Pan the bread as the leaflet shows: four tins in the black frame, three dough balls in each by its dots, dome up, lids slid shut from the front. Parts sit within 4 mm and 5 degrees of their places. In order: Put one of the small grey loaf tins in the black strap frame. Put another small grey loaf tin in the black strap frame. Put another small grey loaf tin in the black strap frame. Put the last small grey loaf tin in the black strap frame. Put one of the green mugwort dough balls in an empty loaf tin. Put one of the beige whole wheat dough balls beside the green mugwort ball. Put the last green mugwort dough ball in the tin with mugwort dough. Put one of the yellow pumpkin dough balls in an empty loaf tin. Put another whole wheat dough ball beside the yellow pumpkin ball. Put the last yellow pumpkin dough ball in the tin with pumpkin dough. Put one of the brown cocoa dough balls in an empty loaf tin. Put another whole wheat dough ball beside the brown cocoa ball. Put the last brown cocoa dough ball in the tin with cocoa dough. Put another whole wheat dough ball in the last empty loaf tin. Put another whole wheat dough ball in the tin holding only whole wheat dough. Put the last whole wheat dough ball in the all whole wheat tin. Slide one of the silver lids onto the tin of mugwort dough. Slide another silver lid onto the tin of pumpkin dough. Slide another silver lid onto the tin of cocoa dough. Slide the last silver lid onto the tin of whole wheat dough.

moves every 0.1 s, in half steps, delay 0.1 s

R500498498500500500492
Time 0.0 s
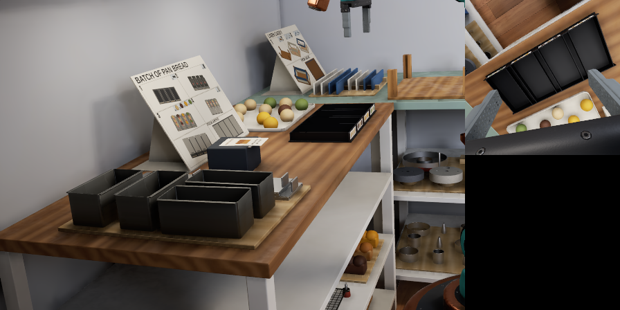C516 R591545735500600500437500422110

R492500483
R480506459500498500500
R464512426
R452518402500496500500
R443522389500496500500
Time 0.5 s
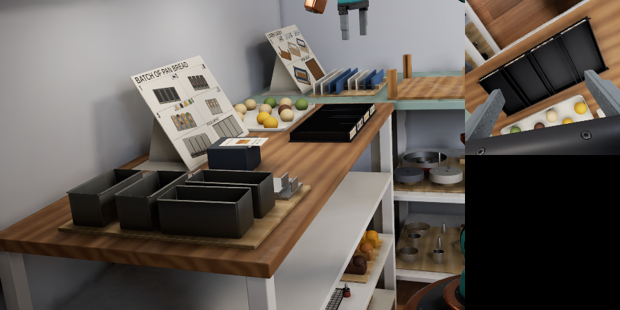C516 R587547727500600500438500422102

R438524384500494500500
R438524382500494502500
R438526382500494502500
R439524380500496502500
R438524382500496502500
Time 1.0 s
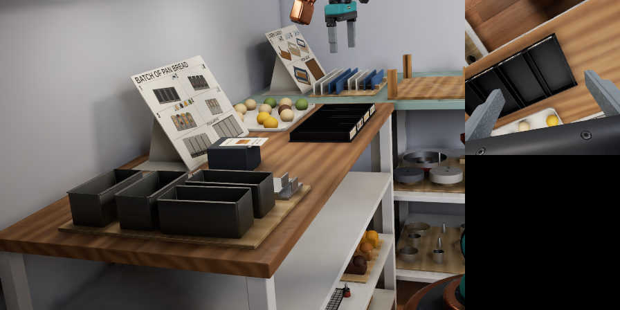C516 R574552702501600500441501419102

R438524382500496502500
R438524382498494502500
R438526382
R436526382498496502500
R436526382500496502500
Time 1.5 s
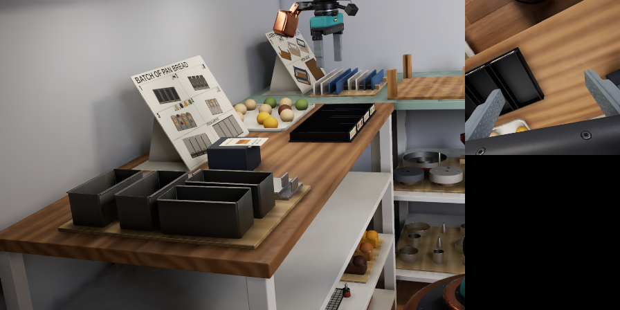C516 R558559673501600501444501417102

R439524380500494502500
R439524380498494502500
R438524382498494502500
R438524382
R438526382498496502500
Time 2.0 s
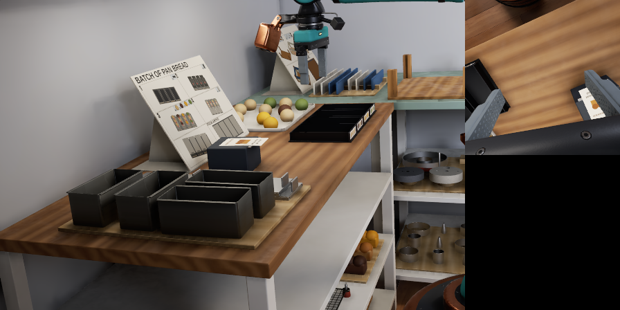C516 R544565648500600501448501415102

R438526382498496502500
R436526382498494500500
R436524382498494500500
R438524382
R438526382498496502500
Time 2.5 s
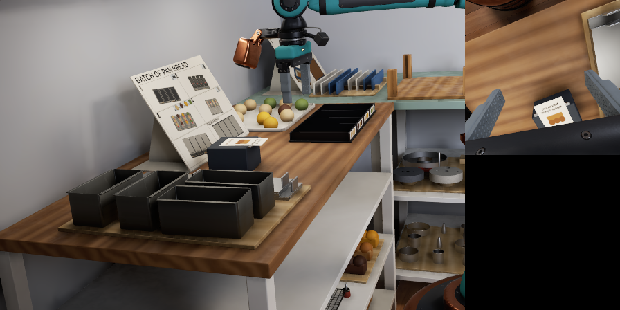C516 R532570624501600501451501413102

R438526382498496502500
R436526382498494502500
R436524382
R438524382498494500500
R438524382
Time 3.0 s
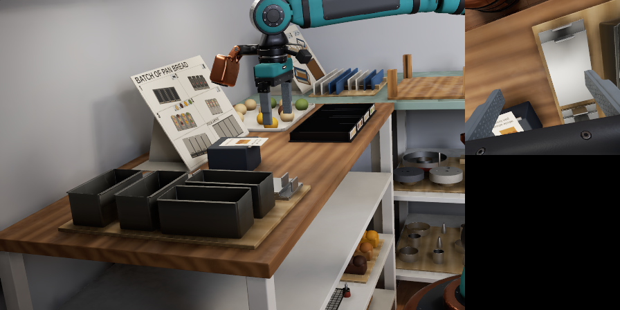C516 R517577596500600501454501411102

R438526384498494502500
R438528384498494502500
R440532386498494502500
R440538386498494500500
R449544404
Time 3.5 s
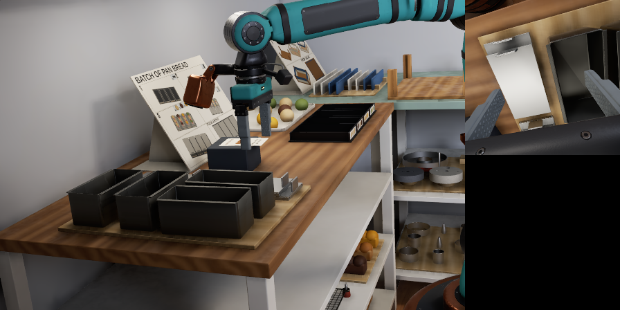C516 R503584571500600500458500409102

R464548430
R479538461
R492520483
hold
R502498500500500502500
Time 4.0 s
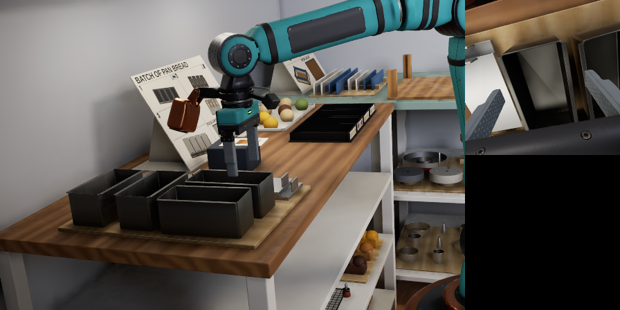C516 R497591561501600500459500409102

hold
hold
R504510503
R507528509
R507546509
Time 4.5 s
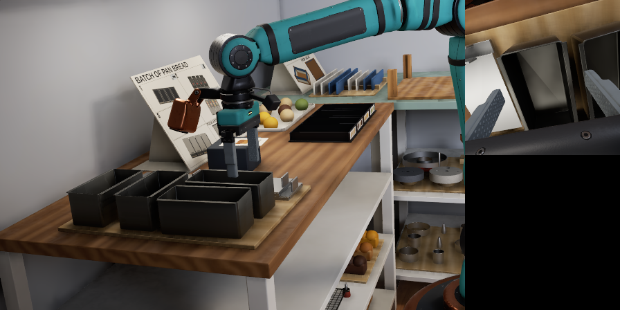C516 R498592561500600500459500409102

R507552507
R504542503
R504530501502500498460
R500516500502500498460
R504498501502500500460
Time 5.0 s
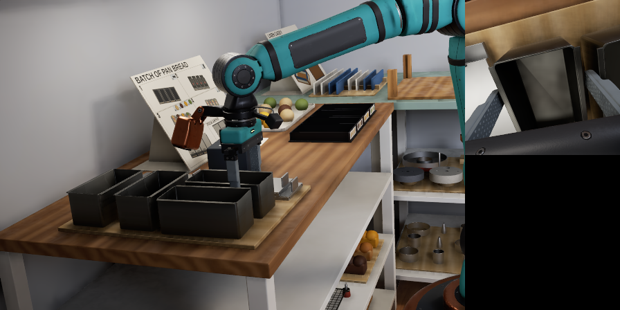C516 R498602562500600500459500409093

R504496501500500500490
R504496501500500500490
R502496500500500500490
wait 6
R504494501
R506492501
hold
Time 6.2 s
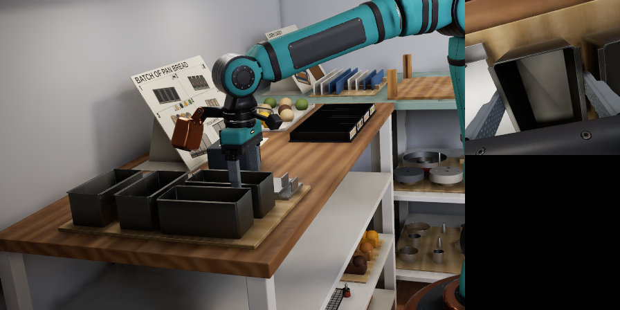C516 R498602562500600500459500409091

hold
hold
R504468501
R505436507
R514404526
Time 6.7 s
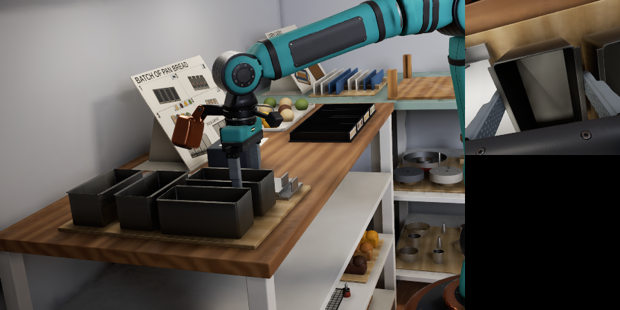C516 R499599563501600500459500409091

R525394550
R539410580
R550436604502498500500
R555466619504498501500
R559482626
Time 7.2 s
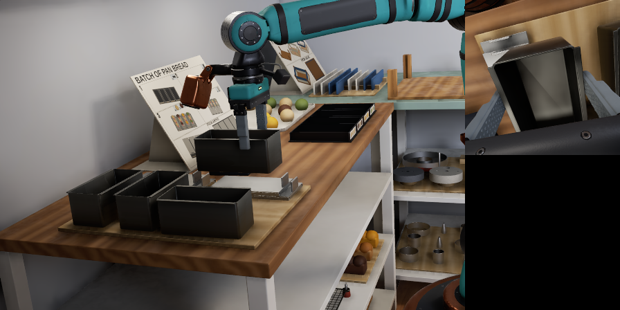C516 R505581577500600500460500409091

R559492626
R560496628504500501500
R560498628
R560498628
R560498628504500501500
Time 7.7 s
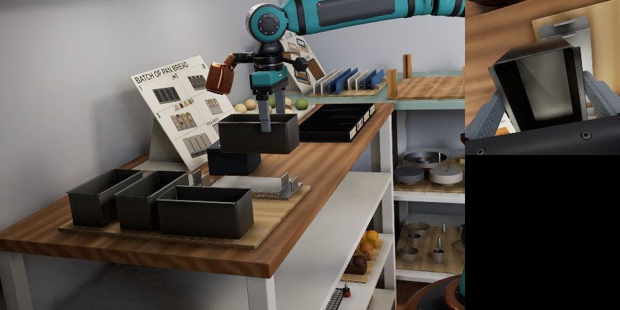C516 R519580608500600501460501408091

R560498628
R560496628
R558498628504498501500
R558496628
R558498628
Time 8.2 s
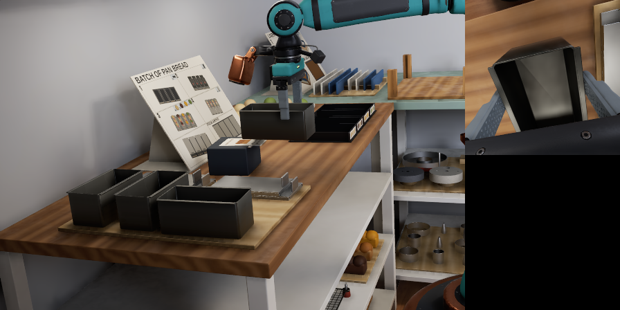C516 R531580633500600502460502408091

R560498628504500501500
R560498628
R560498628506500501500
R558498628
R558498628
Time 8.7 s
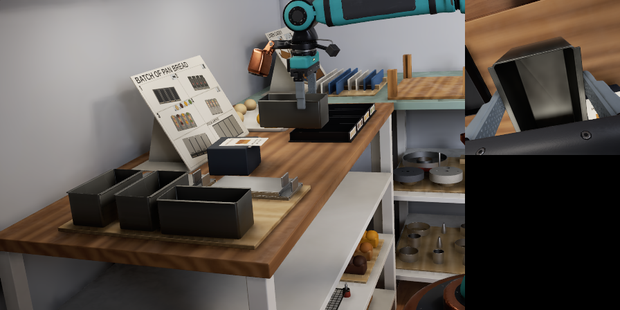C516 R545580664499600504460504408091

R558498628
R560498628504498501500
R560498628
R560498628
R558498628504500499500
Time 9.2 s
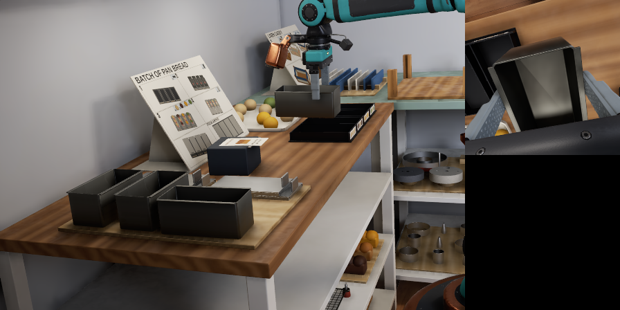C516 R556580689499600505461504408091

R558498628
R558498628504500499500
R558498628504500501500
R558498630
R558498628504500501500
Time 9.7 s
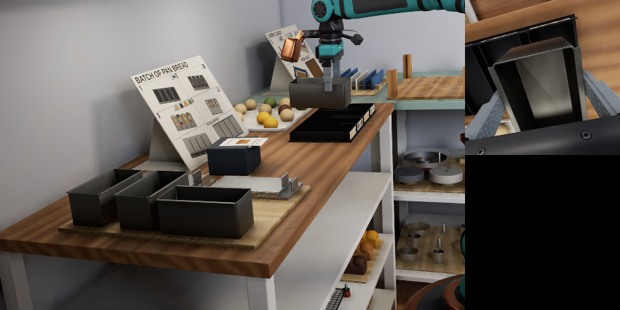C516 R569580717499600507461506408091

R558498628
R558498628504498499500
R558498628
R558500628504500499500
R558502628504500501500
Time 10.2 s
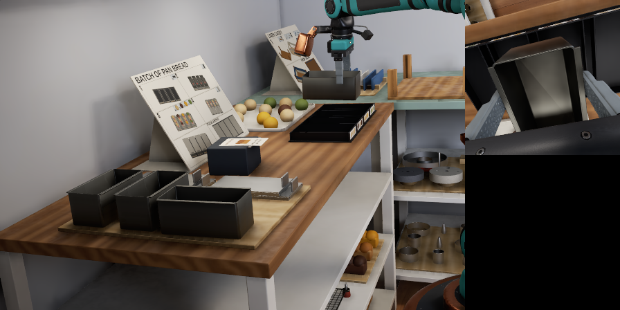C516 R582580745499600508462507408091

R558504628506500501500
R559510626
R557524623
R552538615
R540550589
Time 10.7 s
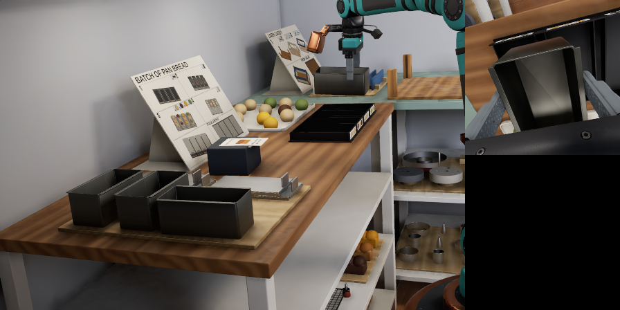C516 R596584775499599510462509408091

R524554554
R511538524
R503518507
hold
hold
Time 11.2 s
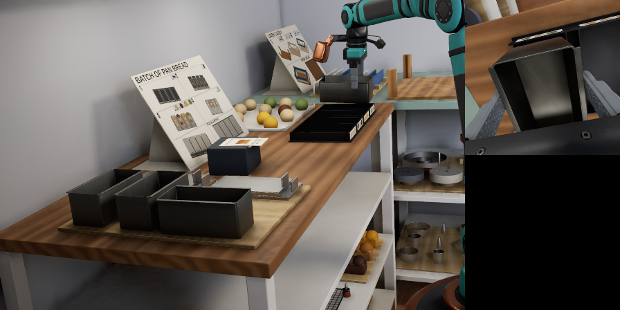C516 R599591782499599510462509408091

hold
hold
hold
R499498496
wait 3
R496504497
R496514499
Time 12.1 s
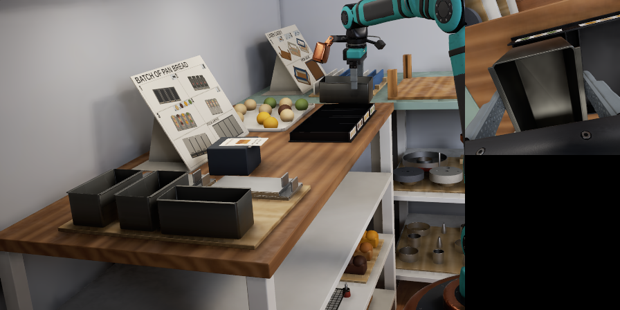C516 R599592782499599510462509408091

R496518499
R499514496
R501508490
R504504488
R503502492498498500500
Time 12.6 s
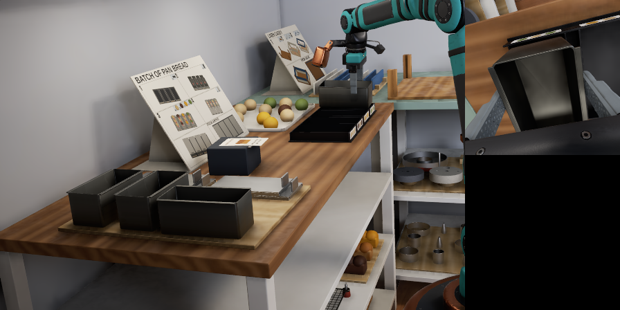C516 R598596782499599510462509408091

R500502498494498501500
R499506504488500500500
R499510506486500500500
R499516506488500498500
R499520504490500499500
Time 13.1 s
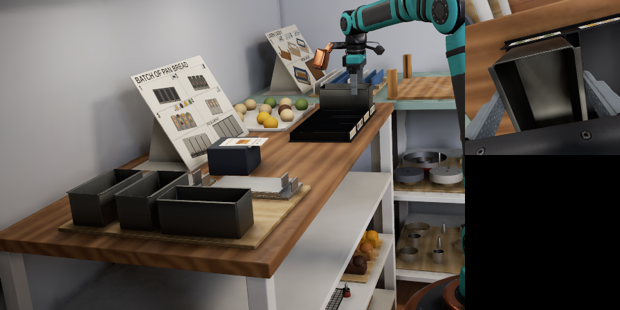C516 R598598783500600503462502407091

R500522502
R500520500
R498512498
hold
hold
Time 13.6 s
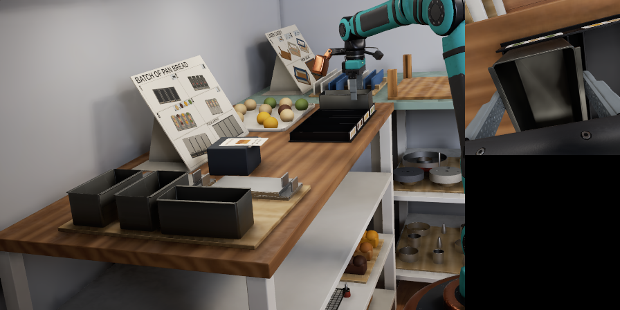C516 R598603783500600500462500407091

hold
R500498498500500500510
R500498498500500500508
R500494498
R500470498
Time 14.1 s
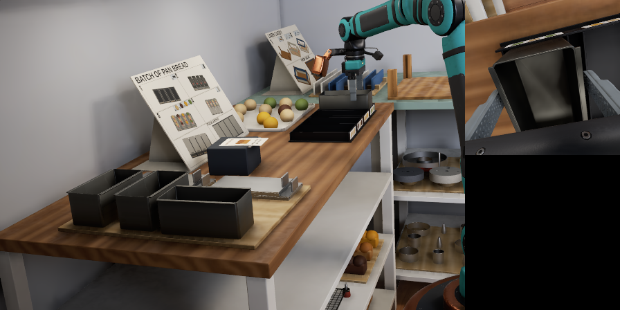C516 R598603783500600500462500407099

R499440494
R493414479
R484408457
R468430425
R454460396500500500503
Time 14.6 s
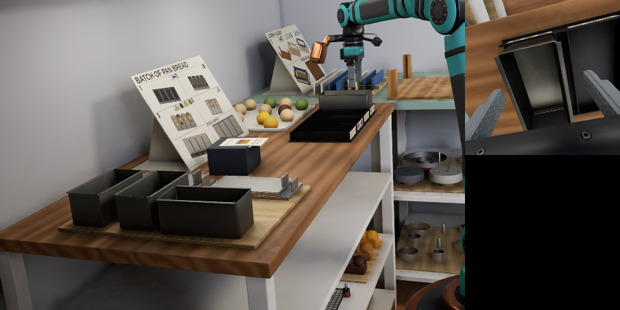C516 R595588777500600500462500407099

R447486381
R445494375
R445496375
R445496375
R445496375
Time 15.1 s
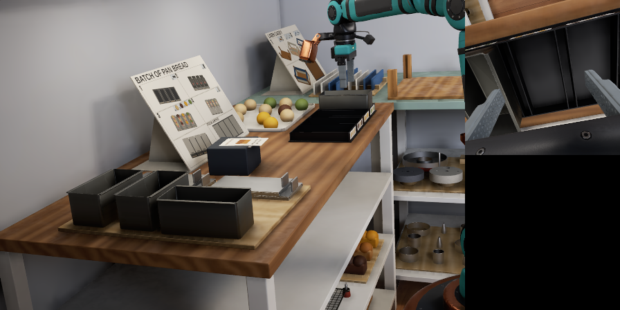C516 R584586754500600500462501407102

R445498377
R445498375
R445498375
R445496375
R445496377
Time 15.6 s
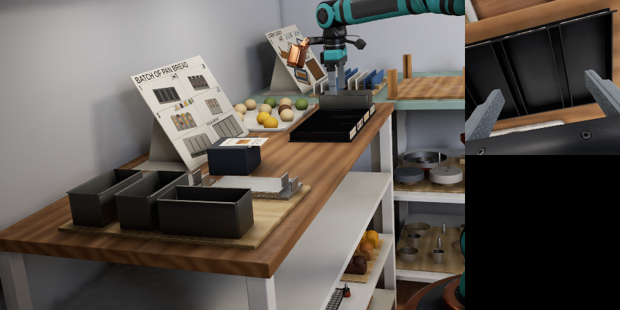C516 R572586727501600501462501407102

R443498377
R445498375
R443498375
R445498375
R445498377
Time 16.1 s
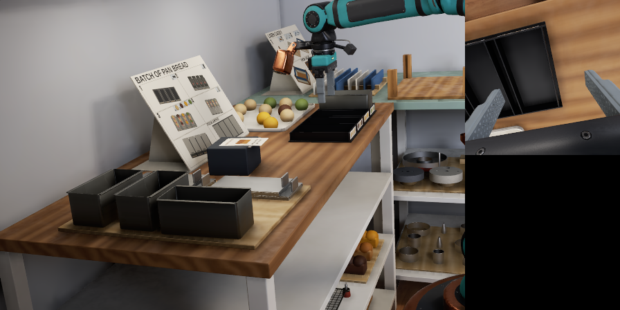C516 R560586699501600501462501407102

R445498377
R445498377
R443498377
R445496375
R445498377
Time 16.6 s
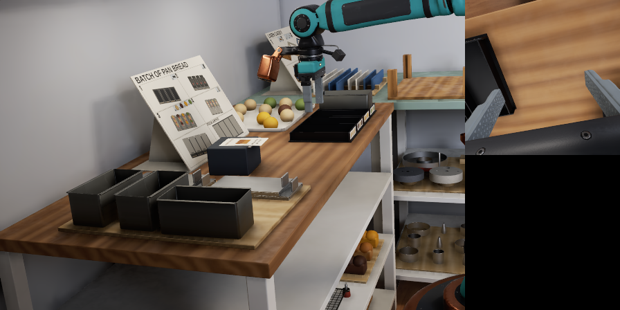C516 R547586672501600501462501407102

R445498377
R445498377498498502500
R443498375
R443498375
R443498377
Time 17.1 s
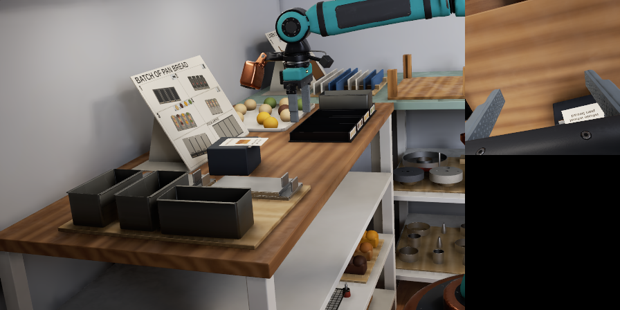C516 R535586645500600501463501407102

R445498377
R445498377
R445498375
R443498377
R443498377
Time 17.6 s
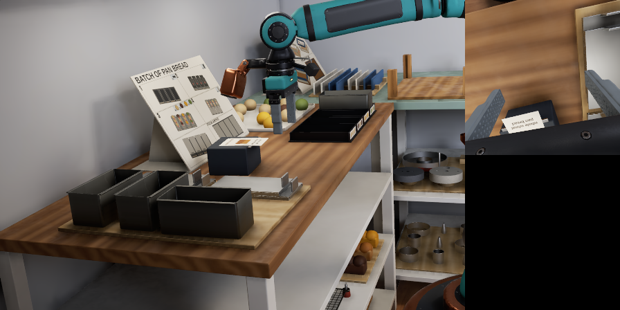C516 R523586618500600501463501407102

R443500377
R445498377
R445498377
R445498377
R443498375
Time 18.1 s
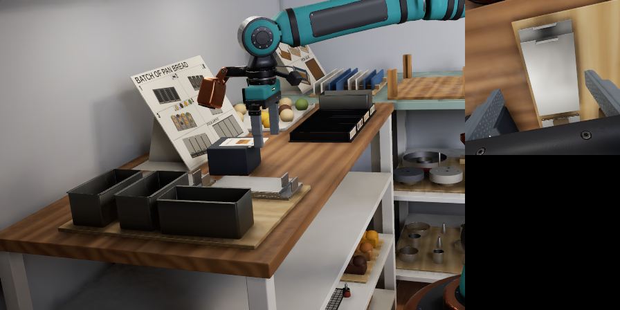C516 R511586591500600501463501407102

R445498375
R445498377
R445498377
R443498377
R446498383
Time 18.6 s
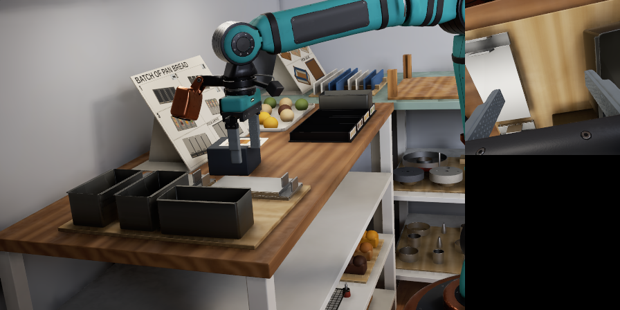C516 R498586564500600501463500407102

R465498418
R484498459
hold
hold
hold
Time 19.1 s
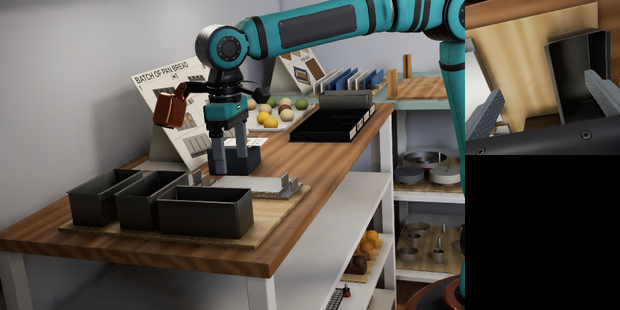C516 R492586551500600500463500407102

hold
hold
R504496503
R506496503
R506496503
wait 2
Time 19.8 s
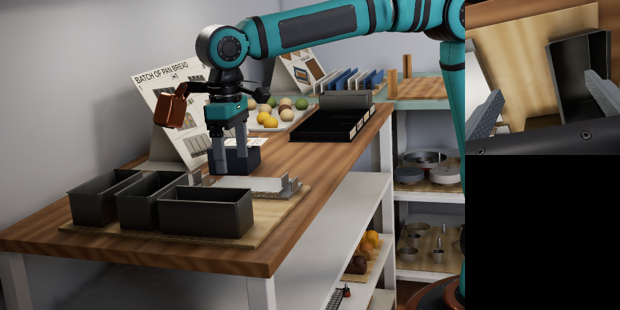C516 R492586551500600500463500407102

R484502459
R467508422
R462524412
R471530433
R488522468
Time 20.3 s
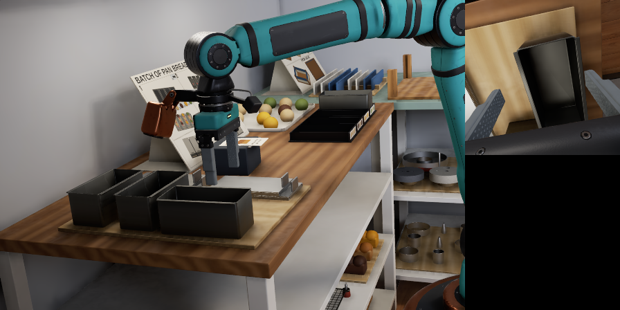C516 R487589540500600500463500407102

hold
R502500498
hold
hold
R506516503
R507536507
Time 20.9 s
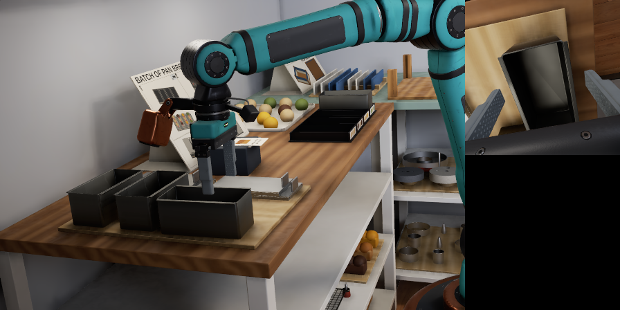C516 R486591537500600500463500407102

R507550507
R505548505
R504532501
R504516501
hold
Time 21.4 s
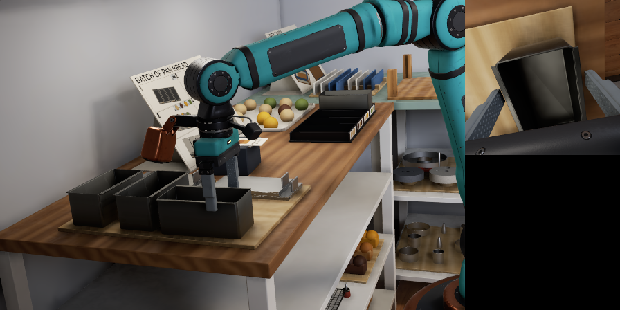C516 R486601538500600500463500407102

R502498500
R502498500500500500460
R502498500500500500460
R502498500500500500460
R502496500500500500490
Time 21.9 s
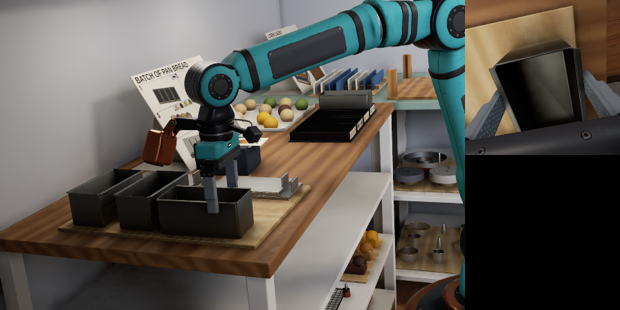C516 R486601538500600500463500407091

R502496500500500500490
R502496500500500500490
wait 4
R504468503
R507438507
R514406526
R527396550
R541410583502500502500
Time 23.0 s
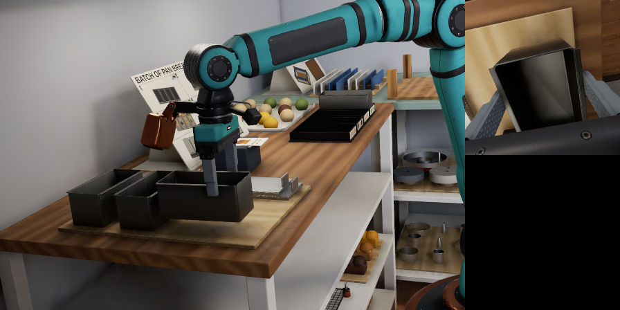C516 R487591540500600500463500407091

R552436604
R557466619504500501500
R559484624
R561494626
R561496626504500501500
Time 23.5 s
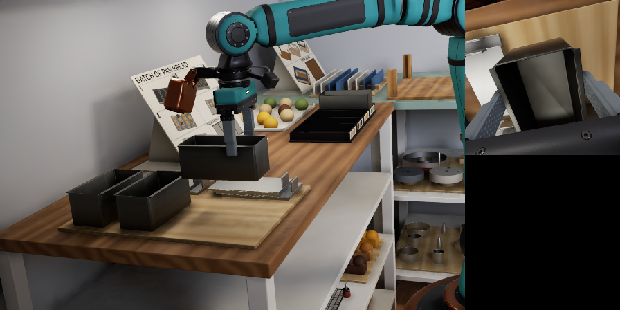C516 R500581567500600501463501407091

R561496626
R561496626
R560496628
R560496628504500501500
R560496628
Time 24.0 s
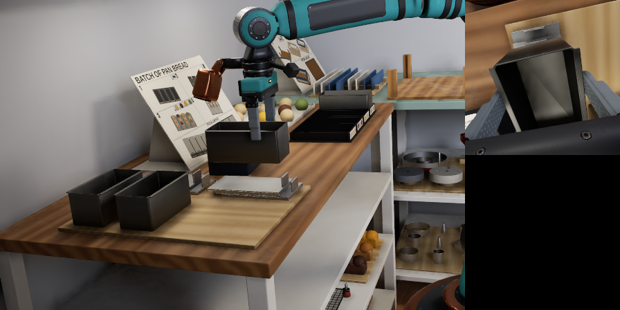C516 R511581592500600501463501407091

R561496626
R560496628504500503500
R560496628
R558498628504500501500
R559498626504500501500
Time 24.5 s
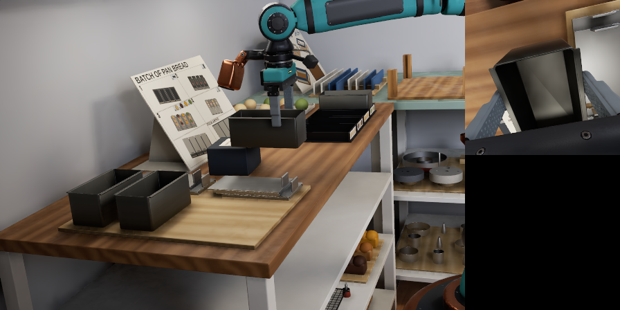C516 R524580620499600503463503407091

R559496626
R561496626504500501500
R560496628504500501500
R560496628
R558498628504500501500
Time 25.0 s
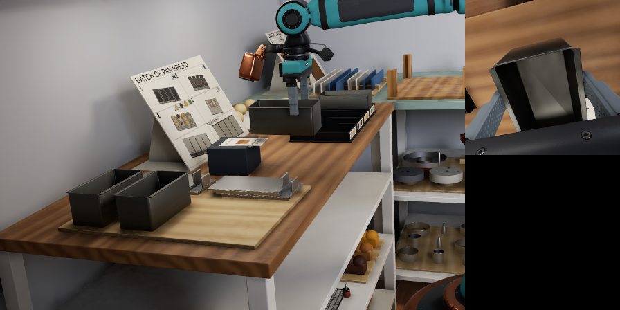C516 R537580648499600504462504407091

R560498628
R560498628504500501500
R560496628504500501500
R558496628506500501500
R558496628
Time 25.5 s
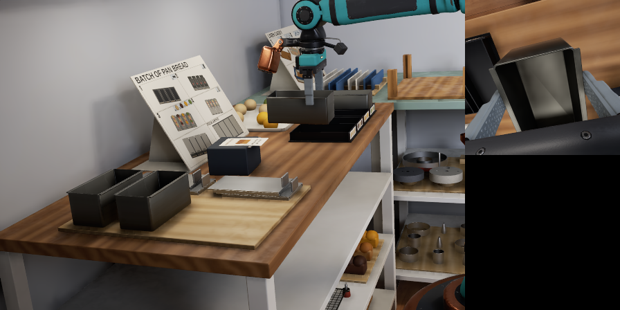C516 R550580676499600505462505408091

R558498628
R560498628504500499500
R560498628
R560498628
R558496628504500501500
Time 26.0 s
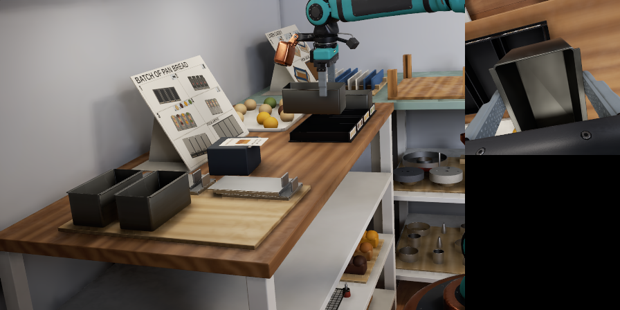C516 R564580706499600507462506408091

R558498628
R558498628504500501500
R558500628504500499500
R558504628504500499500
R559510626506500499500
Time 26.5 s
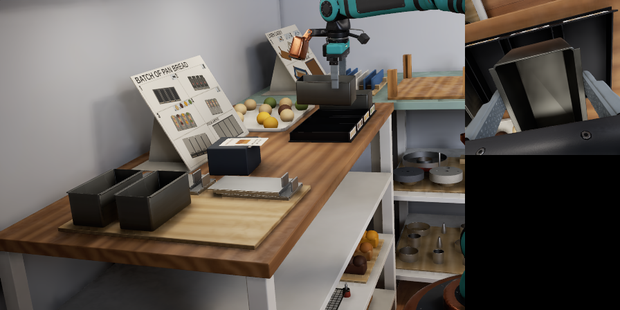C516 R576581731499600509462508408091

R557522623504500501500
R554536615
R540550589
R526554556
R511538524
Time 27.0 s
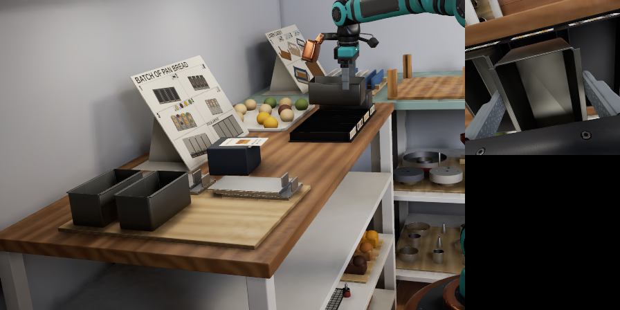C516 R587588756499600510462509408091

hold
R500502500
hold
hold
hold
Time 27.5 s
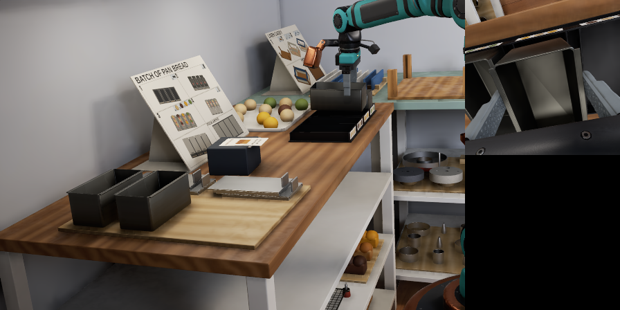C516 R588592758499599510462509408091

hold
R499496496
R497496495
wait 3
R503502496
R503508496
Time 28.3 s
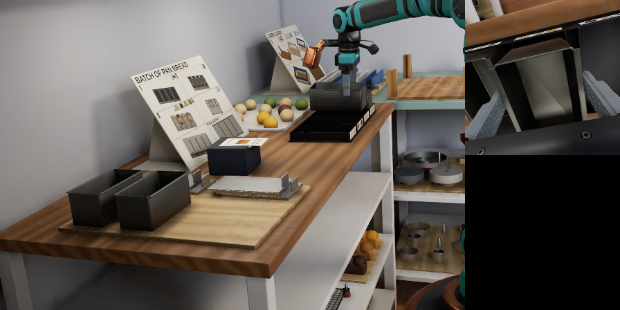C516 R588592757499599510462509408091

R503514496
R501512496
R503508492
R504504488
R503502490498500502500
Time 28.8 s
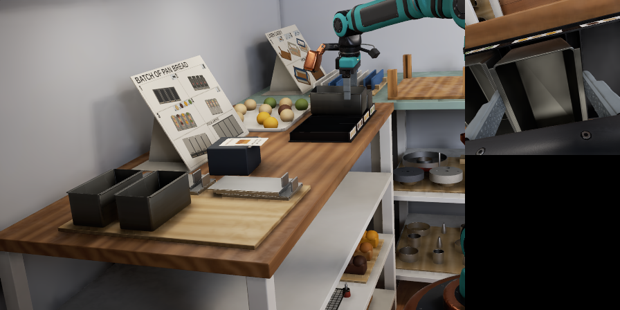C516 R588595757499599510462509408091

R501502496494500501500
R499506504490500501500
R499512506486500498500
R499518506488500498500
R499522504490500499500
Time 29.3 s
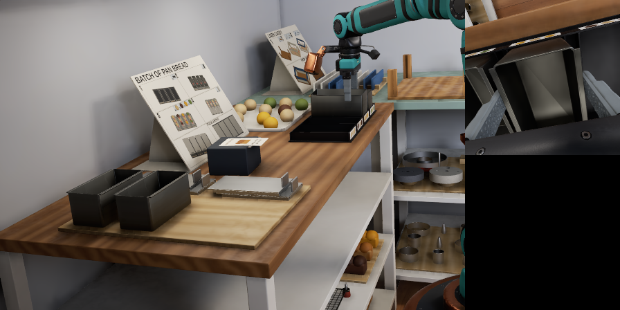C516 R588598758500600503462502407091

R498522502
R498520500
R498512498
hold
hold
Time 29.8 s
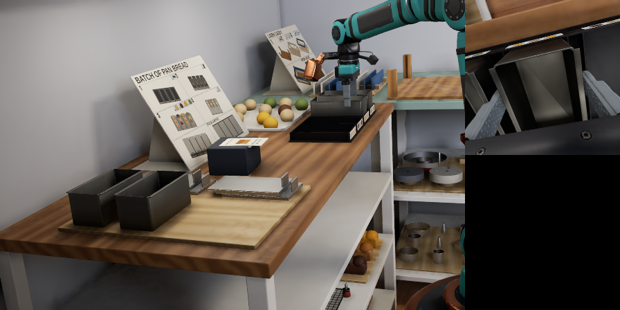C516 R588602758500600500462500407091

R500496498
hold
R500498498500500500510
R500498498500500500508
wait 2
R500492498
R500468498
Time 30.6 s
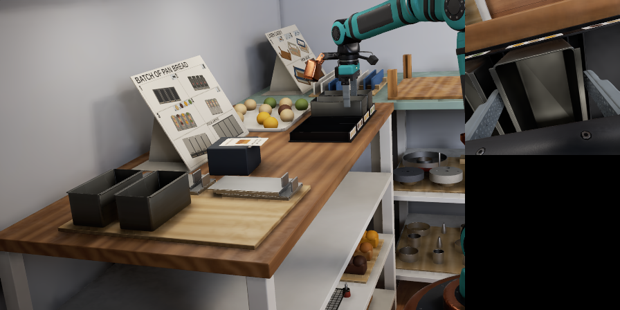C516 R588603758500600500462500407099

R499438494
R484412473
R467406451500498500500
R448426428500488500500
R439454416500478500503
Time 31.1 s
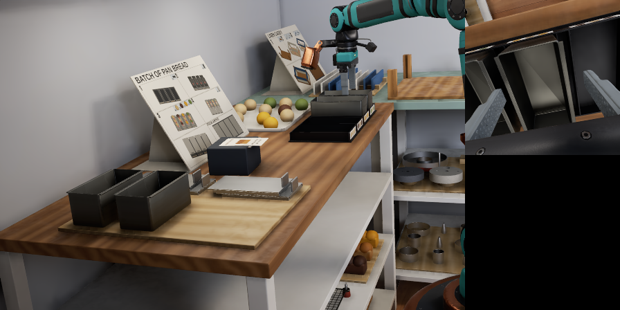C516 R586590755500600500462500407099

R429478403500470500500
R422490394500468500500
R419494387500470500500
R418496385500472502500
R418500385498472502500
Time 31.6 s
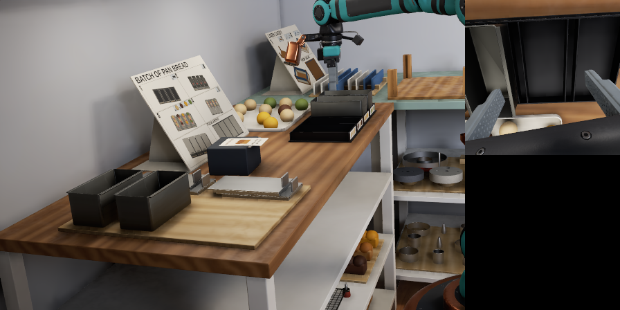C516 R570584734500600501482501402102

R416500385498472502500
R415500387498472500500
R417498387500474502500
R418498385500474502500
R418498385498474502500
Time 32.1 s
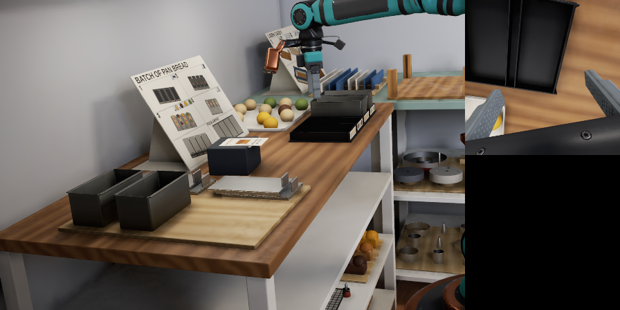C516 R550584707500600501505501400102

R416500385498472502500
R415500387498472502500
R417500387498472502500
R417498387498472500500
R417498387498472500500
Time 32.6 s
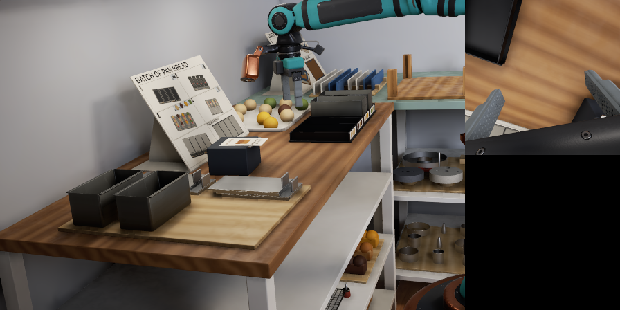C516 R533584684500600501524501403102

R416500385500472502500
R416500385500474502500
R418500385498474502500
R417498387498474500500
R417498389498472502500
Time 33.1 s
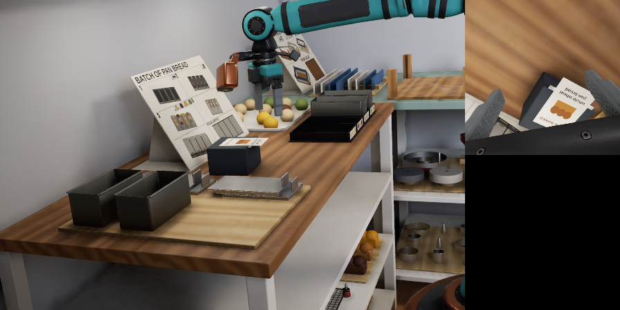C516 R514584659500600501543501410102

R417498387498472502500
R417500387498472502500
R417500387498472500500
R417500387500472500500
R415498387500472500500
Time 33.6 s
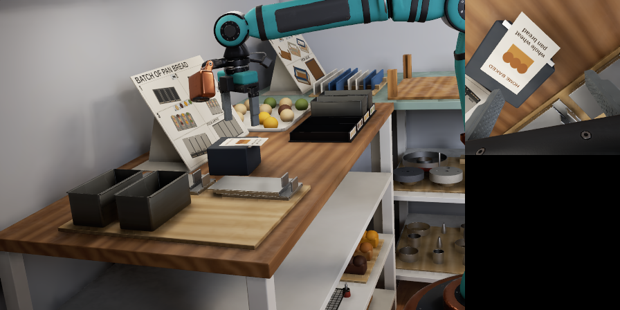C516 R494584632500600501563500422102

R417498387498474502500
R417500389498474502500
R417500389498472502500
R417500387498472500500
R417498387498472500500
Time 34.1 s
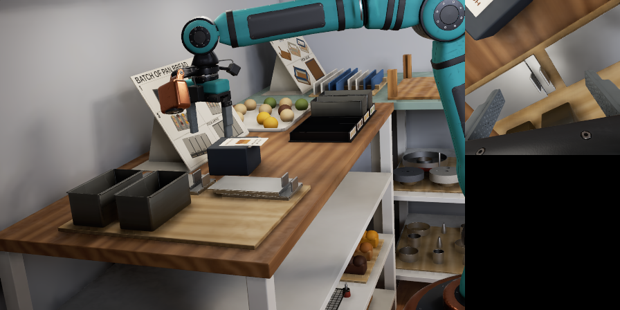C516 R475584608500600501578500437102

R422500394500468500500
R428502401500464502500
R433508405500470502500
R434516410498478502500
R446530425
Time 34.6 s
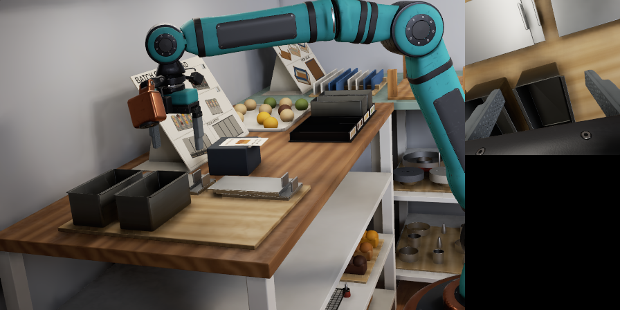C516 R458585585500600501590500457102

R461538448
R482528471
hold
hold
hold
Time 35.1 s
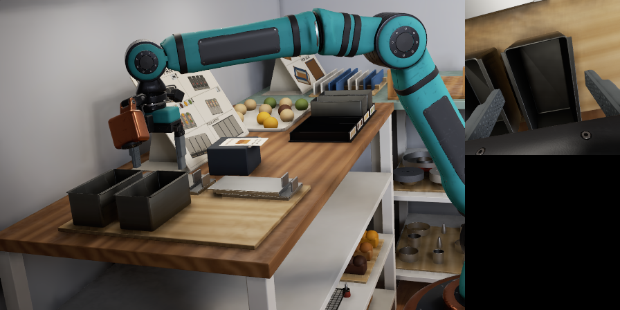C516 R451591576500600500592500460102

hold
R502498500
hold
R504498503
hold
R506496503
hold
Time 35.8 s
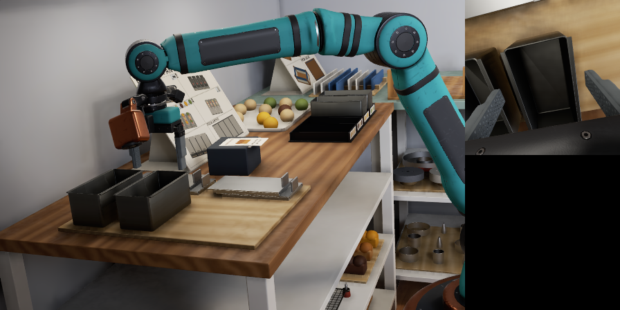C516 R451591576500600500592500460102

hold
hold
R503516505
R505536507
R505550507500502500500
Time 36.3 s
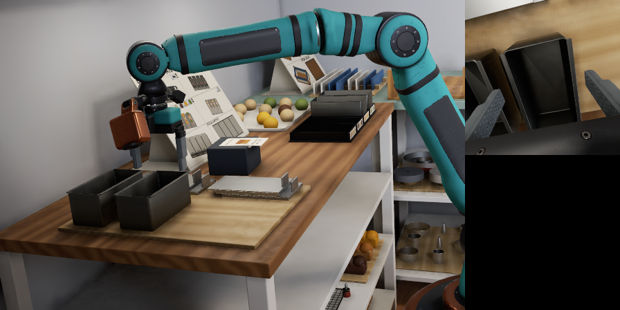C516 R452594576500600500592500460102

R505548505
R504532503
R504516501
hold
hold
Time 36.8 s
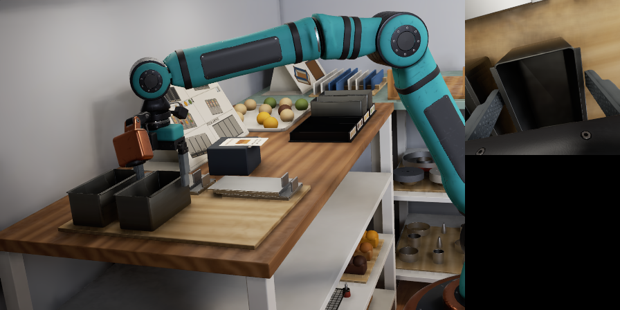C516 R452601577500600500591500460102

hold
R502498500500500500460
R502498500500500500460
R502498500500500500460
R502496500500500500490
R502496500500500500490
R502496500500500500490
hold
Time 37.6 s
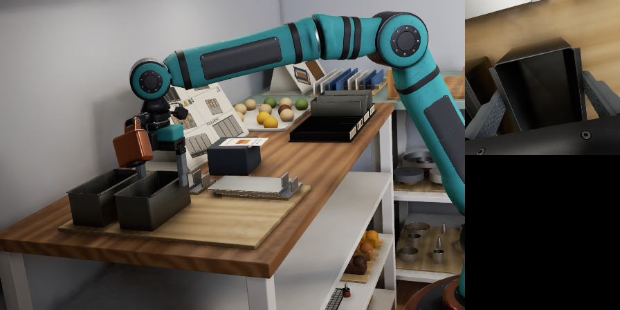C516 R452601577500600500591500459091

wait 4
R504496501
hold
hold
R504466501
R507436505
R517402519
R531390535
R547404555500506500500
R557428569500514502500
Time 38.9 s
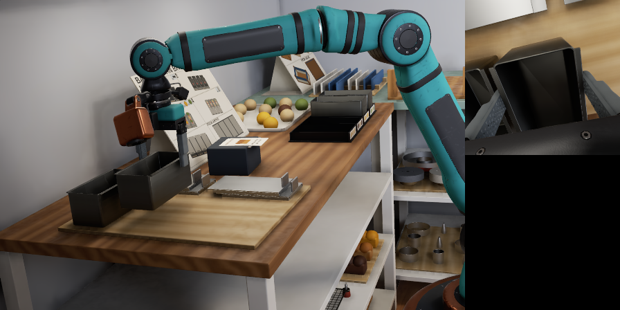C516 R454588580500600500592500460091

R565458578502526502500
R571476585502534502500
R578488592502536502500
R582492601502534502500
R586494605502530502500
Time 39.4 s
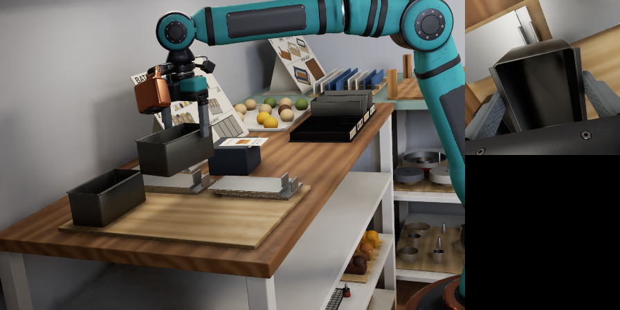C516 R468579597499600501582501443091

R588494606502530502500
R588494606502530502500
R588494606502530502500
R588494606502530502500
R588496606502530502500
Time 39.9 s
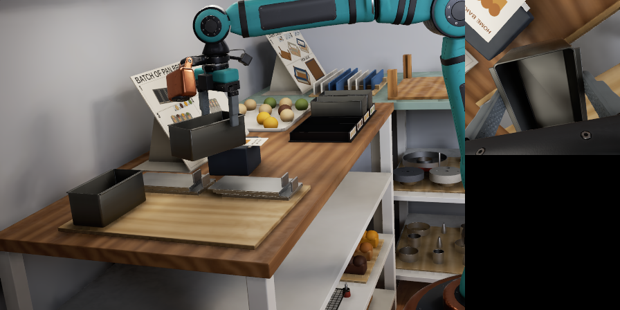C516 R489578622498600502565503424091

R588496606504530503500
R588496606504530503500
R588496606502530502500
R587496608502530502500
R587496608502530502500
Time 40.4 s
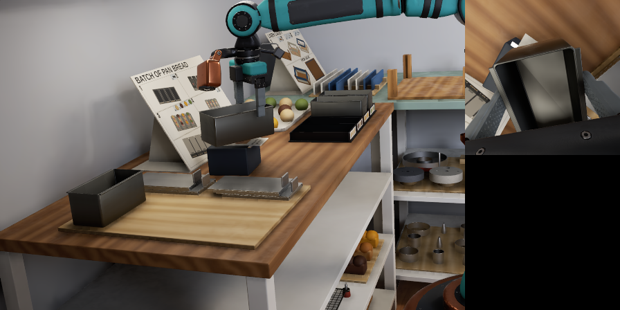C516 R508579646497600504545505411091

R587494608504530503500
R588494606504528503500
R587494608502528502500
R585496607502530500500
R585496607502530500500
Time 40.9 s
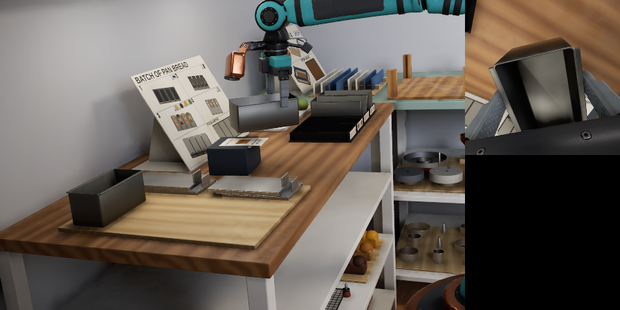C516 R525578667497600506526507404091

R585496607504530501500
R588496606504530503500
R588496606504530503500
R587496608504530503500
R585496607504530501500
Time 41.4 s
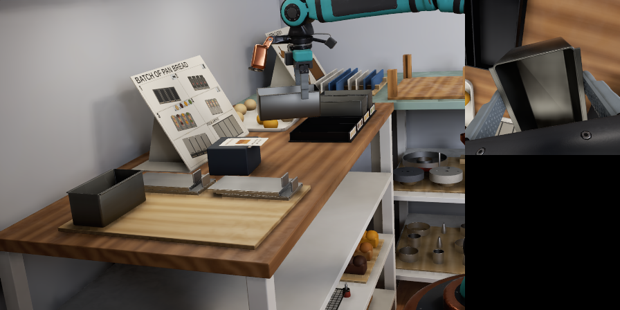C516 R544578690497600508502508400091

R586498605504534501500
R579500596504538503500
R572502589504542503500
R567506582504538503500
R565512582502530500500
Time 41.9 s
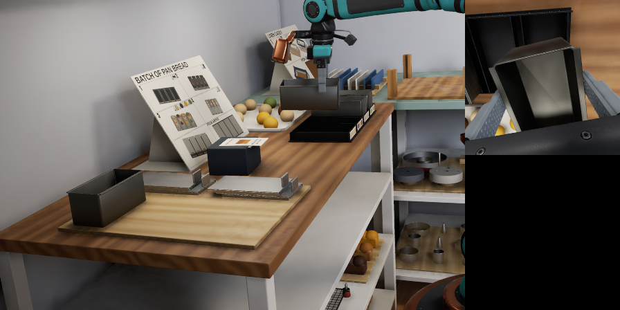C516 R562579712498600510475509404091

R567528584502518500500
R567544584
R553556566
R534556541
R516538518
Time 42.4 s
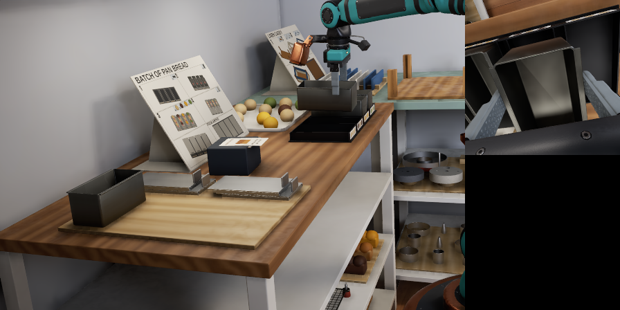C516 R576587730499599510461509408091

hold
hold
R500496498
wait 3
R498498498
R499498496
hold
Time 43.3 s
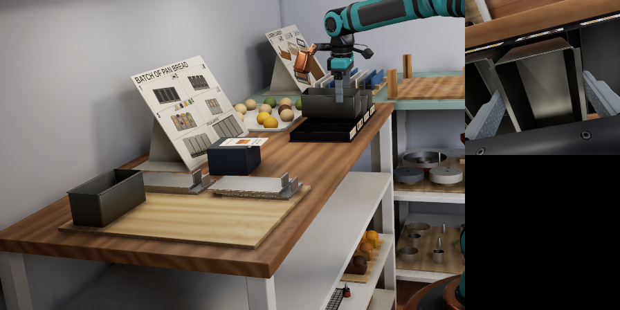C516 R578592733499599511462510408091

hold
R500496498
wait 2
R500502498
R500510498
R500514498
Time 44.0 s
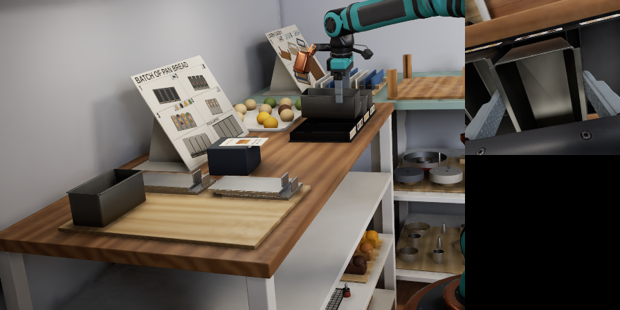C516 R578593732499599511462510408091

R501512496
R503508492
R506504489500500502500
R505504493498500502500
R502504498494500501500
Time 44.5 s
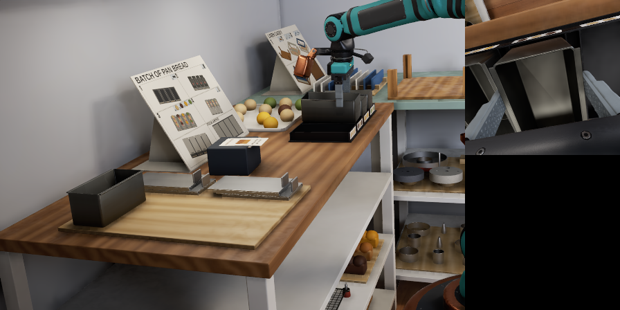C516 R578596732499599511462509408091

R499508504488500498500
R499510506486500498500
R499516506488500498500
R499520506490500501500
R499524504
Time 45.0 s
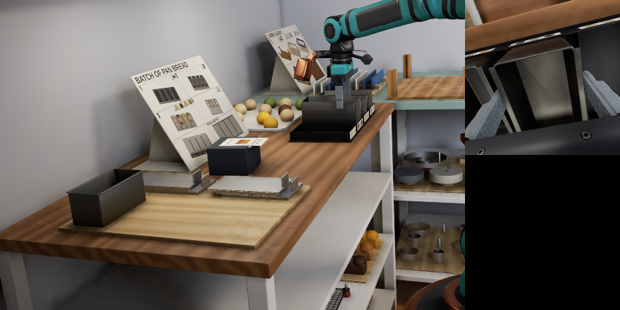C516 R578599733500600502462502408091

R500520502
R500512498500500500500
R500504498
hold
hold
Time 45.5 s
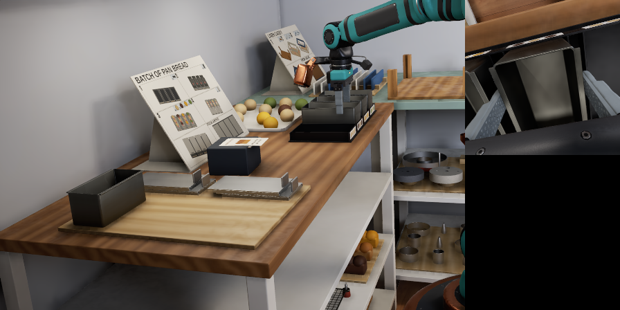C516 R578602733500600500462500408091

hold
R500498498500500500510
R500498498500500500508
hold
hold
R500482498
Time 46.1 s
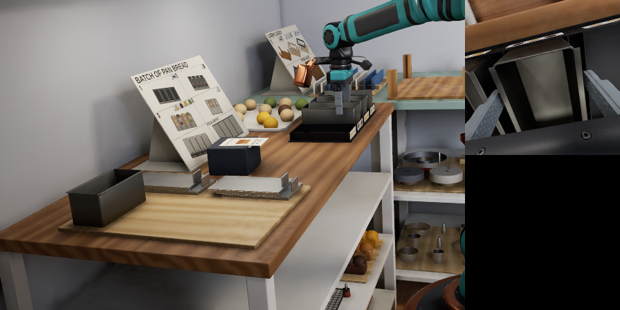C516 R578603733500600500462500408099

R500456498
R492432489500498500500
R476420472500496500500
R453432451500490500500
R429458431500480500500
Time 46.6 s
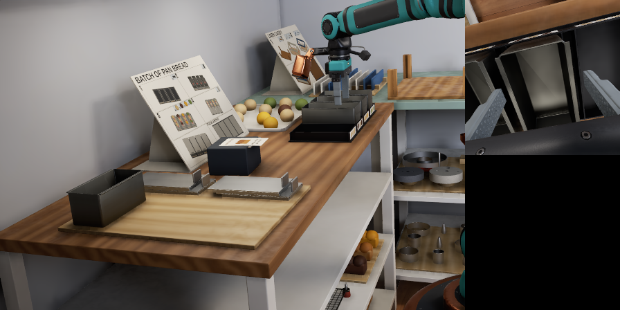C516 R575592731500600500463500407099

R415484415500472500503
R406496408500468500500
R405498405500470502500
R403498405500472502500
R403498405498472502500
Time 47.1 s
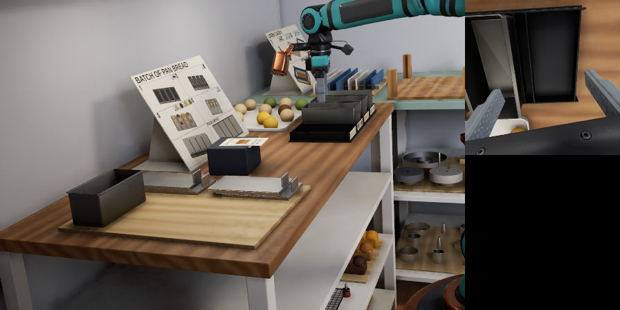C516 R556588713500600501483501401102

R401498405498472500500
R401500405498472500500
R403500405500472502500
R403500405500472502500
R405498405500472502500
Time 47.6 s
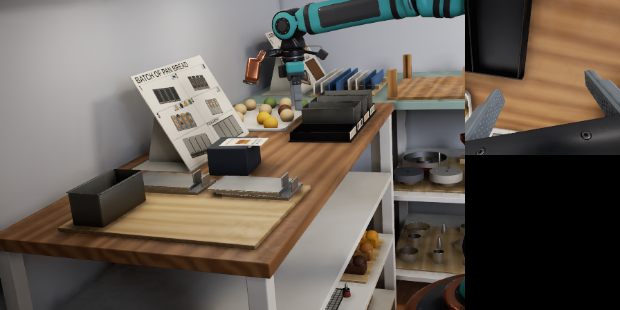C516 R534588692500600501505501400102

R403500405498472502500
R403498405498472502500
R403498405498470502500
R403498405498470500500
R403500405498472500500
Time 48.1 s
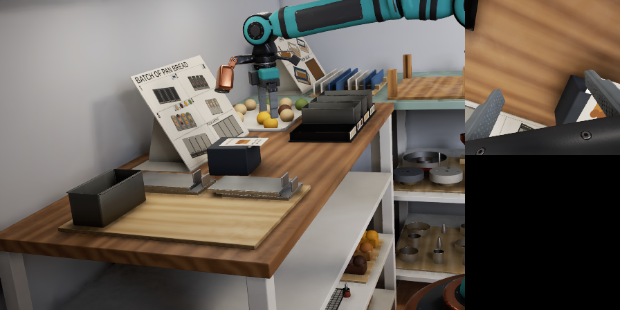C516 R515588673500600501524501403102

R403500405500472502500
R403500405500472502500
R402498407500472502500
R402498407498472500500
R404500407498472500500
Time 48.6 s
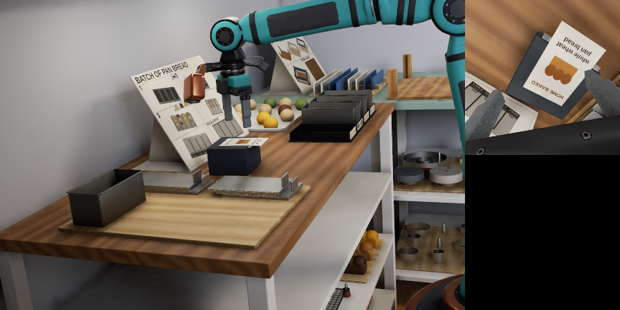C516 R493588653500600501545501411102

R404500407498472502500
R404498407498472502500
R404498407498472502500
R404498407500472500500
R404500407500472500500
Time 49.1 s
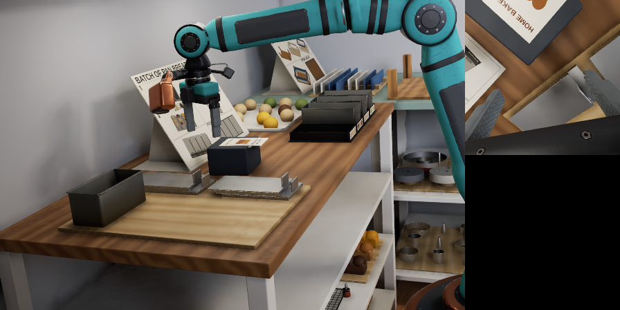C516 R471588632500600500563500422102

R404498407500472502500
R404498407498472502500
R404496407498472502500
R404498407498472500500
R406498408500472500500
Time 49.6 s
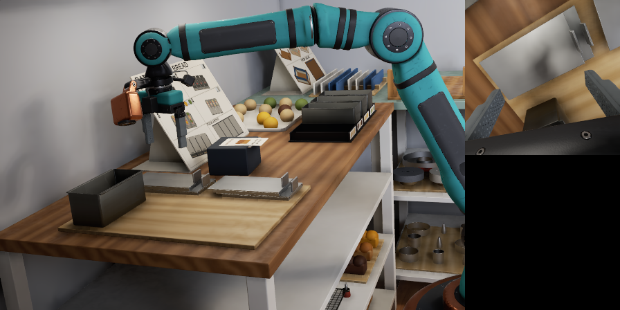C516 R447588610500600500580500440102

R410500412500470500500
R419500419500468502500
R433506432500474502500
R447514446
R465516463500494500500
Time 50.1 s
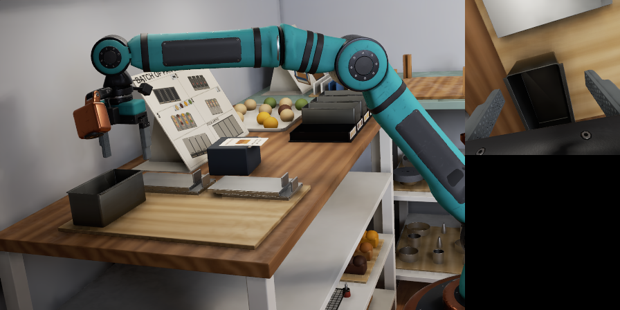C516 R429589593500600501590500457102

R481510481
hold
hold
hold
hold
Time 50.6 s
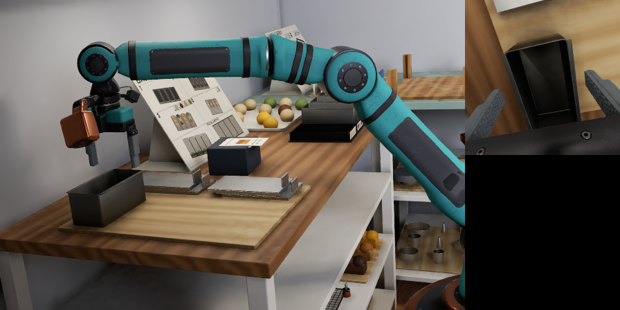C516 R424591588500600501591500460102

hold
hold
R504496503
R506496503
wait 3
R502518500
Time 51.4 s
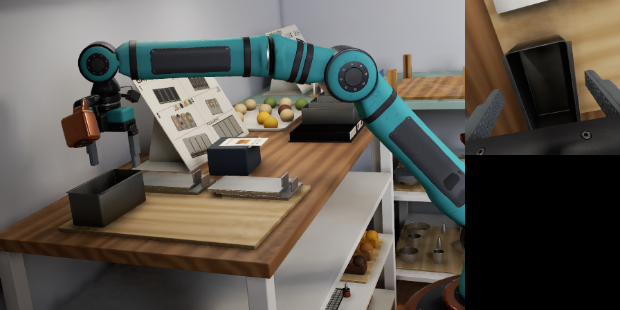C516 R425591588500600501591500459102

R504536503
R504550503
R504546503
R504530501
R502516500
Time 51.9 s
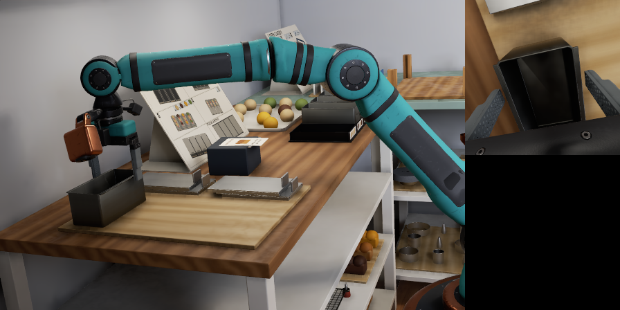C516 R425600589500600501591500459102

hold
hold
R504496501500502500460
R504496501500502500460
R504496501500500500460
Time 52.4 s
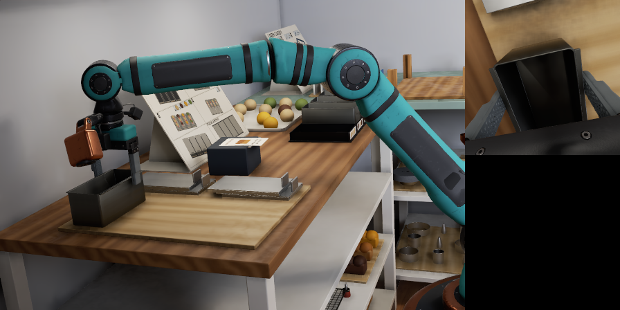C516 R425601589500600501591500459091

R502496500500500500490
R502496500498500500490
R502496498498500500490
hold
hold
hold
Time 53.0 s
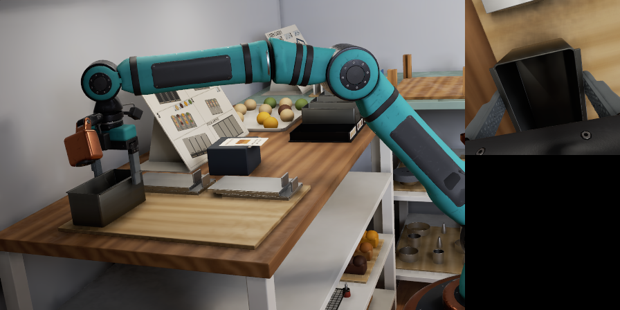C516 R425601589500600500591500459091

hold
R504468501
R507438505
R522402515
R538390530500502502500
R556402545502508502500
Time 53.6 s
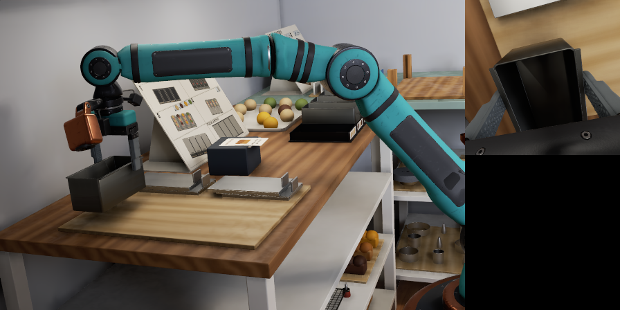C516 R426591590500600500591500459091

R567426554502514502500
R576458562502526502500
R583476569502534502500
R592486576502538502500
R599490581502536502500
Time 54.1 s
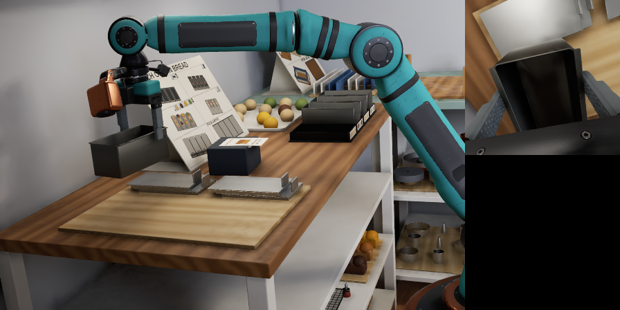C516 R444579605499600502581502442091

R605494586500534502500
R607496586500532502500
R606496588502532502500
R607494586502532502500
R607494586502532502500
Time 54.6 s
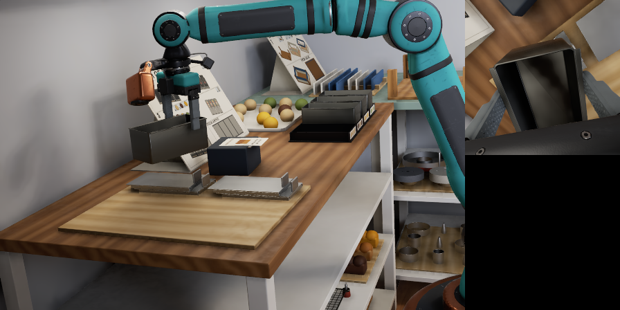C516 R464579622498600503566503425091

R607494586502532502500
R607494586502530502500
R607494586502530502500
R606494588502532502500
R606494588502532502500
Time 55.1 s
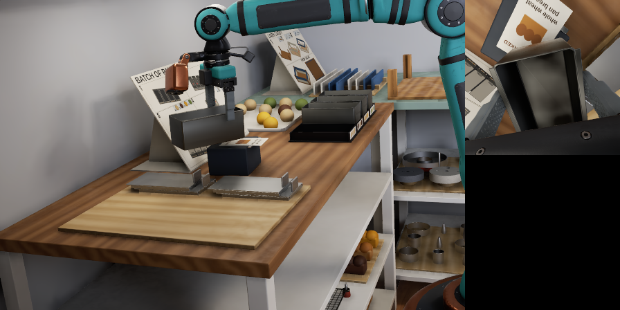C516 R490579643497600504543505410091

R606496588504532503500
R607496586504532503500
R607496586504532503500
R606494588502532502500
R606494588502532502500
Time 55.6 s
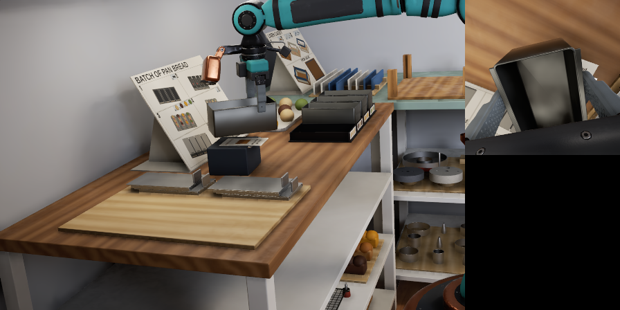C516 R511579660497600506522507403091

R606494588502532500500
R606496588502532500500
R606496588504532501500
R606496588504534503500
R603496586504536503500
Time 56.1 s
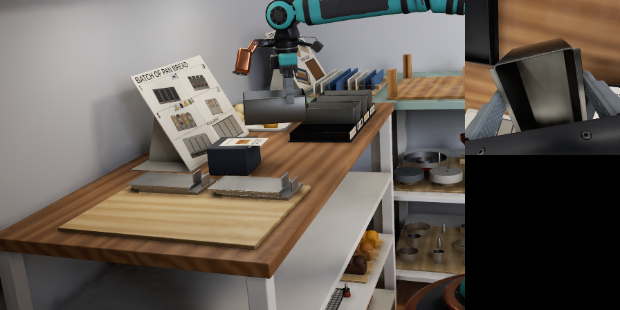C516 R534579680498600508497508400091

R594498576504540503500
R583502569504542503500
R576506564504538503500
R576512564502530502500
R579526568502518500500
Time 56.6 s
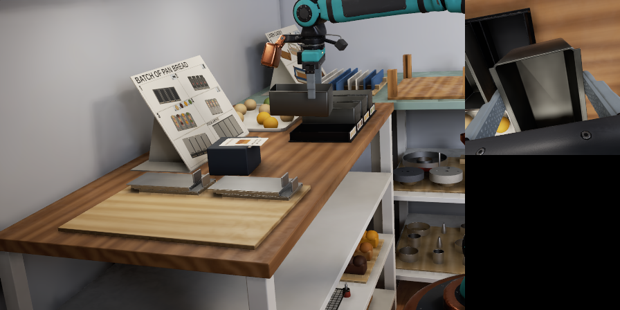C516 R555580697499600510465509407091

R581542568
R565554554
R543556535
R520538515
hold
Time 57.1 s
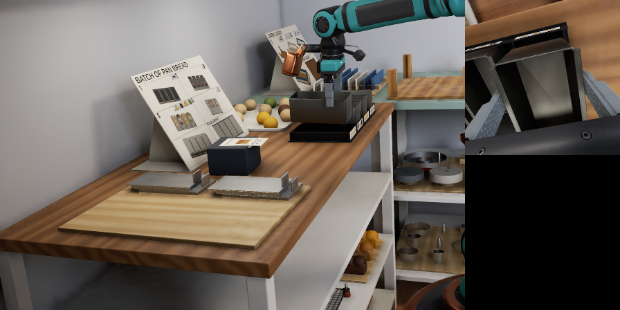C516 R567591707499599510462509408091

hold
R500498498
hold
hold
R500504498
R500510498
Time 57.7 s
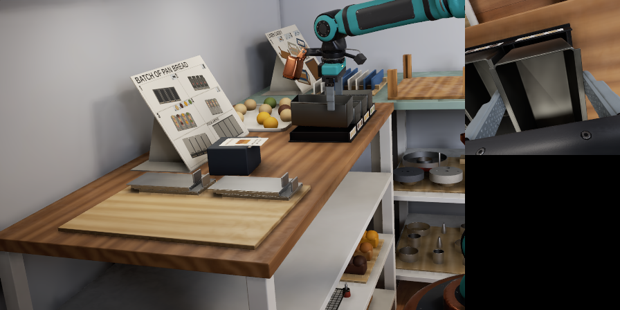C516 R568592708500599510462509408091

R503514496
R503512496
R503508492
R503504490
R503502492498500502500
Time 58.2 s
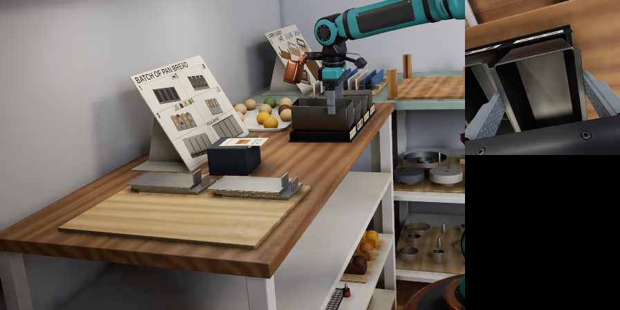C516 R568595707500599510462509408091

R502504498494500501500
R501508504488500500500
R501512508486500498500
R501516508488500498500
R499522506490500499500
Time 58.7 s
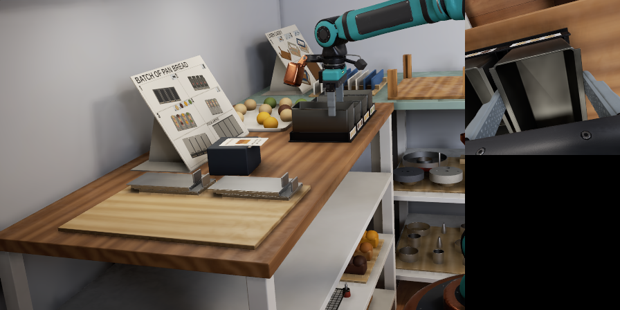C516 R568597707500600505462504408091

R499522504
R500520502
R500512500
hold
hold
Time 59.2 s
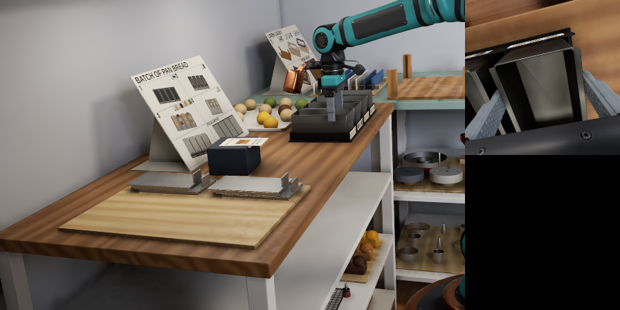C516 R568602708501600500462500407091

hold
hold
hold
R500498498
R501498496
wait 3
R500500498500500500510
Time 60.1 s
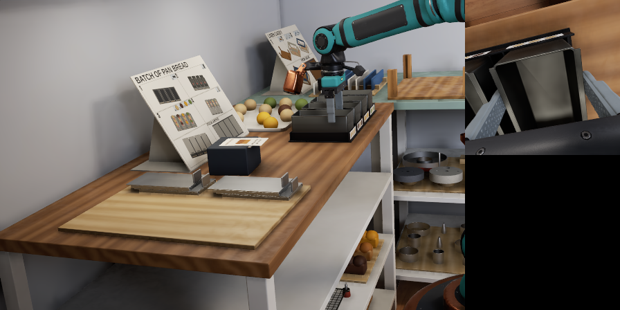C516 R568603708500600500462500407091

R500500498500500500508
hold
hold
R502492498500500500460
R502468498500500500460
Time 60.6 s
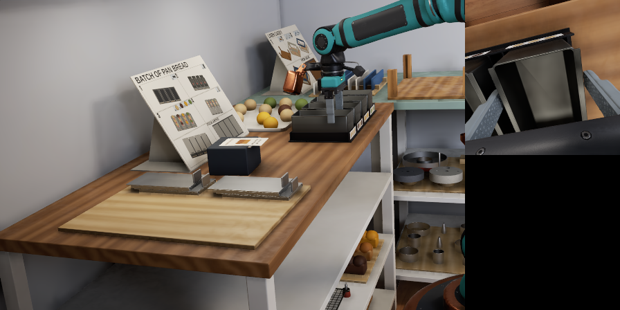C516 R568603708501600500462500407091

R502442500500500500490
R500424498500500502490
R500424498500500502490
R500446498
hold
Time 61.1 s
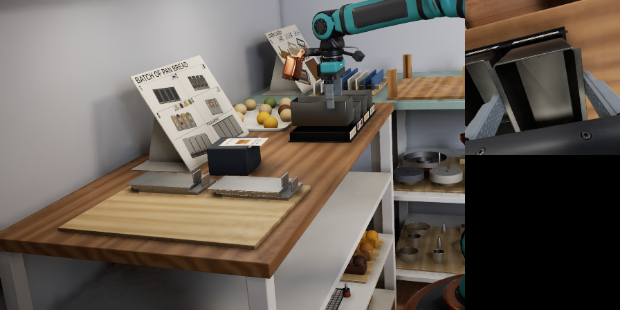C516 R568591708500600500462500407091

hold
hold
R502496498
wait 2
B501497500
B504490500
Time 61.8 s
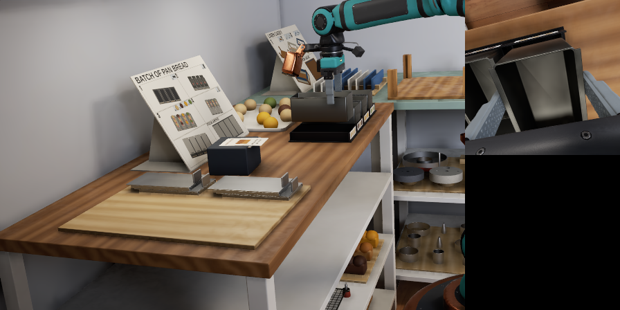C516 R568589708500600500462500407091

B509478500
B513466500
B517455501
B520447501
B523441500
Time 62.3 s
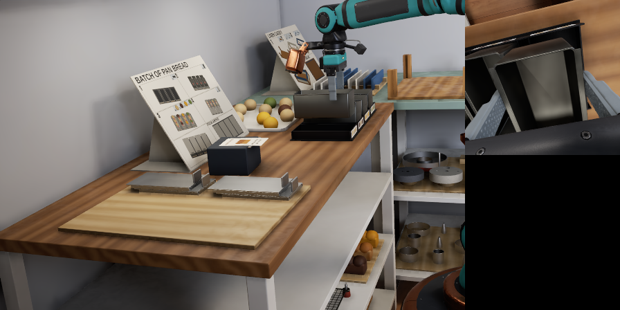C516 R573589725499600497463497407091

B524437499
B525436500
B524437500
B523441500
R507502509507504497490 B520448500
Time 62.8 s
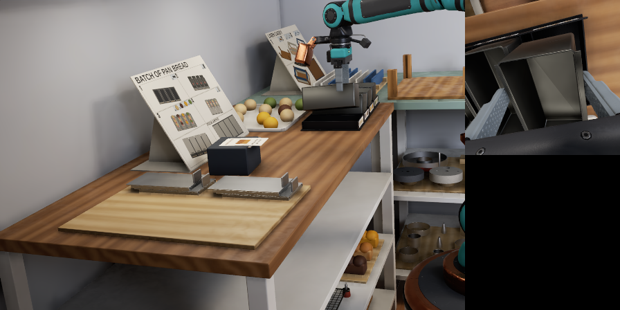C516 R583588758499600497464497407090

R507502509507504497490 B517456500
R505502509507504497490 B513466500
R502498498500500500460 B500500500
R500498498500500500460
R498494484502500500460
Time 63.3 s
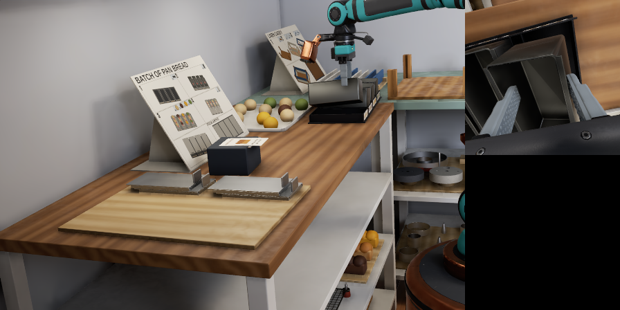C516 R587589770499600496464496407048

R504498503502500500460
R505502511500500500460
hold
R501496496
hold
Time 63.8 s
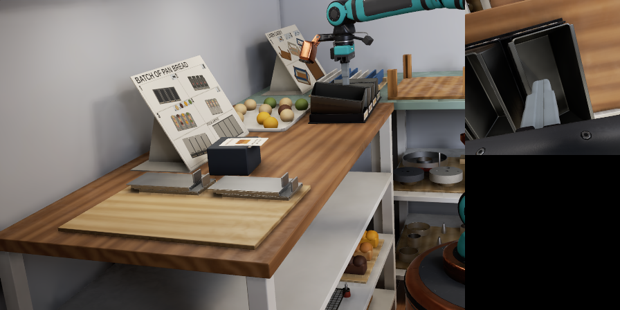C516 R586588768499600497464497407000

hold
hold
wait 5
R503496496
R504490486502500500500
R508484475506500501500
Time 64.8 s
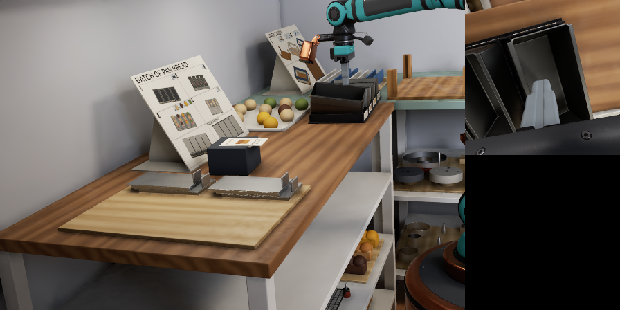C516 R586588767499600497464497407000

R510486473518498501500
R509496479528498502540
R507504483536496503540
R506508485538496503540
R507508483538496503540
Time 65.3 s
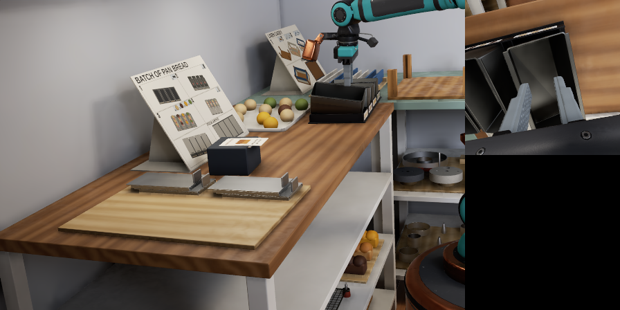C516 R588587763498599514466513407041

R506508485538498502540
R506506487532498503535
R506504489524498501500
R505500493514498502500
hold
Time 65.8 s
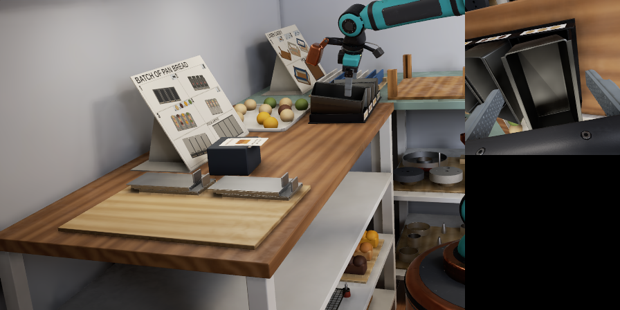C516 R589589760496593537467534412104

hold
hold
R501518506502500498500
R500536514505502497500
R499548520
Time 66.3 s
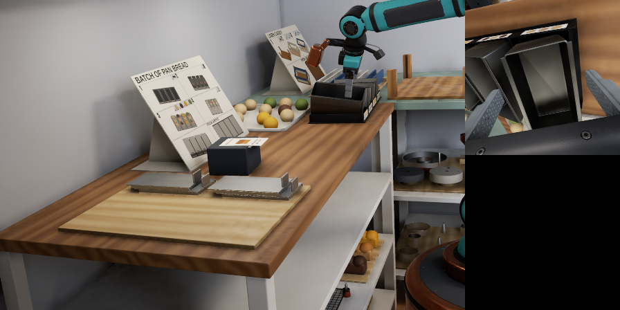C516 R589591760496592540467536413104

R499544520
R500528512
R501516506
hold
hold
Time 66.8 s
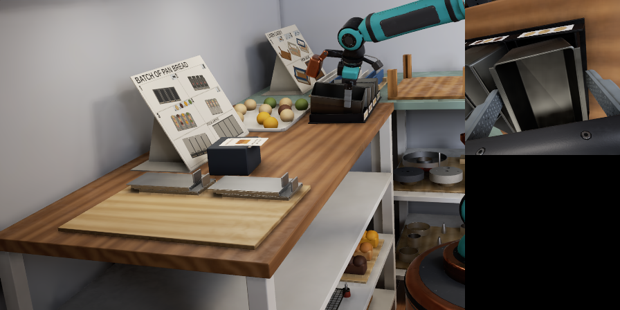C516 R589598764498591541467538414104

hold
R500498498500500500460
R500498498500500500460
R500498498500500500460
R502498498500500500490
R502498498500500500490
R502498498500500500490
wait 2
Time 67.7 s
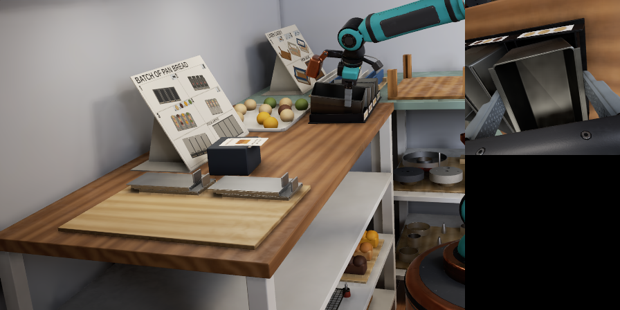C516 R589598764498591541467538413091

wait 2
R500486500494500499500
R502474502486500500500
R502470502474502500500
R502474502464502501500
R502478502460504500500
R501480504462504500500
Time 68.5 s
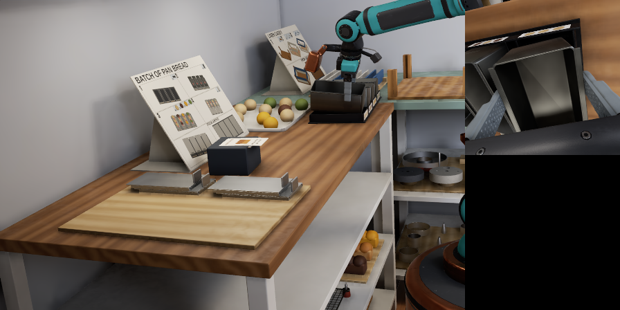C516 R589594764498597525467523408091

R502486502476502501500
hold
R502494498498500502500
hold
hold
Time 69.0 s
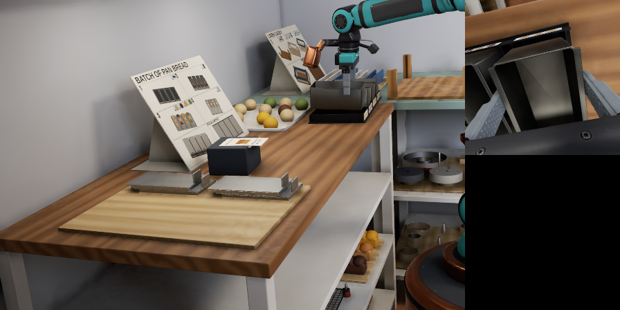C516 R589592765498599510465509407091

R500504498
R500512498
R502516498
R503514496
R505508495
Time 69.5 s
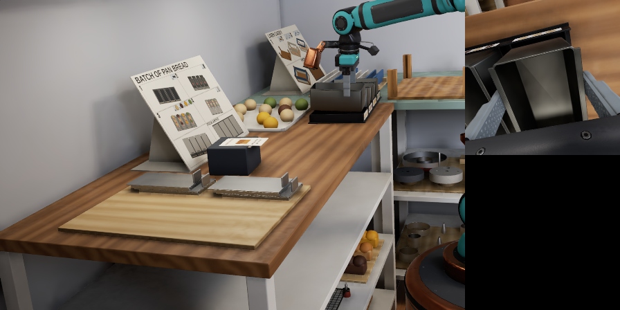C516 R589594765498599510465509407091

R505504491500500500500
R503502494496500499500
R502504498494500499500
R499508504488500498500
R499512506486500500500
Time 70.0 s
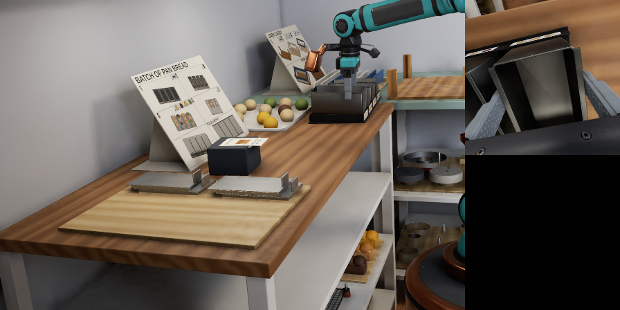C516 R589596764499600509466508406091

R499516506486500500500
R499522506490500501500
R500522502
R500522500498500500500
R500512500
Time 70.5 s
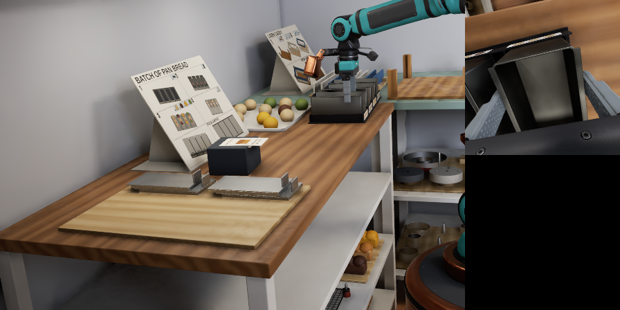C516 R589601765499600500466499406091

hold
hold
hold
R496498485
R492498475
R487498462
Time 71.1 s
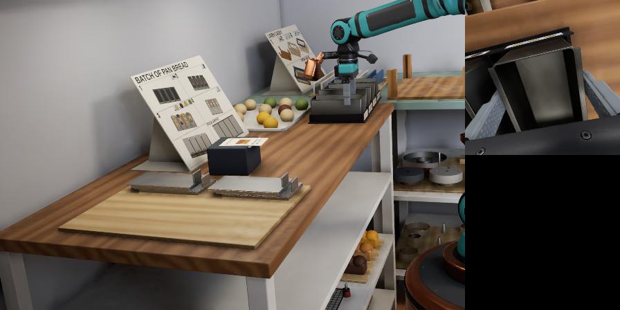C516 R589603765500600500466500406091

R487498454498502502500
R485498453
R485498453
R485498453
R485498453
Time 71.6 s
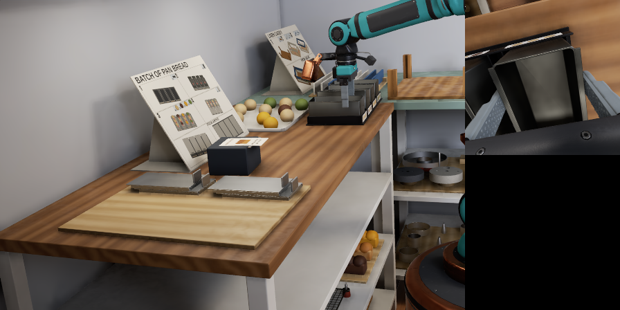C516 R586603757500600501464501407091

R485496453
R486496458
R490496468
R495496481496498501500
hold
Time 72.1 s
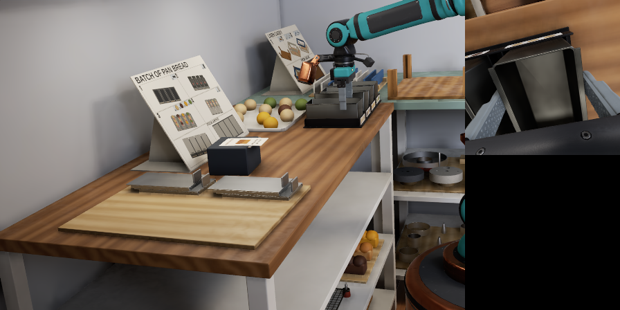C516 R583603749500600501464501407091

hold
R492496475
R484496455498500502500
R477496434
R474496426
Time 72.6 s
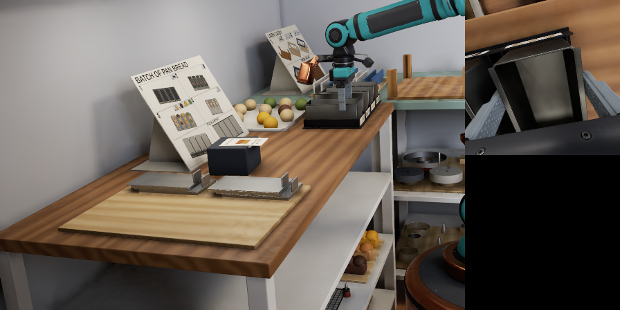C516 R581603745500600501463502407091

R473498421
R471498419494500501500
R472500417
R471500419
R473500421
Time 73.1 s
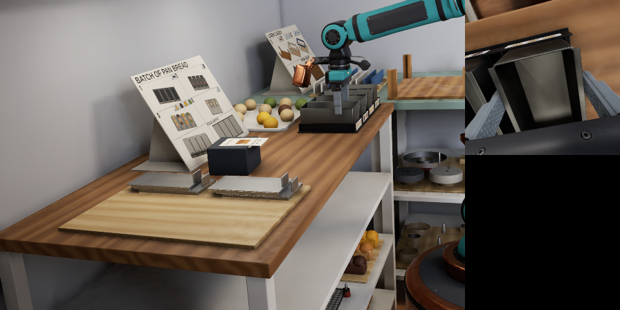C516 R575602730500600501462501408092

R475500424498498502500
R475500424498498502500
R475500424
R474500428498500502500
R477500436
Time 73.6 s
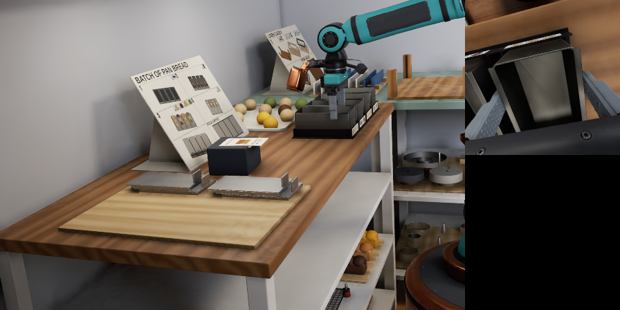C516 R570602716500600501461501408091

R484500455
hold
R499500494
R502502500
hold
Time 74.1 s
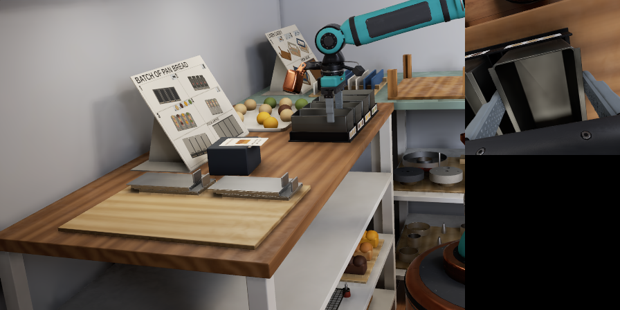C516 R567602708500600501460500408091

hold
hold
R502496498500500500500
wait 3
R500498500500500500510
R500498500500500500508
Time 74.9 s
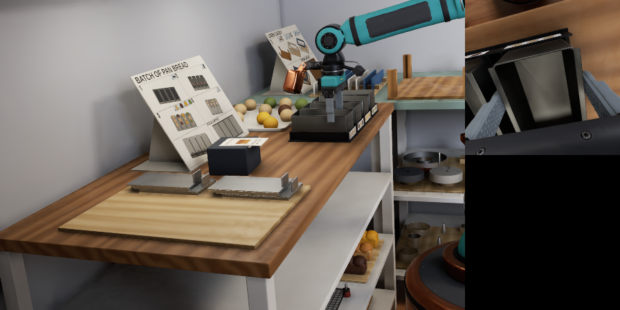C516 R568602708500600500460500408093

hold
R502478500500498500500
R502452500
R498424516500498500500
R491412537
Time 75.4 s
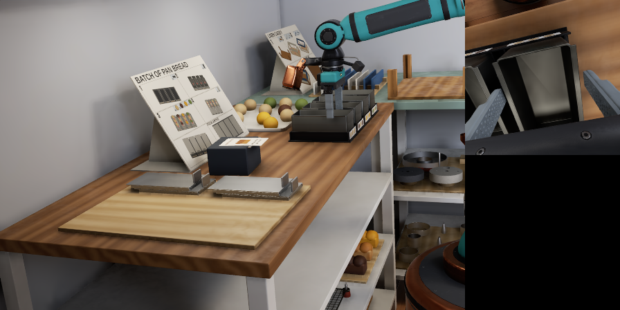C516 R567598708500600500461500408099

R479426572
R470452599500500500460
R465478618500500500460
R462492624500500500463
R462496626
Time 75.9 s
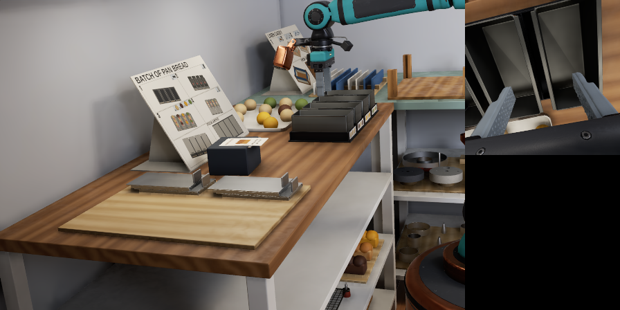C516 R562586727500600499461499408063

R462498626
R462500626
R464500626
R464500626
R462500626
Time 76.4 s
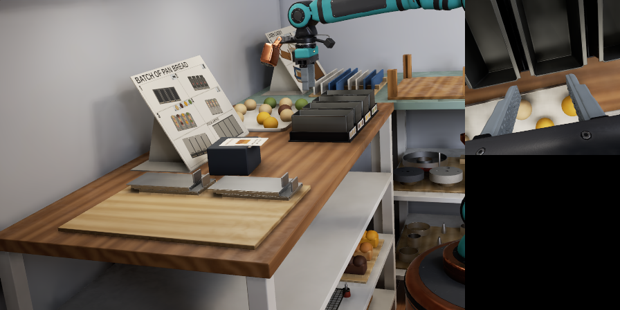C516 R552586757500600499461499408058

R462500626502502500500
R462500626
R462498626
R462498626
R462498626
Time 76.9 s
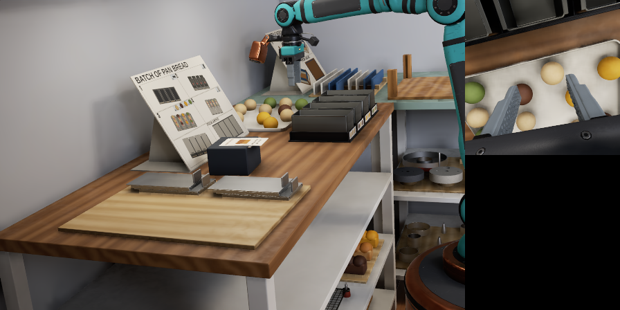C516 R543586785499600499460499408058

R462500624
R462498624
R462498624
R462500624
R462504624
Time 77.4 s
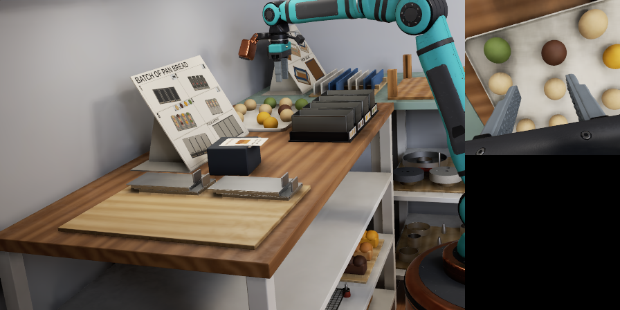C516 R535586810499600499461499408058

R462514622
R463524618502502498500
R468548609
R470568593
R481578564
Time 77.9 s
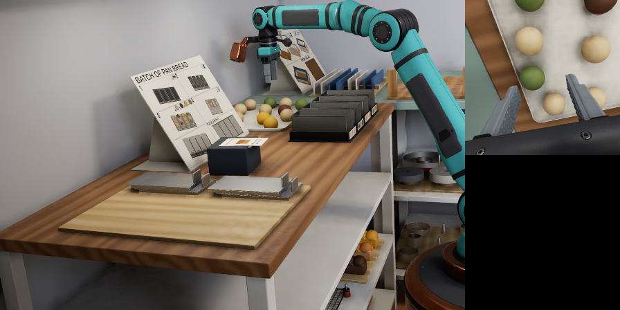C516 R527592837500600499460500409058

R489572535
R496546512
hold
hold
hold
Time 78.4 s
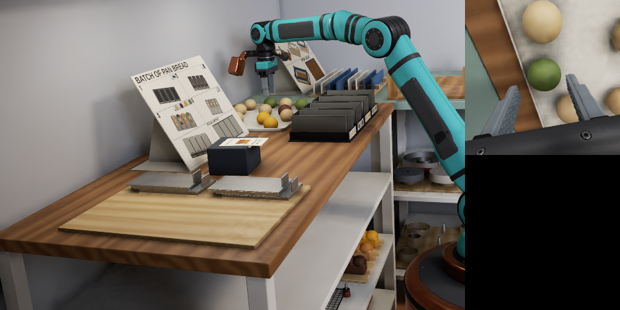C516 R525604844500600500460500408058

R500498498
hold
R501508496500500502497
R501532494500500502496
R501548492
R501540494
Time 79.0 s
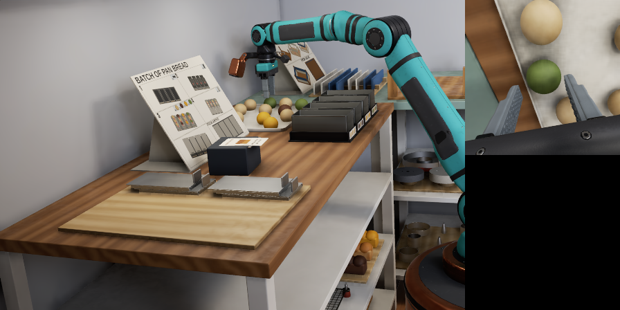C516 R525607843499600500460499409054

R501518496
R500502498
hold
R500498498500500500497
R500496498500500500496
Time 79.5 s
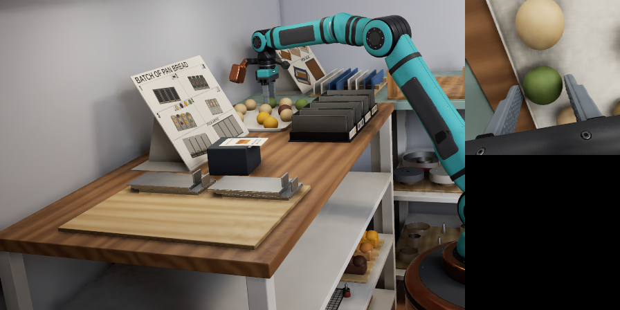C516 R525611843499600499460499408054

R500496498500500500497
hold
R500498498502500500497
hold
R500496498500500500497
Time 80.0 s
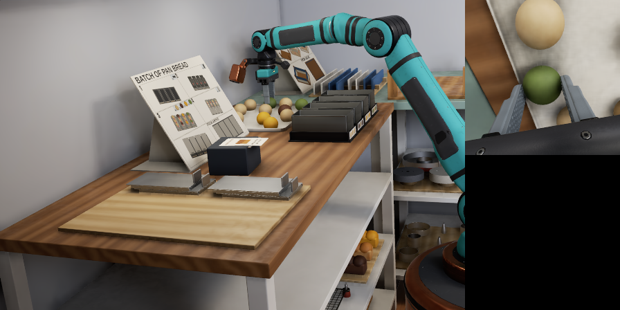C516 R525611843499600500460500408046

hold
hold
hold
R503496496502500500497
hold
hold
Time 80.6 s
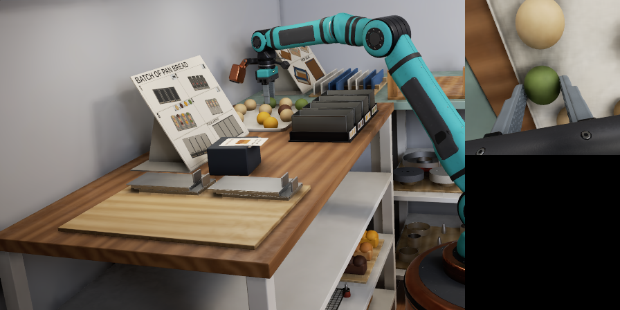C516 R525611843500600500460499408042

R500498498
R500498498500500500497
R500498498500500500496
R500496498500500500508
R500496498500500500508
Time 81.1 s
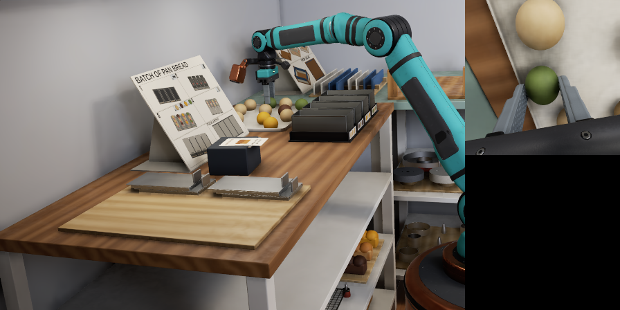C516 R525611843499600500460500408039

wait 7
R500496498500500500508
hold
hold
hold
hold
hold
hold
R501496496
hold
hold
hold
R501472496
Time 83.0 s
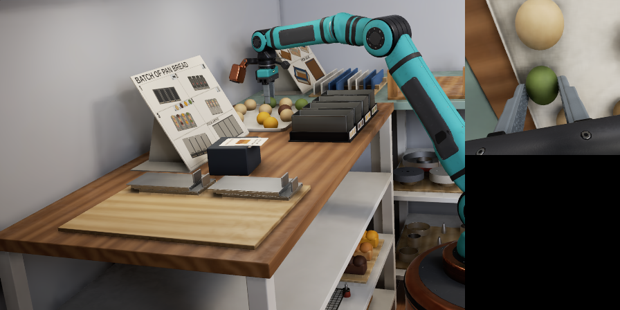C516 R525611843500600500460500408038

R503444494
R512412484
R528398472
R547404454
R565418439
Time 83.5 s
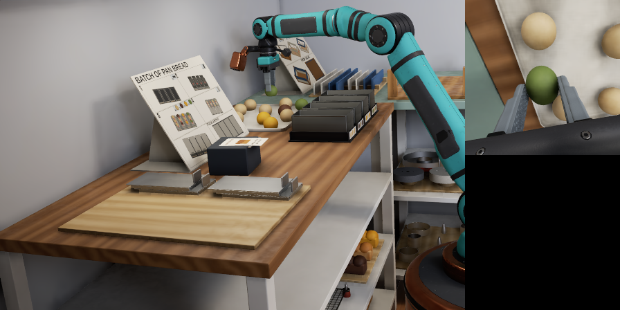C516 R528597840499600500460500408038

R578448424
R587468416
R590486412
R592492412
R592496412
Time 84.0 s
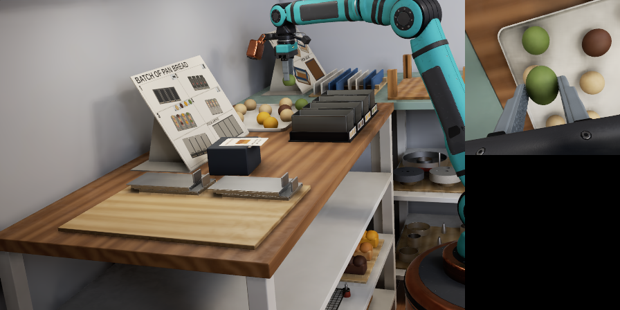C516 R545588824499600500460500408038

R592496412
R592496412
R592496412
R592498412
R587500416
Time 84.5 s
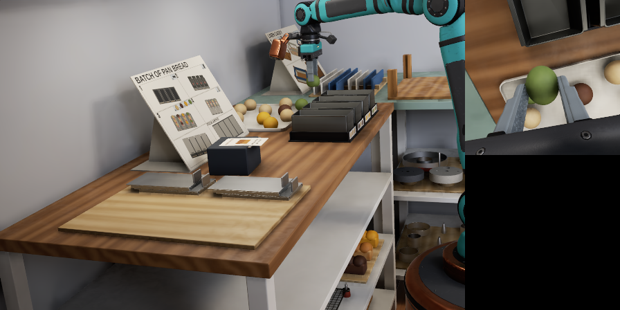C516 R566588805499600500460500408038

R573506430
R554510447
R531508470
hold
hold
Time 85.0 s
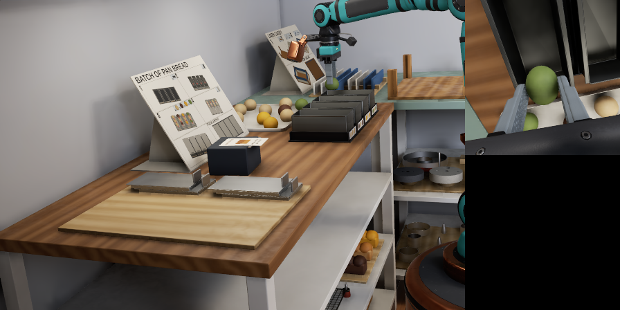C516 R578590792499600500460500408038

hold
R502528498
R502560498
R502584500500498500500
R500584500
R500570498
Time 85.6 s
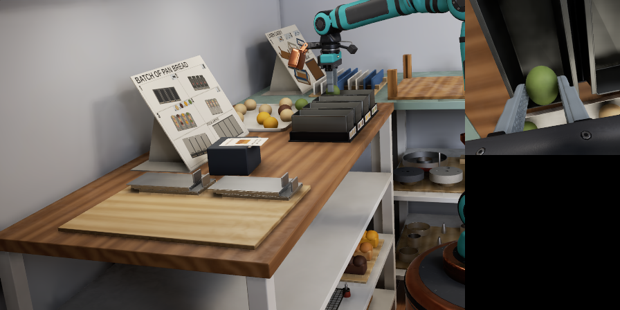C516 R579600792500600500460500408038

R500554498
R500530498
R500514498500500500510
R502502498500500500507
R502496498
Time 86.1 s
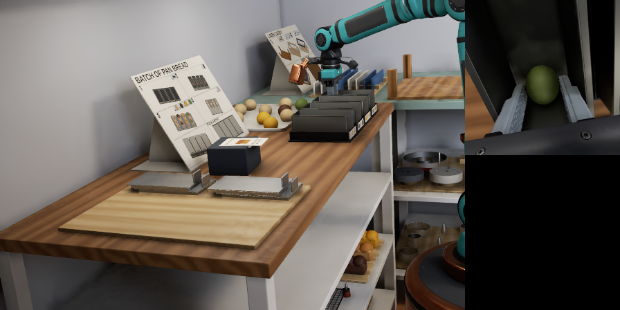C516 R578610792500600500460500408047

R502490498
R500484498
R500484498
hold
hold
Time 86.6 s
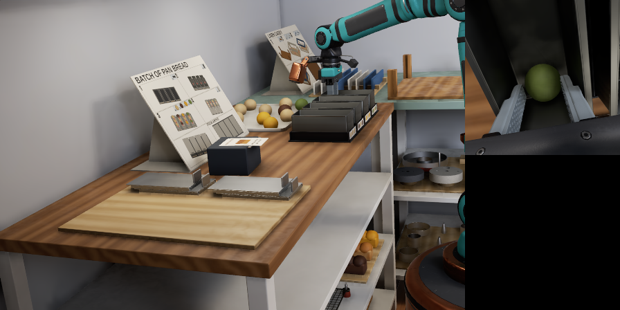C516 R579608792500600500460500408045

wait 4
R502500498
hold
hold
hold
R500470498
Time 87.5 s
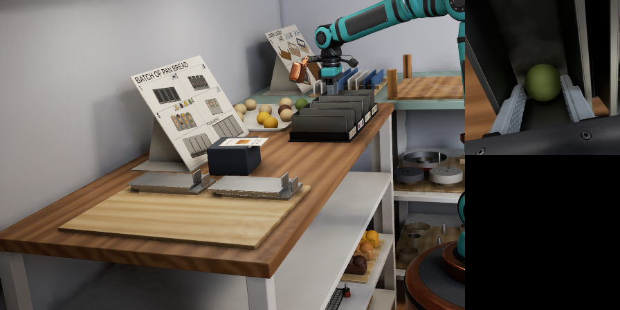C516 R579608792500600500461499408045

R500440500
R498404502
R491392509
R465408535
R438438564
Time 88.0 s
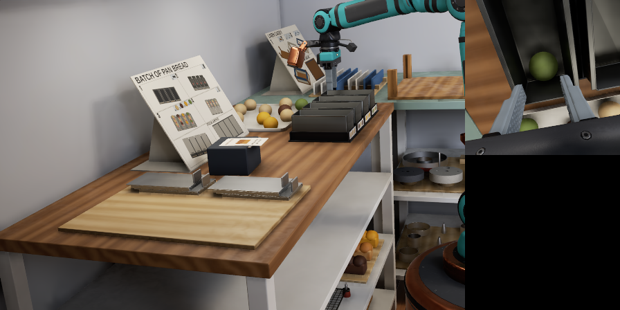C516 R577590794499600500460500408045

R417472587
R410490592500500500513
R408498592
R408504592
R410512592
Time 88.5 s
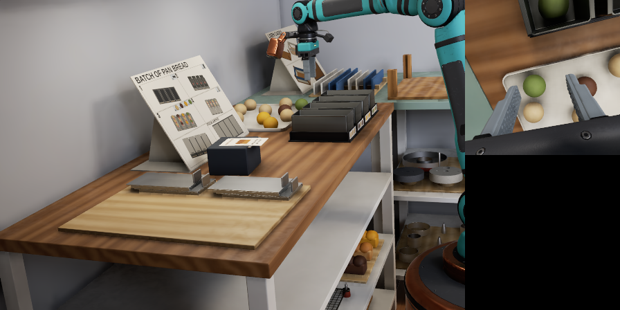C516 R558587814500600499460499408058

R412524590
R419546583
R431566571
R453574548
R474566525
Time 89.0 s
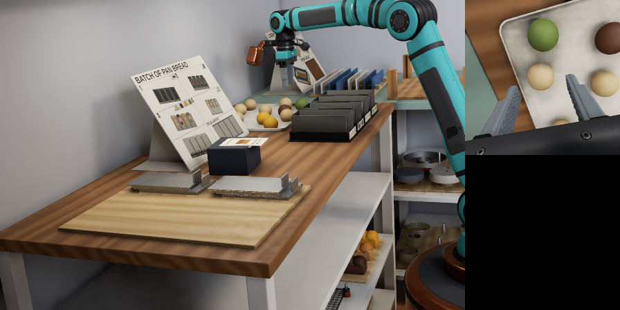C516 R541598832500600499460499408058

R491540507
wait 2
R500498498
hold
R500502498500500500497
R500524498500500500496
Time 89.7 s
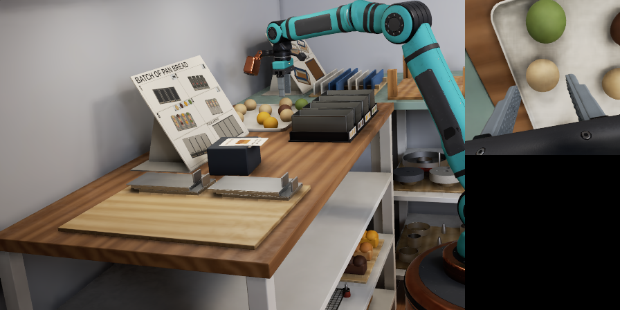C516 R540604833499600500460500408058

R500548498
R500546498
R501526496
R501504496
hold
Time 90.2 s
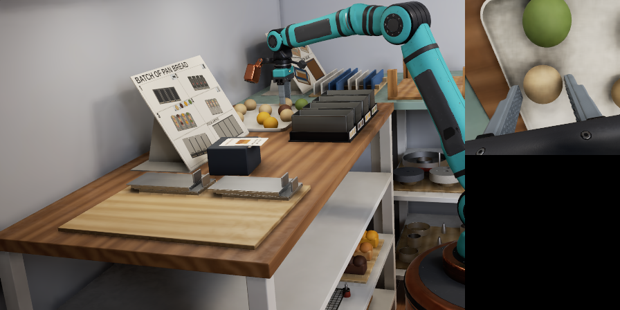C516 R539611833500600500460499408054

hold
R500498498500500500497
hold
R500496498500500500497
hold
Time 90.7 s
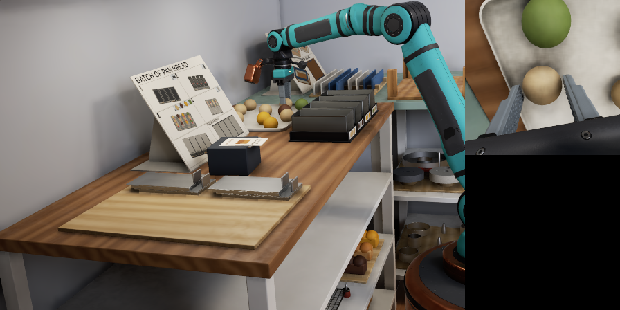C516 R539611833500600499460499408049

R500496498500500500497
hold
R502498498502500500497
hold
hold
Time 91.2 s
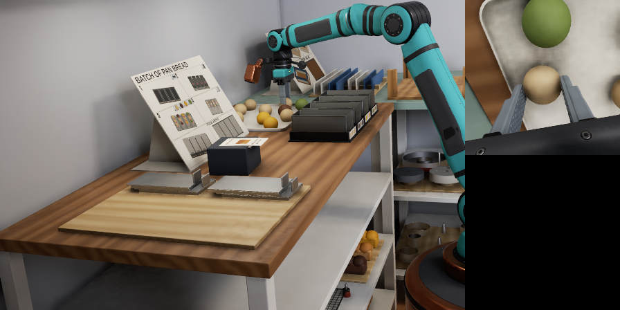C516 R539611833499600500460500408044

R500498498500500500497
hold
hold
hold
R500498498500500500497
R500498498500500500496
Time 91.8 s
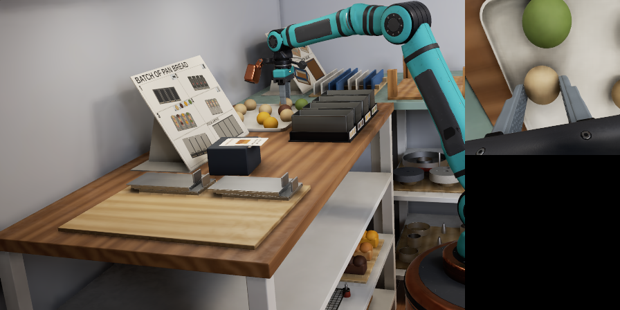C516 R540611833499600500460500408041

R500498498500500500508
R500498498500500500508
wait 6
R500496498500500500508
hold
hold
hold
hold
R501498496500500500508
hold
hold
R500496498
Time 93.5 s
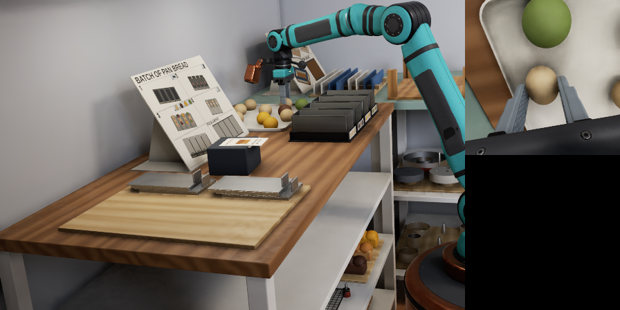C516 R539611833500600499460499408037

hold
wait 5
R503468496
R505438493
R519404483
R535394467
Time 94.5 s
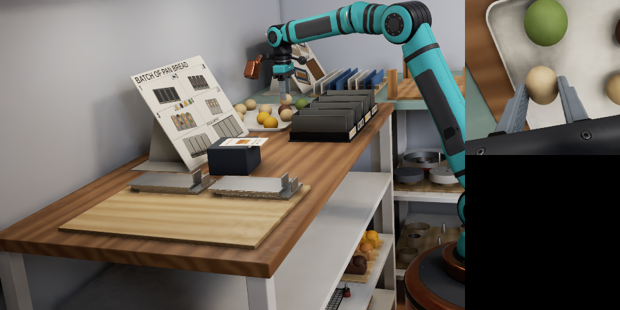C516 R540603832500600499460499408037

R558404448
R575424430
R589454418
R596476413
R600490409
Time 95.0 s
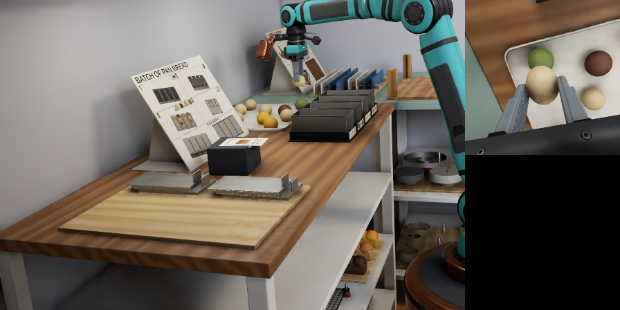C516 R556588818499600500460500408037

R600494409
R600496407
R600496409
R600498409
R598500413
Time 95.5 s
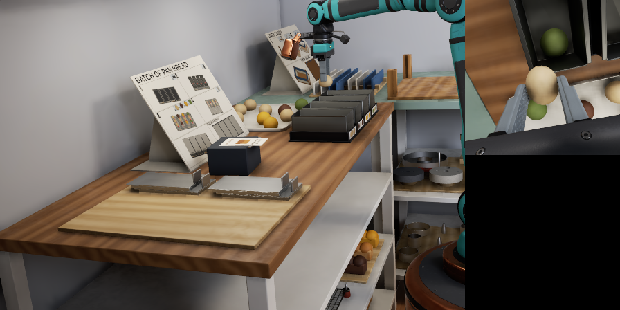C516 R576588800499600500460500408037

R582506425
R561510444
R535508467
hold
R505498495
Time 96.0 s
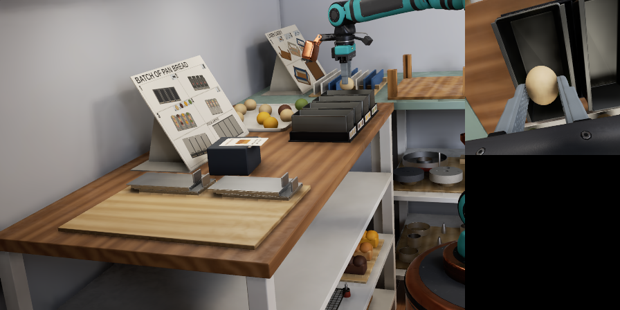C516 R591590787500600500460499408037

hold
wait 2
R500528498
R500560498
R500584498
R500584498
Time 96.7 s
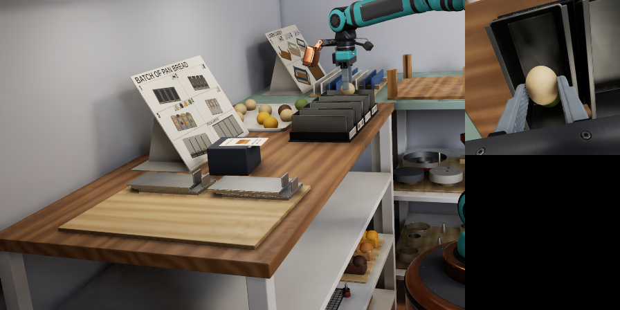C516 R591597787500600499460499408037

R500570498
R500552498
R502530498
R502512498500500500510
R502502498500500500508
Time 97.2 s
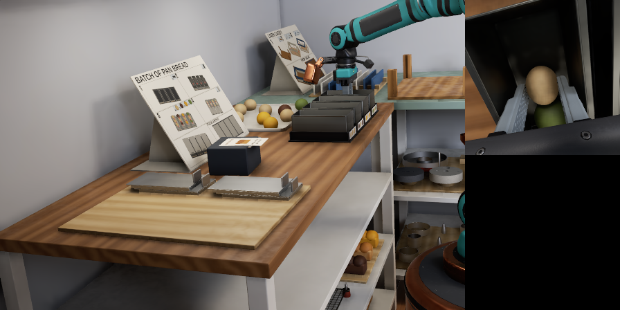C516 R591610787500600499460499408037

hold
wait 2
R500490498
R500484498
R500484498
hold
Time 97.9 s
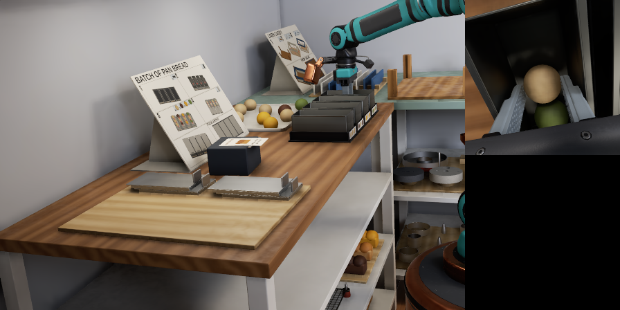C516 R591609787500600499460499408045

hold
hold
R500472498
R500444498
R500410500
R495396505
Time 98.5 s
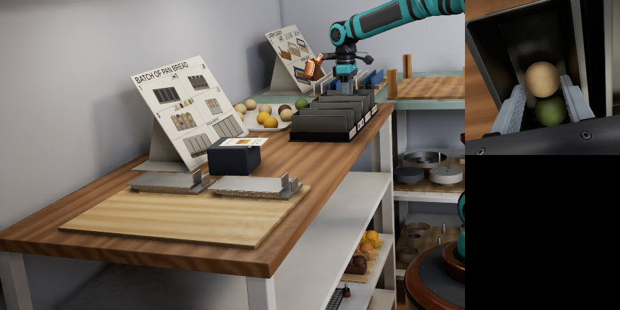C516 R591603787500600499460499408045

R472408526
R444434552
R421466573
R411486582500500500513
R409498582
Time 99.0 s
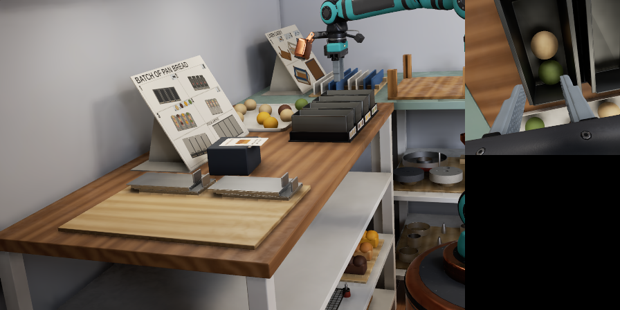C516 R583587795500600499460499408045

R409506582
R409516582
R414528580
R423548572
R435564559
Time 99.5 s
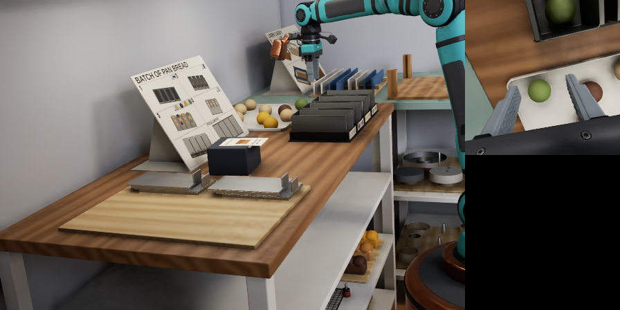C516 R563590813500600499460499408058

R456568538502500500500
R475560521
R491538505
hold
hold
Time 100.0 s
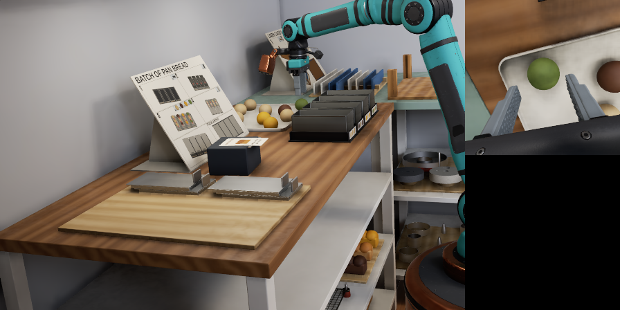C516 R553603822500600500460500408058

hold
R501524496500500500497
R501548496500500500496
R501550496
R501526496
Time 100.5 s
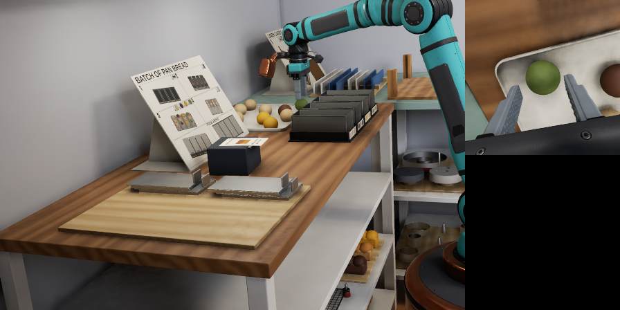C516 R553607822500600500460500408054

hold
hold
hold
R500498500500500500497
R500498498500500500496
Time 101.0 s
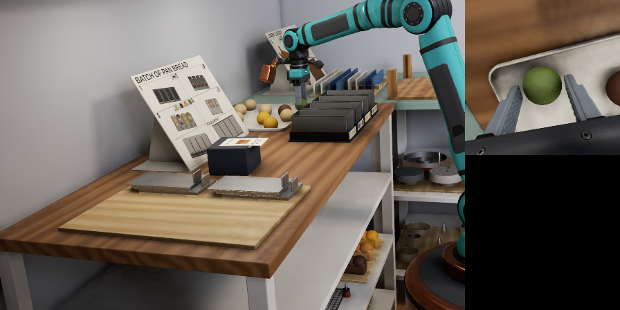C516 R553611822500600500460500408054

R500498498
R500496498500500500497
R500496498
R500498498500500500497
hold
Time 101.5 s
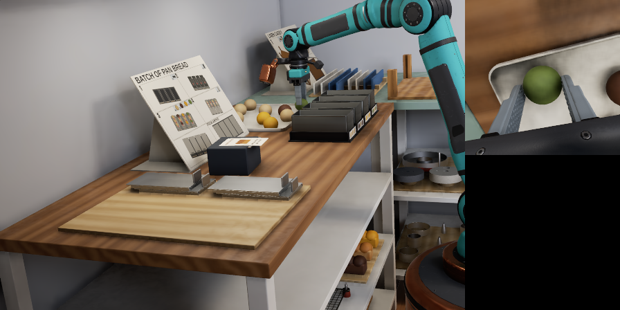C516 R553611822500600500460500408047

R500498498502500500497
hold
hold
R500498498500500500497
hold
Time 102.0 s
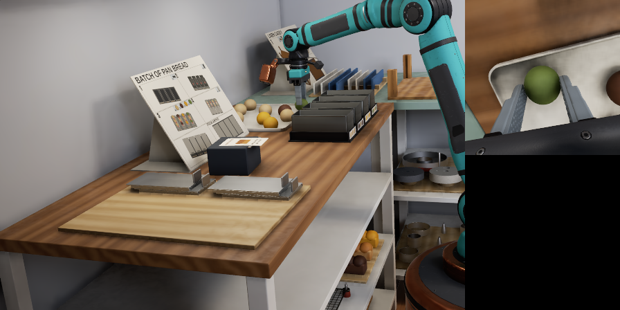C516 R553611822500600500460500408042

hold
R500496498500500500497
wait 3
R502496498500500500497
R502498498500500500496
R500498498500500500508
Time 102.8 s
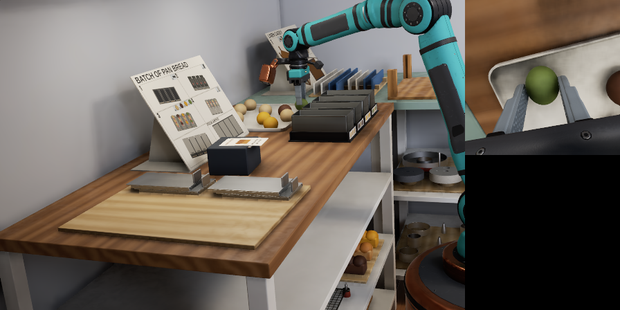C516 R553611822500600500460500408039

R500498498500500500508
hold
hold
hold
R501496496
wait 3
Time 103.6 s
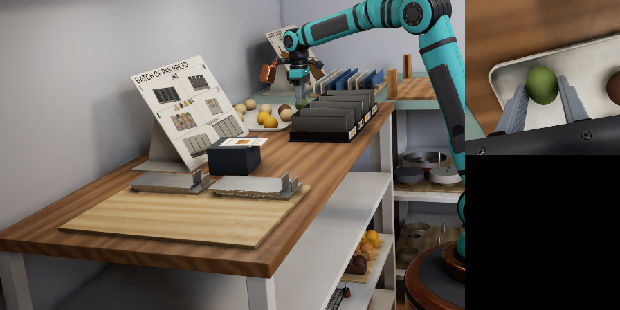C516 R553611822500600500460500408037

R502472498
R505444495
R516412486
R530398474
R553404457
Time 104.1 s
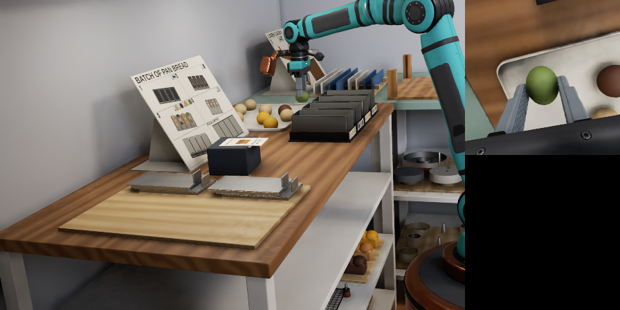C516 R556599820500600500460500408038

R571420442
R587450430
R594470423
R598488421
R599494419
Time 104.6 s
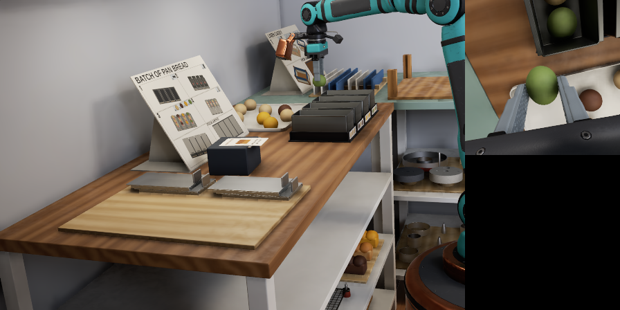C516 R572588807500600500460500408037

R601496420
R601496420
R599498419
R594500423
R580506435
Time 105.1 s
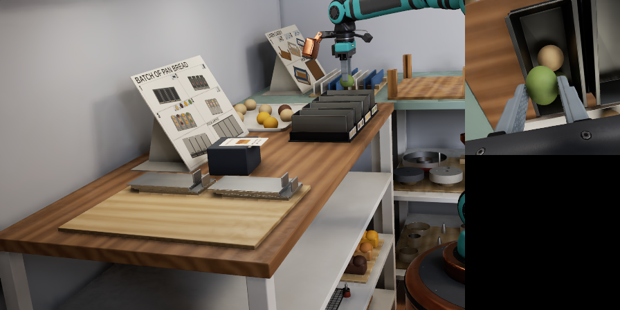C516 R595588788500600500460500408037

R560510450
R535510471
hold
hold
hold
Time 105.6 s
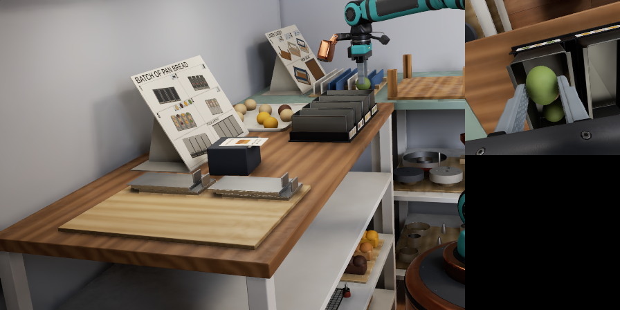C516 R603590782500600500460500408038

R500526500
R500558498
R500584498
R500584498
R502570498
R502552498
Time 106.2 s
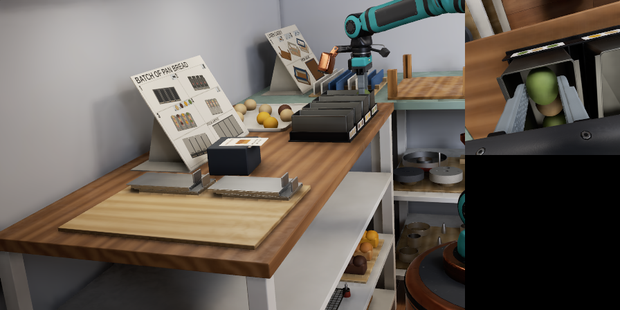C516 R603604782500600499460500408037

R502530498
R500514498500500500510
R500502498500500500508
R500496498
R500490498
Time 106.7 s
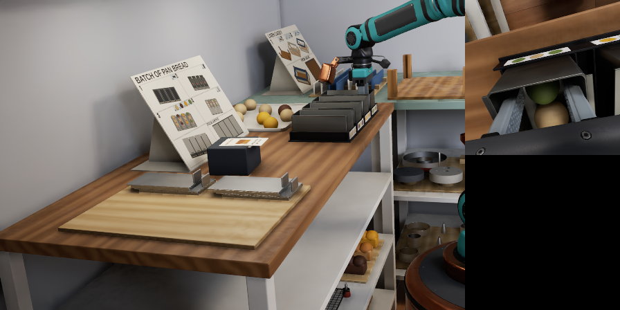C516 R603610782500600499460500408046

R500484498
R500484498
hold
hold
hold
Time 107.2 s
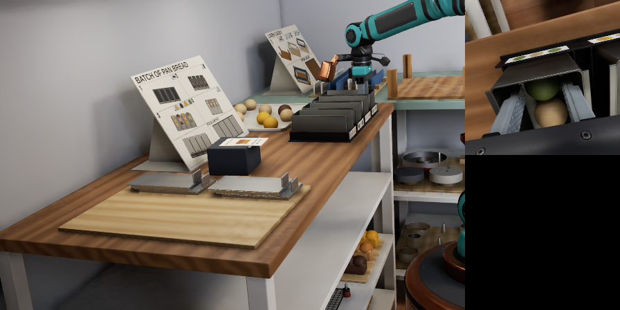C516 R603608782500600499460500408045

hold
hold
hold
R502500500
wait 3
R500472498
R500442498
R500406498
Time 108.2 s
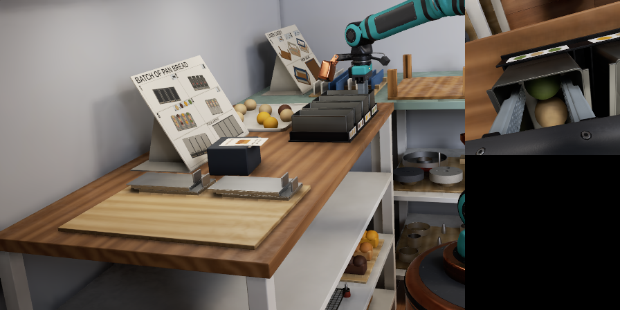C516 R603604782500600499460500408046

R494390497
R460406496
R420436492
R386472492
R374490490500500500512
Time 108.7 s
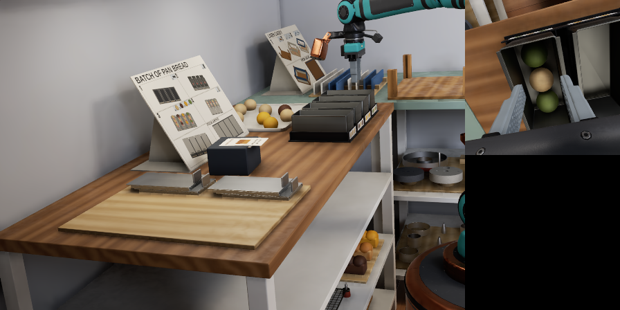C516 R595588781500600500460500408046

R370496489
R370498489
R370498489
R370500489
R370500489
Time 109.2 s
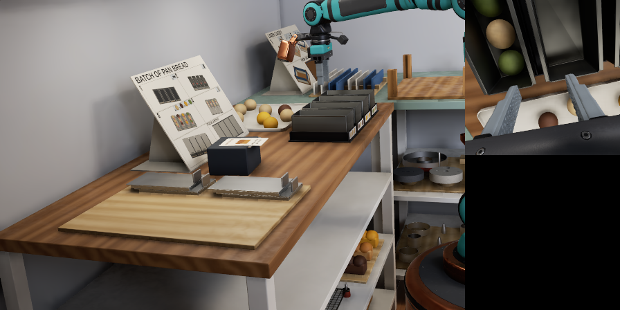C516 R564587780501600500460500408058

R370500489
R370500489
R370502489
R372512490
R376524490
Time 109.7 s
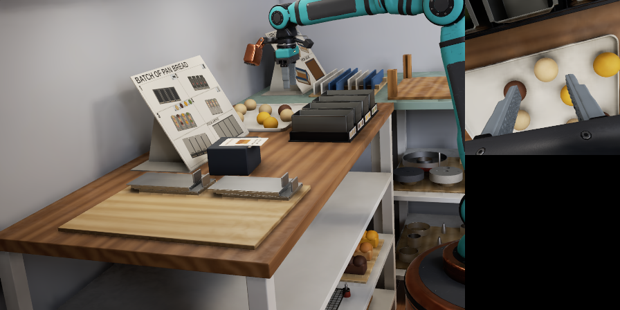C516 R538587778501600500460500408058

R390546492
R406566492
R438574495
R468566497
R490542499
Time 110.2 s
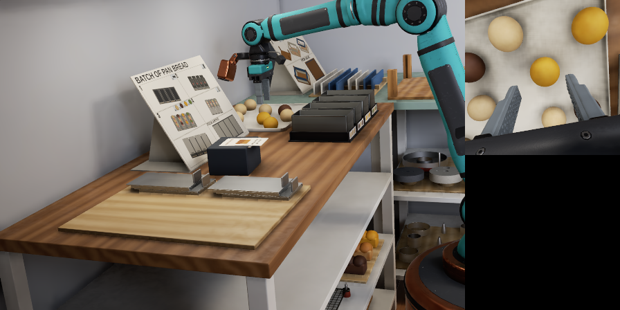C516 R516600777501600500460500408058

hold
hold
hold
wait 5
R504524499500500500497
R504548499
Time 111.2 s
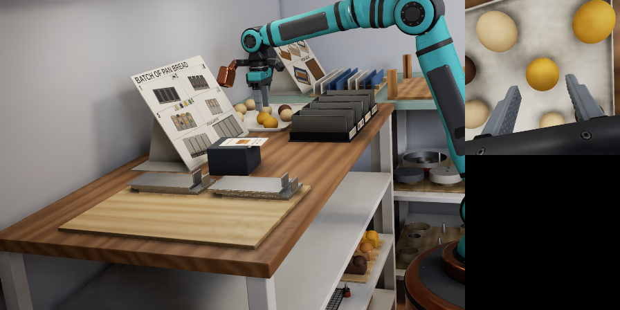C516 R516604777500600500460500408058

R504550499
hold
R502506498
hold
R502498500502500502497
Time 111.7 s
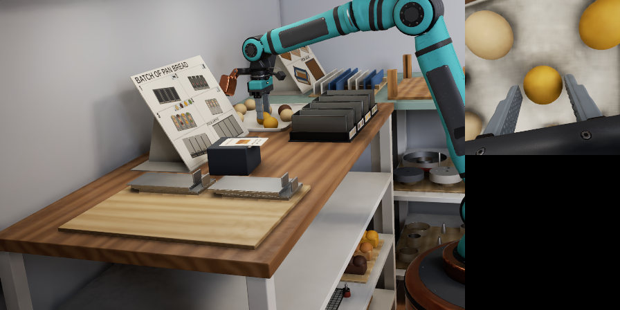C516 R516611776500600500460500408055

R502496500500500502496
hold
R502496498500500500497
hold
R502498498500500500497
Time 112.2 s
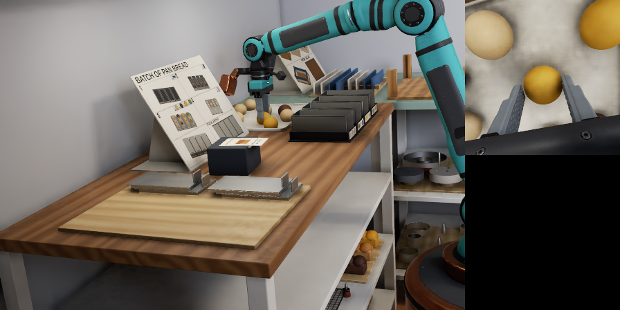C516 R516611777500600500460500408048

R500498500500500500500
R500498500500500500497
hold
hold
hold
R502498498500500500497
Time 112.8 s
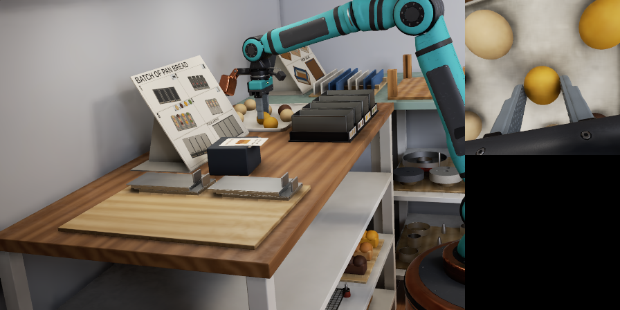C516 R516611777500600500460500408043

hold
hold
hold
R502496500500500500497
R502496500500500500496
R502496500500500500508
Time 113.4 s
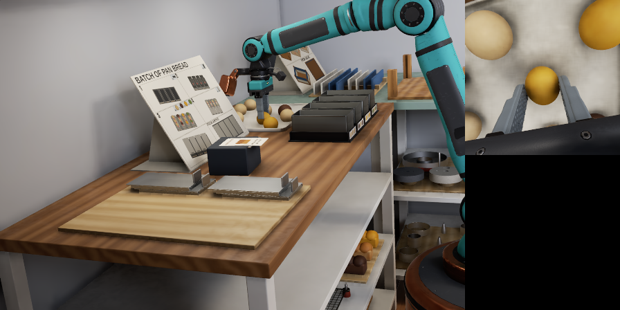C516 R516611776500600500460500408040

R502498498500500500508
hold
hold
hold
R502496500
hold
R502496500500500500508
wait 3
R502472498
R506444499
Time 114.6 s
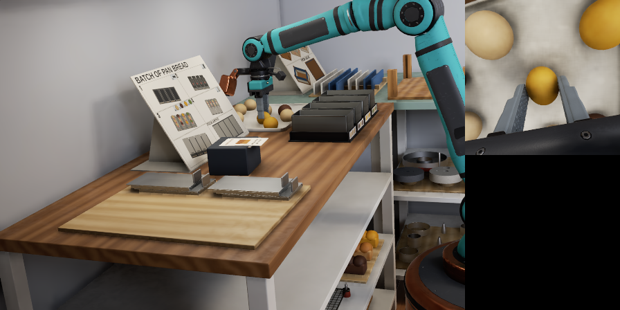C516 R516611777500600500460500408038

R521412495
R539398494
R566404489
R591422485
R612448482
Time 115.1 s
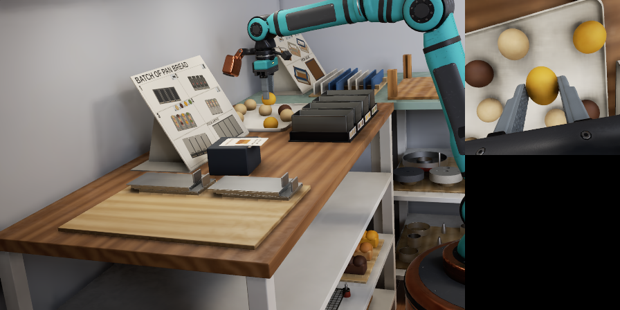C516 R524593775500600500460500408038

R622470479
R624486480
R624494480
R624498480
R622502479
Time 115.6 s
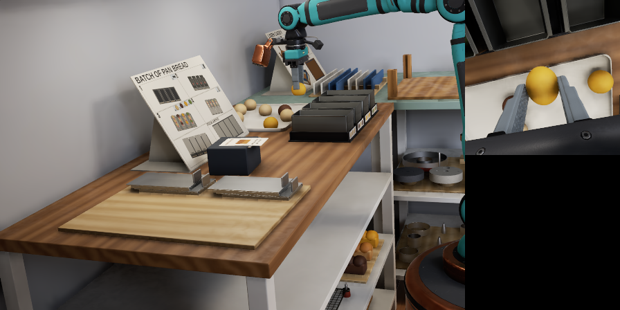C516 R550588771500600500460500408038

R602506482
R577510487
R542508492
R519506497
hold
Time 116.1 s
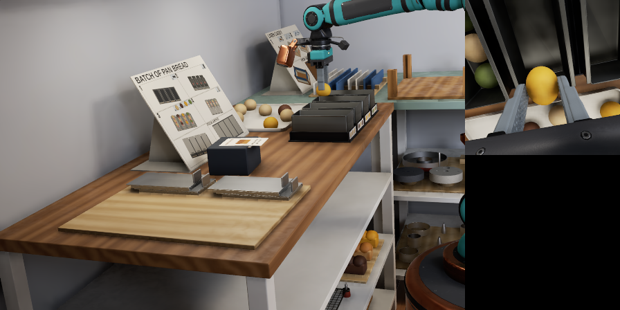C516 R568590768500600500460500408038

R502498498
hold
R502502498
R500528498
R500558498
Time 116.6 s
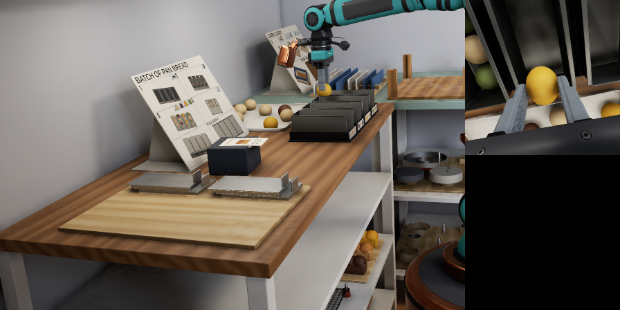C516 R568590768500600500460500408038

R500580498
R500582498
R502568498
R502552498
R502530498
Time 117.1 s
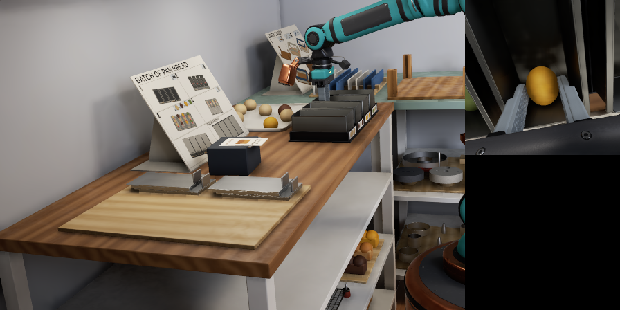C516 R568608768500600500460500408038

R500514498500500500510
R500502498500500500507
hold
R502490500
R502484500
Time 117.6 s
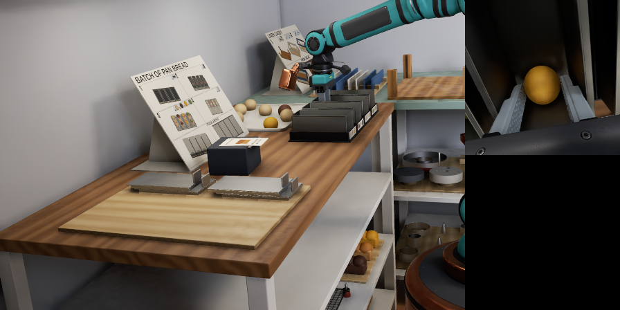C516 R568610768500600500460500408045

R502484498
hold
hold
hold
R500470500
R500442500
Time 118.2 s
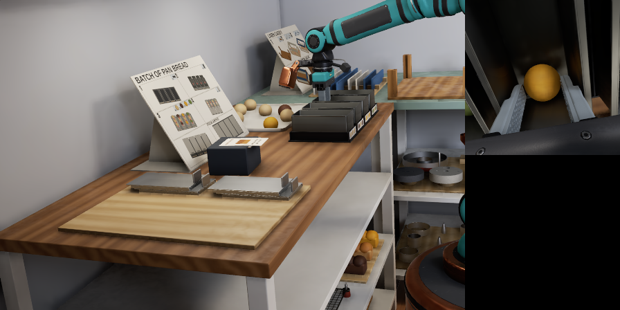C516 R568608768500600500460500408045

R498406502
R493392505500502500500
R475408521500510500500
R455440534500522500500
R439472548500534500500
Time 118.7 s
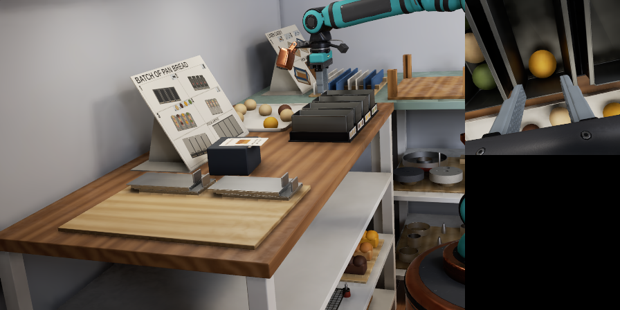C516 R566589770500600500457500410045

R431488555500540500513
R427494558500544500500
R420496561500544500500
R416498565500544500500
R414498566502544500500
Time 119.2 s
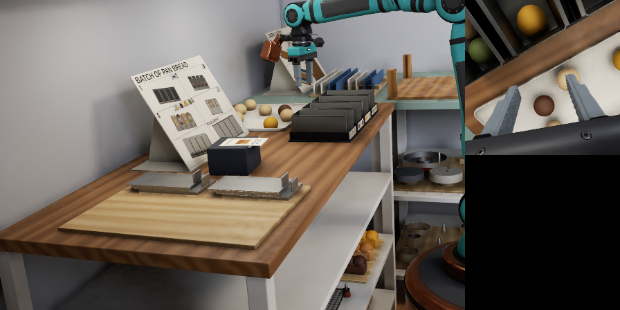C516 R549587783500600499431500427058

R416500567502544500500
R416498567502544500500
R416498567500544500500
R414498566500544502500
R416498565500546502500
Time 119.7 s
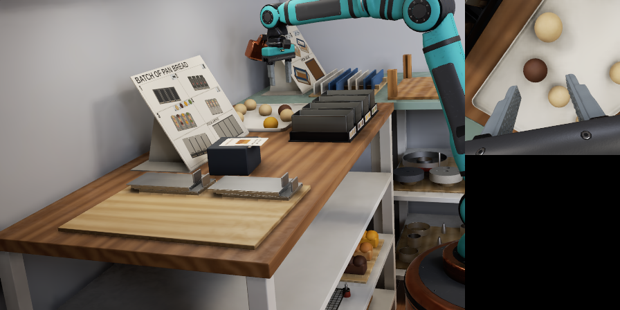C516 R530587798500600500411500455058

R418498563502546500500
R425500558502544500500
R432504551500544500500
R443506542500544500500
R452506538500544500500
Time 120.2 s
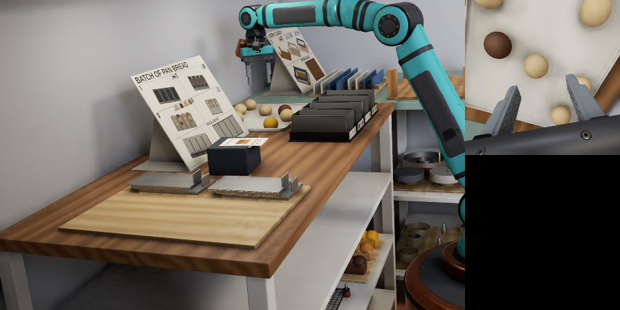C516 R513587811500600499401500488058

R454510536502540500500
R450518537502536500500
R441542544500522500500
R437564547500510500500
R452572538
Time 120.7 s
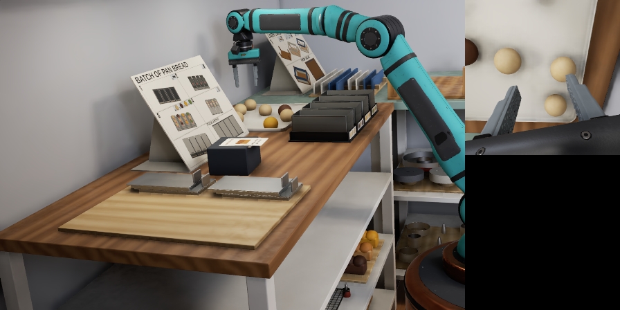C516 R501592820500600500401500514058

R473564520
R493538505
hold
R500504500
hold
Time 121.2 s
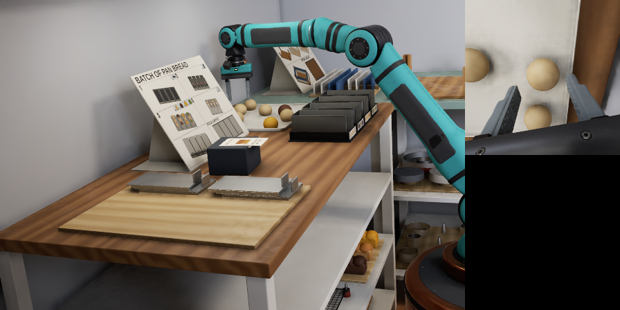C516 R496603824500600500401500515058

hold
hold
R502524498500500500497
R503546496
R502548498
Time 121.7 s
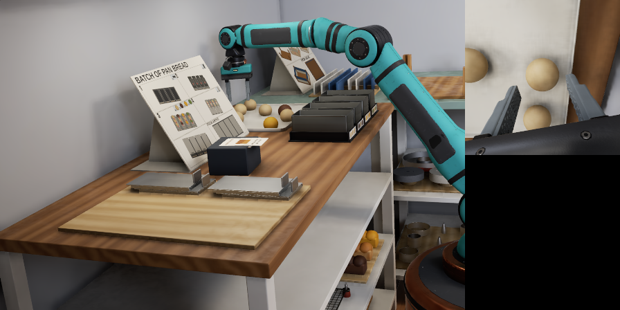C516 R496604825500600500401500515058

R500526498
hold
hold
R502498498500500500497
hold
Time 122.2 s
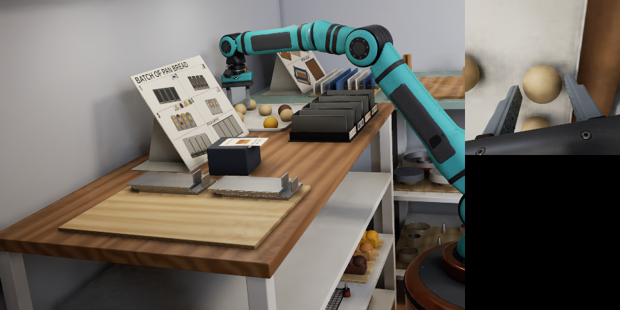C516 R496611825500600500401500515055

R502498498500500502497
hold
R502496498500500500497
hold
R500498498500500500497
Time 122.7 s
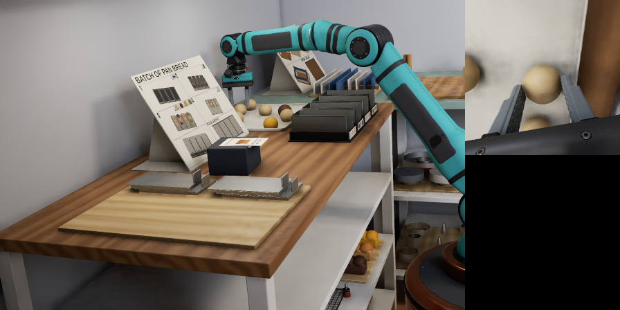C516 R496611824500600500401500515046

hold
hold
R500498498500500500497
hold
hold
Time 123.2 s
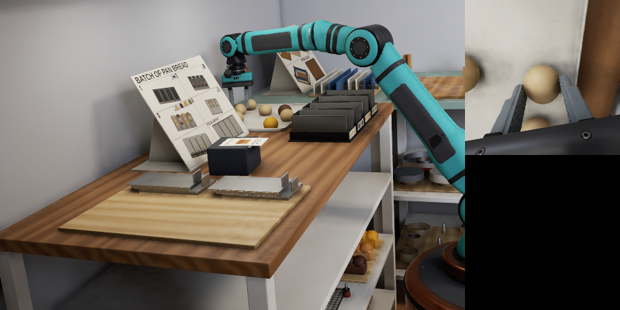C516 R496611824500600500401500515043

R502496498500500500497
hold
hold
hold
R500498498502500500497
R500498498502500500496
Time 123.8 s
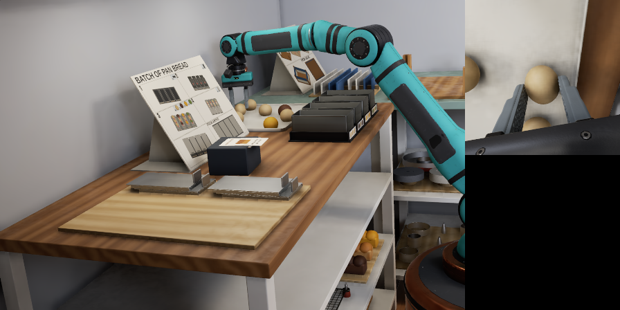C516 R496611824500600499401500515040

R500496498500500500508
R502496500500500500508
hold
hold
hold
hold
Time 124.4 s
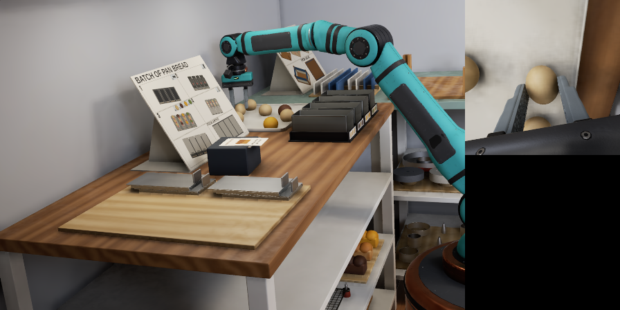C516 R496611825500600500401500515038

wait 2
R503470496
R507440495
R520406485
R534394475
R550406463500492500500
R559428456500484500500
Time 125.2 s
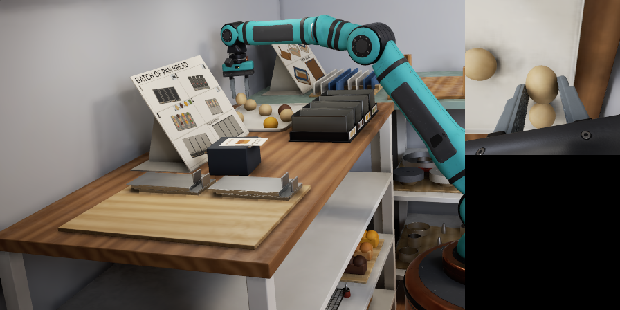C516 R499598823500600500401500515038

R559456456500470500500
R559472456500462500500
R568484451500456500500
R581492441500456500500
R595494431500456500500
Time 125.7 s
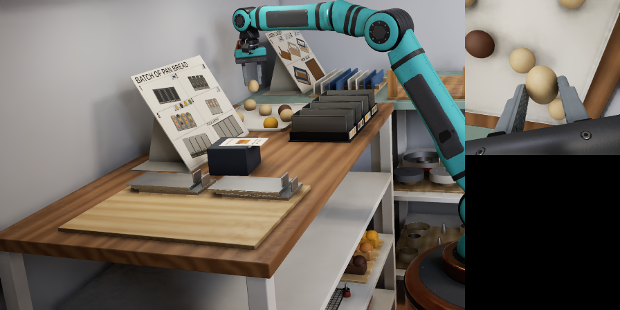C516 R513588812500600500401500489038

R602494426500456500500
R604496424500454500500
R604496424500454500500
R604498424500454500500
R604496424500456500500
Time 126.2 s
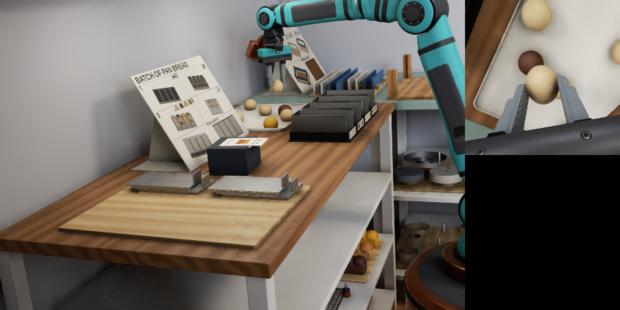C516 R533588797500600500409500458038

R604496424500456500500
R602496424500456500500
R602496424500454500500
R602498424500454498500
R597498429500454498500
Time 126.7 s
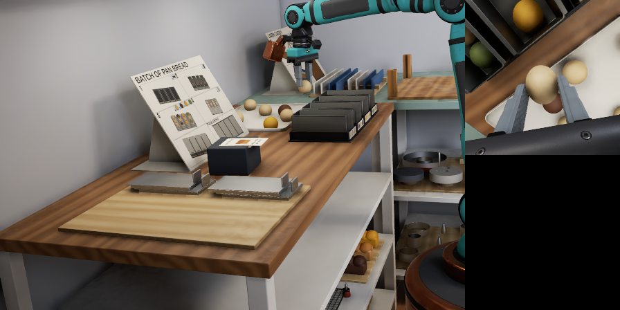C516 R555588781499600501429500430038

R588498436500456498500
R572498448498460500500
R561500454498464500500
R554506461498476500500
R550510463
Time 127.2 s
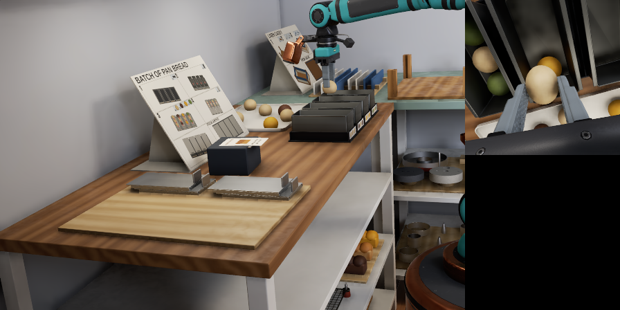C516 R575588767500600500458500409038

R534508475
hold
R505500497
hold
hold
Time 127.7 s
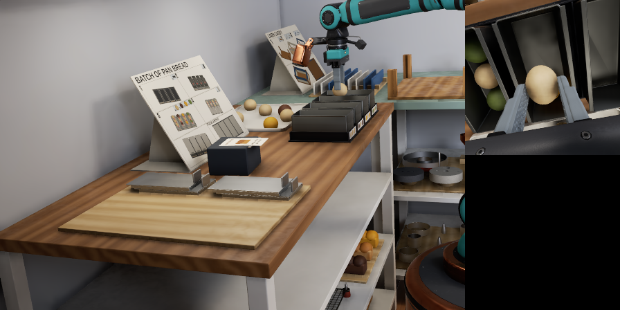C516 R580590763500600500460500408038

R500526498
R500558498
R500584498
R502584498
R502570498
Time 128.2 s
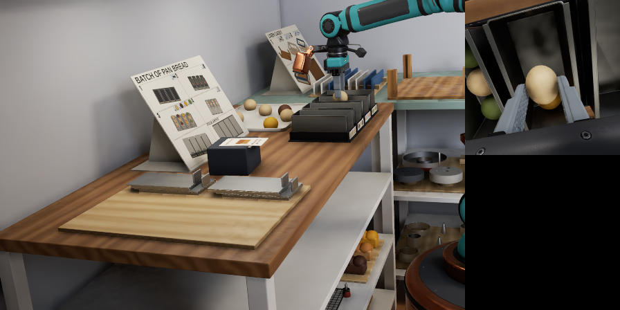C516 R580598763500600500460500408038

R502552498
R500530498
R500514498502500500510
R500502498502500500507
hold
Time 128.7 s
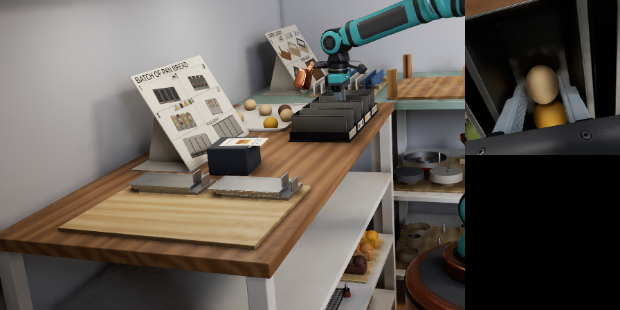C516 R580610763500600500460500408047

R502490498
R502484500
R502484500
hold
hold
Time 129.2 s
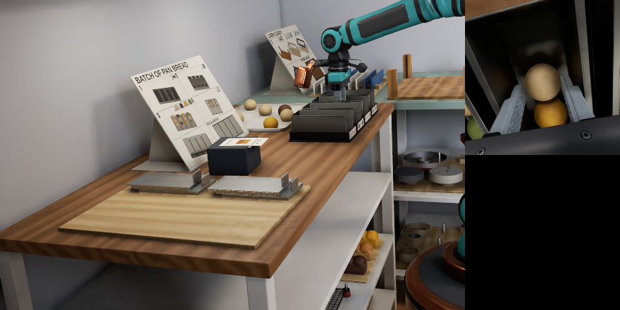C516 R580608763500600501460500408045

hold
R500470498
R500438498
R494402497
R482390495
R445408490499500504500
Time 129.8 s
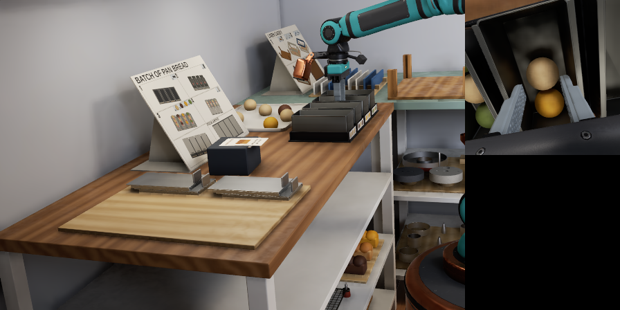C516 R580599763500600501460501408045

R405440484501500506500
R376474480503500508500
R364490476505500509513
R364498474505500509500
R364502476503500510500
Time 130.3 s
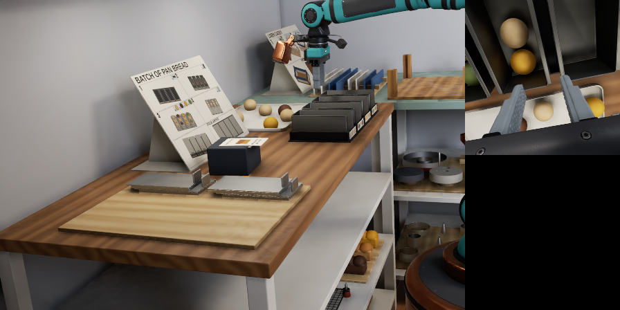C516 R557587759495600503460501408058

R364512476504500513500
R366524478504500515500
R378546478
R396566481
R429576488
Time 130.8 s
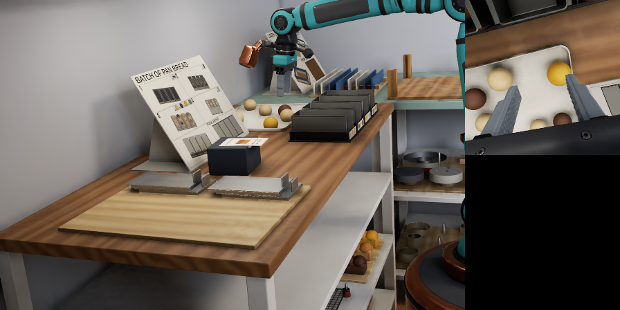C516 R531590755488599505460500408058

R461570492
R486544496
hold
hold
R502498500
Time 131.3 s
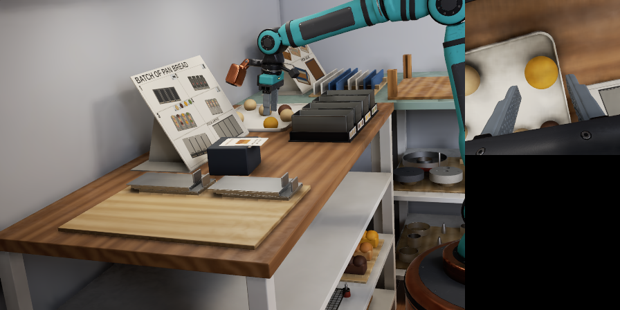C516 R521603753487599505460500408058

hold
R502500500500500500497
R502514500500500500496
R502528500
R504536501
R504534499
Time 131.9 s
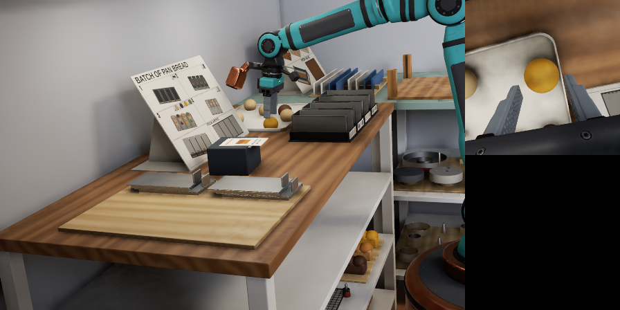C516 R521607753488599505460500408054

R502524498
R502512498
hold
hold
R502498500500500500497
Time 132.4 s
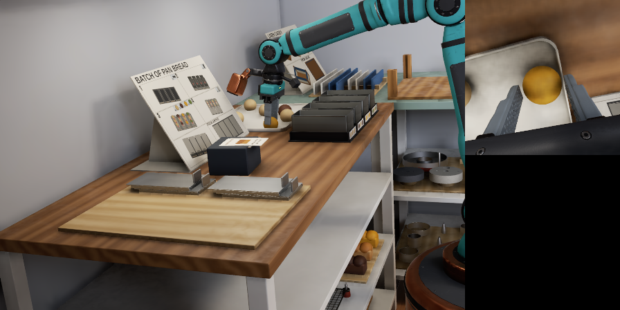C516 R521611753487599505460500408054

R502498500500500500496
hold
R502498500500500502497
hold
R502498500500500500497
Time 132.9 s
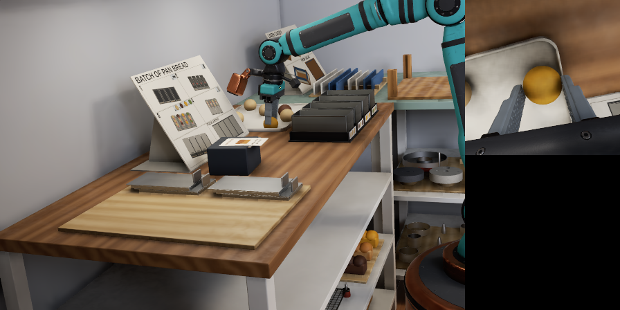C516 R521611753487599505460500408047

hold
R500496498502500500497
hold
hold
R502498500500500500497
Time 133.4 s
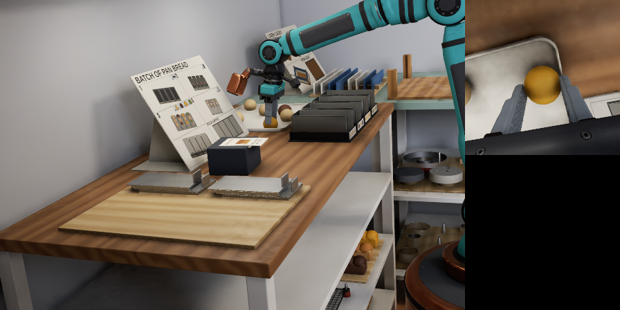C516 R521611753487599506460500408042

hold
hold
R502498500500500500497
hold
hold
hold
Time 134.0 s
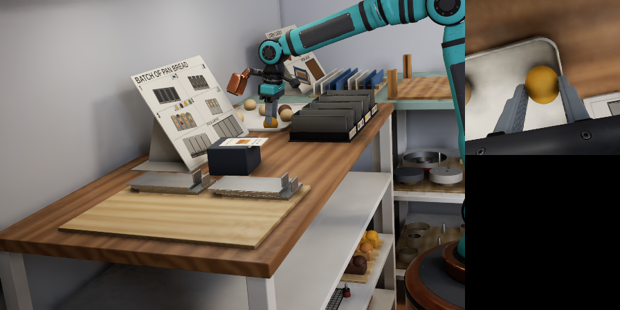C516 R521611753487599506460500408038

R502498498500500500497
R502498498500500500496
R502498498500500500508
hold
R502498500500500500508
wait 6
R504468501
R510438499
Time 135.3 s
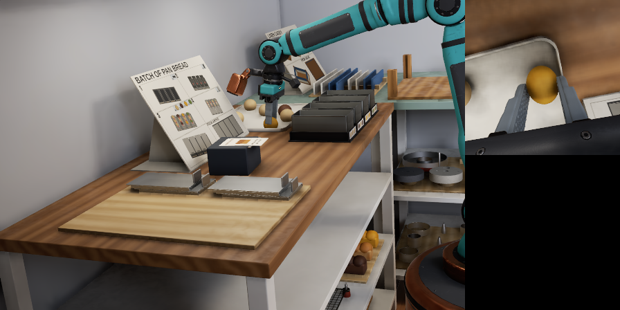C516 R521611753487599506460500408036

R528402500
R550390501
R582402504
R608426506
R628458509
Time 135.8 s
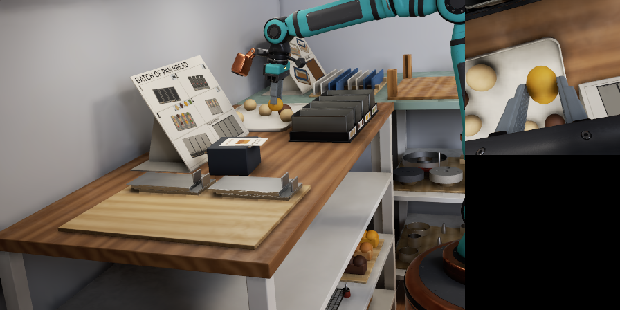C516 R528593753487599506460500408036

R634478507
R638492508
R639498506
R641498506
R641500506
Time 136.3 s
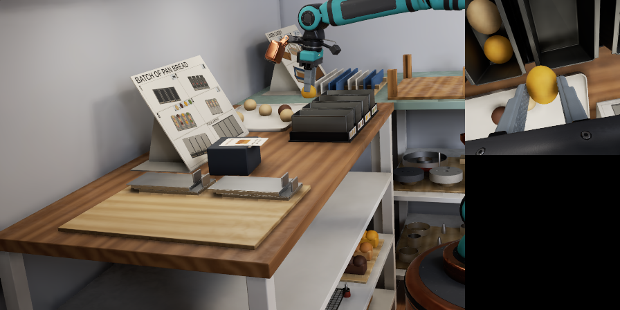C516 R557588755487599506460500408036

R640500508
R634502507
R614506506
R589512503
R552512502
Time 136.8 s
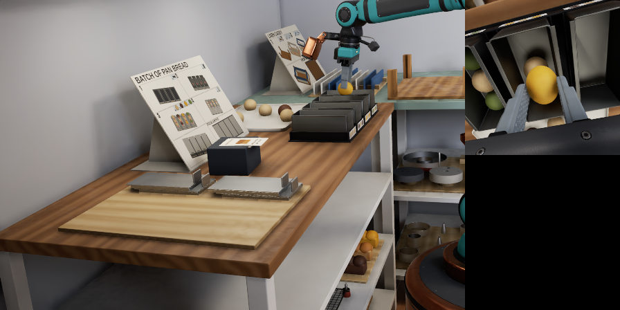C516 R588589757487599506460500408036

hold
hold
hold
hold
R500528498
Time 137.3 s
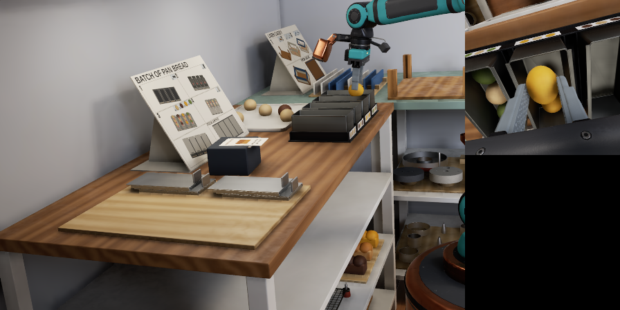C516 R593590757487599506460500408036

R500558498
R500584500
R502584498
R502570498
R502552498
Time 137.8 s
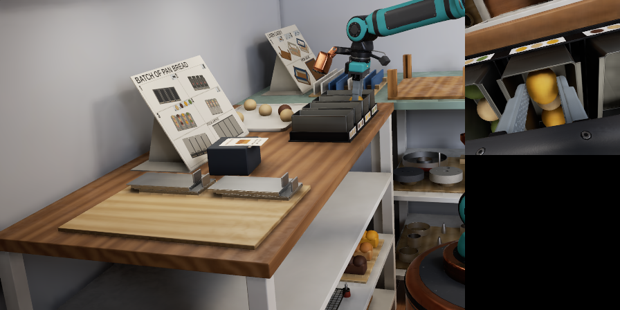C516 R593602757488599506460500408036

R500530500
R502514498500500500510
R502502498500500500509
R502498498
hold
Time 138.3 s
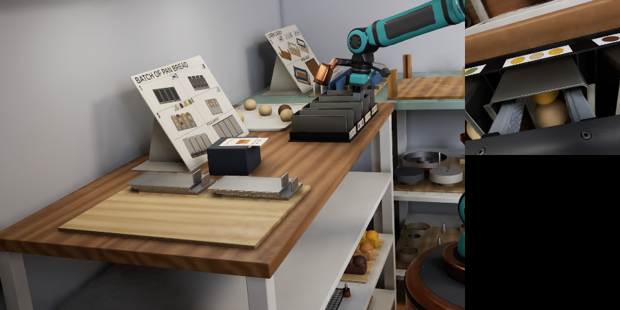C516 R593610757488599506460500408045

R500496500
R500490498
R500484498
R502484498
hold
hold
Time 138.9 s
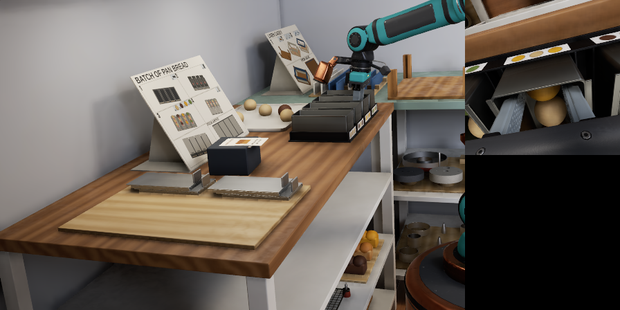C516 R593608757488599506460500408045

hold
R500470498
R500438498
R494400499
R486380502
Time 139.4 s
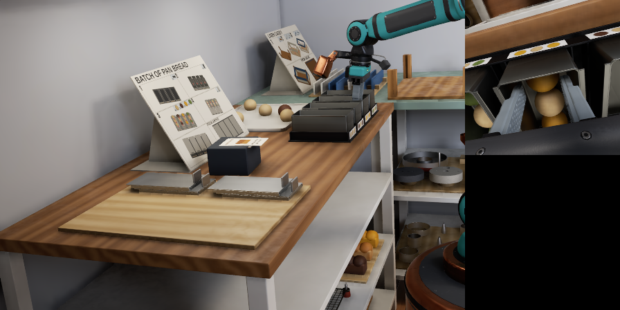C516 R593602757487599506460500408045

R459384506500502500500
R432400510498506498500
R407432513495520495500
R393458515491532493513
R381480515491536493500
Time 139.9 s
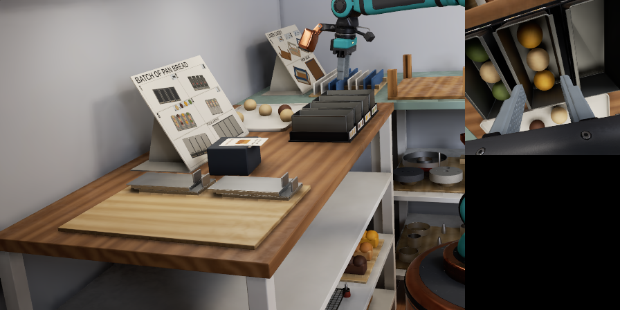C516 R578580759490599504451499413058

R372492518491534493500
R366498517491532493500
R366500517491530493500
R366500517493530495500
R368498517493530495500
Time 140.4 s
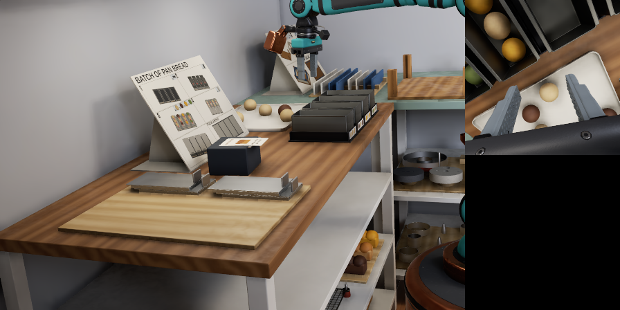C516 R548579764497600499431497428058

R366498517493530495500
R366498517493532493500
R366502517491534493500
R370504516491536493500
R381510515489538492500
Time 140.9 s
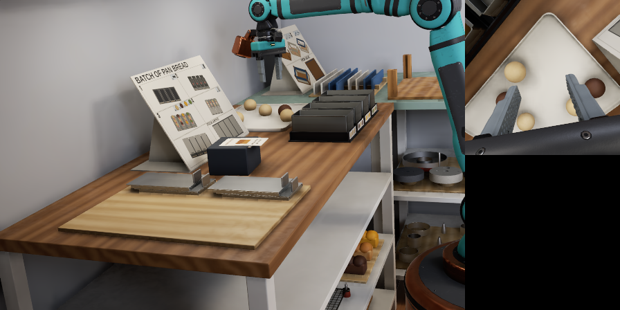C516 R522579767501600494416498445058

R391518512489540492500
R395532513491534493500
R397548513495522495500
R407574513498510498500
R424592511
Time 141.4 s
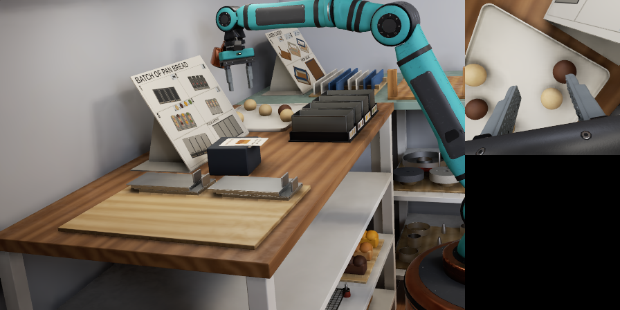C516 R495588771505599487405501468058

R452594507500502502500
R475578502
R494548501
hold
hold
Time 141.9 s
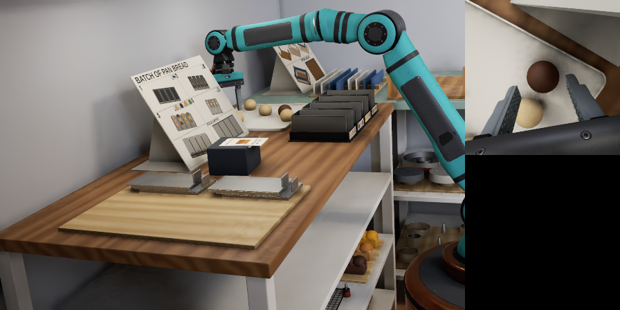C516 R488603772504599487405500469058

hold
R502524498500500500497
R505548497500500500496
R505550497
R502526498
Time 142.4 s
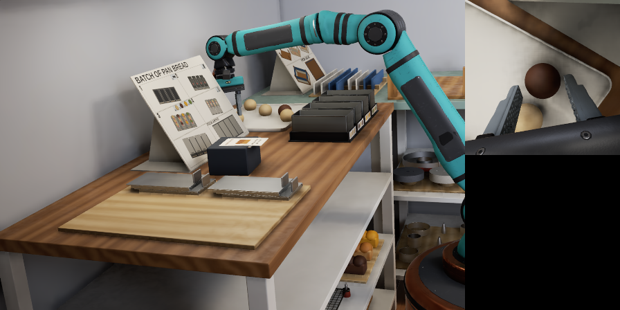C516 R488609772504599487405500469054

hold
R502498500
R502498500500500500497
R502498500500500500496
R502496500500500500497
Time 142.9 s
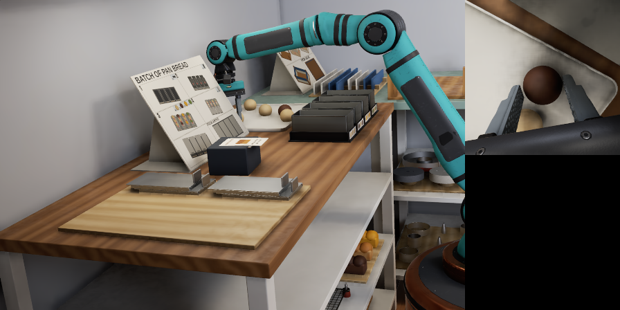C516 R488611772504599487405500469050

hold
R502496500500500500497
hold
R502498500500500500497
hold
hold
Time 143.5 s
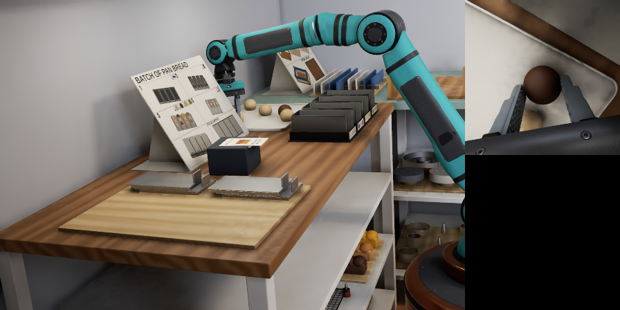C516 R488611772505599487405500469044

hold
R502496498500500500497
hold
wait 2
R502498500500500502497
R502498500500500502496
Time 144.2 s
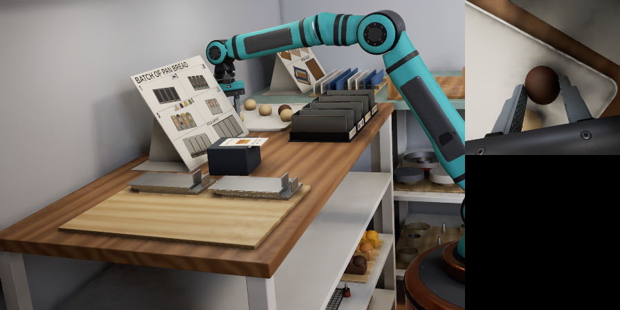C516 R488611771505599487405500469041

R504498501500500500508
R502496500500500500508
R502496500
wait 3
R502496498500500500508
hold
hold
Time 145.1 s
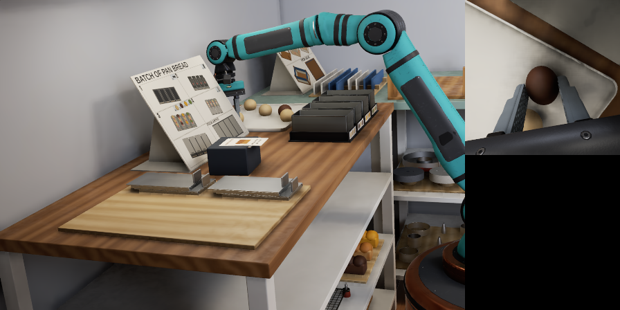C516 R488611771504599487405500469038

hold
R502468500
R504434501
R506394501
R508374501
R512362504500498500500
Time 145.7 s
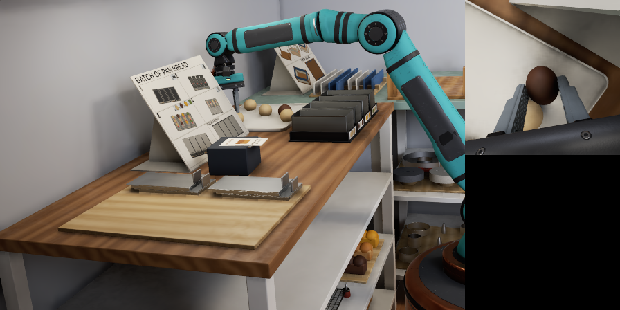C516 R488599772504599487405500469038

R521366505500494500500
R556396504500486500500
R591434499500478500500
R611468486500470500500
R611486472500464500500
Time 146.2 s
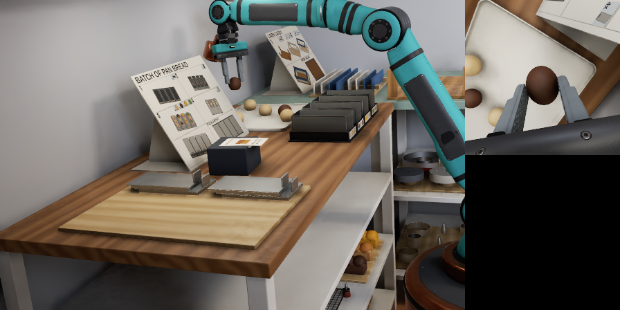C516 R496577772505599487408500462038

R609494457500460498500
R608496449500456498500
R616496442500454500500
R618498436500454500500
R616500438500454500500
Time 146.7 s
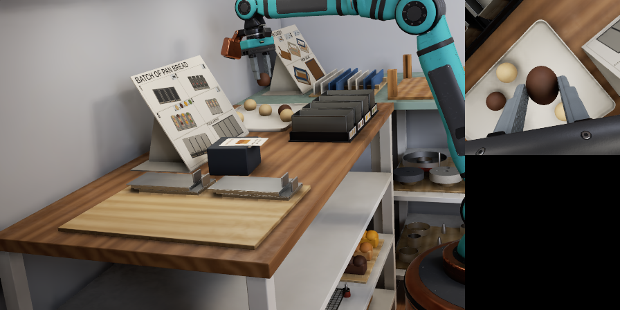C516 R523576762509599490426500433038

R608504441500452500500
R594508449500452500500
R586514454500454500500
R586528452500468500500
R590544450500480500500
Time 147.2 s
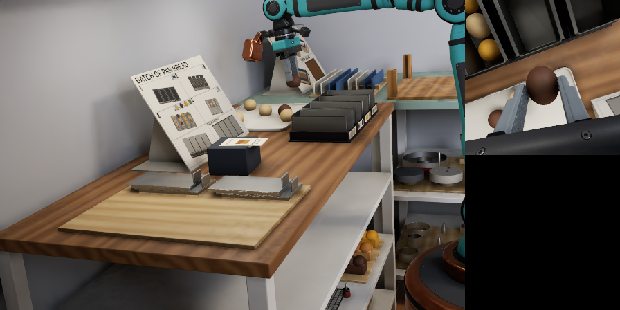C516 R545578750512599494455500411038

R575558458
R548558473
R522542489
R509520495
hold
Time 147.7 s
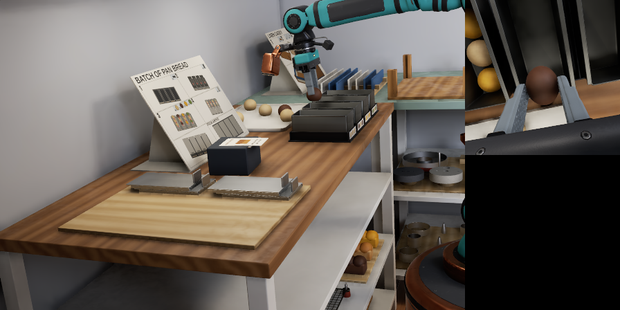C516 R557589743512599495460500408038

R502496498500500500500
hold
R500502500
R500528500
R500558500
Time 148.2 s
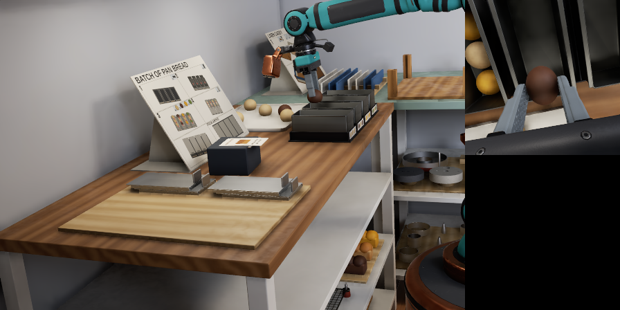C516 R557590743513599494460500408038

R502580498
R502584498
R502570498
R502552500
R502530500
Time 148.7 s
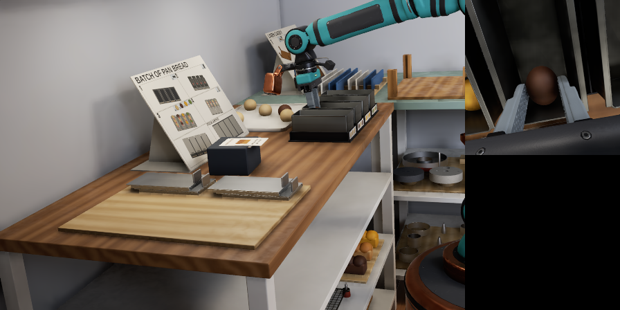C516 R557606743513599494460500408038

R502514498500500500510
R502502498500500500507
hold
hold
R502496500
R502490500
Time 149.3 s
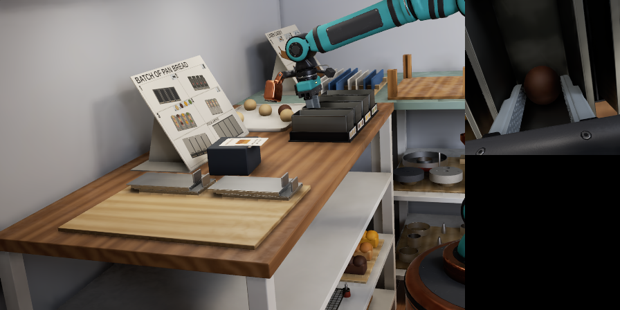C516 R557610743513599494460500408045

R502484500
R502484498
hold
hold
R500498500
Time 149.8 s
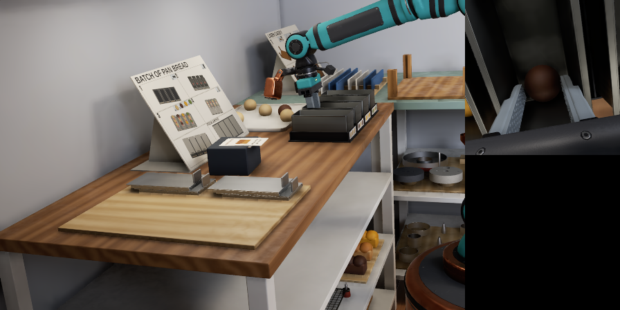C516 R557608743513599494460500408045

hold
hold
hold
R502472498
R502444500
R500408502
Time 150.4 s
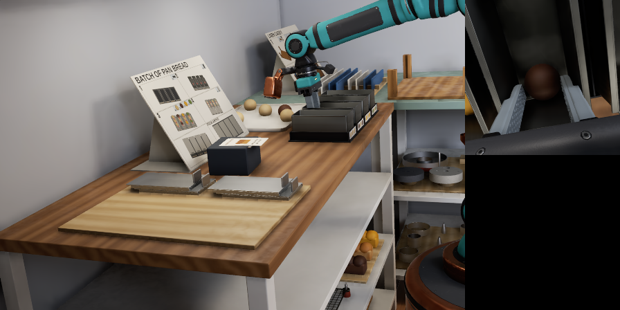C516 R557606743513599494460500408045

R496394512
R478408541502500502500
R461436575501500504500
R445470601501500504500
R439488612503500507513
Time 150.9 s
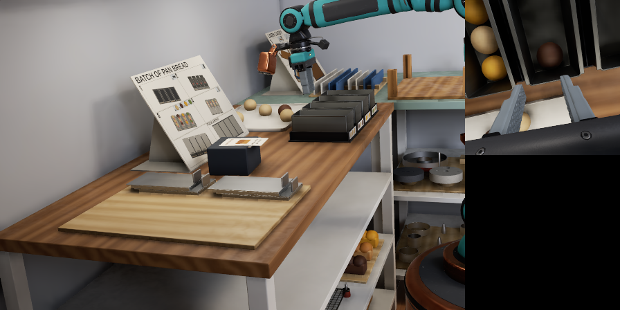C516 R552587751511599495460500408045

R437496614503500507500
R437498614503500507500
R437498614503500507500
R439500614503500507500
R439500612505500507500
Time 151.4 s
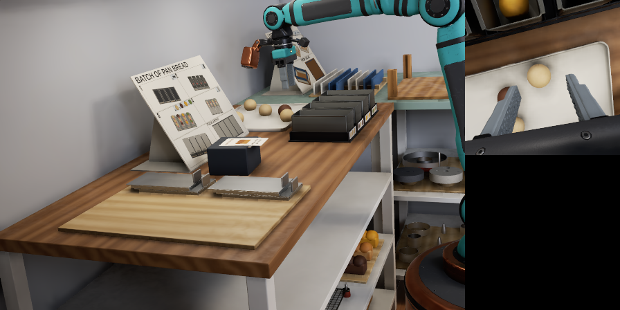C516 R538587777506600496460499409058

R439504612505500507500
R438514610505500509500
R440526608505500509500
R447548597
R455564584
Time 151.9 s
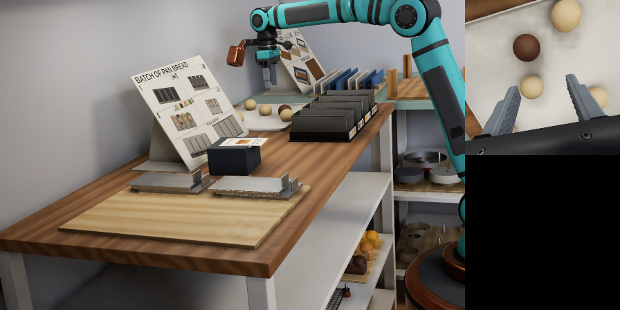C516 R523591804500600499460500409058

R470572556
R484564530
R495540509
R500516500
hold
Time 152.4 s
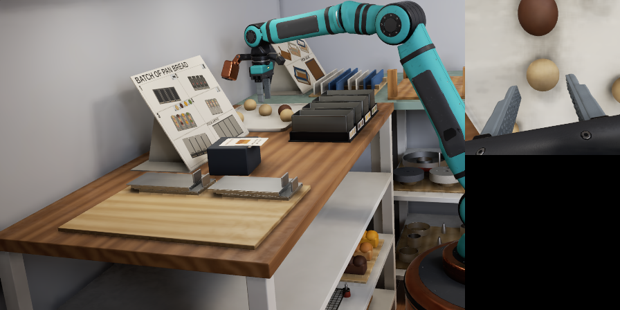C516 R519603812500600500460500409058

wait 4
R500498498
hold
hold
R500524498500500500497
R500548498500500500496
R500550498
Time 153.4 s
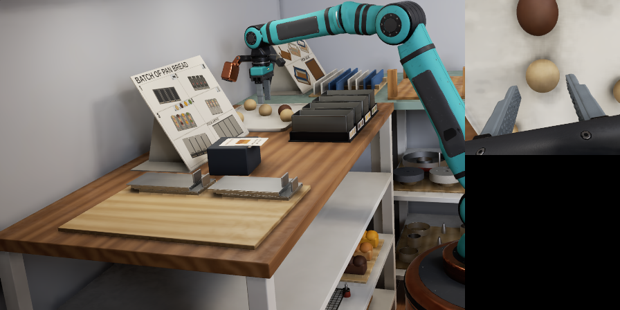C516 R519606811500600500460500409054

R500526498
hold
R502498498
R502498498500500502497
R502498498500500500496
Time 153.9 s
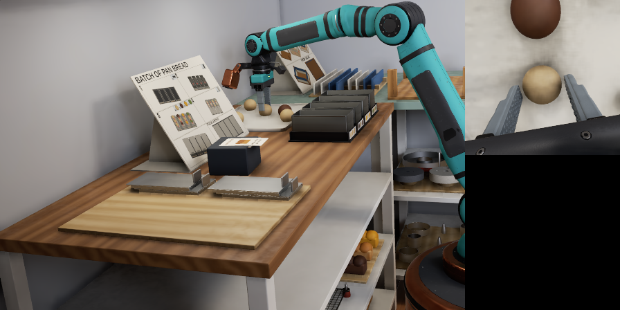C516 R519611811500600500460500409051

R500496498500500500497
hold
R500498500500500500497
hold
R502498498500500500497
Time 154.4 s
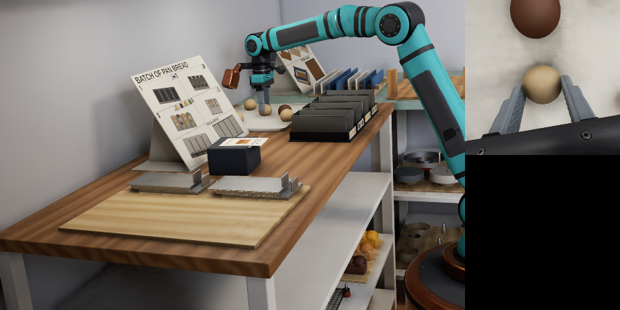C516 R519611811500600500460500409046

hold
hold
R500498498500500500497
hold
hold
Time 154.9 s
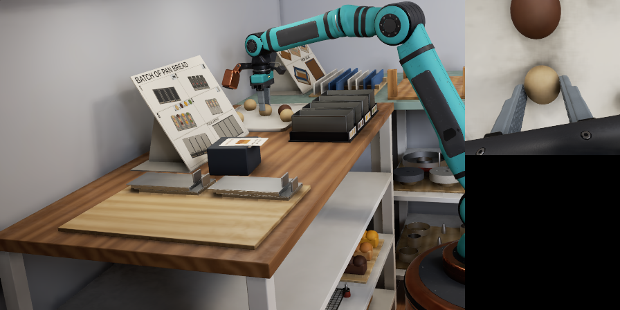C516 R519611811500600500460500409042

R502496498502500500497
hold
hold
hold
R500498500500500502497
R500498500500500502496
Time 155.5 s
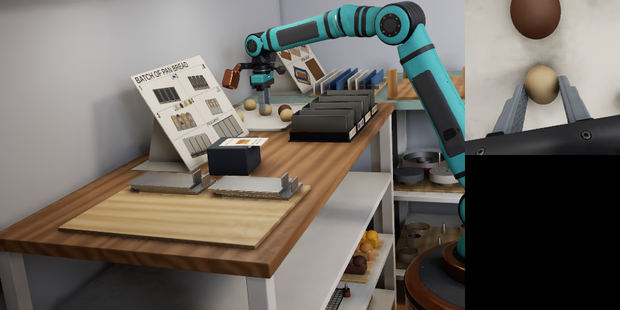C516 R519611811500600500460500409039

R502498500500500500508
R502496498500500500508
hold
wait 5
R503470496
R505442495
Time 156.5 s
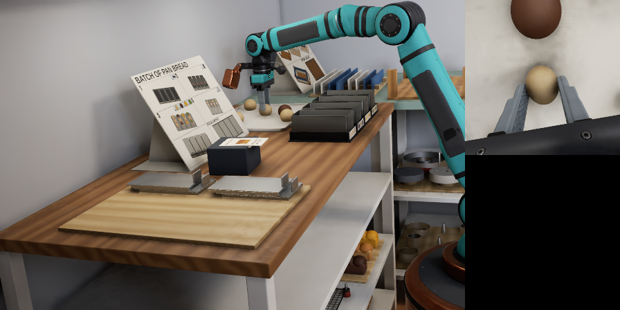C516 R519611811500600500460500409038

R513410482
R523396465
R541402439
R556422419
R566452405
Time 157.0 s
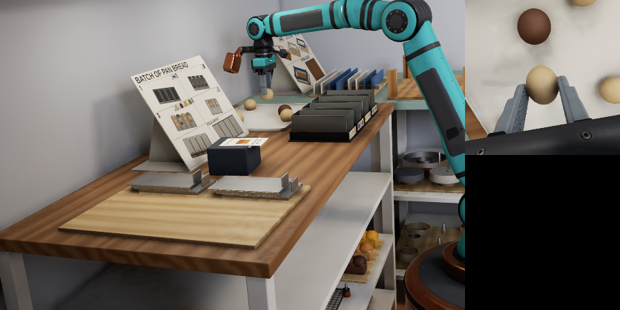C516 R522594806499600500460500409038

R572474397
R572490393
R574494392
R574496392
R574496392
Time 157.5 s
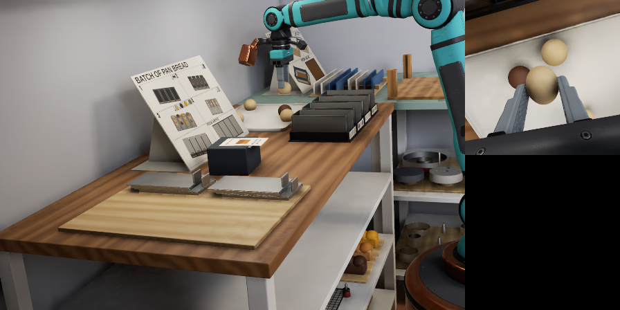C516 R539588782500600500460500408038

R574496392
R574496392
R576498392
R574498392
R574498394
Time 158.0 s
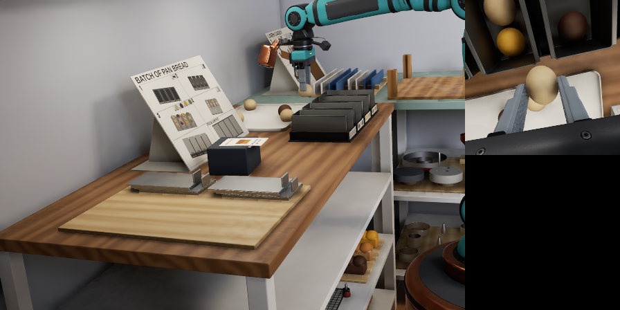C516 R555588758500600501460500409038

R572500397
R561506414
R546510434
R526508463
R512504484
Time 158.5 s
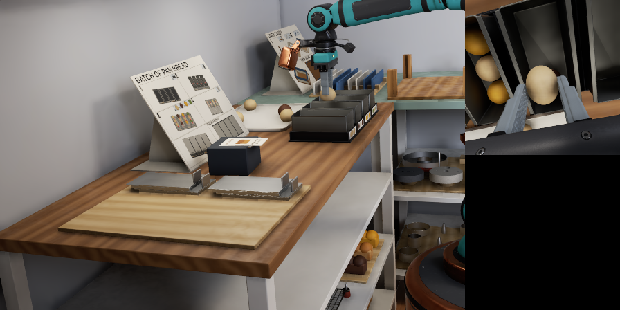C516 R568590739500600500460500408038

hold
hold
hold
R500528498
R500560498
R502584498
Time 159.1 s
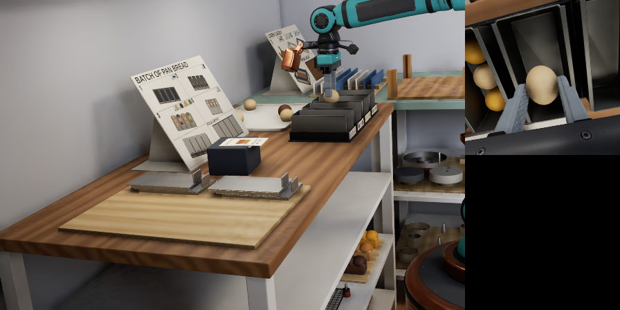C516 R569593737500600500460500409038

R502584500
R502568498
R502552498
R502530498
R502514500500500500510
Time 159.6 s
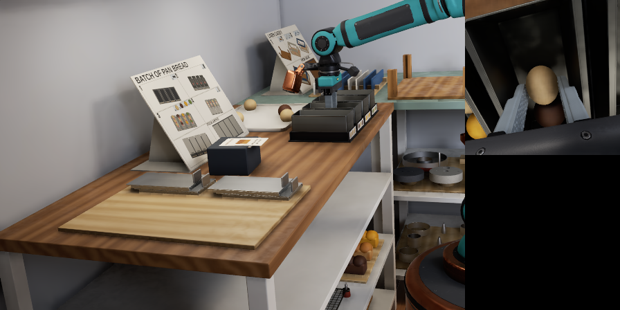C516 R569608737500600500460500409038

R502502500500500500507
hold
R500498498
R500496498
R500490498
R502484498
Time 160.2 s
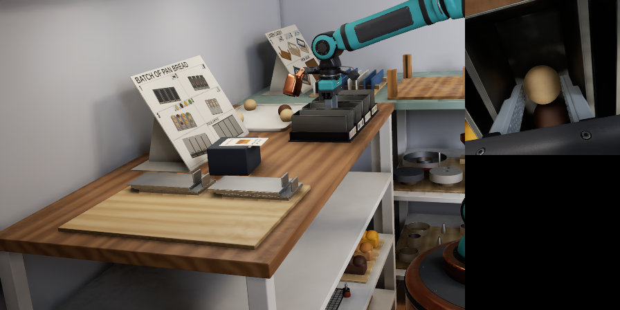C516 R569610737500600500460500409045

R502484498
hold
hold
hold
R502470500
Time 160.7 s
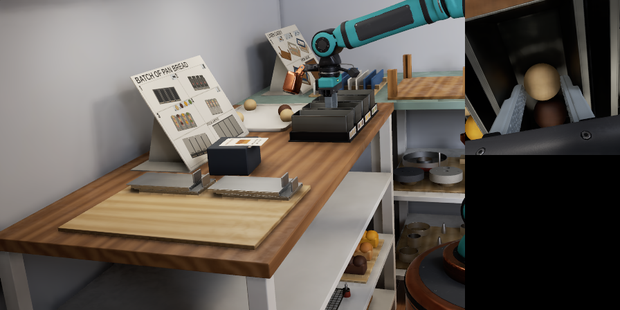C516 R569608737500600500460500409045

R500440500
R499404506
R494392515
R475408549
R456440582
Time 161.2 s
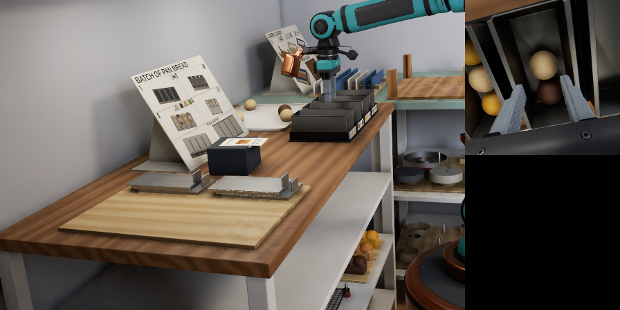C516 R568592739500600500460500409045

R441474611
R438492620500500500513
R440498621
R440500619
R438500618
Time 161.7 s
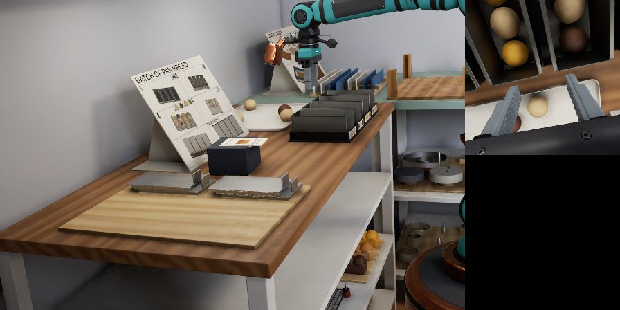C516 R554587766500600500460499409058

R438504620
R438512618
R441524615
R444544605
R452564592
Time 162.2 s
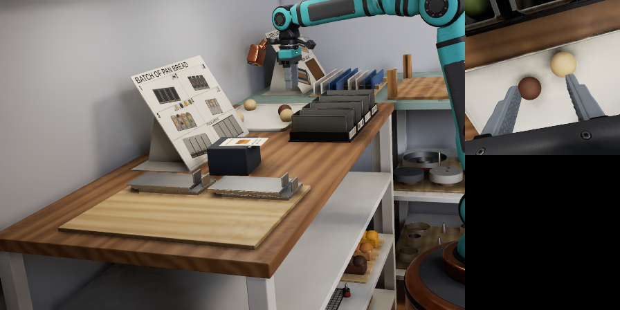C516 R542590789500600499460499408058

R468572564
R483568534
R494542511
hold
hold
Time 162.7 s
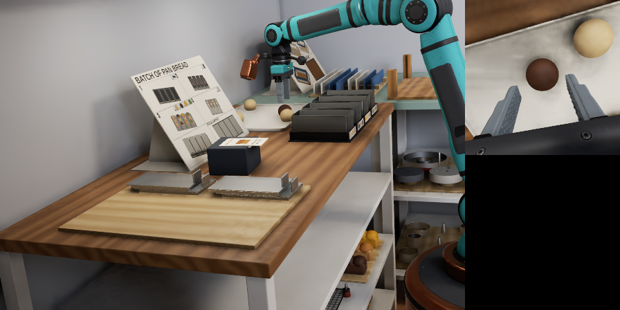C516 R536603800500600500460500408058

hold
R500526498500500500497
R500550498500500500496
R500550498
R502526498
hold
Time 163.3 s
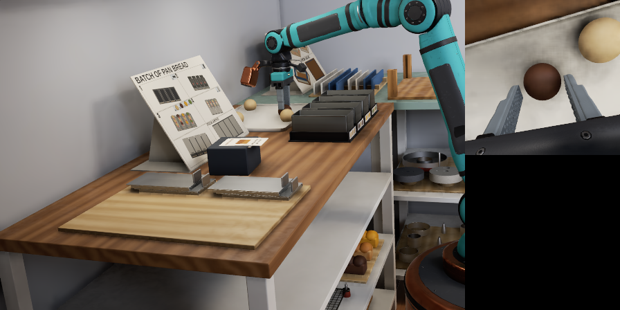C516 R536610800500600500460500408054

hold
hold
R500498498500500500497
hold
R500498498500500500497
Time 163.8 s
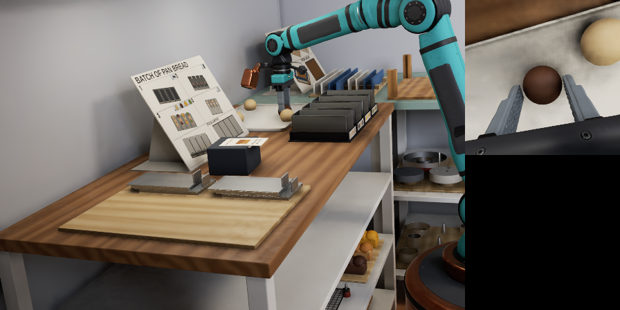C516 R536611800500600500460500408051

hold
R502496498500500500497
hold
R502496498500500500497
hold
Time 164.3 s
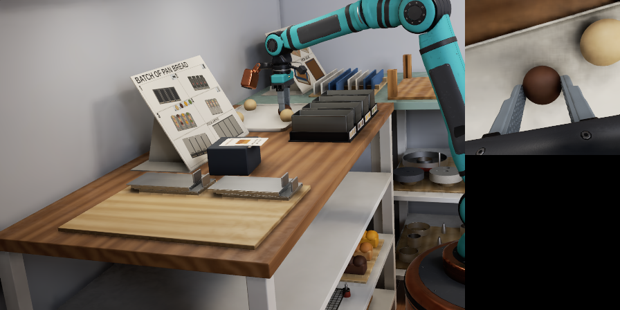C516 R536611800500600500460500408044

hold
R500498498500500500497
hold
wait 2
R502498500500500500497
R502498500500500500496
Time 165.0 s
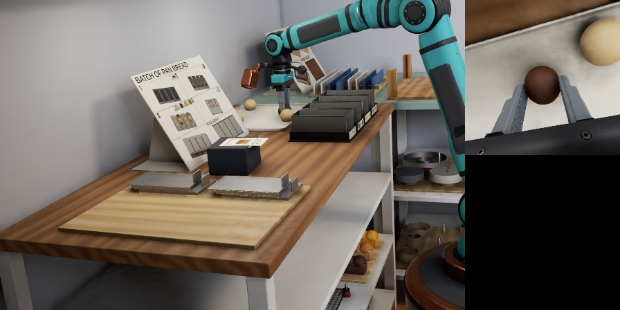C516 R536611800500600500460500408040

R502498500500500500508
R500498498500500500508
hold
hold
hold
R502498498500500500508
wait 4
R500498498500500500508
hold
hold
hold
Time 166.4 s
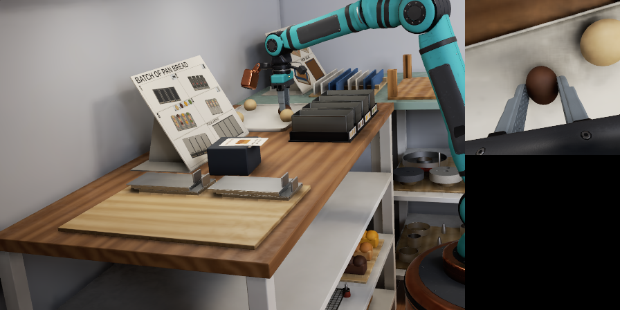C516 R536611800500600500460500409037

hold
R502470498
R505438493
R515404480
R528392460
R544404434
R557426413
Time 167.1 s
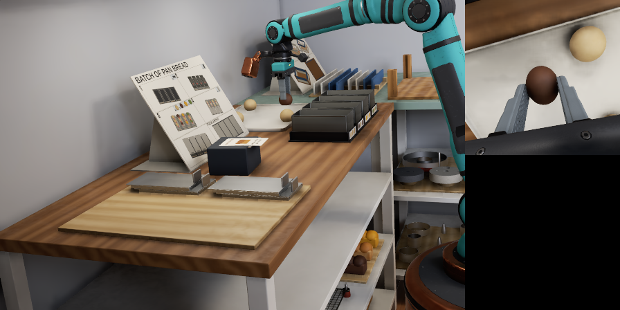C516 R538598798500600500460500408037

R570456397
R575476390
R577490388
R577496386
R575498386
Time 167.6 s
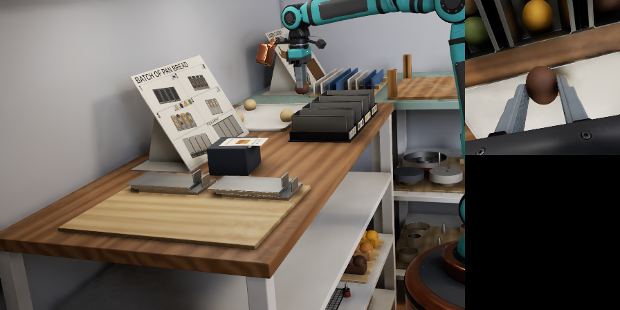C516 R552588776500600500460500408037

R575498386
R577496388
R577496388
R577498388
R572500391
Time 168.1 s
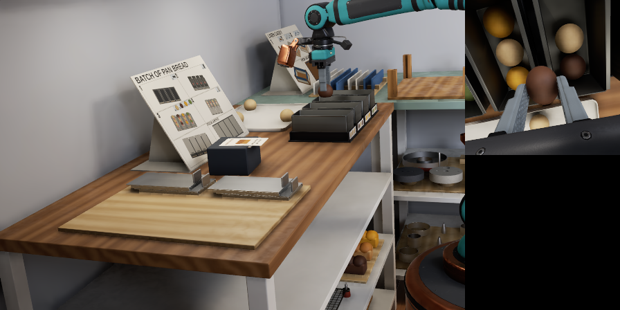C516 R569588751500600500460500408037

R562506408
R549510430
R528510460
hold
hold
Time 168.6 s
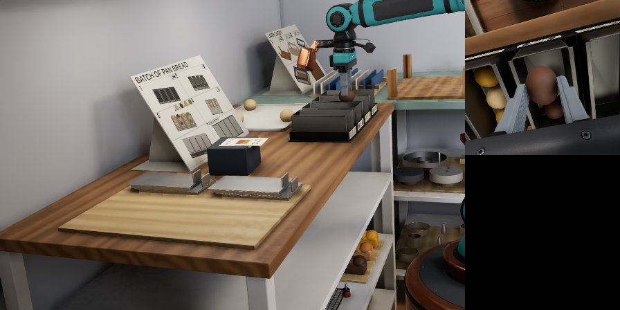C516 R582590732500600500460500408037

hold
hold
R502528498
R502558498
R502584498
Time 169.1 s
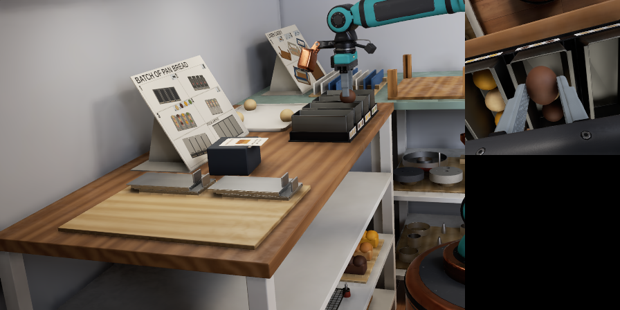C516 R582591732500600499460500408037

R502584498
R502570498
R502552498
R502528500
R502514498500500500510
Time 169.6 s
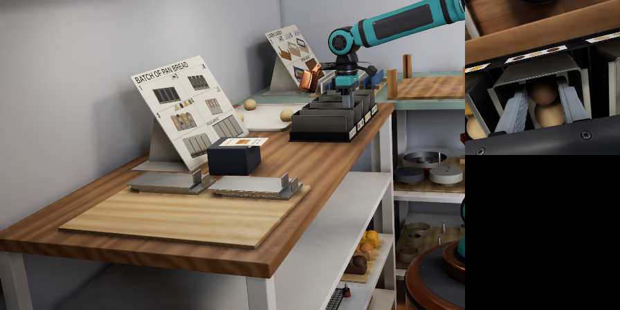C516 R582609732500600499460500408037

R500502500500500500509
hold
hold
R502496498
R502490498
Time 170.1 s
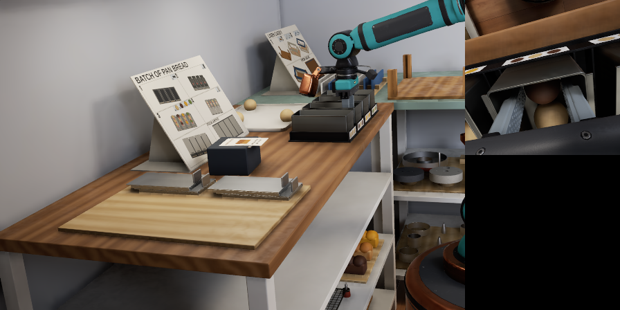C516 R582610732500600499460500408046

R502484498
hold
hold
R502496498
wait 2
R500470500
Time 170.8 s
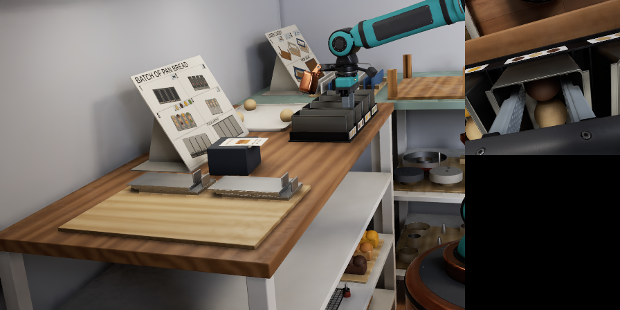C516 R582608732500600499460500408046

R500438500
R497402506
R491390517
R469408548501500504500
R446442581503500507500
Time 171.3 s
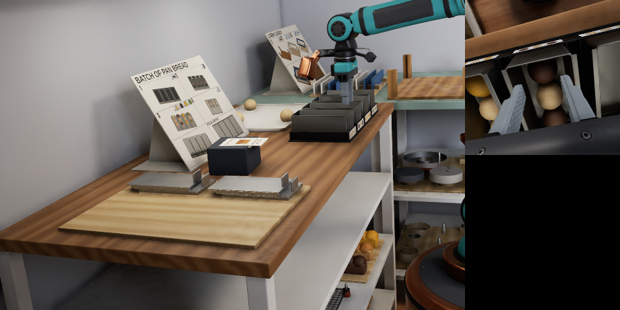C516 R581592734500600499460500408046

R428474605505500509500
R423492614505500509512
R423498614505500511500
R423500616505500511500
R423500616506500511500
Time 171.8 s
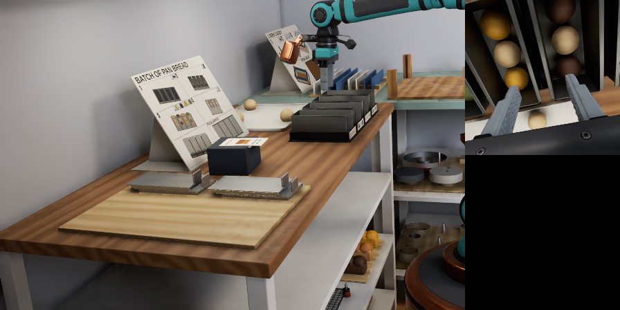C516 R567587754494600502460499408058

R423500616506500511500
R423498614506500511500
R423498614506500511500
R421498616507500509500
R423500616505500509500
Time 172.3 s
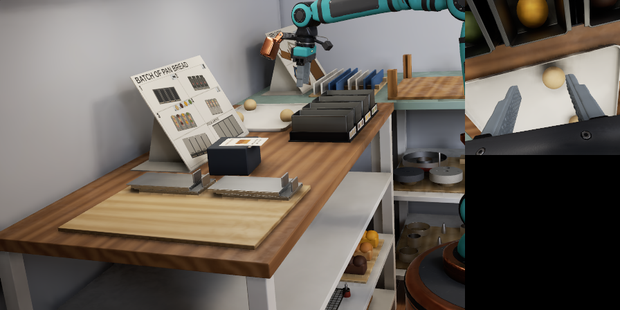C516 R549587779486599505460499408058

R421500616505500511500
R423500614505500511500
R423498614506500511500
R423498612506500511500
R423500614506500511500
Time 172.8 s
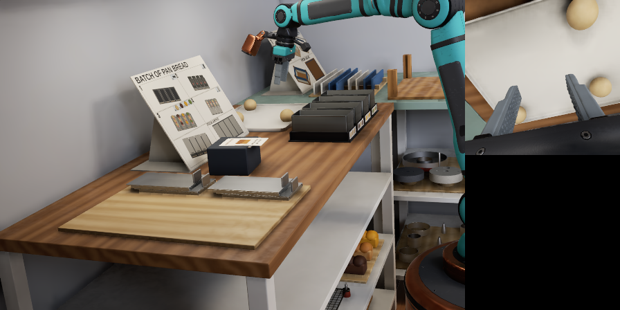C516 R532587805480598508460499408058

R423502614506500513500
R423510612506500513500
R424522608508500513500
R431544599506500511500
R441564586
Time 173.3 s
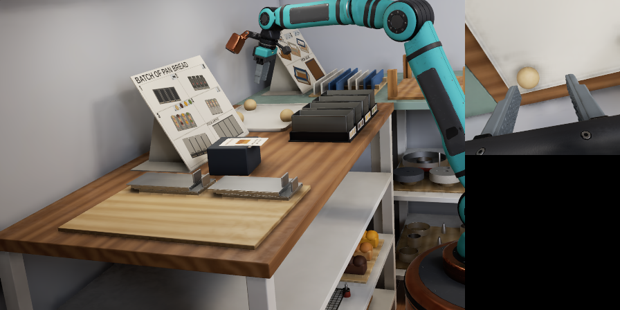C516 R515589830471595512460499408058

R461574559
R477570531
R493544509
hold
hold
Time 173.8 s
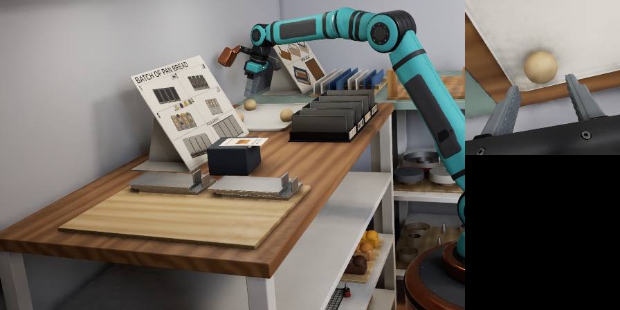C516 R506603843468594514460500408058

R500498498
hold
R500502498500500500497
R500524498500500500496
R500548498
R500546498
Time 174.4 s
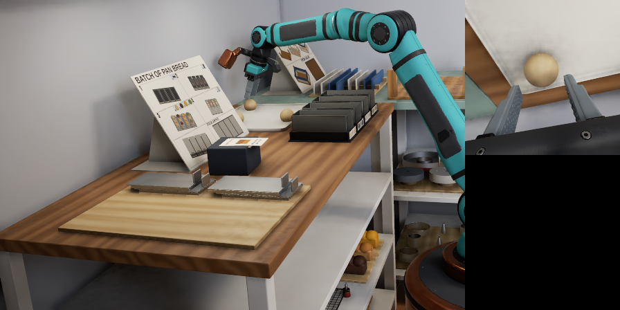C516 R506605843468594514460500408054

R500526498
hold
hold
R500498498500500500497
R500498498500500500496
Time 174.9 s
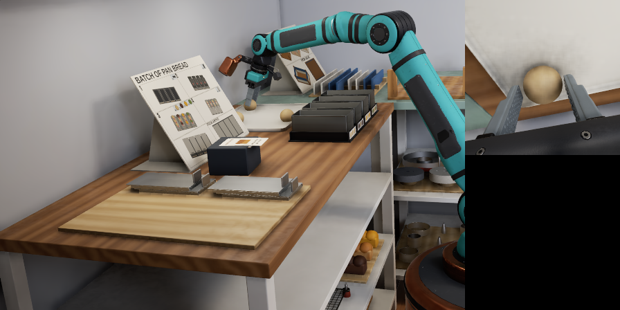C516 R506611843468594514460500408054

R500498498500500500497
hold
R500496498500500500497
hold
hold
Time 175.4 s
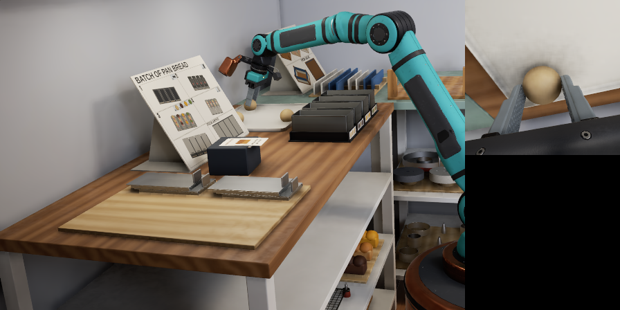C516 R506611843468594513460500408045

R501496496500500500497
hold
hold
hold
R502496498500500500497
hold
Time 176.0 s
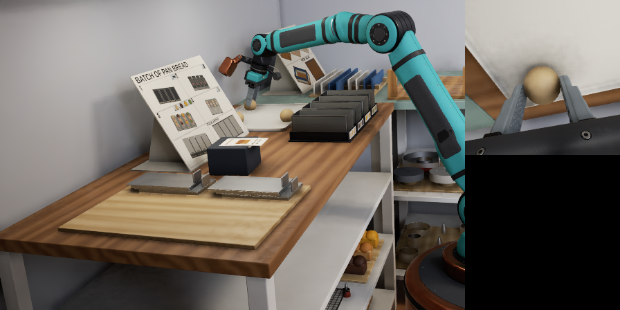C516 R506611843468594513460500408043

hold
hold
R500498498502500500497
hold
hold
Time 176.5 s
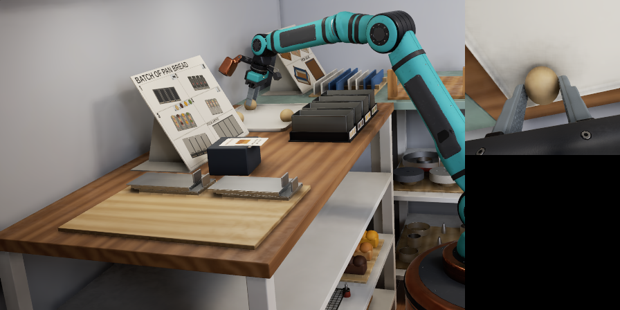C516 R506611843468594514460500408040

R500496498500500500500
hold
hold
R500496498500500500497
R500496498500500500496
R500496498500500500508
hold
R502496498500500500508
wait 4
R501468496
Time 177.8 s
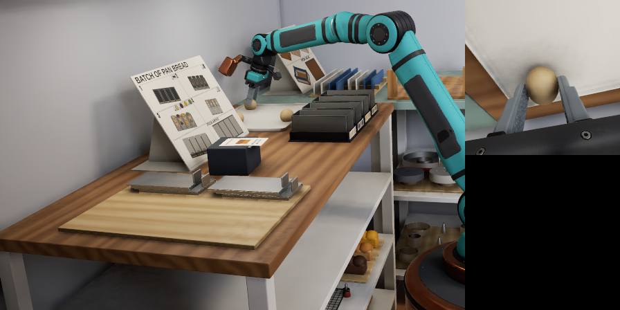C516 R506611843469594513460500408038

R501438490
R508404473
R515392452
R525400423
R533424400
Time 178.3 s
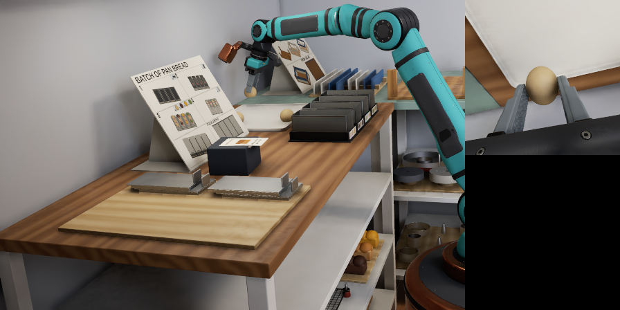C516 R508594836469594514460500408038

R540456380
R543478373
R543492369
R543496369
R544496367
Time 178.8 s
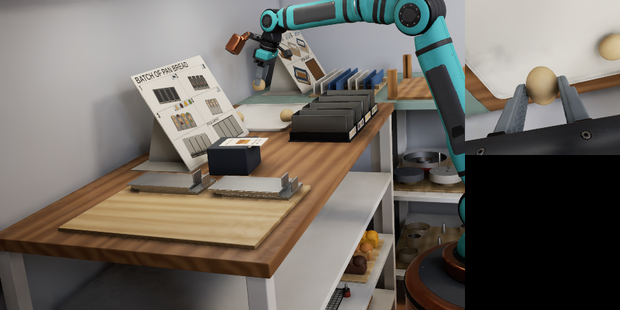C516 R516588812469594514460500408038

R544496367
R544496367
R543496369
R543496369
R545498369
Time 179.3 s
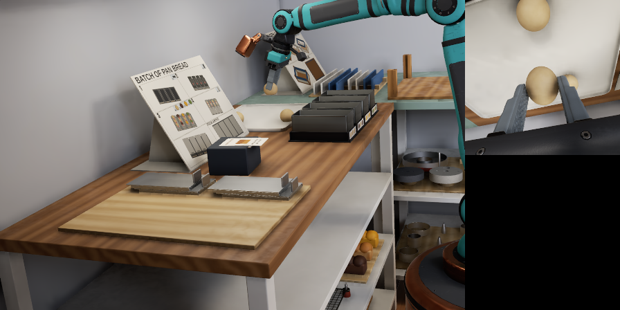C516 R526588780469594514460500408038

R545498369
R545498369
R543496369
R543496369
R543496371
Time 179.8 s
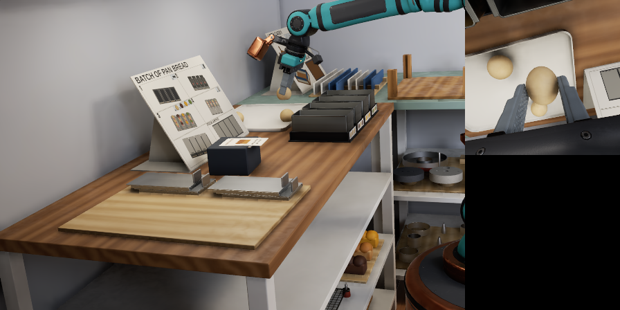C516 R535588754469594514460500408038

R543498371
R543498371
R543500373
R538506392
R530510419
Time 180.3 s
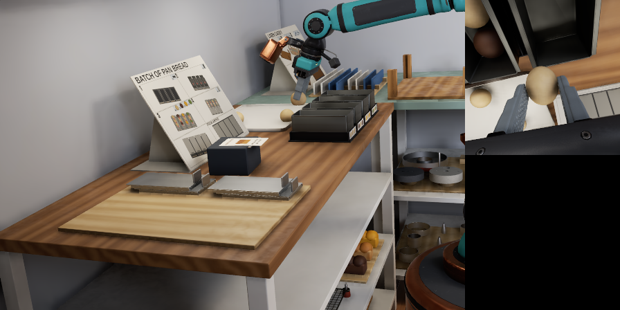C516 R545589724469594514460501408038

R517510454
R507504479
hold
hold
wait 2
R502528500
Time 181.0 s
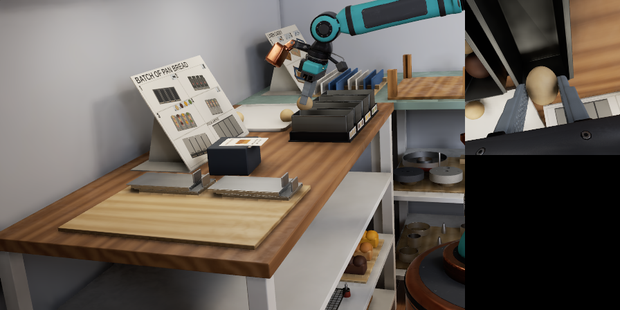C516 R546590718469594514460500408038

R502558500
R500584500
R500584498
R502570498
R502552498
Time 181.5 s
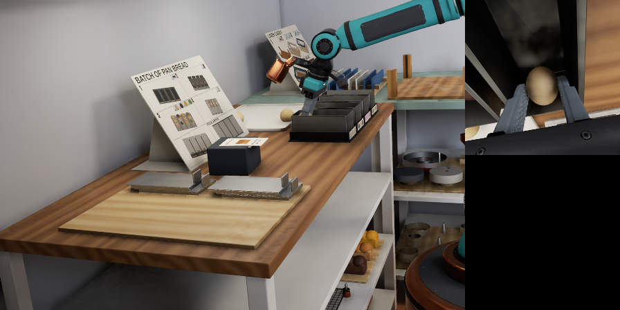C516 R546604718469594514460500408038

R502530500
R502514500500500500510
R502502500500500500507
hold
R502490498
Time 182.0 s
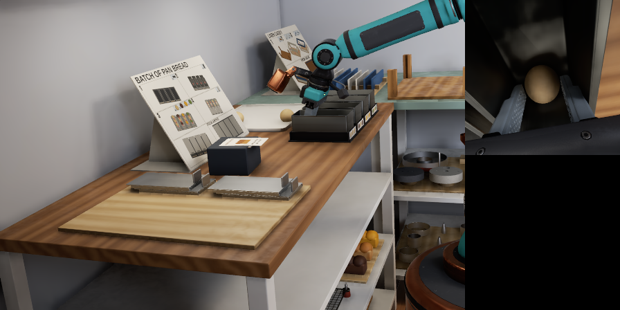C516 R546610718469594514460500408045

R502484498
R502484498
hold
hold
hold
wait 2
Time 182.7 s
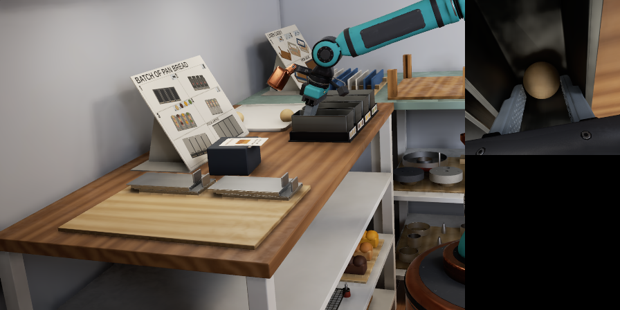C516 R546608718469594513460500408045

R502498500
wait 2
R502472500
R502442500
R502404500
R497390506
R475406533498500498500
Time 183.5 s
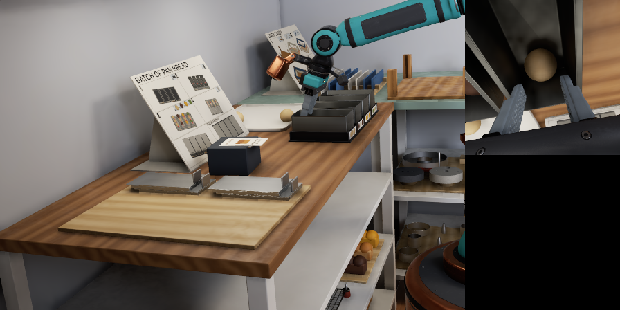C516 R546597718469594514460500408045

R450438566499500496500
R430474591497500492500
R423490602497500492513
R423498602497500492500
R423498602497500493500
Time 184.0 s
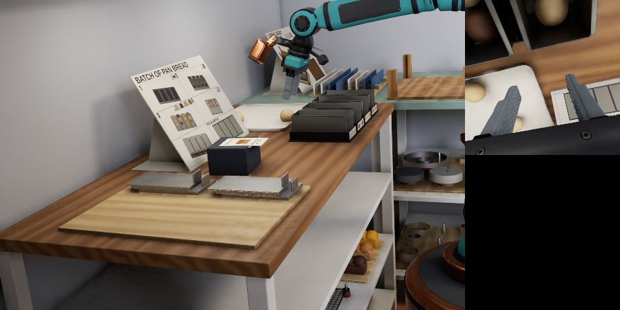C516 R532587736474596511460500408058

R425500602497500493500
R425498602497500493500
R425498602497500492500
R423498602497500492500
R423500602497500492500
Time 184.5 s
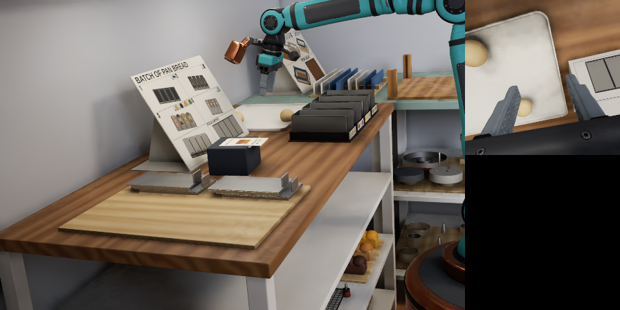C516 R515587759480598508460499408058

R423502602497500492500
R425510600497500492500
R427522597497500490500
R434546590
R442564577
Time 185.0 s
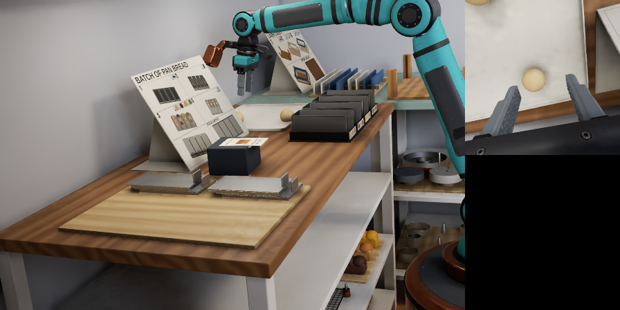C516 R498591781487599505460500408058

R462572551500500500500
R480564527
R495540509
R500518502
hold
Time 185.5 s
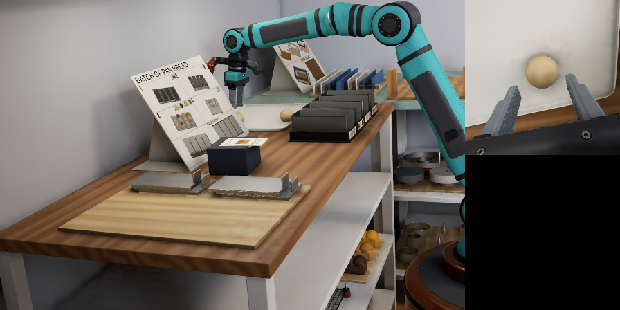C516 R493604788487599505460500408058

hold
R502526498500500500497
R502548498500500500496
R502550498
R502526498
hold
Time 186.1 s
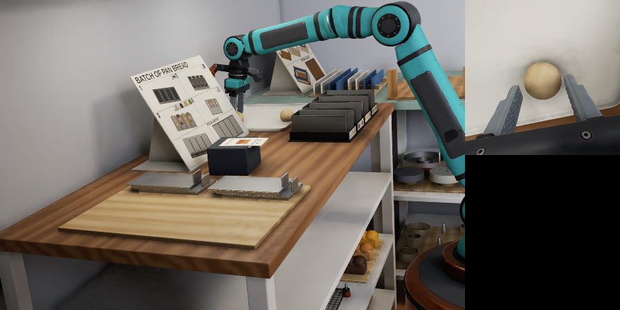C516 R493611788487599505460500408054

hold
hold
R502498500500500500497
R502498500500500500496
R502498500500500500497
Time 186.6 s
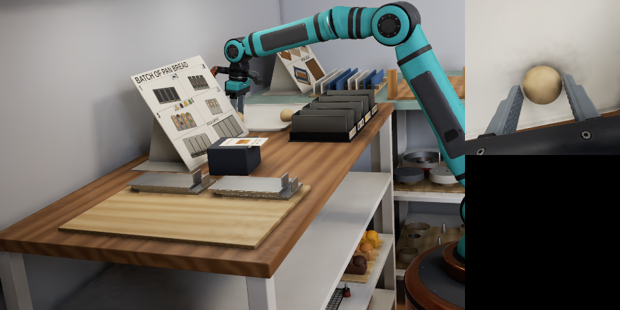C516 R493611788487599505460500408050

hold
R502496498500500500497
hold
R502496498500500500497
hold
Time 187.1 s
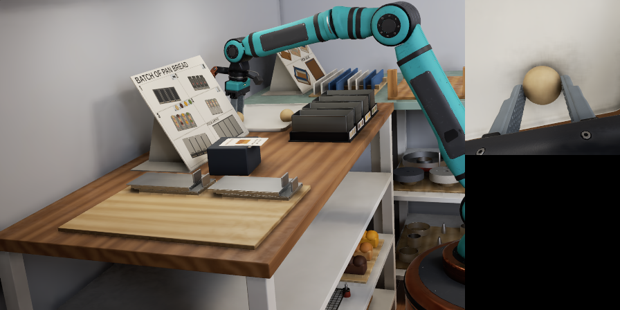C516 R493611788487599505460500408045

hold
R502498500500500500497
hold
hold
R500498500500500502497
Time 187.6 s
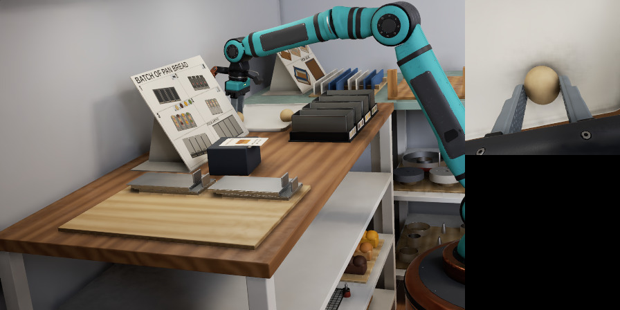C516 R493611788488599505460500408041

hold
hold
hold
R502496498500500500497
R502496498500500500496
R502496498500500500508
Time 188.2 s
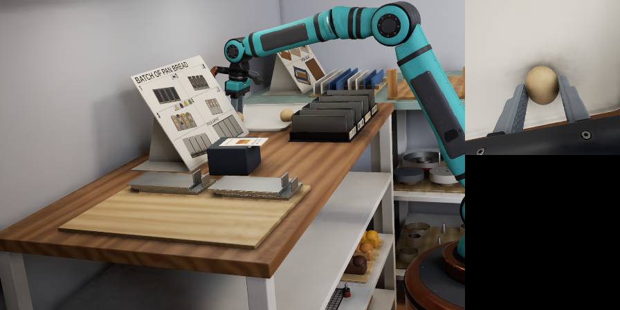C516 R493611788487599505460499408038

R502496500500500500508
hold
R502498500
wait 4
R502470498
R507442495
R516410484
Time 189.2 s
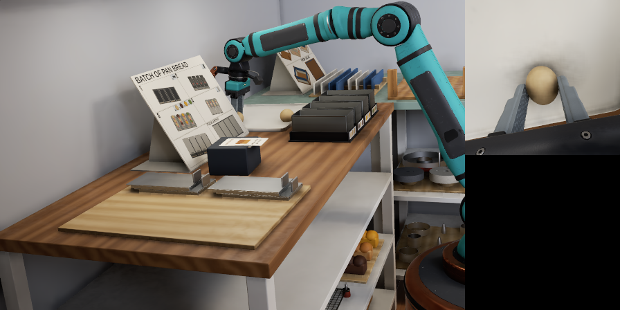C516 R493609788487599505460499408038

R529396468
R548404446
R563422428
R577450416
R582474407
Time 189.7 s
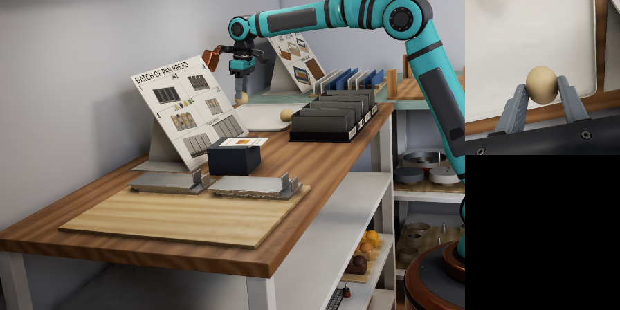C516 R500591780487599505460500408038

R587488403
R587494403
R587496403
R587498403
R587498403
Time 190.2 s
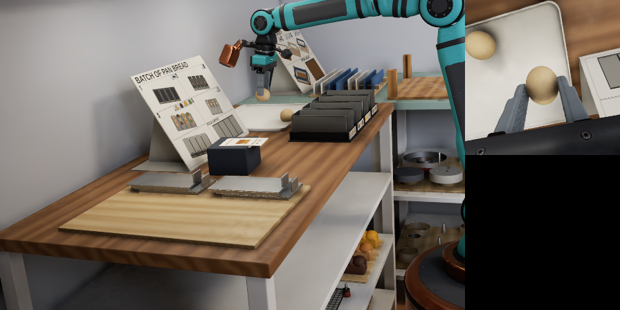C516 R518588759487599505460500408038

R587496403
R587496401
R587496403
R587498403
R587498403
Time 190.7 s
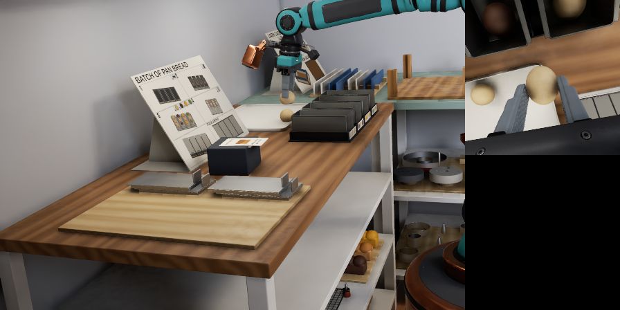C516 R537588737487599506460500408038

R587498403
R584500407
R570506421
R553510441
R531508468
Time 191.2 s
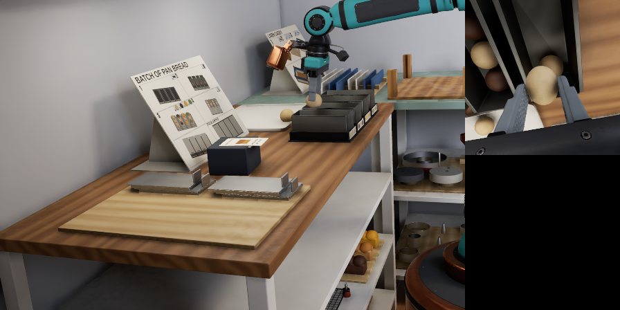C516 R556589715487599506460500408038

R514504486
hold
hold
hold
R502528498
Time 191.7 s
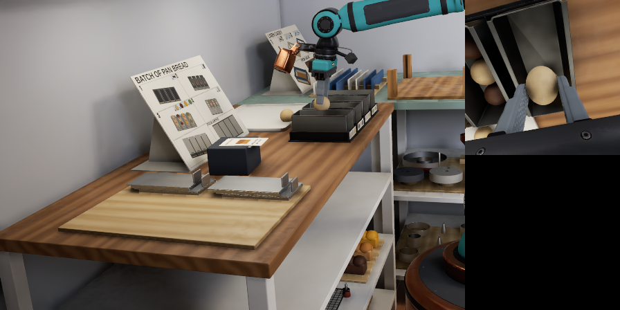C516 R559590713487599505460499408038

R502558498
R502584498
R500584500
R502570500
R502552498
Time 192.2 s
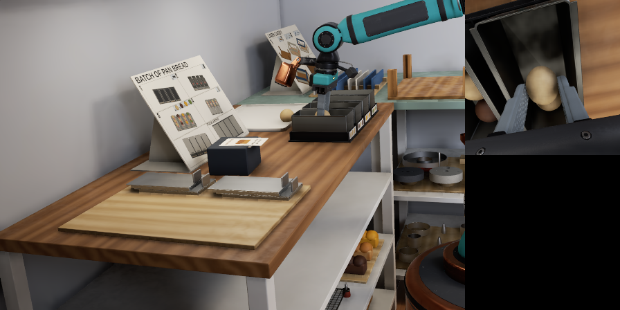C516 R558604713487599505460500408038

R502528498
R502514498500500500510
R502502500500500500508
hold
hold
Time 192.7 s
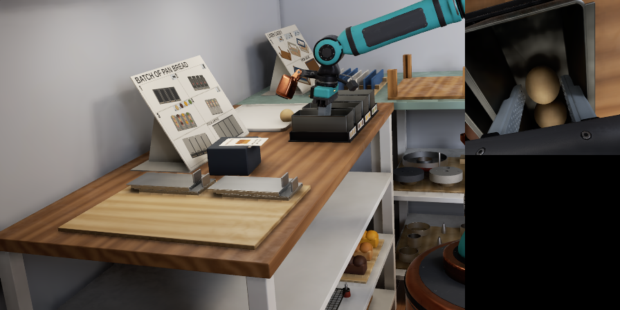C516 R559610712487599505460500408046

hold
R502490500
R502484500
R502484500
hold
hold
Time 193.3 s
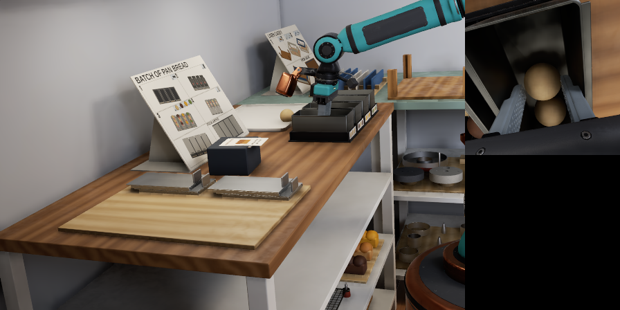C516 R559608713487599505460499408045

hold
R502470498
R500438500
R499402506
R495390518
R484410552498500498500
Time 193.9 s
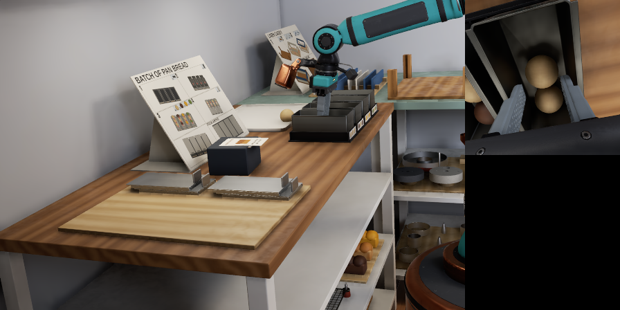C516 R558600713487599505460499408046

R471442587499500496500
R461474616497500492500
R458490625497500492512
R459498627497500492500
R461500628499500494500
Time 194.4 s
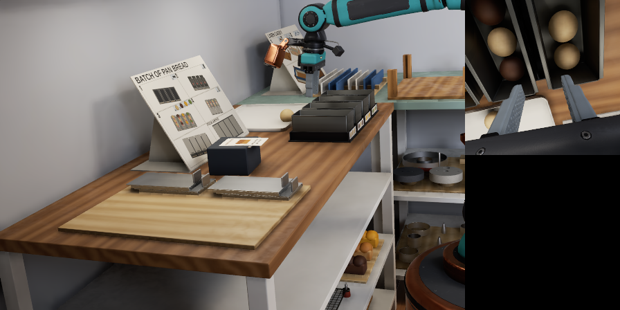C516 R551587734491600503460499408058

R461502628499500494500
R459504627499500492500
R460512625497500490500
R460522622497500490500
R464544612
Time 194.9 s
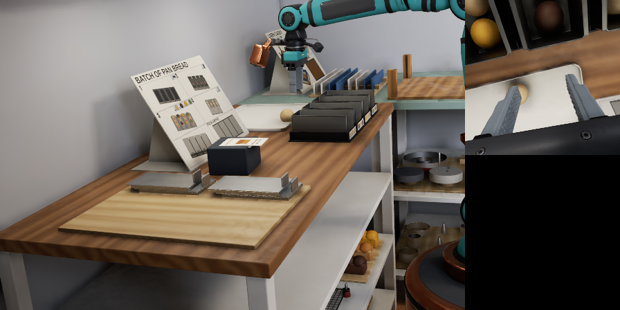C516 R543588759497600501460499408058

R470562599
R478572568
R489566537
R496544512
hold
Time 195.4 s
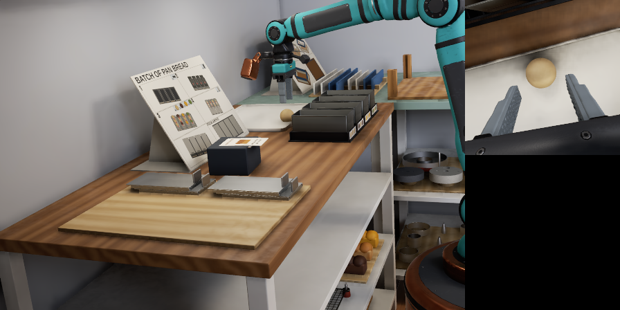C516 R536601779500600500460499408058

R502504500
R502498498500500500500
hold
R500502498500500500497
R500526500500500500496
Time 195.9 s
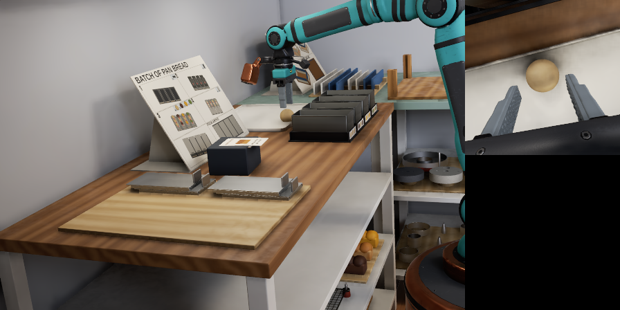C516 R536604779500600500460500408055

R502548500
R502546500
R502524498
R502504498
hold
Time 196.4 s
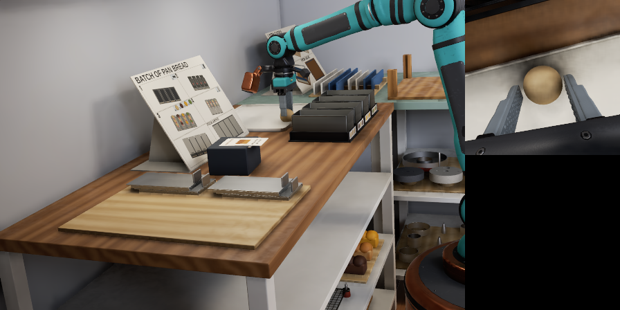C516 R536611779500600500460500408054

R500498500500500500497
R500498500500500500496
R500498498500500500497
hold
R502496498500500500497
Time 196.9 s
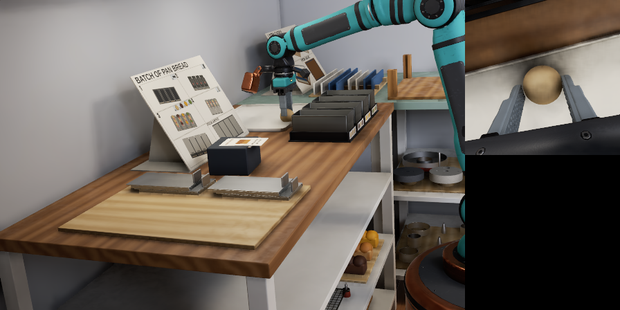C516 R536611779500600500460500408048

hold
R502498500500500500497
hold
hold
R502496498500500500497
hold
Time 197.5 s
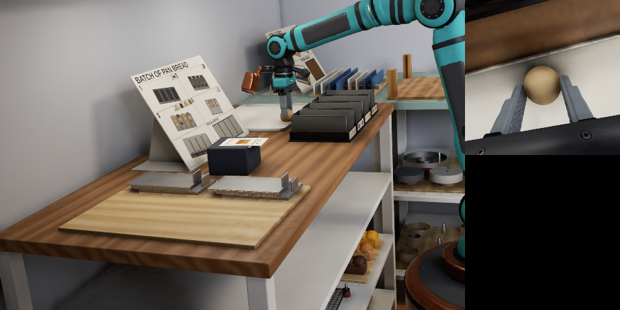C516 R536611779500600500460500408043

hold
R500498500500500500497
R500498500
hold
hold
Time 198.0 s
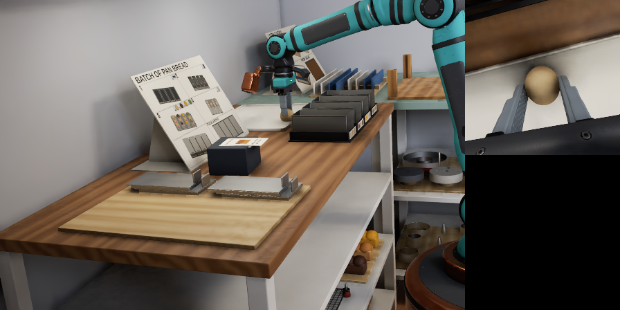C516 R536611779500600499460500408040

R502496498502500500497
R502496498502500500496
R502496498500500500508
R502498498500500500508
hold
hold
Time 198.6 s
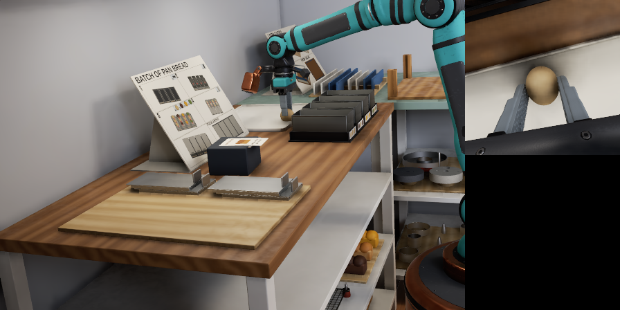C516 R536611779500600500460500408038

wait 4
R500470498
R503440494
R511408479
R522396459
R534404432
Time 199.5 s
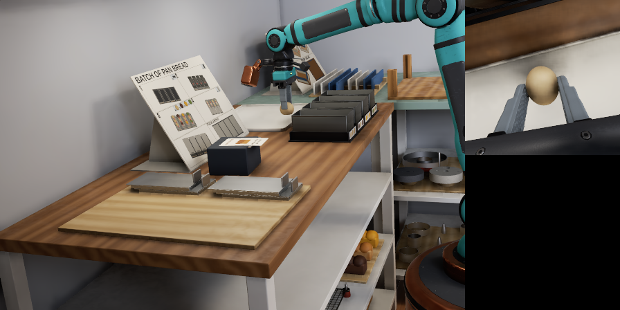C516 R537601777500600500460500408038

R545424410
R552454392
R557476385
R558490381
R560496381
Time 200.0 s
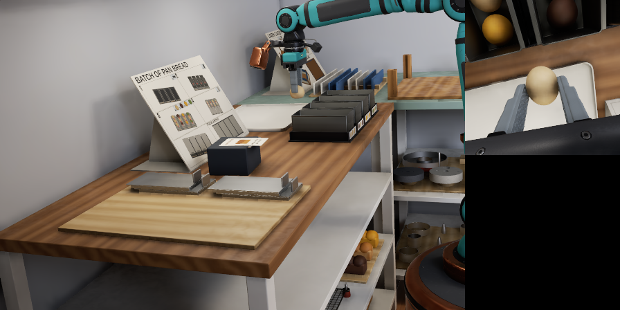C516 R546588759500600501460501408038

R560496379
R560498379
R560498379
R560498381
R558498381
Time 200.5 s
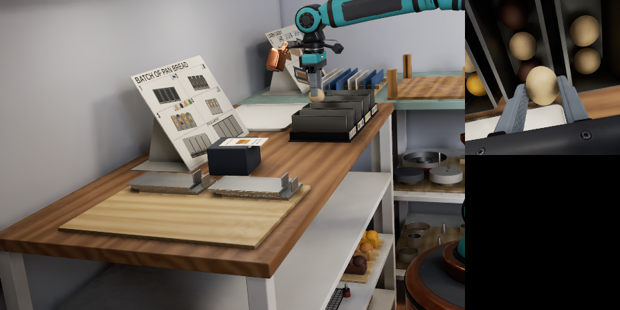C516 R560588730500600501460501408038

R557500385
R549506402
R537512427
R520510458
R509504481
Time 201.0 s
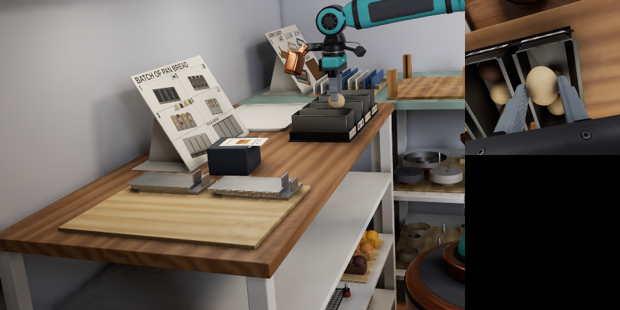C516 R570589710500600501460501408038

hold
hold
hold
R502528498
R502560498
R502584500
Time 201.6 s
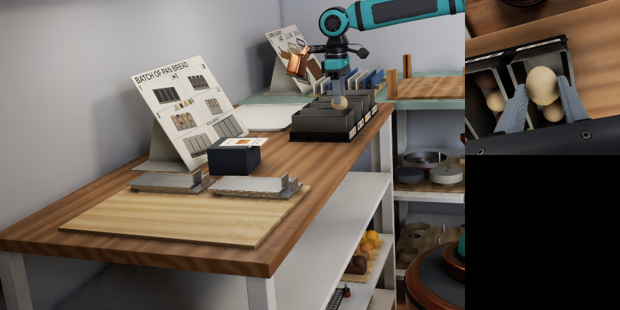C516 R571591707500600500460500408038

R502584500
R502570500
R502552498
R502530498
R502514498500500500510
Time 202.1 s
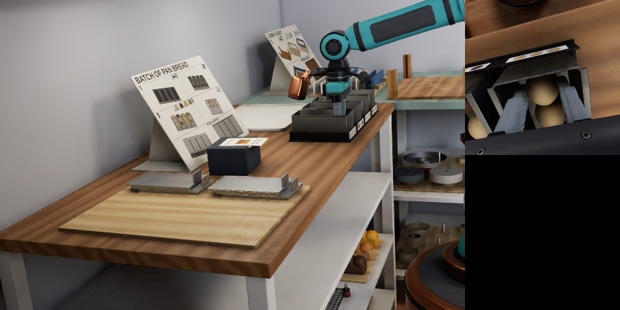C516 R571609707500600500460500408038

R502502500500500500508
hold
hold
R500496498
R500490498
R502484498
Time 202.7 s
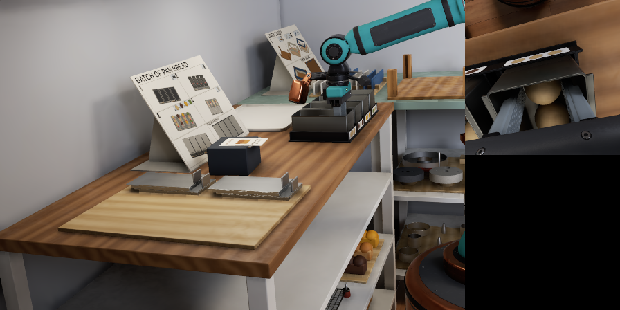C516 R571610707501600500460500408046

R502484500
hold
hold
hold
R502470498
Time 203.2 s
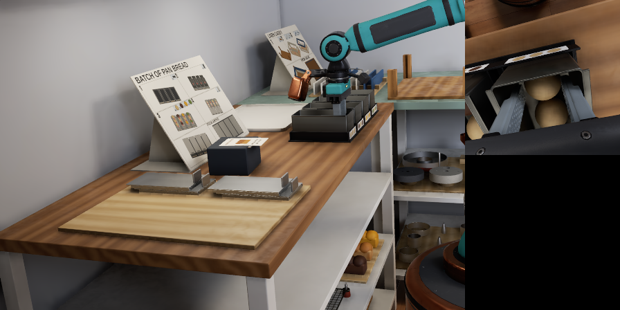C516 R571608707501600500460500408045

R502440498
R499404494
R495390481
R479408448
R464440412
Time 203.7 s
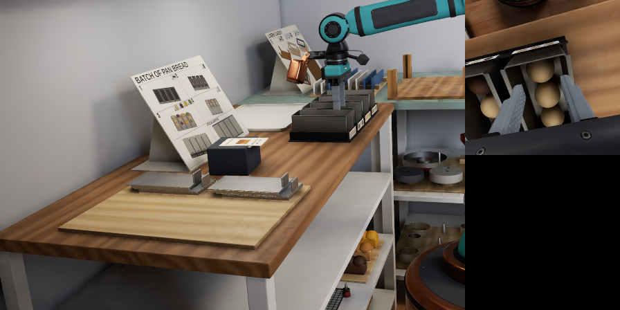C516 R570592706500600500460500408046

R454474386
R449490375500500500540
R450498373500500502540
R448500371498500502540
R448500373498500500524
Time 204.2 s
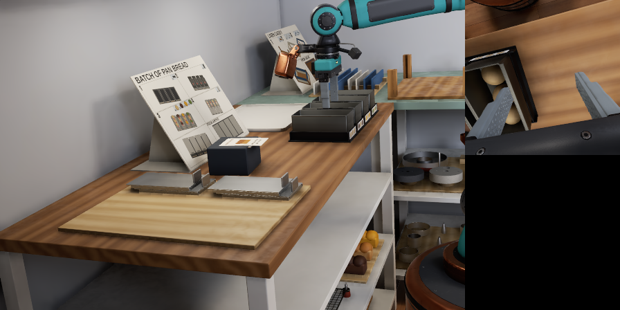C516 R559587678500600501460501408098

R448500373
R448500373
R448500373498500502500
R450500373
R450500373
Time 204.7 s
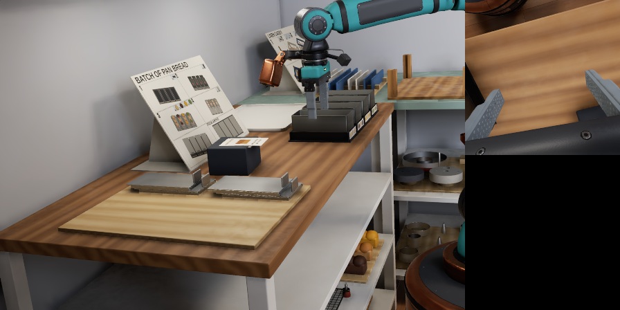C516 R548587654500600501460501408104

R450500373
R448500373
R448500373
R450500373
R450502373
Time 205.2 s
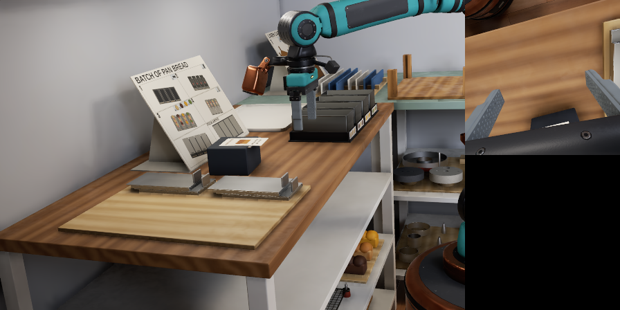C516 R536587626500600501460501408104

R450502373
R450508373
R451518376
R454536382
R459554395
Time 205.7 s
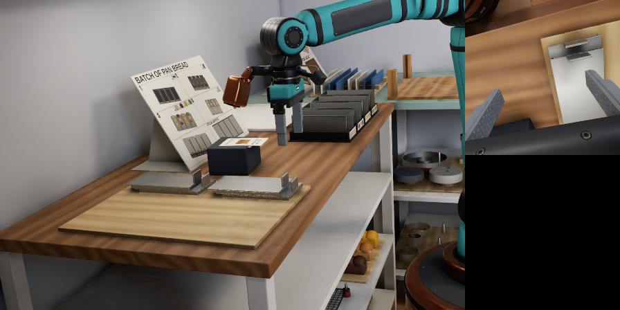C516 R525589599500600501460501408104

R470564425
R484562455
R494542483498502502500
hold
hold
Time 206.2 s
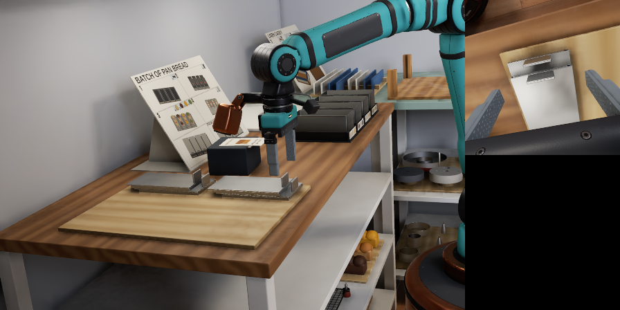C516 R519601586500600500459500409104

hold
hold
R506514501500500500460
R508532503500500500460
R508544503500500500461
R504542503
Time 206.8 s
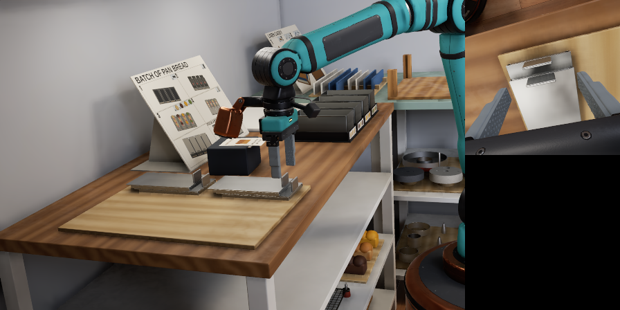C516 R520605586500600500459500409063

R502528502
R502514500
hold
hold
hold
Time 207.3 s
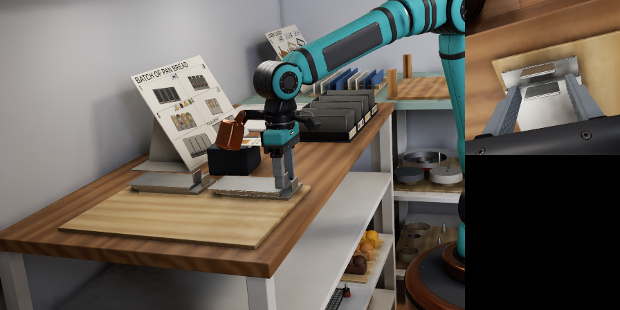C516 R520610586500600500459500409056

R502498500500500500460
R502498500500500500460
R502498500500500500460
R502496500500500500490
R502496500500500500490
R502496500500500500490
hold
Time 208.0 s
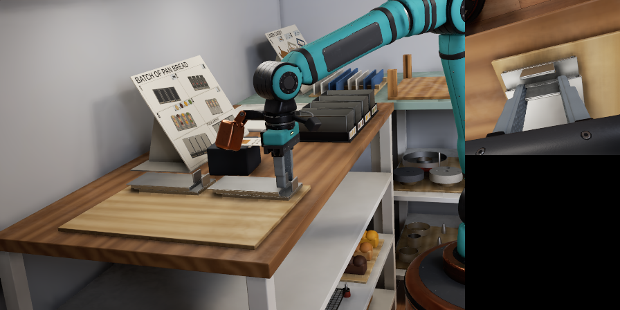C516 R520610586500600500459500409039

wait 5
R504496503
hold
hold
R504496501
hold
hold
R502468500
R504438501
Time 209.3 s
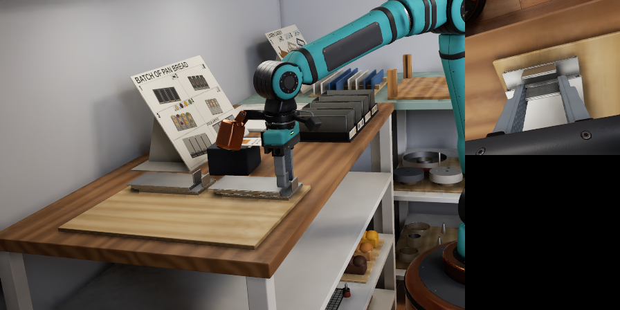C516 R520610587500600500459500409039

R507402507
R517390521
R537410552
R561442582500502500500
R576472602
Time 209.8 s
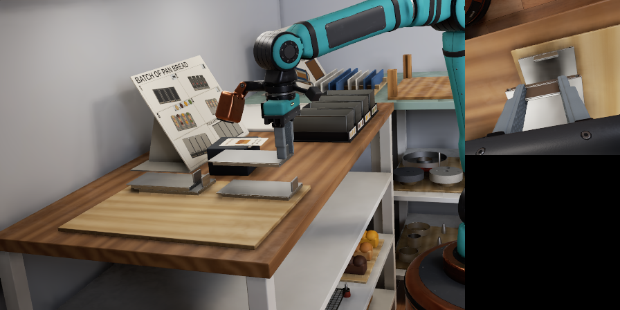C516 R522593590500600500459500409039

R581488609
R581496611502502500500
R581498611
R583496613
R583496613502502502500
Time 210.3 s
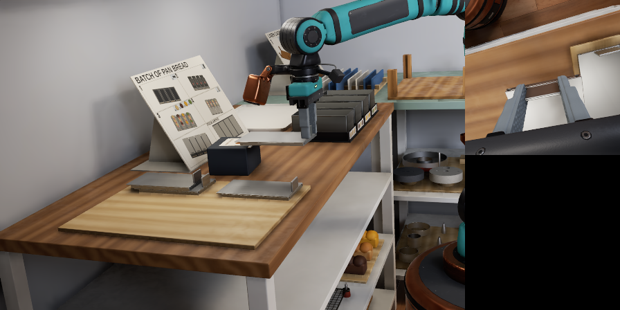C516 R541590616501600499458500409039

R583496611
R581498611502502500500
R581496611502502500500
R581496611
R583496611502502500500
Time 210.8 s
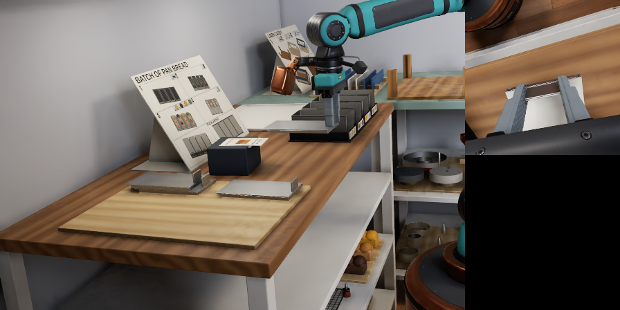C516 R559590640500600499456499410039

R583498613
R581498613502502500500
R581496613
R581496611502502500500
R581496611
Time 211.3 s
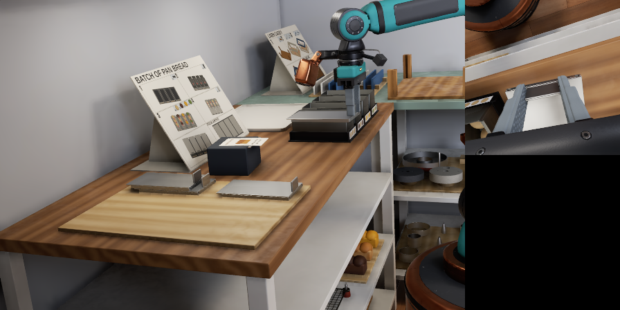C516 R575590663500600499455499411039

R581498611502502500500
R581498611
R579498610
R577496608504502501500
R576496604
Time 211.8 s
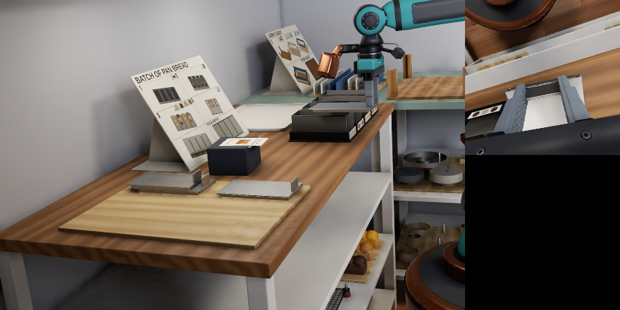C516 R592590687500600498454498411039

R572496601504502499500
R571498597
R567498597502502498500
R567498595
R567498595
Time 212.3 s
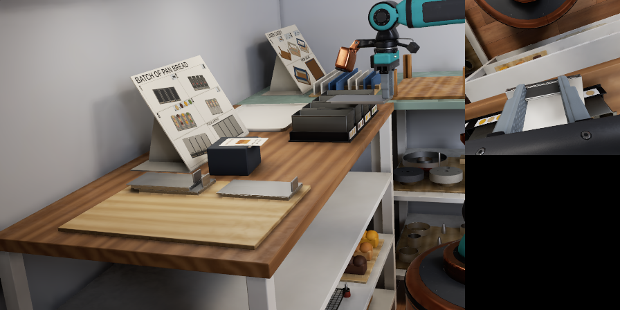C516 R608590709500600499453499412039

R567498595
R567498597502502498500
R569496597
R570498599502502498500
R574498604
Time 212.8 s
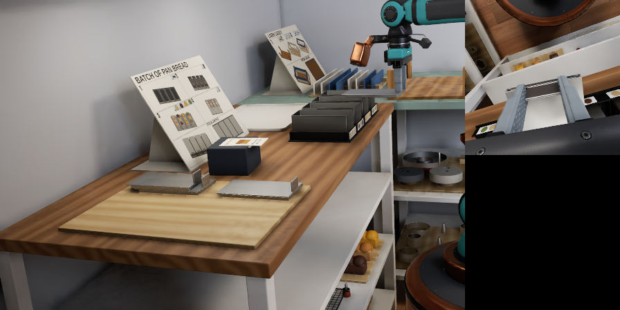C516 R625590732500600499451499413039

R575498608502502498500
R579498612
R572508601502502498500
R557524579
R535528550
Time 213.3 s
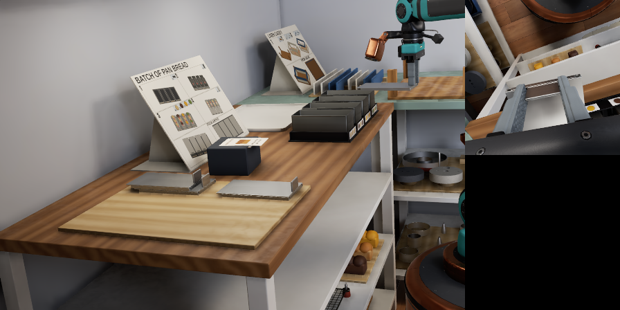C516 R639590752499600499450499413039

R517520525
hold
hold
hold
hold
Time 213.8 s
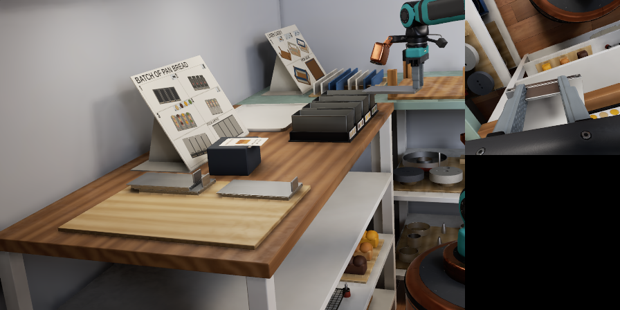C516 R644594759501600500450500413039

hold
hold
R500498498
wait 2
R500500498
R500504498
R500510498500500498500
R502510500
R503508505
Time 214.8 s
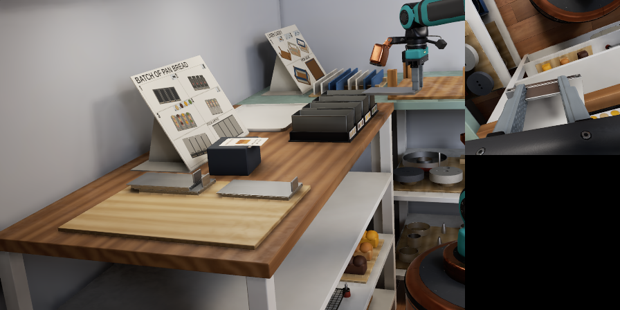C516 R644596759501600500450500413039

R505502509
R501500510
R495498509498500498500
R493498509498498498500
R492500511500496498500
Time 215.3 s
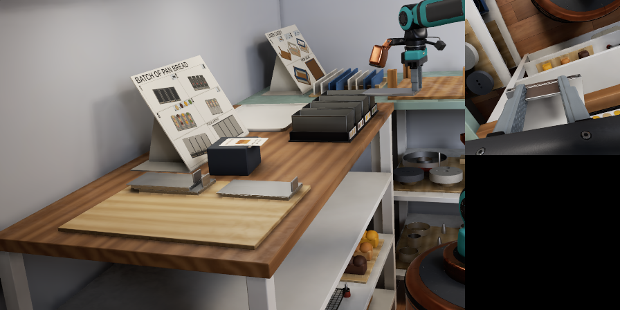C516 R643596761501600499451500413039

R494500511500496500500
R494500511500494500500
R494498511500494498500
R494498511500494498500
R494498511500494498500
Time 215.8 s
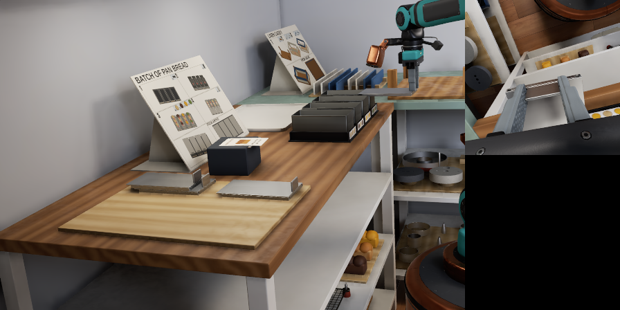C516 R641596763501600500455500411039

R495498509500494500500
R495498505
hold
hold
hold
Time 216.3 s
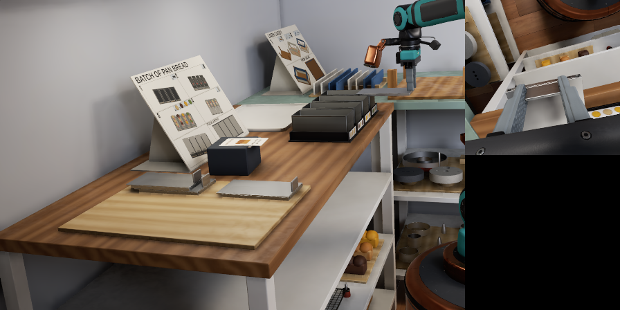C516 R640596765501600500458500409039

R489498508500498500500
R473498518500494500500
R458498526
R450498527502496502500
R439498528
R431498530
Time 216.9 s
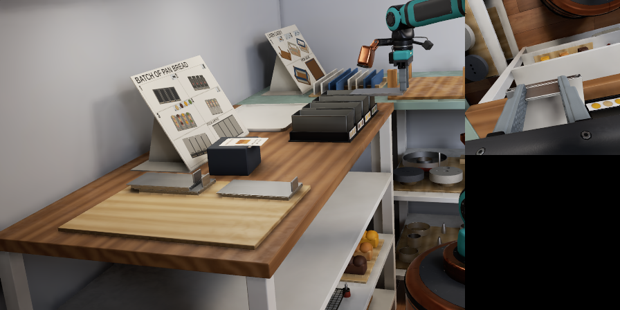C516 R633596769501600500460500408039

R423498531
R423498531
R429498528
R440498524
R453498517
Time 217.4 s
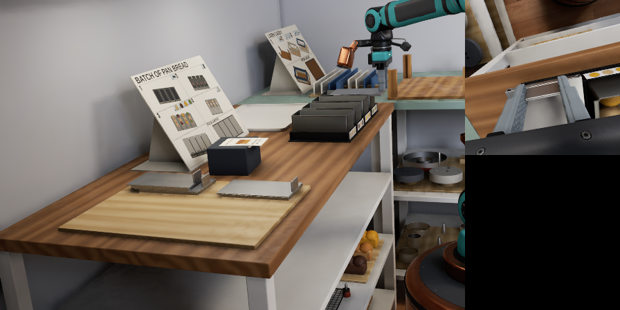C516 R618597776501600500460500408039

R468496512
R483496506
hold
hold
hold
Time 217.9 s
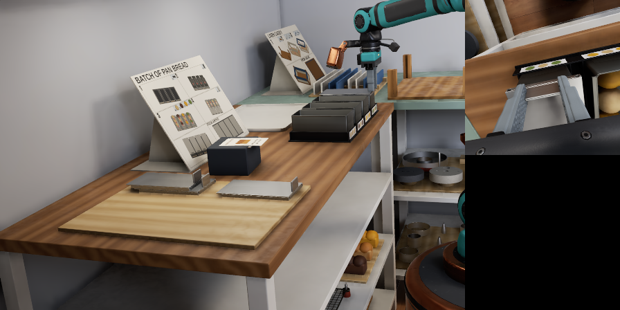C516 R611596779500600500461500408039

R500498498500500500515
hold
hold
hold
R502482498
R502454498
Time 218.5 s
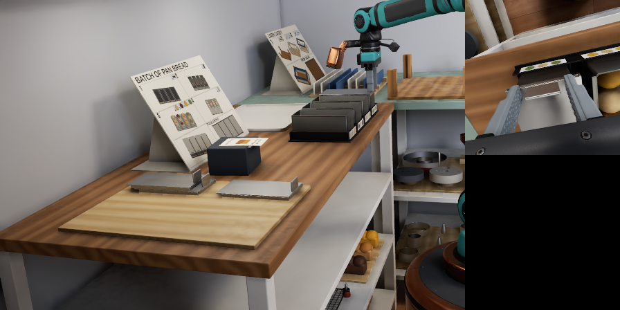C516 R611596779501600500461500408054

R494430483
R482422457
R467438422
R455462394
R449484377500500500540
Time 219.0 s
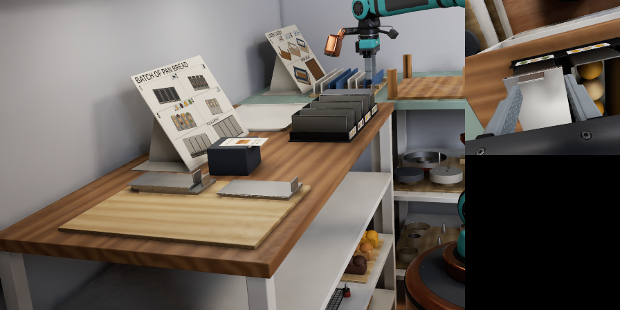C516 R608584773500600500461500408054

R446496371500500500540
R444498371498500502540
R444500371498500502520
R444498371
R446500369
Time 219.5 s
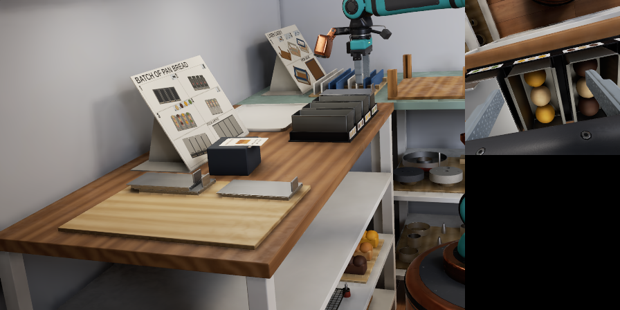C516 R596582746501600501461501408104

R446500369
R446500371
R444498371
R444498371
R444500369
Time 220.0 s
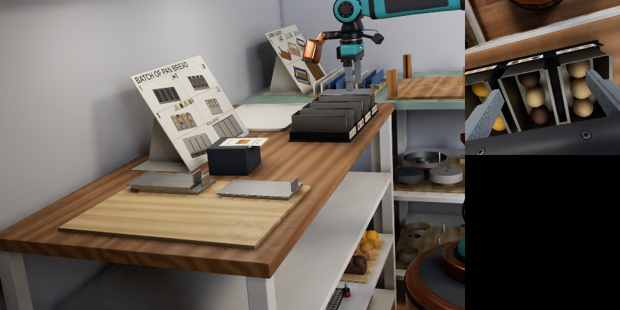C516 R582582715501600501460501408104

R444500369
R444500369
R444498371
R444498371
R444500369
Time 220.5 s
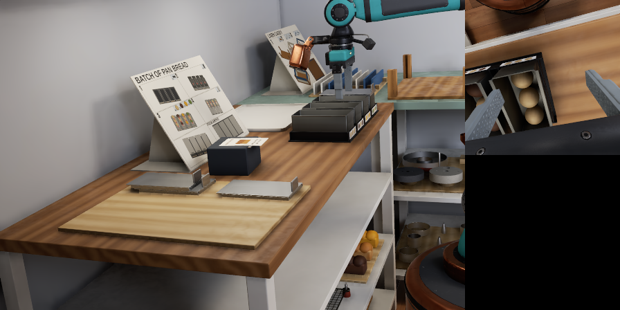C516 R570582686501600501460501408104

R444500369498502502500
R444500369
R444500371
R444500369
R444498371
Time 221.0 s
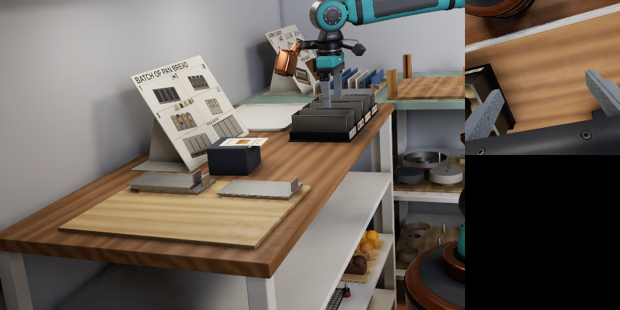C516 R559582661500600501460501408104

R444500369
R444500371
R444500371
R444500371
R446500371
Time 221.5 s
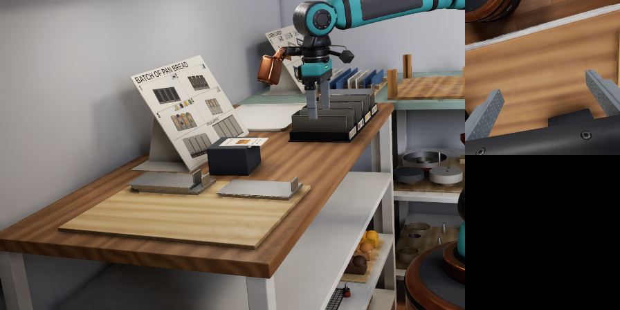C516 R545582630500600501460501408104

R446502371
R446504371
R446514373
R447528375
R452552386
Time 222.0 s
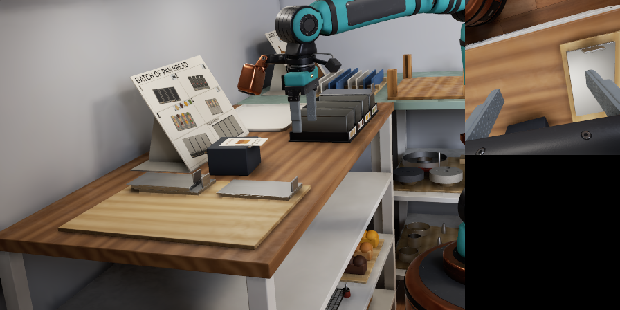C516 R534583604500600501460501408104

R459578403
R470590429
R484588459
R493564481
R499534494
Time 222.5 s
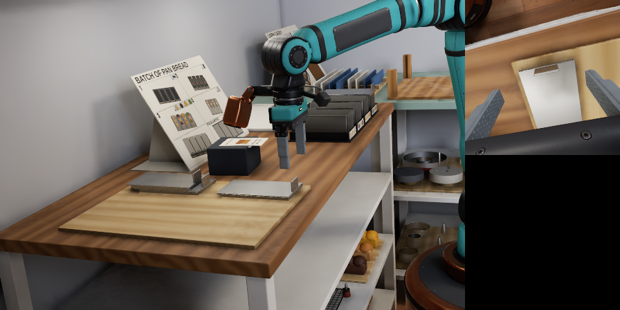C516 R525599585500600501460501408104

R502510498
hold
R502498500500502500500
hold
hold
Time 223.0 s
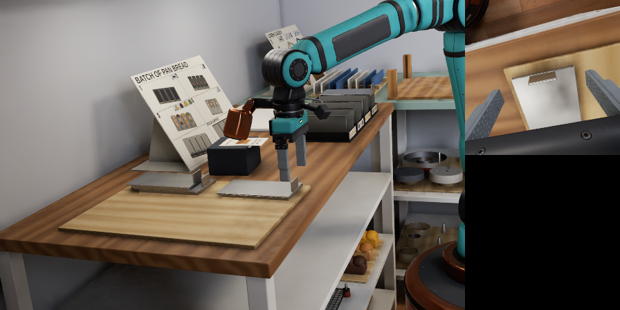C516 R525603584500600500459500409104

hold
hold
hold
R506496501
hold
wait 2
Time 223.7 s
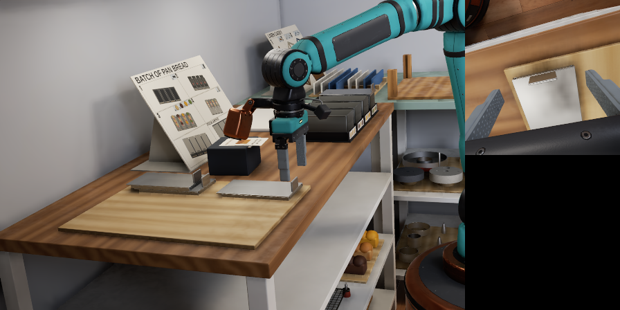C516 R525603584500600500459500409104

hold
R502514500500500500460
R502532500500500500460
R502546500500500500460
R502544500500500500480
R502528500
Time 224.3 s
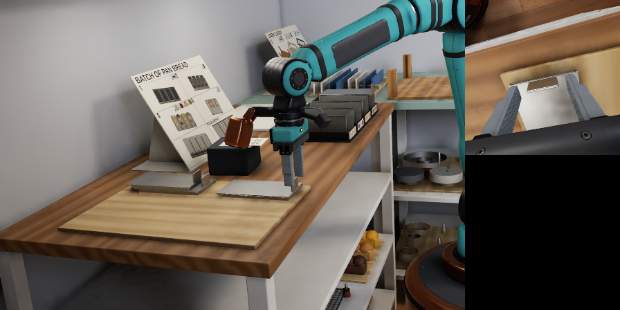C516 R525610584500600500459500409056

R504514501
hold
R502498500
hold
R502498500500500502460
R502498500500500502460
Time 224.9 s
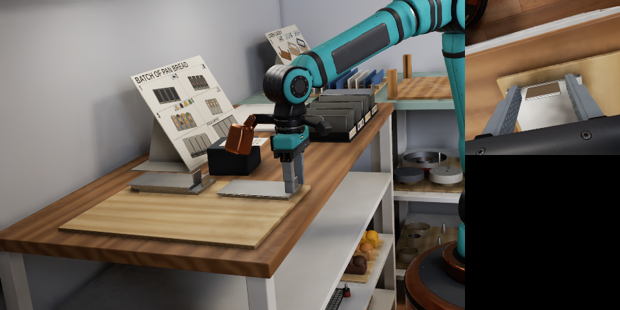C516 R525612584500600500459500409056

R504496501500500500460
R502496500500500500500
hold
hold
R502470500
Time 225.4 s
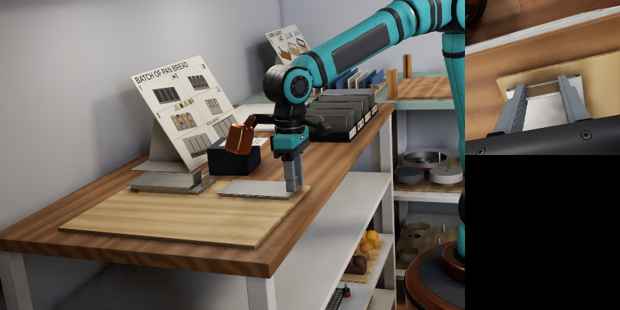C516 R525612584500600500459500409039

R504438503
R507400505
R514386516
R534400543
R556428575
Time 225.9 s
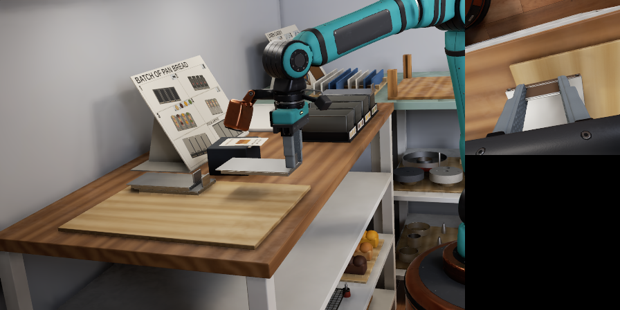C516 R526596586500600500459500409039

R573460597500502500500
R580480607
R581494609502504500500
R581498609
R581496611
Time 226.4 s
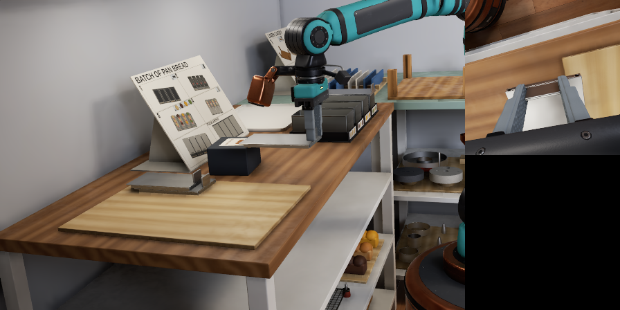C516 R542590607500600499457500410039

R581496611502502500500
R581496611
R581498611
R581498609502502500500
R581498609
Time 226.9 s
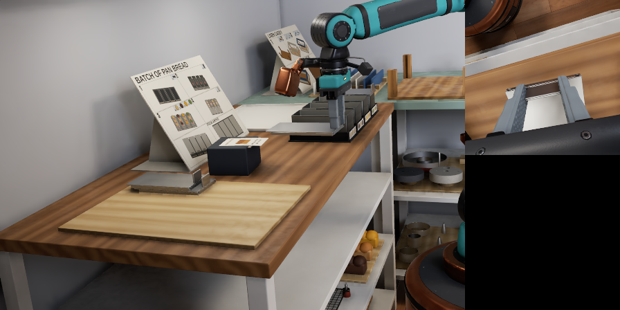C516 R559590631500600500456500410039

R581496609502504500500
R583496611
R583496611
R581496611502502500500
R579498610
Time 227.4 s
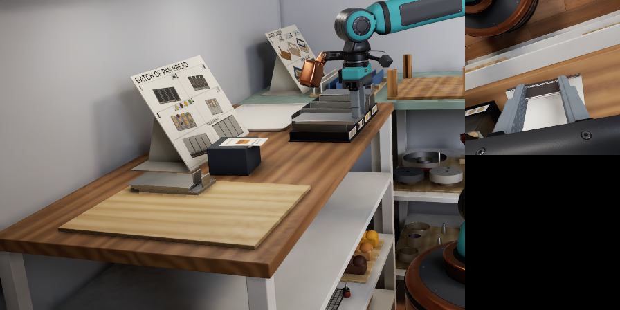C516 R579590658500600499454500411039

R581498611502502500500
R581498609502502500500
R581496609
R578496606502502500500
R574496604
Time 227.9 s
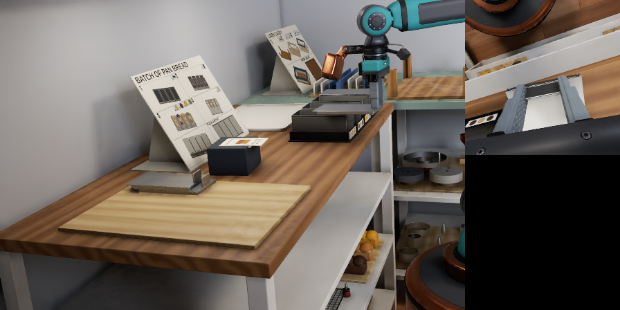C516 R595590680500600499453499412039

R570498599504502501500
R569498595504502499500
R567498593
R564496590502502498500
R560496588502502500500
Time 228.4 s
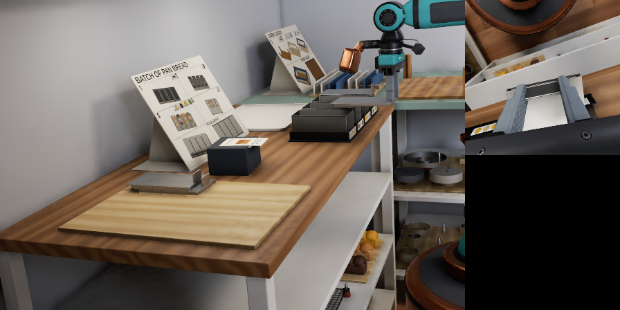C516 R610590701500600499451499413039

R560498586
R560498586504502499500
R562498586
R562498588502502498500
R562500588502502498500
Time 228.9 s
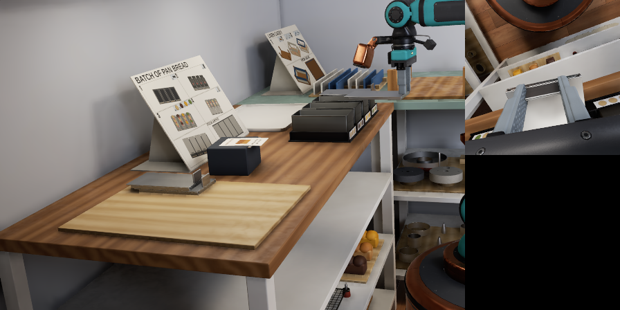C516 R625590721500600499450499413039

R553512578
R542526561502502498500
R525528538
hold
R503504507
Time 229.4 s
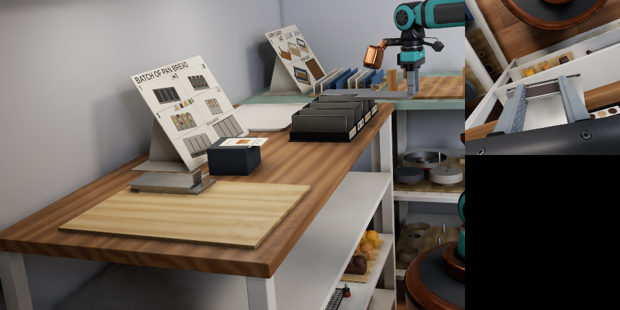C516 R633594733500600500449500414039

hold
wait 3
R498500500
hold
hold
R500498500
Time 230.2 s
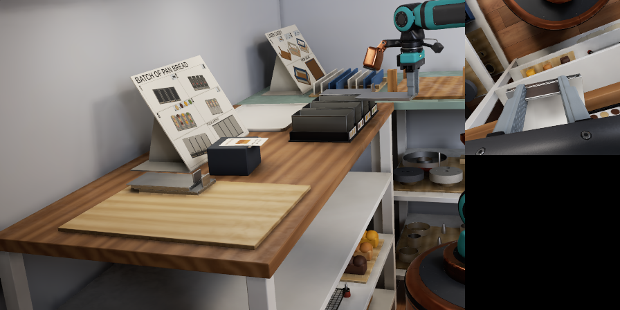C516 R633594733501600500449500414039

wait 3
R500504500
R500508500500500500500
R502510502
R503508505500500498500
R505504509
R499502510500498500500
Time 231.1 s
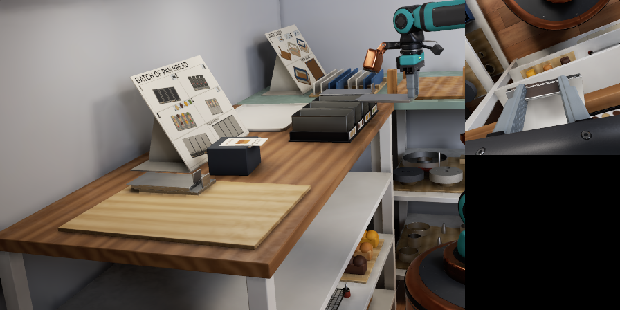C516 R633596734501600500449500414039

R495500509
R491500509
R492498511500496498500
R494498513500494498500
R494498513500494498500
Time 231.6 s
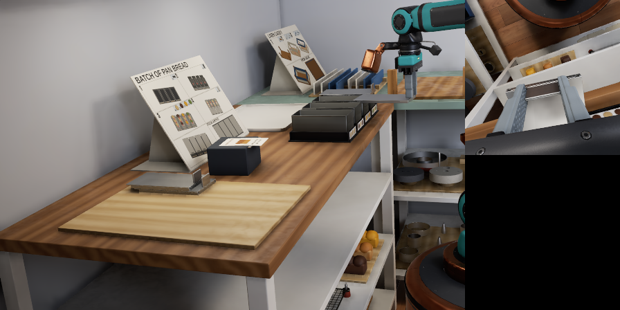C516 R632596736501600500451500413039

R494500511500494500500
R494500511500494500500
R494498511500494500500
R492498511500494498500
R495498507
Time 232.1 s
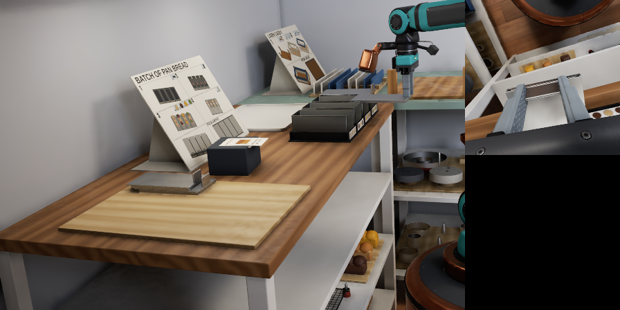C516 R630596739501600500455500411039

hold
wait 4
R502500498
hold
hold
hold
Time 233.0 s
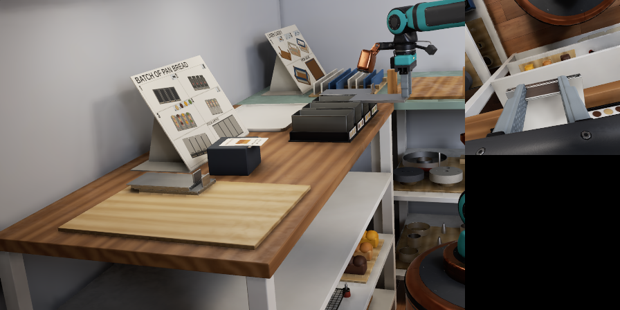C516 R629597740501600500456501410039

R489500508500496500500
R475500519500494500500
R458500526500494500500
R447498529500494500500
R437498531
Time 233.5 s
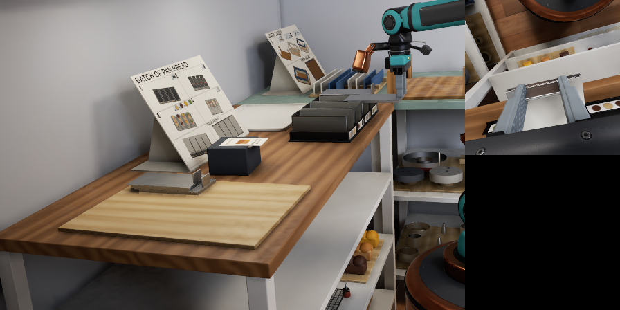C516 R625597743501600500459500409039

R429498532
R422498533
R422498533
R431498530
R442498526
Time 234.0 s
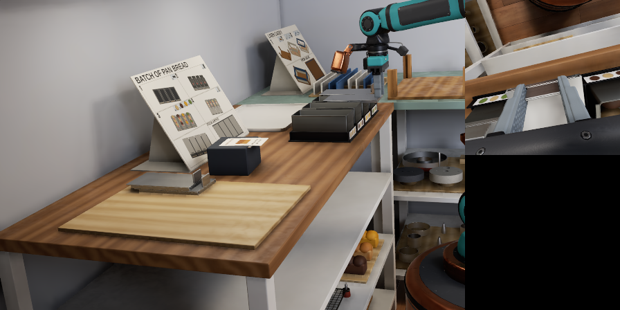C516 R608597750501600500460501408039

R457498518
R468498512
R483500506
hold
hold
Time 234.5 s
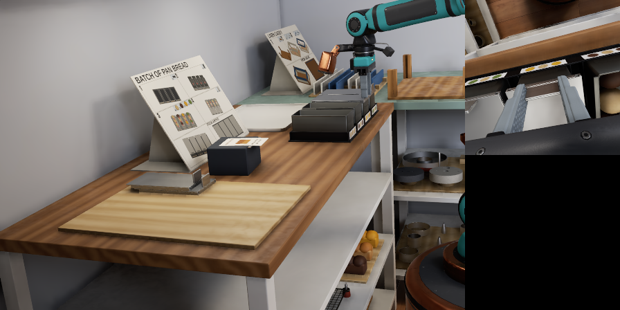C516 R600597754501600500460500408039

hold
R500498498500500500515
hold
hold
R502498500
R502494500
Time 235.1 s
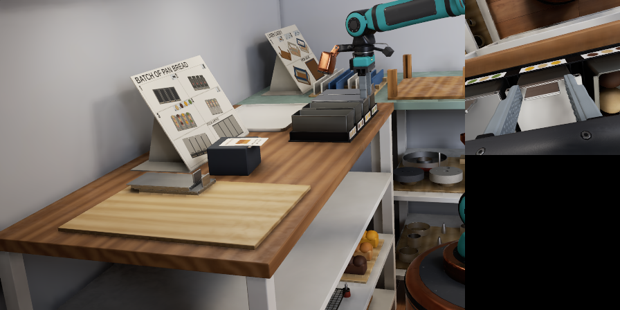C516 R600597754501600500460500408054

R502470500
R499442494
R480420473
R457418449
R432438423
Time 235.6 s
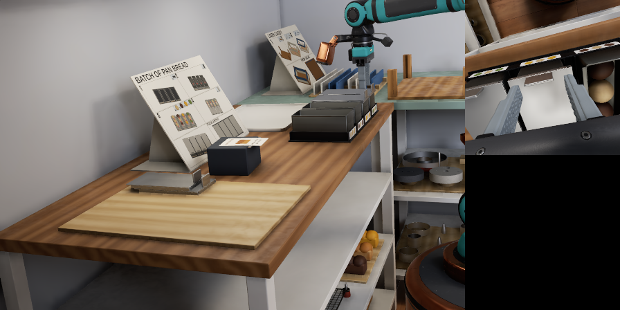C516 R598587752501600500460500408054

R420464410500500500540
R411484400500500500540
R410494398500500502540
R408498398498500502528
R410500398
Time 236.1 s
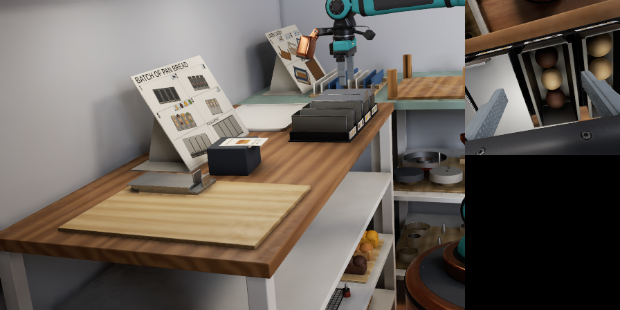C516 R578580730501600501460501408104

R408500398
R408500398
R408500396
R410500396
R410500396
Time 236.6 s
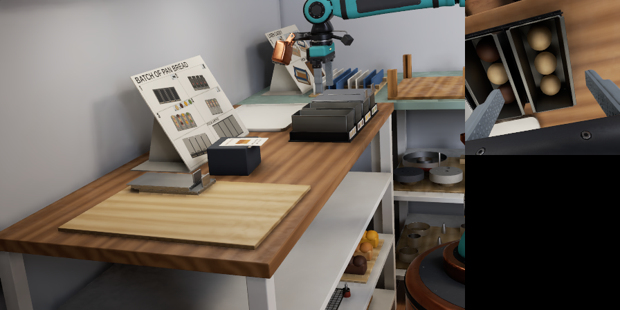C516 R559580710501600501460501408104

R410500398
R408500398
R408500398
R410500398
R410500398
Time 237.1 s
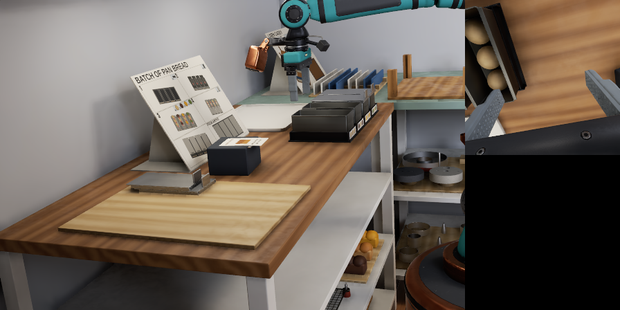C516 R537580685501600501460501408104

R410500398
R408500398
R410500398
R410500398
R410500398
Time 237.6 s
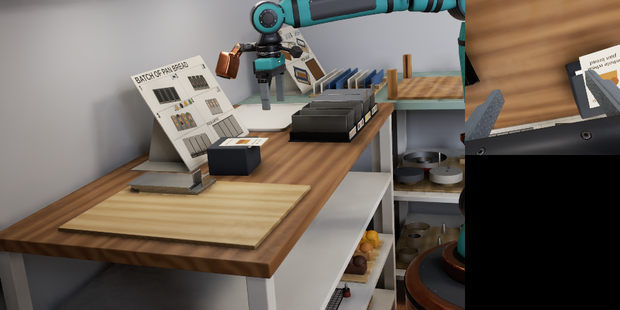C516 R517580663501600500460501408104

R409500400
R409500400
R409498400500502502500
R410498398
R412500398
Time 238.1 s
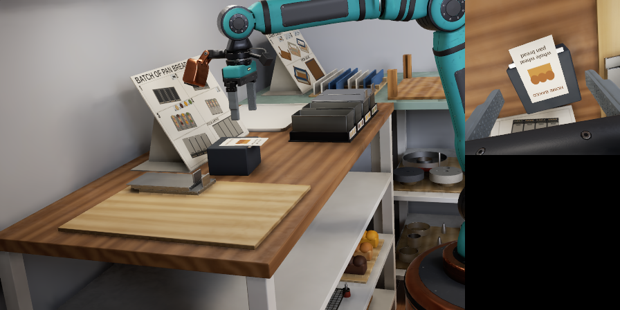C516 R496580641500600501459501409104

R411506400
R413512402
R413524402
R416536407
R427560417
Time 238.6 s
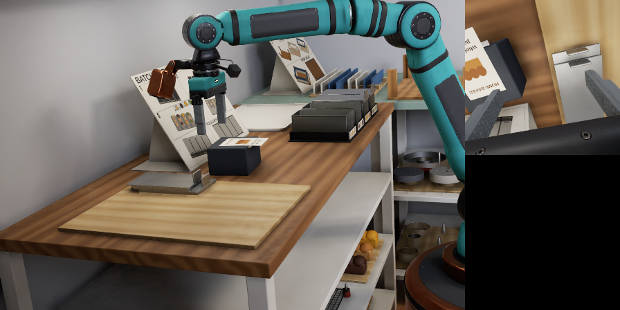C516 R478583621500600501459501409104

R439578431
R462584454
R479572475
R495544493
R500518498
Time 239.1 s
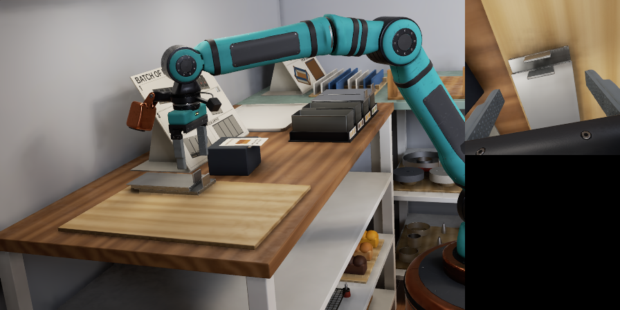C516 R467601609500600501459501409104

hold
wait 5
R504494503
hold
hold
hold
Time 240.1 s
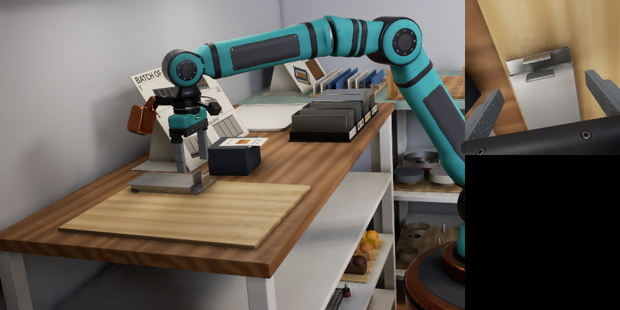C516 R467601609500600500459500409104

hold
R508514501500498500460
R514530502500498500460
R514544502500498500463
R510540501
R504528501
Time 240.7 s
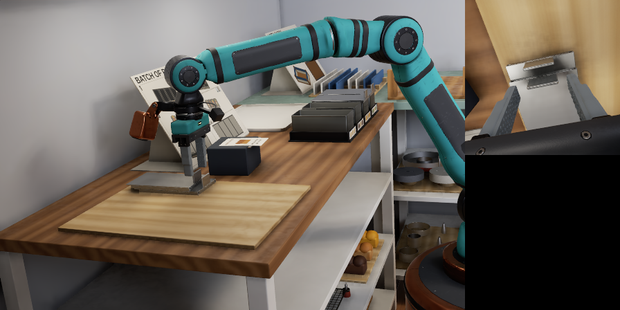C516 R468606609500600500460500408056

R502514500
hold
hold
R502496500500500500460
R504496501500500500460
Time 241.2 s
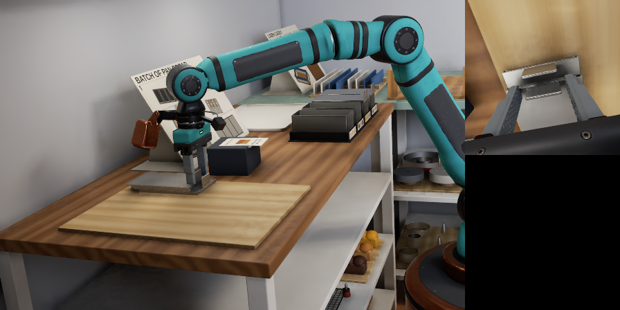C516 R468610610500600500460500408056

R502496500500500500460
R504496501500500500490
R502496500500500500490
R502496500500500500490
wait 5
R504470499
R504440501
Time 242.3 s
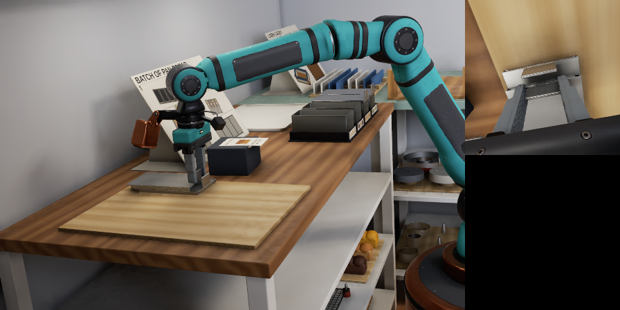C516 R468610610500600500460500408039

R510404503
R520390513
R552408532500502502500
R583438553
R605470568500504500500
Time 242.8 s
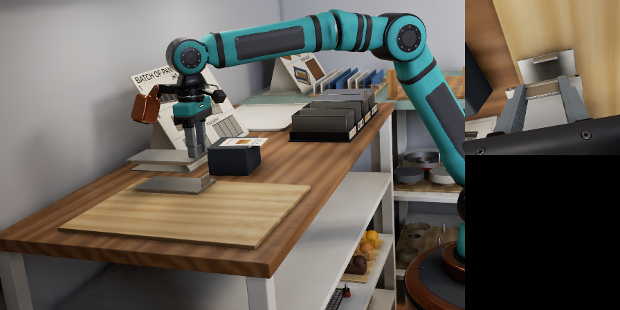C516 R471593611500600500460500408039

R613486571
R613496571
R615496571502502500500
R615496573
R615496573500504500500
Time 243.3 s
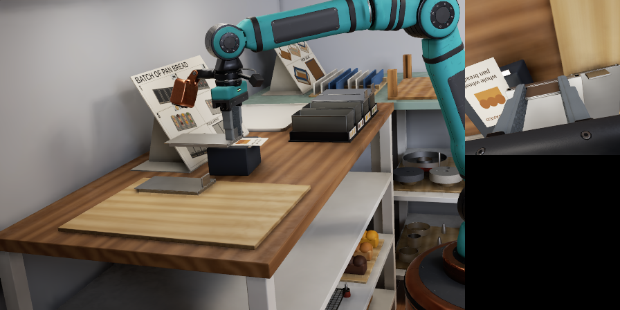C516 R495590627500600500458500409039

R613496573
R613496573
R615494573502502500500
R615496573
R615496573502504500500
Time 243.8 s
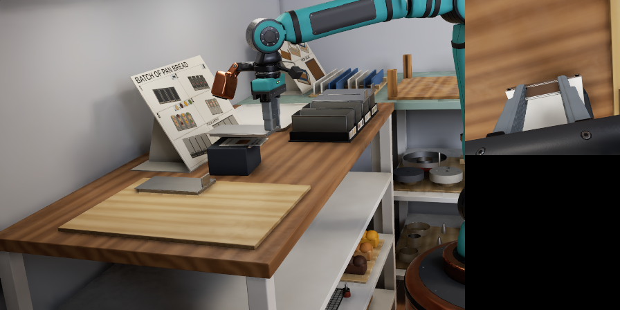C516 R522590644500600500456500410039

R613496571
R613496573
R613496573502502500500
R615496573
R615496571502502500500
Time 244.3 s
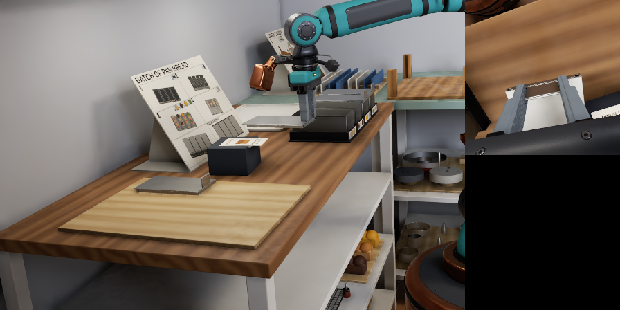C516 R545590659500600500454500411039

R615496571500502500500
R613496573500504500500
R613496573
R613496573
R613496573502502500500
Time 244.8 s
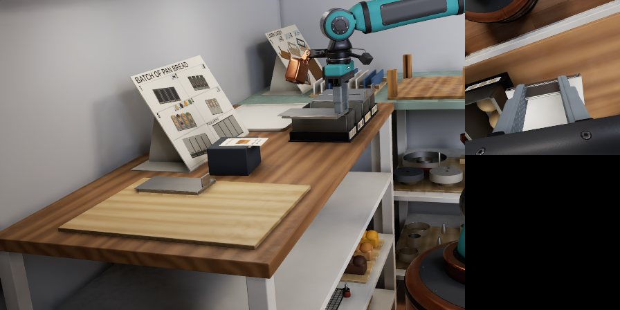C516 R572590676500600499452499412039

R613496573
R615496573502504500500
R613498573
R613496573
R611498571504502499500
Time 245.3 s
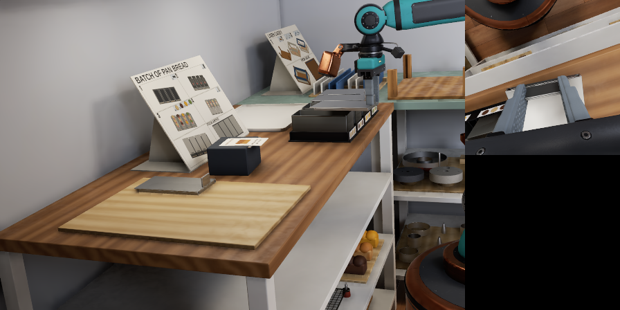C516 R594590691500600499450499413039

R607498568
R602500565502504498500
R583510554
R561524539502502498500
R535526523
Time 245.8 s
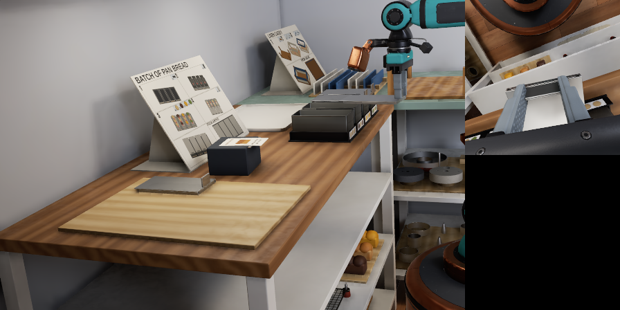C516 R619591706500600499449499414039

R516516512
hold
hold
hold
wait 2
R498500500
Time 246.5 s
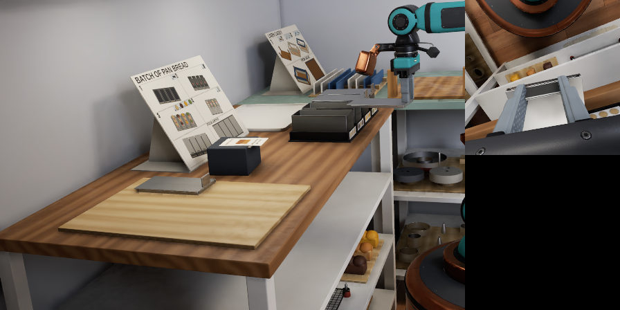C516 R622594708501600500449501414039

R496500499
hold
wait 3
R500502500
R500506500500500500500
R500510500
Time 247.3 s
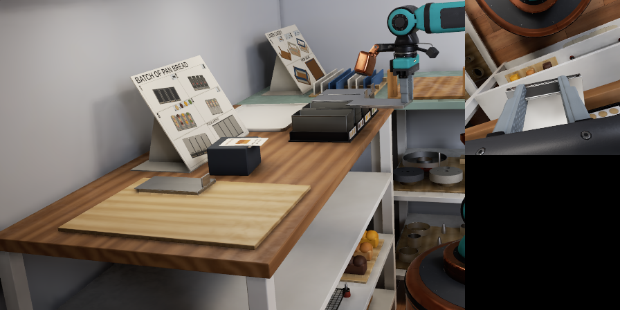C516 R621595708501600500449501414039

R502510502
R503506507
R503502510498500500500
R496500512
R492500511500498498500
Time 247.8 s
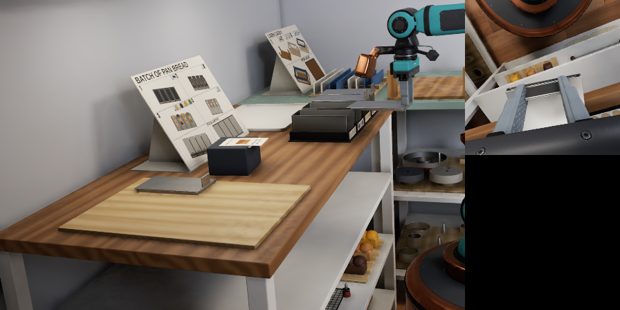C516 R622596709501600500449500414039

R490500511500496498500
R492500511500496498500
R492500511500494498500
R494500511500494498500
R494498513500494498500
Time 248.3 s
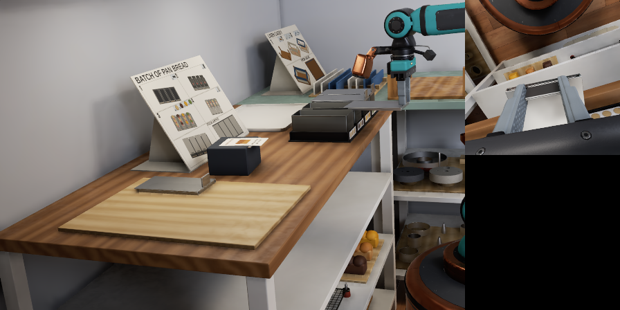C516 R620596712501600500451500413039

R492498513500494498500
R490498513500494500500
R493500509500494500500
hold
hold
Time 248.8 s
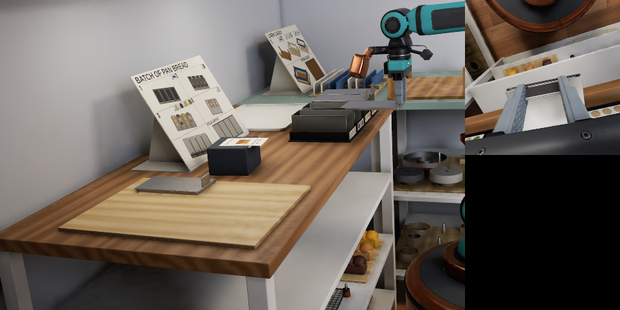C516 R618596714501600500456500410039

R500498500
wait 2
R487498508500496500500
R473500518500494500500
R456500526500494502500
R447500529502496502500
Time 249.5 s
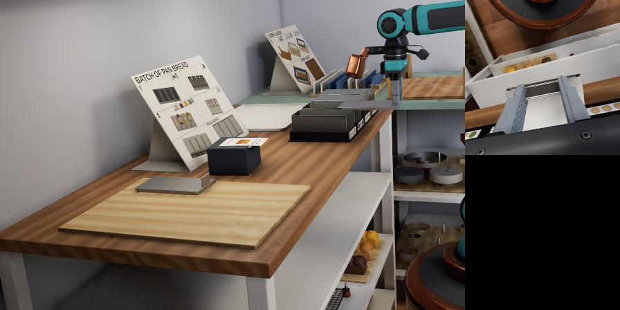C516 R615596716501600500458500409039

R437498531
R428498534
R422498535
R422498533
R431498530
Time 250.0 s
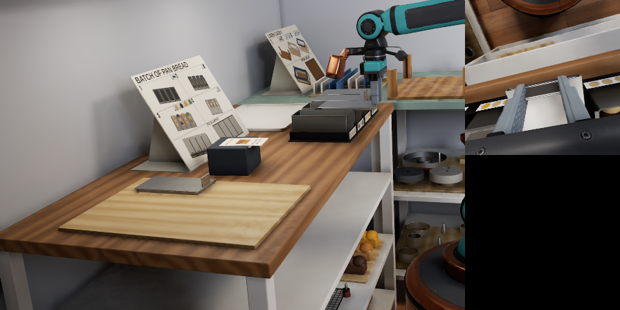C516 R600596724501600501459501409039

R442498526
R455498520
R468498514
hold
hold
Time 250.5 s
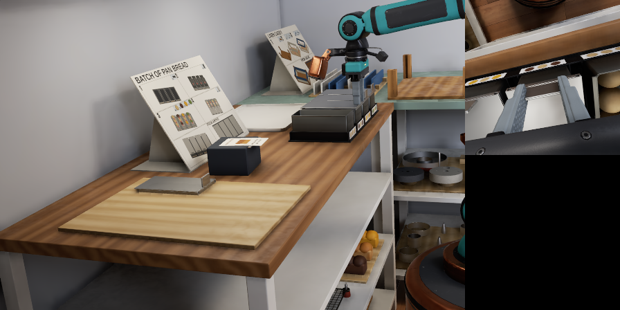C516 R589596729501600500459501409039

R500498500
R500498500500500500500
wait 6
R500498498500500500515
hold
R502498498
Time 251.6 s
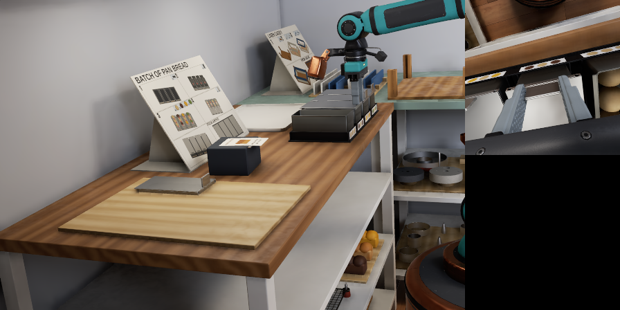C516 R589596729501600500460501408052

hold
R504496499
R502476498
R498448498
R484424482
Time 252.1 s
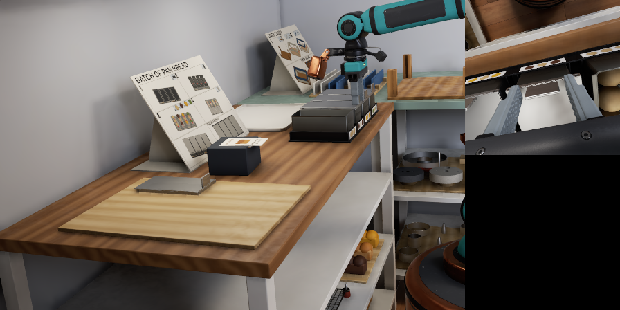C516 R589596729501600500460501408054

R465414461
R441432435
R423458418500500502540
R413484406500500500540
R409494402498500500540
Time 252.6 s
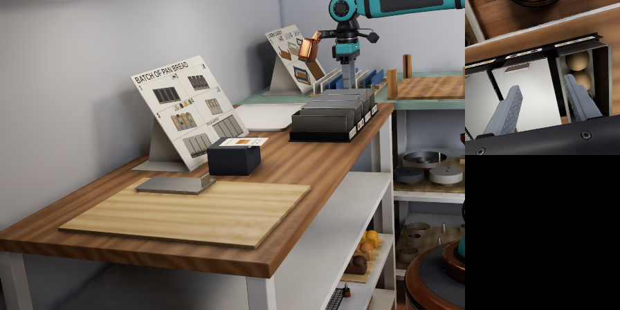C516 R578581718500600501460501408071

R407498400498500500522
R407500400498500502500
R408500398
R410500398
R409500400
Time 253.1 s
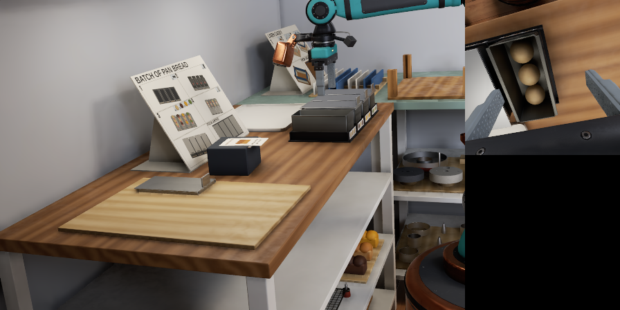C516 R559580698501600501460501408104

R409500400
R407500400
R407500400
R409500400
R409500402
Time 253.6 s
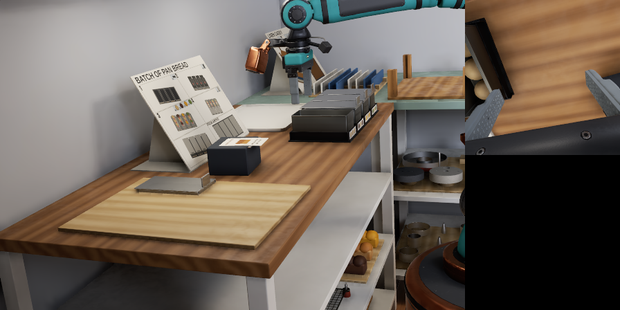C516 R537580674501600501460501408104

R409498400
R409498402
R409500400
R409500402
R409500402
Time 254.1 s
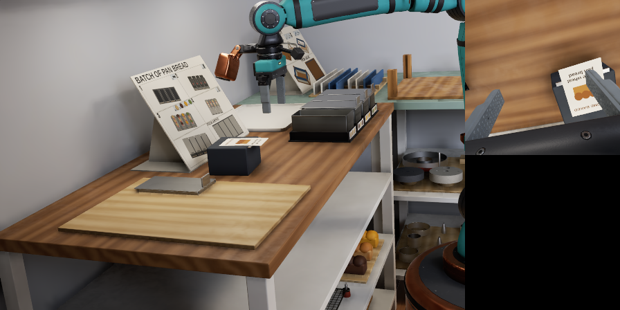C516 R518580655501600501460501408104

R409498402
R411498402
R411500402
R411504402
R411512402
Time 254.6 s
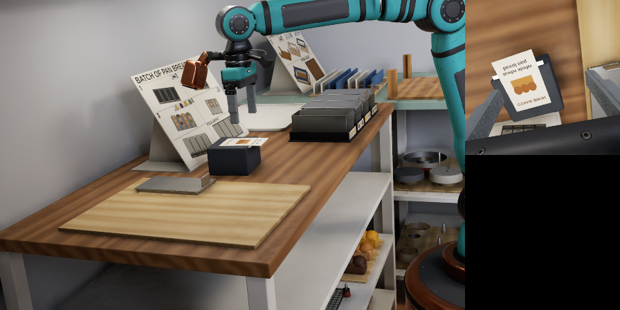C516 R496581631500600501460501408104

R413526406
R418542411
R430566423
R445588435
R464592458
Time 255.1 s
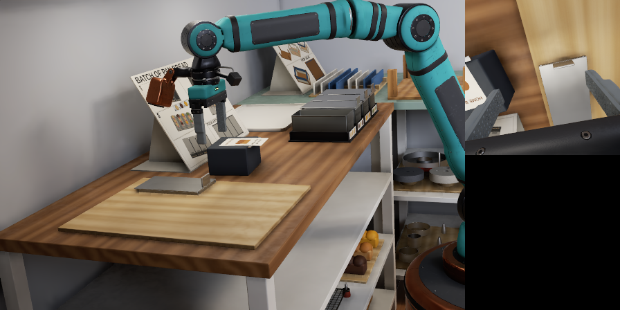C516 R478588613501600501460501408104

R481580477
R495550493
R502522498
hold
hold
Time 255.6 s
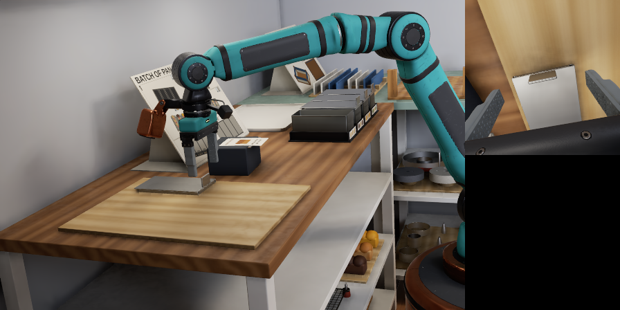C516 R473604607500600500460500408104

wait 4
R504494501
hold
hold
R504496501
hold
hold
R502514500500500500460
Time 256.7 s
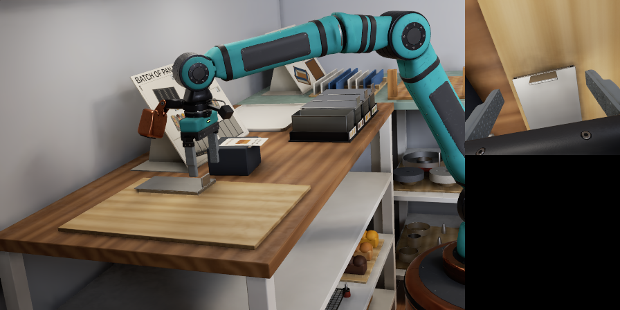C516 R474603607500600500460500408104

R502532500500500500460
R502546500500500500460
R502542500500500502473
R502528500
R504512501
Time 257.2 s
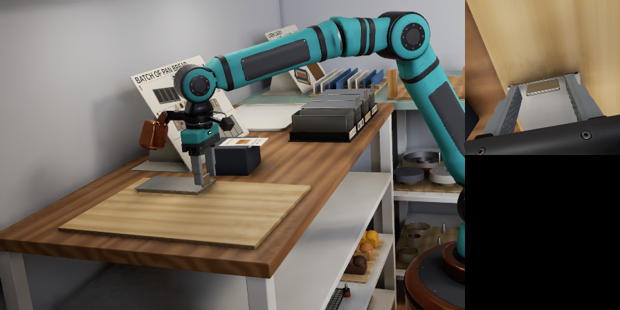C516 R473611607500600500460500408056

hold
hold
hold
R502498500500500500460
R502498500500500500460
R502498500500500500460
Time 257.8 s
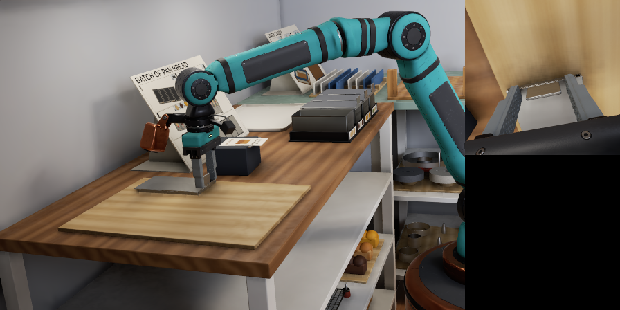C516 R474612607500600500460500408047

R502496500500500500490
R502496500500500500490
R502496500500500500490
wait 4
R504470501
R504440501
R508402503
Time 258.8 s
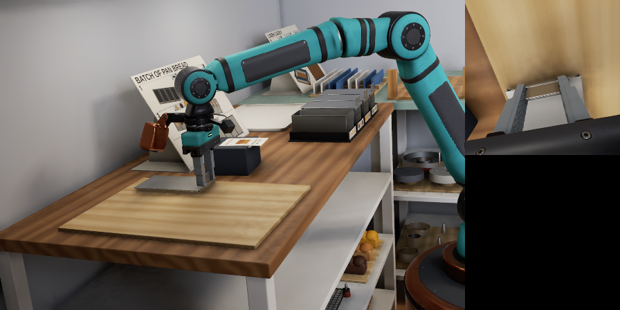C516 R473609607500600500460500408039

R517386509
R547398525500502500500
R581426544
R607458558500502500500
R616478563500502500500
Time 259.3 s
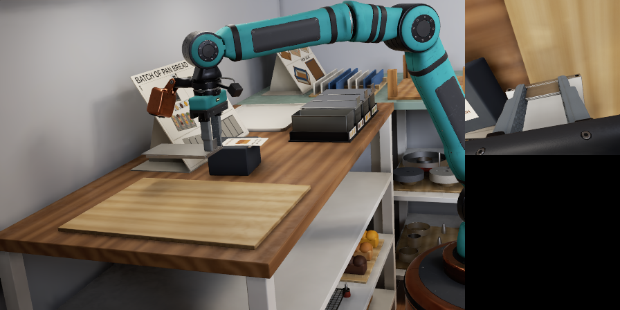C516 R485590614500600500459500409039

R618492564
R618496566502504500500
R620496566
R620496566
R618496566500502500500
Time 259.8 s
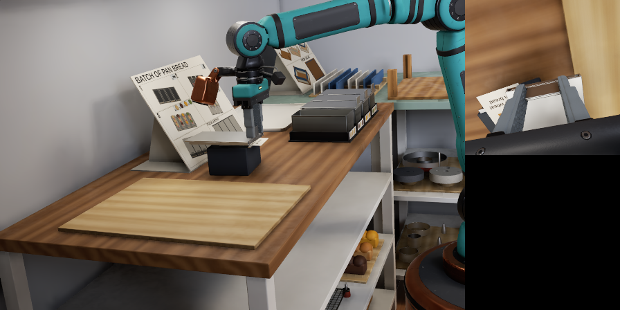C516 R508590626500600500457500410039

R618496566
R618496566500504500500
R618496566
R618496566
R618496566502502500500
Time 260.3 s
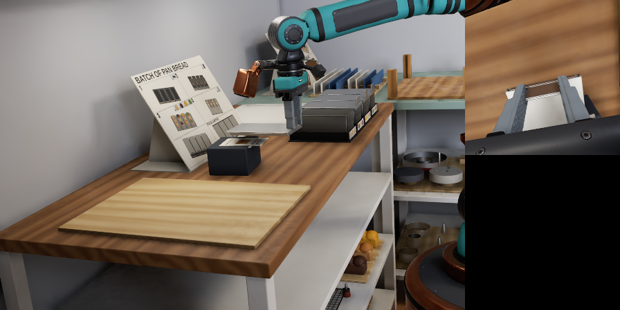C516 R534590641500600499455499411039

R620496564
R620496564502504500500
R620496566
R618496566
R618496566500502500500
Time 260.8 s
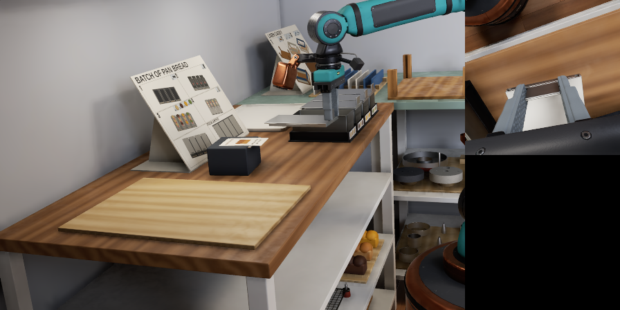C516 R560590655500600500453500412039

R618496566
R620496566502504500500
R618498566
R618498564
R618498564502502500500
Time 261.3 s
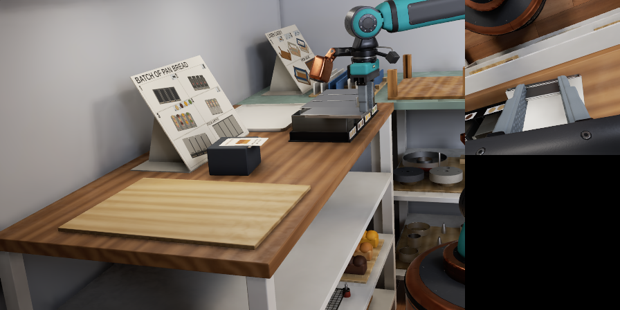C516 R586590670500600500451500413039

R616498563
R612502561502504500500
R588516549
R562526533
R530524516
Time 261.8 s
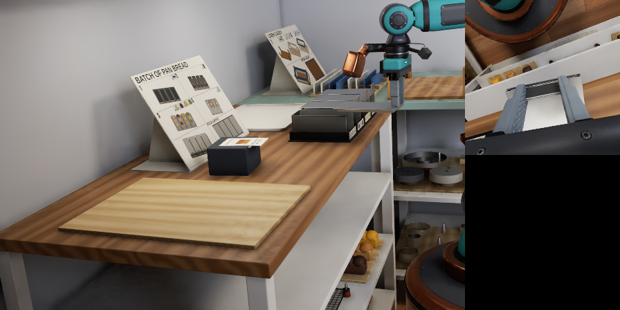C516 R609591682499600500450499414039

R511512508
hold
hold
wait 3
R496500497
hold
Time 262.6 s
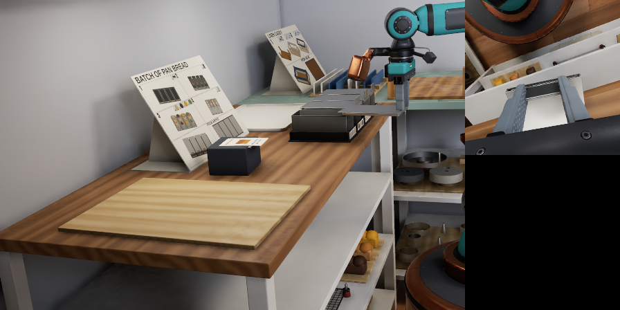C516 R612594684500600500450500414039

hold
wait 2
R500500500500500500500
R500506500
R500510500498500498500
R500510502
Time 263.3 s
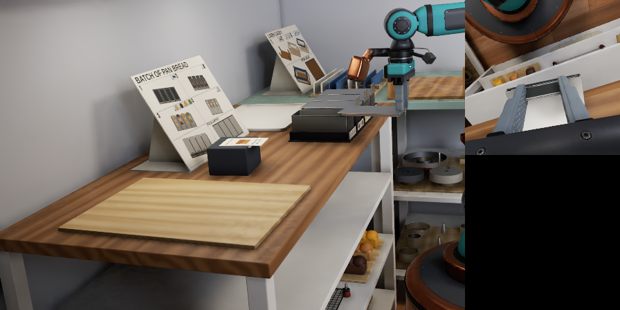C516 R611595684500600500450500414039

R501508506
R503504508
R499502508
R493500507
R491500509500498498500
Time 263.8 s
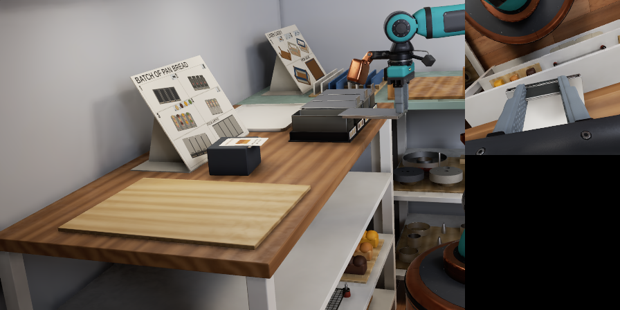C516 R611596685500600500450500413039

R490500511500496498500
R492500513500494498500
R494500513500492498500
R494498511
R492498511500494498500
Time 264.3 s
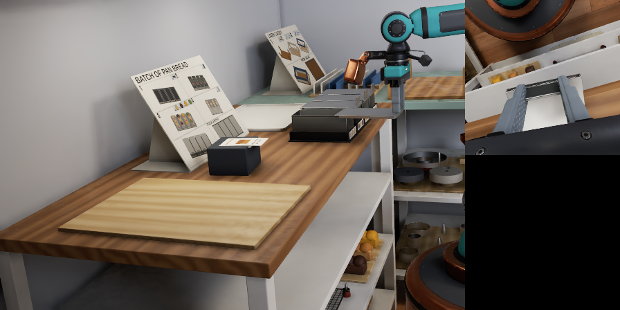C516 R610596688500600500453500412039

R490498511500494500500
R490500511500494500500
hold
hold
R500498500
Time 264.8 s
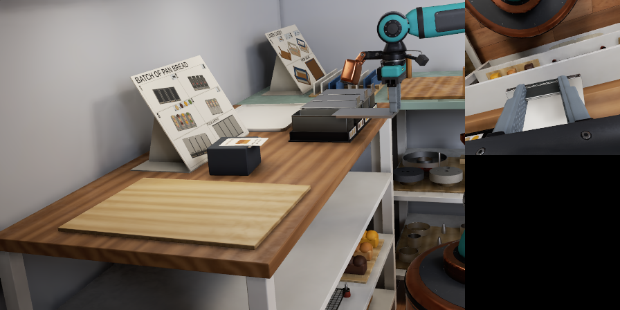C516 R608596690500600500457500410039

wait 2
R487498508500496500500
R473498518500494500500
R456500526502494502500
R448500527502496502500
R437498529
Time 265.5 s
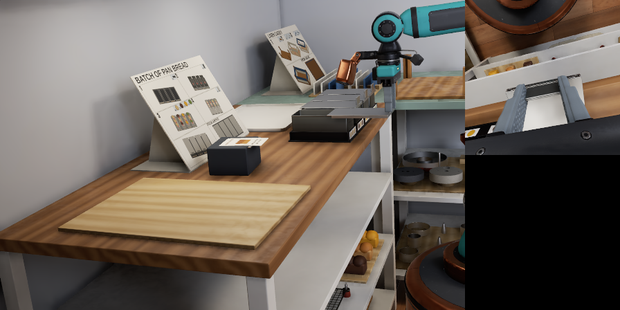C516 R603596693500600500460500408039

R427498532
R420498535
R420500535
R429498530
R442498524
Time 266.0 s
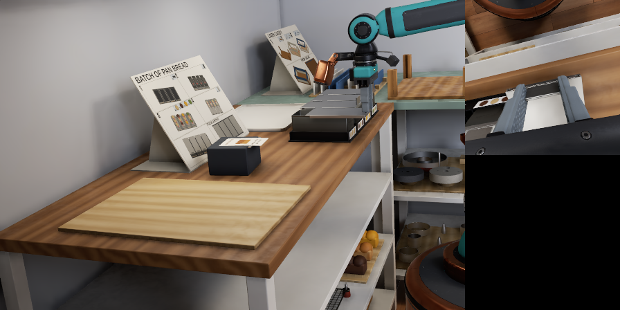C516 R588597700500600500460500408039

R457498518
R468498512
R483498508
hold
hold
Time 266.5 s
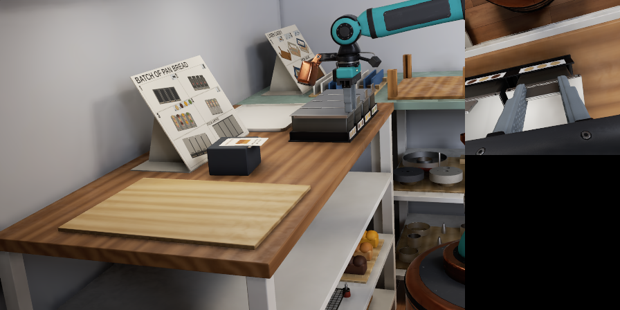C516 R578597704500600500460500408039

hold
R500498500500500500515
hold
R502498498
hold
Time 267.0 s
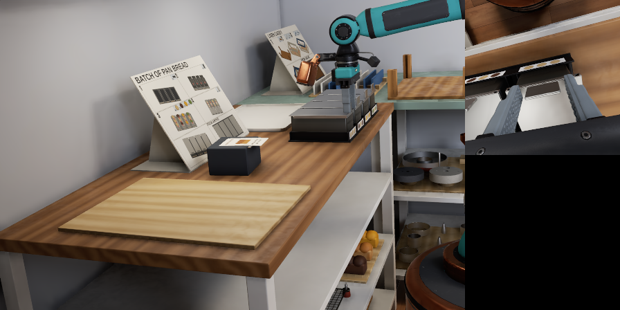C516 R578597704501600500460500408054

R504482499
R502454498
R505418497
R511386495
R530378486
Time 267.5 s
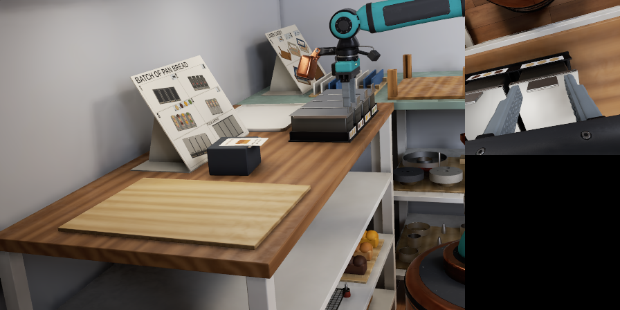C516 R578590704500600500460500408054

R558388476
R578420467500500500526
R582456465
R563484473
R535498485
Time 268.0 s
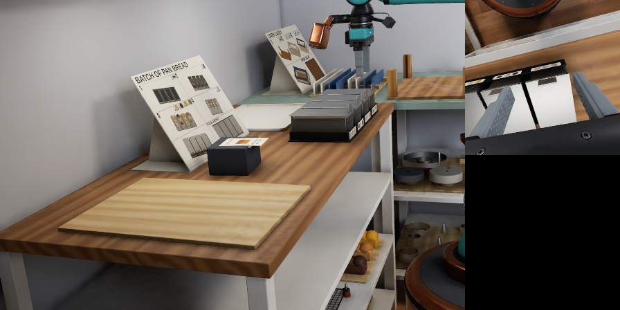C516 R590569699500600500460500408080

R513500494
R502500498
hold
hold
hold
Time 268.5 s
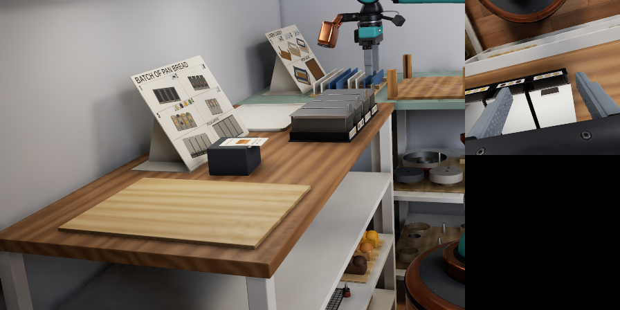C516 R594569697500600500460500408080

hold
hold
hold
R502498498
hold
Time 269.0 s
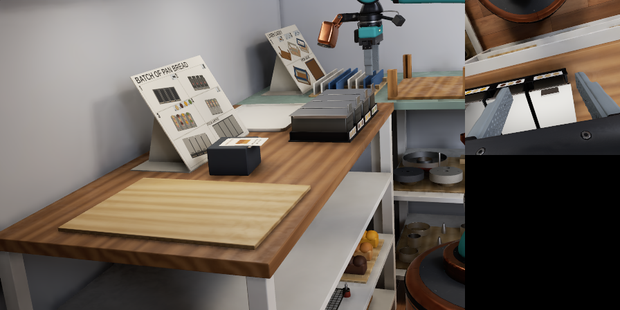C516 R594569697500600500460500408080

hold
hold
hold
hold
hold
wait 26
done
